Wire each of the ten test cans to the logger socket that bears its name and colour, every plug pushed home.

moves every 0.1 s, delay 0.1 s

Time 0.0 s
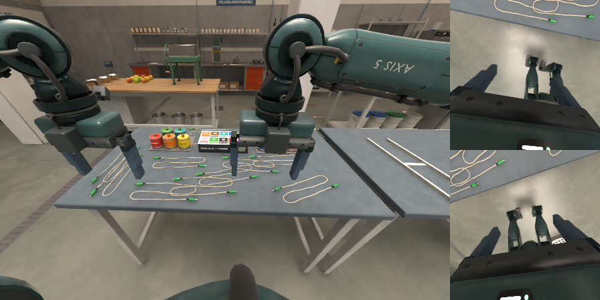C536 R522559305500600501600500491110e596517290 L444559305500600500600500490110e386501258 E505536

hold
B503501496
B509505486
B518510472
B528514458
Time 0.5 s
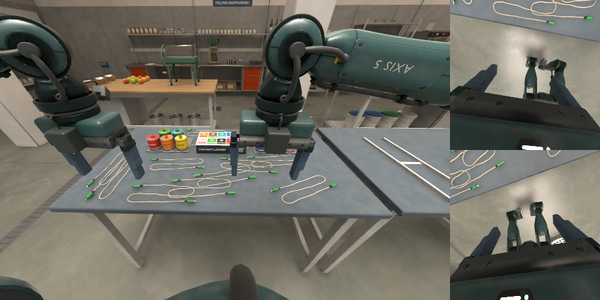C536 R522559305500600501600500491110e595517291 L444559305500600501600500490110e386501258 E505536

B536518446
B543521436
B548523429
B551523425
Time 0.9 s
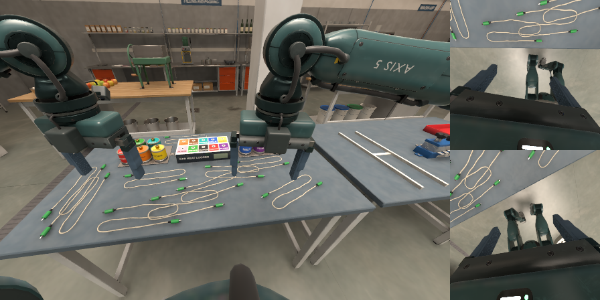C536 R522559305500600501600500491110e595517290 L444559305500600500600500490110e386501252 E505536

B551523424
B549523425
B546522430
B542520437
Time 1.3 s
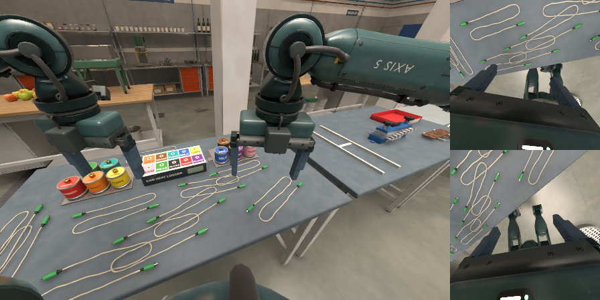C536 R522559305500600501600500491110e595517290 L444559305500600500600500490110e386501252 E505536

B536517446
B527513458
B518509472
B509505486
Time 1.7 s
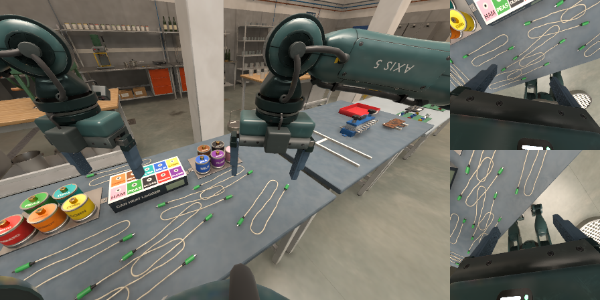C536 R522559305500600501600500491110e595517290 L444559305500600500600500490110e386501255 E505536

hold
hold
hold
hold
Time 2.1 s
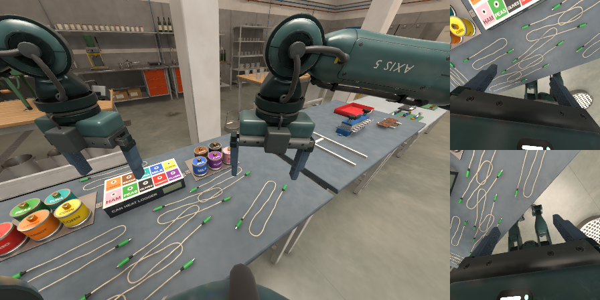C536 R522559305500600501600500491110e596517290 L444559305500600500600500490110e386501258 E505536

hold
E504501
E524506
E555515
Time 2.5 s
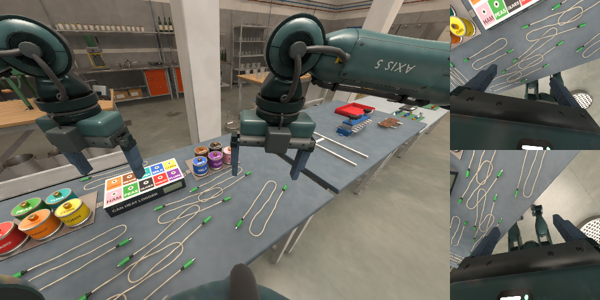C536 R523559305500600501600500490110e596517289 L445559306500600500599500489110e386501259 E506536

E588523
E610529
E614530
E598526
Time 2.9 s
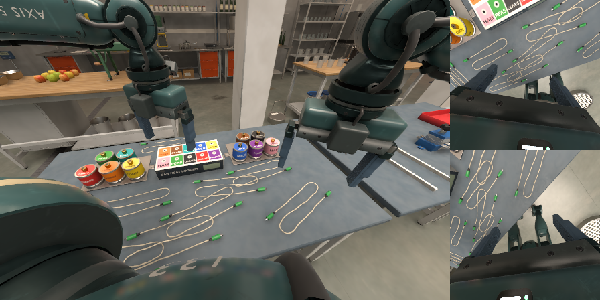C541 R549557294500600501590500456110e612514253 L476557322500600500589500455110e405499299 E526541

E566518
hold
hold
hold
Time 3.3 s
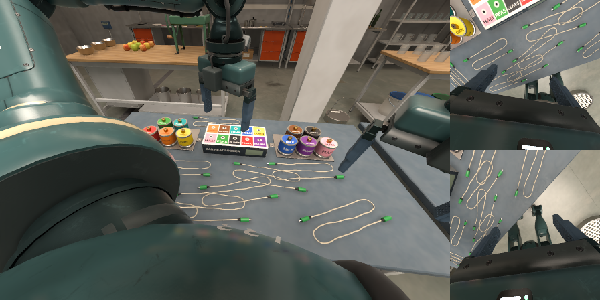C546 R566555279501600501574500433110e615513222 L504555326500600500573500432110e429497324 E542546

hold
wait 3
R500504500e500504500 L500504500e500504500
R500511500e500511500 L500511500e500511500
R500519500e500519500 L500519500e500518500
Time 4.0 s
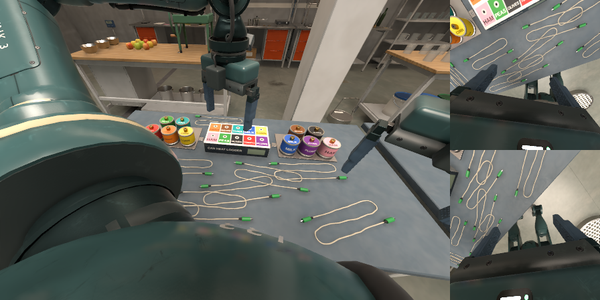C546 R566555278501600501573500432110e615513221 L505555326500600501573500431110e430497325 E543546

R500525500e501523500 L500525500e500522501
R500526500e501524500 L500526500e500523501
R500524500e500523500 L500524500e500522501
R500521500e500521500 L500521500e500521500
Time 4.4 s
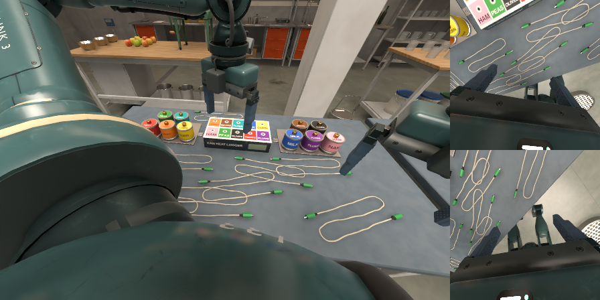C546 R566557278501600501573500432110e615514221 L505557326500600500573500431110e430498325 E543546

R500515500e499518500 L500515500e500519499
Re499510499 Le500512498
R500501500 L500501500
hold
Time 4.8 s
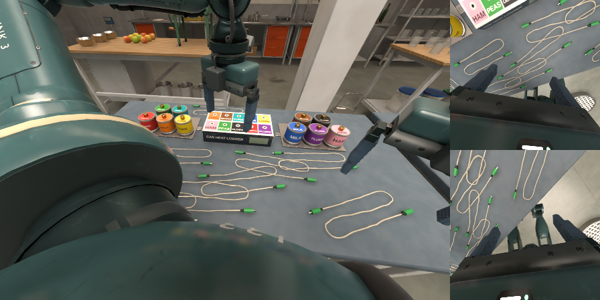C546 R566555278501600500573500432110e615513221 L505555326500600500573500431110e429497325 E543546

hold
hold
hold
hold
L502500501499498498500
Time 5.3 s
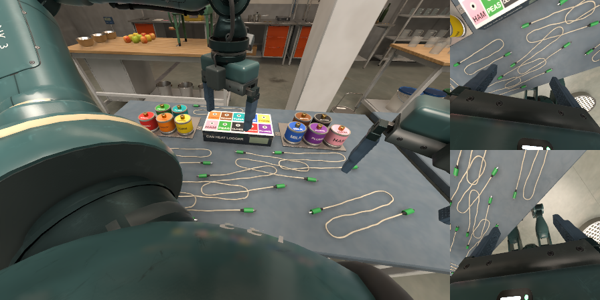C546 R566555278501600501573500432110e615513221 L505555326500600500573500431110e430497325 E543546

L504500502497496496500e495502499
L506499503495494493500e493503498
L508499504494493491500e491505498
L510498506493490488500e489507497
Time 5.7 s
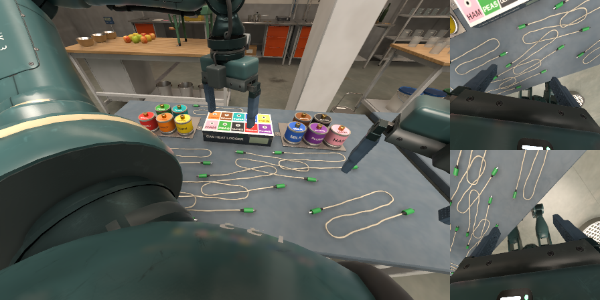C546 R566555278501600501573500432110e615513221 L507555327507600496577491436110e428498324 E543546

L512496508492488486500e487509497
L514494511491486484500e486510497
L516492515489484482500e485512497
L517490520488483480500e484515497
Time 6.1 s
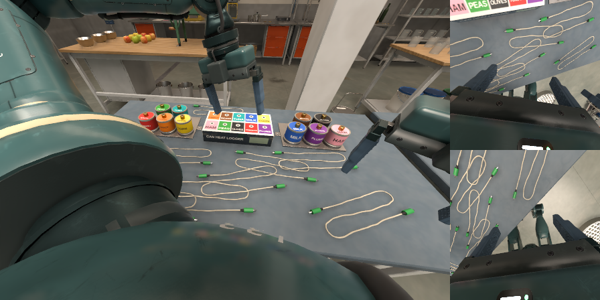C546 R566555278501600501573500432110e615513221 L512553331530594487582467454110e423502323 E543546

L517487525488481477500e483518497
L516485531487478476500e482519497
L515482538486476474500e484521498
L513478548485473471500e484525498
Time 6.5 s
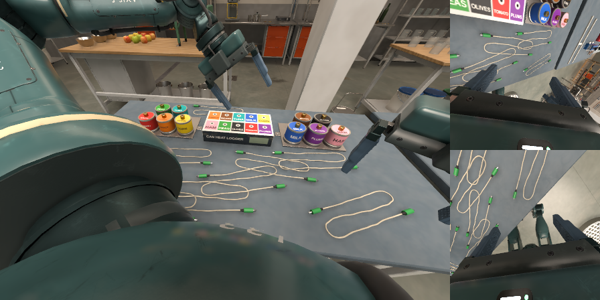C546 R566555278501600501573500432110e615513221 L519547343564575485574434487110e416509322 E543546

L509473559485470469500e485528499
L502468571484467466500e488531501
L493465581483465464500e491533503
L482465588483464463500e495533505
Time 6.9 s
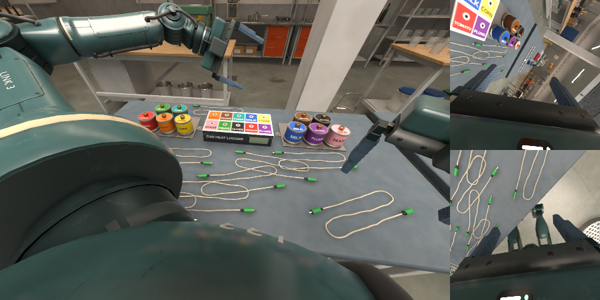C546 R566555278501600501573500432110e615513221 L521534370593535508531410531110e410520322 E543546

L472467590482464464500
L461473592481463464500
L453482590481463464500
L447493585480463466500
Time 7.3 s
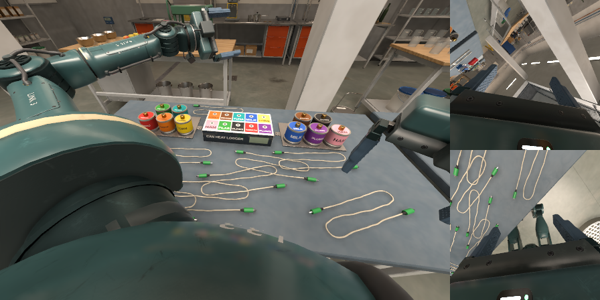C546 R566555278501600501573500432110e615513221 L507521408584494553461425553110e409534325 E543546

L446506576479464468500
L447518568477465470500e518521516
L452529557477468472500e520515516
L458535546477469475500e524511518
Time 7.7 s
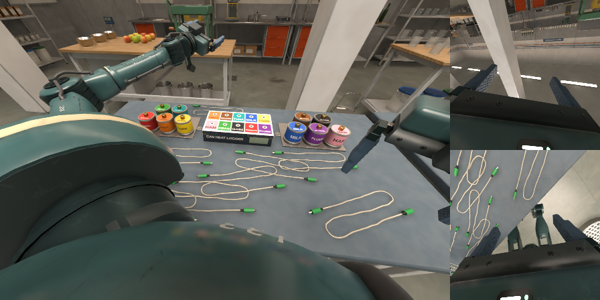C546 R566555278501600501573500432110e615513221 L484527439542487590412470537110e415546330 E543546

L466542535477470478500e526511517
L474543524477472481500e528507517
L480544515478473484500e529503516
L485541506479475487500e529499516
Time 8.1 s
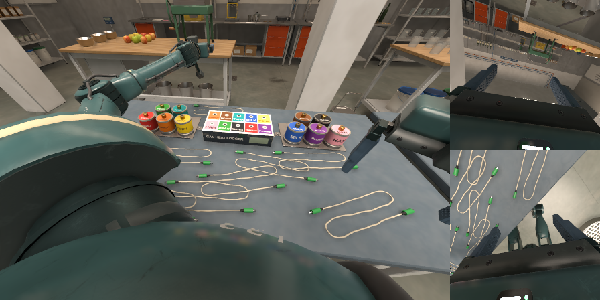C546 R566555278501600501573500432110e615513221 L471544452501513599400507500110e425549337 E543546

L490537498480476490500e529498514
L493531492481477493500e529494513
L495525488483478496500e528490511
L495517486486479498500e527491509
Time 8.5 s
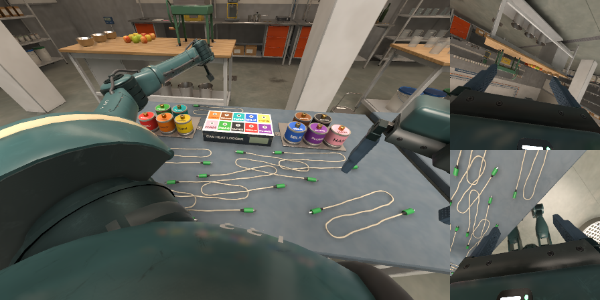C546 R566555278501600501573500432110e615513221 L467560451472542586408515463110e437548343 E543546

L495511484489481500500e523490507
L495507483490482501500e521489505
L495501483492483502500e521489505
L496497484494485502500e518490504
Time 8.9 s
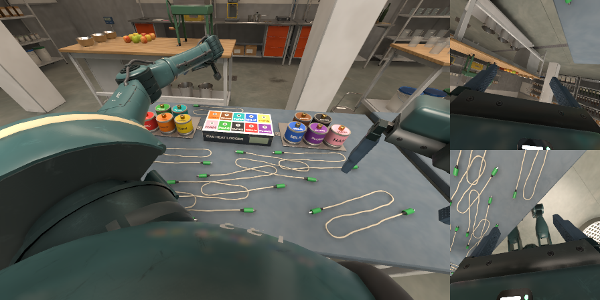C546 R566555278501600500573500432110e615513221 L465564443449555565424507435110e450543347 E543546

L496495485496488502500e513490503
Re500497500 L496494488497490502500e511491502
L497495491497492501500e509493500
L498497493498494501500
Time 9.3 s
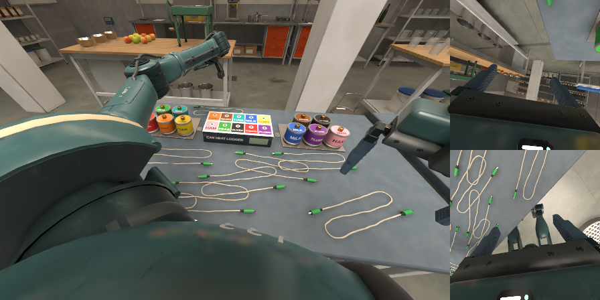C546 R566556278501600501573500432110e615513221 L463563438439557555434501425110e454541348 E543546

L499497496
L500498498500499500500
L500500500500499500500
hold
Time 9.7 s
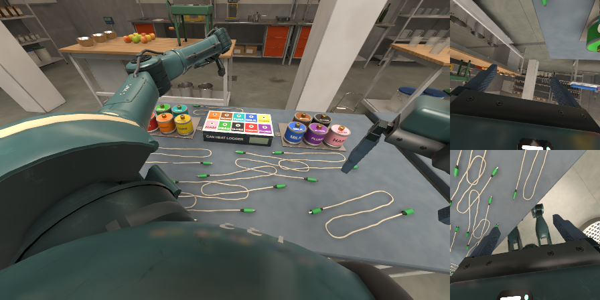C546 R566555278501600501573500432110e615512221 L463562437436557551437500422110e455539348 E543546

hold
L499511500500500500460
L499524499500500500460
L500537500500500500460
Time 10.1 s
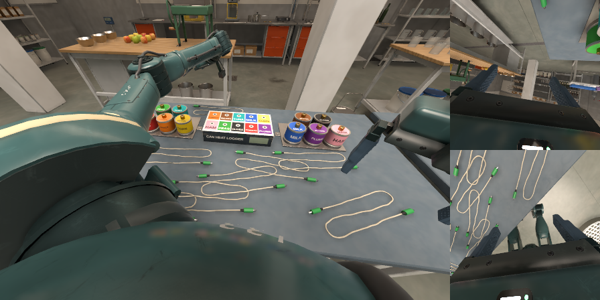C546 R566555278501600501573500432110e615512221 L463565437436557551438500422103e456540348 E543546

L500545500500501500460
L500551499500501500460
L500553499500500500461
L500548500
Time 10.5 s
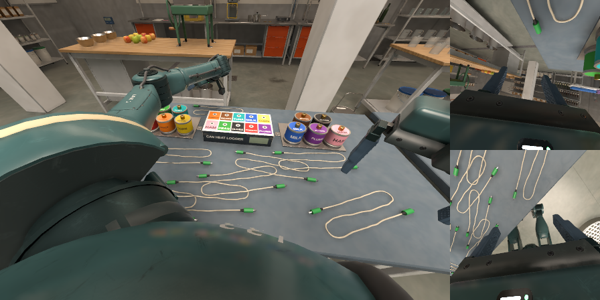C546 R566555278501600501573500432110e615512221 L463587437436557551438500422062e456549348 E543546

L500539500
L500528499
L500518499
L500509500
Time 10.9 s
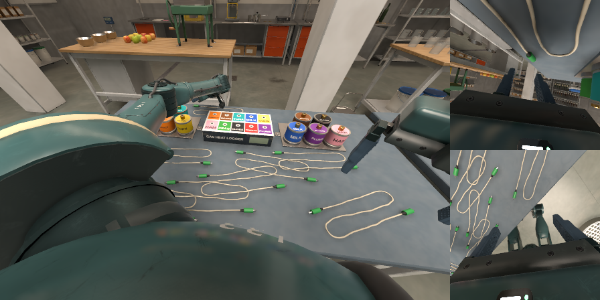C546 R566555278501600501573500432110e615512221 L463599436436557551438500422041e458554347 E543546

hold
hold
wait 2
L498505500499499499497
L496511500499497499500
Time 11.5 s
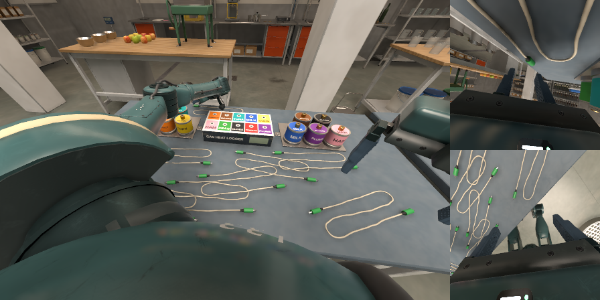C546 R566555278501600501573500432110e615512221 L463600437436557551438500422041e458555347 E543546

L496514499
L497513499500498500500
L498510500
L500507500
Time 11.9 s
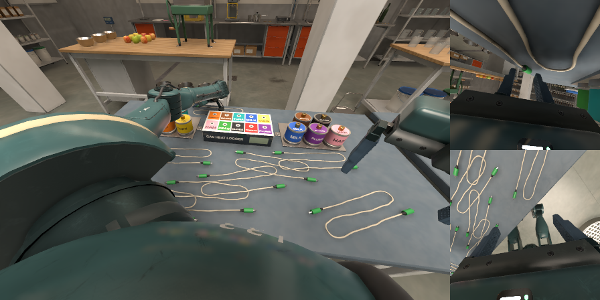C546 R566555278501600501573500432110e615512221 L461606436434558548441500420038e460557347 E543546

L500504500
L500501500500500500461
hold
L500500500
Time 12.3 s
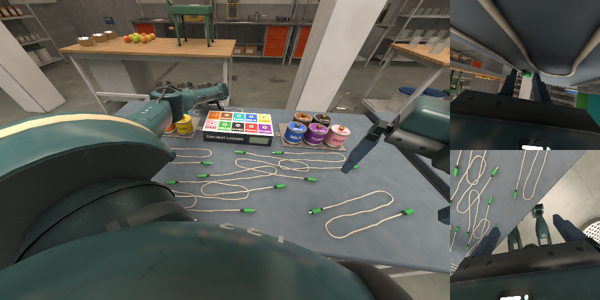C546 R566555278501600501573500432110e615512221 L461607436434558548441500420028e461558347 E543546

hold
hold
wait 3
L500499500
L501490500498500497500e495490502
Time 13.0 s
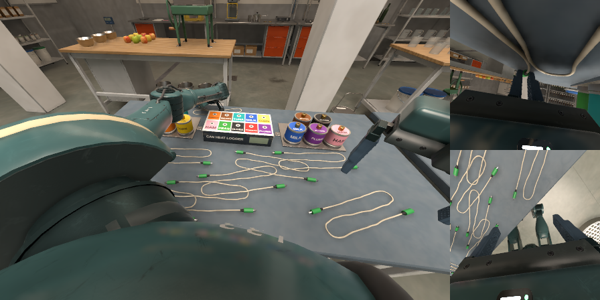C546 R566555278501600501573500432110e615512221 L461607436434558548441500420012e461558347 E543546

L501479499496499494500
L504468496493498491500
L511463492490497487500
L523465483488496482500
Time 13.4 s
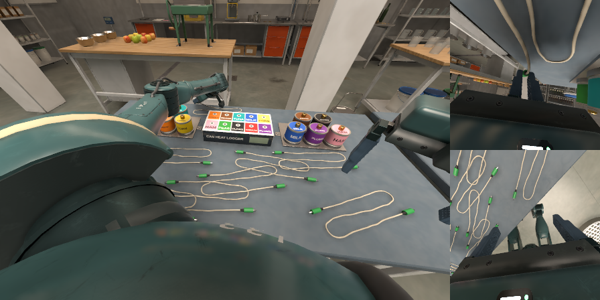C546 R566555278501600500573500432110e615512221 L462599436439565544442500419012e459553347 E543546

L535472475486495479500
L543481469485495478500
L548488466485496477500
L551490464485496476500
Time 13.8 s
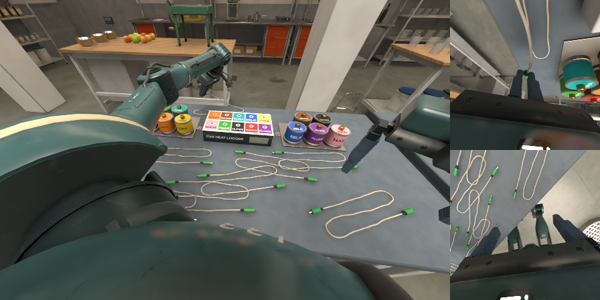C546 R566555278501600501573500432110e615512221 L476587426459587526447501415012e459545348 E543546

L552490464485495476500
L552490464485495476500e503499499
L552490464486495475500e499501500
L552488465487495475500
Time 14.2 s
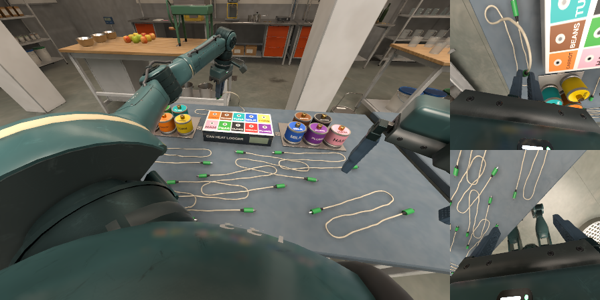C546 R566555278501600500573500432110e615512221 L497582411491600505452500412012e461545348 E543546

L552488465487495475500
L551490466487495475500
L547495469488495475500
L535508477490496478500
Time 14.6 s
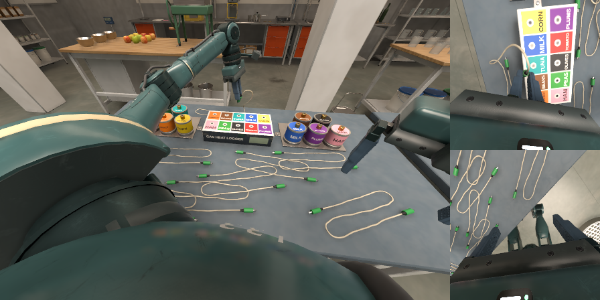C546 R566555278501600501573500432110e615512221 L519577397527595488458501409012e460548348 E543546

L523520485492497482500
L512523493494498488500
L505517498497498493500
L501509500499499497500
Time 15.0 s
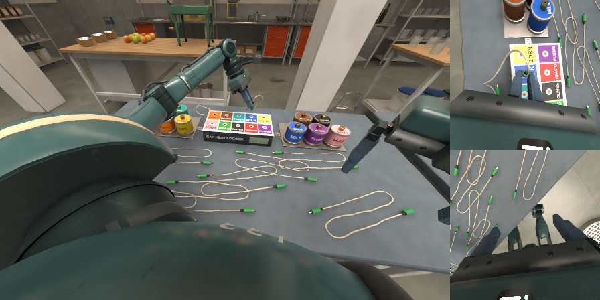C546 R566555278501600500573500432110e615512221 L530582390551583479461500408012e456558346 E543546

hold
hold
hold
hold
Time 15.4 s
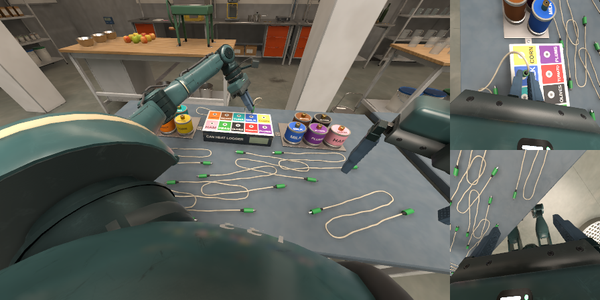C546 R566555278501600501573500432110e615512221 L530584390554582479462501407012e455559346 E543546

hold
hold
hold
hold
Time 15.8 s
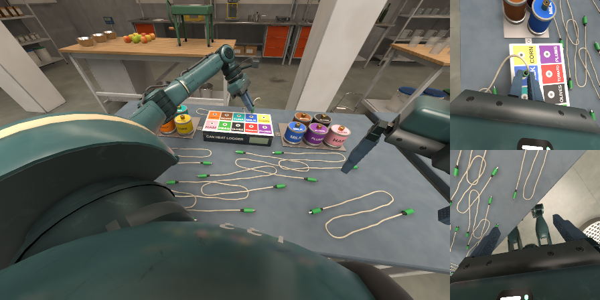C546 R566555278501600501573500432110e615512221 L530585390554582479462501407012e455559346 E543546

hold
L499505500
L499509500e496501499
L499509500e496499500
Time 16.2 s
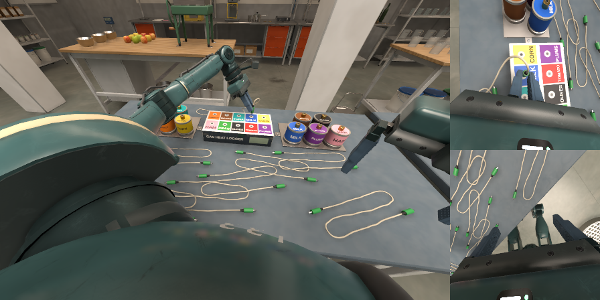C546 R566555278501600501573500432110e615512221 L530586390553582479462500407012e455559346 E543546

L499505500e498500500
L500504500
L500505500
L500508500
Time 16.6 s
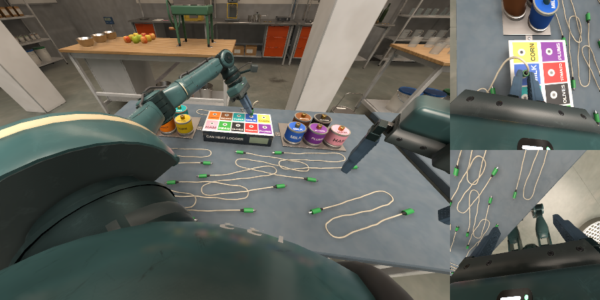C546 R566555278501600501573500432110e615512221 L530588390554582479462500407012e454560346 E543546

L499511500
L499515500
L499518500
L499517500
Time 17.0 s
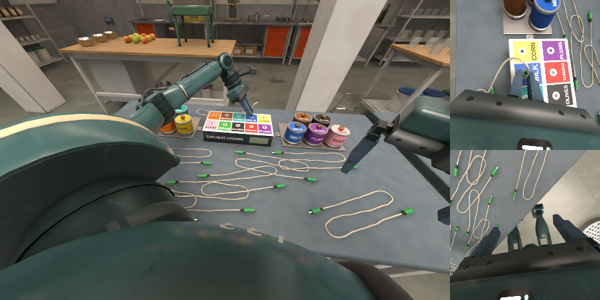C546 R566555278501600501573500432110e615513222 L530590390555581479462502407012e453561346 E543546

hold
L499510499
L499506499
L499505499
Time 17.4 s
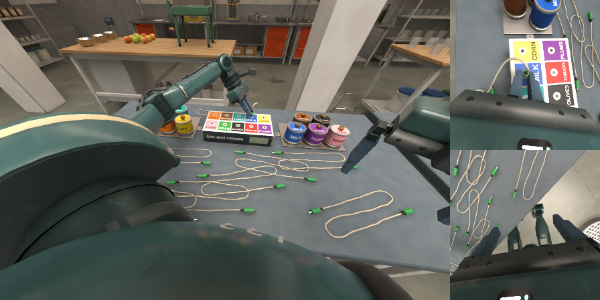C546 R566555278501600501573500432110e615513221 L530590390555581479462502407012e453561345 E543546

hold
hold
L500502499500500501510
L501499499500500500500
hold
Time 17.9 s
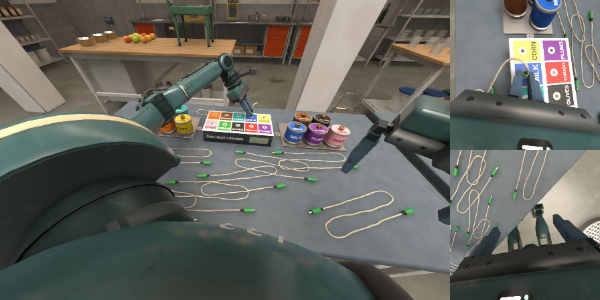C546 R566555278501600501573500432110e615512221 L530590390555581479463502407012e453561345 E543546

hold
hold
hold
hold
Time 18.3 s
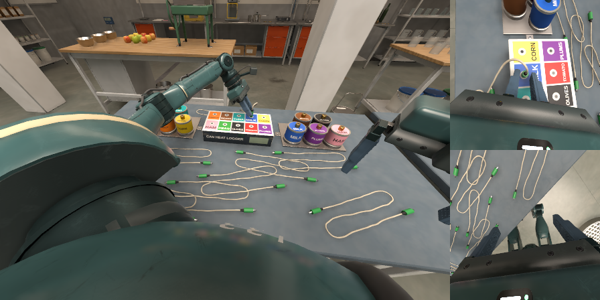C546 R566555278501600501573500432110e615512221 L530590390555581479462501407022e453561345 E543546

L499498501500500500503
L494490503
L488481505
L483471507500498500500
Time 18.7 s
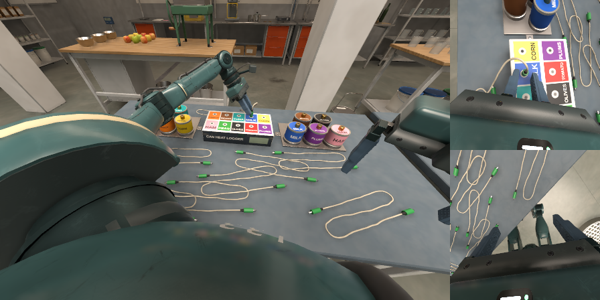C546 R566555278501600501573500432110e615512221 L528587390555581479462502407025e453560345 E543546

L482466508500494501500
L485469508500485502500
L491478507500478502503
L495488506499473500500
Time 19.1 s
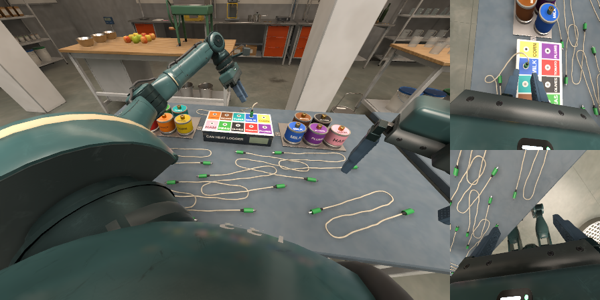C546 R566555278501600501573500432110e615512221 L522575393556582488477501403025e448555346 E543546

L498494504498471498500e474497493
L499497504498470497500
L499497504498470497500
L498497504498470496500
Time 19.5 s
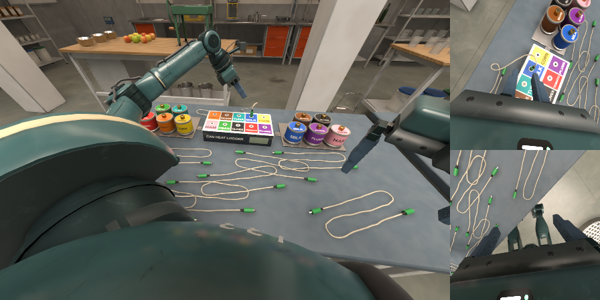C546 R566555278501600500573500432110e615512221 L521572395558581510519499402028e438554343 E543546

L497497504499470496503
L497497504499471497500
L497497503499471497500
L496498503499470497500
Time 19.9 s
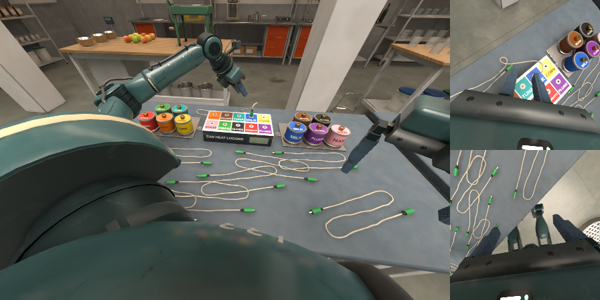C546 R566555278501600501573500432110e615512221 L520571397552578533558496419031e432553341 E543546

L495498504499470498500
L496498505498470500500
L497497505497470501503
L497498504495470501500
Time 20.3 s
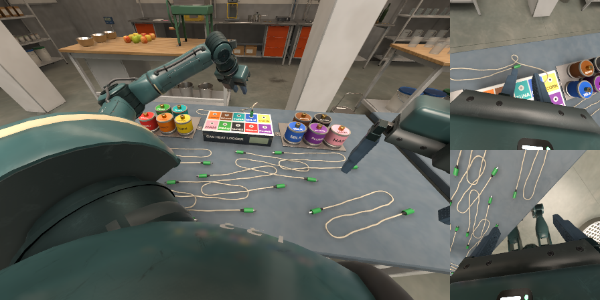C546 R566555278501600501573500432110e615512221 L518570399532579553590493456034e437554342 E543546

L496499504493471501500
L496499505491472502500
L497499505490472502500e533494509
L498500504488473501500
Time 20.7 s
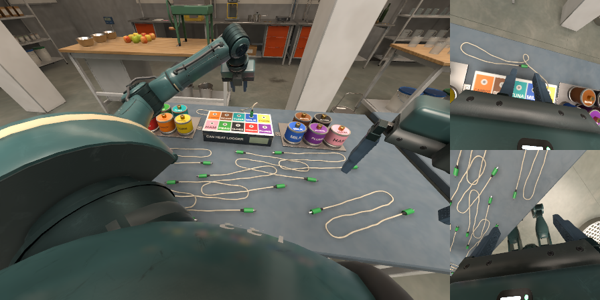C546 R566555278501600501573500432110e615512221 L516569401510585552599492492034e446554345 E543546

L498500504487473500503
L499500504485474498500
L501499505484475497500
L502499505484476495500
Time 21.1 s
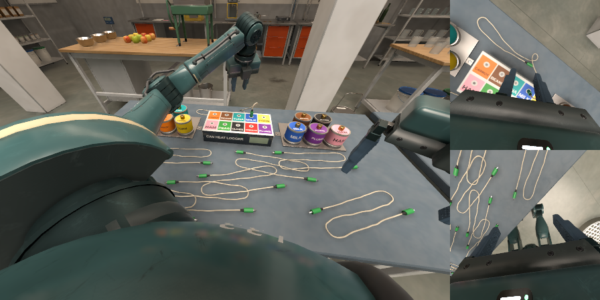C546 R566555278501600501573500432110e615512221 L516569403495594534594494532037e460551348 E543546

L503499504485476494500
L502499505486476492500
L503499505486476491503
L504499506487475489500
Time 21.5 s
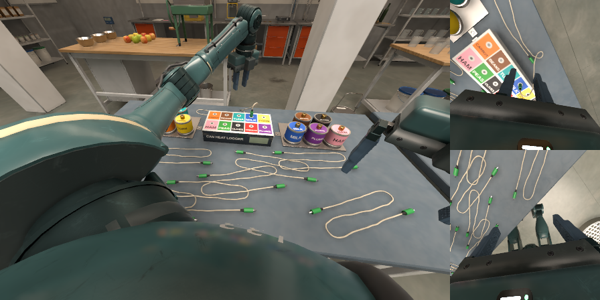C546 R566555278501600501573500432110e615512221 L517569405497599510576496564037e473546348 E543546

L505498506488475488500
L505498507490476487500
L506498507491476487500
L506500508492475486500
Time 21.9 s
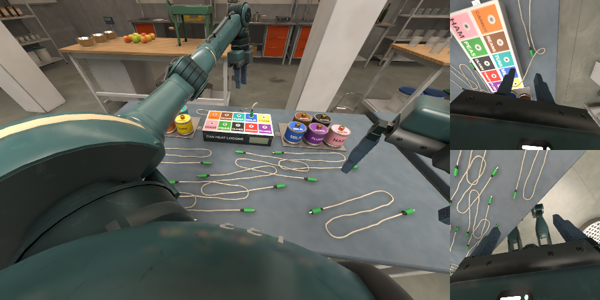C546 R566555278501600501573500432110e615512221 L519568407514599495548498588040e480540347 E543546

L506502508494475486503
L505507508496474487500
L505511507498474488500
L503514505499477490500e473533500
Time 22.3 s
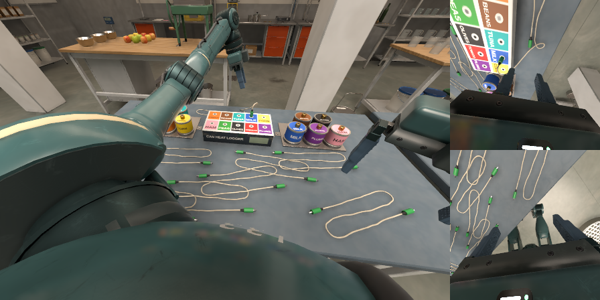C546 R566555278501600501573500432110e615512221 L522569410535593496512500599043e477543348 E543546

L502515503500482492500
L501512501500487495500
L500508501500492497500
hold
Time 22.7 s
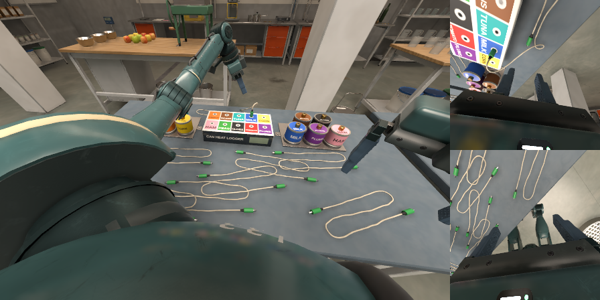C546 R566555278501600501573500432110e615512221 L522575411544590505488500599043e467555347 E543546

L500501500500499500500
hold
hold
hold
L500511500500498500500
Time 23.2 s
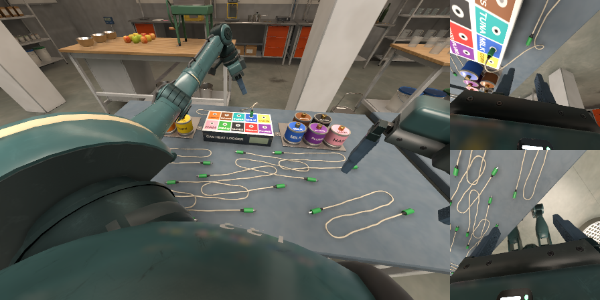C546 R566555278501600501573500432110e615512221 L522575412545589506486500599043e466556347 E543546

L500523501500496500500
L500537501500494499500
L500543501500494499500
L500543501500495500500
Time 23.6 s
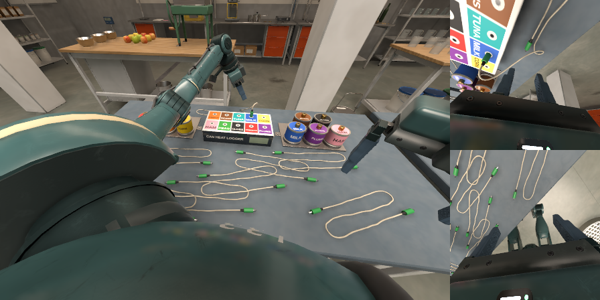C546 R566555278501600501573500432110e615512221 L522584412544589509481500598043e464562346 E543546

L501536501500496500500
L501525500
L500514500
L499506500
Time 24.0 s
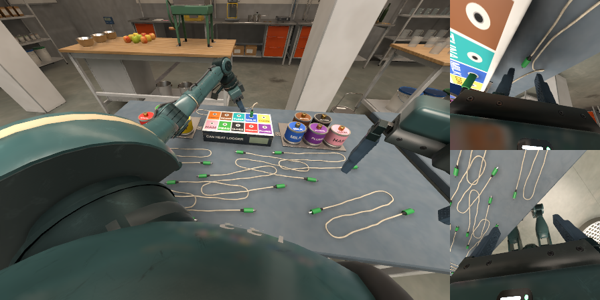C546 R566555278501600501573500432110e615512221 L523599412544589511475500597043e462569343 E543546

hold
hold
hold
hold
L496500500500505500471
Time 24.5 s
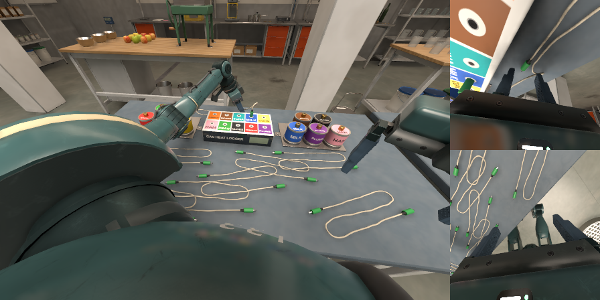C546 R566555278501600501573500432110e615512221 L522601412544589511475500597043e462570343 E543546

L490501500500511500500
L485502500500516500500
L483504500500517500500
L487509500500513500500
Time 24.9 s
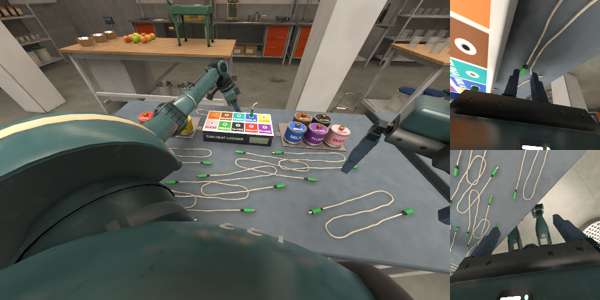C546 R566555278501600501573500432110e615512221 L517601412545589502495500600015e462568344 E543546

L493515499500507500500
L498516499500503500500
L500512500
L500506500
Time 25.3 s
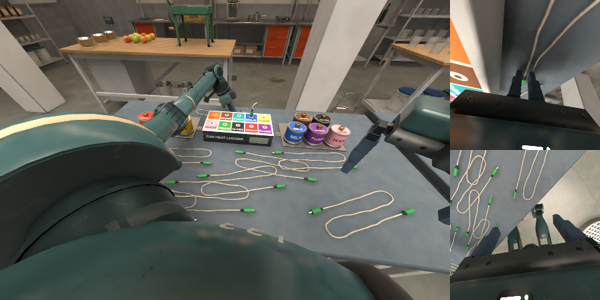C546 R566555278501600501573500432110e615512221 L515607412546589499502500600014e462568344 E543546

hold
hold
L500503500499500501486
hold
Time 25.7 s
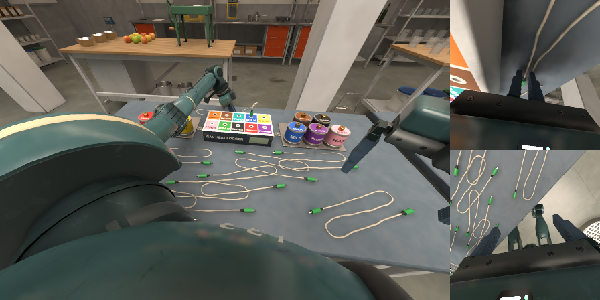C546 R566555278501600501573500432110e615512221 L515607412546589499502499600014e462569344 E543546

hold
hold
hold
hold
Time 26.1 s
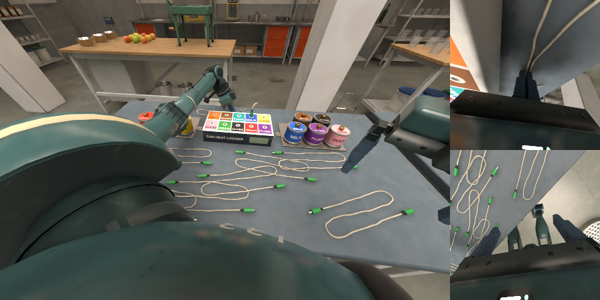C546 R566555278501600501573500432110e615512221 L515607412546589499502500600002e463568344 E543546

L496500498
L491497497500500500500
L483497497
L479498496e477502497
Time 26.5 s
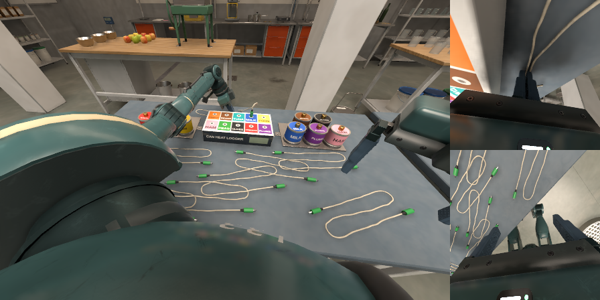C546 R566555278501600500573500432110e615512221 L513606411545589499503499600002e461569343 E543546

L477499495
L478500495
L483500496
L489501497
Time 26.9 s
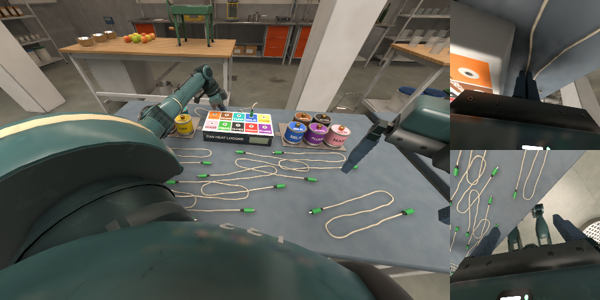C546 R566555278501600501573500432110e615512221 L503606409545589500502499600002e450570341 E543546

L495500498
L498500500500500500512
hold
hold
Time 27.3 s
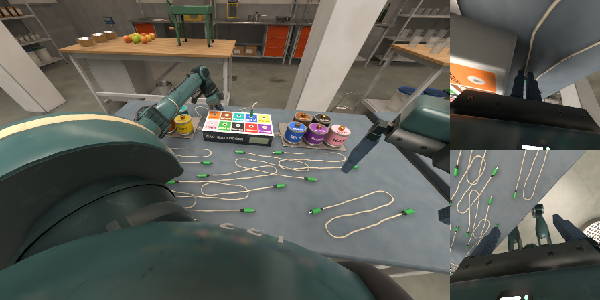C546 R566555278501600501573500432110e615512221 L501606409545589499502499600012e448570341 E543546

hold
L500498500
L500491500
L500480500500500500505
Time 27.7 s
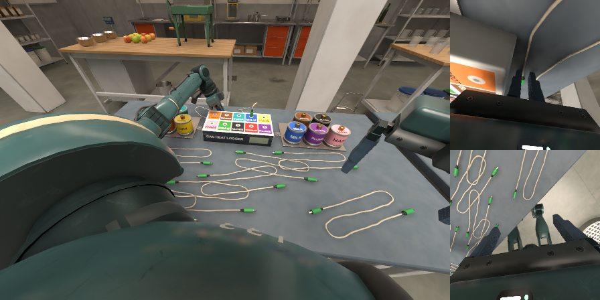C546 R566555278501600501573500432110e615512221 L501605409545589499503500600014e448570341 E543546

L501469500
L503463500500500500518
L511471500
L519483499499500500514
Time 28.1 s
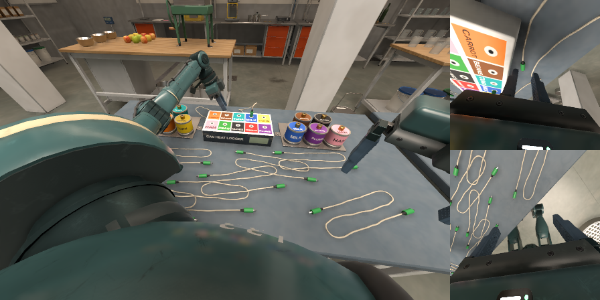C546 R566555278501600501573500432110e615512221 L502592409546589500502499600032e449566343 E543546

L518495499
L512499499
L505501500
hold
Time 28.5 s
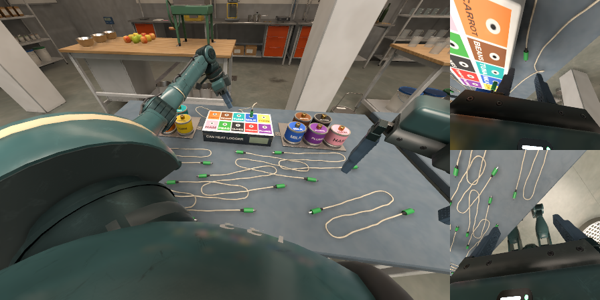C546 R566555278501600501573500432110e615512221 L509590409545589499502500600042e454564344 E543546

hold
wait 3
L502489499500501500500
L503480498500503500500
L504489497501505500500
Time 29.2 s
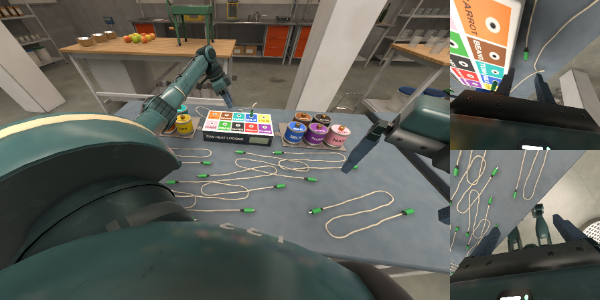C546 R566555278501600500573500432110e615512221 L509589408546589498503500600042e455564344 E543546

L503507497500506501500
L502515498
L501513499500502500500
L500507500
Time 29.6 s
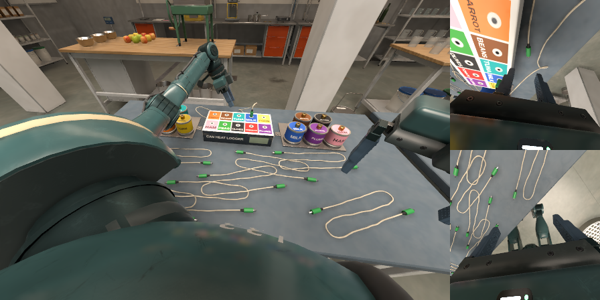C546 R566555278501600500573500432110e615512221 L510589407545589495510500600042e457563345 E543546

hold
hold
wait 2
L499495500
L499492500
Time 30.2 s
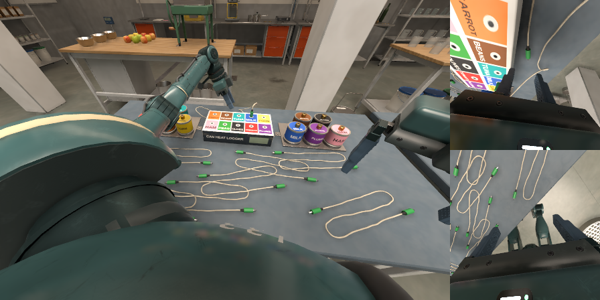C546 R566555278501600501573500432110e615512221 L510590407545589495510500599042e456564345 E543546

L499497500
L500506500
hold
L500503500
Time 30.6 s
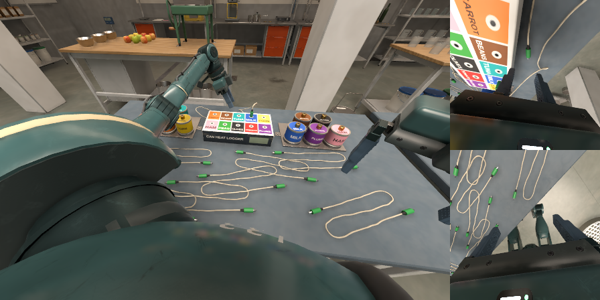C546 R566555278501600501573500432110e615512221 L510590407545589495510500599042e456564345 E543546

hold
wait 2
L500501500500499500485
L500502500
L501503500
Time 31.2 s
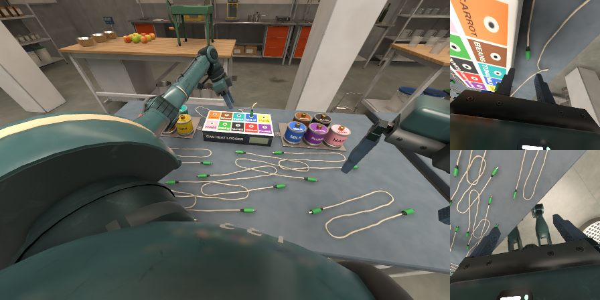C546 R566555278501600501573500432110e615512221 L510591407545589496510500600032e456564344 E543546

L501503500
hold
hold
L500500500500501499497
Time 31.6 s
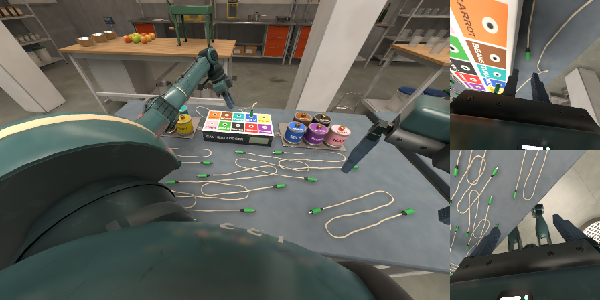C546 R566555278501600501573500432110e615512221 L510592407545589496510500600027e456565344 E543546

hold
L500501500500500500500
L500508500
L500517500
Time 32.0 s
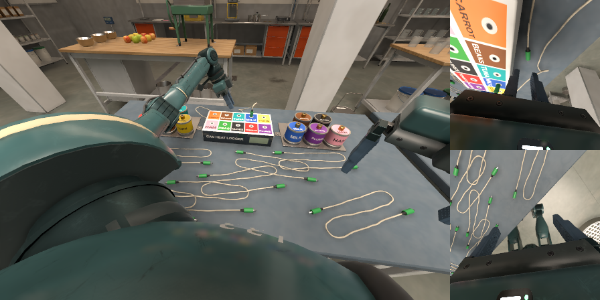C546 R566555278501600501573500432110e615512221 L510593407545589496510500599024e456565344 E543546

L499524500
L499526500
L500524500
L501521499
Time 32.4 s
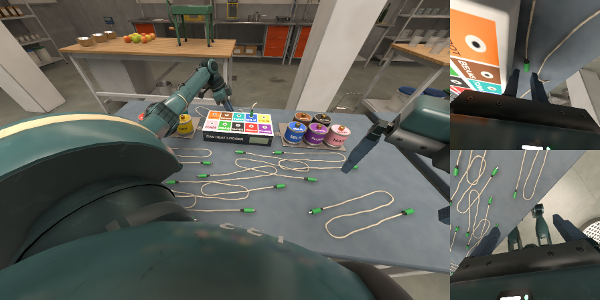C546 R566555278501600501573500432110e615512221 L510603408545589496510500599024e456569343 E543546

L500516499
L500511500
hold
hold
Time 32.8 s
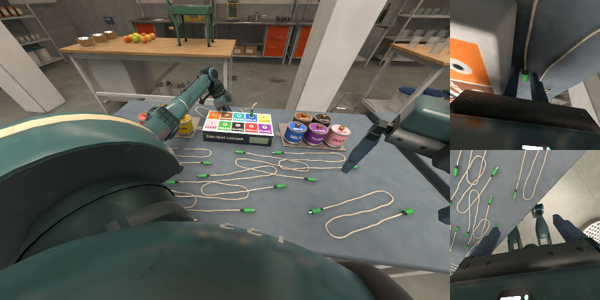C546 R566555278501600501573500432110e615512221 L510607408545589496510500599024e456571342 E543546

L500501500500500500476
hold
hold
hold
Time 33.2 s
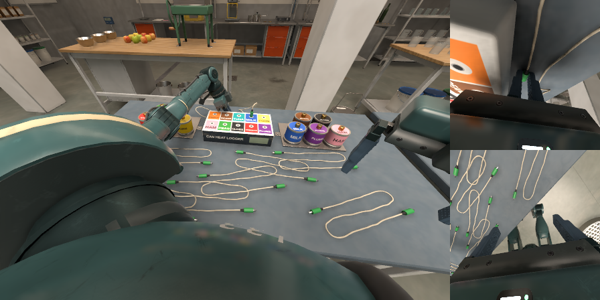C546 R566555278501600501573500432110e615512221 L510607408546589496510499600011e456571342 E543546

hold
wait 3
L500489500500502502500
L499475500500505504500
L499461501501507506500
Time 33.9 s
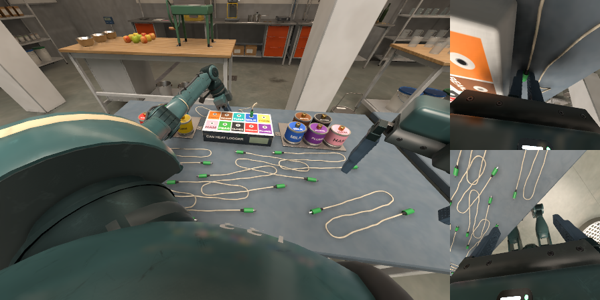C546 R566555278501600500573500432110e615512221 L510603407543590494513500599011e457568343 E543546

L499454500502509508500
L501451498503512510500
L504451495503515512500
L511460489505518515500
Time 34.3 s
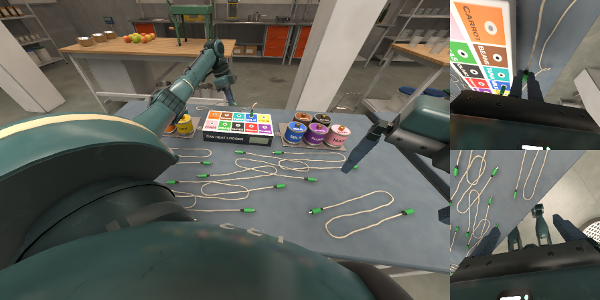C546 R566555278501600500573500432110e615512221 L510586407532595492527499596011e462560346 E543546

L518470484507521517500e523477503
L524482480509522518500e517485500
L527489479511522517500e512487500
L529493478512522515500e509488500
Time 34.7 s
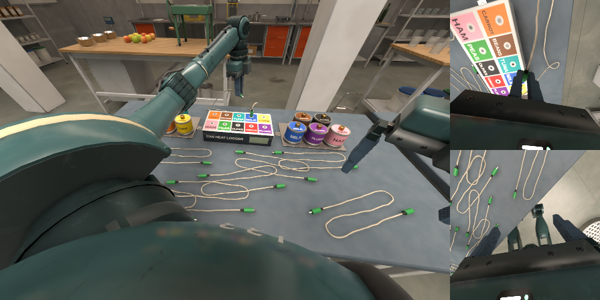C546 R566555278501600500573500432110e615512221 L518574400505600498555499584011e471549348 E543546

L529494479512522514500e509484500
L530494479513523513500e508480500
Re500500500 L531493480515523512500e509479499
L531493481516522511500e511482498
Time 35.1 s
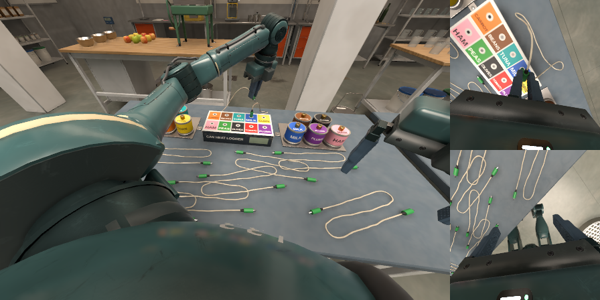C546 R566555278501600500573500432110e615513221 L531572391487597518579499561011e475543348 E543546

L532492481517522510500e513490497
L533492480517523508500e513494497
L534492480518523506500
L534491481519522504500
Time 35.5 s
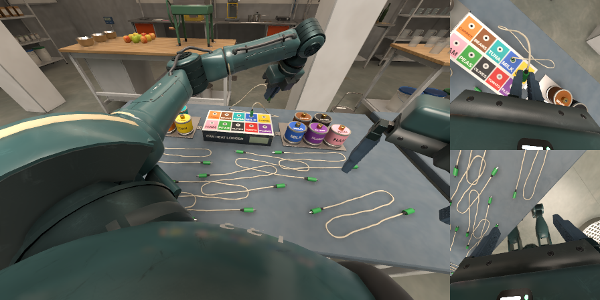C546 R566555278501600500573500432110e615512221 L544568383485587547595500532011e480537347 E543546

L535490480519522503500
L536490479519522502500
L537492479519522500500
L534498481519522498500e504499499
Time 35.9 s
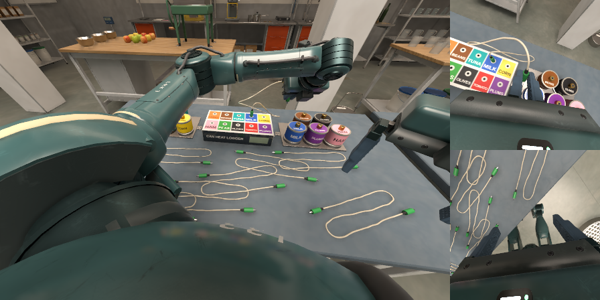C546 R566555278501600501573500432110e615512221 L559564374501569572600499500011e486536346 E543546

L531506483518522497500
L522517487516519497500
L515526492513516497500
L507525497508511497500
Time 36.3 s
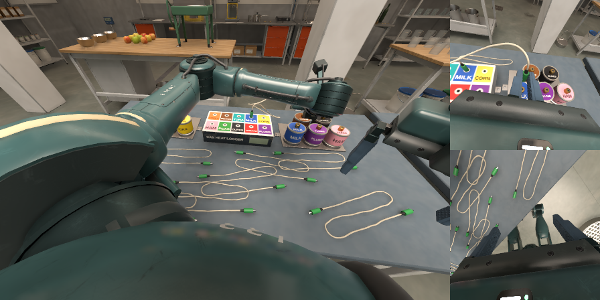C546 R566556278501600501573500432110e615513221 L571570368526549583596500470011e487539345 E543546

L503517499504506498500
L501508499502503499500
hold
hold
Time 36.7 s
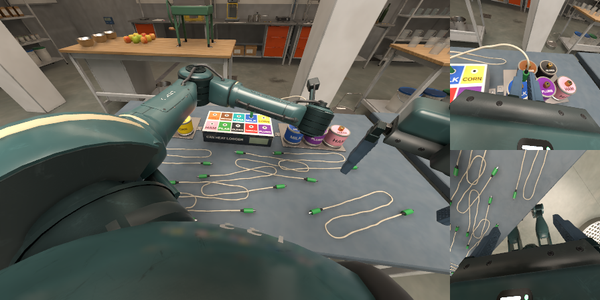C546 R566556278501600501573500432110e615513221 L572576367534543584593500462011e484544346 E543546

hold
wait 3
L500505501
L499511502
L499514502
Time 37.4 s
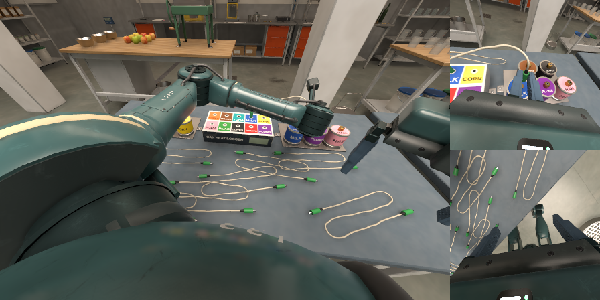C546 R566556278501600501573500432110e615513221 L572576368534543584593499462011e484544346 E543546

L499513502
L500509501
L500505501
L500504500
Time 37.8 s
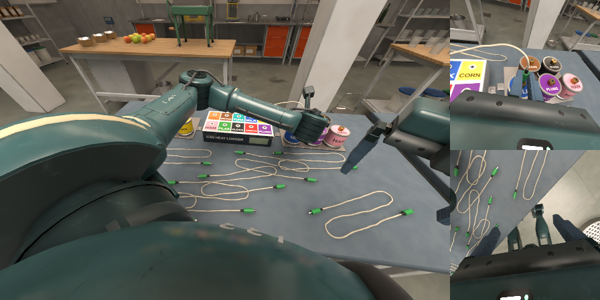C546 R566556278501600501573500432110e615513221 L572581368534543584593500462011e484547346 E543546

L500505500
L500508500
L500512500
L500515500
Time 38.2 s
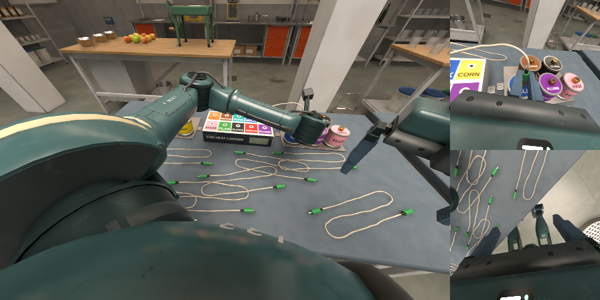C546 R566556278501600501573500432110e615513221 L572582369534542584593499462011e484548346 E543546

L500515502
hold
hold
L500507501
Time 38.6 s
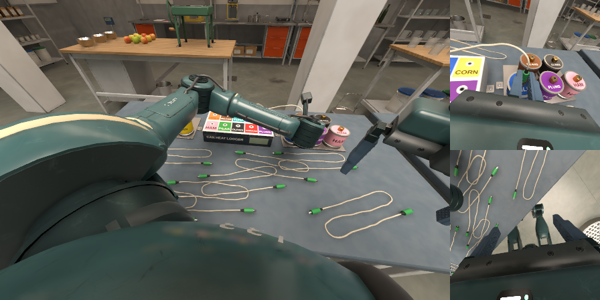C546 R566556278501600501573500432110e615513222 L572585369535541584593499462011e484549346 E543546

L500506501
L500505501
hold
hold
L500502501500500500510
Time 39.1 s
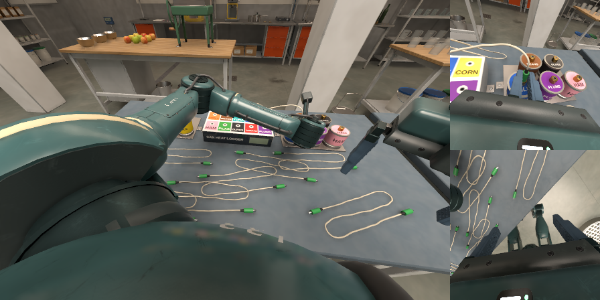C546 R566556278501600501573500432110e615513221 L572585369534541584593500462011e484549346 E543546

L500500501
L500499500500500500500
hold
L500499500
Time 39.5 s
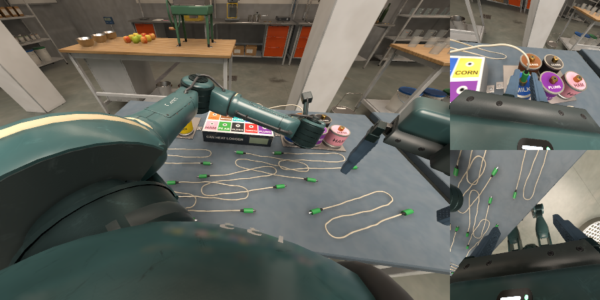C546 R566555278501600501573500432110e615513221 L572584368534541584593500462021e484549346 E543546

R502501499500501500460 L500499499500500500504
R508503496500504500460 L496494491
R517505491499508501460 L492488481
R530508484499513501460 L489480475499499501500
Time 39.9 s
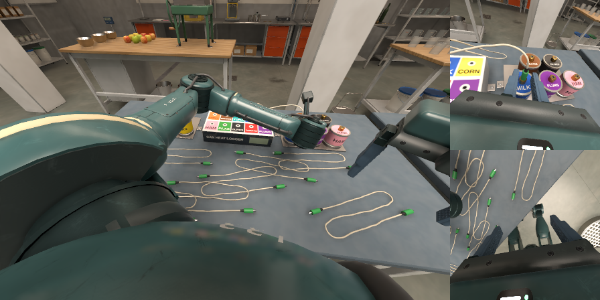C546 R570557276500600500569500428091e617514218 L571582364535541584593500462025e484549346 E543546

R541512479499516501460 L488475472497497501500e505485500
R548514475499517501460 L488476474491493503500e509484499
R550515474499518501460 L486483477485490506503
R551514473499519501461 L485496480479487507500
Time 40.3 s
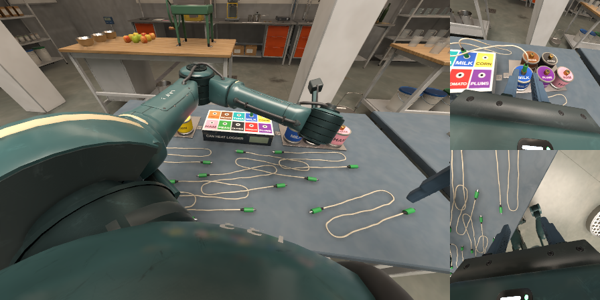C546 R586560268498600499552500415059e621518205 L566572355528549582595499468026e485543346 E543546

R551515473499519501500e505513456 L484509480476485506500e511491497
R551515473499519501500 L484515480474484505500
R551515474499519501500 L484514479474484504500
R551515474499519501500e498510481 L484515479474484503500e497472500
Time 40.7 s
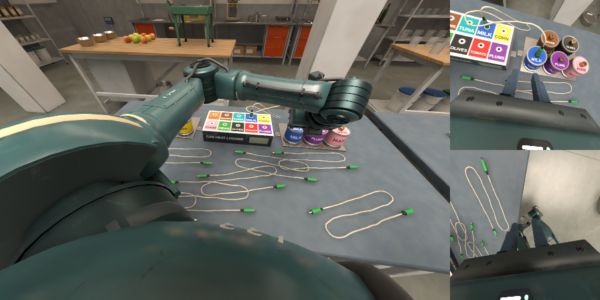C546 R608567257496600499527500404025e624525186 L559576346507577563599499489028e489541345 E543546

R551515474499518501500e496512470 L485514479474484501504e492460501
R551514473500518501500e495512473 L485510478474483498500e488482503
R551515474500519502500e495512477 L486513476473484497504e486508505
R546513477500517501500e496507484 L488511478474484496500e480516507
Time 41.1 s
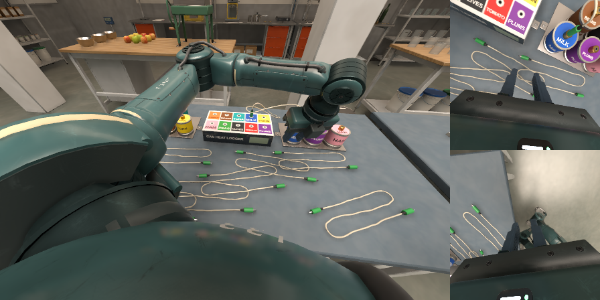C546 R633574244492600500496500400025e622532171 L553582335496597526599499516034e485534346 E543546

R540512480500515500500 L488511477474484495500e479520506
R530508485500511500500 L489510476474485493500e473520506
R521506490500507500500 L490510477475485491503
R511503495500504500500 L490510478476484490500
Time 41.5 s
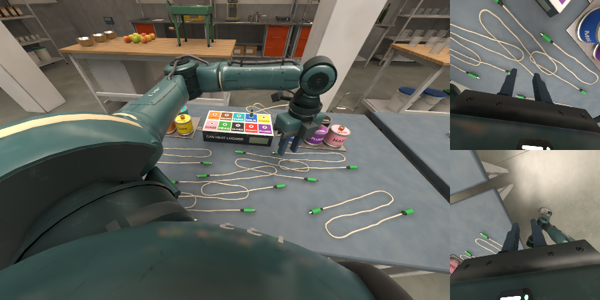C546 R645577238491600502480500402025e621533168 L549586326503600493594500535037e477540348 E543546

L491508479477484489500
R500500500 L492507479477485487500
L492507479478485486503
L492506480479485485500
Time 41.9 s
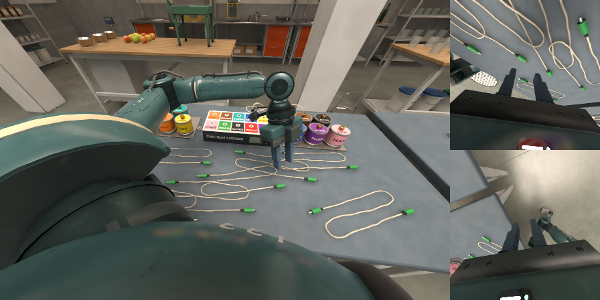C546 R647578237491600502477500403025e621534168 L545589317525590464583500556040e461550348 E543546

L493505481480485484500
L493505483482485484500
L494504486485487485500
L496503490489490488500
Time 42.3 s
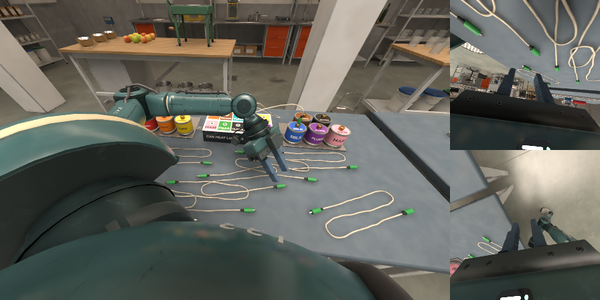C546 R647578237491600502478500403025e621534168 L542592309553569450568500573040e441556343 E543546

L498502493493494492503
L499501496496497495500
hold
hold
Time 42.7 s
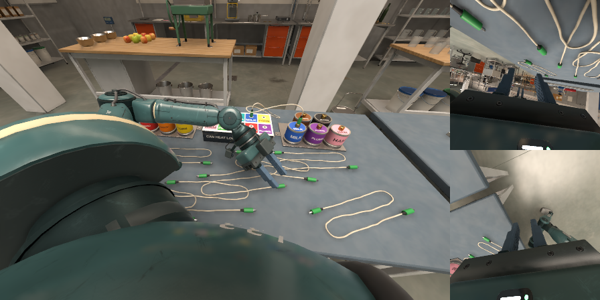C546 R647578237491600502478500403025e621534168 L541592307564558449562500578043e432557339 E543546

hold
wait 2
L500503501
L501504501
L501503500
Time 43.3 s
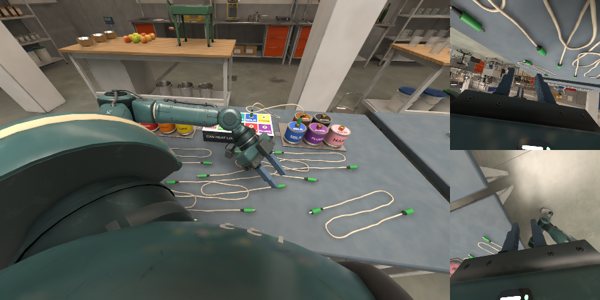C546 R647578237491600502478500403025e621534168 L541593307564558449562500578043e432557339 E543546

hold
hold
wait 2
R500498500 L500499500e500495501
R500494500e500494500 L500495500e500490501
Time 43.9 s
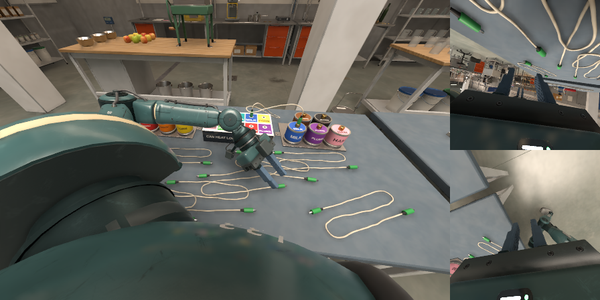C546 R647578237491600502478500403025e621534168 L541593307564558449562500578043e432557340 E543546

R500488500e500488500 L500488500e500486500
R500482500e500482500 L499482500e499482500
R500477500e500479500 L499477500e499480500
R500474500e500479501 L500474500e500478500
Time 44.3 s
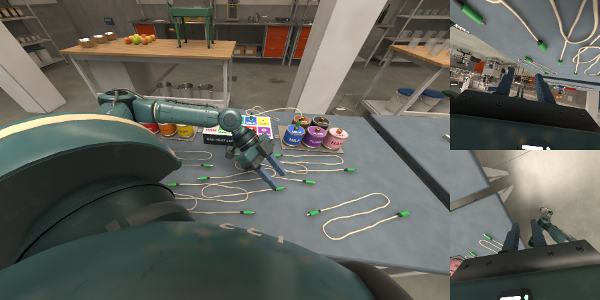C546 R647577237492600502478500403025e621532168 L541593307564558449562500578043e432555340 E543546

R500475500e500478501 L500475500e500477500
R500478500e500478500 L500478500e500478500
R500479500e500478500 L500479500e500479500
R500479500e500479500 L501479500e500479500
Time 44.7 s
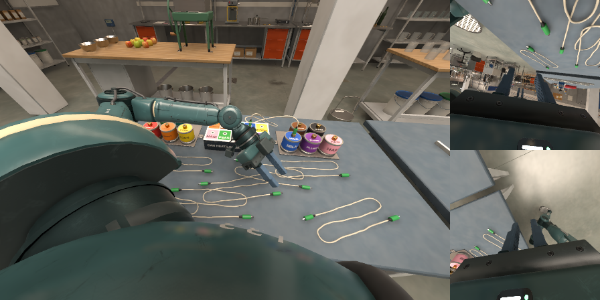C546 R647576237492600502478500403025e621533168 L541592307564558449562500578043e432556340 E543546

R500479500e500478500 L501478500e500478500
R500478500e500477500 L500478500e500477500
R500478500e500477500 L500478500e500477500
R500478500e500477500 L500478500e500477500
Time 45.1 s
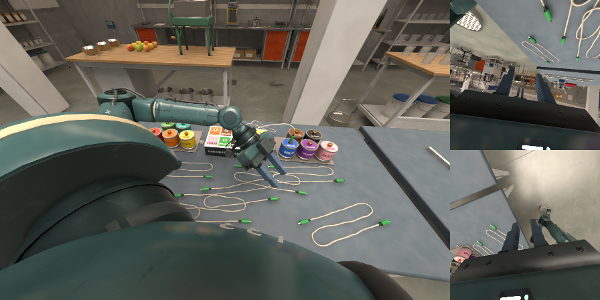C546 R647576237491600502478500403025e621533168 L541592307564558449562500578043e432556340 E543546

R500477500e500477500 L500477501e500477500
R500477500e500477500 L500477501e500477500
R500478500e500478500 L500478500e500478500
R500481500e500479500 L500481500e500479500
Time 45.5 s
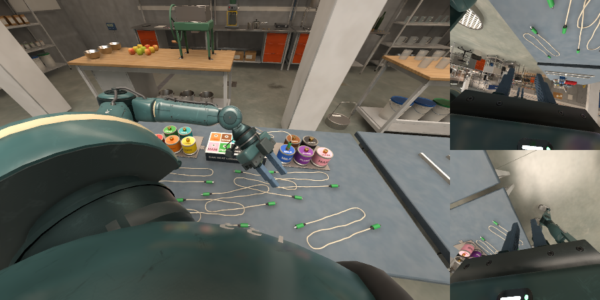C546 R647576237492600502478500403025e621533168 L541592307564558449562500578043e432556340 E543546

R500485500e500480499 L500485500e500480500
R500490500e500486499 L500490500e500487500
hold
R500499500
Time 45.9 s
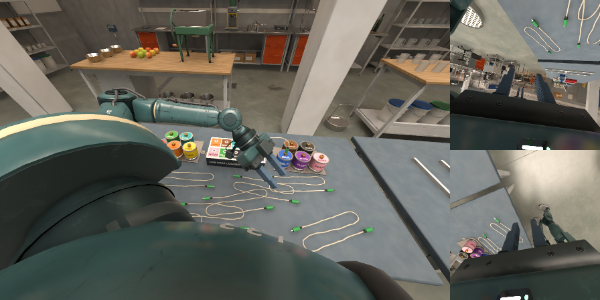C546 R647578237492600502478500403025e621534168 L541593307564558449562500578043e432556340 E543546

hold
hold
hold
B500500502
B501500509
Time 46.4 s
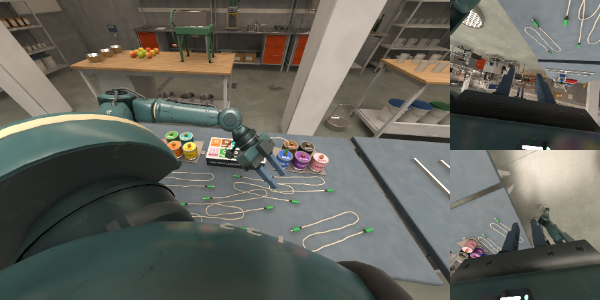C546 R647578237491600502478500403025e621533168 L541593307564558449562500578043e432556340 E543546

B504501521
B507503535
B510504547
B512505558
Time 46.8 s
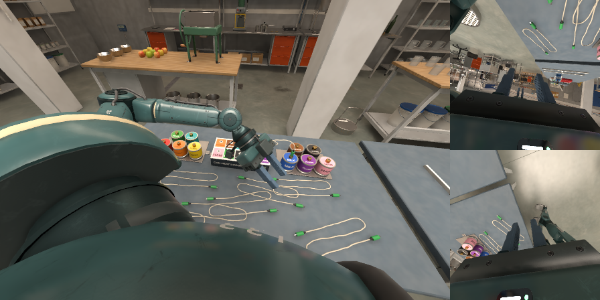C546 R647578237491600502477500403025e621533168 L541593307564558449562500578043e432556340 E543546

B513505566
B514506572
B515506576
B515507577
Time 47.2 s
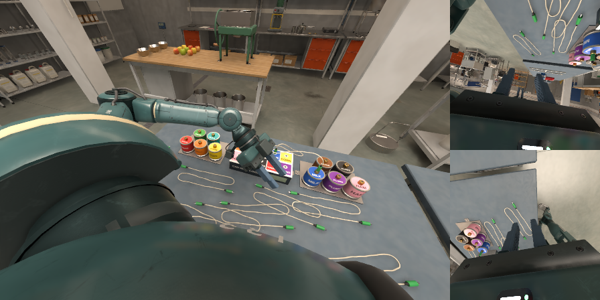C546 R647578237491600502478500403025e623533172 L541593307564558449562500578043e429556339 E543546

B515506577
B515506573
B513505566
B511505556
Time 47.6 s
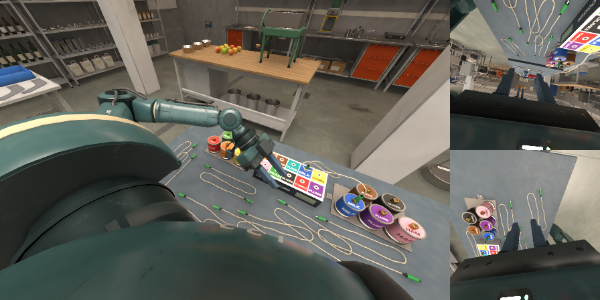C546 R647577237491600502478500403025e621533168 L541593307564558449562500578043e432556340 E543546

B509504546
B507503534
B504501521
B502500509
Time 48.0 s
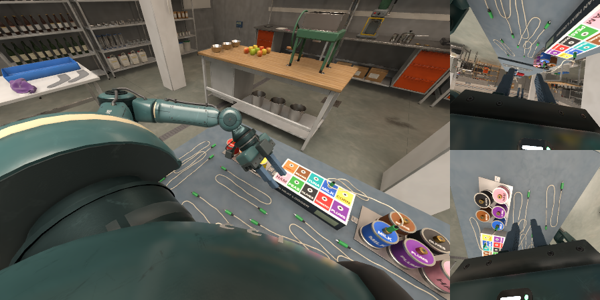C546 R647577237491600502478500403025e622533167 L541593307564558449562500578043e432556339 E543546

hold
hold
hold
hold
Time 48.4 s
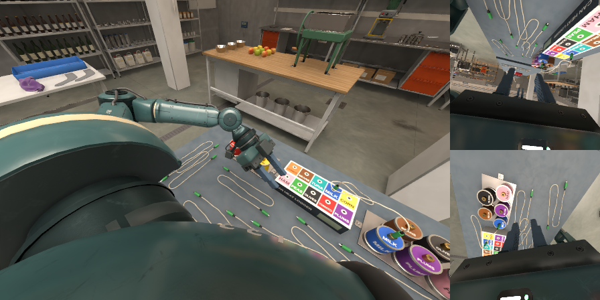C546 R647578237491600502478500403025e621533168 L541593307564558449562500578043e432556340 E543546

E490500
E466500
E432500
E400500
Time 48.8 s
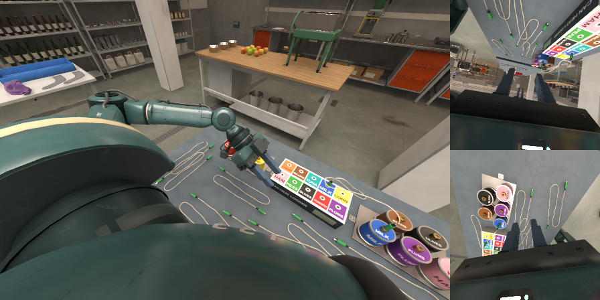C546 R646577247491600501485500401025e625533176 L535593310567558454556500583043e424556334 E539546

E380500
E378500
E394500
E426500
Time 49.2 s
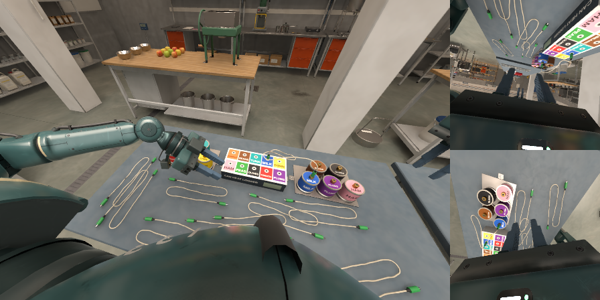C546 R616578318492600497537500407025e635533246 L489593315582558495506500600043e381556279 E508546

hold
hold
hold
hold
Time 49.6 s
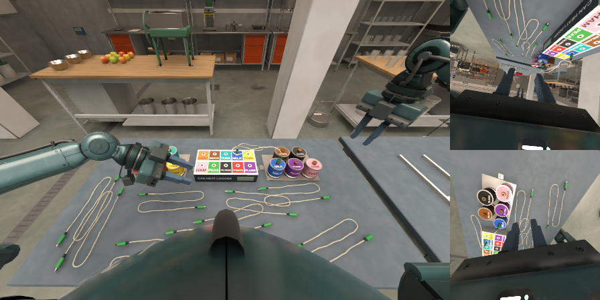C546 R603578333492600496550500413025e631533264 L477593312581558506493500600043e375556262 E500546

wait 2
L500502500
L500514500
L500528500
L501543499
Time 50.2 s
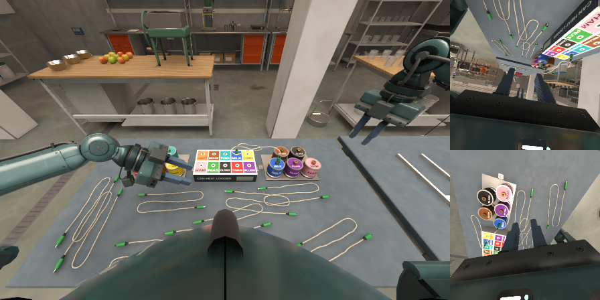C546 R602578333492600496550500413025e631533265 L477597312581558506492500600043e375558261 E500546

L501554500
L501561499
L500562499
L500558499
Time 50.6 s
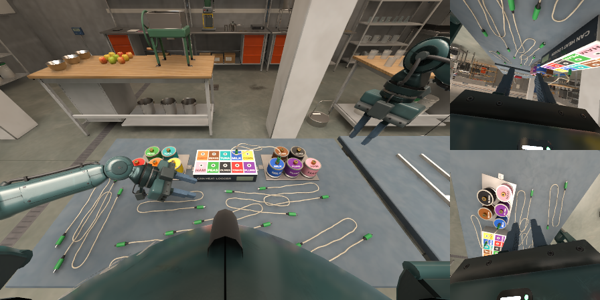C546 R602577333492600496550500413025e631533265 L477617312582557506492500600043e378566262 E500546

L500550500
L500536500e509516502
L500523500e506509502
L500511500e503504501
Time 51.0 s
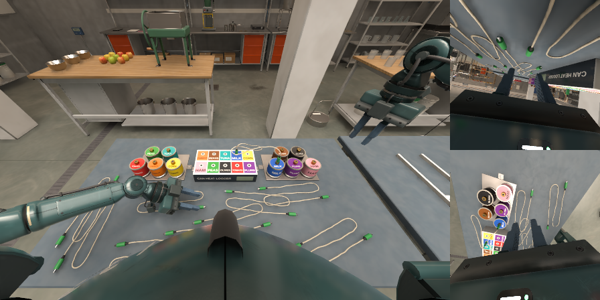C546 R602577333492600496550500413025e631533264 L477639312582557506492500600043e383577263 E500546

hold
hold
hold
hold
L500507501500500500478
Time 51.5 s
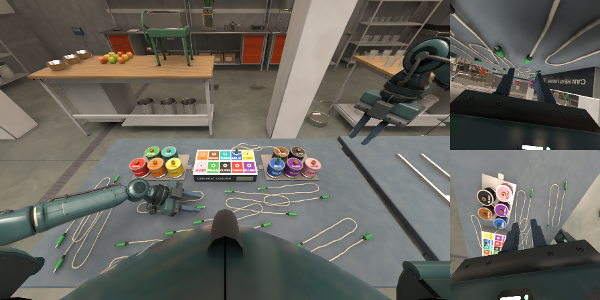C546 R602578333492600496550500413025e631533265 L477641312581558506492500600043e383577263 E500546

L500513501500501499500
L501515500
L501513500
L500511500
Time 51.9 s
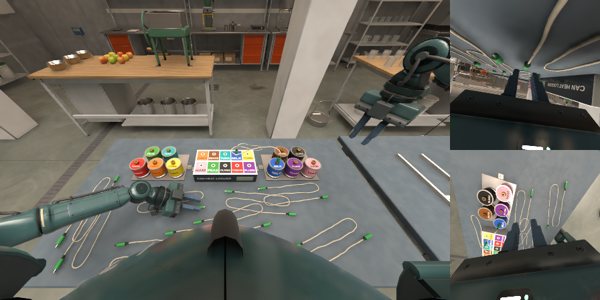C546 R602578333492600496550500413025e631533264 L478645312582557506493500600021e385580262 E500546

L500508500
hold
L500501500500500501479
hold
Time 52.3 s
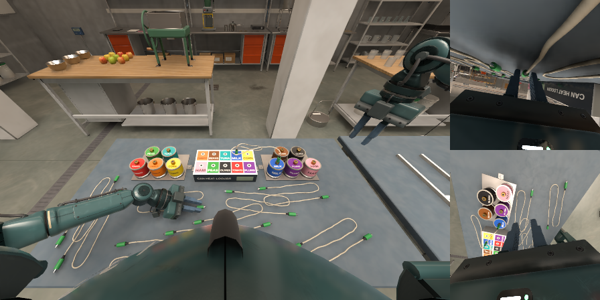C546 R602578333492600496550500413025e631533264 L478648312582557506493500600021e386582262 E500546

L500500500500500500500
hold
L500498500
L499490500500503503500
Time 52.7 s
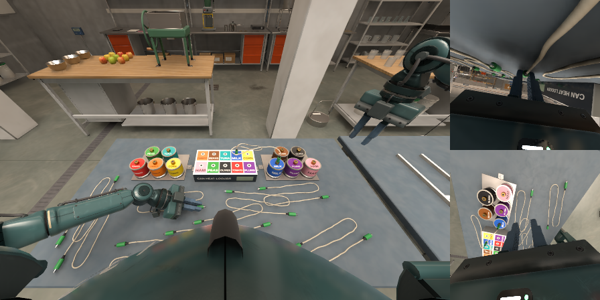C546 R602578333492600496550500413025e631533265 L478648312582557506493500600011e386582262 E500546

L499479500500505507500
L500467502500509512500
L502461506500512517500
L506465515502515521500
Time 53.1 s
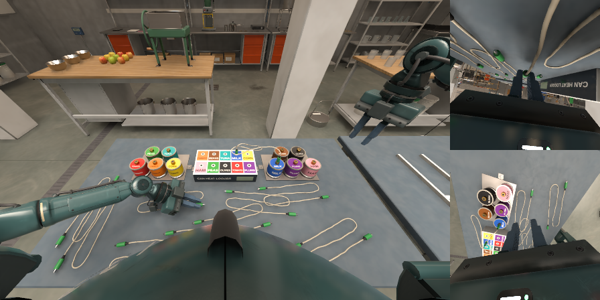C546 R602578333492600496550500413025e631533265 L478640312576565500500500600011e385575267 E500546

L510474523503516523500
L513483531504517524500e537483552
L515488535506517524500e545482552
L515491536508516523500e549482546
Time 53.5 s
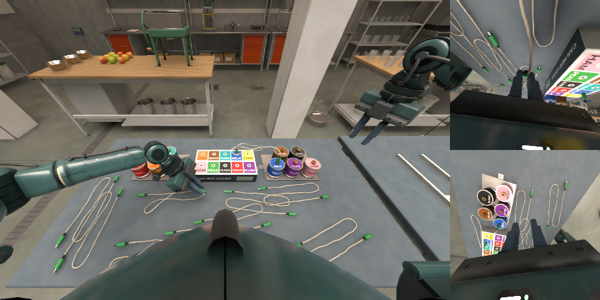C546 R602578333493600496550500413025e631533265 L481628321550586488523500597011e394567286 E500546

L515490537509517522500
L516490538511517522500
L516490538512517521500
L516489539513517520500
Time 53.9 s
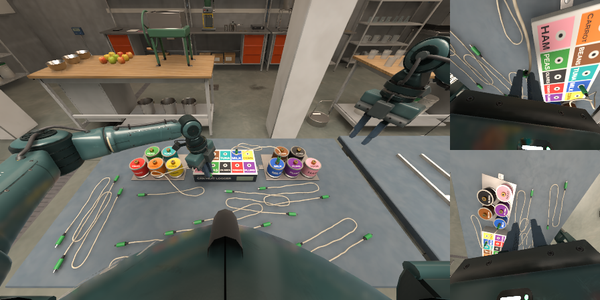C546 R602577333493600496550500413025e631533265 L487624337517598491546500589011e416559303 E500546

L516488540514517519500
L517488540516516518500
L518488540517517517500e547484506
L518491540518517516500e543487502
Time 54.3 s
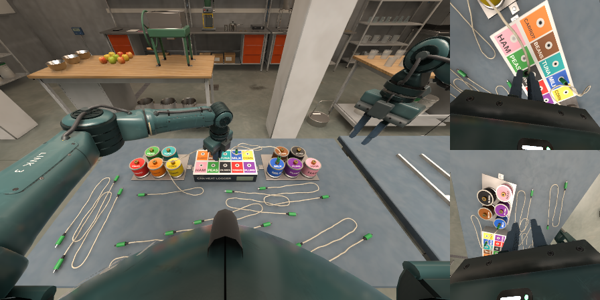C546 R602577333493600496550500413025e631533265 L494619353488599510567500575011e438552310 E500546

L517496537519517515500e537492499
L513509528517515512500
L509520519514513509500
L504524510510509505500
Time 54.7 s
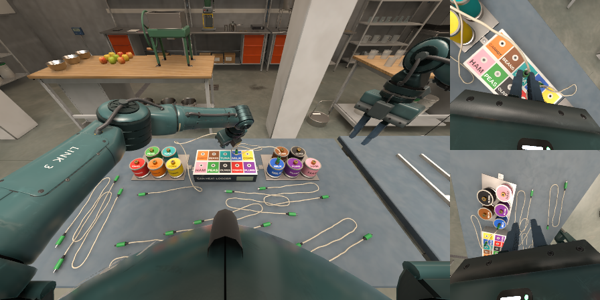C546 R602578333492600496550500413025e631533265 L501618369473588539582500557011e455549310 E500546

L501519503506505503500
L500510500
hold
hold
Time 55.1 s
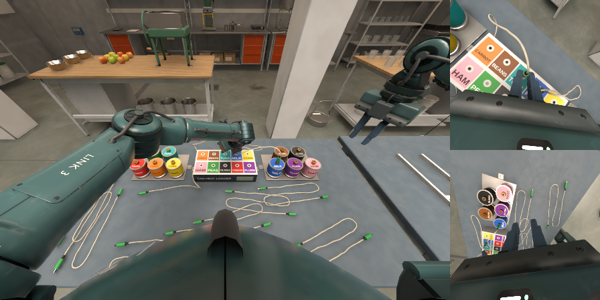C546 R602577333492600496550500413025e631533264 L502625371471582550587500550011e458553309 E500546

hold
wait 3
L500505500
L500509500
L500511499
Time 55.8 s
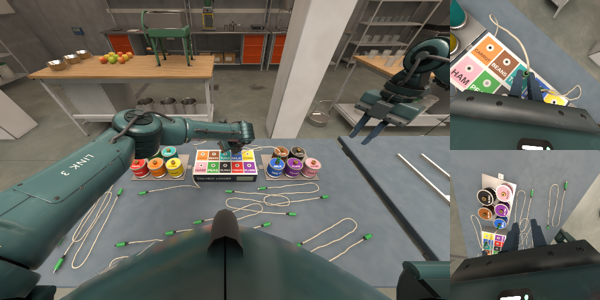C546 R602577333492600496550500413025e631533265 L502626371471582549587500550011e458554309 E500546

L500510499
L499507500
L499504500
L500504500
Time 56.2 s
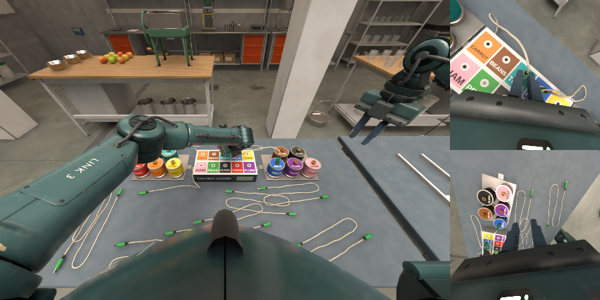C546 R602577333492600496550500413025e631533265 L502630371471582550587500550011e459556308 E500546

L500505500
L501508499
L501512499
L500515499
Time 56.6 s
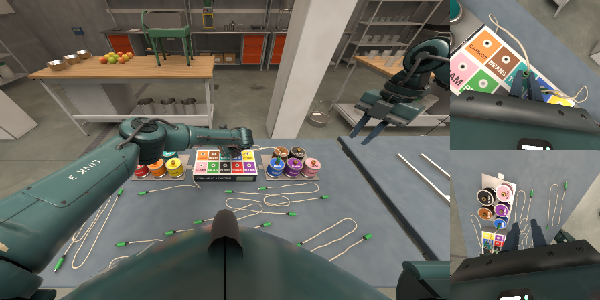C546 R602577333492600496550500413025e631533265 L502632371471581550587500550011e460558308 E500546

L500517498
L501514498
hold
L500510498
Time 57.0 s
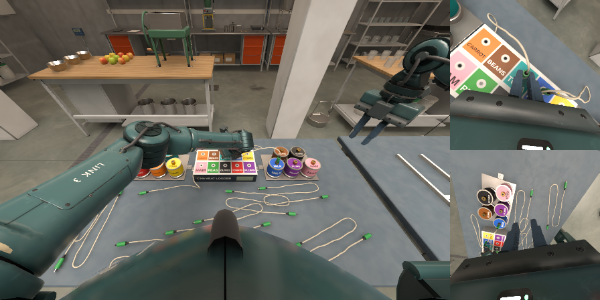C546 R602577333492600496550500413025e631534265 L502633372470580551586500550011e460559308 E500546

L500506498
L500505499
hold
hold
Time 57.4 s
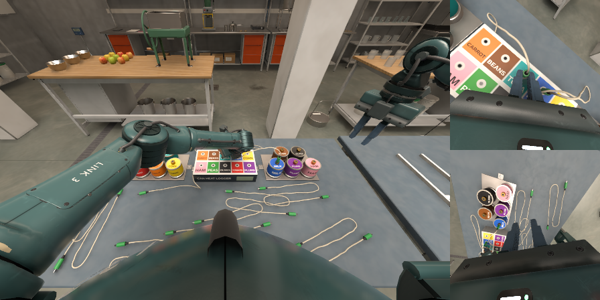C546 R602578333492600496550500413025e631533265 L502633371470581551587500550011e460559308 E500546

hold
L500502499499500499510
L500500500500500500500
L500499500
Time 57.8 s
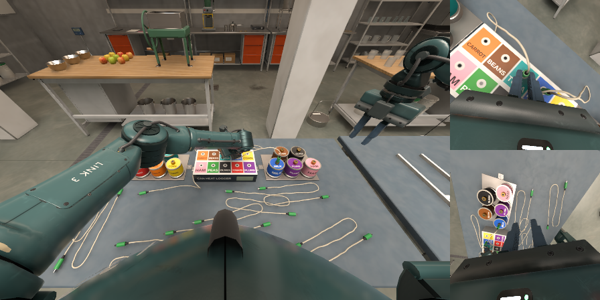C546 R602577333492600496550500413025e631533264 L501633371471581551587500550021e459559308 E500546

L501497499500500500504e501494501
L504490495
L507481490
L509471485499501500500
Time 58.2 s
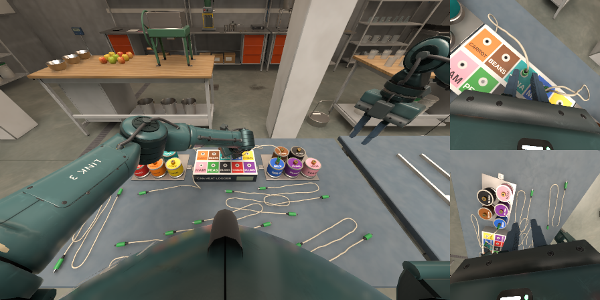C546 R602577333492600496550500413025e631533264 L503629369471581551587500550025e459555308 E500546

L508467482498504499500
L499472483494510497500
L488481484490516496503
L475494484486520495500e449485502
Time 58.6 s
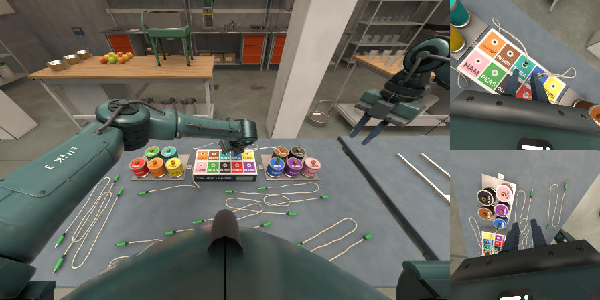C546 R602577333492600496550500413025e631533265 L504618363478585549591500541026e452548310 E500546

L467505483484523496500
L463510483483524497500
L462510482483524498503
L461510482483524500500
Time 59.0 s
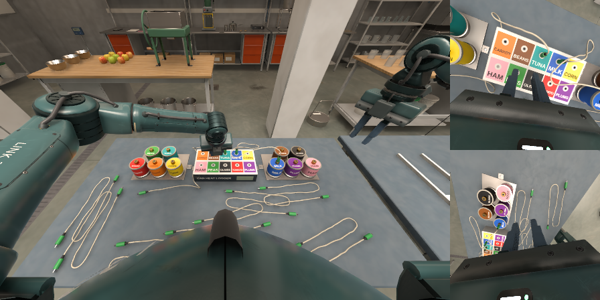C546 R602577333492600496550500413025e631533265 L491619355497595532600500508031e430544309 E500546

L460510482483524502500
L460509482483524503500
L459509482483524505503e480501491
L457509481483524506500e485499493
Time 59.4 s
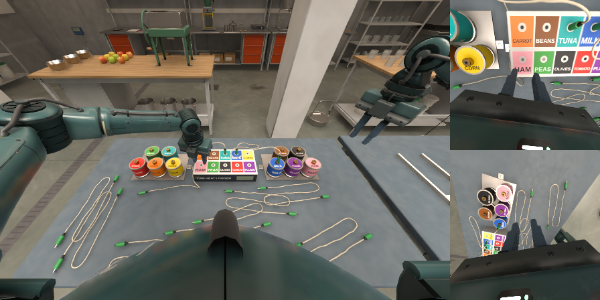C546 R602577333492600496550500413025e631533265 L474623347502600508596500474034e415546304 E500546

L457508482484524508500
L457507483486525509500
L457507483486525510503
L455508483487524511500
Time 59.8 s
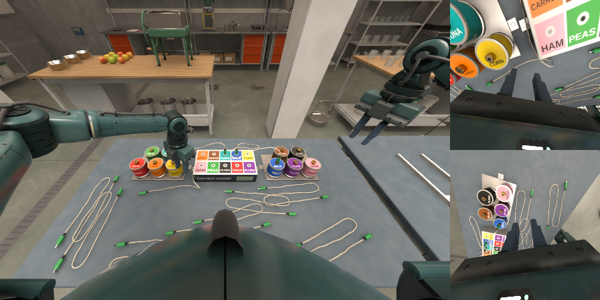C546 R602578333492600496550500413025e631533264 L456626340490599487581500441037e409546302 E500546

L455507484488524512500
L455506485489525514500e498496499
L455505486490525515503e499494500
L455505487492524515500
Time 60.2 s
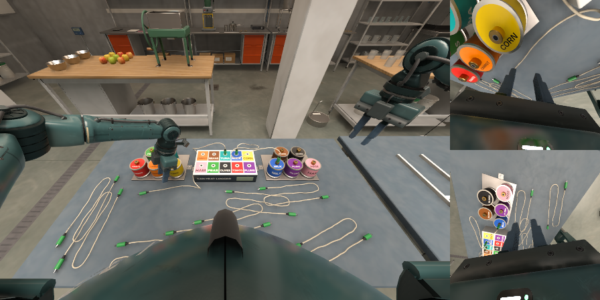C546 R602578333492600496550500413025e631534264 L437630333466591478555500417040e407546300 E500546

L456506487493524516500
L460509489494524516500
L466513492496523516500e498511498
L476517496498521514500e502516500
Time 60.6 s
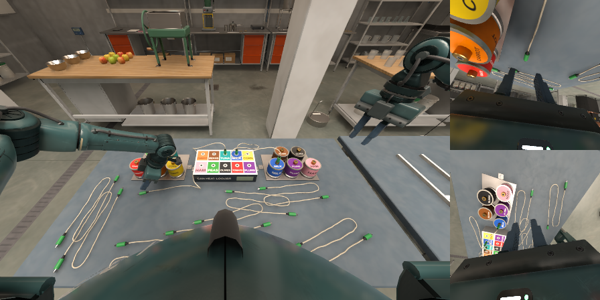C546 R602577333492600496550500413025e631533265 L419633328440579486523500403040e405545299 E500546

L486519498499517512500e504520500
L494515500499512508500e506519501
L498511501500508505500e504514500
L500506501
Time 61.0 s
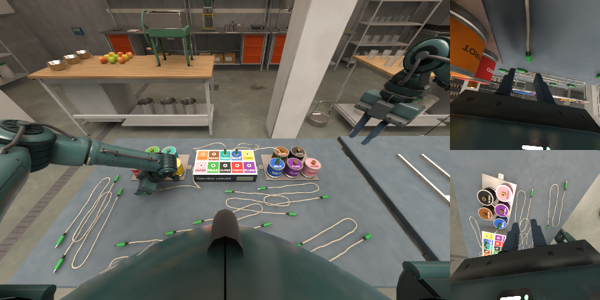C546 R602577333492600496550500413025e631533264 L413640327427568499501499400040e406552299 E500546

L500502500500501501500
hold
L500500500500500500500
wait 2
L501507500500498500489
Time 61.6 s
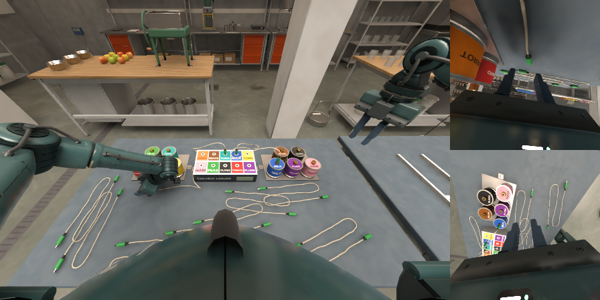C546 R602578333492600496550500413025e631533265 L413641327426567501499500400040e406554299 E500546

L502514499501497500500
L502517499501497500500
L501515499500498500500
L501512500
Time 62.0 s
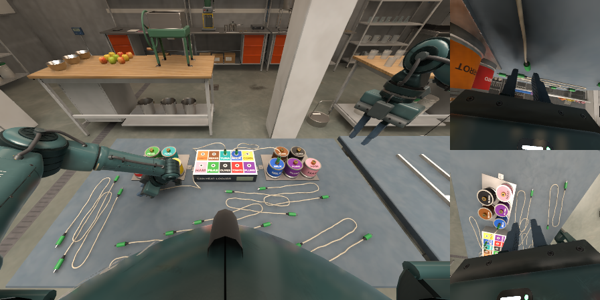C546 R602578333492600496550500413025e631533264 L414646327426567499502500400029e409559299 E500546

L500508500
L500504500
L500502500500500500471
hold
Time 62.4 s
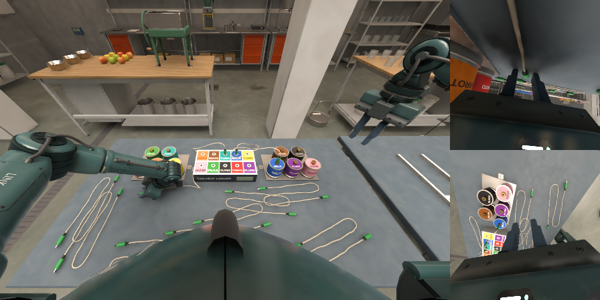C546 R602578333492600496550500413025e631533265 L414649327426567498503500400029e410560300 E500546

hold
L500502502501500499500
hold
hold
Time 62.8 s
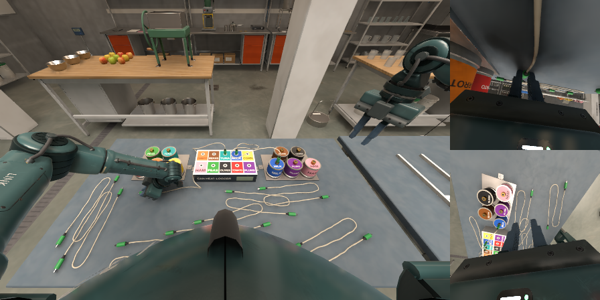C546 R602578333492600496550500413025e631533265 L414649327426567498503500400012e410560300 E500546

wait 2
L499500501
L500491501501499497500
L501480501500498493500
L502467502500496488500
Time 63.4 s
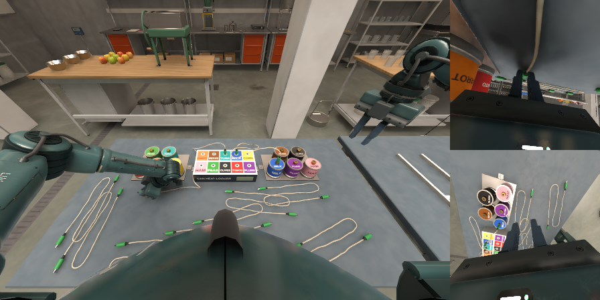C546 R602578333492600496550500413025e631533264 L414646327428569498504501400012e409559299 E500546

L504460506501495483500
L507461514502493478500
L511468522502492475500e477478484
L513476528503491474500e484486487
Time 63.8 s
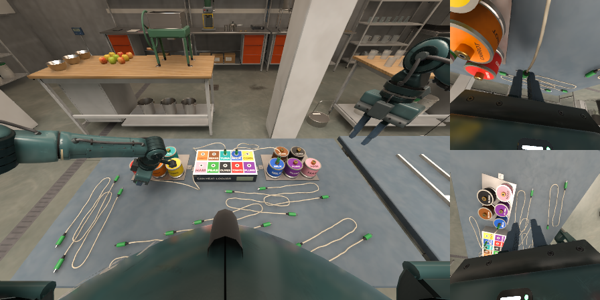C546 R602578333492600496550500413025e631533265 L417631331450586494512501401012e396548293 E500546

L514482532504491473500e487494488
L514484533506491473500e489498489
L514485533507492473500e491501491
L514484534507492474500
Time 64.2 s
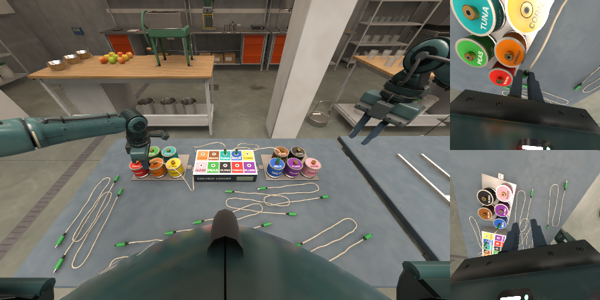C546 R602578333492600496550500413025e631534265 L423622344488599497525500403012e391544288 E500546

L515483535508491474500
L515482535509491474500
L514483534510491474500
L513485534511492475500
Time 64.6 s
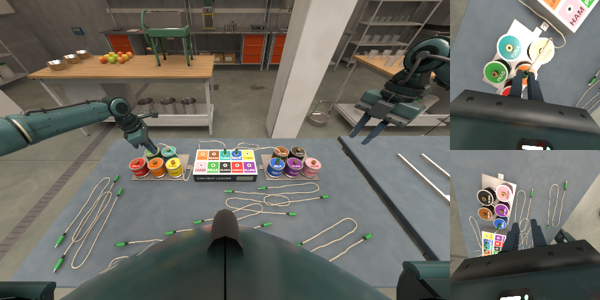C546 R602577333492600496550500413025e631533265 L429615359525596510537500407012e389546286 E500546

L512490532511492476500
L510504524510493479500
L507518516509494483500
L504521508506496489500e501517496
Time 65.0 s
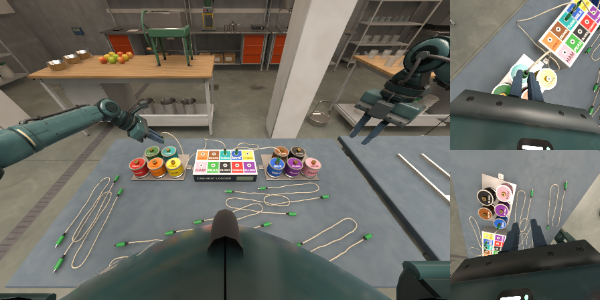C546 R602577333492600496550500413025e631533264 L433613371553580528547500412012e389553285 E500546

L502516503503497494500
L501509500
L501504499501500499500
hold
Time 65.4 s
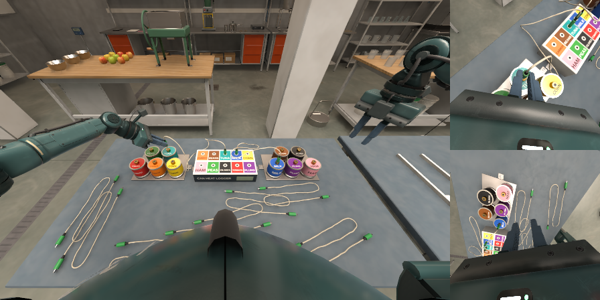C546 R602577333492600496550500413025e631533265 L434619372558574534550500414012e389559283 E500546

hold
hold
hold
hold
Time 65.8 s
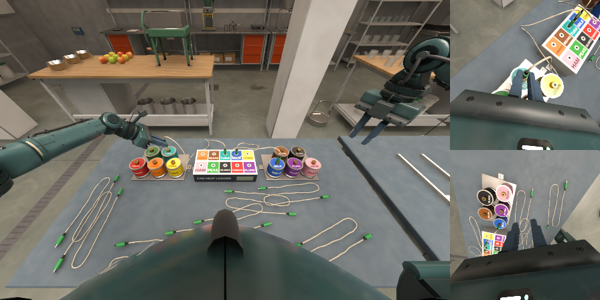C546 R602577333492600496550500413025e631533265 L434619372558574534550500413012e389559283 E500546

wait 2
L500504500
L501508499
L501508499
L500505500
L500504500
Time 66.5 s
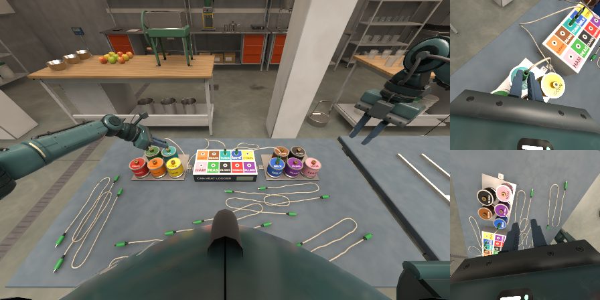C546 R602577333492600496550500413025e631533265 L434621372558574534550500413012e389560283 E500546

L500505500
L500508500
L499511500
L499515499
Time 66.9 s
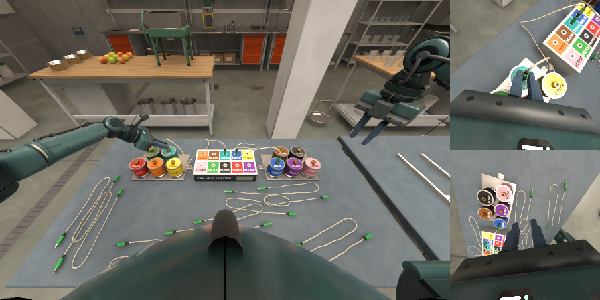C546 R602577333492600496550500413025e631533265 L434623372558574534550500413012e390561284 E500546

L500517499
L500514499
hold
L500509499
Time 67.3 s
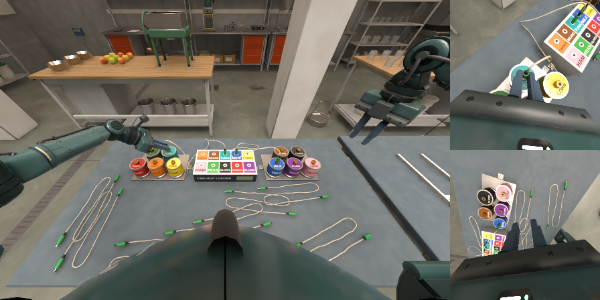C546 R602577333492600496550500413025e631533265 L434625373559573535550501414012e390563284 E500546

L500506499
L500505499
hold
hold
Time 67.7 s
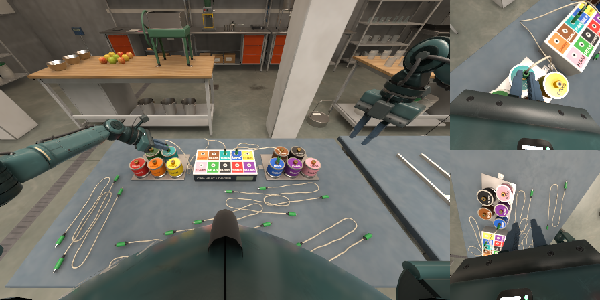C546 R602577333492600496550500413025e631533265 L434624372559573534550500413012e390563283 E500546

L500502500499500501510
L501499501500500500500
L501497502
R499501500500501500518 L499496500500500500503
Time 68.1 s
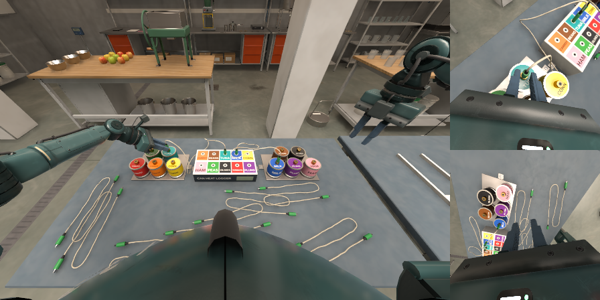C546 R602577333492600496550500413025e631533264 L434625372559573534550500414022e390562283 E500546

R493504499498504503500 L493490496
R483510498496508507500 L487482492
R470518498495513511500 L480472490500499501500e483481486
R459525498495517514500 L478467488499497502500
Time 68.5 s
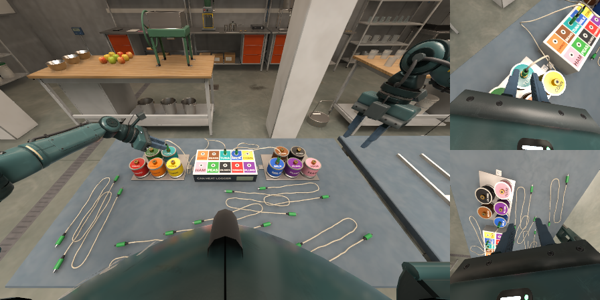C546 R599579333487599493545500411043e631534265 L432620371559573534550500414025e388560281 E500546

R453530498495519517500 L478471486496489505500
R449533498495520519500 L480482483493481509500
R448532499497521519500 L483491481491477510500
R448532500498521519500 L483496480490475510500
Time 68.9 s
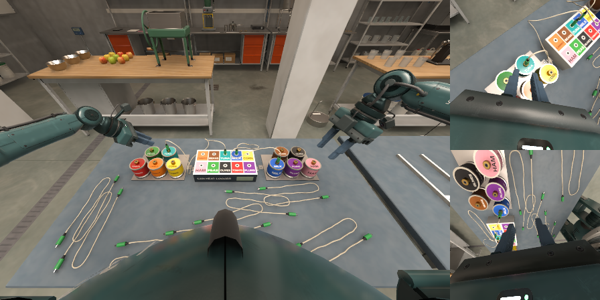C546 R577593332459591493516500401043e630541266 L422609364544581539566500425025e378549271 E500546

R449532501500521520500 L483499479488474510500
R450532501501521520500e501513497 L484499479487473509500
R453533502503521519500e500514498 L484499478486473508500
R457535503504519517500 L484499477485473506500
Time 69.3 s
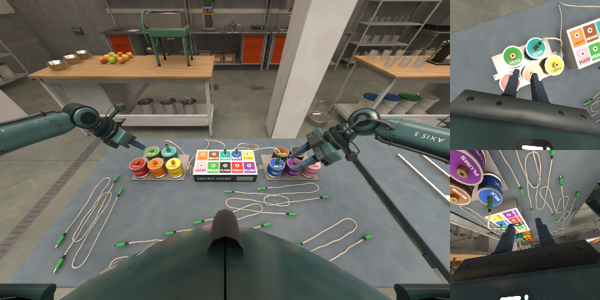C546 R558605332438578506489499401043e631545266 L416608356521591537587500450025e376545268 E500546

R467539502504516514500 L485499476484473504500
R478541501504512510500 L486499476484473503500e502493505
R488541501503508507500 L487498476484473502500
R495539501503506505500 L487497476484474501500
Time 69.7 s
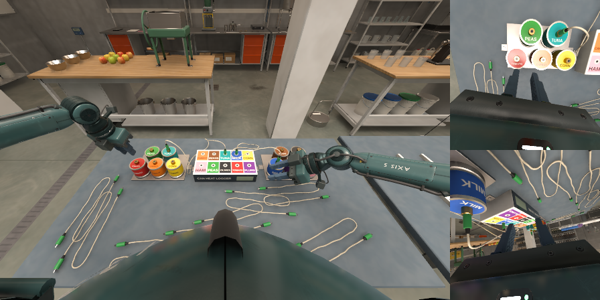C546 R544621333427563525467499406043e629554267 L409608345503598519599500488025e377542269 E500546

R498536501502504503500 L489498477485476499500
R500533500502503502500 L490498479487478498500
R500524500501502501500 L493499484490483498500
R501516499 L495499488493488498500
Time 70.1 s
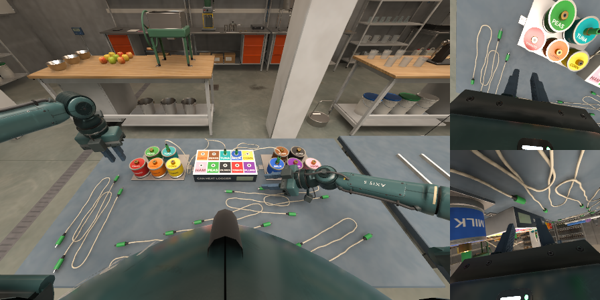C546 R542638333425558532460500408043e625567266 L404606335501600497596500527025e376541268 E500546

R500507501 L498500494496494499500
hold
R500500500
hold
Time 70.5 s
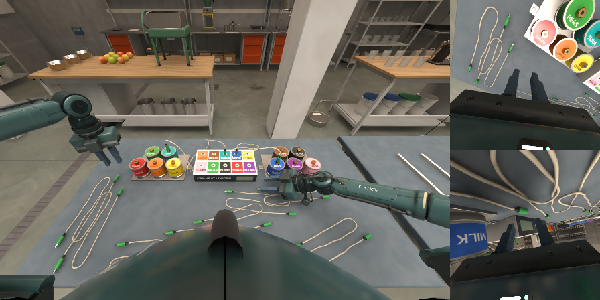C546 R542641334425558533460500408043e625569266 L404606333503600492594500534025e376541268 E500546

hold
hold
R500501501501500501490
R499502501
R499503501
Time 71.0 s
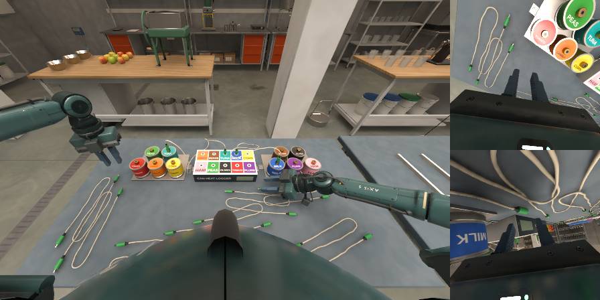C546 R542641334425557533460500408040e625569266 L404606333502600492594500534025e376541268 E500546

R498502501
R499502501
hold
hold
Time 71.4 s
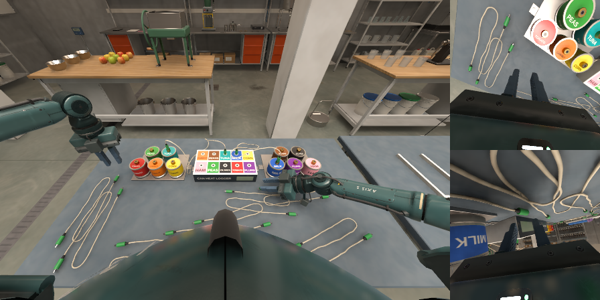C546 R542642334425557533460500408033e624570266 L404606333502600492594500534025e376541268 E500546

R500500500500499500497
hold
R500501500500500500500
R500508500
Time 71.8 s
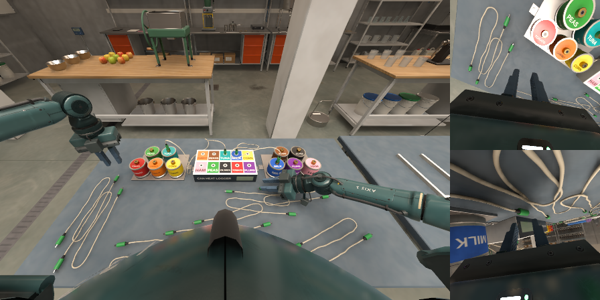C546 R542642334424557532461500408030e624571266 L404606333502600492594500534025e376541268 E500546

R500514500
R500515500
R500511500
hold
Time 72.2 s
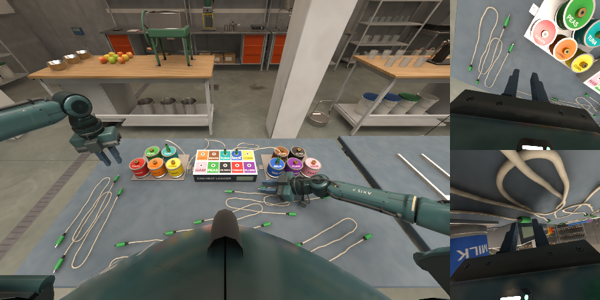C546 R542647334425557533460500408030e622575266 L404606333502600492594500534025e376541268 E500546

R501502500
hold
R500501499500500500470
hold
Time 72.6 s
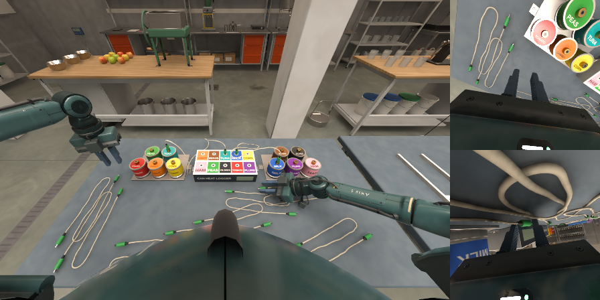C546 R542648334424557533460500408030e622575266 L404606333502600492594500534025e376541269 E500546

hold
hold
hold
hold
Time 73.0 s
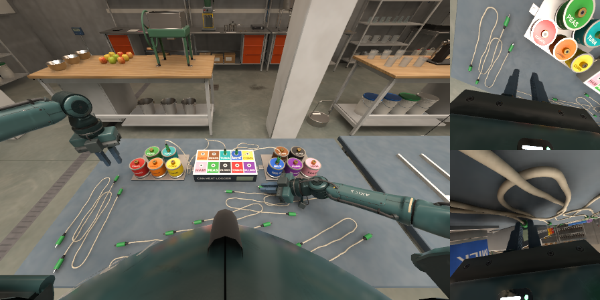C546 R542648334424557533460500408012e622575266 L404606333502600492594500534025e376541268 E500546

hold
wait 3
R501488499499499499500
R501475499499497497500
R501462499498496495500
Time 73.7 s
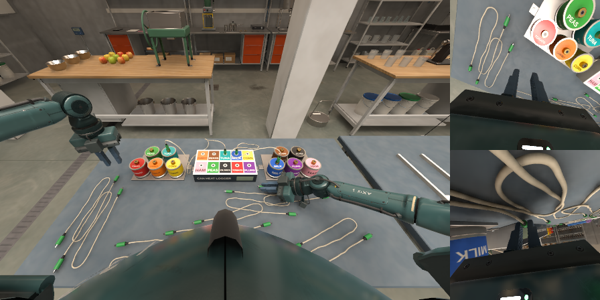C546 R542645334425558532461500408012e623573266 L404606333502600492594500534025e376541268 E500546

R499456499497494493500
R497452500496492491500e505455515
R494453500496490488500
R488461503496487483500
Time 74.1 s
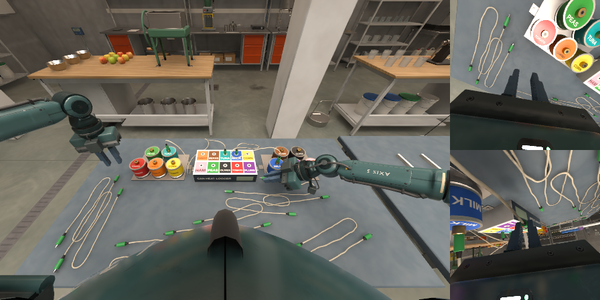C546 R541626333429567522470500404012e626557271 L404607333502600492594500534025e376542268 E500546

R482474506495484479500
R477487509496482477500
R475496510498482476500
R473501511500482476500
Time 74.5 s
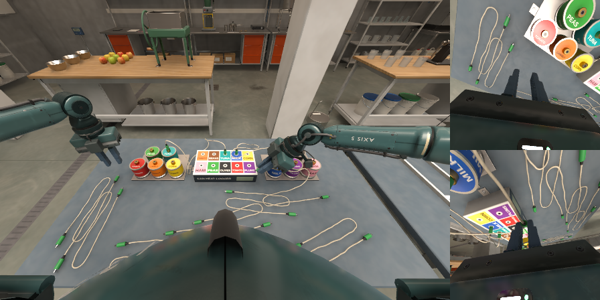C546 R534617335451587503494500400012e618545285 L404607333502600492594501534025e376542268 E500546

R474501512501482476500e443480541
R474500512503482477500
R475499513505482477500
R474499514506482477500 L500499500
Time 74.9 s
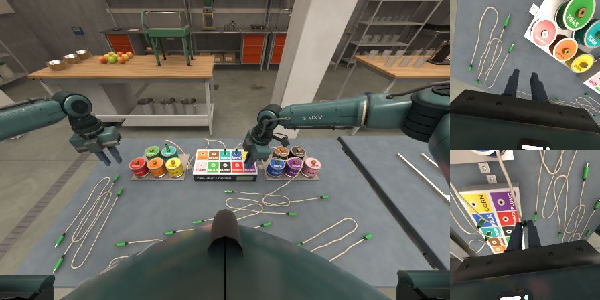C546 R523617340484599497520501402012e594536303 L404606333502600492594501534025e376541268 E500546

R474499515507482477500
R473499515509482478500
R473498515511482479500
R474500516512482480500
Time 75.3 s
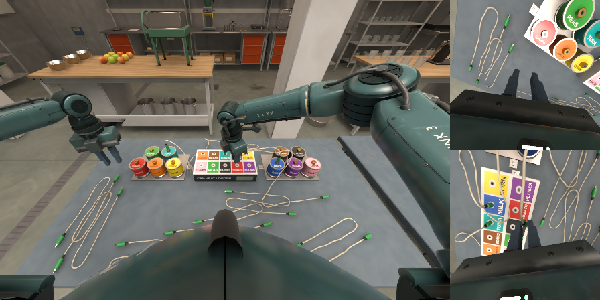C546 R512616347517598509545500411012e567533310 L404606333502600492594501534025e376541268 E500546

R476504516513482481500
R481514513512484483500e459516495
R488522509511487487500e473527497
R495524505508491491500e488529498 Le499499500
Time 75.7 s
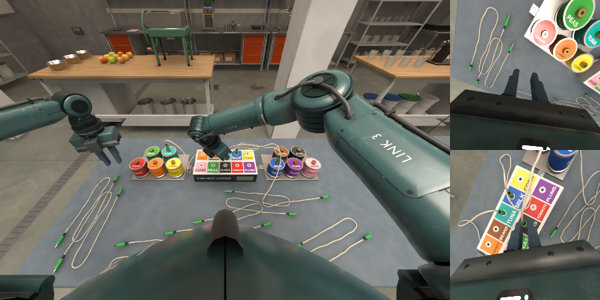C546 R503620353537587532565500424012e545536309 L404606333502600492594500534025e377541269 E500546

R498518502505494495500e496524499
R500509500
R500503500501499500500
hold
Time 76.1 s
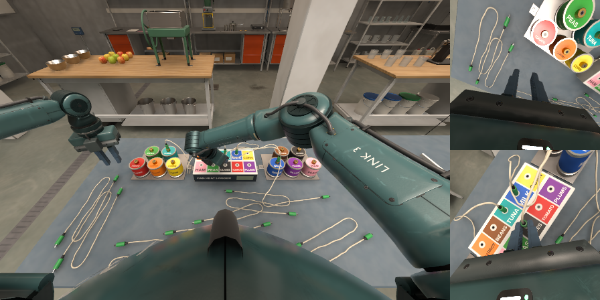C546 R502625354540582540571500429012e542545309 L404606333502600492594500534025e376541268 E500546

hold
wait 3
R500505499501500499500
R501509499501500498500e497512499
R500509499e499515499
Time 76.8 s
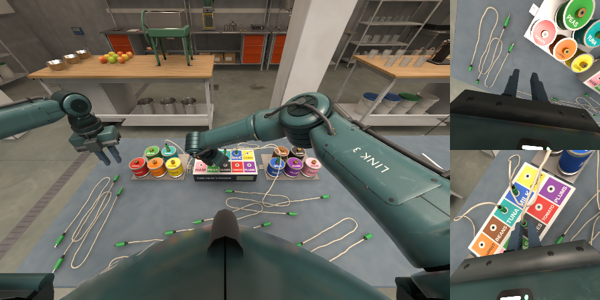C546 R502627354541581541571500429012e541547308 L404606333503600492594500534025e376540269 E500546

R501505500e501510500
R501504500e501506500
R500505500
R500508500
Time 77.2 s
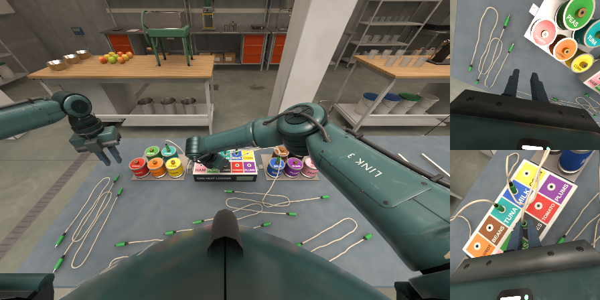C546 R502630354541581541571500429012e542550308 L404606333503600492594500534025e376541269 E500546

R499512499
R500515498500500500500
R500518498
R500518498
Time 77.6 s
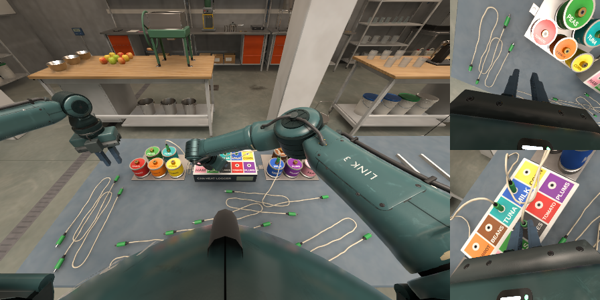C546 R502632354542579543571501429012e540553308 L404606333502600492594500534025e376541269 E500546

R500514498
R500510498
R500506498
R500505498
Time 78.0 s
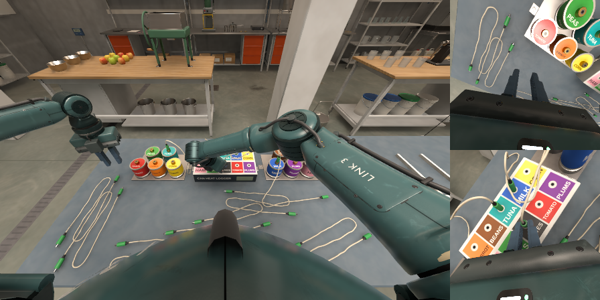C546 R502632354543579544571501429012e540553308 L404606333502600492594500534025e376541269 E500546

hold
hold
hold
R500502498499500500510
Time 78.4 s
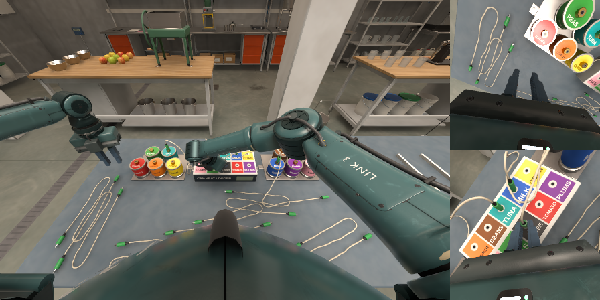C546 R502632354542580543571501429012e541552308 L404606333503600492594500534025e376541269 E500546

R499499499500500500500
hold
R499496499500500500503
R496491495
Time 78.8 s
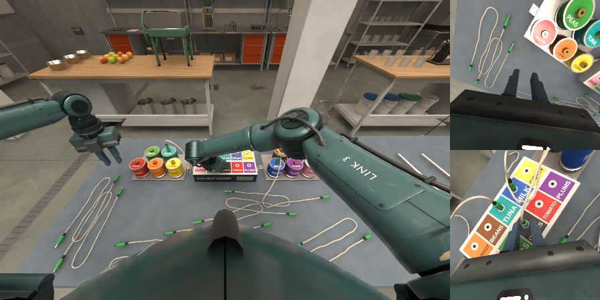C546 R502632353542580543571501429025e541552308 L404606333503600492594500534025e376541269 E500546

R492482492
R488472488500501501500
R486467486499502502500
R490467486495505505500
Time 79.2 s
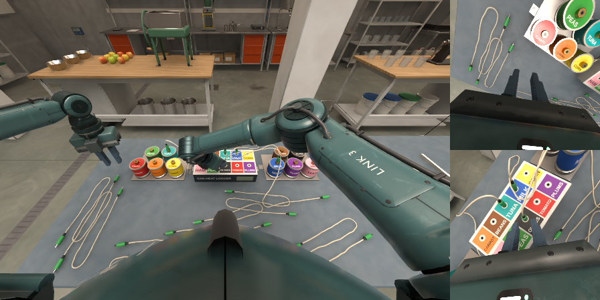C546 R497621349541581542570501429025e540545308 L404606333503600492594500534025e376541269 E500546

R496473486491509509503
R503487486489514513500
R507500486487516517505
R508507487487517519500
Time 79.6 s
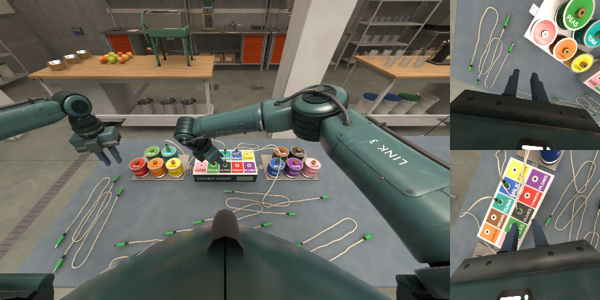C546 R497614343534590526559501419030e546541310 L404606333503600492594500534025e377541269 E500546

R508506487488518520500
R507506487489518521500
R507505488491517522505
R507505488492517522500
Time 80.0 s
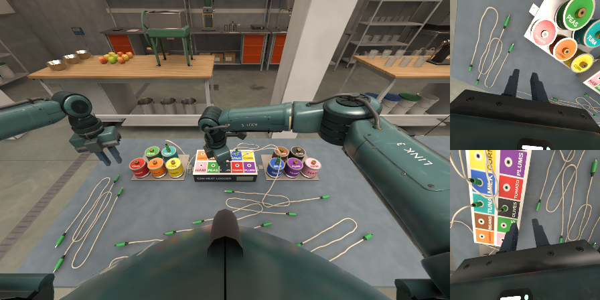C546 R500617338508600504536501407034e563545311 L404606333503600492594500534025e377541269 E500546

R506504489493517522500
R506503490495517522500
R506503490497517523504
R506503491498517523500
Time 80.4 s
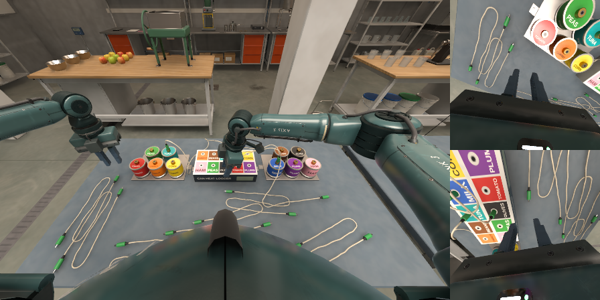C546 R503618333476597497512500401039e583552307 L404606333503600492594500534025e377541268 E500546

R506503492499517523500
R506508494501517523500
R506515494502517523503
R504526496503514519500
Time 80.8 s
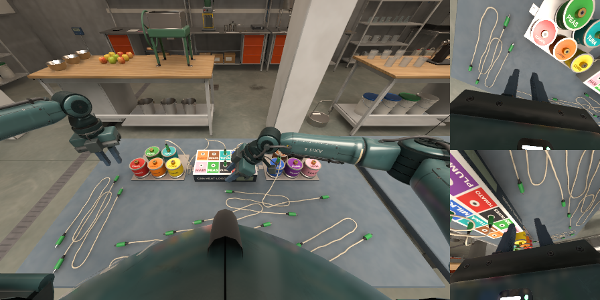C546 R505621330445583507487500401042e601561296 L404606333503600492594500534025e376541269 E500546

R502535498503511515500
R501537499503508511500
R500534500503506507500
R500525501502503504500
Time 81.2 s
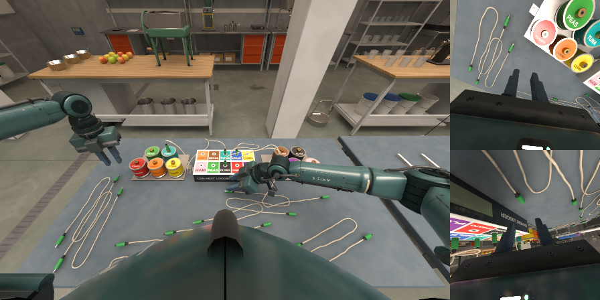C546 R506634329431570520472500404042e608572286 L404606333503600492594500534025e376541268 E500546

R499516500501502502500
R500507500500501501500
hold
hold
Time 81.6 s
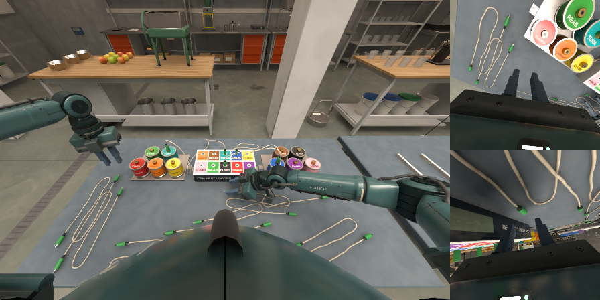C546 R506640330429567522470500405042e607577283 L404606333503600492594500534025e376541269 E500546

R500500500
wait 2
R500507500500500500487
R500513501
R500516500501501500500
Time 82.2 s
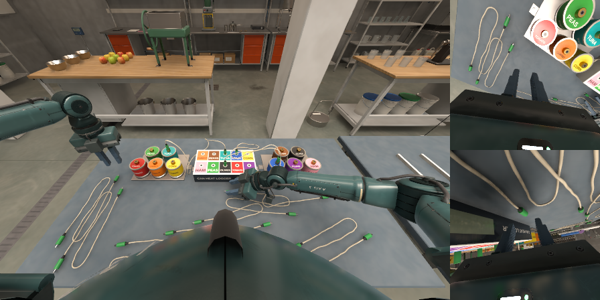C546 R506643330429567522470500405033e606578283 L404606333503600492594500534025e376541269 E500546

R500514500
R500511500
R500508500
R500504500
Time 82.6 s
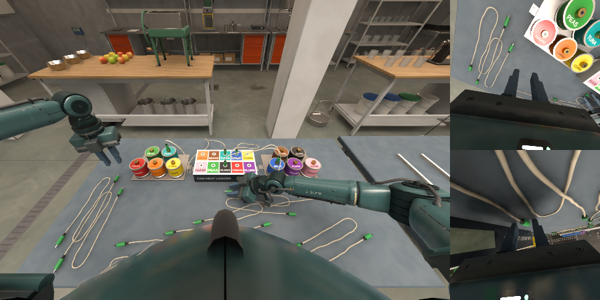C546 R506648330430567524469501405029e605580283 L404606333503600492594500534025e376541269 E500546

R500501500500500500471
hold
hold
hold
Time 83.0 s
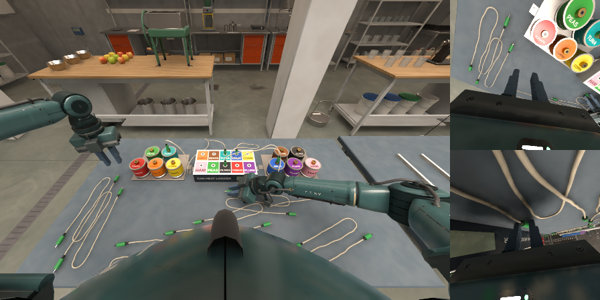C546 R506648330429567524469501405013e605580283 L404606333503600492594500534025e376541269 E500546

hold
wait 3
R500500500e499496504
R500491500499498498500e501491506
R500478500498496496500e504486507
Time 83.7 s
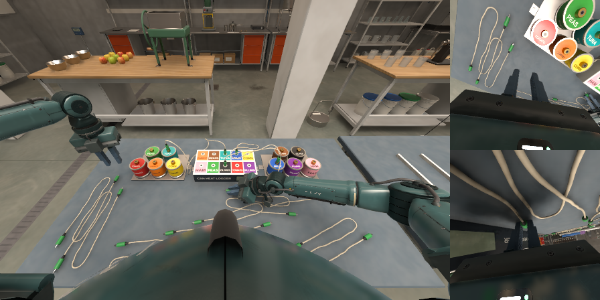C546 R506648330429567524469501405011e605580283 L404606333502600492594500534025e376541269 E500546

R501464500498495493500e505478510
R503457499498493491500
R509454501497491487500
R517455503496488484500
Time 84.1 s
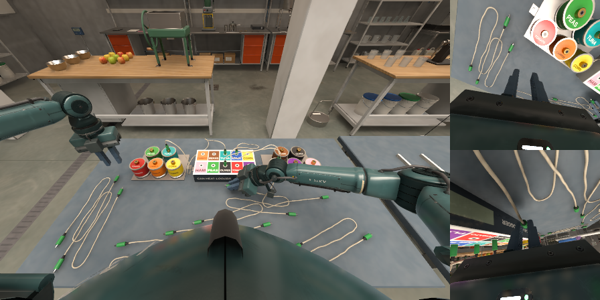C546 R507635330435574517476501403011e607572287 L404606333503600492594500534025e376541269 E500546

R529462507497486480500
R539470510497484477500
R546478512498483476500
R548483513500482476500
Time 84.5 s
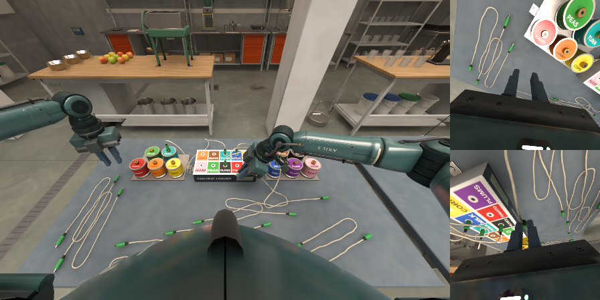C546 R518619332456590503495501400011e607557293 L404607333502600492594500534025e377541269 E500546

R550484515502482475500
R550483516503483475500
R549483516505483476500e496475505
R549483517506483476500
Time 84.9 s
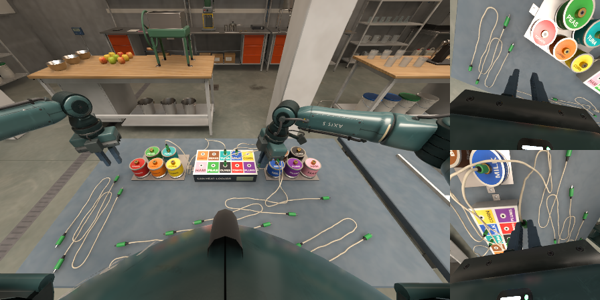C546 R539611338490599498520500402009e606547296 L404607333502600492594500534025e376541269 E500546

R549482518508483477500
R548481518509483477500
R547481518511483478500
R546483519512483479500
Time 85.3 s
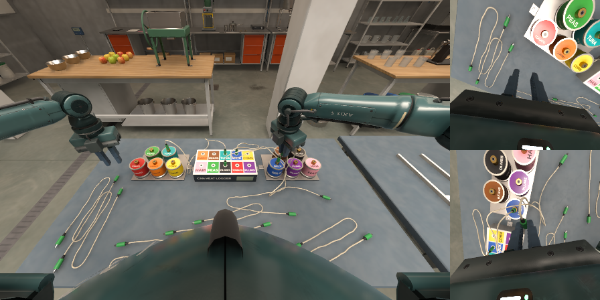C546 R559603345523597511544500410011e607537295 L404606333503600492594500534025e376541269 E500546

R541496518512484481500
R534510515512486483500
R522525510510489487500
R510532506507492492500
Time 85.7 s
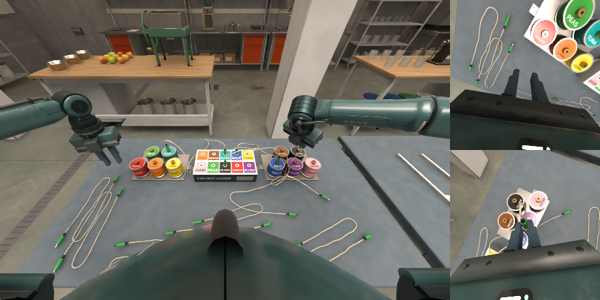C546 R577601353543583535563500422011e612535291 L404606333503600492594500534025e376541269 E500546

R503534502505495495500e495513505
R501531501504497497500
R500524500502498498500
R500516500501498499500
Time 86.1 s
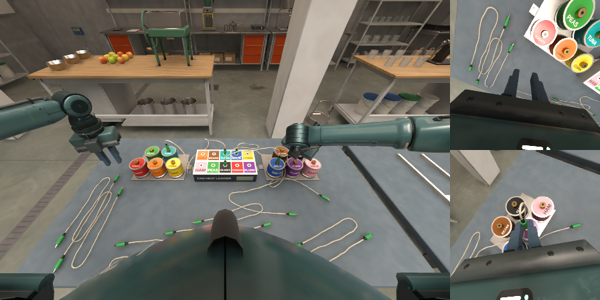C546 R580615354547575545569500428011e611541292 L404606333503600492594500534025e376541269 E500546

R500507500
hold
hold
hold
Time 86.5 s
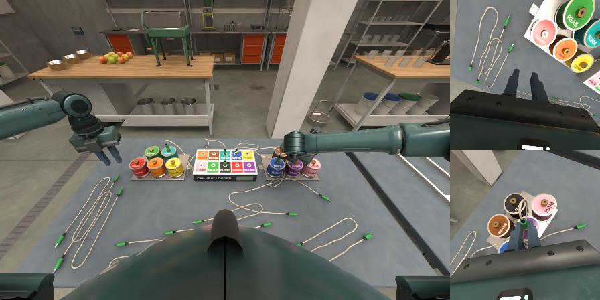C546 R580619354547575547571500429011e610543293 L404606333503600492594500534025e376541269 E500546

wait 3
R500503500503500497500
R501505500505500495500
R500506500506500494500
R500505501506500494500
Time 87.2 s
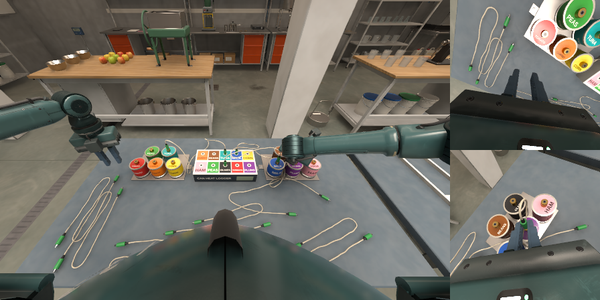C546 R580620354550570550571500429011e608545294 L404606333503600492594500534025e376541269 E500546

R501505501505500494500
R501505501505500495500
R500504500504500497500
R499504500
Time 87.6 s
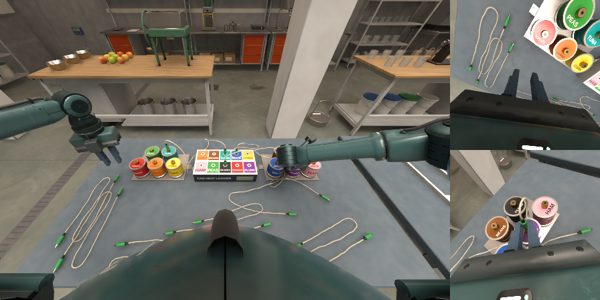C546 R580622355555563555570500429011e606547295 L404606333503600492594500534025e376541269 E500546

R500504500
R500505500
R500508499
R500512499
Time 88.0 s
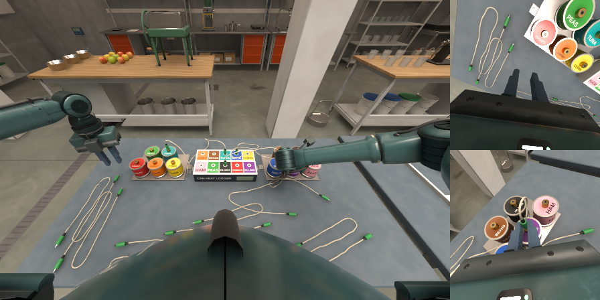C546 R580624355556561556571500429011e605548296 L404606333503600492594500534025e377541269 E500546

R500515500
R500517500
hold
hold
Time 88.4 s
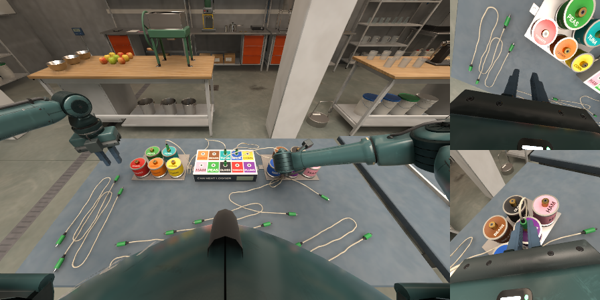C546 R580625356558559557570501429011e604550298 L404606333503600492594500534025e377541269 E500546

R501512500
R501509500
R500508500
hold
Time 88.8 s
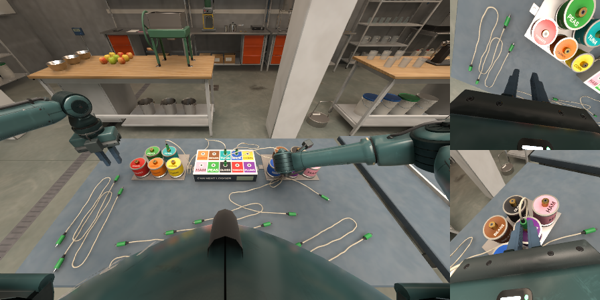C546 R580625355557559557570501429011e605550297 L404606333503600492594500534025e377541269 E500546

R500508500
hold
R500506500
R500498499
R499489498
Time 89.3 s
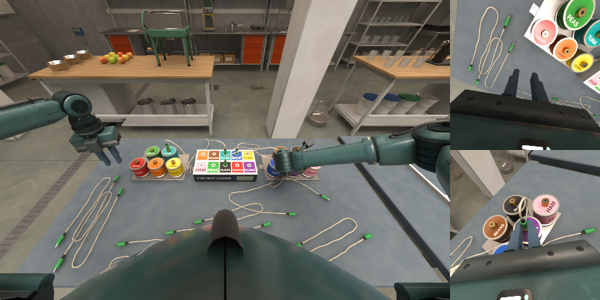C546 R580625355557560556570500429011e605550297 L404606333503600492594500534025e377541269 E500546

R499483498
R498479498
R498487498
hold
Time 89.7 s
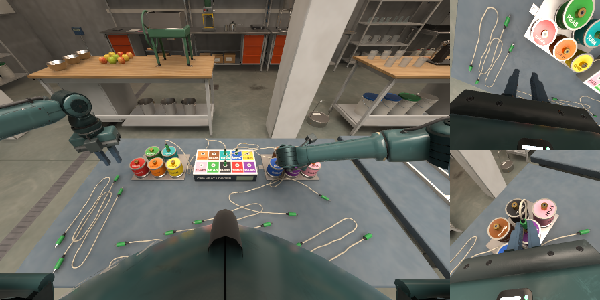C546 R580619354556561556571500429011e607546296 L404606333503600492594500534025e377541269 E500546

hold
hold
hold
hold
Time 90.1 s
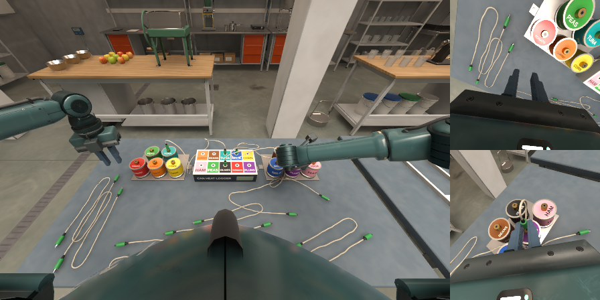C546 R580619354556561556571500429011e607546295 L404606333503600492594500534025e377541269 E500546

hold
R500502507
R500503514
R500504517
R501505517
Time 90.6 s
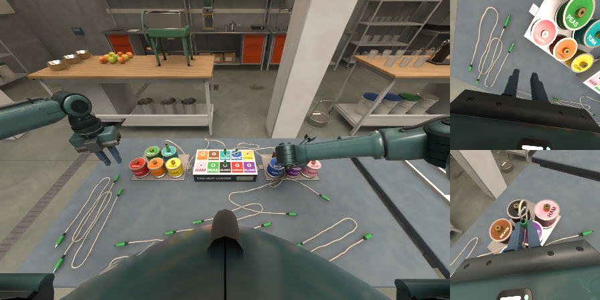C546 R579620357556561556571500429011e605546296 L404606333502600492594500534025e376541269 E500546

R500505516
R500505515
R500504512
R500502508
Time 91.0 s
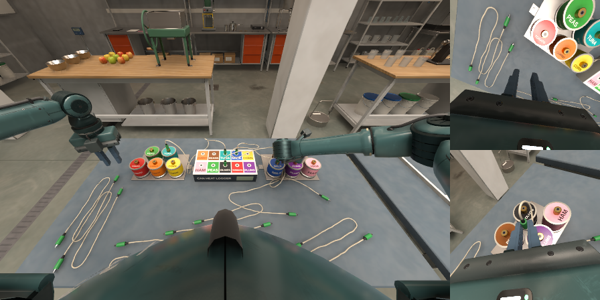C546 R580622364556561556571500429011e602548298 L404606333502600492594500534025e376541269 E500546

R500498499
R500495490
R501494485
R500494484
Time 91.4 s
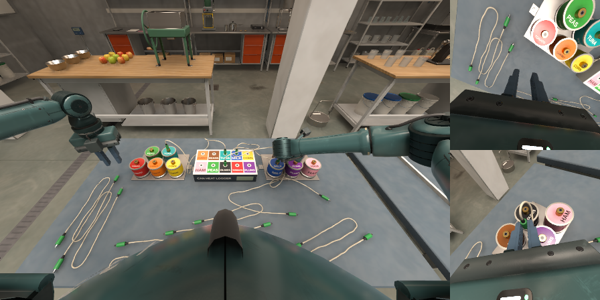C546 R579621364556561556571500429011e603548298 L404606333503600492594500534025e377541268 E500546

R500495483
R500497484
R501499487
R500499490
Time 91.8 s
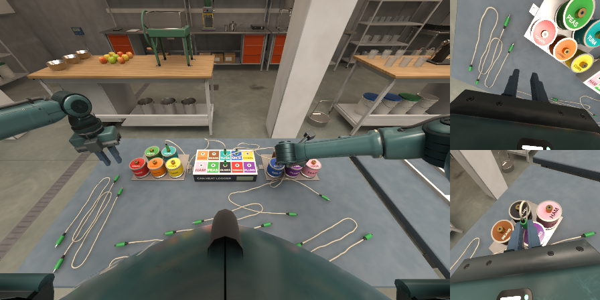C546 R580619356556561556571500429011e606546295 L404606333503600492594500534025e376541269 E500546

hold
hold
R500500500
hold
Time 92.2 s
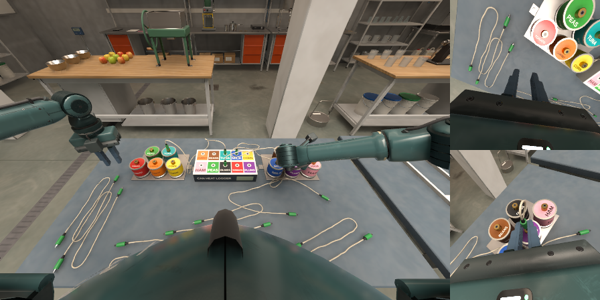C546 R579619354556561556571500429011e607546295 L404606333503600492594500534025e376541269 E500546

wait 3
R501507501501500499500
R502512501501500498500
R501511501
R500506501
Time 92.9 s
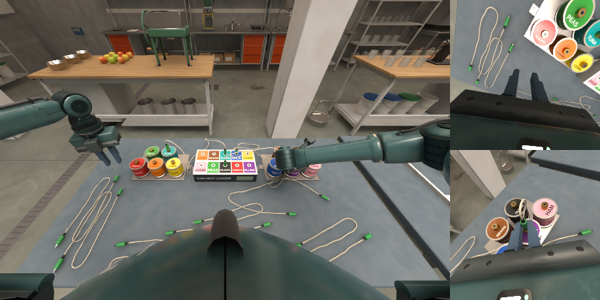C546 R580622354557560556571500429011e606548296 L404606333502600492594500534025e376541269 E500546

R500504500
R500505500
R501508500
R501512499500500500500
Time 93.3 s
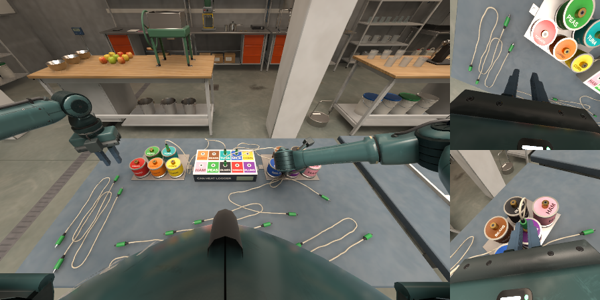C546 R580624355557559557570500429011e605549296 L404606333503600492594500534025e377541269 E500546

R501516499
R501516500
R501515500
R501512500
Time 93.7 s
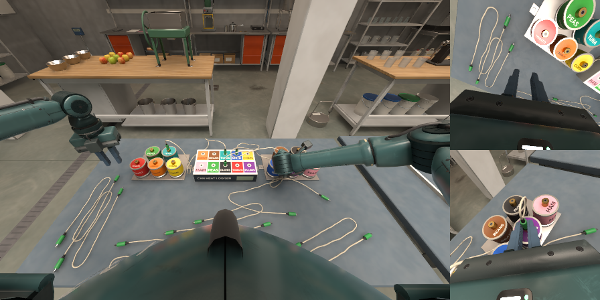C546 R580626355558557558570500429011e604551297 L404606333503600492594500534025e377541269 E500546

R501509500
R501507500
R501506500
hold
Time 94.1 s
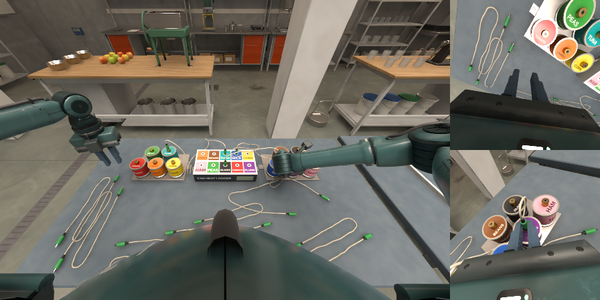C546 R580625355558558557570500429011e604551297 L404606333503600492594500534025e377541269 E500546

hold
R500503499499500500510
R499500499500500500500
hold
R499496498500500500504
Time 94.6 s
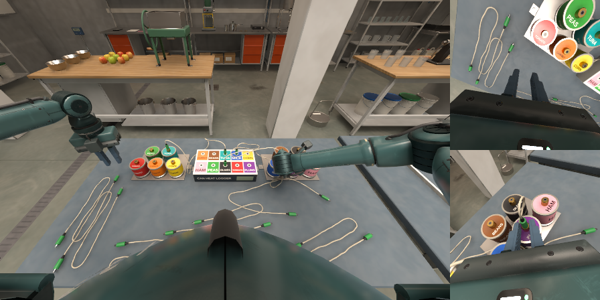C546 R580626354558558557570500429021e604551297 L404606333502600492594500534025e376541268 E500546

R494491493
R487485488
R482476484500501502500
R481469482499502505500
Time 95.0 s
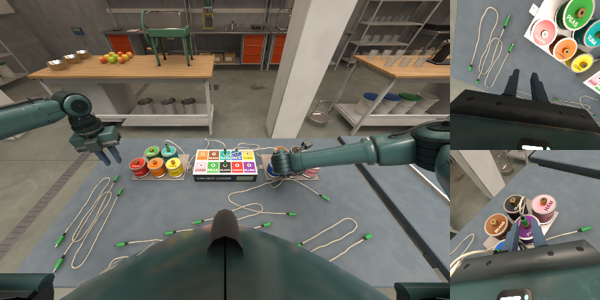C546 R577622352558558557570500429025e604549297 L404606333502600492594500534025e376541268 E500546

R486464484497506510500
R492467487496512513500
R501480490495520513500e505488497
R507495490494525511503
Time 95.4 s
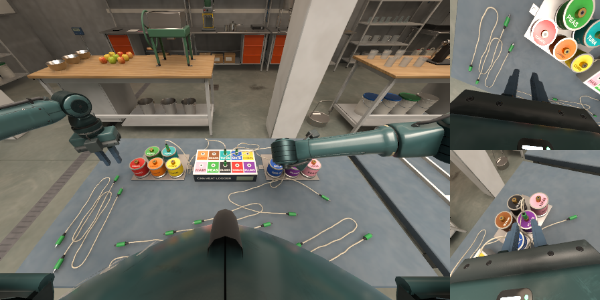C546 R571608345554567550563506423025e607543295 L404606333503600492594500534025e376541269 E500546

R510502491495528509500
R510504491496529509500
R509505491497529510500
R508505491497529510500
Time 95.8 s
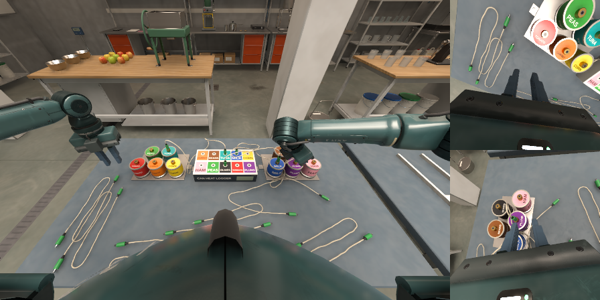C546 R574607341557579522528507404028e607543295 L404606333503600492594500534025e376541269 E500546

R508504491499529510500
R507504492500529510500
R507504492501529510500
R507504493502528510503
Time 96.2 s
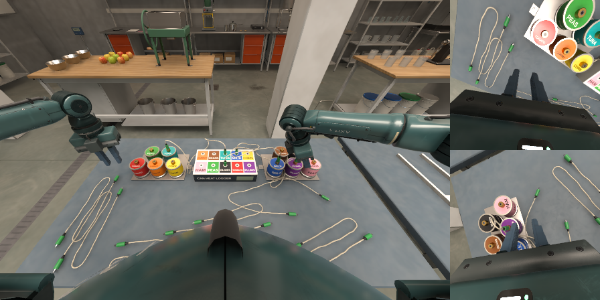C546 R578609337548587498485506401028e610546293 L404606333503600492594500534025e377541269 E500546

R507504494504528510500
R506504494505528509500
R506503495506528508500
R506503495506529508500
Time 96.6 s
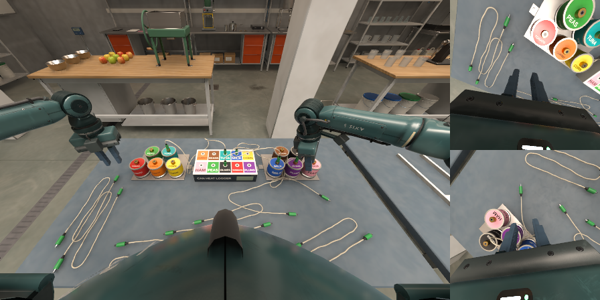C546 R580611334531594485445505417031e615548288 L404606333503600492594500534025e376541269 E500546

R506503496507529508500
R506503497508529507500
R507503497509528505503
R507503497510528504500
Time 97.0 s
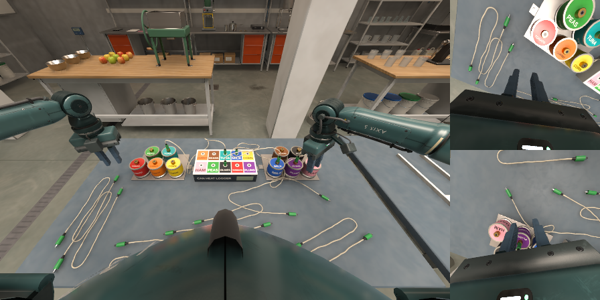C546 R583612332511598486412504452031e623549279 L404606333503600492594500534025e376541269 E500546

R508503497510529503500
R508503498510529503500e514496478
R508502498511529502500
R509502498510528500500
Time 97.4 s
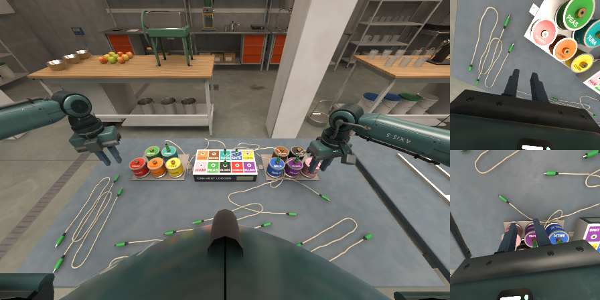C546 R586614331504600497401503487034e627549272 L404606333503600492594500534025e376541269 E500546

R510503498510528499503
R510503498510529498500
R511502498510529497500
R511502498510529496500
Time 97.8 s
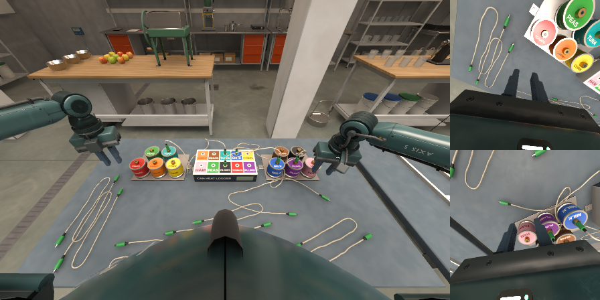C546 R590615331506599510404503529037e631548264 L404606333503600492594500534025e376541269 E500546

R512502497509529495500
R512502497509529494500
R512501496508529493500
R512501496507529492503
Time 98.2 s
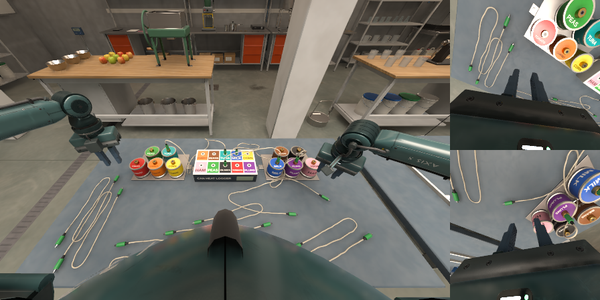C546 R596616329521596519429501570037e632549262 L404606333503600492594500534025e376541269 E500546

R512501496506529491500
R513502495506529490500e494502513
R513503494505528490500
R512504493504528490500
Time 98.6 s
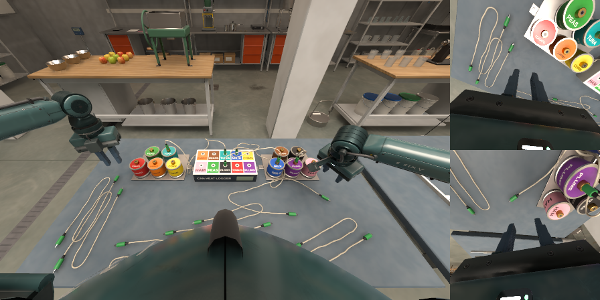C546 R600616328538591516459501591040e630551265 L404606333503600492594500534025e376541269 E500546

R510511493502529490500
R509519493501528490500
R507529494500525490500
R504535495499522491500
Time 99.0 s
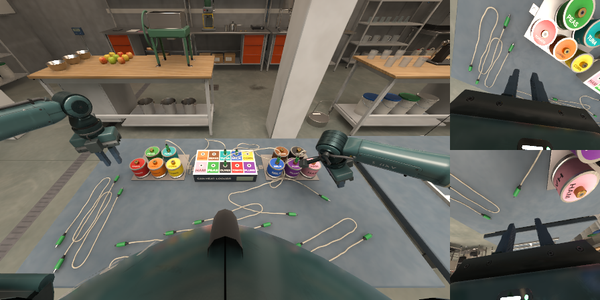C546 R605621325554584500500500600040e626555272 L404607333502600492594500534025e376541269 E500546

R502537496499519493500
R501536497499515494500
R500528498499511496500
R500519498499507497500
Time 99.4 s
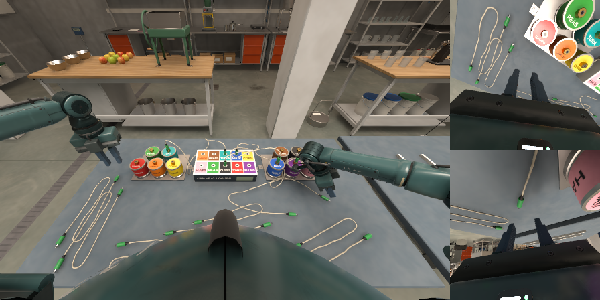C546 R606636323561577482529500596040e618565279 L404607333502600492594500534025e377541269 E500546

R500509499
R500503500500501500500
hold
hold
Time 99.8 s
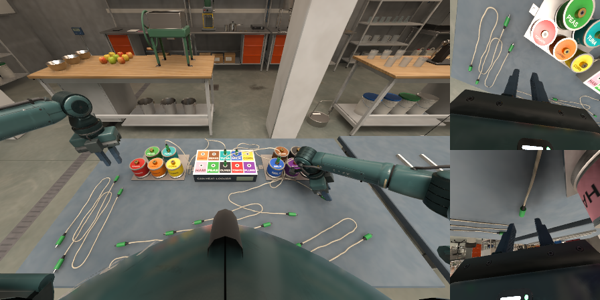C546 R606641323561576477535500594040e615568281 L404607333502600492594500534025e376541269 E500546

hold
R500504500500502500489
R500509500500504499500
R500513500500505499500
R500515500500505500500
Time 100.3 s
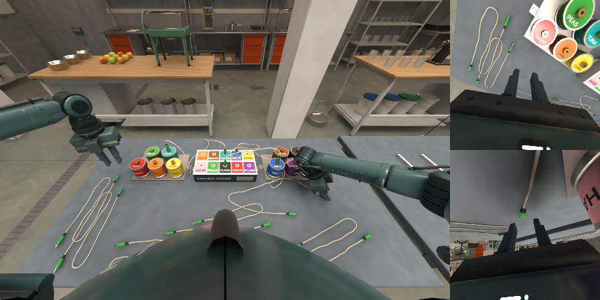C546 R606644323561575475539500592029e613570282 L404607333502600492594500534025e376541269 E500546

R500514500
R500511500500502500500
hold
R500502500500500500471
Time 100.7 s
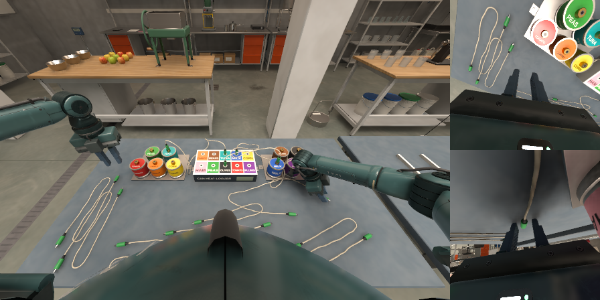C546 R606649323559575472543500590029e611572283 L404607333502600492594500534025e376541269 E500546

R500501500
hold
R499501499
hold
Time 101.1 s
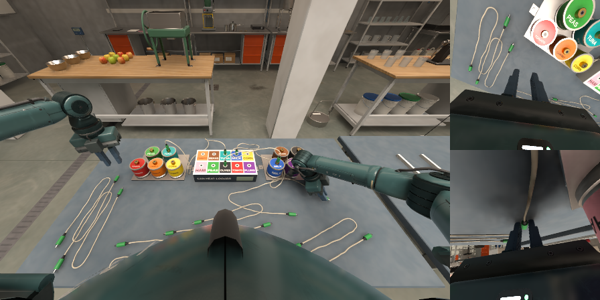C546 R606649323560575472543500590013e611572283 L404607333503600492594500534025e377541269 E500546

hold
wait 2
R500499499500500501500
R499490499501500503500
R499477500502500504500
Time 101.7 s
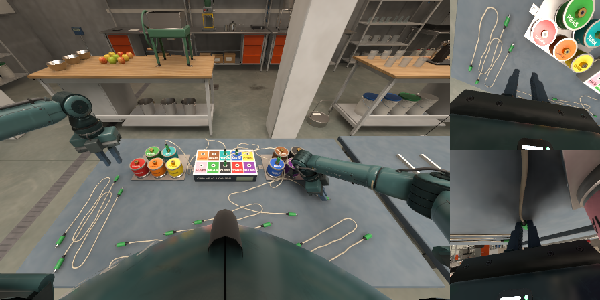C546 R606648323559576472543500590011e611572283 L404607333503600492594500534025e377541269 E500546

R499464502504501507500
R498456504505501510500e521474489
R496452510507501514500
R493453517508501518500
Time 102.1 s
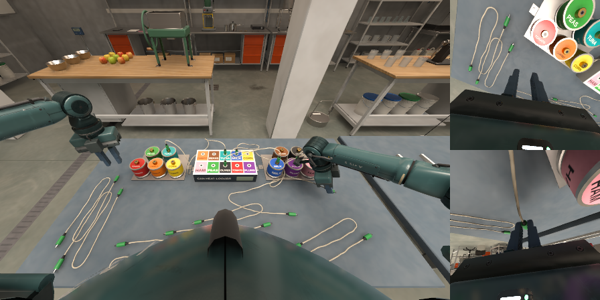C546 R605633324549584477543499590011e619564279 L404607333503600492594500534025e376541269 E500546

R491462527510502522500
R489472535512502525500
R488478540514502527500
R487479542515502527500
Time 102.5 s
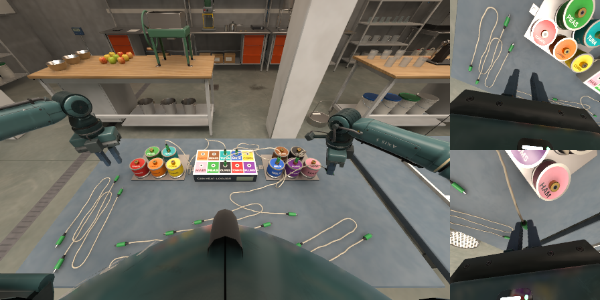C546 R601617336518598491545500589011e625556274 L404607333503600492594500534025e376541269 E500546

R488480542515502527500
R488480541514502526500
R488479541515502526500
R487479541515502526500
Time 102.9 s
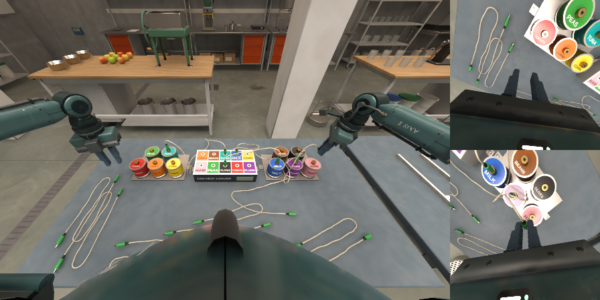C546 R596608354479597511548500588011e625556273 L404606333503600492594500534025e376541269 E500546

R488484540515501526500
R489491537515501525500
R492509528512502521500
R495526518509502516500
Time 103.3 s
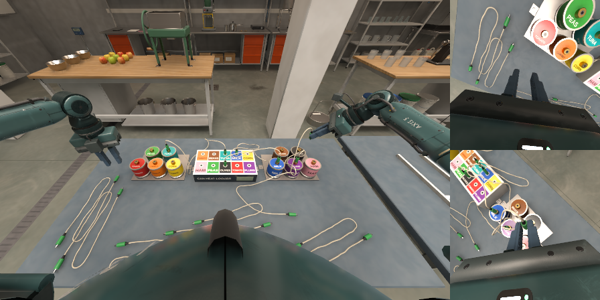C546 R591603370446578531549500587011e622560277 L404607333503600492594500534025e376541269 E500546

R497534509507501511500
R498533504504501506500
R499525501502500503500
R499516500501500502500
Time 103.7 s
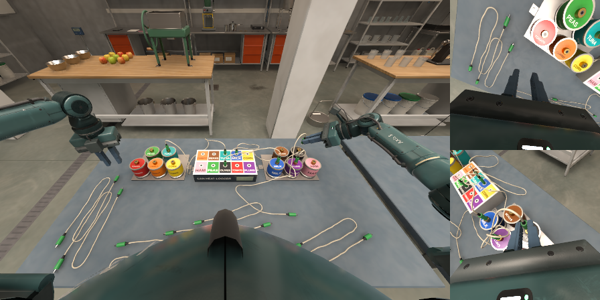C546 R590616373436567538551500586011e617569278 L404606333502600492594500534025e376541269 E500546

R500508499
hold
hold
R500499500
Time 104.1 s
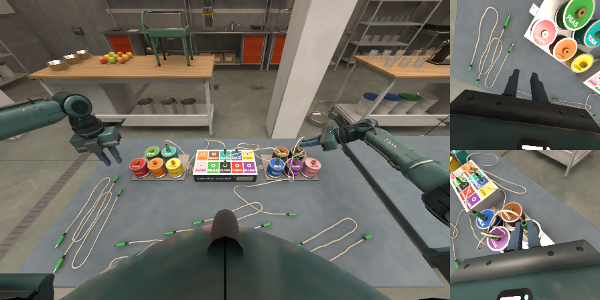C546 R590619373435566538551500586011e616571278 L404607333503600492594500534025e376541269 E500546

hold
hold
hold
hold
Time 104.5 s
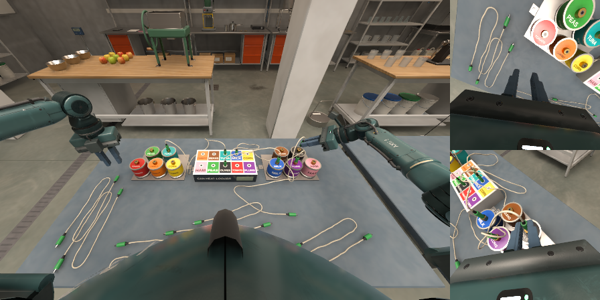C546 R590619373435566538550500586012e616571278 L404607333503600492594500534025e376541269 E500546

R500504500501500501500
R500508499502500502500
R500508499
R500505500
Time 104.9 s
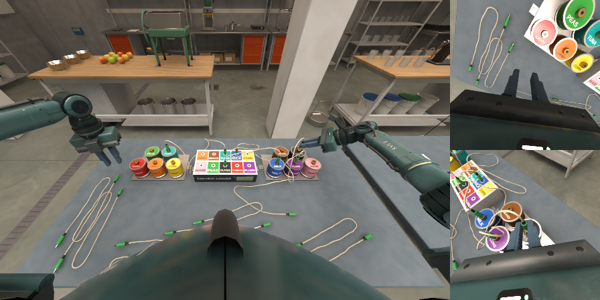C546 R590621373434564539550499586012e616572278 L404607333503600492594500534025e376541269 E500546

R500504501
R500505500
R500507500
R501511499
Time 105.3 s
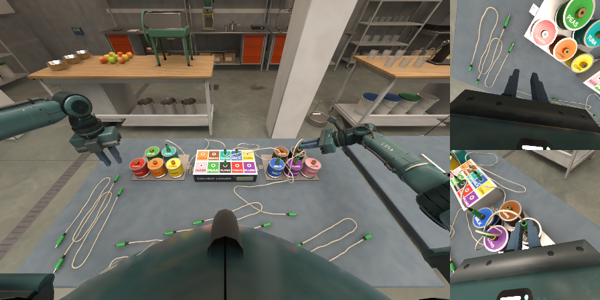C546 R590622373434564539550499586012e615573278 L404607333503600492594500534025e377541269 E500546

R501515499
R500518499
R500517500
R500515500
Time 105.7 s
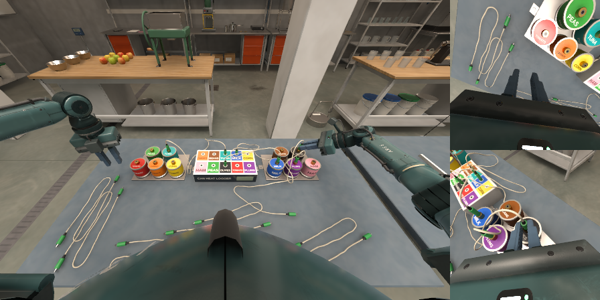C546 R590624374433562540550499586012e614574280 L404607333503600492594500534025e377541269 E500546

R500511500
R500505500
hold
hold
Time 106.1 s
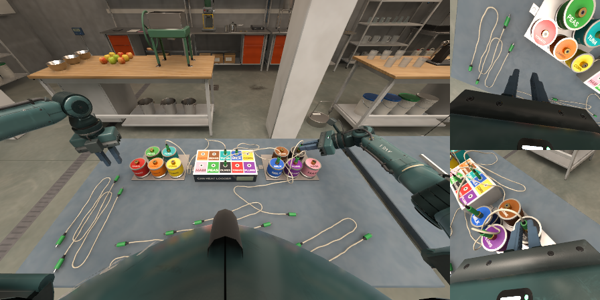C546 R590624374433563540550499586012e614574279 L404607333503600492594500534025e377541269 E500546

hold
R500502499500500500510
R501500499
R501497500
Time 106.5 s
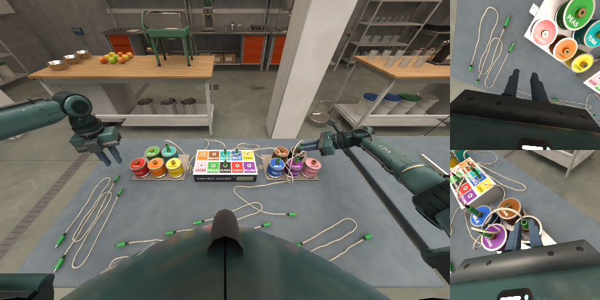C546 R590625373433563539550499586020e614574279 L404607333503600492594500534025e377541269 E500546

R501496499501500500503 L501500499500501499517
R506493495 L506502496498505499500
R514487492500500500500 L514505492496511499500
R521478489 L527510486493517499500
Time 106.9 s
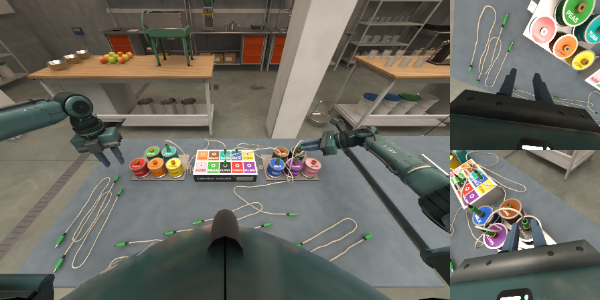C546 R592622372433563540551499586025e616573277 L405607332503599490596500529040e377541269 E500546

R522473486499498498500 L538514480491522499500
R518475482496495494500 L544516477490525499500
R512480478494491489500 L546516476490527500500
R506488475492487484500 L547517476490527501500
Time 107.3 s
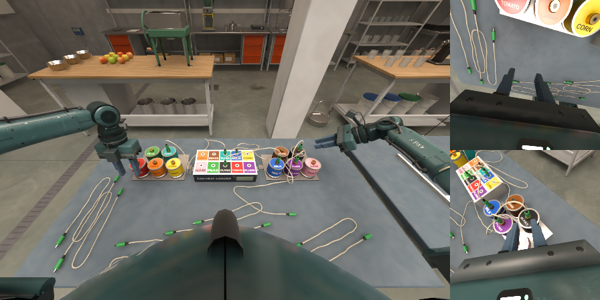C546 R600612365435568535546499589025e622567272 L421613324499597477600500496042e380543275 E500546

R503494472492484481500 L547517475490528502500e526506532
R502498471492484479500 L547517476490527503500
R502498470493484478500 L546516477490527503500
R503497471494483478500 L546516476491527504500
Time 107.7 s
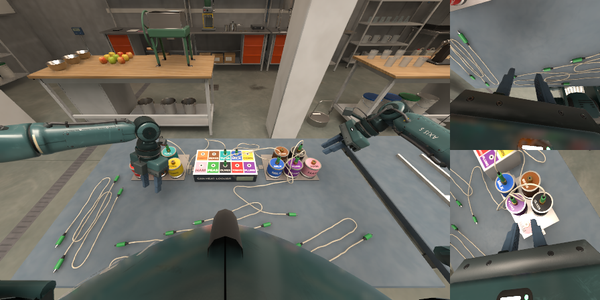C546 R601610353453587514526499597025e626560270 L441620314483593466590501457042e391546288 E500546

R503497472496483478500 L545516477492527506500
R503496473497484478500 L546516478493528507500
R503496474499484478500 L545516479493527507500e560515526
R503496476500485480500 L544517480494527508500e565515521
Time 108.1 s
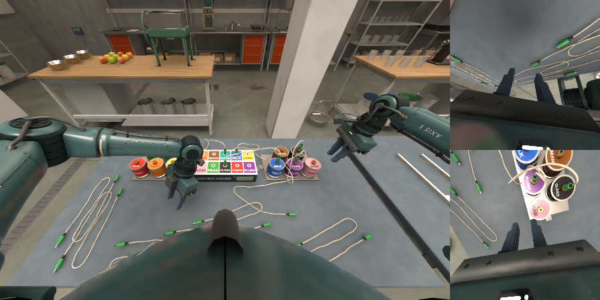C546 R603608340486599501498499600025e629554266 L463628303458585468562500422042e418554305 E500546

R503496480500487483500 L540518482495526508500e566517514
R502497485500490487500 L531522486496524507500
R501498490501493491500 L519524493497520506500
R500499494 L509522497498514505500
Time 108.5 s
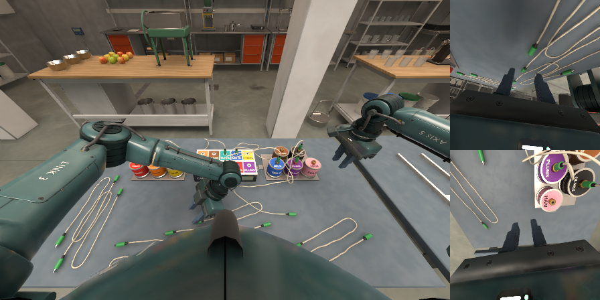C546 R604607334506600501484500599025e630553264 L475635298441578478534500406042e438560308 E500546

R500500498500499499500 L503516500499509503500
L500509501500505501500
hold
hold
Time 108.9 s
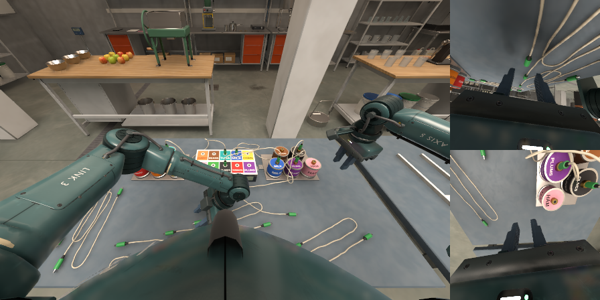C546 R604607333508600502482500598025e631552263 L476641298436575485523500403042e446564307 E500546

hold
hold
L500507499500499500479
L501513499
L501516499
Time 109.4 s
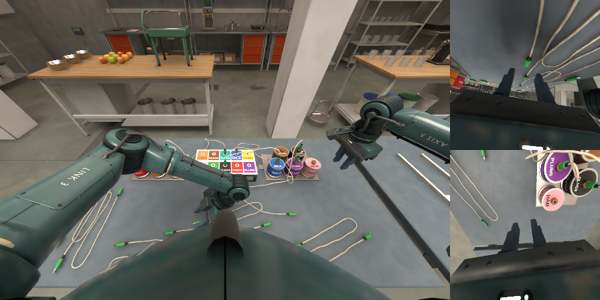C546 R604606333508600502482500598025e631552263 L476642297436575485523500403041e446565307 E500546

L500514500501500500500
L500512500
L500508500
L500504500
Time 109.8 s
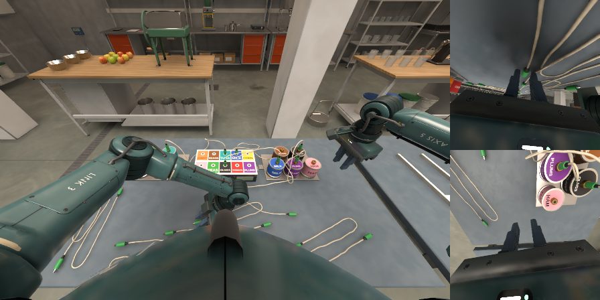C546 R604606333508600502482500598025e631552263 L476648297436575485524501403021e448569306 E500546

L500503500500500499479
hold
hold
hold
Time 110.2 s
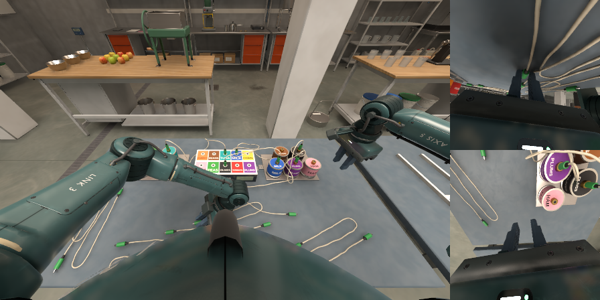C546 R604607333508600502482500598025e631552263 L477648297436575484523500403012e448569306 E500546

L499501502
L500492502502499497500
L501481502503497493500
L502467505503495487500e470474507
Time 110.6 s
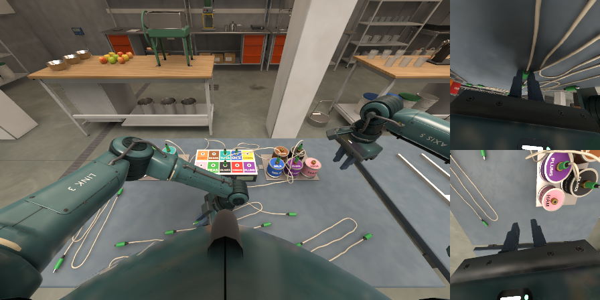C546 R604607333508600502482500598025e631552263 L477646297439577485524500403012e444566307 E500546

L504460510504493483500e462468506
L506463519506492479500e456471501
L507472528508491476500e455477496
L508480536510491475500e455485491
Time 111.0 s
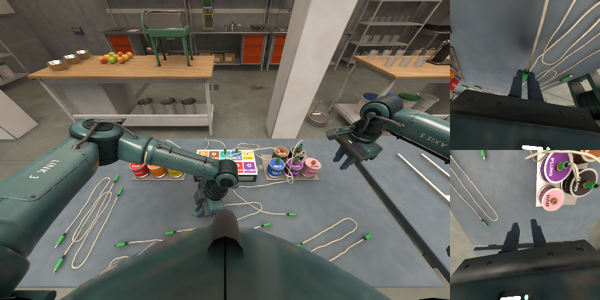C546 R604607333508600502482500598025e631552263 L479633302459590486532500405012e432557308 E500546

L509487540510491475500e460493488
L509489542511491475500
L509489542512490475500
L509488542513490476500
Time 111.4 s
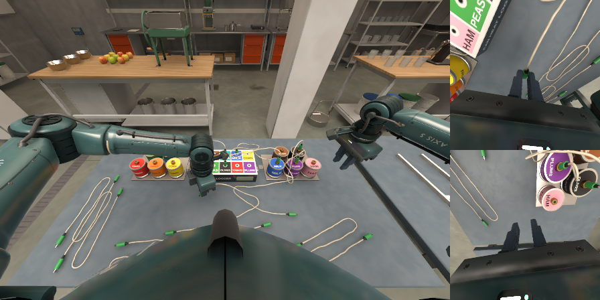C546 R604607333508600502482500598025e631552263 L482626318496600498545500411012e414553303 E500546

L508487543515490476500
L508486543516491477500
L507486542516491477500
L507490541516491478500e485511486
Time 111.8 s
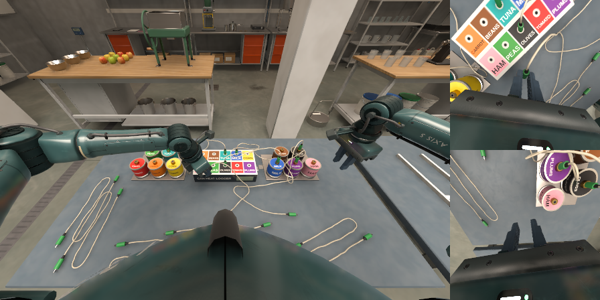C546 R604607333508600502482500598025e631552263 L486620336529594520558500418012e403555296 E500546

L506496539517491479500
L505510529515492482500
L503522518512493486500
L502524508508495491500
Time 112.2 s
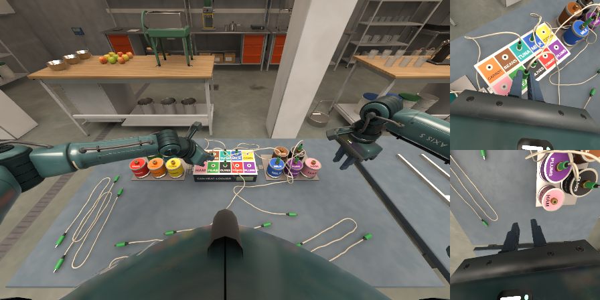C546 R604607333508600502482500598025e631552263 L488620353551572547568500427012e398566289 E500546

L502518502504498495500
L501510500502499498500
hold
hold
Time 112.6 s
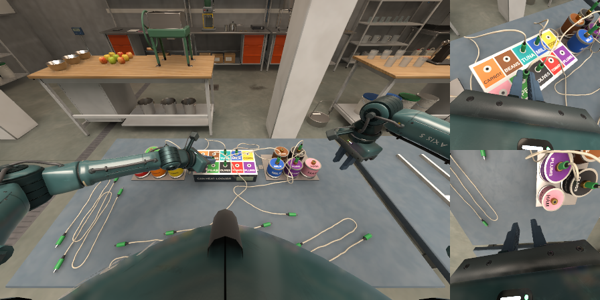C546 R604607333508600502482500598025e631552263 L488626354553566553571500429012e398571287 E500546

L501500499
hold
hold
hold
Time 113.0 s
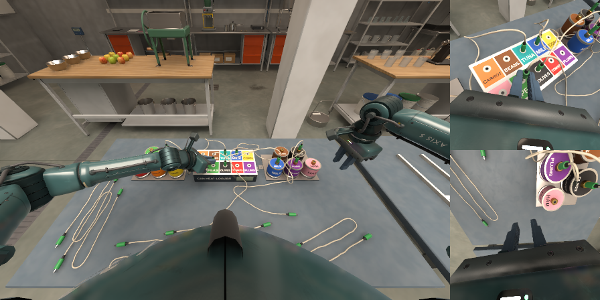C546 R604607333508600502482500598025e631552263 L488626354553566554571500430012e398571287 E500546

L499506499501500498500
L498510498503500497500
L498510498
L499505500
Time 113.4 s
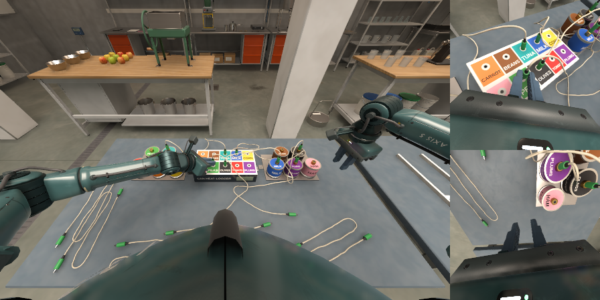C546 R604607333508600502482500598025e631552263 L488629353555563555571500429012e398574285 E500546

L500504500
L500505500
L500508500
L500511499
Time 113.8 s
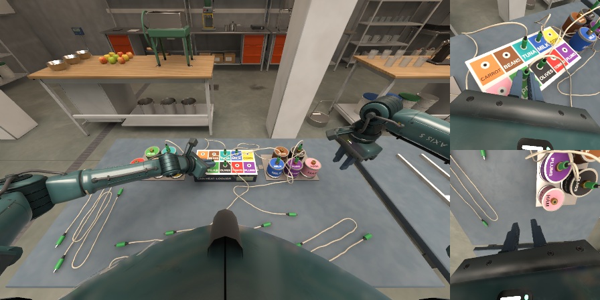C546 R604607333508600502482500598025e631553263 L488631354555562556571500430012e398575284 E500546

L500515499
L501516499
L501515499
hold
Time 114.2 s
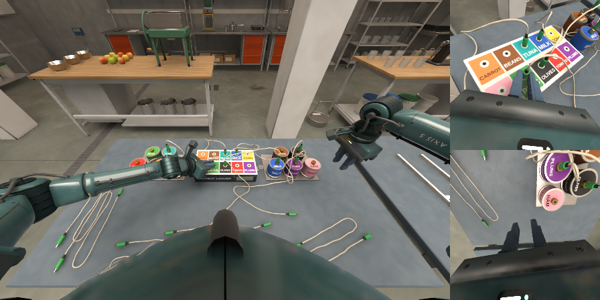C546 R604607333508600502482500598025e631553263 L488633355556561557571500430012e399577284 E500546

L500508498
L500506498
L500505498
hold
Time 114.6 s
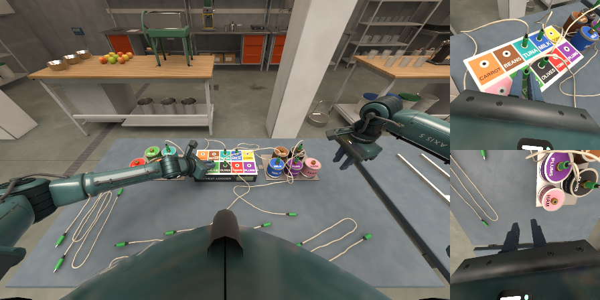C546 R604607333508600502482500598025e631553263 L488633354555561556571500430012e398577283 E500546

hold
L500502499499501501510
L501499500500501500500
hold
L499497499500500500503
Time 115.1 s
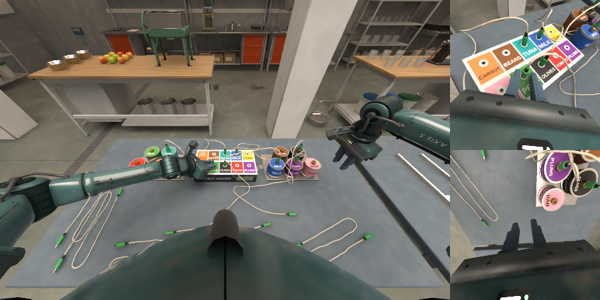C546 R604607333508600502482500598025e631552263 L488633354556561556571500429022e398577283 E500546

L494492494
L488485489
L482476484499499500500
L482471482498497501500e478480489
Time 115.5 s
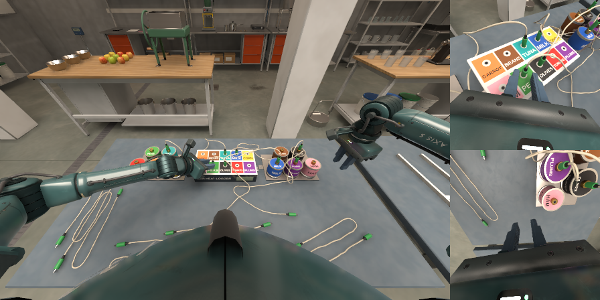C546 R604607333508600502482500598025e631552263 L484628351556561556571500429025e393573280 E500546

L490471483494492505500
L502477486490487508503
L517489486487482510500
L527501485484479511500
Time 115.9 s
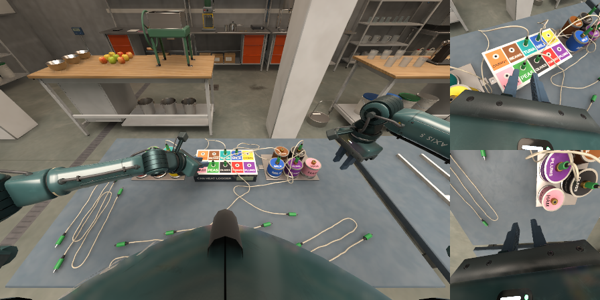C546 R604606333508600502482500598025e631552263 L481618344546569556578499437028e391569281 E500546

L532506484482478510500
L532507484481478509500
L532507482481478508500e559506529
L532506481481478506504e558504522
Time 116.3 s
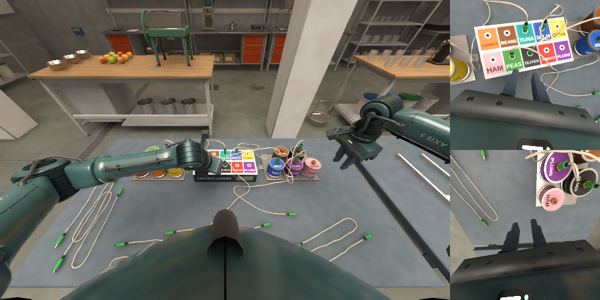C546 R604607333508600502482500598025e631552263 L493619338519587546593499464028e411574295 E500546

L532506481480479504500
L533506481480479502505
L534506481480479501500
L536505480480478499500
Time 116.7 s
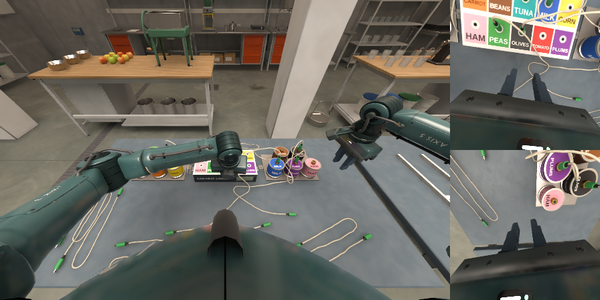C546 R604607333508600502482500598025e631552263 L507622330502597523600499496033e434577301 E500546

L536504480480478497500
L537504481480479496503
L537504482481479494500
L538503482482479492500
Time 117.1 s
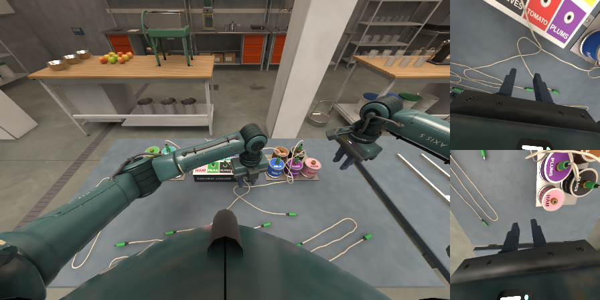C546 R604607333508600502482500598025e631552263 L523624322502600493596500528036e453580300 E500546

L539503482482479491500e522509490
L540502482483479490503e519509489
L540502483484478488500e515513487
L541501484485478487500
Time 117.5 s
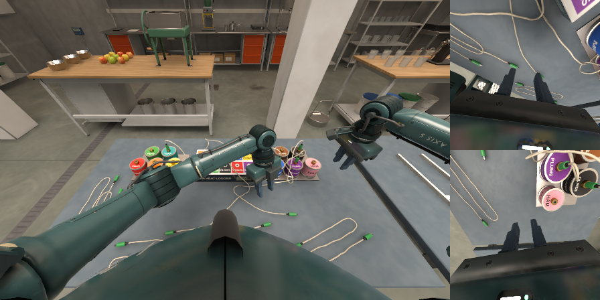C546 R604607333508600502482500598025e631552263 L542625313523592468580500560039e465585294 E500546

L541502485486478485500
L540503486487479484503
L535510488488479484500
L530518492490479484500
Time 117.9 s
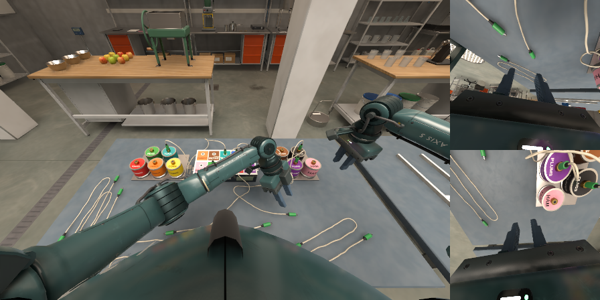C546 R604607333508600502482500598025e631552263 L557626308549579463561500580042e468592288 E500546

L520527496493482485500
L511530499495485487500
L504525500497490491500
L502517501498494495500
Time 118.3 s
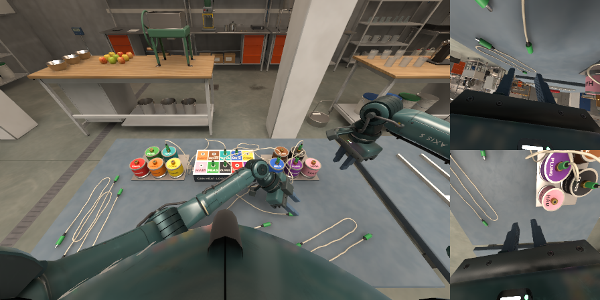C546 R604607333508600502482500598025e631552263 L566636305573562471537500593042e467602276 E500546

L501508501
hold
hold
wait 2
L499507499500498500487
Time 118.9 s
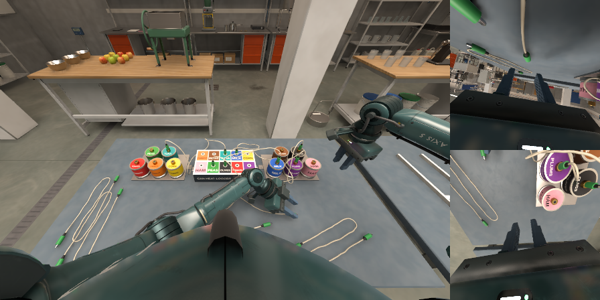C546 R604607333508600502482500598025e631552263 L567641306577558474532500595042e467604273 E500546

L499514498500497500500
L499517497500498500500
L500515499e497500500
L500512499500499500500e496499505
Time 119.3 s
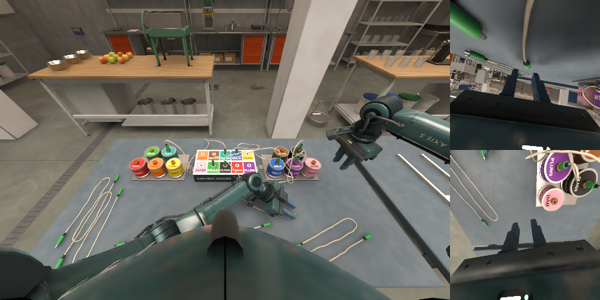C546 R604607333508600502482500598025e631553263 L567646305578558476530500595029e466606271 E500546

L499509500e496498505
L499505500
L499502500500500500471
hold
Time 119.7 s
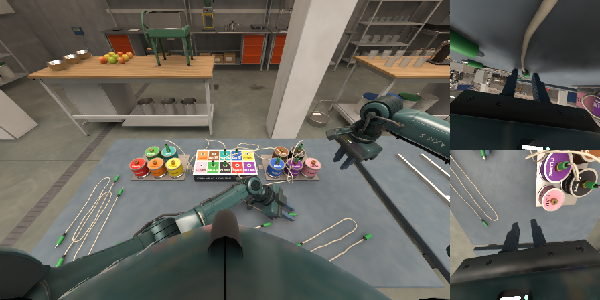C546 R604607333508600502482500598025e631552263 L566649305578558477529500596029e465605272 E500546

L500500500
hold
hold
hold
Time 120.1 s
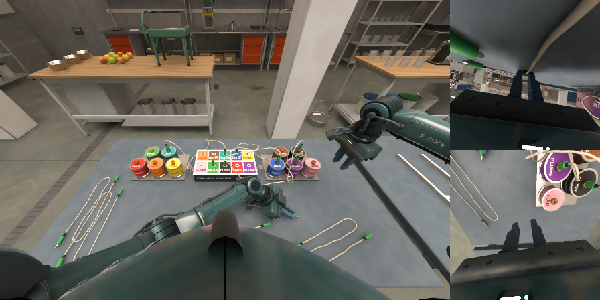C546 R604607333508600502482500598025e631552263 L566649305578558477529500596012e465605272 E500546

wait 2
L500499500
L500490500501502502500
L499477500502505505500
L497464500503508509500
L495457502505511512500
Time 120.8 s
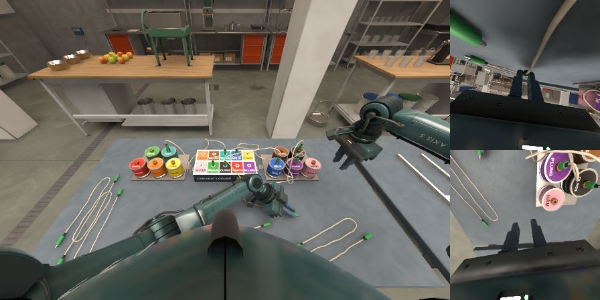C546 R604607333508600502482500598025e631552263 L566645305576560475532499595011e465604274 E500546

L490458508507514516500
L484464514510517519500
L478474521512519520500
L475484526513519519500
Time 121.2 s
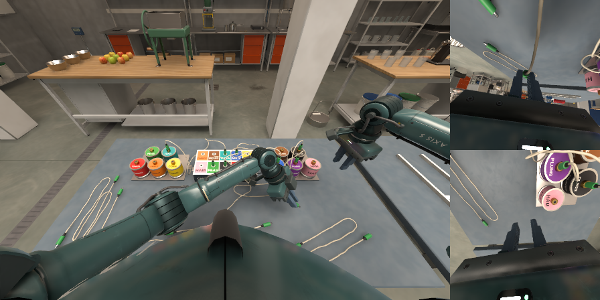C546 R604607333508600502482500598025e631552263 L562628308555578469550499587011e468593287 E500546

L474489529514519518500
L474490530516519518500
L475490530518519516500
L475490531519519515500
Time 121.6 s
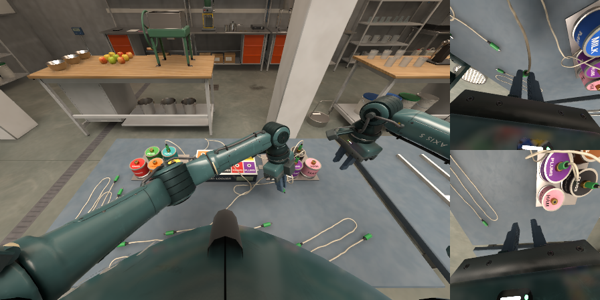C546 R604607333508600502482500598025e631552263 L551622320523594476572500569011e474577296 E500546

L476489532520519514500e499475512
L477488533520519512500
L477488534521518510500
L478487533521518509500
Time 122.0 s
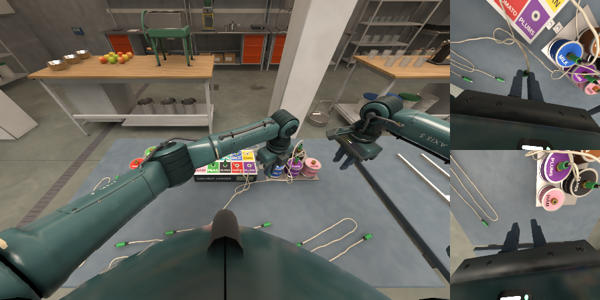C546 R604607333508600502482500598025e631552263 L541617333500600501589499546011e473567301 E500546

L479488533522519508500
L481492532522519506500
L484505528522517504500
L489519522520515503500
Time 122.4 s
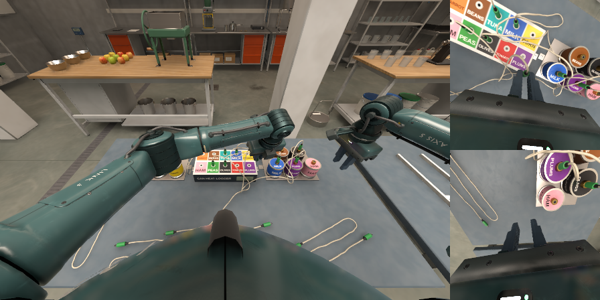C546 R604607333508600502482500598025e631552263 L532612347493594534598500520011e465563305 E500546

L494529513515512502500e482511499
L498532506510509500500e490512498
L500525502506505500500
L501517500503503500500
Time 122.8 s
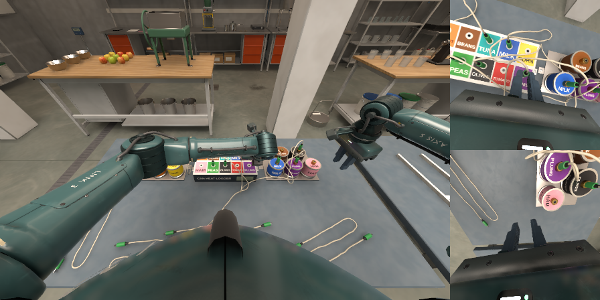C546 R604607333508600502482500598025e631552263 L528622354499583555600500502011e458567306 E500546

L500508500
hold
hold
hold
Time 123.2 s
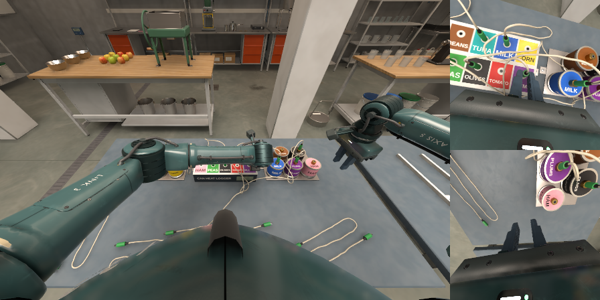C546 R604607333508600502482500598025e631552263 L528627354500582558600500499011e457569305 E500546

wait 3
L501504500
L501508501
L500508501
L500505500
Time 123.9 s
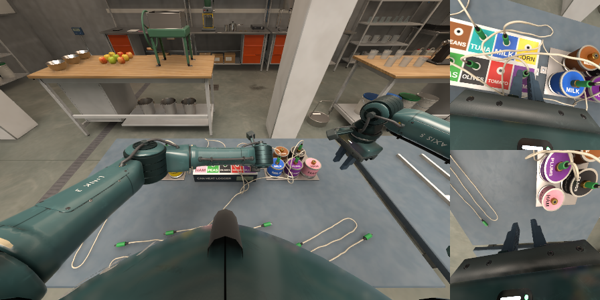C546 R604607333508600502482500598025e631552263 L528629354500582557600500500011e458570304 E500546

L500504500
L501505500
L500508500
L500511499
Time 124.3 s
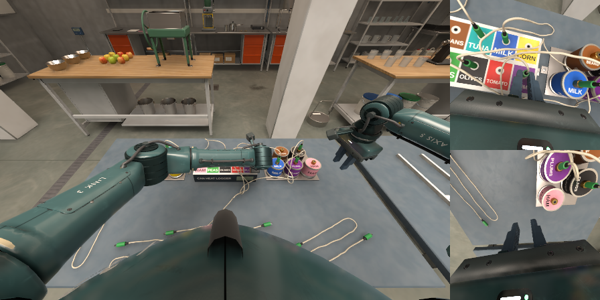C546 R604607333508600502482500598025e631552263 L529631354500582558600500499011e458571304 E500546

L500516499
L500518498
L500516498
L500513498
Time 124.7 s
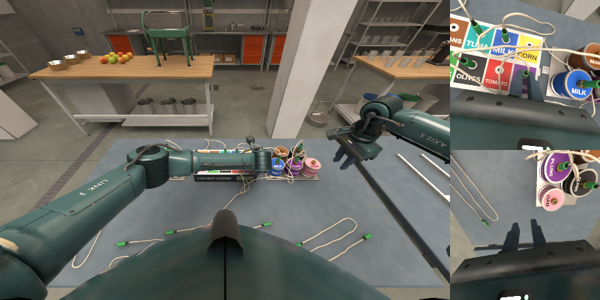C546 R604606333508600502482500598025e631553264 L529633355500580560600501500011e459573304 E500546

L500509499
L501505499
L501504499
hold
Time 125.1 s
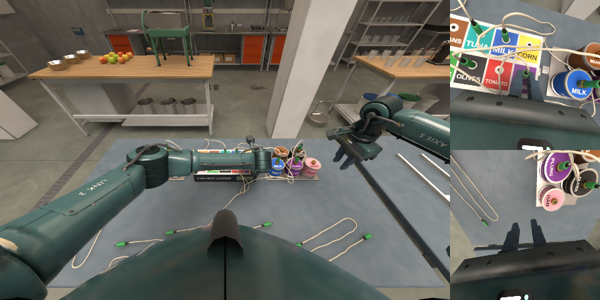C546 R604607333508600502482500598025e631552263 L528633354500581559600501500011e459573303 E500546

hold
L501501500499500499510
L501499500500500500500
hold
L500497500501500500504
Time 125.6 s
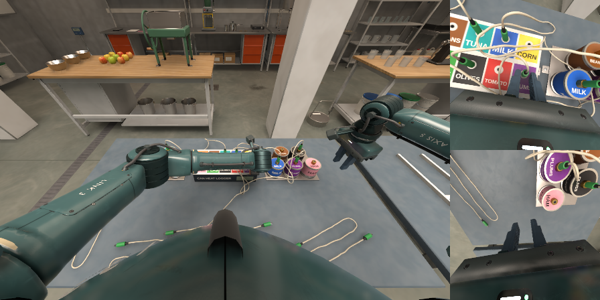C546 R604607333508600502482500598025e631552263 L529633354500581559600501500021e459573303 E500546

L499490494
L499481488e493490505
L500472483498501500500e492486507
L499468479496503500500e490486507
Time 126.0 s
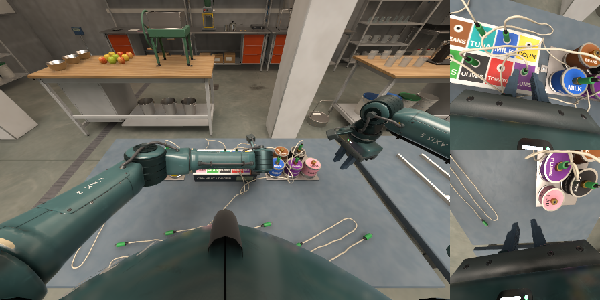C546 R604607333508600502482500598025e631552263 L528629351500580559600501500025e457571304 E500546

L491474476491507501500e480487507
L482485473486513502503
L472499471481517503500
L465508469479518504500
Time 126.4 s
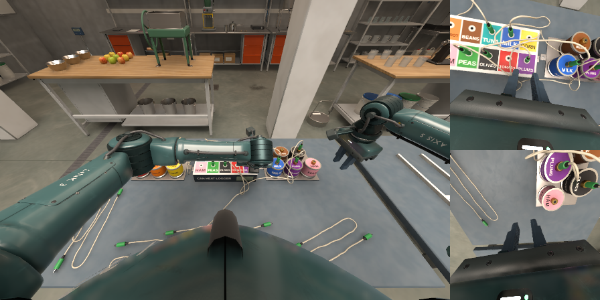C546 R604607333508600502482500598025e631552263 L525618341505587549599501489028e449566307 E500546

L462512467478519506500
L461513466479520508504
L459512467479520509500
L458512467479519511500
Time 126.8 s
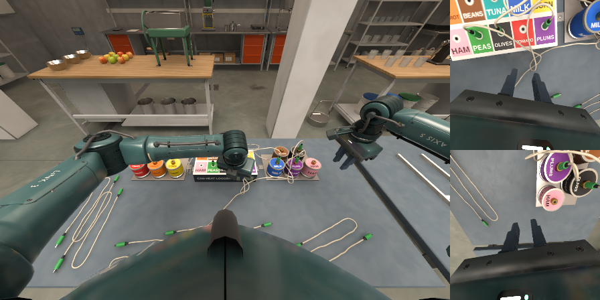C546 R604607333508600502482500598025e631552263 L510621328507598519592501462032e433566306 E500546

L458511467480520512500
L458511467481520513503e487495498
L457510468483520515500e490496498
L456509469484520516500e493499498
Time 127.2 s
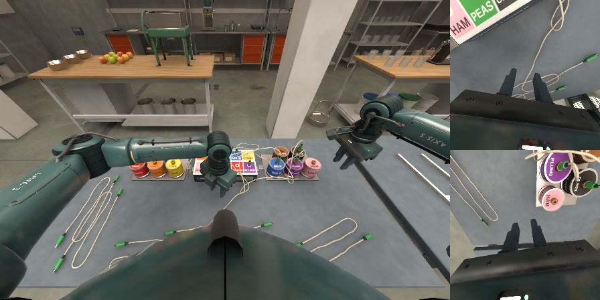C546 R604607333508600502482500598025e631552263 L493626314492599491578500437035e424565304 E500546

L456509470485520517500e496499499
L456508471486519518504e501489504
L456507472488519519500e507477509
L456507473489519520500e513477510
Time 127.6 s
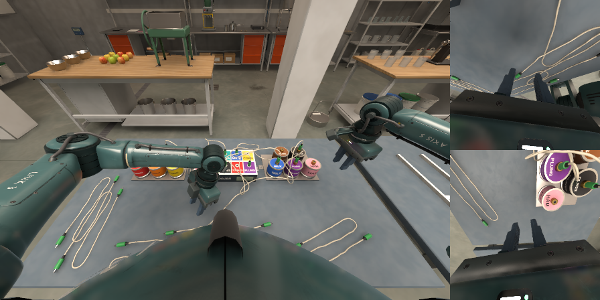C546 R604607333508600502482500598025e631552263 L474629301465590476556500417039e422563304 E500546

L458508476491519521500e516490507
L463511479492519520503e518503504
L473516485494517518500e520515501
L483519491496514516500e524519500
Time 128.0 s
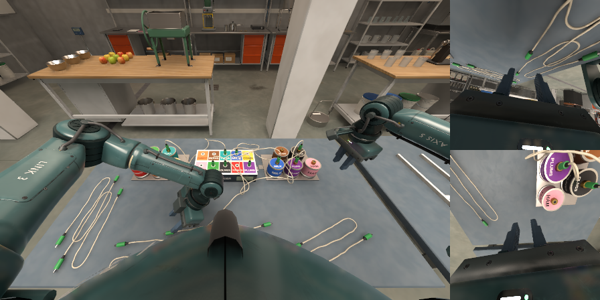C546 R604607333508600502482500598025e631552263 L457633290434572479531500405042e428558307 E500546

L491517496498510511500
L497512500499507507500
L500507501
L500503500500501501500
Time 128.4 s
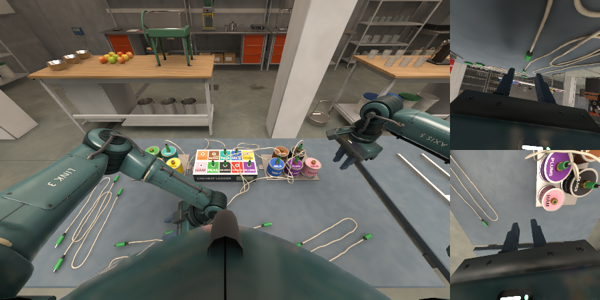C546 R604607333508600502482500598025e631552263 L452639288420558487515500401042e437565307 E500546

hold
hold
hold
L501507500500499500479
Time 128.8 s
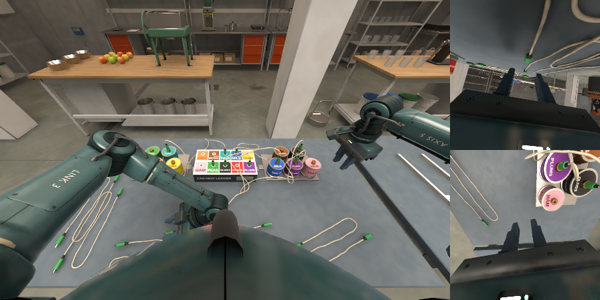C546 R604607333508600502482500598025e631552263 L452640288419558488514500401042e437565307 E500546

L501514501500498500500
L501517501500498500500
L501515500500498500500
L500512499
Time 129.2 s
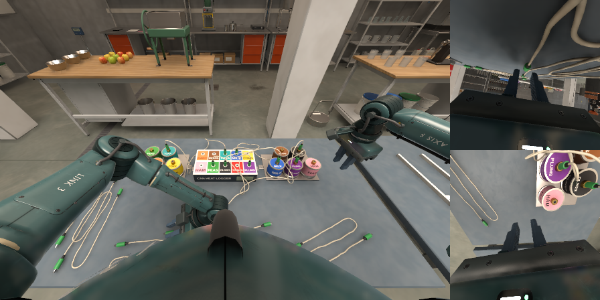C546 R604607333508600502482500598025e631552263 L452646288419557486517500401021e439569305 E500546

L500509500
hold
L500502500500500500479
hold
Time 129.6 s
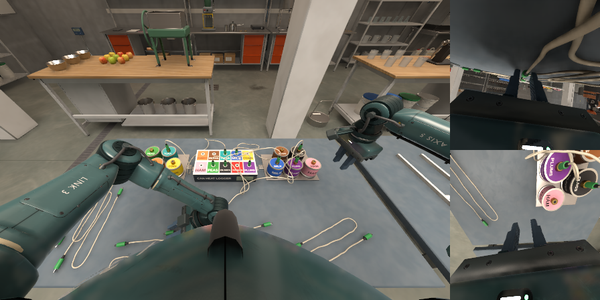C546 R604607333508600502482500598025e631552263 L452648288419557485518500402021e439571305 E500546

hold
hold
L500500502501500498500
L501492501501499493500
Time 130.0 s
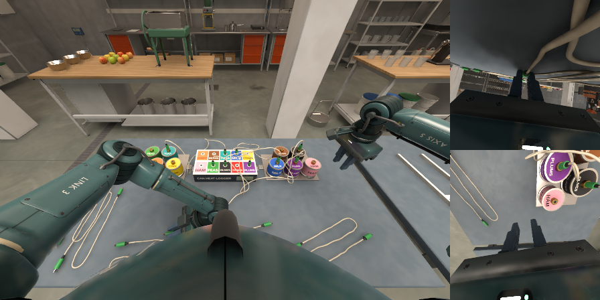C546 R604607333508600502482500598025e631552263 L452648288419557485518500402012e439571305 E500546

L502481501501498488500
L503469504502496482500
L506462509503494477500
L509465522504493474500
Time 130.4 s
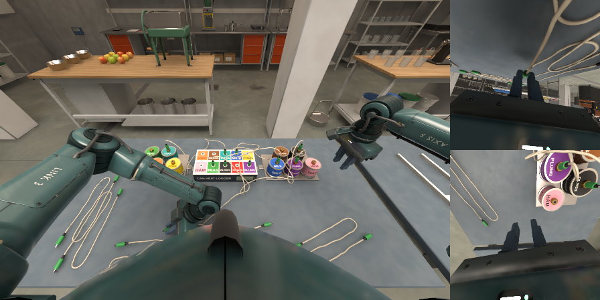C546 R604607333508600502482500598025e631552263 L454639289434573484521499402012e430563306 E500546

L513472535506493473500e453468488
L516480547508493472500e459475485
L518485555509493472500e466484484
L518486559510493472500e470492483
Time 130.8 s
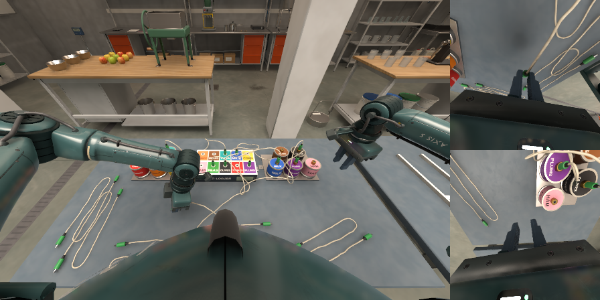C546 R604607333508600502482500598025e631552263 L460628305469594488531498405012e410549302 E500546

L519486560511493472500e475498484
L519485560512493472500e479503485
L519485559513493472500e485505488
L518487559513493473500
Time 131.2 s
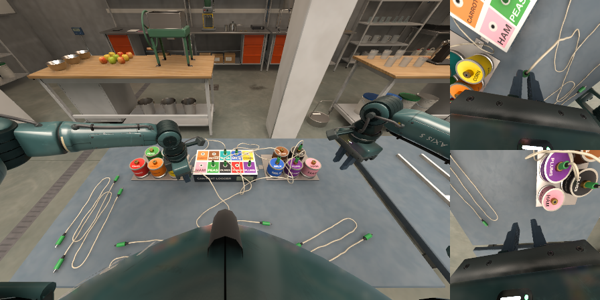C546 R604607333508600502482500598025e631552263 L468621333515599506541499409012e398548294 E500546

L517490556513493474500
L513506543512494477500
L510521528511495481500
L506525513507496487500
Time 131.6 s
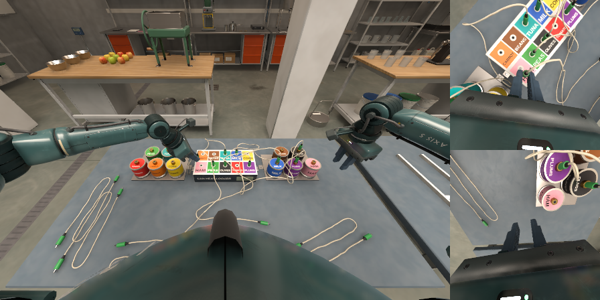C546 R604607333508600502482500598025e631552263 L474622353545586525548500412012e396556291 E500546

L503520504504498493500
L502512500
L501505499500500499500
hold
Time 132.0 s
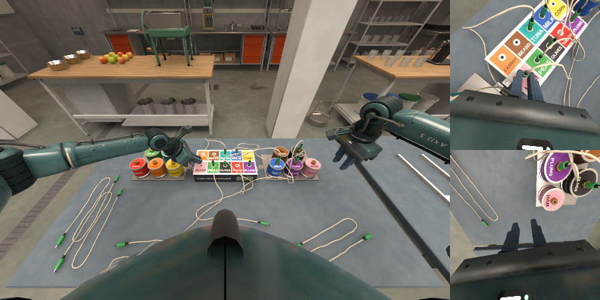C546 R604607333508600502482500598025e631553263 L474627354550582529550501413012e395560289 E500546

L500501499
hold
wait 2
L500506499
L500510499
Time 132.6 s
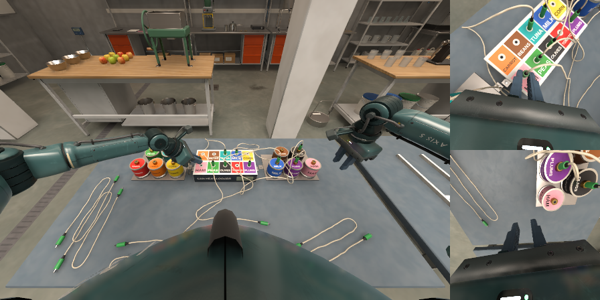C546 R604607333508600502482500598025e631552263 L474627354550582529550500413012e395561289 E500546

L500509499
L500505500
L500504500
L500505500e501500501
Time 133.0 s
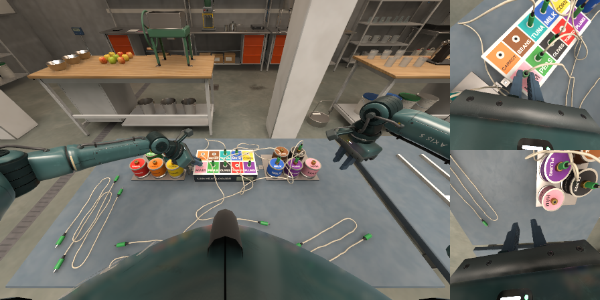C546 R604607333508600502482500598025e631552263 L474630354550582529550500413012e396562289 E500546

L500508499e502500502
L499512499
L499516498
L499519498
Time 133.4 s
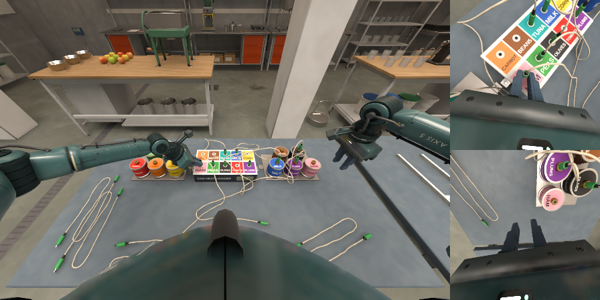C546 R604607333508600502482500598025e631553263 L474632354551581530550501413012e396562290 E500546

L499519498
L499514498
L499511498
L499507498
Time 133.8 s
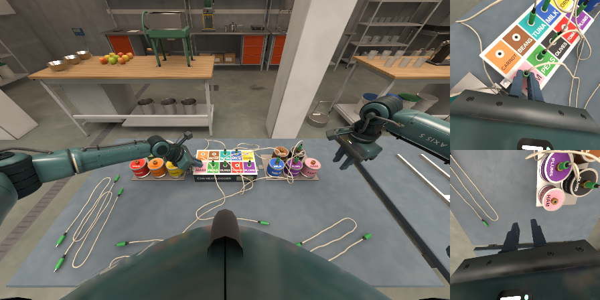C546 R604607333508600502482499598025e631553264 L474633354552580530550501413012e396563290 E500546

L499506498
hold
hold
L500503499499500501510
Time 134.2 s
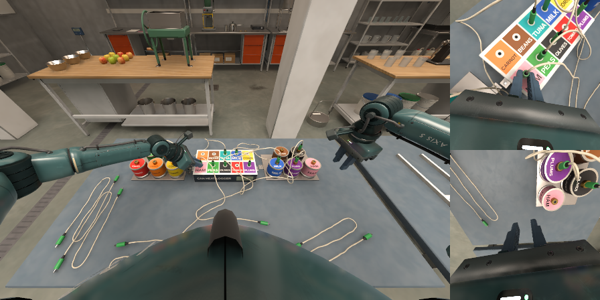C546 R604607333508600502482500598025e631552263 L474633354551581530550500413012e396563289 E500546

L501500500500500500500
L502497501
L500496500500500500503
L495490497
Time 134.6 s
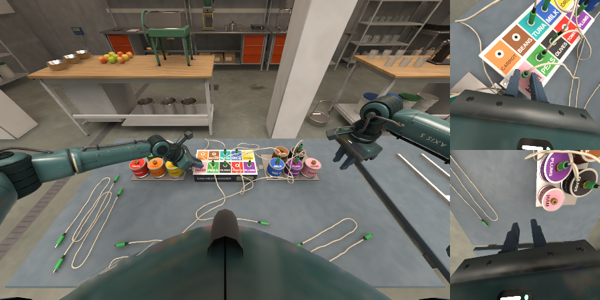C546 R604607333508600502482500598025e631552263 L475633354551580530550500413024e396563289 E500546

L489481494
L484471492500499501500
L483465491499497502500
L490467489496492505500
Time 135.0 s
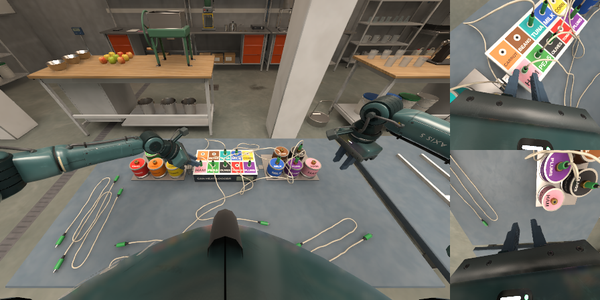C546 R604607333508600502482500598025e631552263 L471625351551581530550501414025e392559286 E500546

L500474487494486507503e499480504
L512489484492480510500
L521503481490476511503
L526509479488475510500
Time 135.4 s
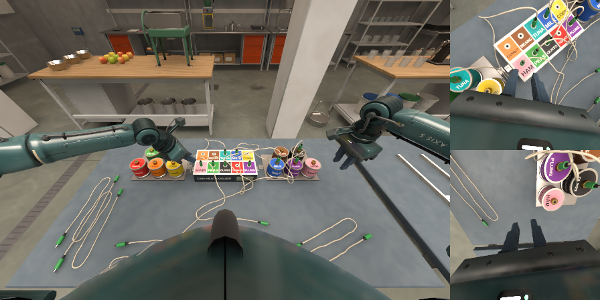C546 R604607333508600502482500598025e631552263 L470615346536588532566500425028e390552287 E500546

L527510478488475509500
L527510477487474509500
L527510476485474507504e543504525
L528509476485475505500
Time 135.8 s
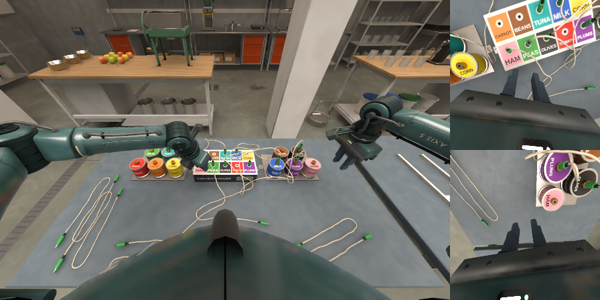C546 R604607333508600502482500598025e631552263 L481619337512596525589501454028e406554299 E500546

L528508475485475504500
L529509474484475503500
L530508475484475502500
L531508475484475500500
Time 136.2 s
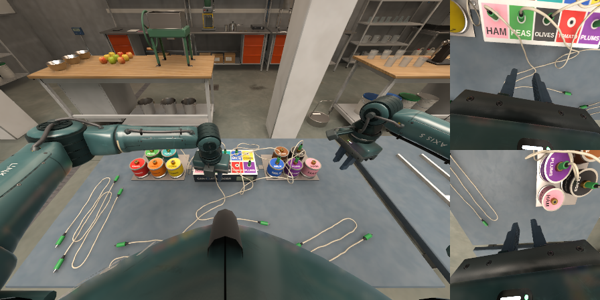C546 R604607333508600502482500598025e631552263 L493622326500600504599500489032e422557305 E500546

L531507476485475498504
L531508475485475497500e519516499
L532508475484475495500e516516498
L533507476485475494500
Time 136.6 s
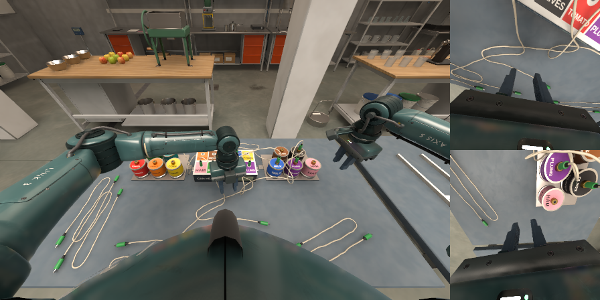C546 R604607333508600502482500598025e631552263 L506626316504598482597500525036e433564306 E500546

L534506477486475492503
L534506477487475491500
L535506477487475490500
L535506478488476489500
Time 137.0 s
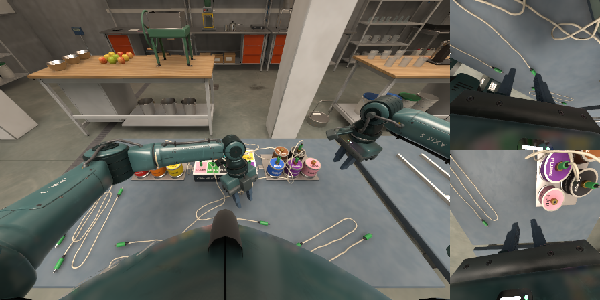C546 R604607333508600502482500598025e631552263 L523629305527590466578500563039e437575302 E500546

L534506480489476488500
L531510483491475487500
L526513487492476487503
L519518492493479488500e489525479
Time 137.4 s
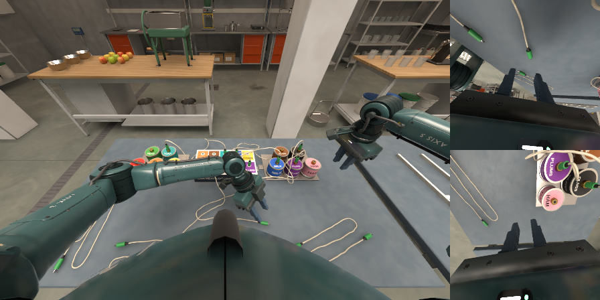C546 R604607333508600502482500598025e631552263 L535632298551580467555500584039e435584297 E500546

L511519497495482489500
L505517499498487492500
L502512500499492495500
L501506500
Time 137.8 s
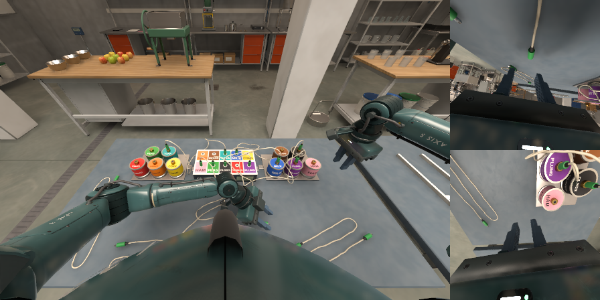C546 R604607333508600502482500598025e631552263 L541640295570568478530500596042e431595287 E500546

hold
hold
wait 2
L499503501499502499487
L498505502499504497500
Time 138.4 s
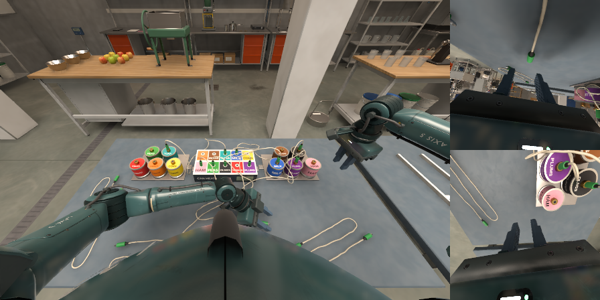C546 R604607333508600502482500598025e631552263 L541641295571567479528500596042e431595287 E500546

L496508502498507495500
L494510502498509494500
L495512502498508494500
L496512502498507495500
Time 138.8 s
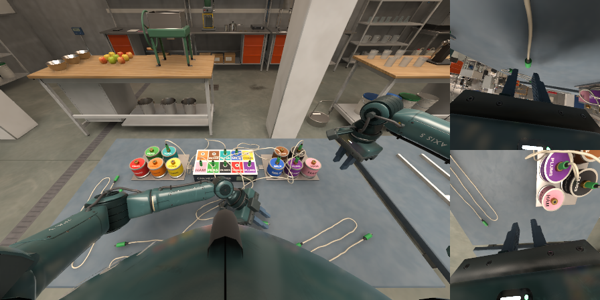C546 R604607333508600502482500598025e631552263 L539644296573562471537500593029e431597286 E500546

L498511501
L499510500
L500506500
L500502500500500500471
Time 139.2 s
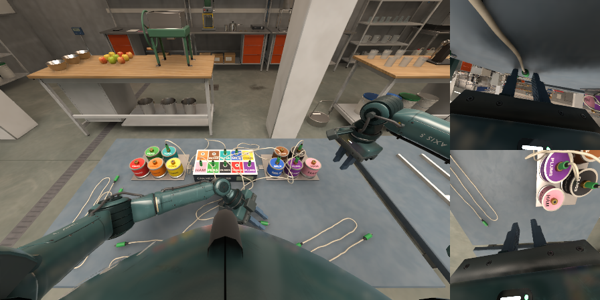C546 R604607333508600502482500598025e631552263 L538649297574558465543500590029e433599283 E500546

hold
hold
hold
hold
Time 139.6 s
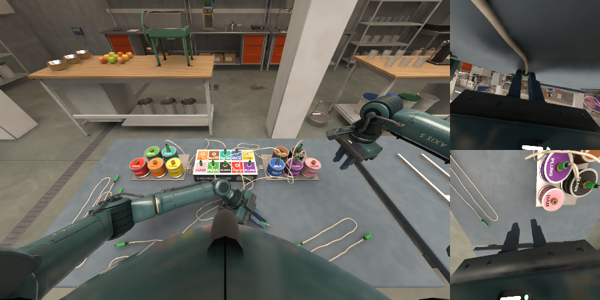C546 R604607333508600502482500598025e631552263 L538649297574557465543500590012e433599283 E500546

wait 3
L500501501501500501500
L500491501502502503500
L498479501503504506500
L492465503506506510500e495471527
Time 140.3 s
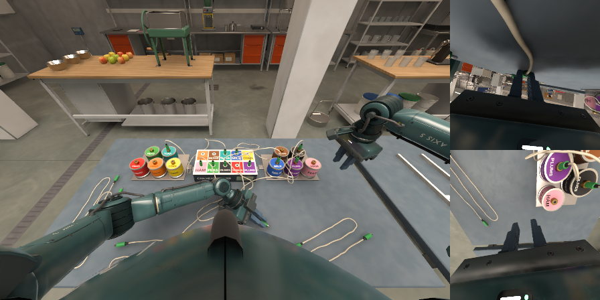C546 R604607333508600502482500598025e631552263 L538648297573559465544500590012e433598284 E500546

L483459507508508514500
L469462517509510516500
L456471524510511516500
L446479530510511515500
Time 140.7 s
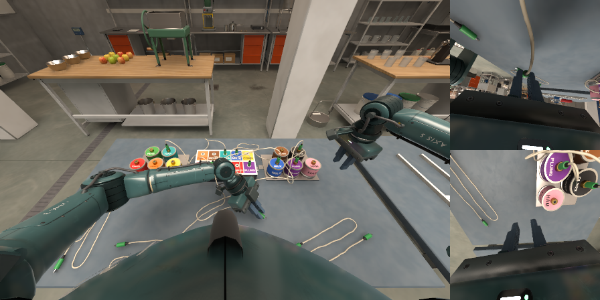C546 R604607333508600502482500598025e631552263 L528631302554577465555499583012e428581298 E500546

L442485533510510514500
L440488535511510514500e476469507
L440489535512510514500e477469505
L441489535512510513500e477472501
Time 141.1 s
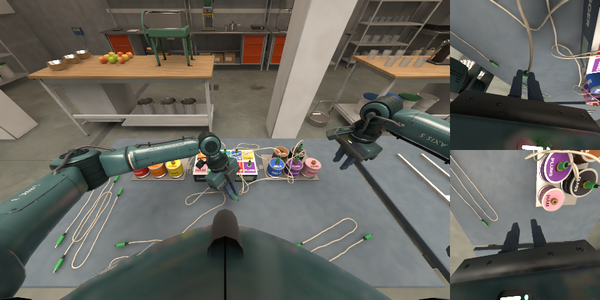C546 R604607333508600502482500598025e631552263 L504624315532591472567499574012e418567301 E500546

L440488536512510513500e477475498
L440488536513509512500e477476496
L441488536514509512500
L441487537514510511500
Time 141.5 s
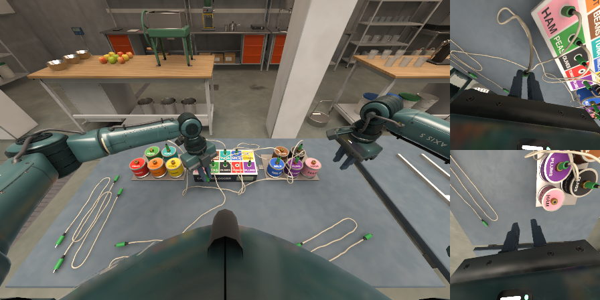C546 R604607333508600502482500598025e631552263 L482619328514598484576500565012e410560300 E500546

L442486537514510511500
L442486537514509510500
L442486536515509510500
L442486537515510509500e477485484
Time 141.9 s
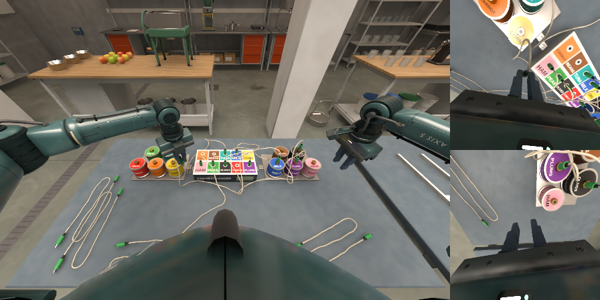C546 R604607333508600502482500598025e631552263 L457614344498600504584500554012e400552295 E500546

L443485537516510508500
L444484538516509508500
L446488536516509507500
L451500533517510507500
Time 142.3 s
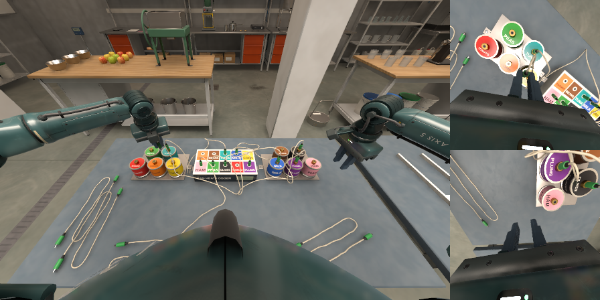C546 R604606333508600502482500598025e631552263 L433607359488595527591500542012e391547288 E500546

L459514527517510506500
L474526518514508505500e491510487
L489532509510506503500e497510494
L498528503506504501500
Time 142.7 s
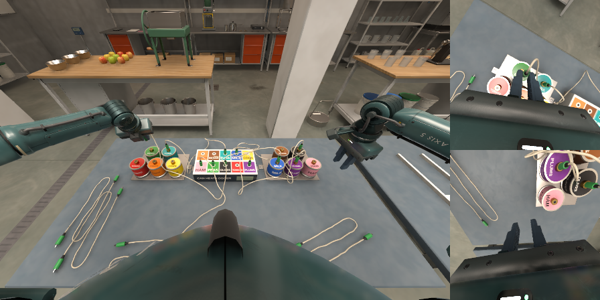C546 R604606333508600502482500598025e631552263 L415611371485585550596500529012e385550281 E500546

L500518501503502500500
L501508500
L501503500501500500500
hold
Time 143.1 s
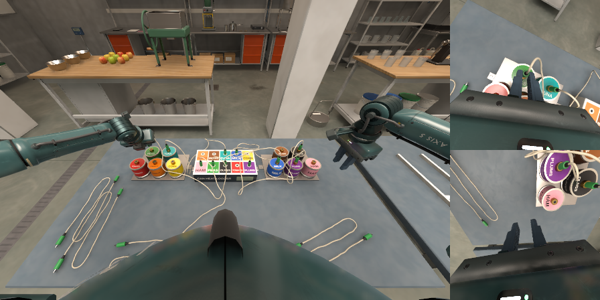C546 R604607333508600502482500598025e631552263 L414620372486582555597500525012e385553280 E500546

hold
hold
hold
hold
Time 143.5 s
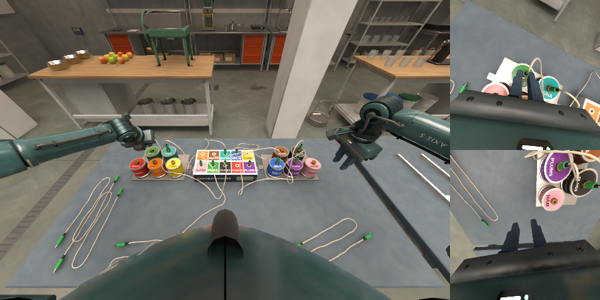C546 R604607333508600502482500598025e631552263 L414620372486582556597500525012e385554280 E500546

hold
hold
hold
hold
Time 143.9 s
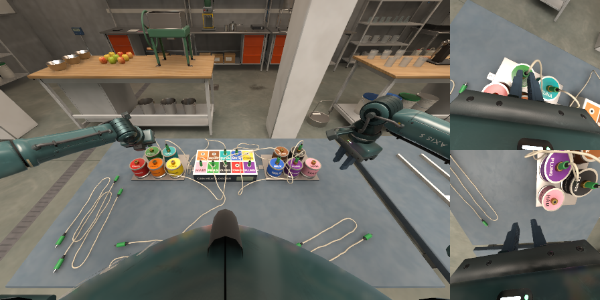C546 R604607333508600502482500598025e631552263 L414620372486582556597500525012e385554280 E500546

L500505500
L500508500
L500508500
L500505500
L500505500
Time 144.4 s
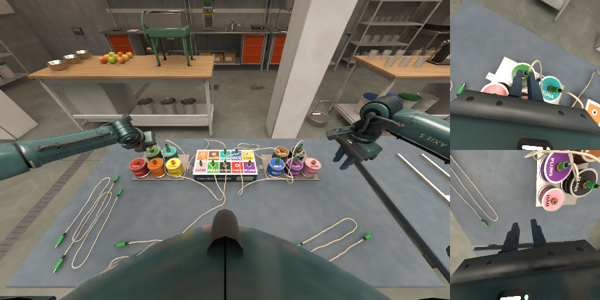C546 R604607333508600502482500598025e631552263 L414622372485582556597500525012e386555281 E500546

L500505500
L501508499
L501512499
L500516499
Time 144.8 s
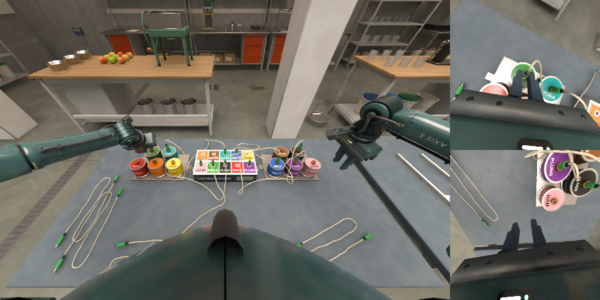C546 R604607333508600502482500598025e631552263 L414624372485581557597500526012e386556281 E500546

L500518498
L500517498
L501514498
L501511499
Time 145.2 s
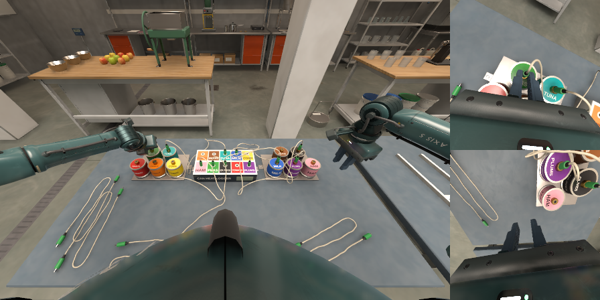C546 R604607333508600502482499598025e631553264 L414626372485580558597499526012e386557281 E500546

L500507499
L500506499
hold
hold
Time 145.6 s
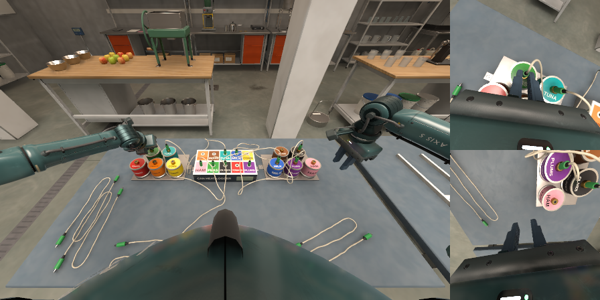C546 R604607333508600502482500598025e631553263 L414625372485581557597500526012e386557281 E500546

R499500500500494499517 L501502500499500500510
R498501500500487498500 L501499500500500500500
R493502497501480497500
R489503493501475497500 L499498500
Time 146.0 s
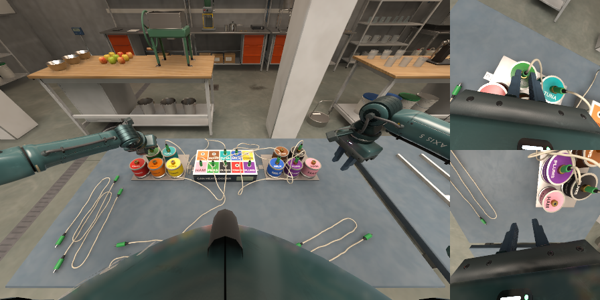C546 R604607333509600503474500596034e631552263 L414625372485581557597500525021e386557280 E500546

R485505491501471497500
R483506491502470497500
R481506490503469498500
R481505489503469498500 L501498499500500500503
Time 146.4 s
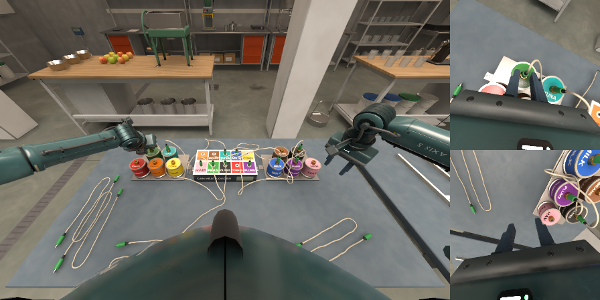C546 R597609329512599510434500575042e632552259 L414625372485581557597499526022e386556280 E500546

R481505489503469498500 L502492494
R481505490503470498500 L503484489
R480505490503470499500 L503475485
R479506490503469499500 L503469481499500500500
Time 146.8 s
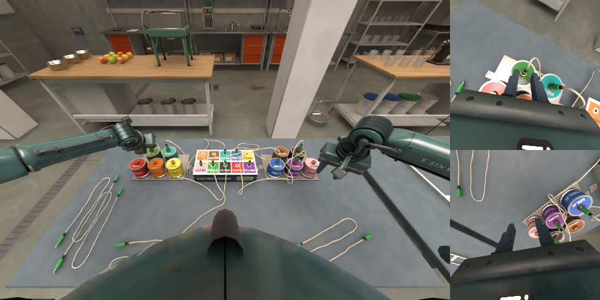C546 R590611325509598519410500543042e633552257 L415622369485581557597500525025e384555279 E500546

R480506490504469500500 L500469477494499499500e489482488
R480505490504469500500 L495474474488498497500
R480505489504469500500 L488485469481497496500
R480505489503470501500 L484495464476497494500
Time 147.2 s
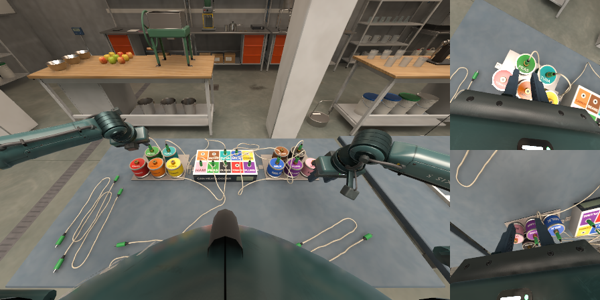C546 R581613321500597526400500499042e634552253 L415609360486585550596500527025e379548273 E500546

R479506489503470502500e503495493 L481499461474497493500
R478505489504469502500e502495495 L482499460474497492500
R479504488504469502500 L484498464477497493500
R479505487503469503500 L486498469480497494500
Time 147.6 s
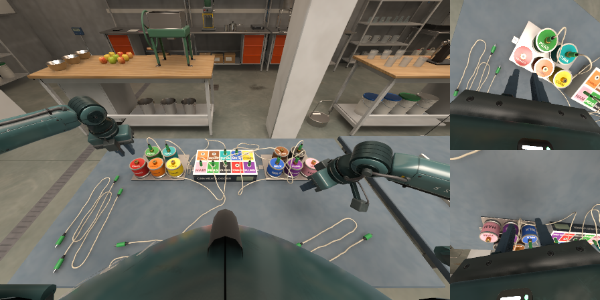C546 R572615316486595528410500455042e635550251 L408607344494598517595500531025e377545269 E500546

R479506487502470503500 L489498477484497495500
R479506487502469503500 L493499484489498496500
R479505487502469503500 L496500491494499498500
R479505487502469504500
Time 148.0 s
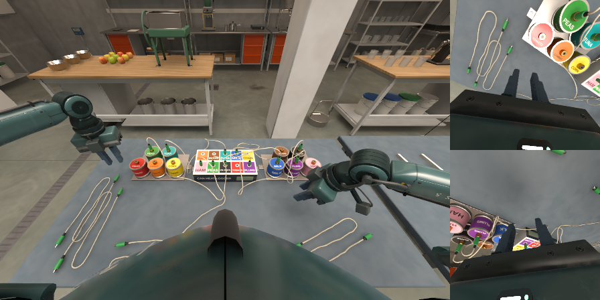C546 R563617310471593522439500421042e635550250 L404606333502600494594500534025e376545268 E500546

R479505486502469504500
R480505486501469504500
R480505485500469504500
R480505485500469505500
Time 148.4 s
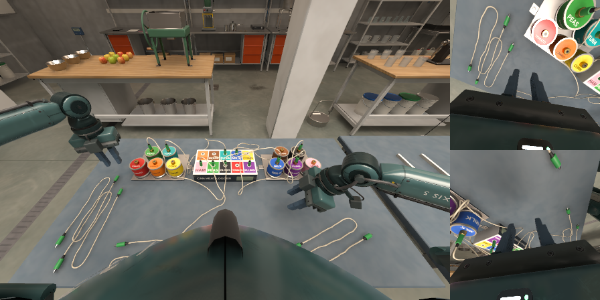C546 R553620304458591506486500401042e634554255 L403606332503600492594500534025e376545268 E500546

R481505484500469505500
R481505484499469504500
R482505485499469504500e488510524
R482505485499469504500
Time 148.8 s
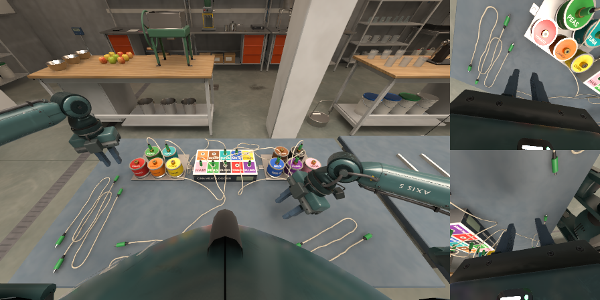C546 R546622298454588488525500403042e631558260 L403606333503600492594500534025e376545268 E500546

R483505485498469504500
R483505485498469503500
R484505485498469503500
R484505485497469503500
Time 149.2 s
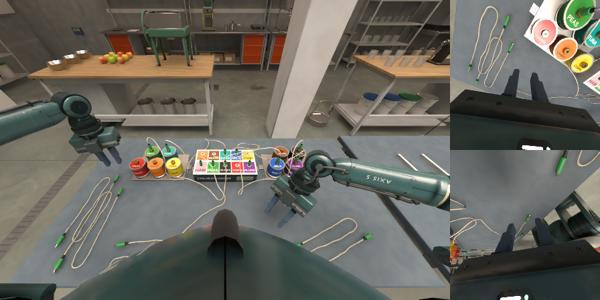C546 R539624291460585466565500424042e624563271 L403606333503600492594500534025e376545268 E500546

R485505485496469502500
R485504486497470502500
R485505486496470502500
R486505487496470501500
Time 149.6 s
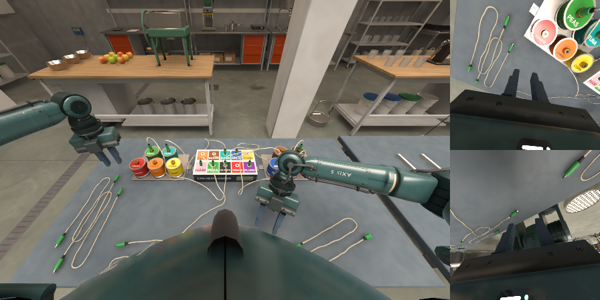C546 R532626285478582447592500461042e613569283 L403606333503600492594500534025e376545268 E500546

R486505487496469501500
R486504488496469501500
R487505488496470500500e458505522
R487505488497469499500
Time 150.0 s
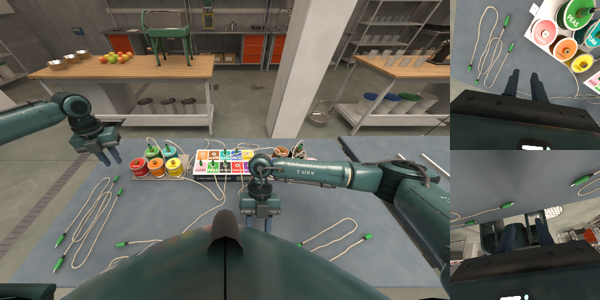C546 R526628279503578438600500505042e597574293 L403606333503600492594500534025e376545268 E500546

R486505489497469499500e453499519
R486504490496469499500e450492519
R486505491496470499500e447484519 L500500500
R487505492497470498500e444480516
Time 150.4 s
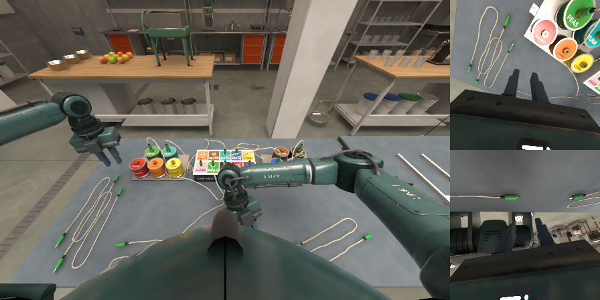C546 R521630275532575442587500549042e577574302 L403607333503600492594500534025e376545268 E500546

R489507494498470498500e444482510
R492510496498469498500e447486504
R496513499498470497500
R499514502498471497500
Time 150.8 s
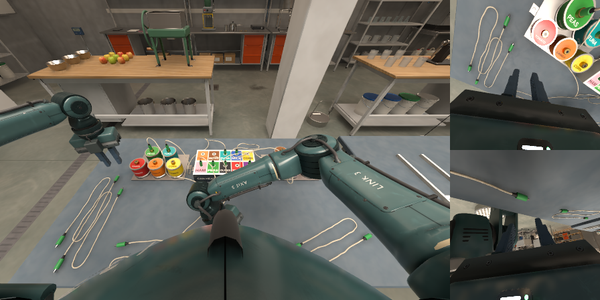C546 R516634272558571460557500582042e553567306 L403607333503600492594500534025e376545268 E500546

R500514503498474497500
R501513503499478498500
R501509502500485499500
R501505501500491499500
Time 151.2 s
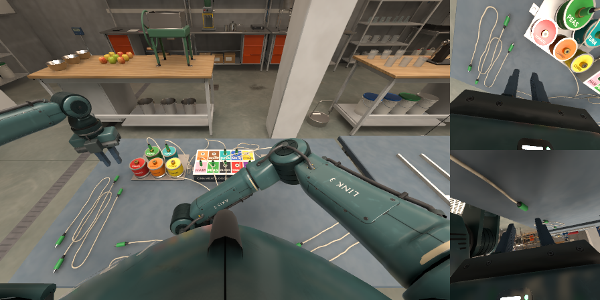C546 R516639273572567483522500598042e540568303 L403606333503600492594500534025e376545268 E500546

R500503501
hold
hold
hold
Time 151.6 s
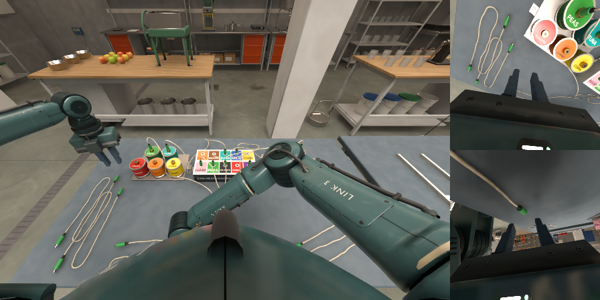C546 R516641273574566489514500599042e538569302 L403606333503600492594500534025e376545268 E500546

hold
R500506499500500501488
R500513499
R501516499
R501515500501501500500
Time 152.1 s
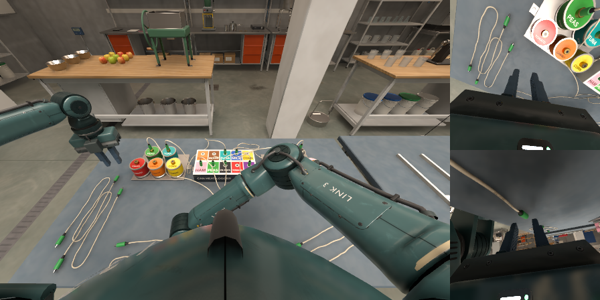C546 R516644273573567489514500599030e538570301 L403606333503600492594500534025e376545268 E500546

R500512500
R500508500
hold
R500501500500500501470
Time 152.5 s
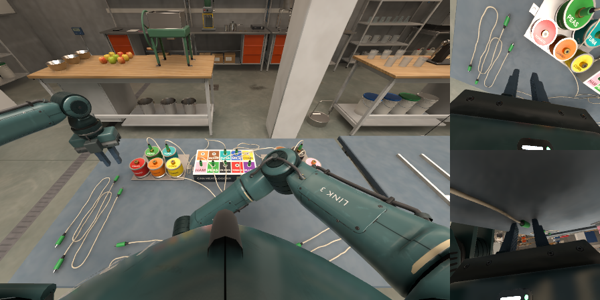C546 R516648273573567489515499599030e537573300 L403606333503600492594500534025e376545268 E500546

hold
hold
R500501497499500500500
hold
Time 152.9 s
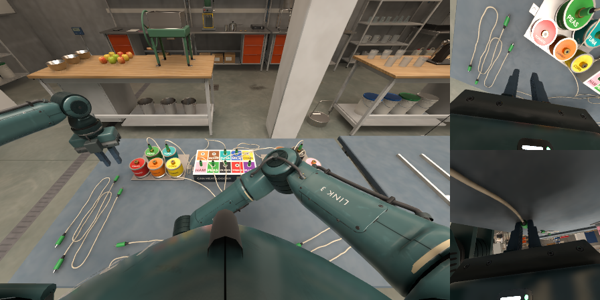C546 R516648274573568489515499599012e537573300 L403607333503600492594500534025e376545268 E500546

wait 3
R500499499
R499490498500503503500
R499478499501508506500
R501466501503514510500
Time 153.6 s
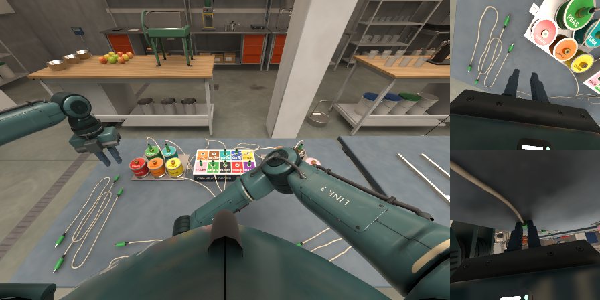C546 R516647273572568488517500599011e538572301 L403606333503600492594500534025e376545268 E500546

R504459505504518513500
R512462513506520515500
R522469522507522516500
R531478531508523516500
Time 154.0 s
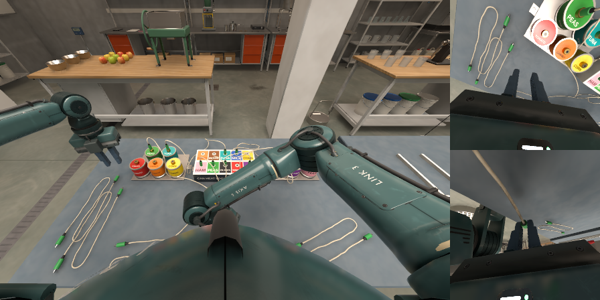C546 R518632275554581478539499592011e556561308 L403606333503600492594500534025e376545268 E500546

R536484536510523515500
R539487539512523514500
R539488539513523513500
R540487541514523511500
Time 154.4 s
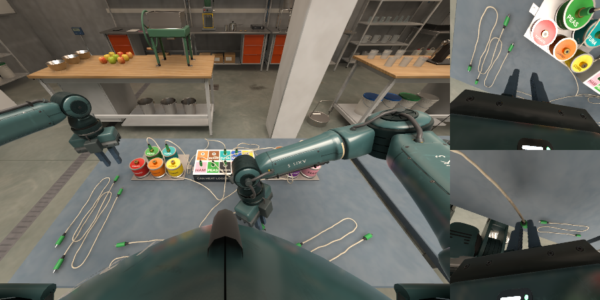C546 R532624290525594477568500574011e590550304 L403606333503600492594500534025e376545268 E500546

R541486542515523510500
R542486542515523509500
R542487542516523508500
R542486543518523506500
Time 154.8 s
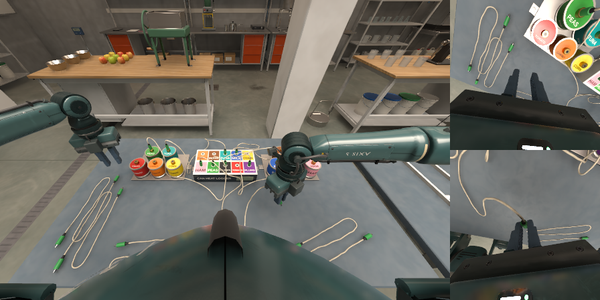C546 R549618307504600493588500547011e616544287 L403606333503600492594500534025e376545268 E500546

R543486543518523505500
R544485544518523504500
R545485543519523502500e515496473
R545484543519523500500e510495480
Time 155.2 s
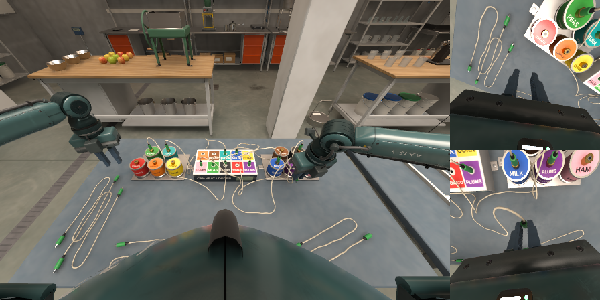C546 R567612326497598519599500515011e628542271 L403606333503600492594500534025e376545268 E500546

R546484542519523499500
R547486542518523497500
R544491539518522495500
R536505532517521494500
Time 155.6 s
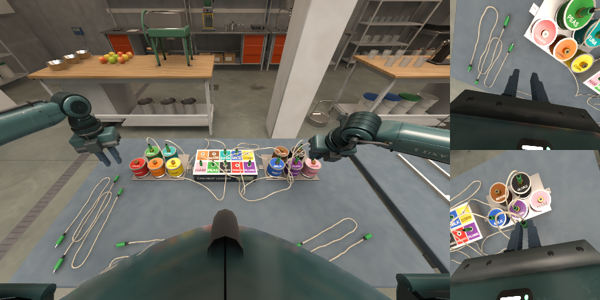C546 R587605344509590544598500481011e631541264 L403606333503600492594500534025e376545268 E500546

R526520522515518495500
R516530512511514495500
R507532505507510496500
R502525501504506497500
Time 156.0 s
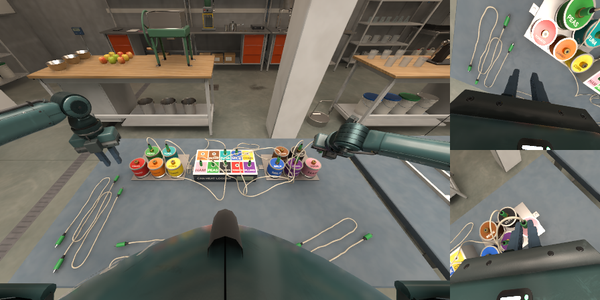C546 R599611354528577557589500455011e630545268 L403606333503600492594500534025e376545268 E500546

R500517500503503498500
hold
R500503499500501500500
hold
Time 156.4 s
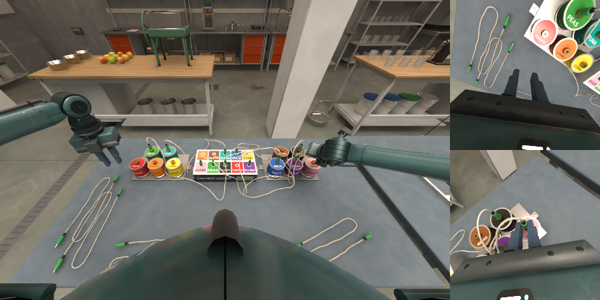C546 R600619354534574559587500450011e628549271 L403606333503600492594500534025e376545268 E500546

hold
hold
hold
hold
hold
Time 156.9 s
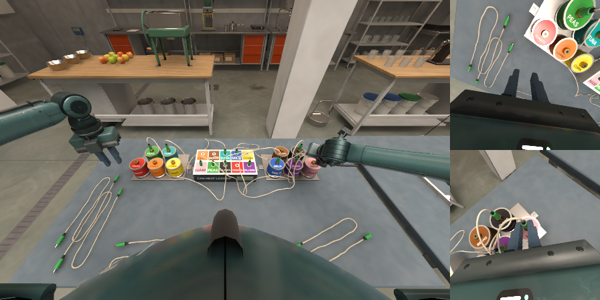C546 R600619354534574558586500449011e628549271 L403606333503600492594500534025e376545268 E500546

R500505500501500500500
R500510500502500499500
R500510500502500499500
R500506500
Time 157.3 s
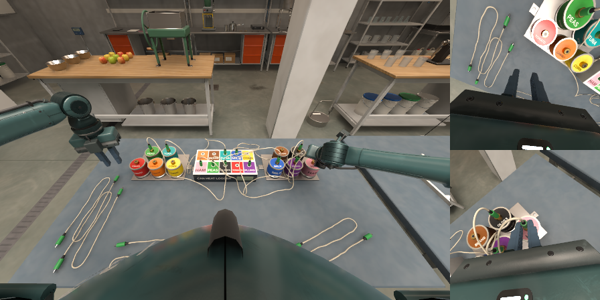C546 R600622354535573559586500449011e627550271 L403606333503600492594500534025e376545268 E500546

R500504500
R500505500
R500508500
R500511499
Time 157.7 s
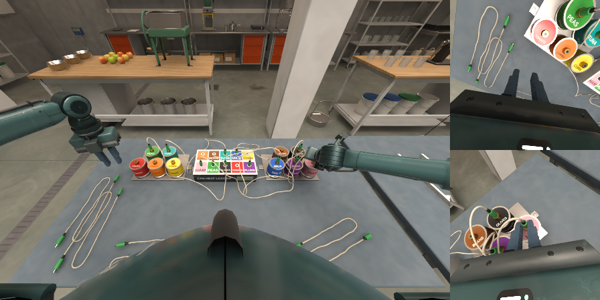C546 R600623355535572560586500449011e627551272 L403606333503600492594500534025e376545268 E500546

R500515499
R500518499
R500517499
hold
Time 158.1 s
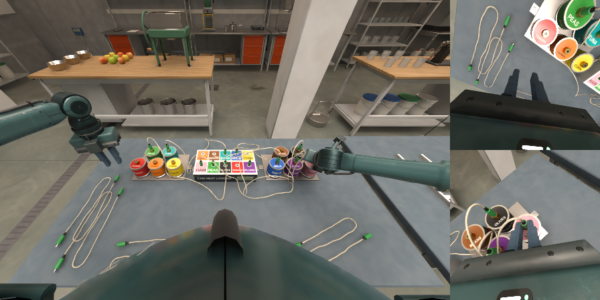C546 R600625355536570561586500449012e627553273 L404607333503600492594500534025e376545268 E500546

R500509499
R500506499e500497501
R499505499e499495503
Re499498502
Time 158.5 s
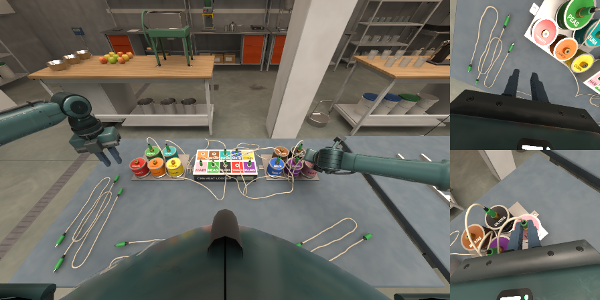C546 R600625355536571561586500449011e627552272 L403607333503600492594500534025e376545268 E500546

hold
hold
R499502499499500500510 L507503493497497499517
R499500499500500500511 L515506484494493498500
R499499498 L525510473491490496500
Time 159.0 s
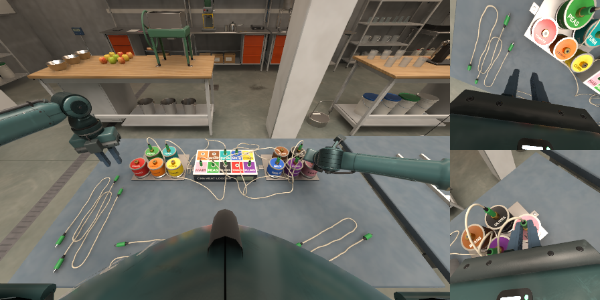C546 R600625355536571561586500449011e626551273 L404607332504600491593500536025e376545268 E500546

R500498499 L533513464490487495500
L540516457489485494500e497503493
L543516455488485492500e497501493
L544516455488485491500e497505492
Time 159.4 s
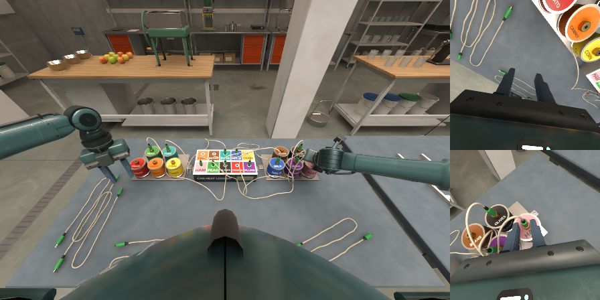C546 R600625354536571561586500449022e627551272 L418612317513597478586500552042e375547265 E500546

R499499499500500500503 L544516455489484491500
R496492494 L544516455489484490500
R493483488 L545516455490485489500
R490475482 L544516456491485489500
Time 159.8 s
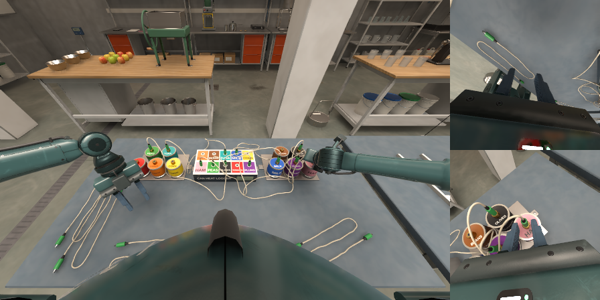C546 R599623353536571561586500449025e627551272 L436619298531589468572500570042e374549261 E500546

R489470480499501501500 L544515456491484489500
R493472481494504504500 L544515457492484488500
R499477484488508507500 L545515458493485487500
R504486486484512511500 L545515458493485487500
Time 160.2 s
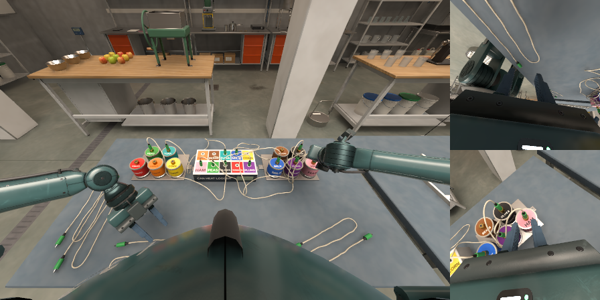C546 R595611344535576555584501446025e630545267 L458626278555577467552500586042e373555256 E500546

R508494487482514514500 L543516461494485487500e502514498
R509498487481514516500 L534521469495485488500
R509499487481515517500 L524526479497487489500
R508498488483515518500 L513524490498490492500
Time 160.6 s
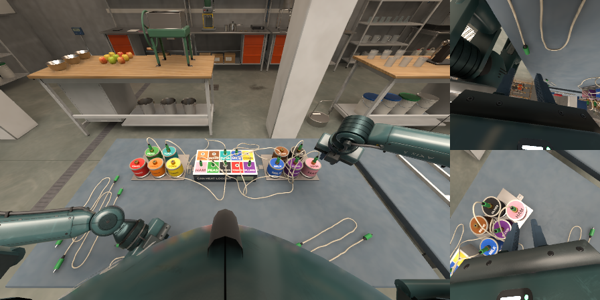C546 R598608339525593527572500431025e631543266 L474635263574563475532501595042e374562255 E500546

R507497488484514518500 L505518497499494495500
R506497489486513518500 L501510500500497497500
R505497490489512516500
R503498493492509512500
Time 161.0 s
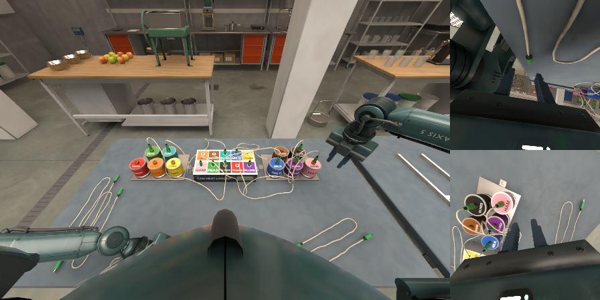C546 R601607334506600504558500419025e631542265 L476641262580557480525500597042e375566254 E500546

R502499496495506508500
R501500498497503504500
hold
hold
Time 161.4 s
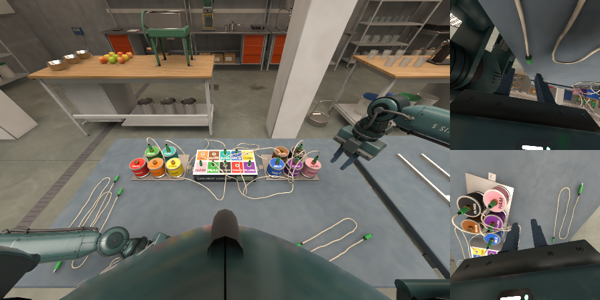C546 R602606332492600496550500413025e632543264 L476641262580557480524500597042e375566254 E500546

hold
L501507500500501500488
L501514500
L501516500
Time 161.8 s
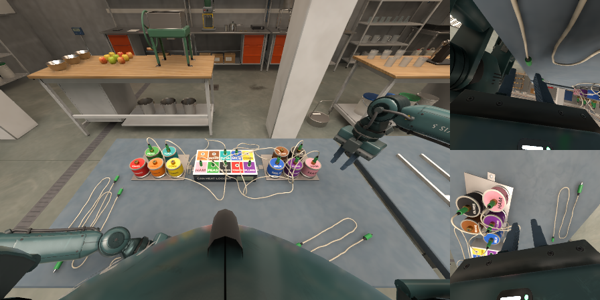C546 R602606332492600496550500413025e632543264 L476643262579557479525500597033e375566254 E500546

L500514501500500501500
L500511500
L500509500
hold
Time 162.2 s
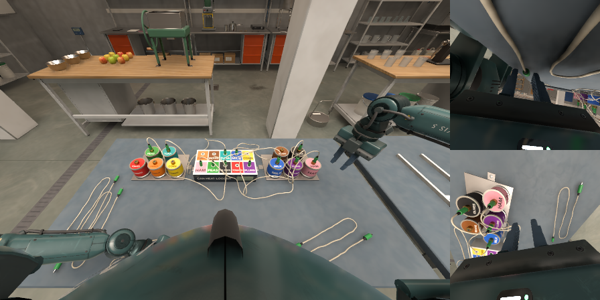C546 R602607332492600496550500413025e632543264 L476649262579558479525500597030e377571256 E500546

L500502500500500500470
hold
hold
hold
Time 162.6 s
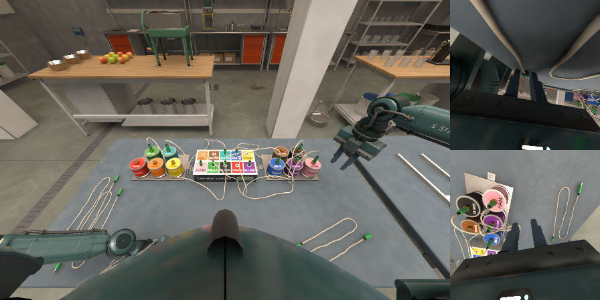C546 R602607332493600496550500413025e632543264 L476649262579557479526500597017e377571256 E500546

hold
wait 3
L500500500
L500491500501501504500
L499478501502503507500
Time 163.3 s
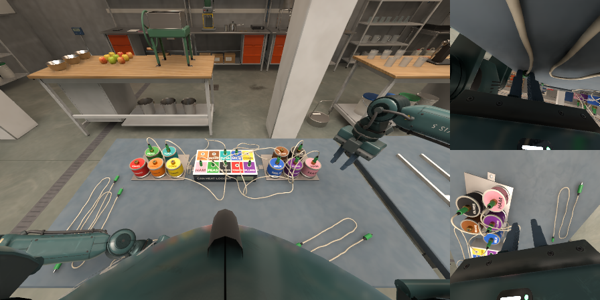C546 R602607332492600496550500413025e632543264 L476648262579558479526500597011e377571255 E500546

L496466507504505512500
L493461514505506516500
L488465530507507520500
L483473545508508523500e507481527
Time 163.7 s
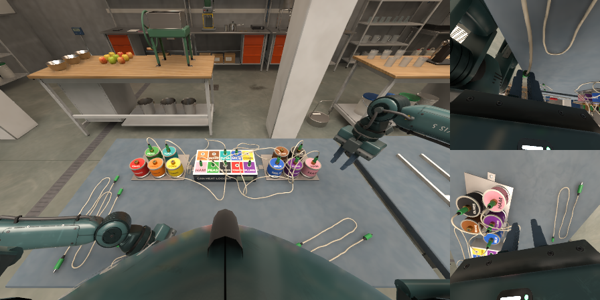C546 R602606332493600496550500413025e632543264 L474634266564573478533500594011e375561259 E500546

L480479557510508525500e513482537
L479484563511508525500
L478486565512509524500
L478486566512509524500
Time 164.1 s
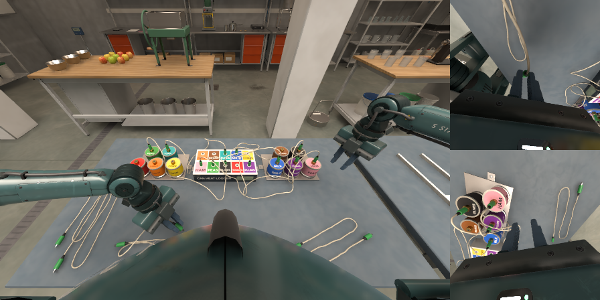C546 R602606332493600496550500413025e632543264 L466625290532593484544500590011e380553272 E500546

L478486566513509523500e525483535
L478484567514509523500e525480532
L478484566515509522500
L479484566516509522500
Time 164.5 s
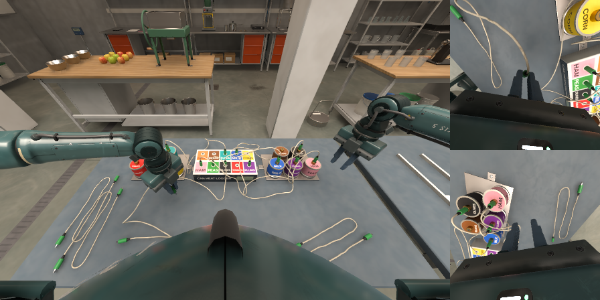C546 R602606332493600496550500413025e632543264 L456618318498600501555500583011e390546287 E500546

L479484566516509522500
L480485566517509521500e525488520
L484497555516509519500e522494517
Re500500499 L488514538515508516500e519504513
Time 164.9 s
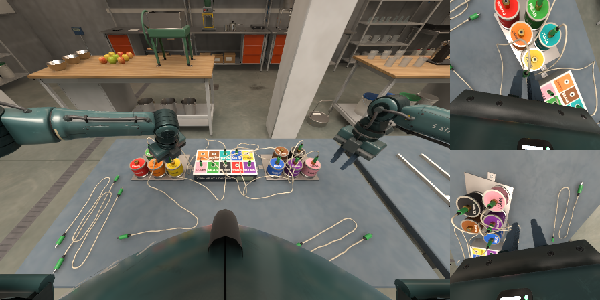C546 R602607332493600496550500413025e632543264 L447612345470592525565500576011e400541296 E500546

L493523521511506511500
L497521509507504506500
L499514501503503503500
L500507499
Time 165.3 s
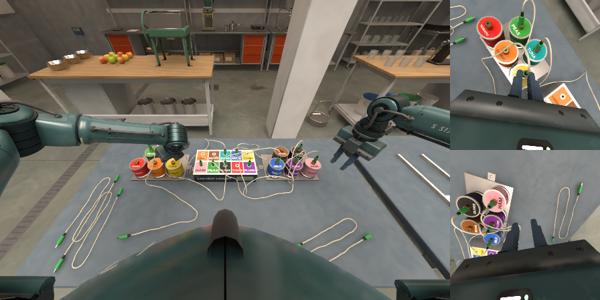C546 R602607332493600496550500413025e632543264 L444620353459582541571500571011e407544300 E500546

hold
L500501500
hold
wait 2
L500504500
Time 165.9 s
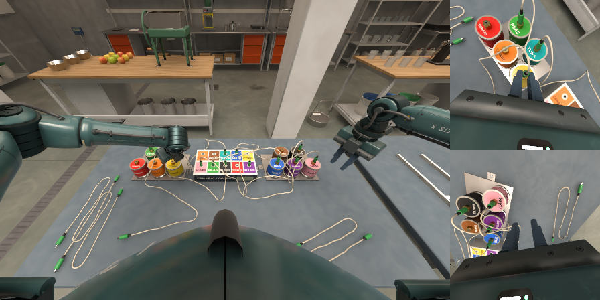C546 R602607332492600496550500413025e632543264 L444620353459582541571500570011e407544300 E500546

L500508500
L500508500
L500506500
L501504500
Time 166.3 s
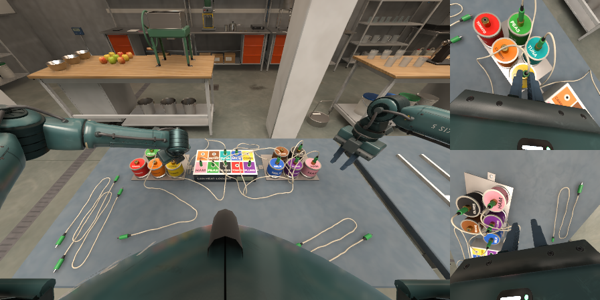C546 R602607332492600496550500413025e632543264 L444623353459582541571501570011e407546300 E500546

L501505500
L501508500
L500512499
L500516499
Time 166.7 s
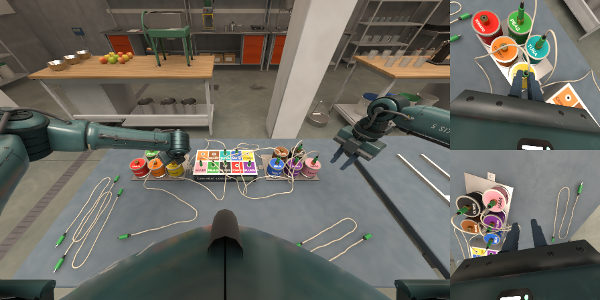C546 R602607332492600496550500413025e631543264 L444624354459581541571500570011e408547301 E500546

L500519499
R499501502500500500500 L500518499
L501514499
L501510499
L500506499
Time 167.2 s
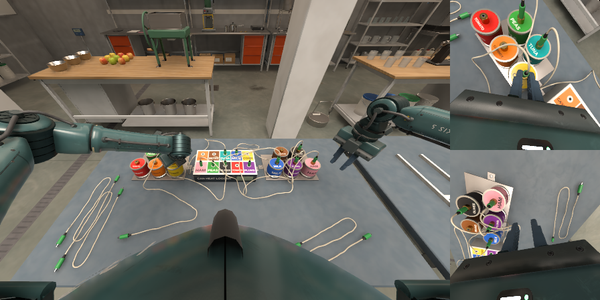C546 R602607333492600496550501413025e631543265 L444626354457580542571500571011e408549302 E500546

L500505499
hold
hold
L500502500499500500510e501496501
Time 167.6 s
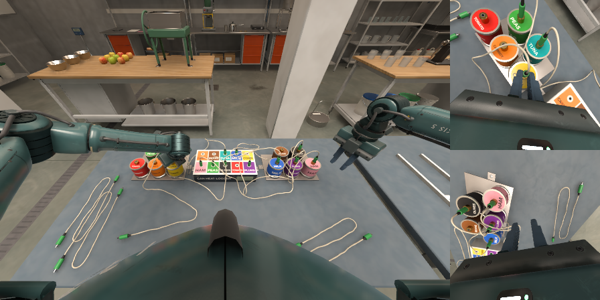C546 R602607332492600496550500413025e631543264 L444626353458581542571500571011e408549301 E500546

L500499500500500500500
hold
L501496499500500500504
L505490495
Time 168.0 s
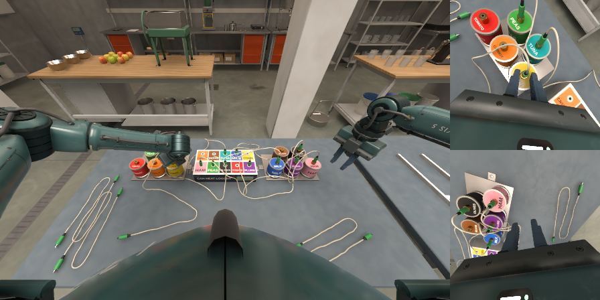C546 R602607332492600496550500413025e632543264 L444625353458581542571500571021e408547301 E500546

L509481491
L513471487499501499500
L514466485498504498500
Re500500501 L509474481494511495500e483482490
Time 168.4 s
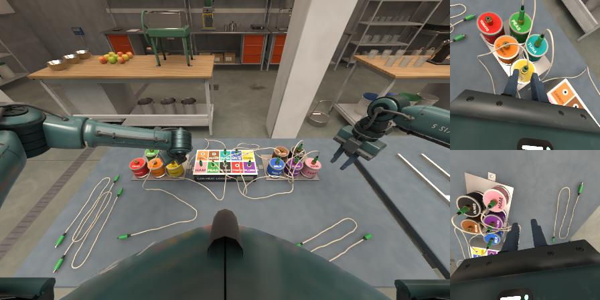C546 R602607332492600496550500413025e632543264 L448618350459581541571500570025e408544301 E500546

L501488479490517492503e471484481
L493501476486521491500e464492474
L489509473484523492504
L488513472483524493500
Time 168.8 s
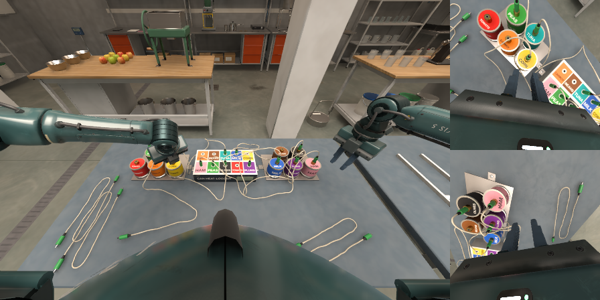C546 R602607332492600496550500413025e632543264 L449612341477590538585500552025e397539294 E500546

L487514471483524494506
L486513471482524495500
L485512471482524497500
L485512471482525499500
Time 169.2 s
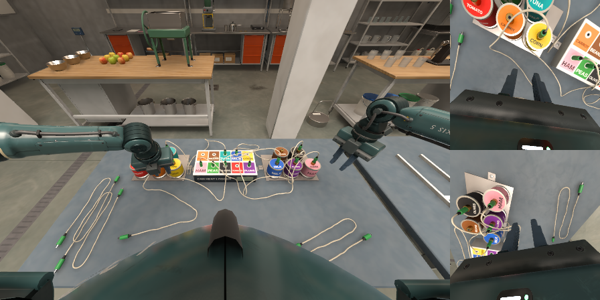C546 R602607332492600496550500413025e632543264 L443618327497599515599500515031e384540281 E500546

L484512471482525501503
L483511470481525503500
L483510470482524504500
L482511470482524505500
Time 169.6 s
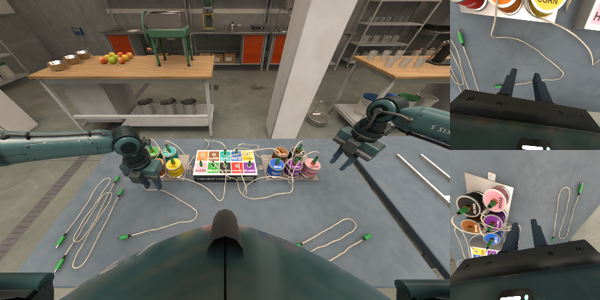C546 R602607332492600496550500413025e632543264 L437623315497599490598501479034e383541279 E500546

L481511471483524507503e505501508
L480510472484525509500e507500510
L480508473485525510500e509503511
L480508473485524511500e511504513
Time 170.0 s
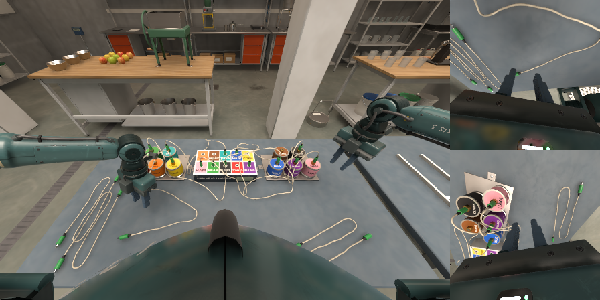C546 R602607332492600496550500413025e632543264 L430626304483594472586501450037e385541281 E500546

L480509474486524512503
L479509475488524513500
L479509476489524514500
L481511479490524516500
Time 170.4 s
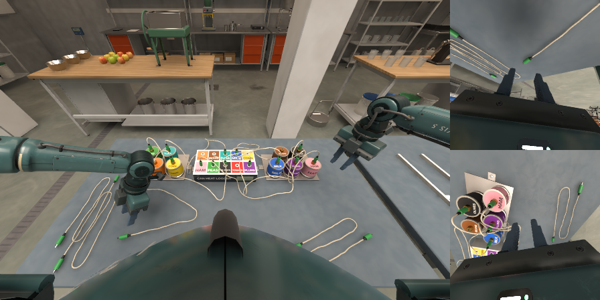C546 R602606332492600496550500413025e632543264 L420630291452581465560500420040e390544288 E500546

L484514483492523516500
L488517489494521514500
L493519495496517512500e527520518
L497516499498512509500e524515515
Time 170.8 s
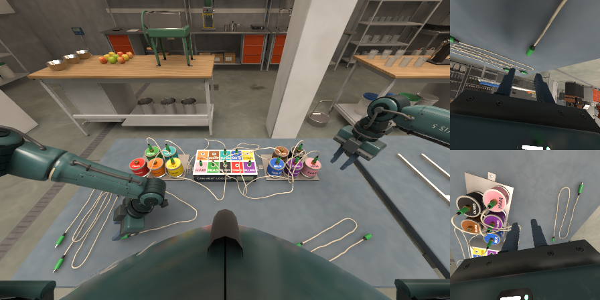C546 R602606332492600496550500413025e632543264 L414636285426564476531500405040e401552296 E500546

L499511500499508505500
L499506500499504502500
L500502500
hold
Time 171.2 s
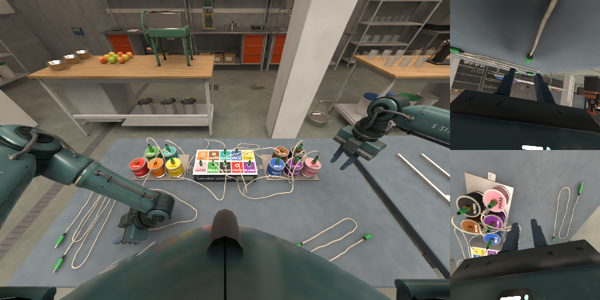C546 R602607332492600496550500413025e632543264 L413640285420558483521500402040e405555298 E500546

hold
hold
hold
L500507499500499500481
L501514499500498500500
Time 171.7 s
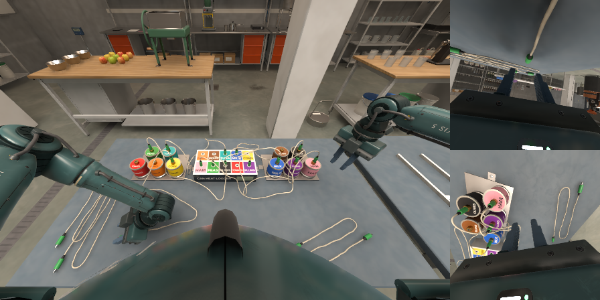C546 R602607332492600496550500413025e632543264 L413640285420558483521500402040e405555298 E500546

L501517500
L501515500500499500500e501514497
L501511500e499514495
L500508500e498511495
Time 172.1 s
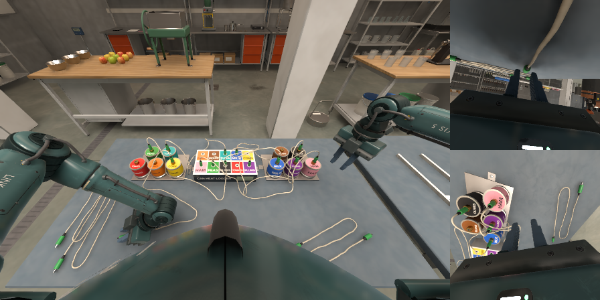C546 R602607332492600496550500413025e632543264 L413646285420557481523500403021e407560298 E500546

L500504500e499506497
L500502500500500500479
hold
hold
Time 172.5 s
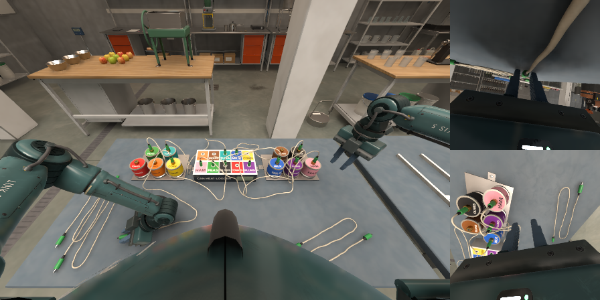C546 R602607332492600496550500413025e631543264 L413648285420557481523500403017e406563297 E500546

hold
L499500501501500499500
L500491501502498495500
L501479501503497490500
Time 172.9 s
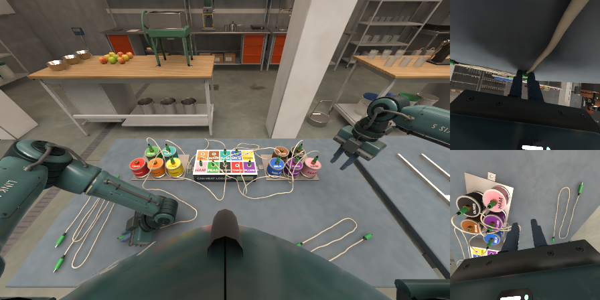C546 R602607332492600496550500413025e631543264 L413648285420557481523500403012e406563297 E500546

L504466501504495486500
L507459503504494483500
L519459511505492480500
L531464520506491480500
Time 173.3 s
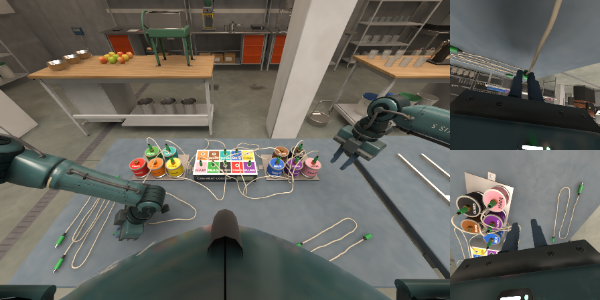C546 R602607332492600496550500413025e632543264 L415636285434573480529500404012e393550290 E500546

L543474530507491482500e498481500
L551484536507491484500e513489514
L555490539507491485500
L555492539507491486500
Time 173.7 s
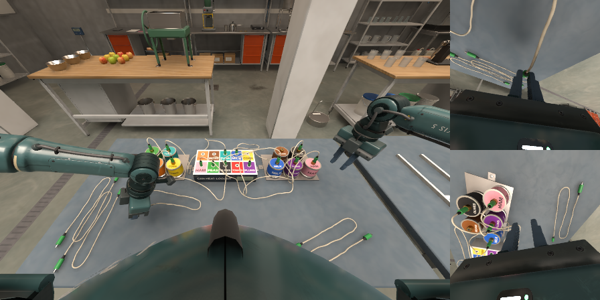C546 R602607332492600496550500413025e632543264 L435624299462591482543500410012e393542290 E500546

L555492539507491486500
L555491540508491486500
L555491540509491486500e526499518
L555491540509491487500
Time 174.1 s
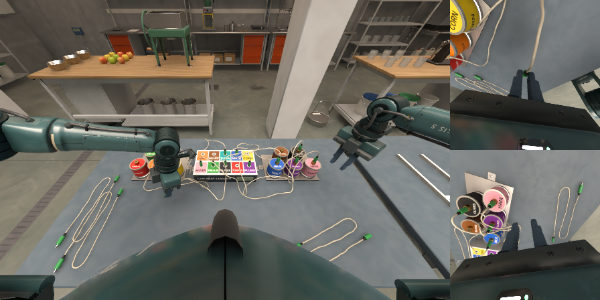C546 R602607332492600496550500413025e632543264 L458620316483598489555500416012e403542298 E500546

L555491541509491487500
L554491541510491487500
L554490541511491488500
L553490541511491488500e532502513
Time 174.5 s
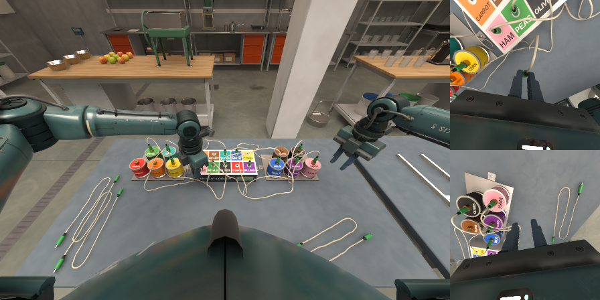C546 R602607332493600496550500413025e632543264 L478616331499600499564500423012e412543303 E500546

L554490542511491488500e534501512
L554490542512491489500e535502510
L553489542512491490500e539504509
L552490542513491490500e540504507
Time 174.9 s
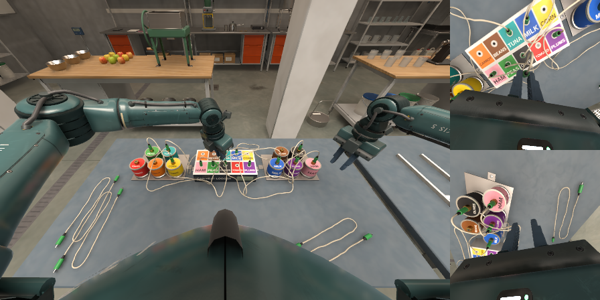C546 R602607332493600496550500413025e632543264 L501611349515598515574499433012e427544309 E500546

L551496541514491490500e540508504
L546504537514491490500e539512502
L534517528512492492500
L522530519510494494500
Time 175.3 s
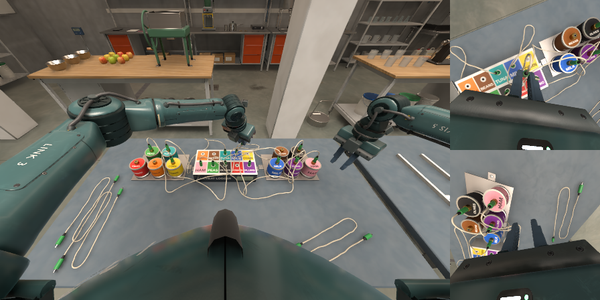C546 R602607332492600496550500413025e631543264 L522609366525590535582500443012e444547311 E500546

L510536510508496495500
L503534504506497496500
L500527501504498498500
L500518500503499499500
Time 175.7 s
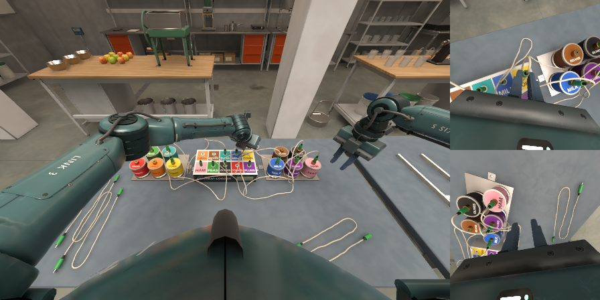C546 R602607332492600496550500413025e632543264 L528624371529583548586499449012e451558309 E500546

L500509500
hold
hold
hold
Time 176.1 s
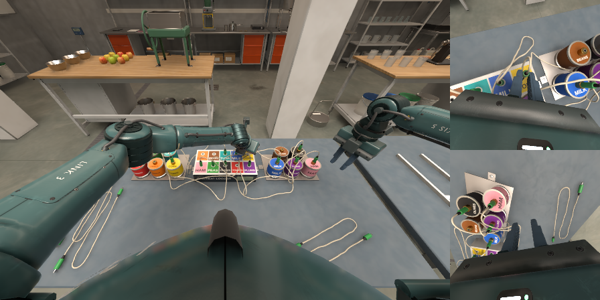C546 R602607332492600496550500413025e632543264 L528627371529582550587500450012e451560308 E500546

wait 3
L501503497
L503506493e502500500
L502508494
L501506498
L499504504
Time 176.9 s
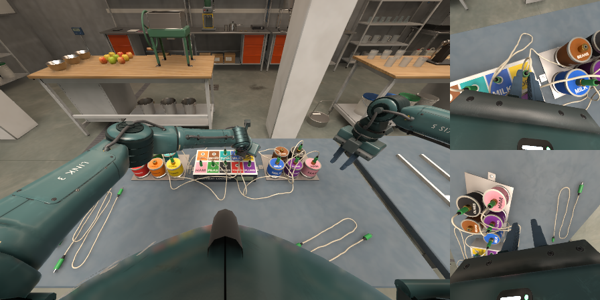C546 R602607332492600496550500413025e632543264 L529629369529582550587500450012e451560308 E500546

L497502508
L496501509
L497500509
L497500509
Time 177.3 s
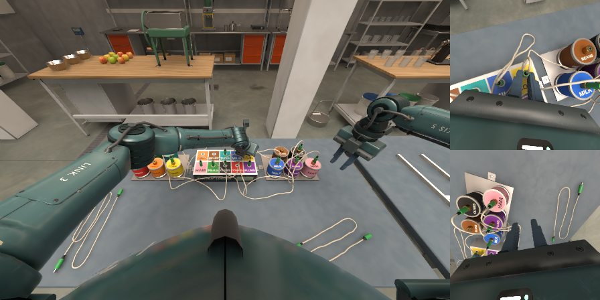C546 R602607332492600496550500413025e632543264 L528630372529582550587500450012e452561308 E500546

L497499509
L499495503
L501490497
L503491492
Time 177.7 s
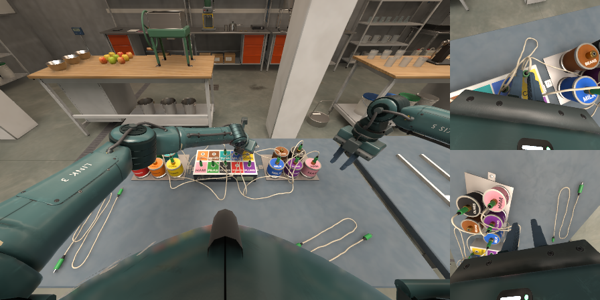C546 R602607332492600496550500413025e632543264 L527629375529582550586500450012e452560308 E500546

L503495491
L502499494
hold
hold
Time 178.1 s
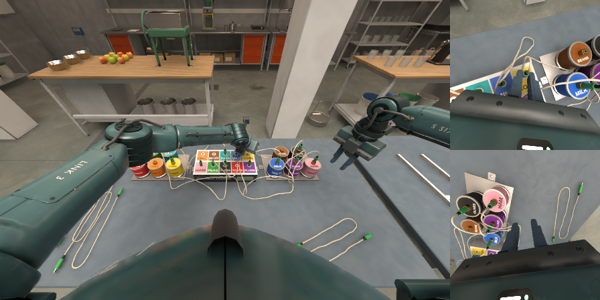C546 R602607332492600496550500413025e632543264 L528627372529582550587500450012e451559309 E500546

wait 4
L501504499
L501508499
L501508499
L500506500
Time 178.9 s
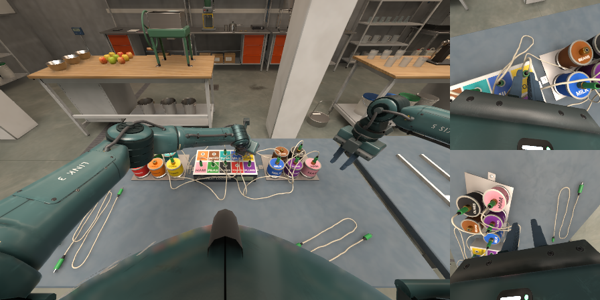C546 R602607332492600496550500413025e632543264 L528629371529582550587500450012e452560308 E500546

L500505500
L500505500
L500507500e503500500
L500511499
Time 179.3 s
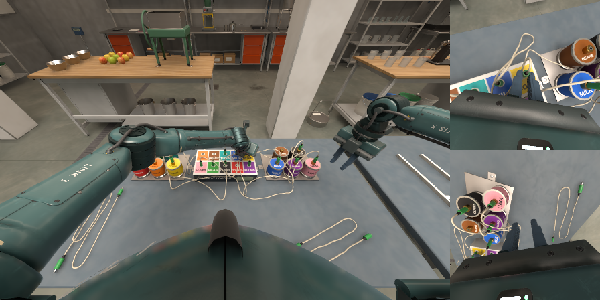C546 R602607332492600496550500413025e632543264 L528631372529582550587500450012e452562308 E500546

L500514498
L500517498
L500514498
L500513498
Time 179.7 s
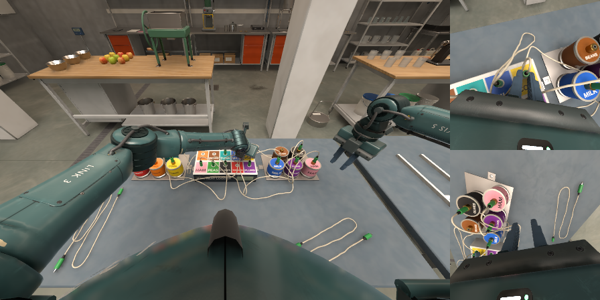C546 R602606333493600496550500413025e632543264 L528633372529581551587500450012e453563308 E500546

L500509498
L500505498
hold
L501504499
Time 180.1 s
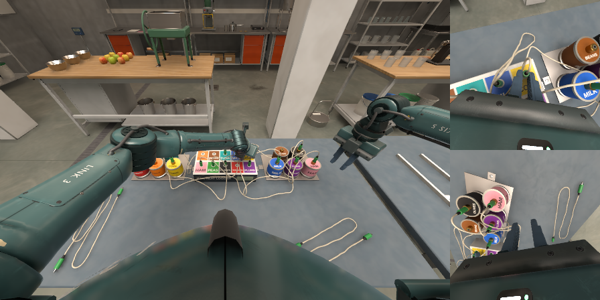C546 R602607332492600496550500413025e632543264 L528633372529581551587500450012e453562308 E500546

hold
hold
R501501500499506501517 L501501499499500500510
R501502499499512503500 L501499500500500500500
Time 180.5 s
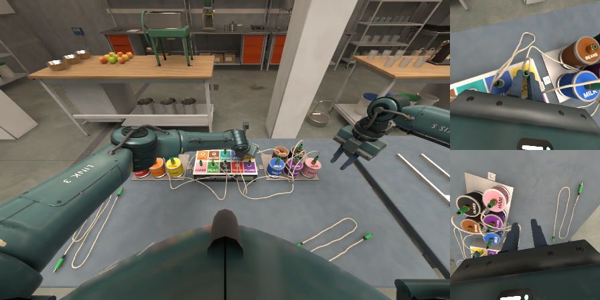C546 R602606332492600496550500413025e632543264 L528633372529581551587500450012e453562308 E500546

R502503497498519504500 L501497501
R503504496498524505500
R503505496498527506500 L500499500
R503506496499528507500
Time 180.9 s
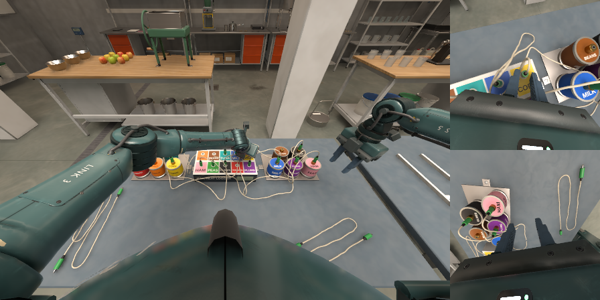C546 R603608331485599497522500402042e633544260 L529632372529581551587500450022e453562308 E500546

R504506495500529507500
R504506495501529507500 L499498499500500500503
R504505496502529507500 L496490495
R504505497502529507500 L493481489
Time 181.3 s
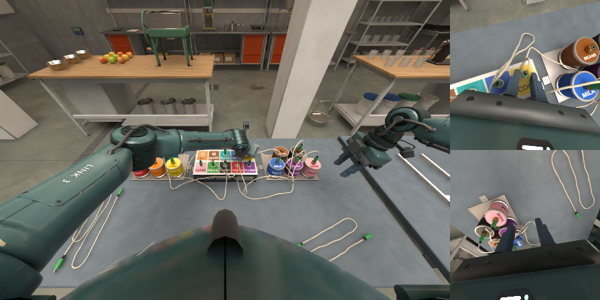C546 R604610329475597504485500401042e635544255 L528632372529581551587500450024e453562308 E500546

R505505497503529506500 L490471485500499500500e479479506
R505505497503529506500 L487465483499497501500
R505505497504529506500 L474468483496490502500
R506505498505529505500 L458477484493484503500
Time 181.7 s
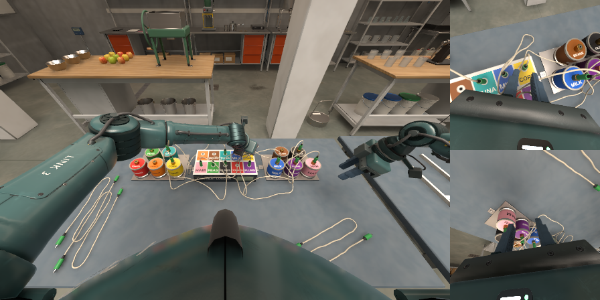C546 R606612328471594519445500416042e637544245 L525621366528581551588501452025e444554310 E500546

R506505498505529505500 L444487485491479503500e465484498
R507505497506529504500 L435493486490477503500e462487495
R508505497506529503500 L432496485489476503500e460489492
R508505497507529503500 L432497484488476502500e460493489
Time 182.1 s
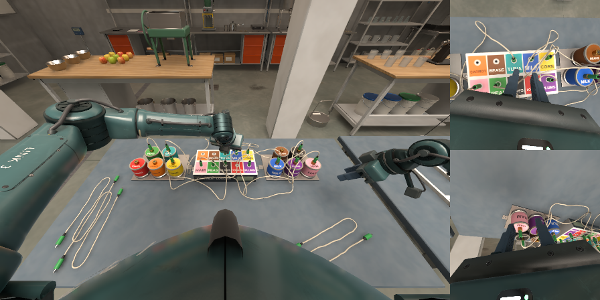C546 R609615327476589538415500447042e638542236 L503614359511588547597500477025e429548309 E500546

R508505497507529503500 L432497484488476501500e457495485
R508505497507529502500 L432497484488476500500e457494482
R509505497507530500500e500502494 L433497483489476499500e458494479
R510505496507530500500e500501499 L433496483489476498500e459495474
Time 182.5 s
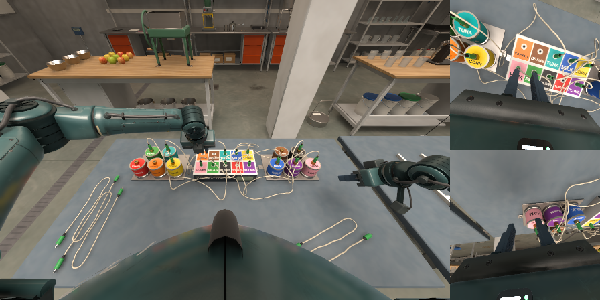C546 R612616326492584553401500486042e638541230 L475611352496594533599500511025e411544303 E500546

R511504496507530499500e500500504 L434496483489476497500e460496471
R511504496507530498500e500503510 L434496483489476496500e463497468
R511504495508529497500e500505514 L436496484490476496500e464498467
R511504494507529497500 L437496484491476495500e468498465
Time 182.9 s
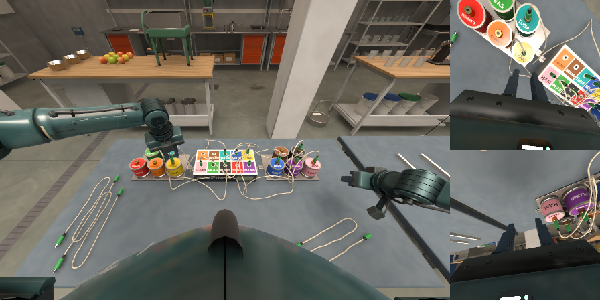C546 R617619324518578559404501529042e638542232 L447610344493598516589499545025e394543291 E500546

R511504493507529497500 L437495484491476494500
R510504493506530496500 L438495484492477493500
R510505492505530495500 L442496486493478493500
R511505492505530494500 L450497488494481494500
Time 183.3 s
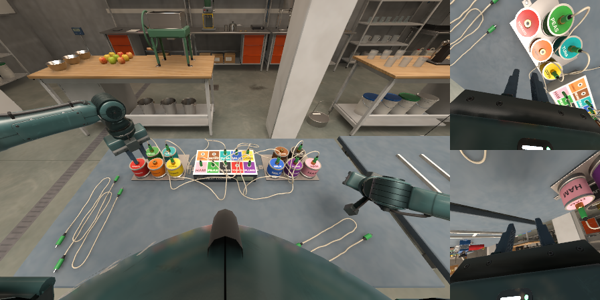C546 R621621321549570551428500570042e637546244 L418608336500600501566499575025e378543272 E500546

R511505490504530493500e492510537 L463498491495486495500
R510504490503529493500 L476499494497491497500
R509503491502527493500 L488500497499495499500
R507504490502524494500
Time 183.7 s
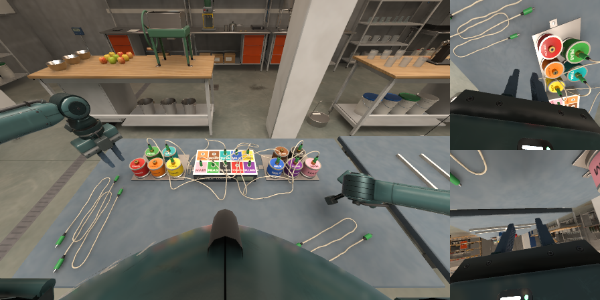C546 R625622318571563532459500591042e634549256 L405607333507600496551500586025e375543266 E500546

R505503493501519495500
R503502495500513497500
R502501497
R501500499500502500500
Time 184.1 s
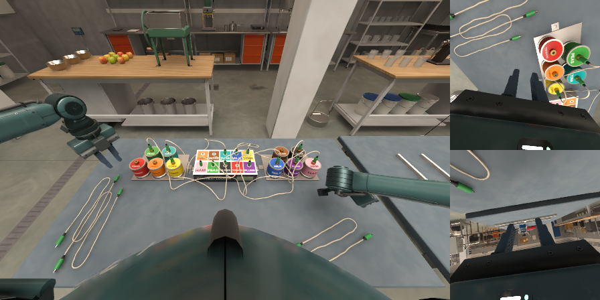C546 R627624314581558511486500599042e630553264 L404607333507600496550500587025e375543266 E500546

R500500499 L500500500
hold
B499500500
B491500500
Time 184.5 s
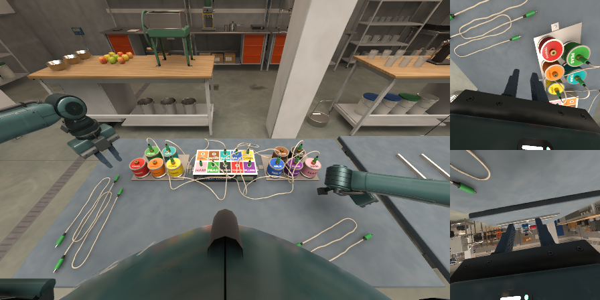C546 R628624314581558509488500599042e630554264 L404607333507600496550500587025e375543266 E500546

B476500499
B460500499
B451500499
B450500499
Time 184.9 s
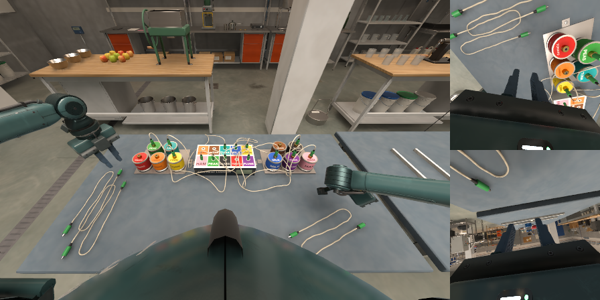C546 R628624314581558509488500599042e630554267 L404607333507600495550500587025e375543268 E500546

B457500499
B472500500
B489500500
hold
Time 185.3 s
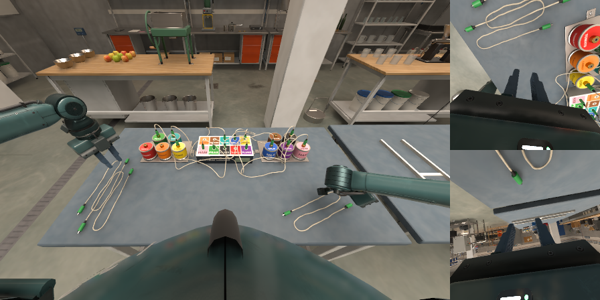C546 R628624314581557510488500599042e630554266 L404606333507600496550500587025e375543267 E500546

hold
hold
hold
hold
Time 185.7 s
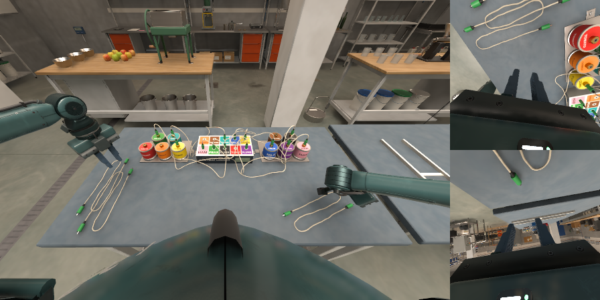C546 R628624314581558510488500599042e630554264 L404607333507600496550500587025e375543266 E500546

hold
R499501501502497503500
R499504501503496505500
R500517500501498502500
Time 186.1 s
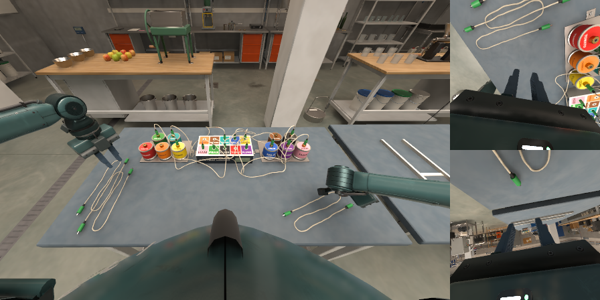C546 R627624314579560513485498599042e631553262 L404607333507600496550500587025e375543266 E500546

R500531499499502498500
R500535500498503496500
R500531500
R500522499499501499500
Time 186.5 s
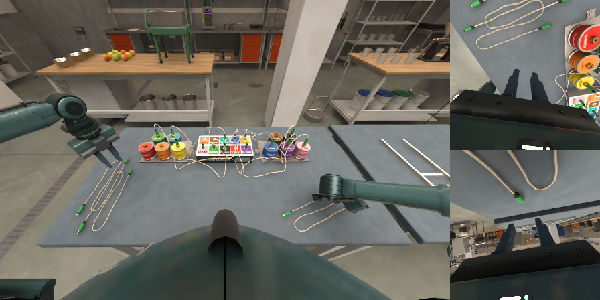C546 R627636314581558510488500599042e628558267 L404607333507600496550500587025e375543266 E500546

R500513499
R500506500500500500500
hold
hold
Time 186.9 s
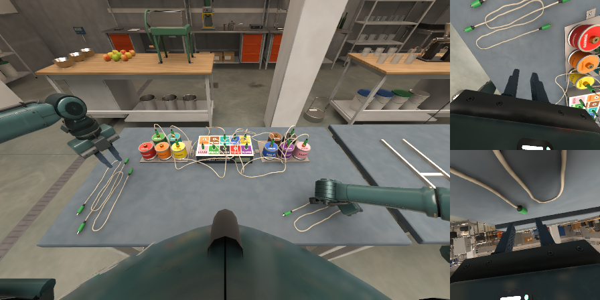C546 R628641314581557510488500599042e626562269 L404607333507600496550500587025e375543266 E500546

hold
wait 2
R500506500500500500487
R500512500
R499515499
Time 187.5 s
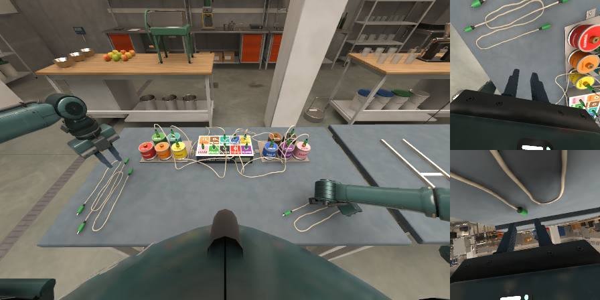C546 R627644314581557510488500599029e625563270 L404607333507600496550500587025e375543266 E500546

R500513499
R500510500
R500507500
R500504500
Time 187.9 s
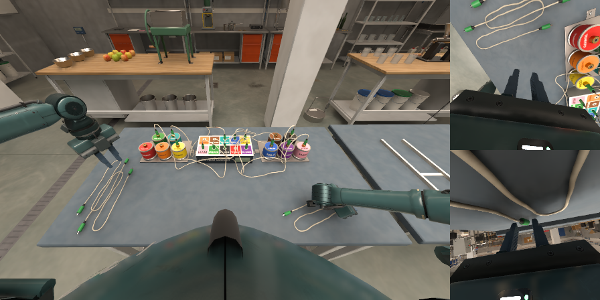C546 R627648314581557510488500599029e624565271 L404607333507600496550500587025e375543266 E500546

R500502500500499500471
hold
hold
hold
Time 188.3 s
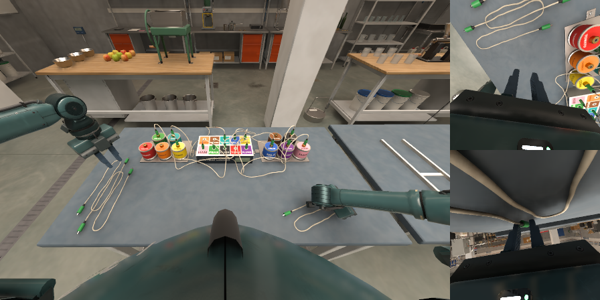C546 R627648314581557511487500599015e623566271 L404607333507600496550500587025e375543266 E500546

hold
hold
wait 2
R500499499500501501500
R500490499500502503500
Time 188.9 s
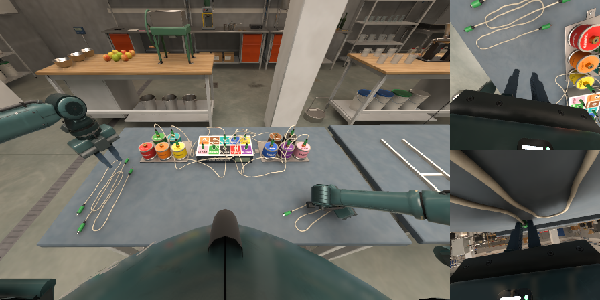C546 R627648314581557510487500599012e624566271 L404607333507600496550500587025e375543266 E500546

R499478500500504505500e509484494
R498465501500507508500e513476490
R496457503500509511500e514473487
R490455511500511515500
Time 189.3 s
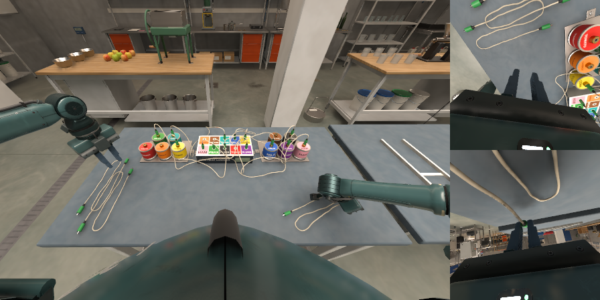C546 R627638314576565505495499600012e627560268 L404607333507600496550500587025e375543266 E500546

R483459521500514518500
R475469534501516520500
R468478545503517522500
R464482551505517522500
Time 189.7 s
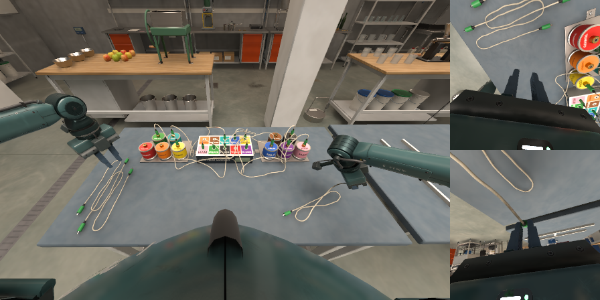C546 R618622324555583492515499599012e629552268 L404607333507600496550500587025e375543266 E500546

R463484552506517522500
R463484553508517522500
R463484553509517521500
R463483555511517520500
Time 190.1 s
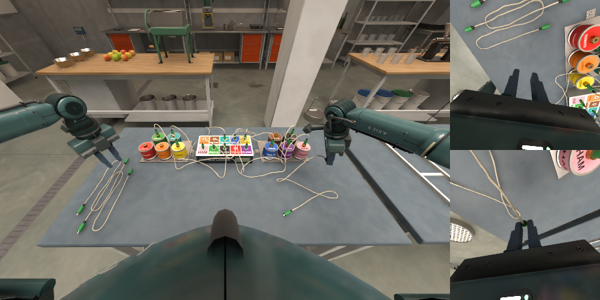C546 R603615346523597490540500592012e620552281 L404607333507600496550500587025e375543266 E500546

R464483555512517520500
R464482556513517519500
R465481556514517518500
R466481557516517517500
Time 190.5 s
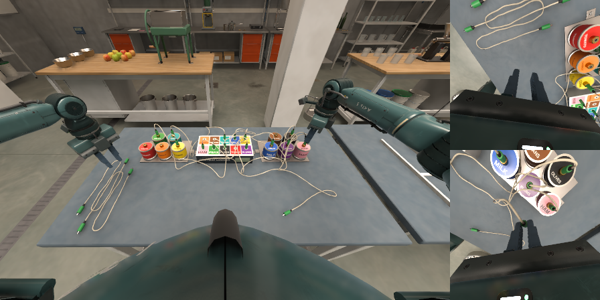C546 R585606373490599507563501577012e606552295 L404607333507600496550500587025e375543266 E500546

R467483557517517516500
R470491554518517514500
R473502548517516513500
R483519533514513510500
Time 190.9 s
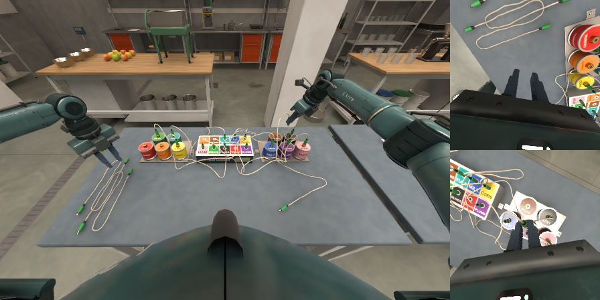C546 R573601392475592531578500562012e598553300 L404607333507600496550500587025e375543266 E500546

R491532519511509506500
R498536509508506503500
R500533503506504502500
R501525500504503502500
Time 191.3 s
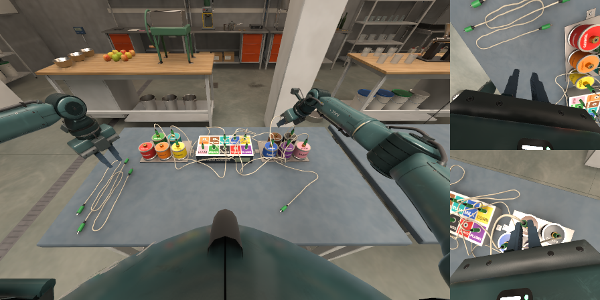C546 R569613400471584547585500552012e595561300 L404607333507600496550500587025e375543266 E500546

R501517500
R500507500
hold
hold
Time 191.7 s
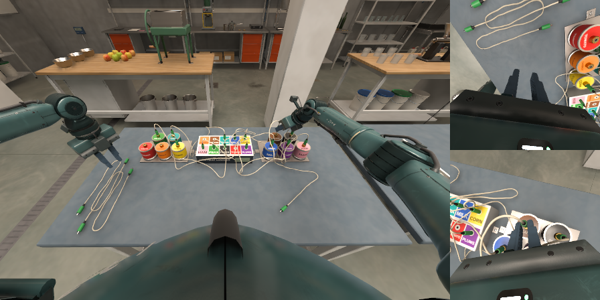C546 R569619400471582550586500550012e595565299 L404607333507600496550500587025e375543266 E500546

hold
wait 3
R501504500
R501507500
R500508500
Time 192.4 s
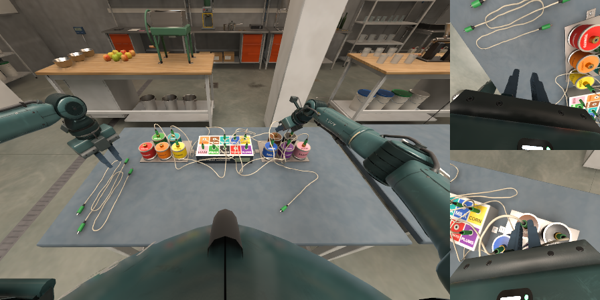C546 R569620400471582549586500550012e595565299 L404607333507600496550500587025e375543266 E500546

R500505500
R500504500
R500505500
R500508500
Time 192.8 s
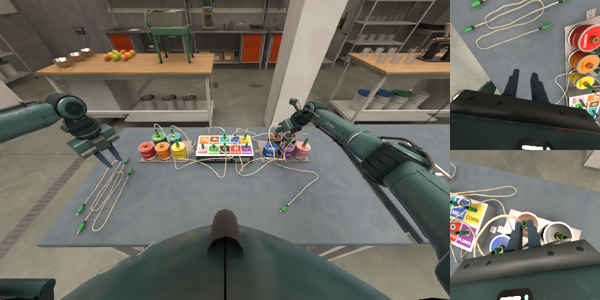C546 R569622400471582550586500550012e594566299 L404607333507600496550500587025e375543266 E500546

R500511499
R501516499
R501518499
R501516499
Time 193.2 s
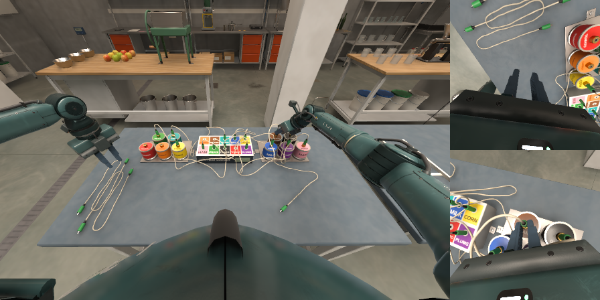C546 R569625401471581551586500550012e593568299 L404607333507600496550500587025e375543266 E500546

R502514498498501499500
R501510499
R501506499
R501505499
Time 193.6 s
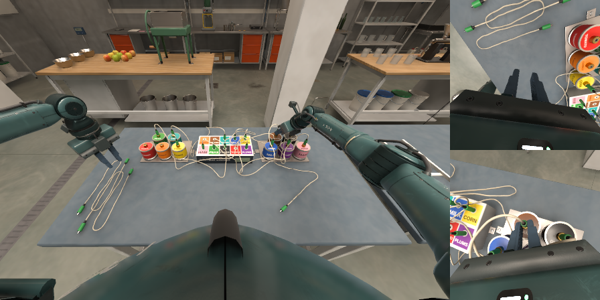C546 R569625401471581551587500550012e593568299 L404607333507600496550500587025e375543266 E500546

hold
hold
R501502499500500500510
R501500498
R500497499
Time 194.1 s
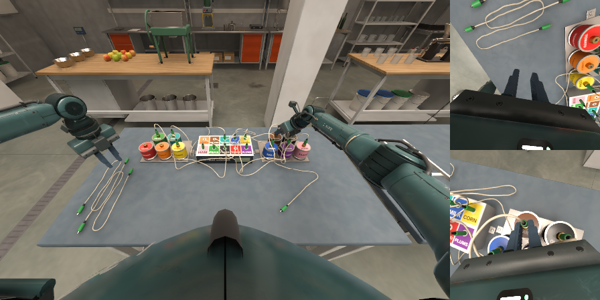C546 R569625400471581551587500550018e594568298 L404607333507600496550500587025e375543266 E500546

R500495499500500500503
R503489495
R507480489
R509469484500497500500e530484487
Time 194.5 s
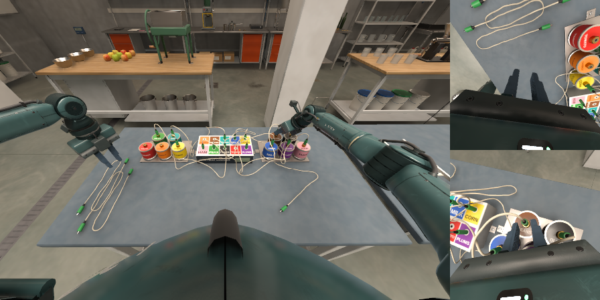C546 R570623399471581551587500550025e596567297 L404607333507600496550500587025e375543266 E500546

R509464482498493499500e525481490
R506467480495485497500
R501476479494477496500
R498489478493473494500
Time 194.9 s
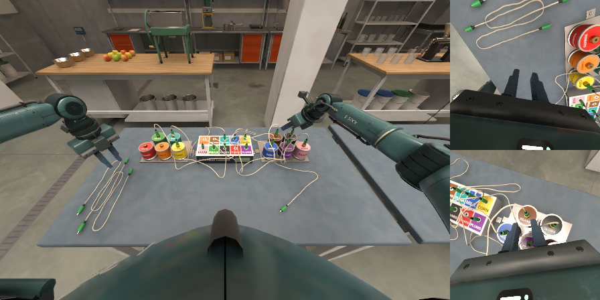C546 R573609391468583545581499559025e606561293 L404607333507600496550500587025e375543266 E500546

R498501475493471493503
R497505474494470493500
R497506474495470492500
R498505475496471491500
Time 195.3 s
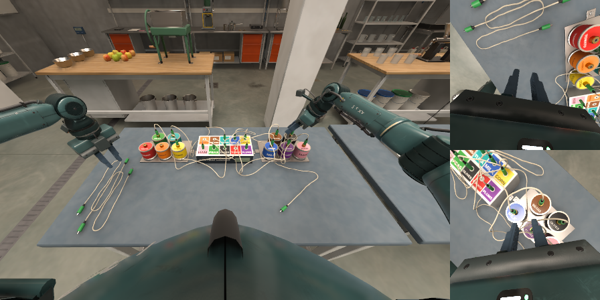C546 R573607381462590522550500587028e606558294 L404607333507600496550500587025e375543266 E500546

R499505474497471491500
R499505475498471491500
R500505475499470491500
R500505476500471490500
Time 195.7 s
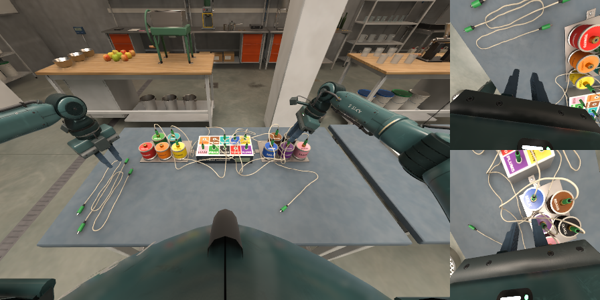C546 R572610370469595504510499600028e605557294 L404607333507600496550500587025e375543266 E500546

R500505476501471490503
R500505477502471491500
R501504478503471492500
R500504478504470492500
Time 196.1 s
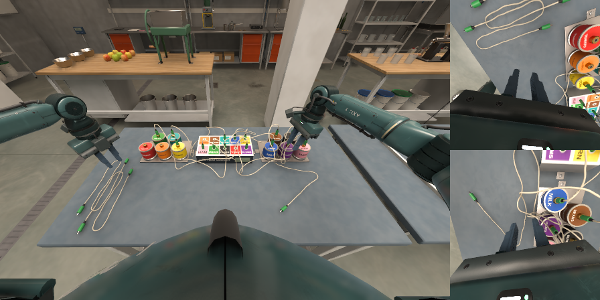C546 R572612359486599495462499592031e610556291 L404607333507600496550500587025e375543266 E500546

R500504479505471492500
R500505479506471492500
R499505480506471493503
R499504480507471494500
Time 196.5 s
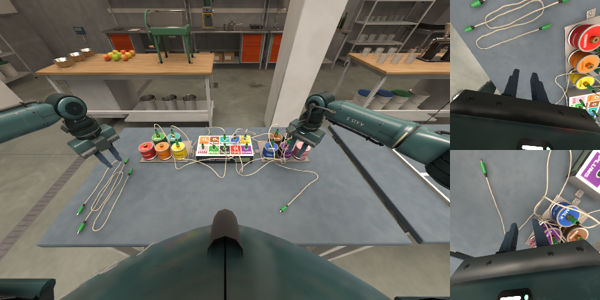C546 R572614351498600499430499572031e614555288 L404607333507600496550500587025e375543266 E500546

R498504480508471496500
R498504480508471497500
R498504480508471497500
R497503481509472498500
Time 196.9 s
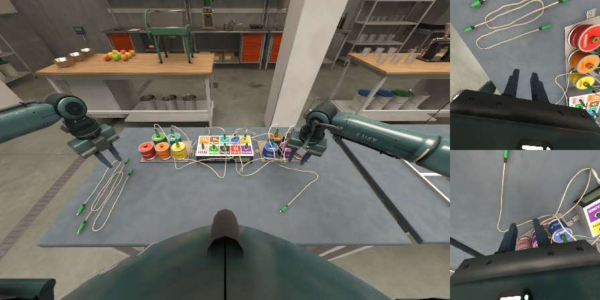C546 R571616343503599511407499536034e620555281 L404607333507600496550500587025e375543266 E500546

R496504481509471499500
R496504480509471500500
R496503480509471501503
R495503480509471503500
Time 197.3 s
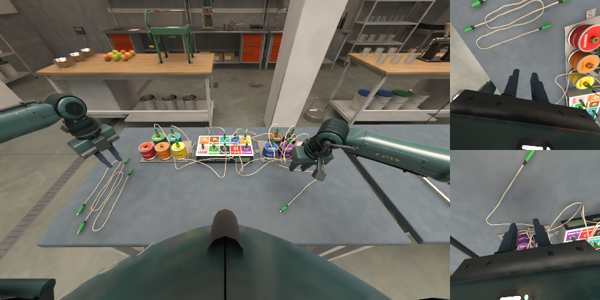C546 R570617334498597525400500493034e627554270 L404607333507600496550500587025e375543266 E500546

R494503480509471504500
R494504479509471504500
R494504478508471505500
R494503478508471506500
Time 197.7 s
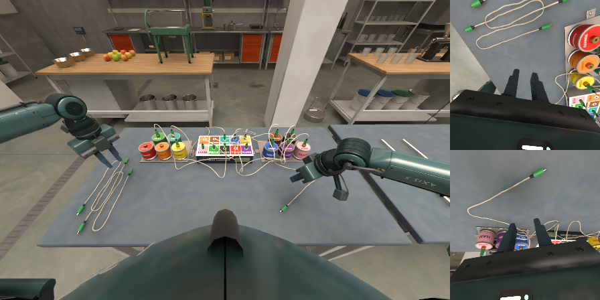C546 R568618326481592534412500453037e633552258 L404607333507600496550500587025e375543266 E500546

R493502478507471507500
R493503477506470508500
R494503476506470508503
R494503475505471508500
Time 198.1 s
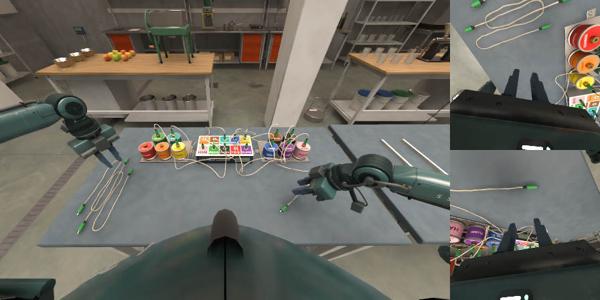C546 R565620315456585529444499417037e637547245 L404607333507600496550500587025e375543266 E500546

R494502475504470509500
R494502475503470510500
R495502474502470510500
R495502473501470510500
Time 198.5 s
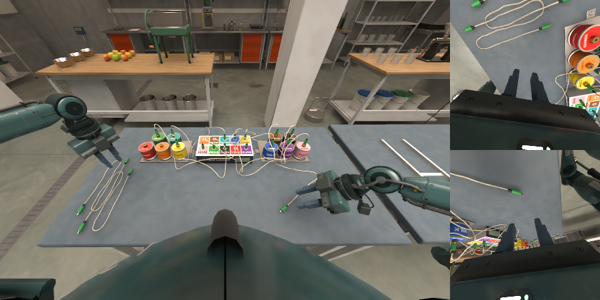C546 R563621306439578513478499402040e637547243 L404607333507600496550500587025e375543266 E500546

R495502472500470510500
R496502472499470510500
R497502472498471510503e496509517
R498502474497473509500
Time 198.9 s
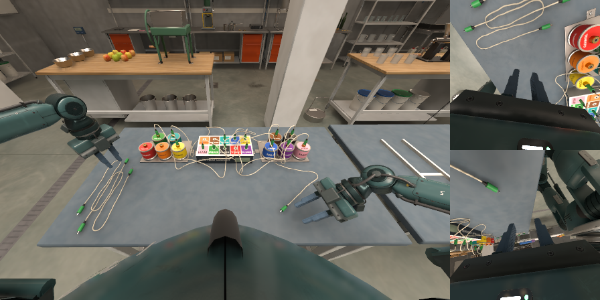C546 R561622294429568484521499402040e636550246 L404607333507600496550500587025e375543266 E500546

R499502478497476507500
R499503483497481505500
R499503489498488503500
R500503494499494502500
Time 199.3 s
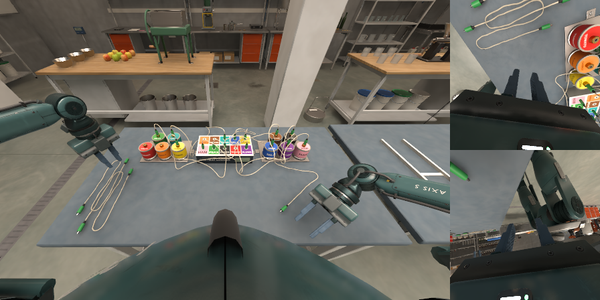C546 R560623285432559457553500416043e634554253 L404607333507600496550500587025e375543266 E500546

hold
hold
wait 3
R500500501
hold
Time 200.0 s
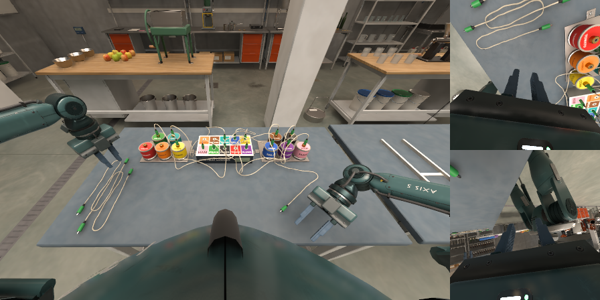C546 R560624283433558453558500418043e634555254 L404607333507600496550500587025e375543266 E500546

hold
hold
B505500500
B517500500
R500500501 B533500500
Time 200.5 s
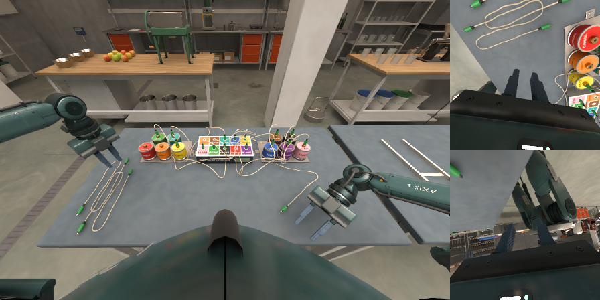C546 R560623284433558453558500418043e634555254 L404606333507600496550500587025e375543266 E500546

B545500500
B551500501
B547500501
B536500500
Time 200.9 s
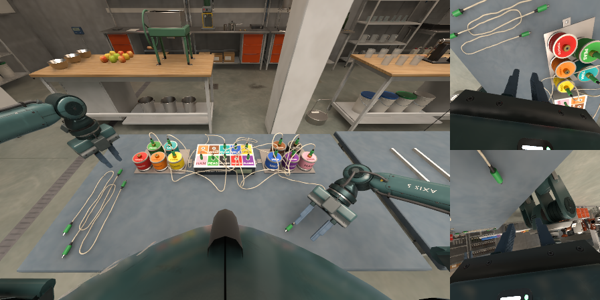C546 R560623283433558453558500418043e634555254 L404607333507600495550500587025e375543265 E500546

B519500500
hold
hold
hold
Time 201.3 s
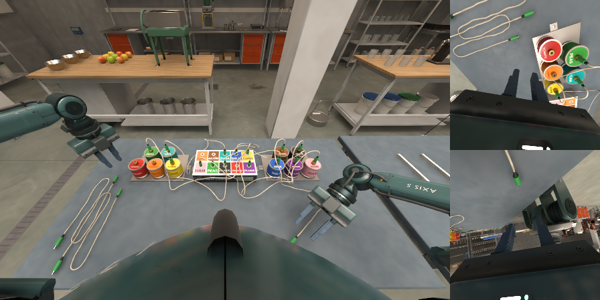C546 R560623283433558453558500418043e634555254 L404607333507600495550500587025e375543266 E500546

hold
hold
hold
R500502500
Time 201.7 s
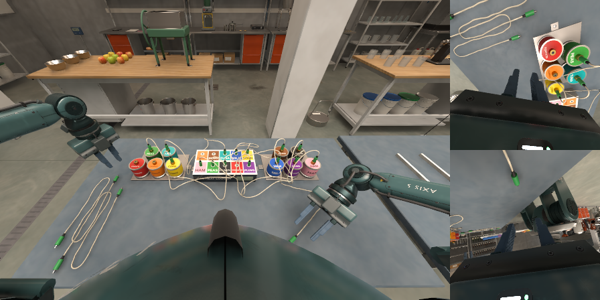C546 R560623283433558453558500418043e634555254 L404607333507600496550500587025e375543266 E500546

R500513501
R500525501
R500534501
R500536500
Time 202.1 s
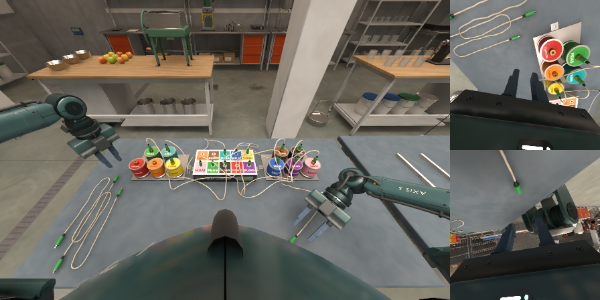C546 R560630284433558453558500418043e633557256 L404607333507600496550500587025e375543266 E500546

R500527500
R500516500
R500508500
hold
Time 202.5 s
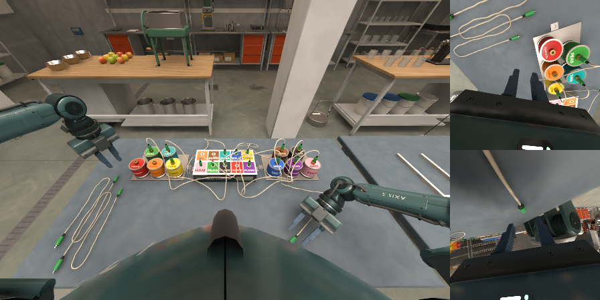C546 R560641284433557453558500418043e630563259 L404607333507600496550500587025e375543266 E500546

hold
hold
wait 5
R500506499500500500478
R499512499
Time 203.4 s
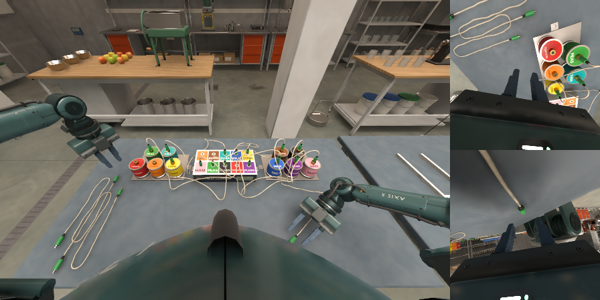C546 R560641284433558453558500418043e630563260 L404607333507600496550500587025e375543266 E500546

R499514499
R499513499
R500511499
R500508500
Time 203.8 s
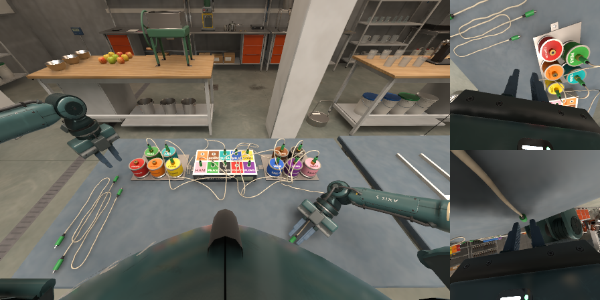C546 R560646283433558453558500418021e628566261 L404607333507600496550500587025e375543266 E500546

hold
R500501500500500500479
hold
hold
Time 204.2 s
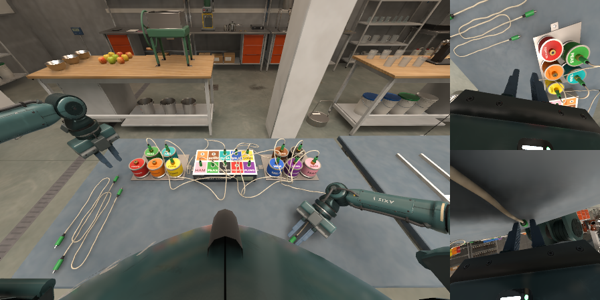C546 R560648283433558453558500418020e628567261 L404607333507600496550500587025e375543266 E500546

hold
R500499500
R501489500501498498500
R501477501503496495500
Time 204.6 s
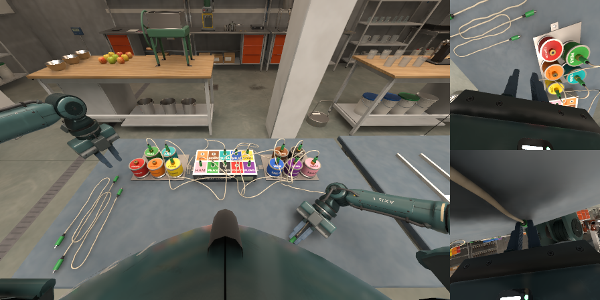C546 R560648283433558453558500418011e628567261 L404607333507600496550500587025e375543266 E500546

R499465504506494492500
R496458507509492490500
R488459518511490488500e500481512
R478466529513488486500
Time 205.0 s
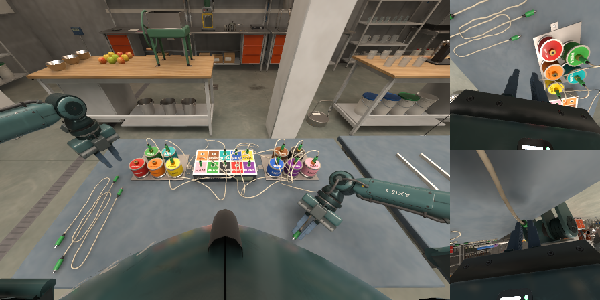C546 R560635285444568453564500423011e631559259 L404607333507600496550500587025e375543266 E500546

R469477539514487486500
R463485546516487486500
R460489549517487487500
R460490549517487488500
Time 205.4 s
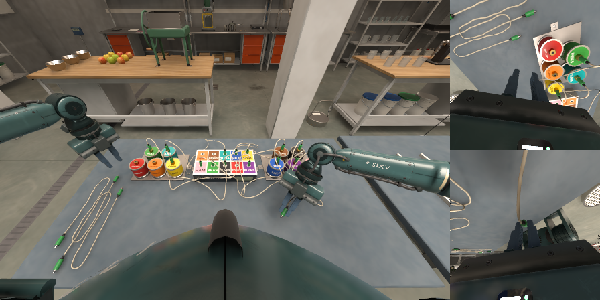C546 R548624300468587461577500436011e623557276 L404607333507600496550500587025e375543266 E500546

R460490550518487489500e451492549
R459489551518488489500e449487544
R459488551519488490500
R459488551519487491500
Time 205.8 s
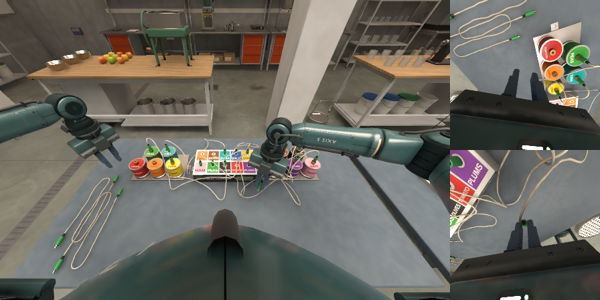C546 R531619321490598481588500452011e603554297 L404607333507600496550500587025e375543266 E500546

R459488551520487492500
R458487551520487493500
R458487552521487494500
R457487552521487495500
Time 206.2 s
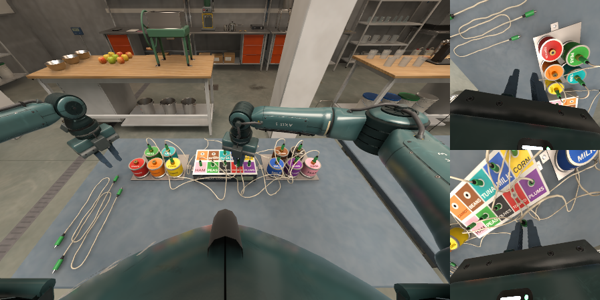C546 R513613342503600509595500469011e580549308 L404606333507600496550500587025e375543266 E500546

R458491551521487497500
R460496548521487497500
R469512538519488498500
R478527526516490499500
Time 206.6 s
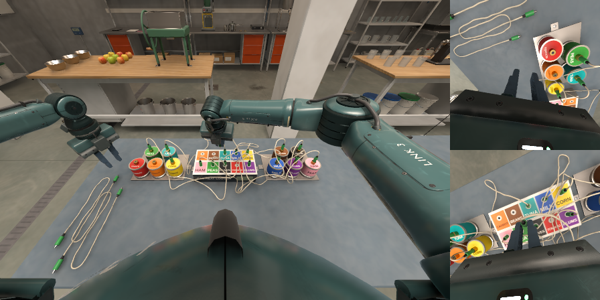C546 R493609365505591542599500489011e556547311 L404606333507600496550500587025e375543266 E500546

R489536514512492500500
R496535506508495500500
R500529502504497500500
R501519500502498500500
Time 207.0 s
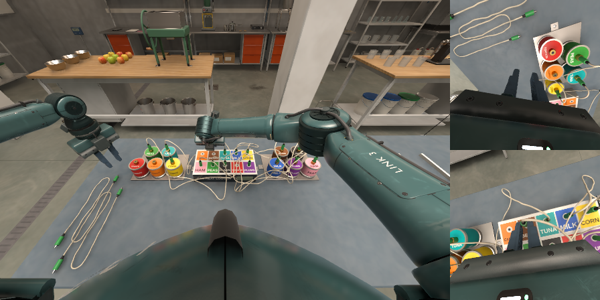C546 R488621371501583555600500498011e553553310 L404606333507600496550500587025e375543266 E500546

R501510499
hold
hold
hold
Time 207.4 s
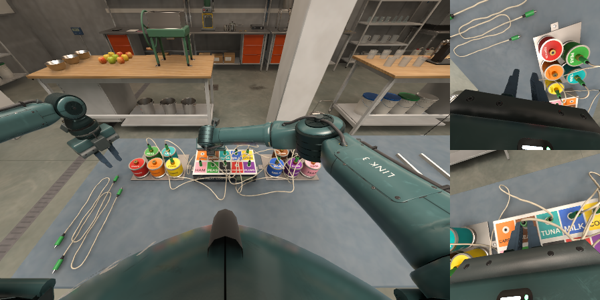C546 R489626371500582557600500500011e553556309 L404606333507600496550500587025e375543266 E500546

hold
hold
hold
hold
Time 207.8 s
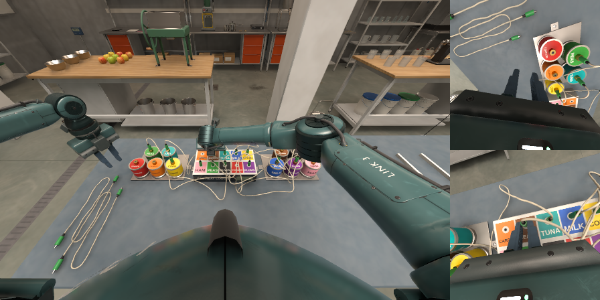C546 R489626371500582557600500500011e553556309 L404606333507600496550500587025e375543266 E500546

R500505499502500501500
R499509499503500501500
R499509499502500500500
R500506500
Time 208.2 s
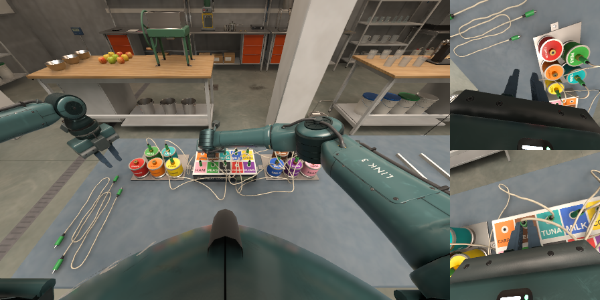C546 R488629371500581559600501500011e553558309 L404606333507600496550500587025e375543266 E500546

R500504500
R500505500
R500508499
R500512499
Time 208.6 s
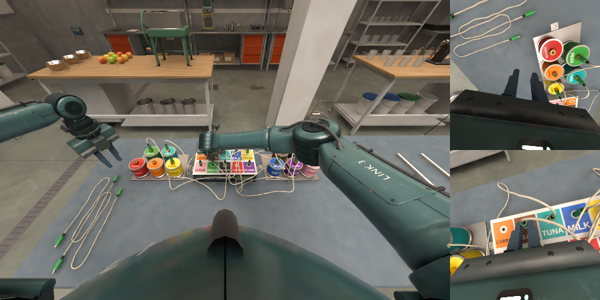C546 R488630371500580560600500500011e552558309 L404606333507600496550500587025e375543266 E500546

R501515498
R501518498
R501519498
R500514498
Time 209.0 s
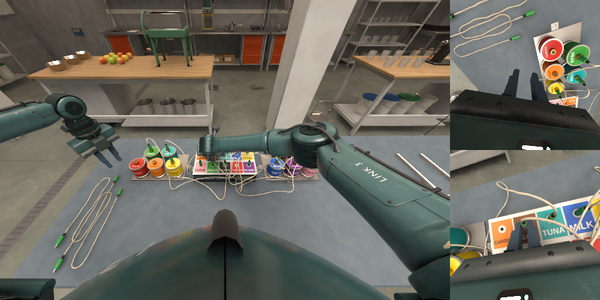C546 R488632371500579561600501500012e552560309 L404606333507600496550500587025e375543266 E500546

R501509498
R500505499
hold
R500504499
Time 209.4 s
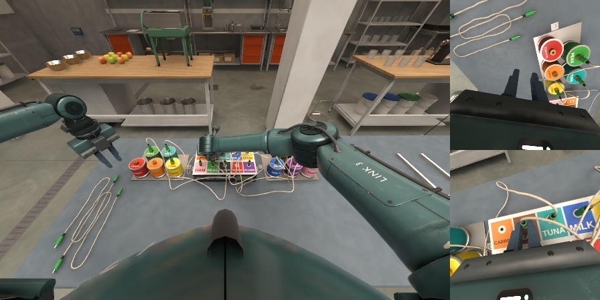C546 R488632371500580560600500500011e552560308 L404606333507600496550500587025e375543266 E500546

hold
hold
R500502499500500500510 L500500500499506499517
R500499499501500500500 L500501499498512498500
L499503498497519497500
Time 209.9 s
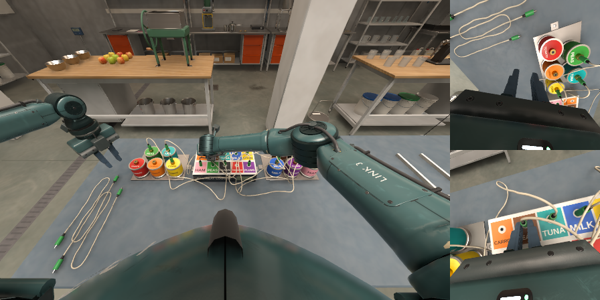C546 R488632371500579561600501500012e552560308 L404606333507600495552500585030e375543266 E500546

L498505496497524496500
L497507495496527496500
R500500500 L496508495494528496500
L495508495494529496500
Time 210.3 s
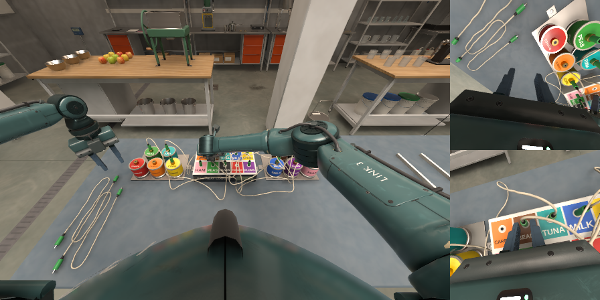C546 R488632371500579561600500500021e552559308 L403608331510599488577500564042e376544268 E500546

R500498499500500500504 L495508495494530497500
R500491494 L495508495494530498500e507500513
R500481488 L495508495493530499500
R500472482 L494507495493529500500
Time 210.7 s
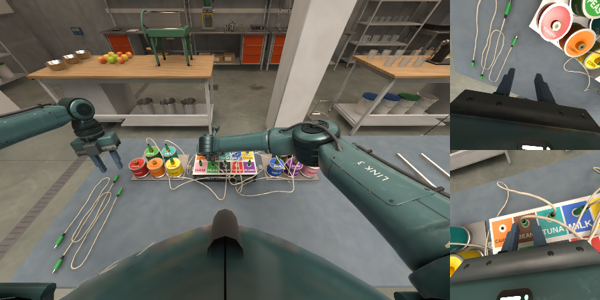C546 R488629369500579561600501500025e554557309 L401612329505596474598500520042e380545274 E500546

R503467479498502500500 L494508495493529500500
R516470480495506501500 L494507496494529500500
R533476482493511501500 L493507496494530501500
R549486484491514501500 L493507496494529503500
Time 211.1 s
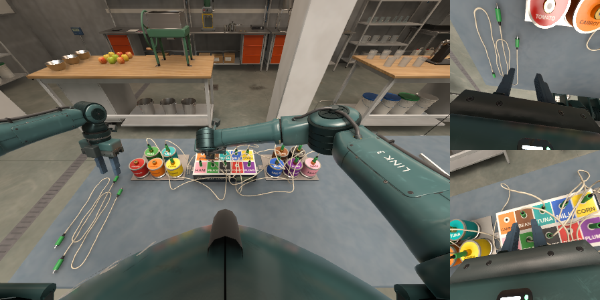C546 R491618361501581559600501496025e560550310 L398615327494594466598500483042e382546277 E500546

R559492484489515501500 L493508497494529503500
R563496484488516502500 L493507498494529503500e504498506
R564496484488516502500 L493507498494530504500
R564497484489516503500 L493506499495529505500
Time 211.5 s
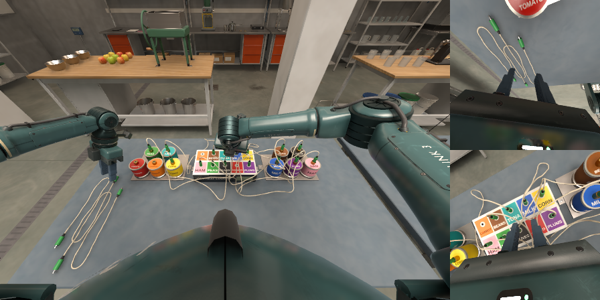C546 R514613355510588545597501475025e578546309 L395618326475590464582500443042e383547279 E500546

R563496484489516504500 L493507498496529505500
R562496483489516504500 L493507499497529505500
R562496483490516505500 L493507500497530506500
R562496484490516505500 L494507501497529506500
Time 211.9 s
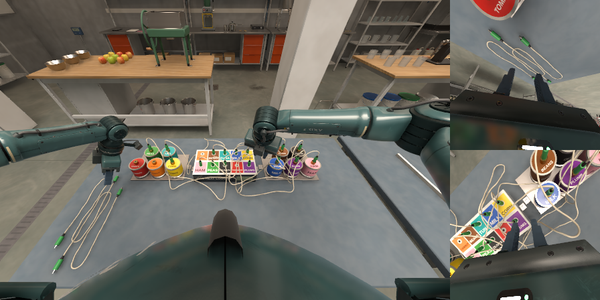C546 R540611348514595528589501454025e599544300 L392621325455585474551500414042e383547279 E500546

R562496484490516506500 L494507501498529506500e496496495
R560495484491516506500 L494507501499529506500e495497493
R560495484492516507500 L495507501500529506500
R560495485492516507500 L496507501501529506500
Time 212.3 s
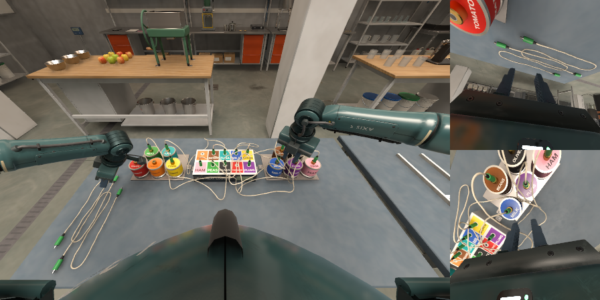C546 R566609341509599512575501434025e618543285 L389624326440580494509500400042e382546277 E500546

R559495485492515507500 L496507502501529507500
R554495487493514507500 L496507502501529507500
R547496488495513507500 L497507502502529506500
R536497491496510506500 L498507502503530505500
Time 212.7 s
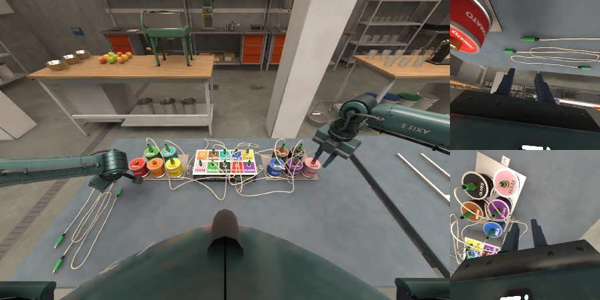C546 R593607334498600499557501418025e630543267 L387627326436573526462500407042e376547268 E500546

R525497494497507504500 L499507502504530505500
R513499497 L499509502505529505500e488506468
L500510503505529504500e489507466
R500500500 L501513503505529504500e492504473
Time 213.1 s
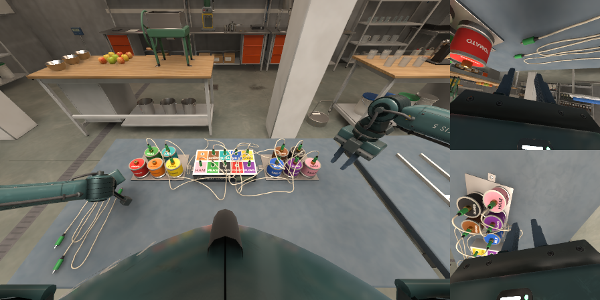C546 R602607332492600496550500413025e632543263 L387630327447567552431500428042e373548259 E500546

L503517502506528503500e495504479
L504519501505525502500
L503518501504521502500
L502514501503514501500
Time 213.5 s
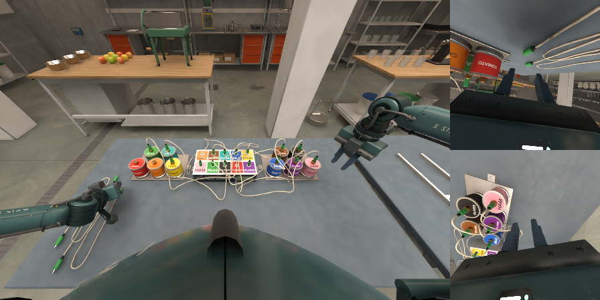C546 R603606332493600496550500413025e632543263 L388637328469560574408500461042e370550250 E500546

L502509501502508500500
L502503501501504500500
L501501500
hold
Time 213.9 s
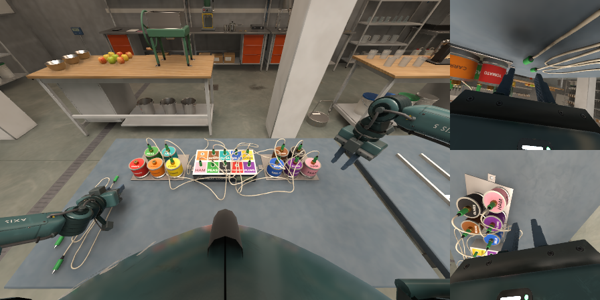C546 R603606332493600496550500413025e632543263 L388641329479557579403500475042e370551250 E500546

hold
hold
L499506500500499500488
L499512499
L499515498500499500500
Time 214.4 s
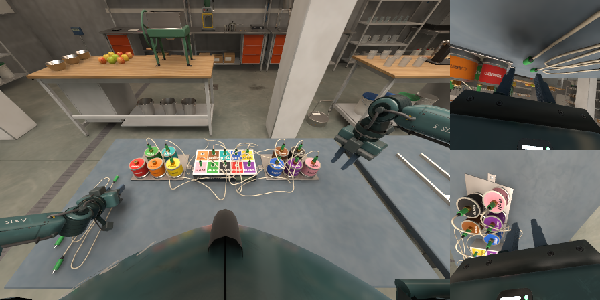C546 R603606332493600496550500413025e632543263 L388642329479557579403500474038e371551250 E500546

L499513498
L499510499
L500508500
hold
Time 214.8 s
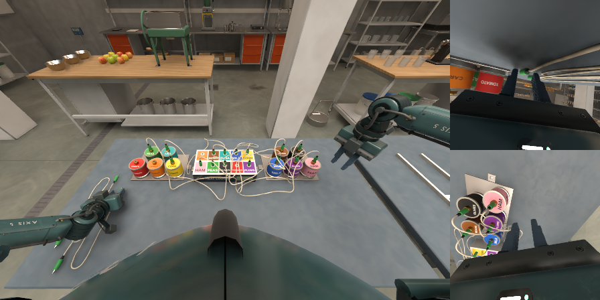C546 R603606332493600496550500413025e632543263 L388648328478557579404500474030e372555254 E500546

L500502500500500499470
hold
hold
hold
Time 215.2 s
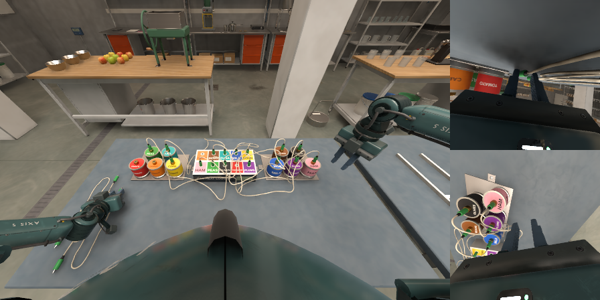C546 R603606332493600496550500413025e632543264 L387648328478557579404500473020e372555254 E500546

hold
hold
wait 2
L501501501499500500500
L501491501496497499500
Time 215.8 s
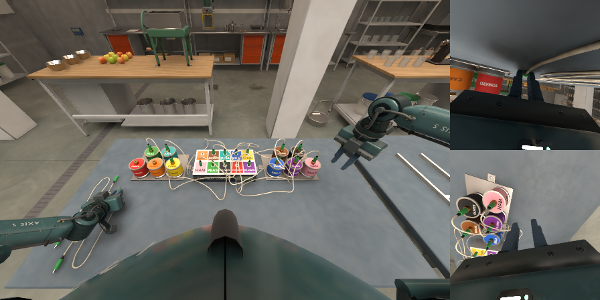C546 R603606332493600496550500413025e632543264 L387648328478557579404500473012e372555254 E500546

L500478500493494498500
L499465501489490496500
L501460502486487495500
L506464505484485493500
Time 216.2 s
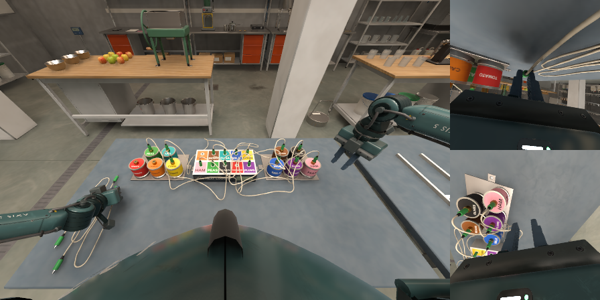C546 R603606332493600496550500413025e632543263 L387640328473565571406500465012e370550249 E500546

L510472507482483491500
L514480510480482489500
L518484512480481487500
L521487513481480485500
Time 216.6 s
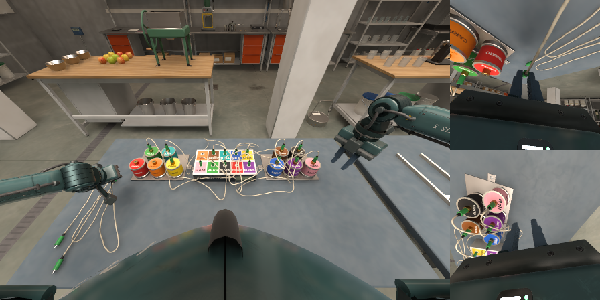C546 R603606332493600496550500413025e632543263 L392627331470584546417500444012e371545253 E500546

L522488514482480484500
L523487515483480483500
L524487515485480481500
L525486515486481480500
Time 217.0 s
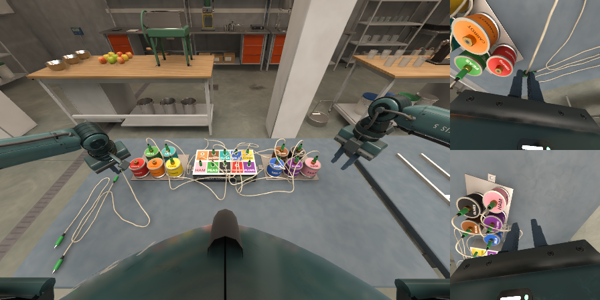C546 R603606332493600496550500413025e632543263 L401621337482597514436500423012e376543268 E500546

L525485516488481480500e514498523
L525485517489480479500e514499521
L525485517491480478500e512502518
L525487517493480477500
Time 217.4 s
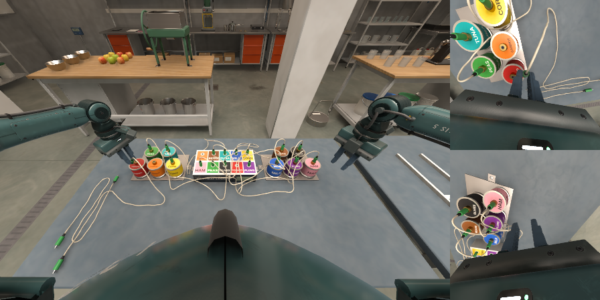C546 R603607332493600496550500413025e632543263 L411615344511599495461500408012e382543278 E500546

L525490518495480477500
L521501516496482479500
L515516512497485481500
L509522506499489486500
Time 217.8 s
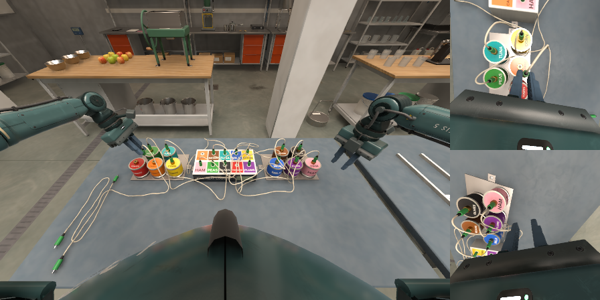C546 R603606332493600496550500413025e632543263 L421611351544590495488500401012e386547282 E500546

L504520503500493491500
L501512501500496496500
L501506500
hold
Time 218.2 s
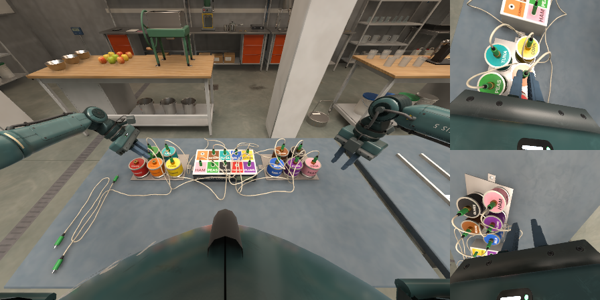C546 R603606332493600496550500413025e632543263 L424619353557582500500500400012e387553282 E500546

L499500499500500500500
hold
hold
hold
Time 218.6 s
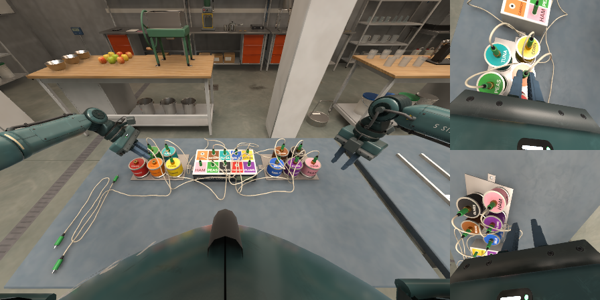C546 R603606332493600496550500413025e632543263 L423619353557582500500500400012e386553282 E500546

L501505500
L501508499
L501508499
L500505500
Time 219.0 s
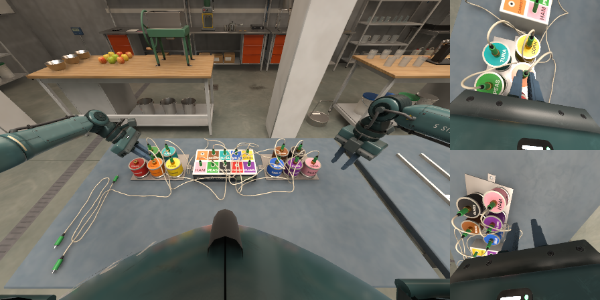C546 R603606332493600496550500413025e632543263 L424621353557582500500500400012e387554282 E500546

L500504500
L500504500
L500508500
L500512500e503502502
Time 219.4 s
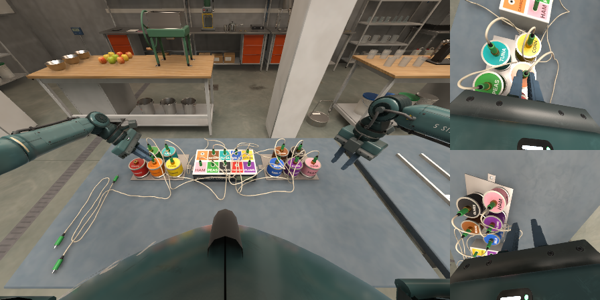C546 R603606332493600496550500413025e632543264 L424622353557582500500500400012e387555282 E500546

L499516499e504503504
L499519499
L498519499
L499514499
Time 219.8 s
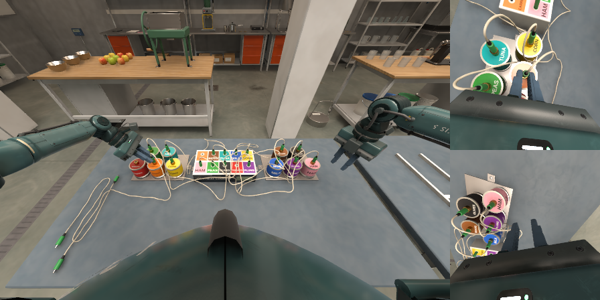C546 R602607332493600497550501413025e631543264 L424625354559581501500501400012e388556284 E500546

L499510499
L499506499
L499505499
hold
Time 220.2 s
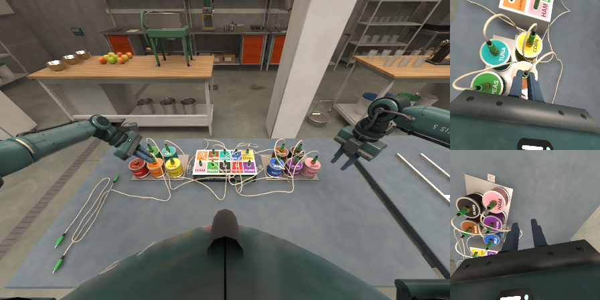C546 R603607332493600496550500413025e632543264 L424625353559581500500500400012e388556283 E500546

hold
L500502500500500501510
L501500500500500500500
L502499500
hold
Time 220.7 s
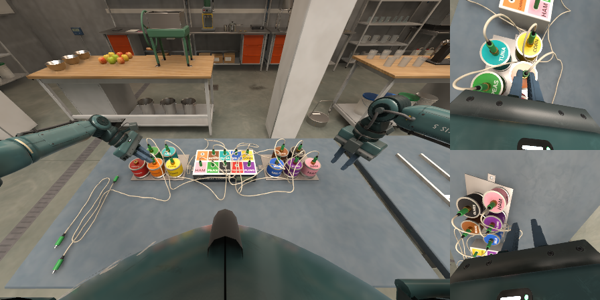C546 R603607332493600496550500413025e632543263 L424625353559581501500501400012e388556283 E500546

hold
hold
hold
L498499500500500500503
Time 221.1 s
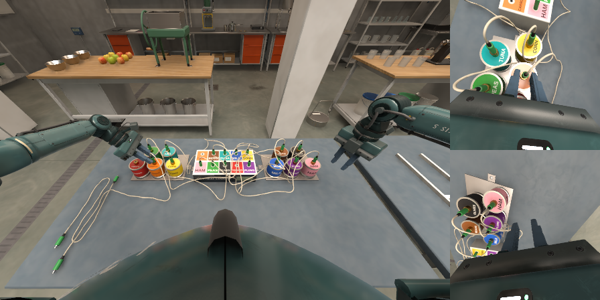C546 R603606332493600496550500413025e632543263 L424625353558581501500500400022e388556283 E500546

L493491500
L488482500
L483472500500501501500
L479468500500502502500
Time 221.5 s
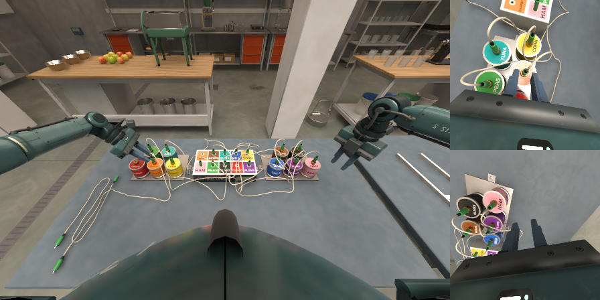C546 R603607332493600496550500413025e632543263 L422621353558581501500501400025e386554282 E500546

L478472498500507508500
L478483495501512514503
L478497494502516518500e501485502
L476508492504517521505
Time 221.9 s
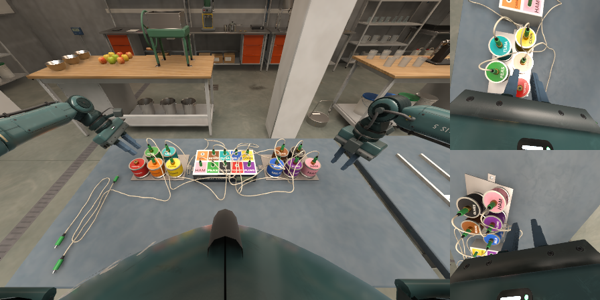C546 R603607332493600496550500413025e632543263 L413610352549587496490501400025e385548281 E500546

L476513492505518522500
L475514493506518522500
L476513494508519521500
L477512495510519520504
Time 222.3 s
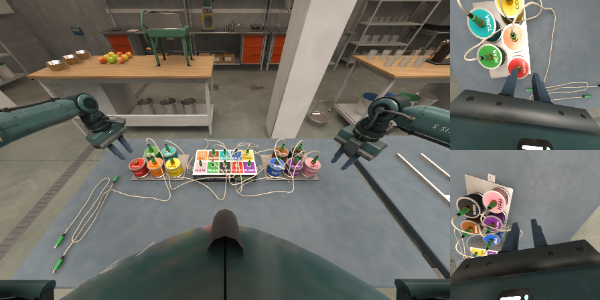C546 R603606332493600496550500413025e632543263 L403614349518598494465500406030e384545280 E500546

L477512495511518519500
L478512496512518518500
L478511496513519517500
L479511496514519517504
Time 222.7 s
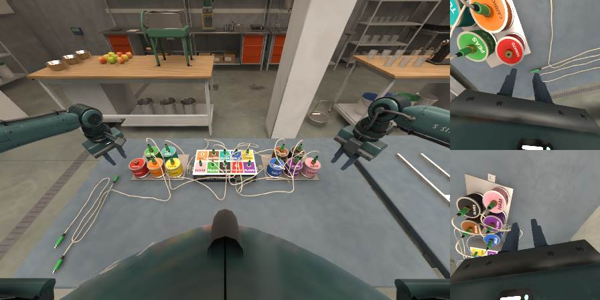C546 R603606332493600496550500413025e632543263 L393620347490599508441500419034e379544274 E500546

L479511497516518516500
L480510498517518514500
L480509498518518513500
L482510498519518512503
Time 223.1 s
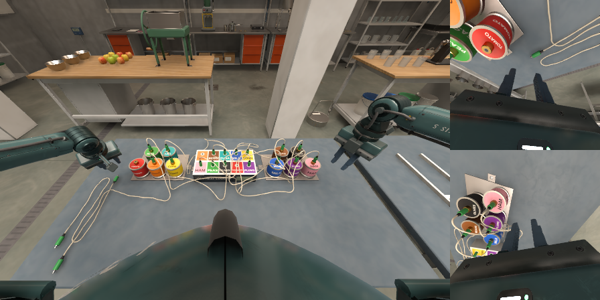C546 R603606332493600496550500413025e632543263 L384624345473590535422500438038e374545263 E500546

L485514498519518511500
L487518499519517509500
L491524499517516507500
L496528499514514505500
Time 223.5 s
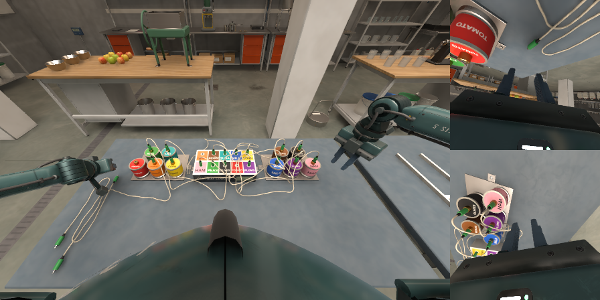C546 R603606332493600496550500413025e632543263 L377630345472571564408500460041e371548253 E500546

L501524500510510503500
L502517501507506502500
L501509501
hold
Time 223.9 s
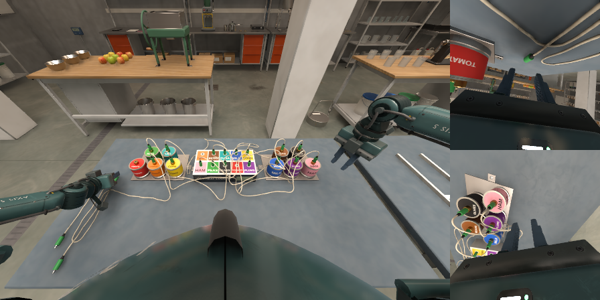C546 R603606332493600496550500413025e632543263 L376640344479558578403500474041e372554253 E500546

hold
hold
hold
L499506501500499500488
L498512501
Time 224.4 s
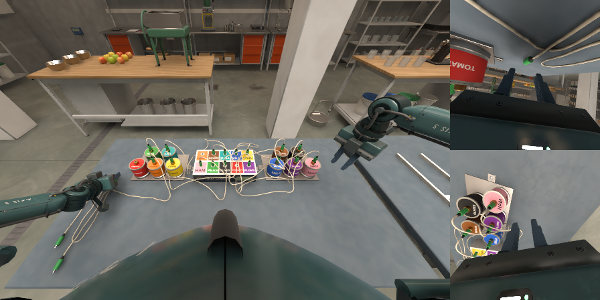C546 R603607332493600496550500413025e632543263 L376641344479558579403500475041e372554253 E500546

L499514501
L499513500501499500500
L500510500
L499507500
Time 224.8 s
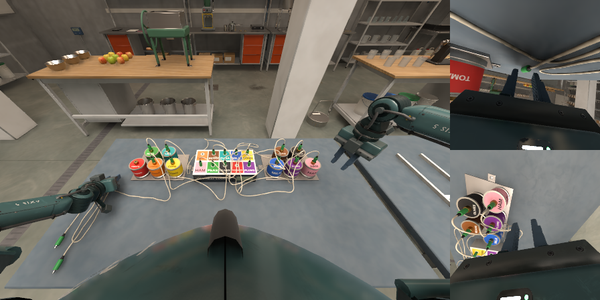C546 R603606332493600496550500413025e632543263 L375646345478557579404500473029e373558256 E500546

L500504500
L500502499499500500471
hold
L501501500
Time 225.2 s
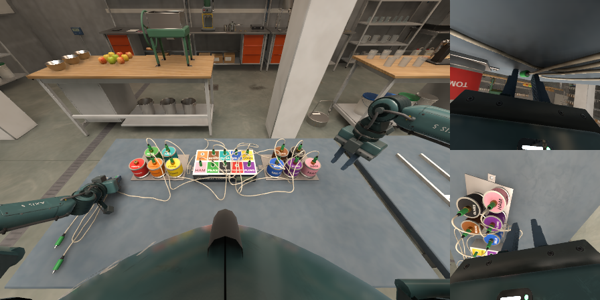C546 R603607332493600496550500413025e632543263 L375648345478557579404500473023e374559256 E500546

hold
hold
hold
L501499501
L500489501497497499500
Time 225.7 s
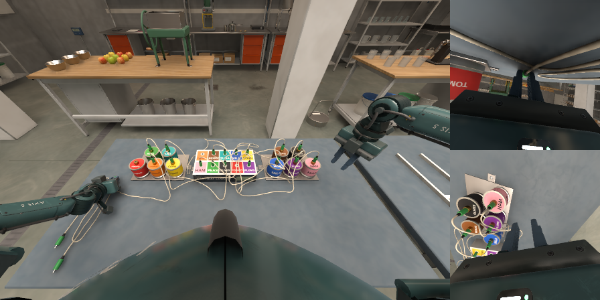C546 R603607332493600496550500413025e632543264 L375648345478557579404500473012e374559256 E500546

L498478500494493498500
L498469500491490497500
L499465499489487496500
L501466500486484494500
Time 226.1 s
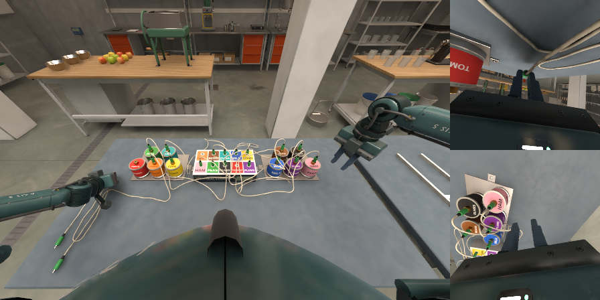C546 R603606332493600496550500413025e632543263 L375640345473564572406500465012e372553255 E500546

L505472500483482492500
L508478500482480489500
L512485501482479487500
L514489502483479486500
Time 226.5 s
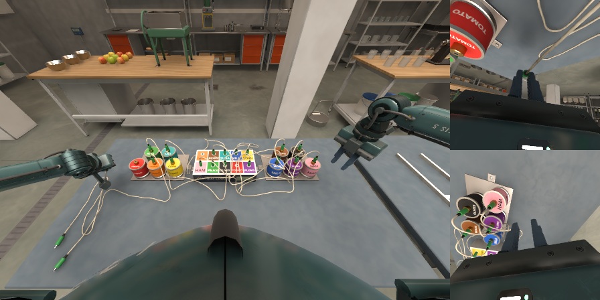C546 R603607332493600496550500413025e632543263 L378627344467584544421501439012e373546260 E500546

L515490502485479486500
L516489502486478484500
L516489503487478483500
L517488504489479482500
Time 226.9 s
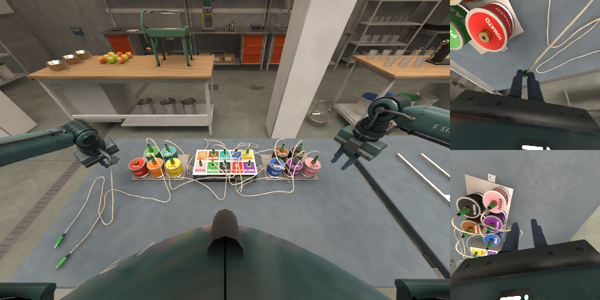C546 R603606332493600496550500413025e632543263 L384622345479596515443500418012e378545270 E500546

L518488504490479481500
L518488504491479481500
L518488505493479480500
L518488506495480480500
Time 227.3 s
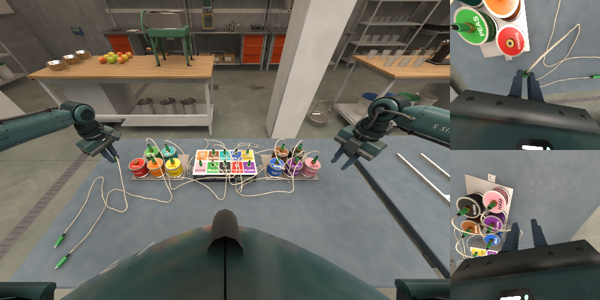C546 R603606332493600496550500413025e632543263 L391618347501600500467500405012e381546275 E500546

L518487507497479479500
L518488508498479479500
L516492508500479479500
L514502507501481481500
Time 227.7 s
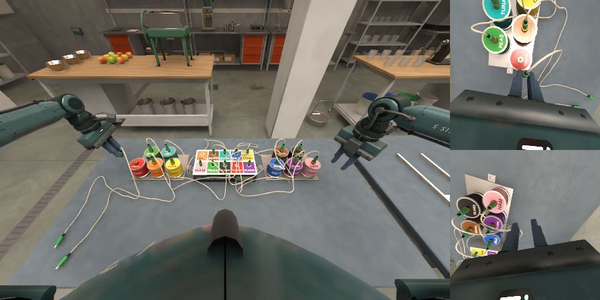C546 R603607332493600496550500413025e632543263 L399612350531595499497500400012e382548277 E500546

L510513506502483483500
L506519504502487487500
L503519502502492492500e499508497
L501513501501496496500
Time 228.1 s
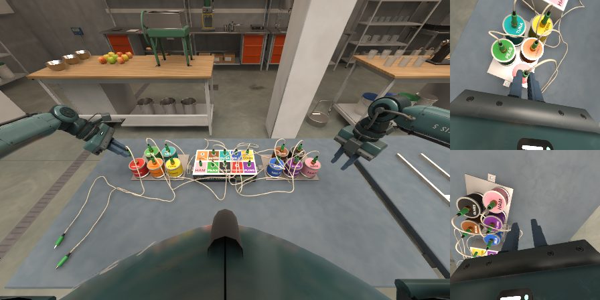C546 R603606332493600496550500413025e632543263 L403616353552584512522500402012e381553274 E500546

hold
hold
L500501499500500500500
hold
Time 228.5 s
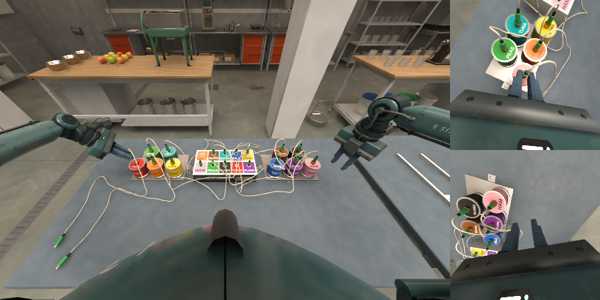C546 R603607332493600496550500413025e632543263 L403619353555582515526500403012e381554274 E500546

L500500500
hold
hold
hold
L501505500501500498500
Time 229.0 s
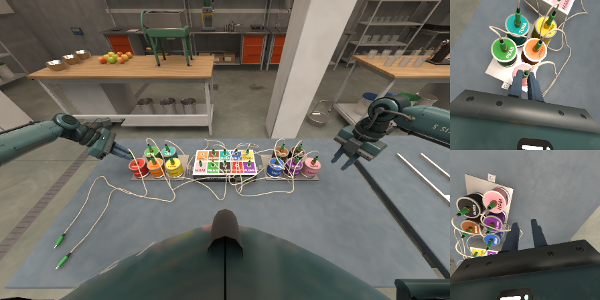C546 R603607332493600496550500413025e632543263 L403619353555582515526500403012e381554274 E500546

L502510499501500496500
L502510499
L501506500
L501504501
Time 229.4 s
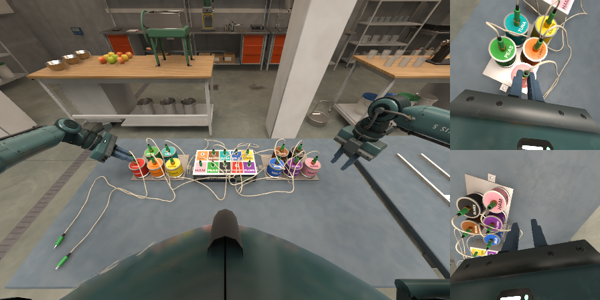C546 R603607332493600496550500413025e632543263 L404622353558580515526500403012e381556274 E500546

L500505500
L500507500
L499511499
L499516499
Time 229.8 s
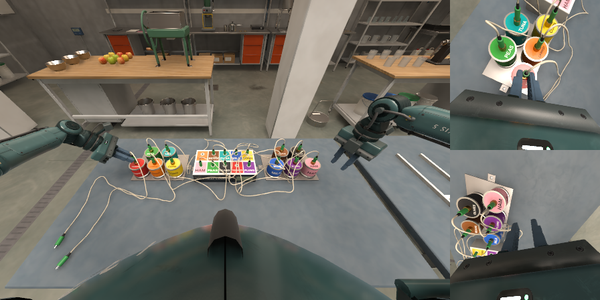C546 R603607332493600496550500413025e632543264 L404624353558580516526500403012e382557275 E500546

L500518499
L500516499
hold
L500510499
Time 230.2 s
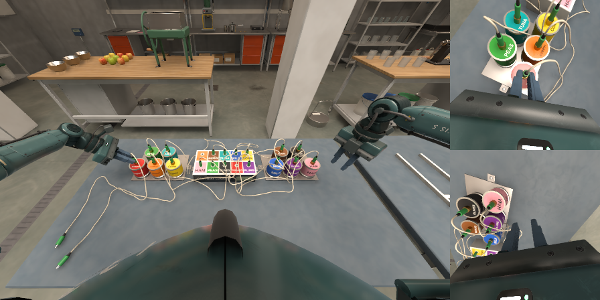C546 R602607332493600497550501413025e631543264 L403626354559579516526501403012e382558276 E500546

L500506499
L500505500
hold
hold
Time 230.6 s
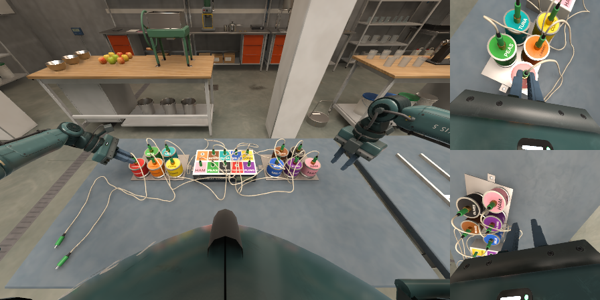C546 R603607332493600496550500413025e632543264 L404625353558580516526500403012e382558275 E500546

hold
L501502500500500500510
L501499500
hold
L499496500501500500503
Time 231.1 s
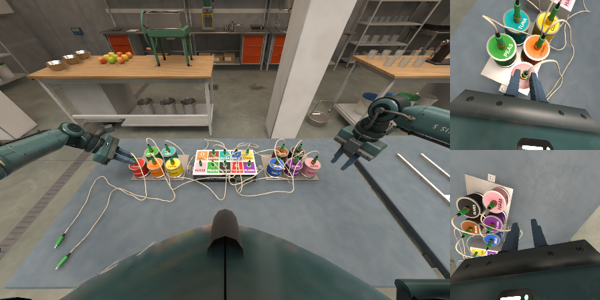C546 R603607332493600496550500413025e632543263 L404626353559580516526500403022e382558274 E500546

L494490498
L488482497
L482473496500499501500
L479469493499498503500
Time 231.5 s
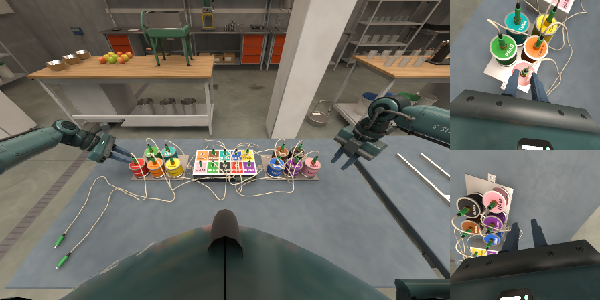C546 R603607332493600496550500413025e632543263 L402621352559579516526501403025e381556273 E500546

L480475485497495509500e486480480
L482485476495491515504e483479472
L483500465493488519500e483483465
L484512457491487521504e486489465
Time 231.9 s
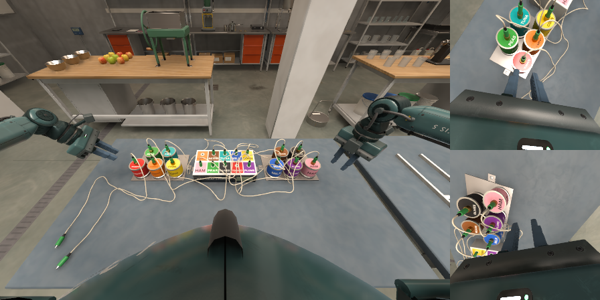C546 R603607332493600496550500413025e632543263 L394612346547587517533501406026e375549264 E500546

L485517453490486522500e489492469
L485516452489486522503
L485515451487486521500
L485515451486486520500
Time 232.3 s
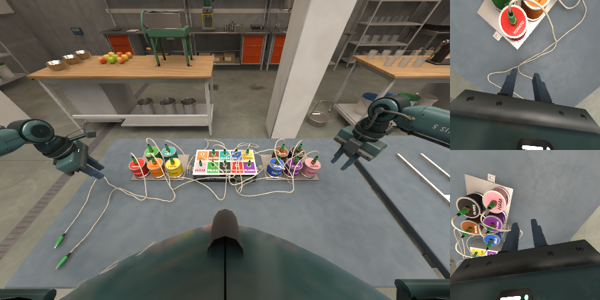C546 R603607332493600496550500413025e632543263 L387617327514598510551501414033e370544250 E500546

L486516450484486520500
L486515450483486519504
L487514449483486518500
L487513449482486518500
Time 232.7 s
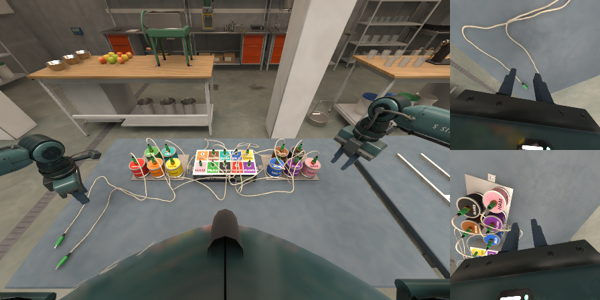C546 R603607332493600496550500413025e632543263 L380624303483597484569500428037e369545245 E500546

L488512449481486517500
L489512449480485515504
L490513450480486514500
L491514454480486513500e504509516
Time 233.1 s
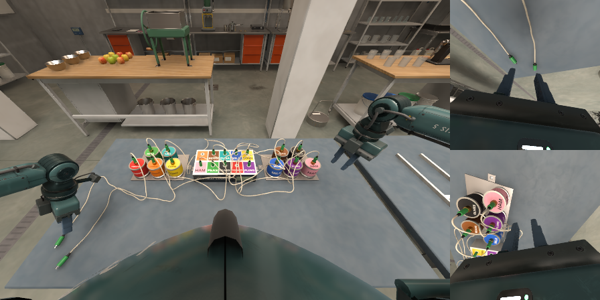C546 R603607332493600496550500413025e632543263 L376629284469585457581500442041e369547247 E500546

L494518465481488511500
L497521478484490508500
L500520488488493505500
L500515495493495503500
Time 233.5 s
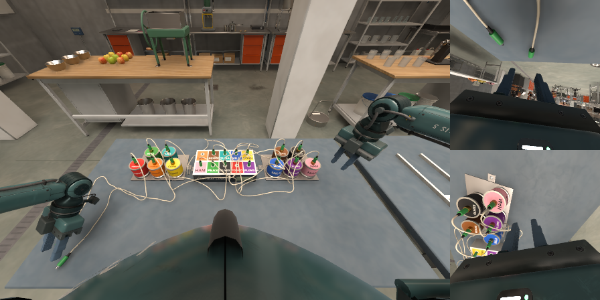C546 R603607332493600496550500413025e632543263 L373636269467564430590500457041e372552255 E500546

L500507499497498502500
hold
L500500500500500500500
hold
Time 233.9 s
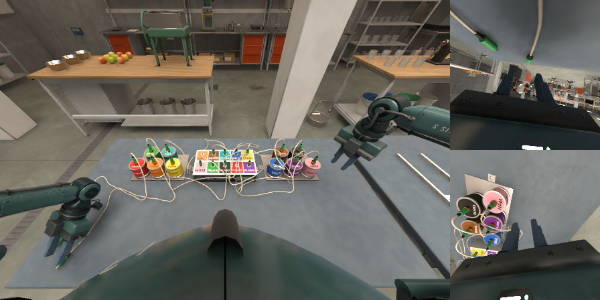C546 R603607332493600496550500413025e632543263 L373640267468558425592500461041e374555259 E500546

hold
L500497501505500498500
L500492502510501496500
L500486502510501496500
L500483502506501498500
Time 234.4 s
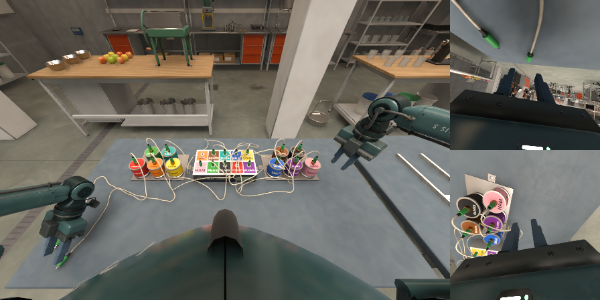C546 R603607332493600496550500413025e632543263 L373638268470565430592501461041e372553255 E500546

L500493501497499501500
L499506498488498504500
L499516498489499503500
L500517499495500501500
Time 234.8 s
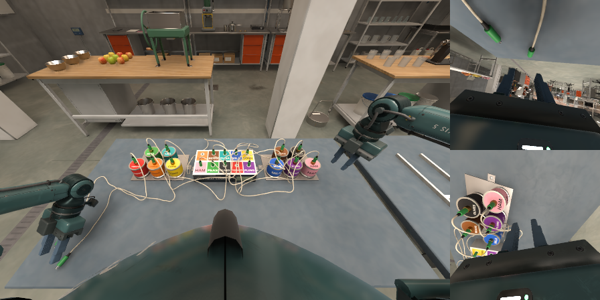C546 R603607332493600496550500413025e632543263 L373637267469559426592500462041e372553255 E500546

L500511499
hold
hold
hold
hold
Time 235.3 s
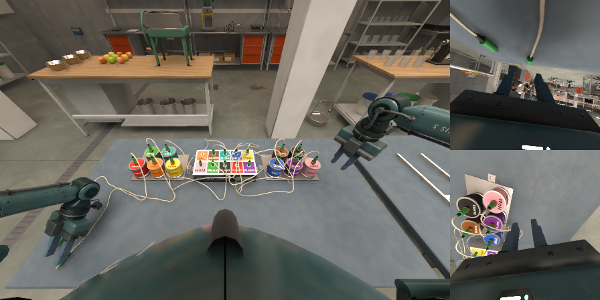C546 R603607332493600496550500413025e632543263 L373641267469558425592499462041e374556259 E500546

L501505499500498501480
L502511499500496501500
L502515499500495500500
L501515499500496500500
L501512499
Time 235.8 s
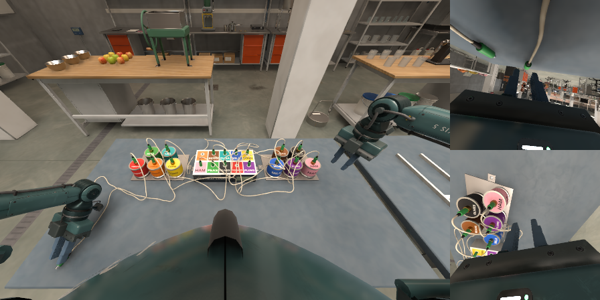C546 R603607332493600496550500413025e632543263 L374644267472558423594500466021e375558261 E500546

L501509500
L500505500
L500502500500500500479
hold
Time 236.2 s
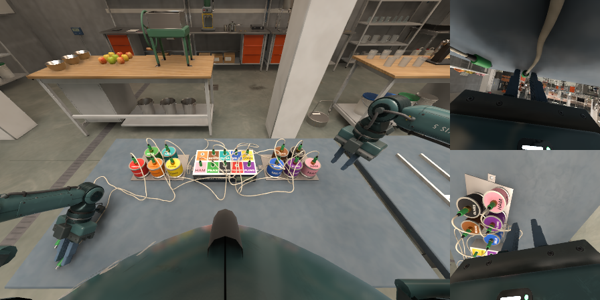C546 R603607332493600496550500413025e632543263 L374648267473557422595500468021e376560263 E500546

hold
hold
L498500501501500500500
L498490501505499499500
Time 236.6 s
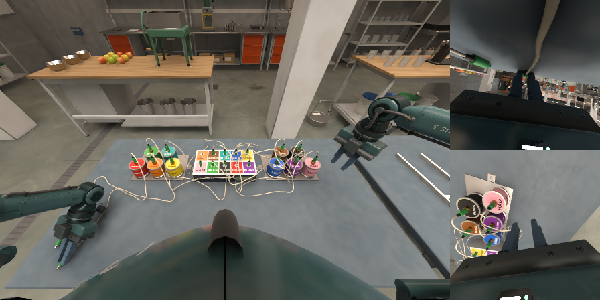C546 R602607332493600496550500413025e631543263 L374648267474557422595500468011e376561263 E500546

L500478502510498498500
L502464503514497496500
L505456507517496495500
L514456516519495494500
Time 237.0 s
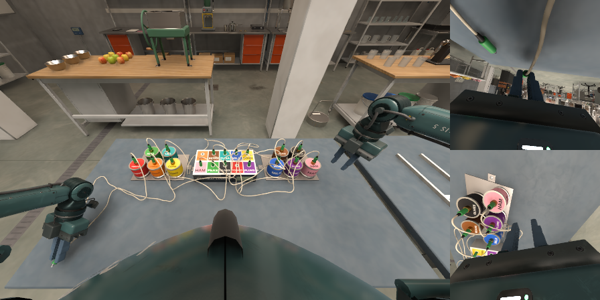C546 R603607332493600496550500413025e632543263 L374640268477567430595501470011e372553253 E500546

L525461526520494494500
L537470536519493495500
L545480544517493496500
L549487548515493496500
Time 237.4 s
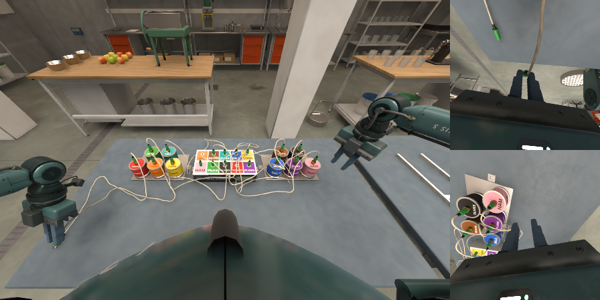C546 R603607332493600496550500413025e632543264 L384623278488586451598501478011e368544241 E500546

L550488549515493497500e504502528
L550488548516494497500e507499532
L549488548516494498500e509502532
L549488548516493498500e511502534
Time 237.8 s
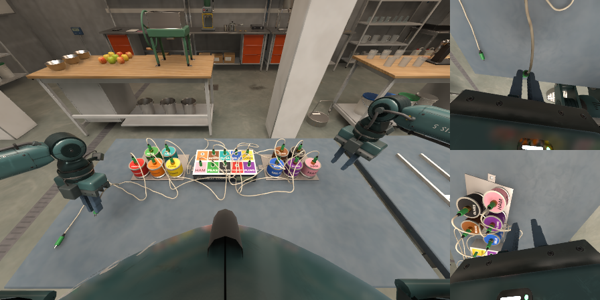C546 R603606332493600496550500413025e632543263 L405618298495595471599501488011e371545253 E500546

L549488548515493498500
L549487549516494498500
L549487549516494499500
L548486548516493500500
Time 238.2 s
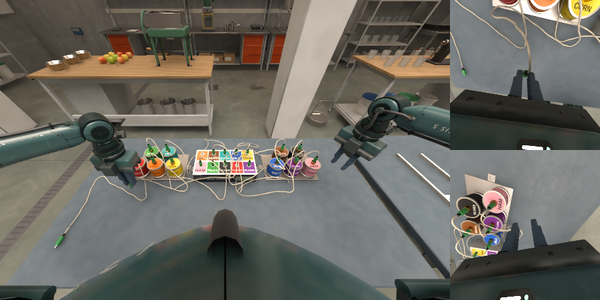C546 R603607332493600496550500413025e632543263 L425612319499600492600501498011e377546268 E500546

L547486548516493500500
L547486548516494500500
L548486549516494500500e536497539
L547486548516494501500
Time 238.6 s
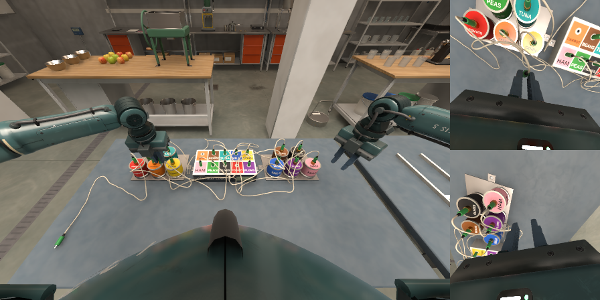C546 R603606332493600496550500413025e632543263 L445607339498599515600500508011e388547285 E500546

L546487547516494502500
L545491546516493502500
L541499543516493502500
L531516533514495503500
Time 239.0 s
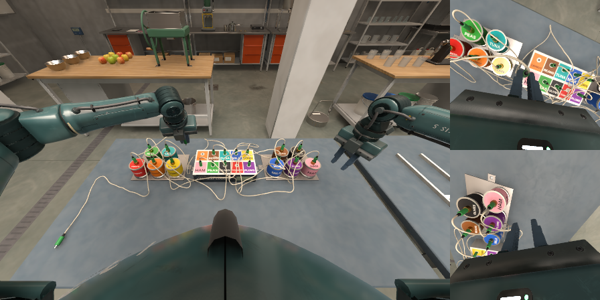C546 R603606332493600496550500413025e632543263 L465601360494593536598500518011e406546300 E500546

L519530522511496503500e526514510
L508537511508497502500
L502538504506498501500
L499537501504499501500
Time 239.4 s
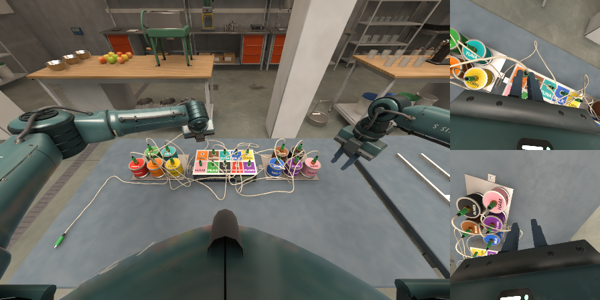C546 R603606332493600496550500413025e632543263 L475611370487585550597500524011e418552305 E500546

L499534500503499501500
L499526500503499501500
L500517500
L499508500
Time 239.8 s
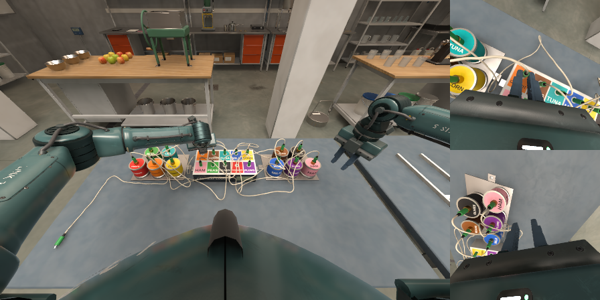C546 R603606332493600496550500413025e632543263 L474626371485582555597500526011e421561304 E500546

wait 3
L500500500
hold
hold
L500505500e502499501
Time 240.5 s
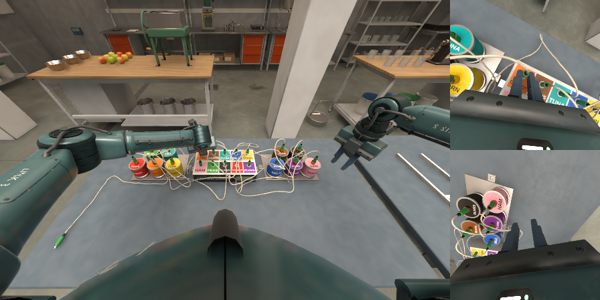C546 R603606332493600496550500413025e632543263 L474627371485582555596500526011e421561304 E500546

L500509500
L500508500
L500506500
L500505500
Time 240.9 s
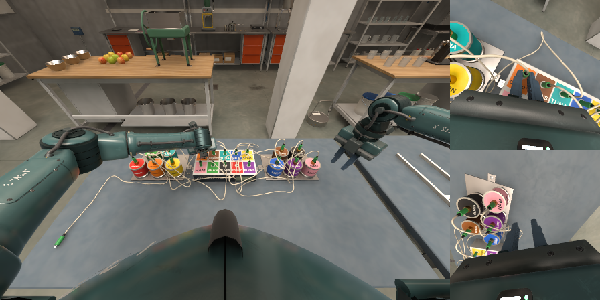C546 R603606332493600496550500413025e632543263 L474630371485582555597500526011e422562304 E500546

L500505500
L500508500
L500512499
L501516498
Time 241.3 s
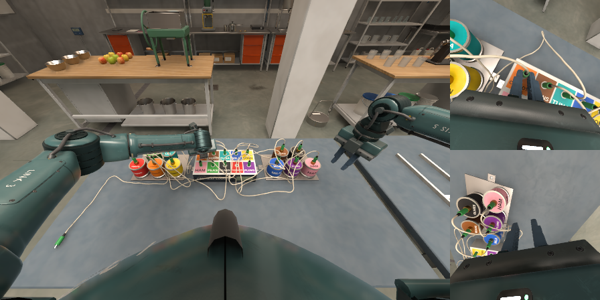C546 R603606332493600496550500413025e632543264 L474631371485582556596500526011e422563304 E500546

L501519498
hold
hold
L501510498
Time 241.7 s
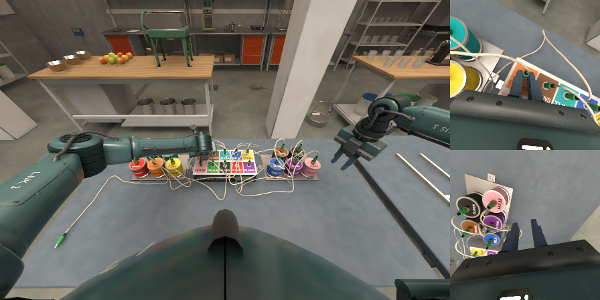C546 R603606332493600497550501413025e632543264 L474633372484580557596500527011e423564305 E500546

L501506499
L501505499
hold
hold
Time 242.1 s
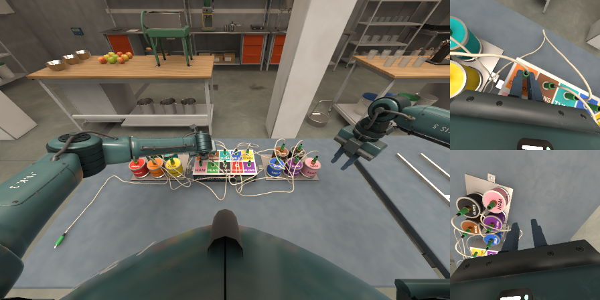C546 R603606332493600496550500413025e632543264 L474633371484581556596500527011e423564304 E500546

L501502499500500500510
L501500500
L501499500500500500500
hold
hold
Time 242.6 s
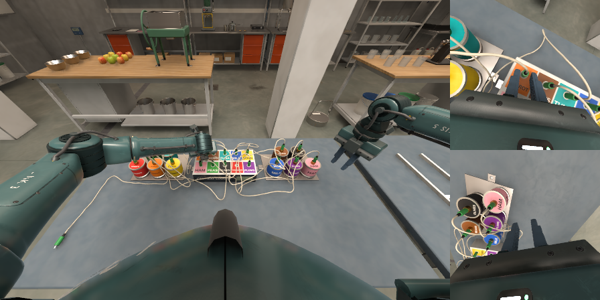C546 R603606332493600496550500413025e632543263 L474633371484581557596501527021e423564304 E500546

L500498499500500500504
L501490494
L503480488e492488501
L504469484e491482502
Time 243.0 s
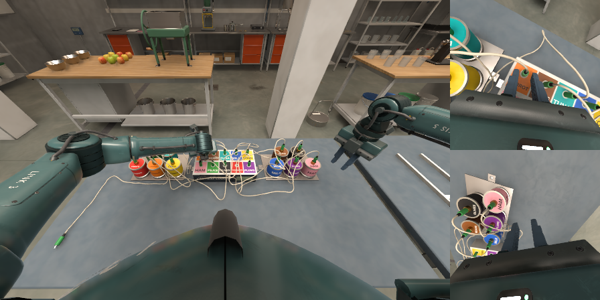C546 R603606332493600496550500413025e632543263 L475631370484581557596501527025e422563304 E500546

L505462483499500500500e490481501
L503458487498500499500e490479501
L499458490496501499500e488476500
L484466484492502498500
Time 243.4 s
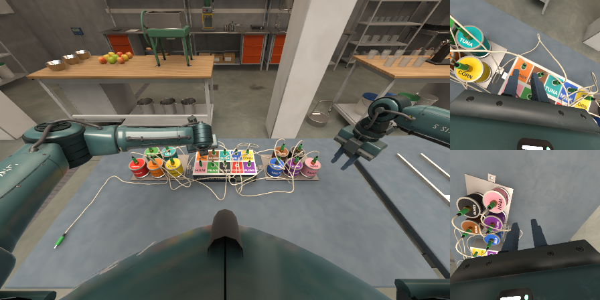C546 R603606332493600496550500413025e632543263 L476614363485582556596500526025e417553304 E500546

L469478475488502497503
L455495468485502497500
L449508465483503497500
L445515463482503496500
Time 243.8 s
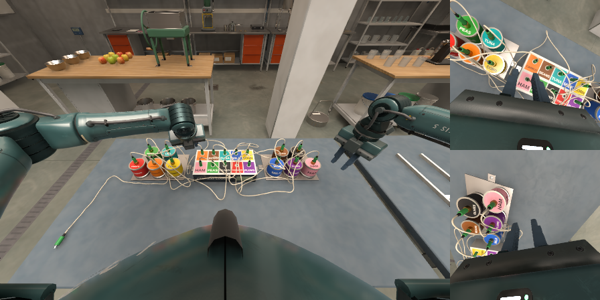C546 R603606332493600496550500413025e632543263 L465606354490589543597500523028e404549298 E500546

L444516463482503496503e456497460
L444515463482503497500
L445514463482503497500
L445514462482503498500
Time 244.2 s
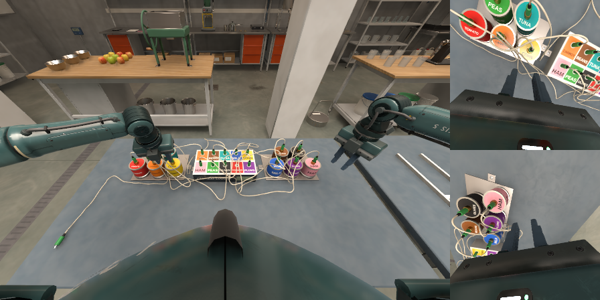C546 R603606332493600496550500413025e632543263 L442612338497598520598500519031e386548282 E500546

L443514462482503498503
L444513462482503498500
L444513462482503498500
L444512462482503498500
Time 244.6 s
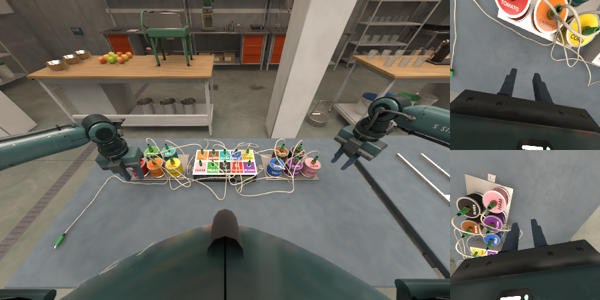C546 R603606332493600496550500413025e632543263 L419617322501600494599500514034e376548266 E500546

L445512463482503499504
L444512463482504499500
L444511462481504499500
L444510463482503499500e498499494
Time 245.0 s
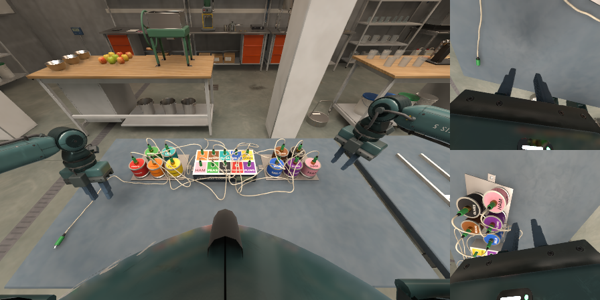C546 R603606332493600496550500413025e632543263 L395622305503595468600500509038e372547256 E500546

L444511463482503500503
L446513464482504500500
L450517466482504500500
L462524474483504500500
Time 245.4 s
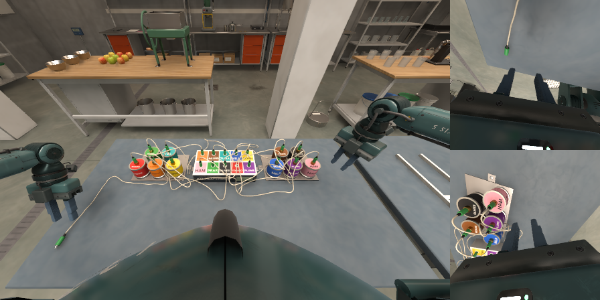C546 R603607332493600496550500413025e632543264 L372628290503583445600499505041e371548254 E500546

L476530483485504500500
L489528492489503501500
L496520497493502501500
L500510500
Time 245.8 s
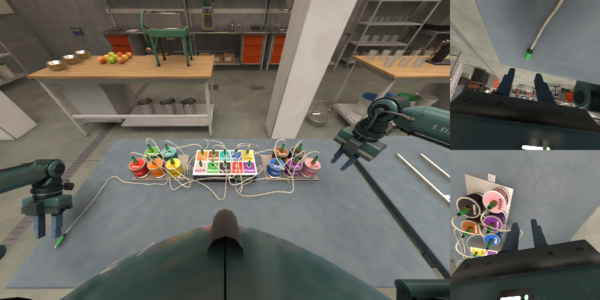C546 R603607332493600496550500413025e632543263 L361638281501569428600499501041e376557262 E500546

hold
L500501500
hold
L500500500
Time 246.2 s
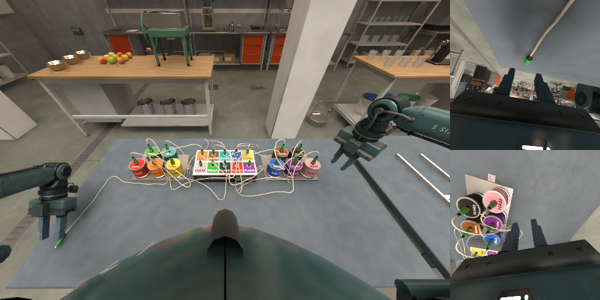C546 R603607332493600496550500413025e632543263 L360641281500567426600500500041e377559265 E500546

hold
hold
L500507500500502500480
L501513500500503500500e504504508
L501516500499503500500
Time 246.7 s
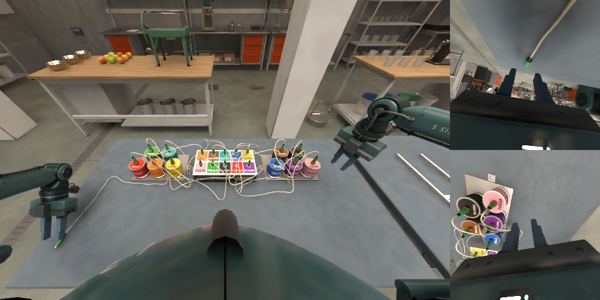C546 R603607332493600496550500413025e632543264 L360643281499567426600500498033e377559265 E500546

L500514501500502500500
L500512500
L500509500500501500500
hold
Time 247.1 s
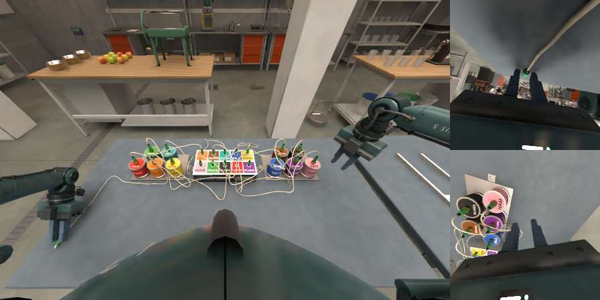C546 R603606332493600496550500413025e632543263 L361648281497567426600500496021e380562268 E500546

L500502500500500500479
hold
hold
hold
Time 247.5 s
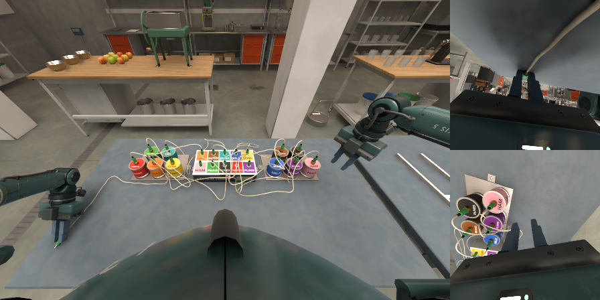C546 R602607332493600496550500413025e631543264 L361648281497567426600499496012e380563269 E500546

L499500500501500501500
L499491501504500500500
L501478502507500500500
L507464505512500500500
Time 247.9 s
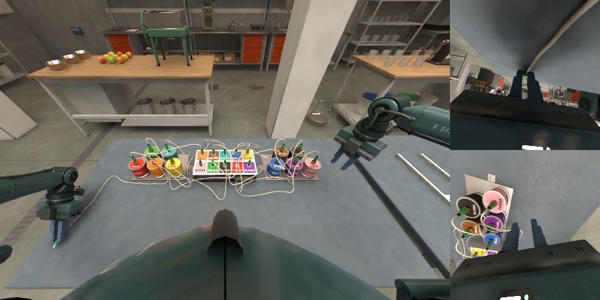C546 R603607332493600496550500413025e632543263 L361646281497569428600500496011e379561267 E500546

L516458510515499499500
L531462517517499499500
L546473522516499499500
L557483526515499498500
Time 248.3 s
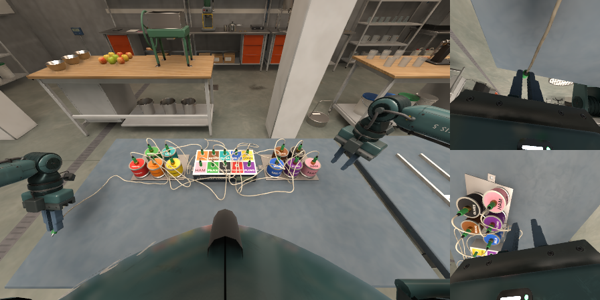C546 R603606332493600496550500413025e632543264 L370630287497584445600501496011e371549253 E500546

L561491527515499498500
L563494528515500499500
L563494528514500499500e504500516
L563493528514500498500e506500521
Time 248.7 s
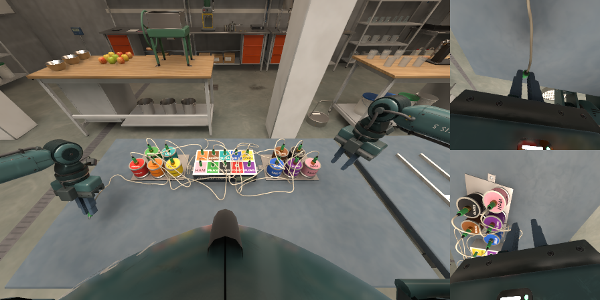C546 R603606332493600496550500413025e632543264 L399625300498594467600501497011e371547255 E500546

L562493528515499498500
L562493528515499499500
L562492528514500499500
L562492528514500499500
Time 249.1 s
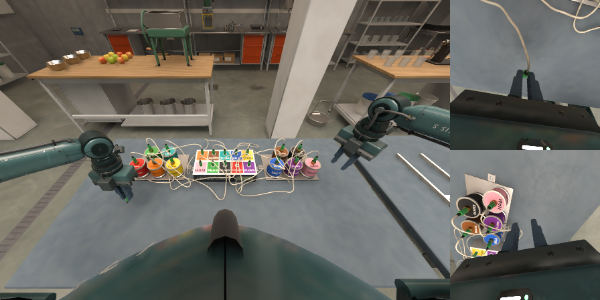C546 R603606332493600496550500413025e632543264 L422623310499599485600501498011e374548263 E500546

L562492528515499499500e522504538
L562491528515499499500e526502540
L562491528515500499500
L562492528515500499500
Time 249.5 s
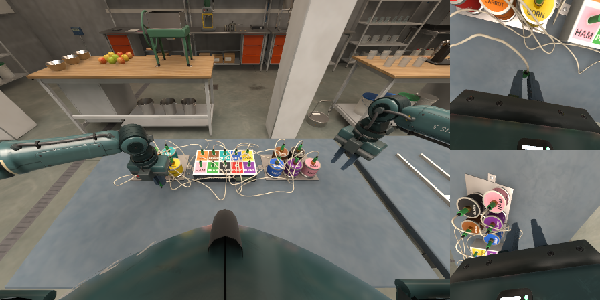C546 R603607332493600496550500413025e632543263 L448619322500600507600501498011e384550279 E500546

L561491528515500499500
L561490528515500499500
L562490528515499499500e547503533
L562490527515499499500e551501530
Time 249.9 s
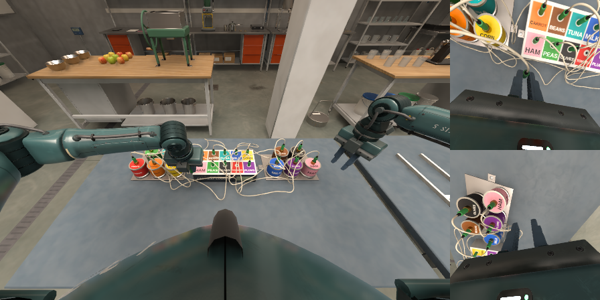C546 R603606332493600496550500413025e632543263 L474615335500596528600500498011e401554295 E500546

L562490527515500499500e555501526
L561491527515500500500e557502521
L558495527515500500500e555504515
L550507524515500500500e549510508
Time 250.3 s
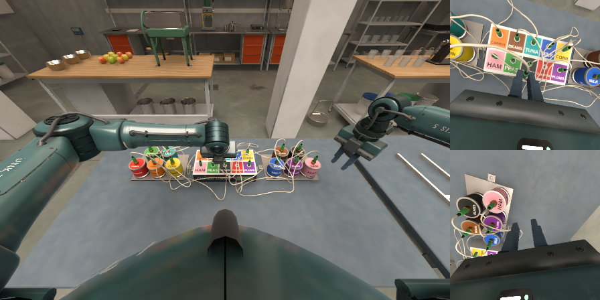C546 R603606332493600496550500413025e632543263 L500611346500588548600500499011e424554307 E500546

L540521519515500499500e543515503
L524530512512500499500
L511533507509500500500
L502527503506500500500
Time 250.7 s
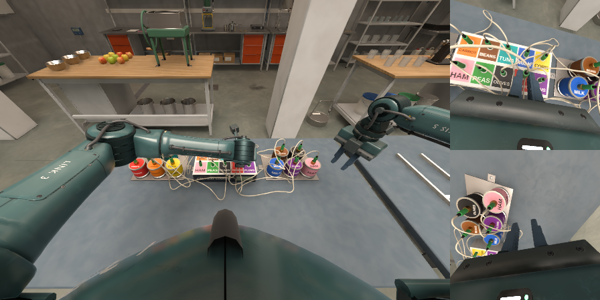C546 R602607332493600496550500413025e632543263 L514620353500577563600500500011e442560309 E500546

L500518501
L498509500501500500500
L499503500
hold
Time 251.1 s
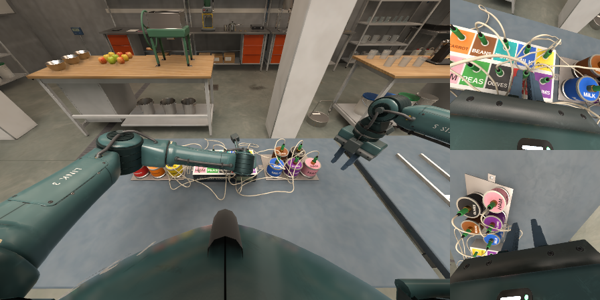C546 R603606332493600496550500413025e632543263 L515627354500574567600500500011e444565307 E500546

hold
hold
hold
hold
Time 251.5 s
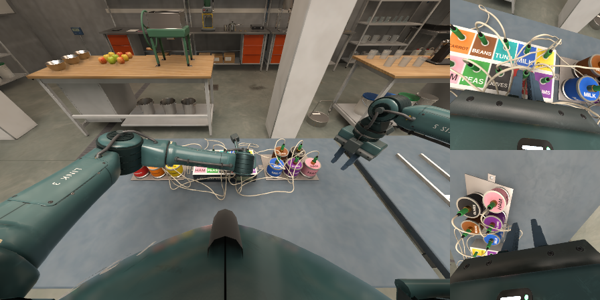C546 R603606332493600496550500413025e632543263 L515627354500574567600500500011e444565307 E500546

hold
hold
hold
hold
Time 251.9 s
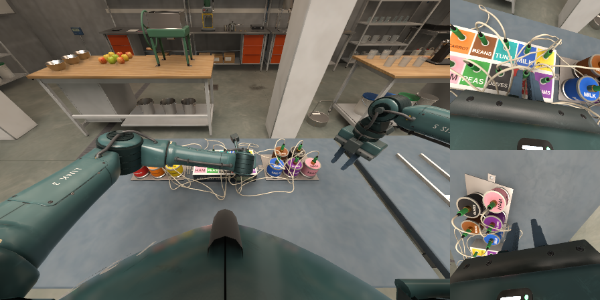C546 R603606332493600496550500413025e632543263 L515627354500574567600500500011e444565307 E500546

hold
hold
L500504500502500500500
L500508499503500500500
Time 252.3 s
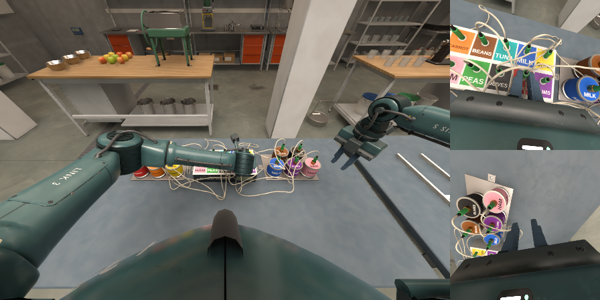C546 R603606332493600496550500413025e632543263 L515627354500574567600500500011e444565307 E500546

L500508499
L499506500501500500500
L496503500
L493501500
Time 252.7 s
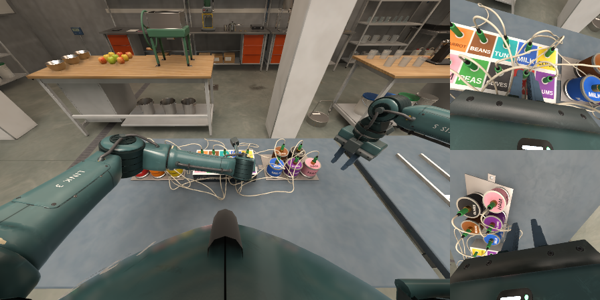C546 R603606332493600496550500413025e632543263 L514630354500572569600500500011e444567306 E500546

L492500500
L494500500
L496500500
L499500500
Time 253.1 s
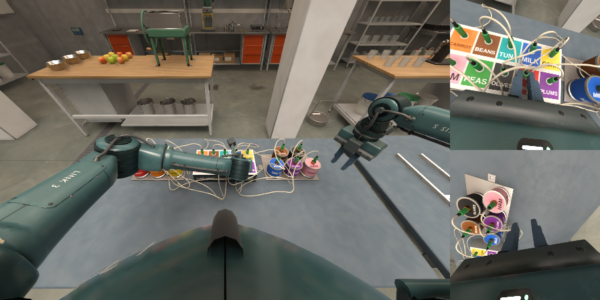C546 R603606332493600496550500413025e632543263 L512630354500572569600500500011e442567306 E500546

L504500500e506498501
L510500500e511498501
L512500500
L512500500
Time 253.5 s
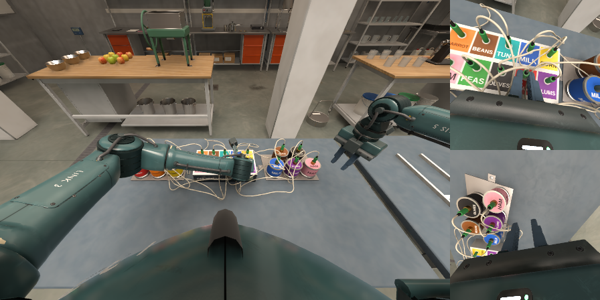C546 R603607332493600496550500413025e632543263 L514630354500572569600500500011e444567307 E500546

L511500500
L510499500
hold
hold
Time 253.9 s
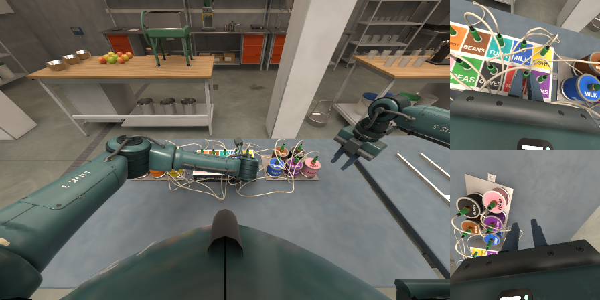C546 R603607332493600496550500413025e632543263 L518630354500572569600500500011e448568306 E500546

L494498499
L490496500
L490493501
L494492500
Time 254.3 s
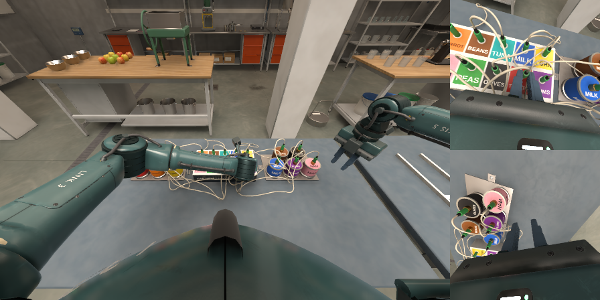C546 R603607332493600496550500413025e632543263 L516629354500572569600500500011e446567306 E500546

hold
L499498500
hold
hold
hold
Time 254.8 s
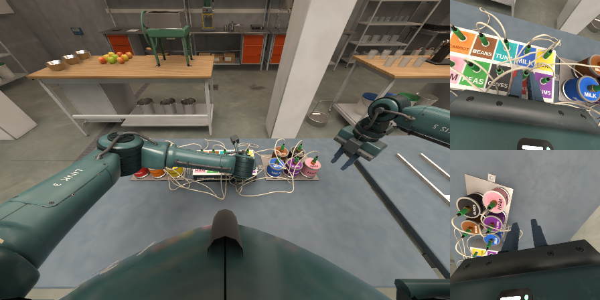C546 R603607332493600496550500413025e632543263 L514627354500572569600500500011e444566307 E500546

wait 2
L500505500
L500509500
L501509500
L501506500e503500500
L500505500
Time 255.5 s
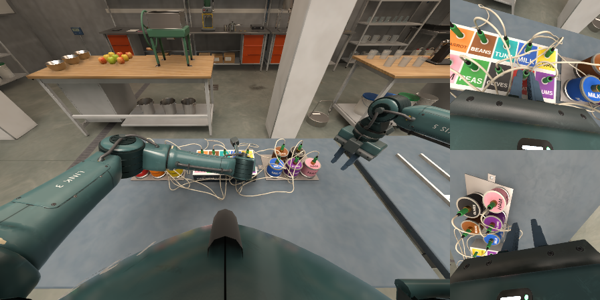C546 R603607332493600496550500413025e632543263 L515630354500572569600500500011e444567306 E500546

L500504500
L500507499
L500511499
L500515499
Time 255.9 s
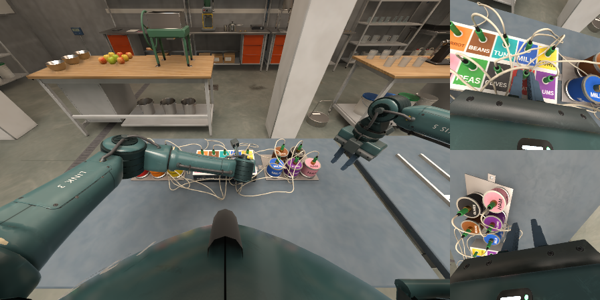C546 R603607332493600496550500413025e632543264 L515631354500572570600500500011e445568306 E500546

L500517499
L500516499
hold
L500509498
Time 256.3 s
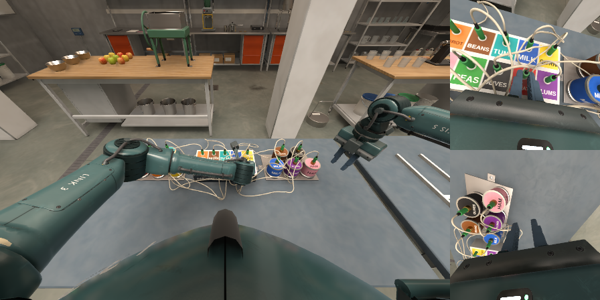C546 R603607332493600497550501413025e632543264 L515633355500570571600500500011e446570306 E500546

L500506499
L500505499
hold
hold
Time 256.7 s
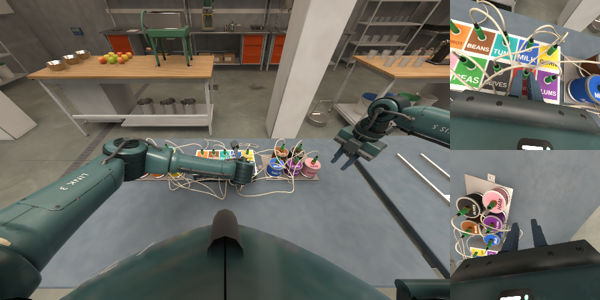C546 R603607332493600496550500413025e632543264 L514633354500571570600500500011e445569306 E500546

hold
L501502499499500501510
L501499500500500501500
hold
hold
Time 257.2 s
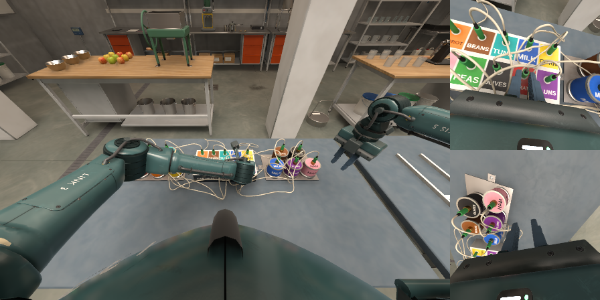C546 R603607332493600496550500413025e632543263 L515633354499571570600501500020e446569306 E500546

hold
L500498500500500500504
L500492494
L500484486e495492503
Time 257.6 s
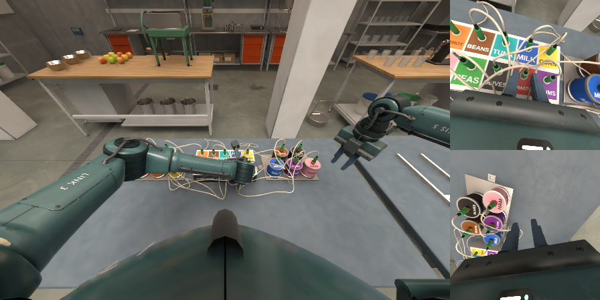C546 R603607332493600496550500413025e632543263 L515633354499571570600501500025e446569306 E500546

L500475479e494487505
L497470477499498500503e493485505
L485470480496494500500e487485504
L471475486492490500506
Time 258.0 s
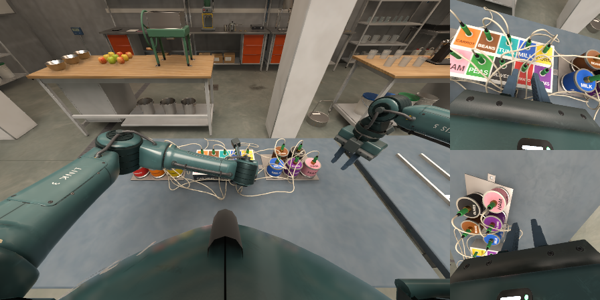C546 R603606332493600496550500413025e632543263 L514623346499572570600501501028e443564307 E500546

L454484491489487499500
L442492494487485498507e455494494
L437496495487484498500e451494490
L436496496487483497506e450493486
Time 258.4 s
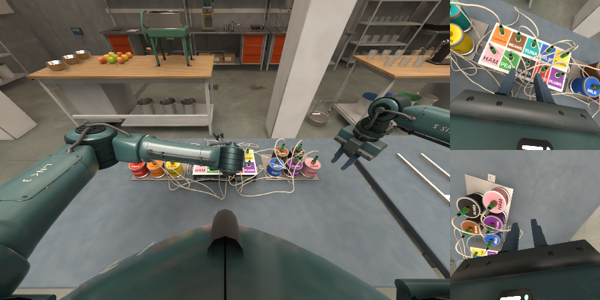C546 R603606332493600496550500413025e632543263 L497615341489581558598500518041e429560307 E500546

L436496495487483496500e450493482
L437496495487484496507e451493478
L438495495487484495500e452492474
L439495495488484494506e455491471
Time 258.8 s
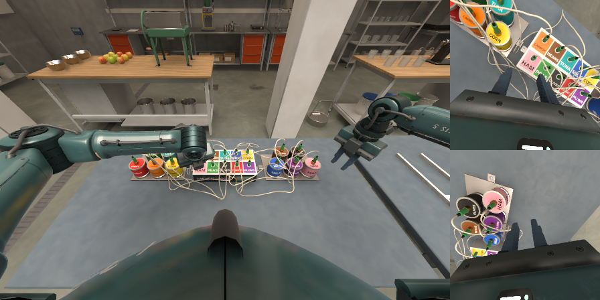C546 R603606332493600496550500413025e632543263 L470613339483591539591500540054e408557299 E500546

L440495495489484494500
L439495495489483493506
L440495495489484492500
L440495495490484492507
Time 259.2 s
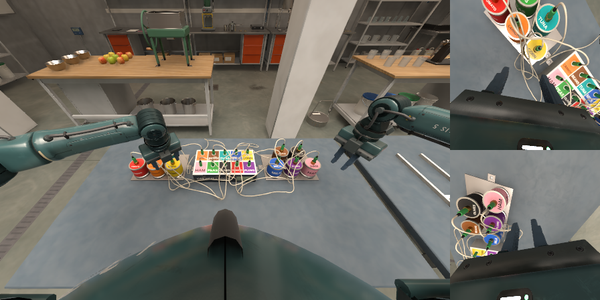C546 R603607332493600496550500413025e632543263 L445611336486597519579500561066e390554286 E500546

L440494496490484492500
L442494496491484491505
L447495496492486491500e484490475
L454496496494488492500
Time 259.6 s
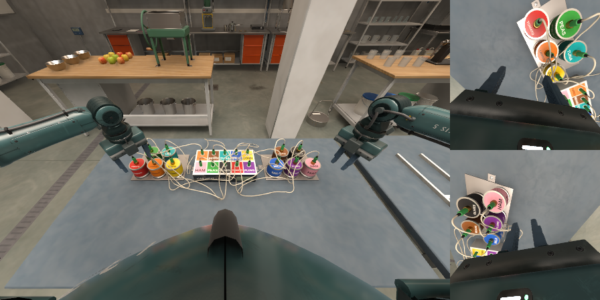C546 R603606332493600496550500413025e632543263 L420608334497600503563500578078e379551272 E500546

L467496498496491494500
L478498499497493496500
L489500500
L496500500
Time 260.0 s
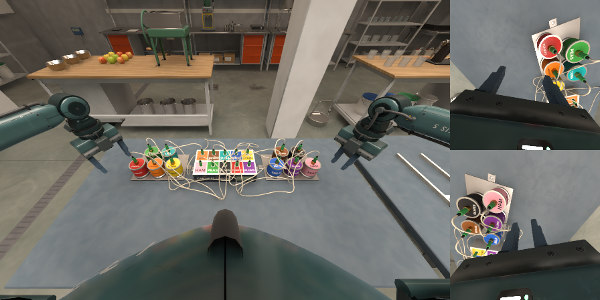C546 R603606332493600496550500413025e632543263 L404606333507600496550500586078e375548265 E500546

hold
hold
hold
hold
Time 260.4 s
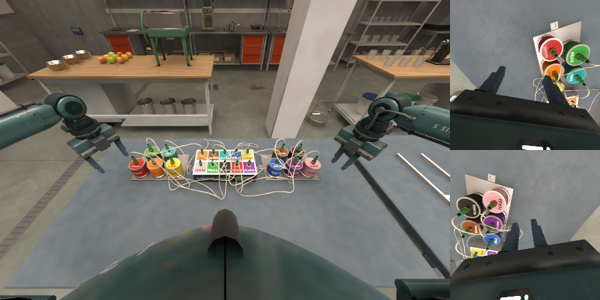C546 R603606332493600496550500413025e632543263 L404606333507600496550500586078e375548265 E500546

hold
hold
hold
hold
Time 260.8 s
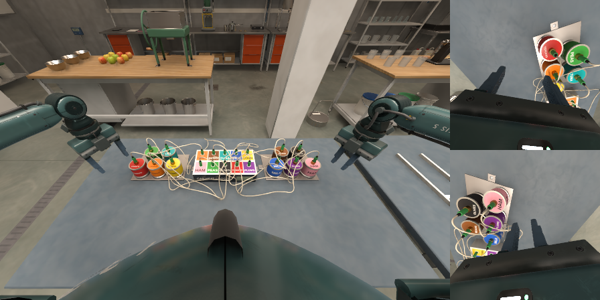C546 R603606332493600496550500413025e632543263 L404606333507600496550500586078e375548265 E500546

done
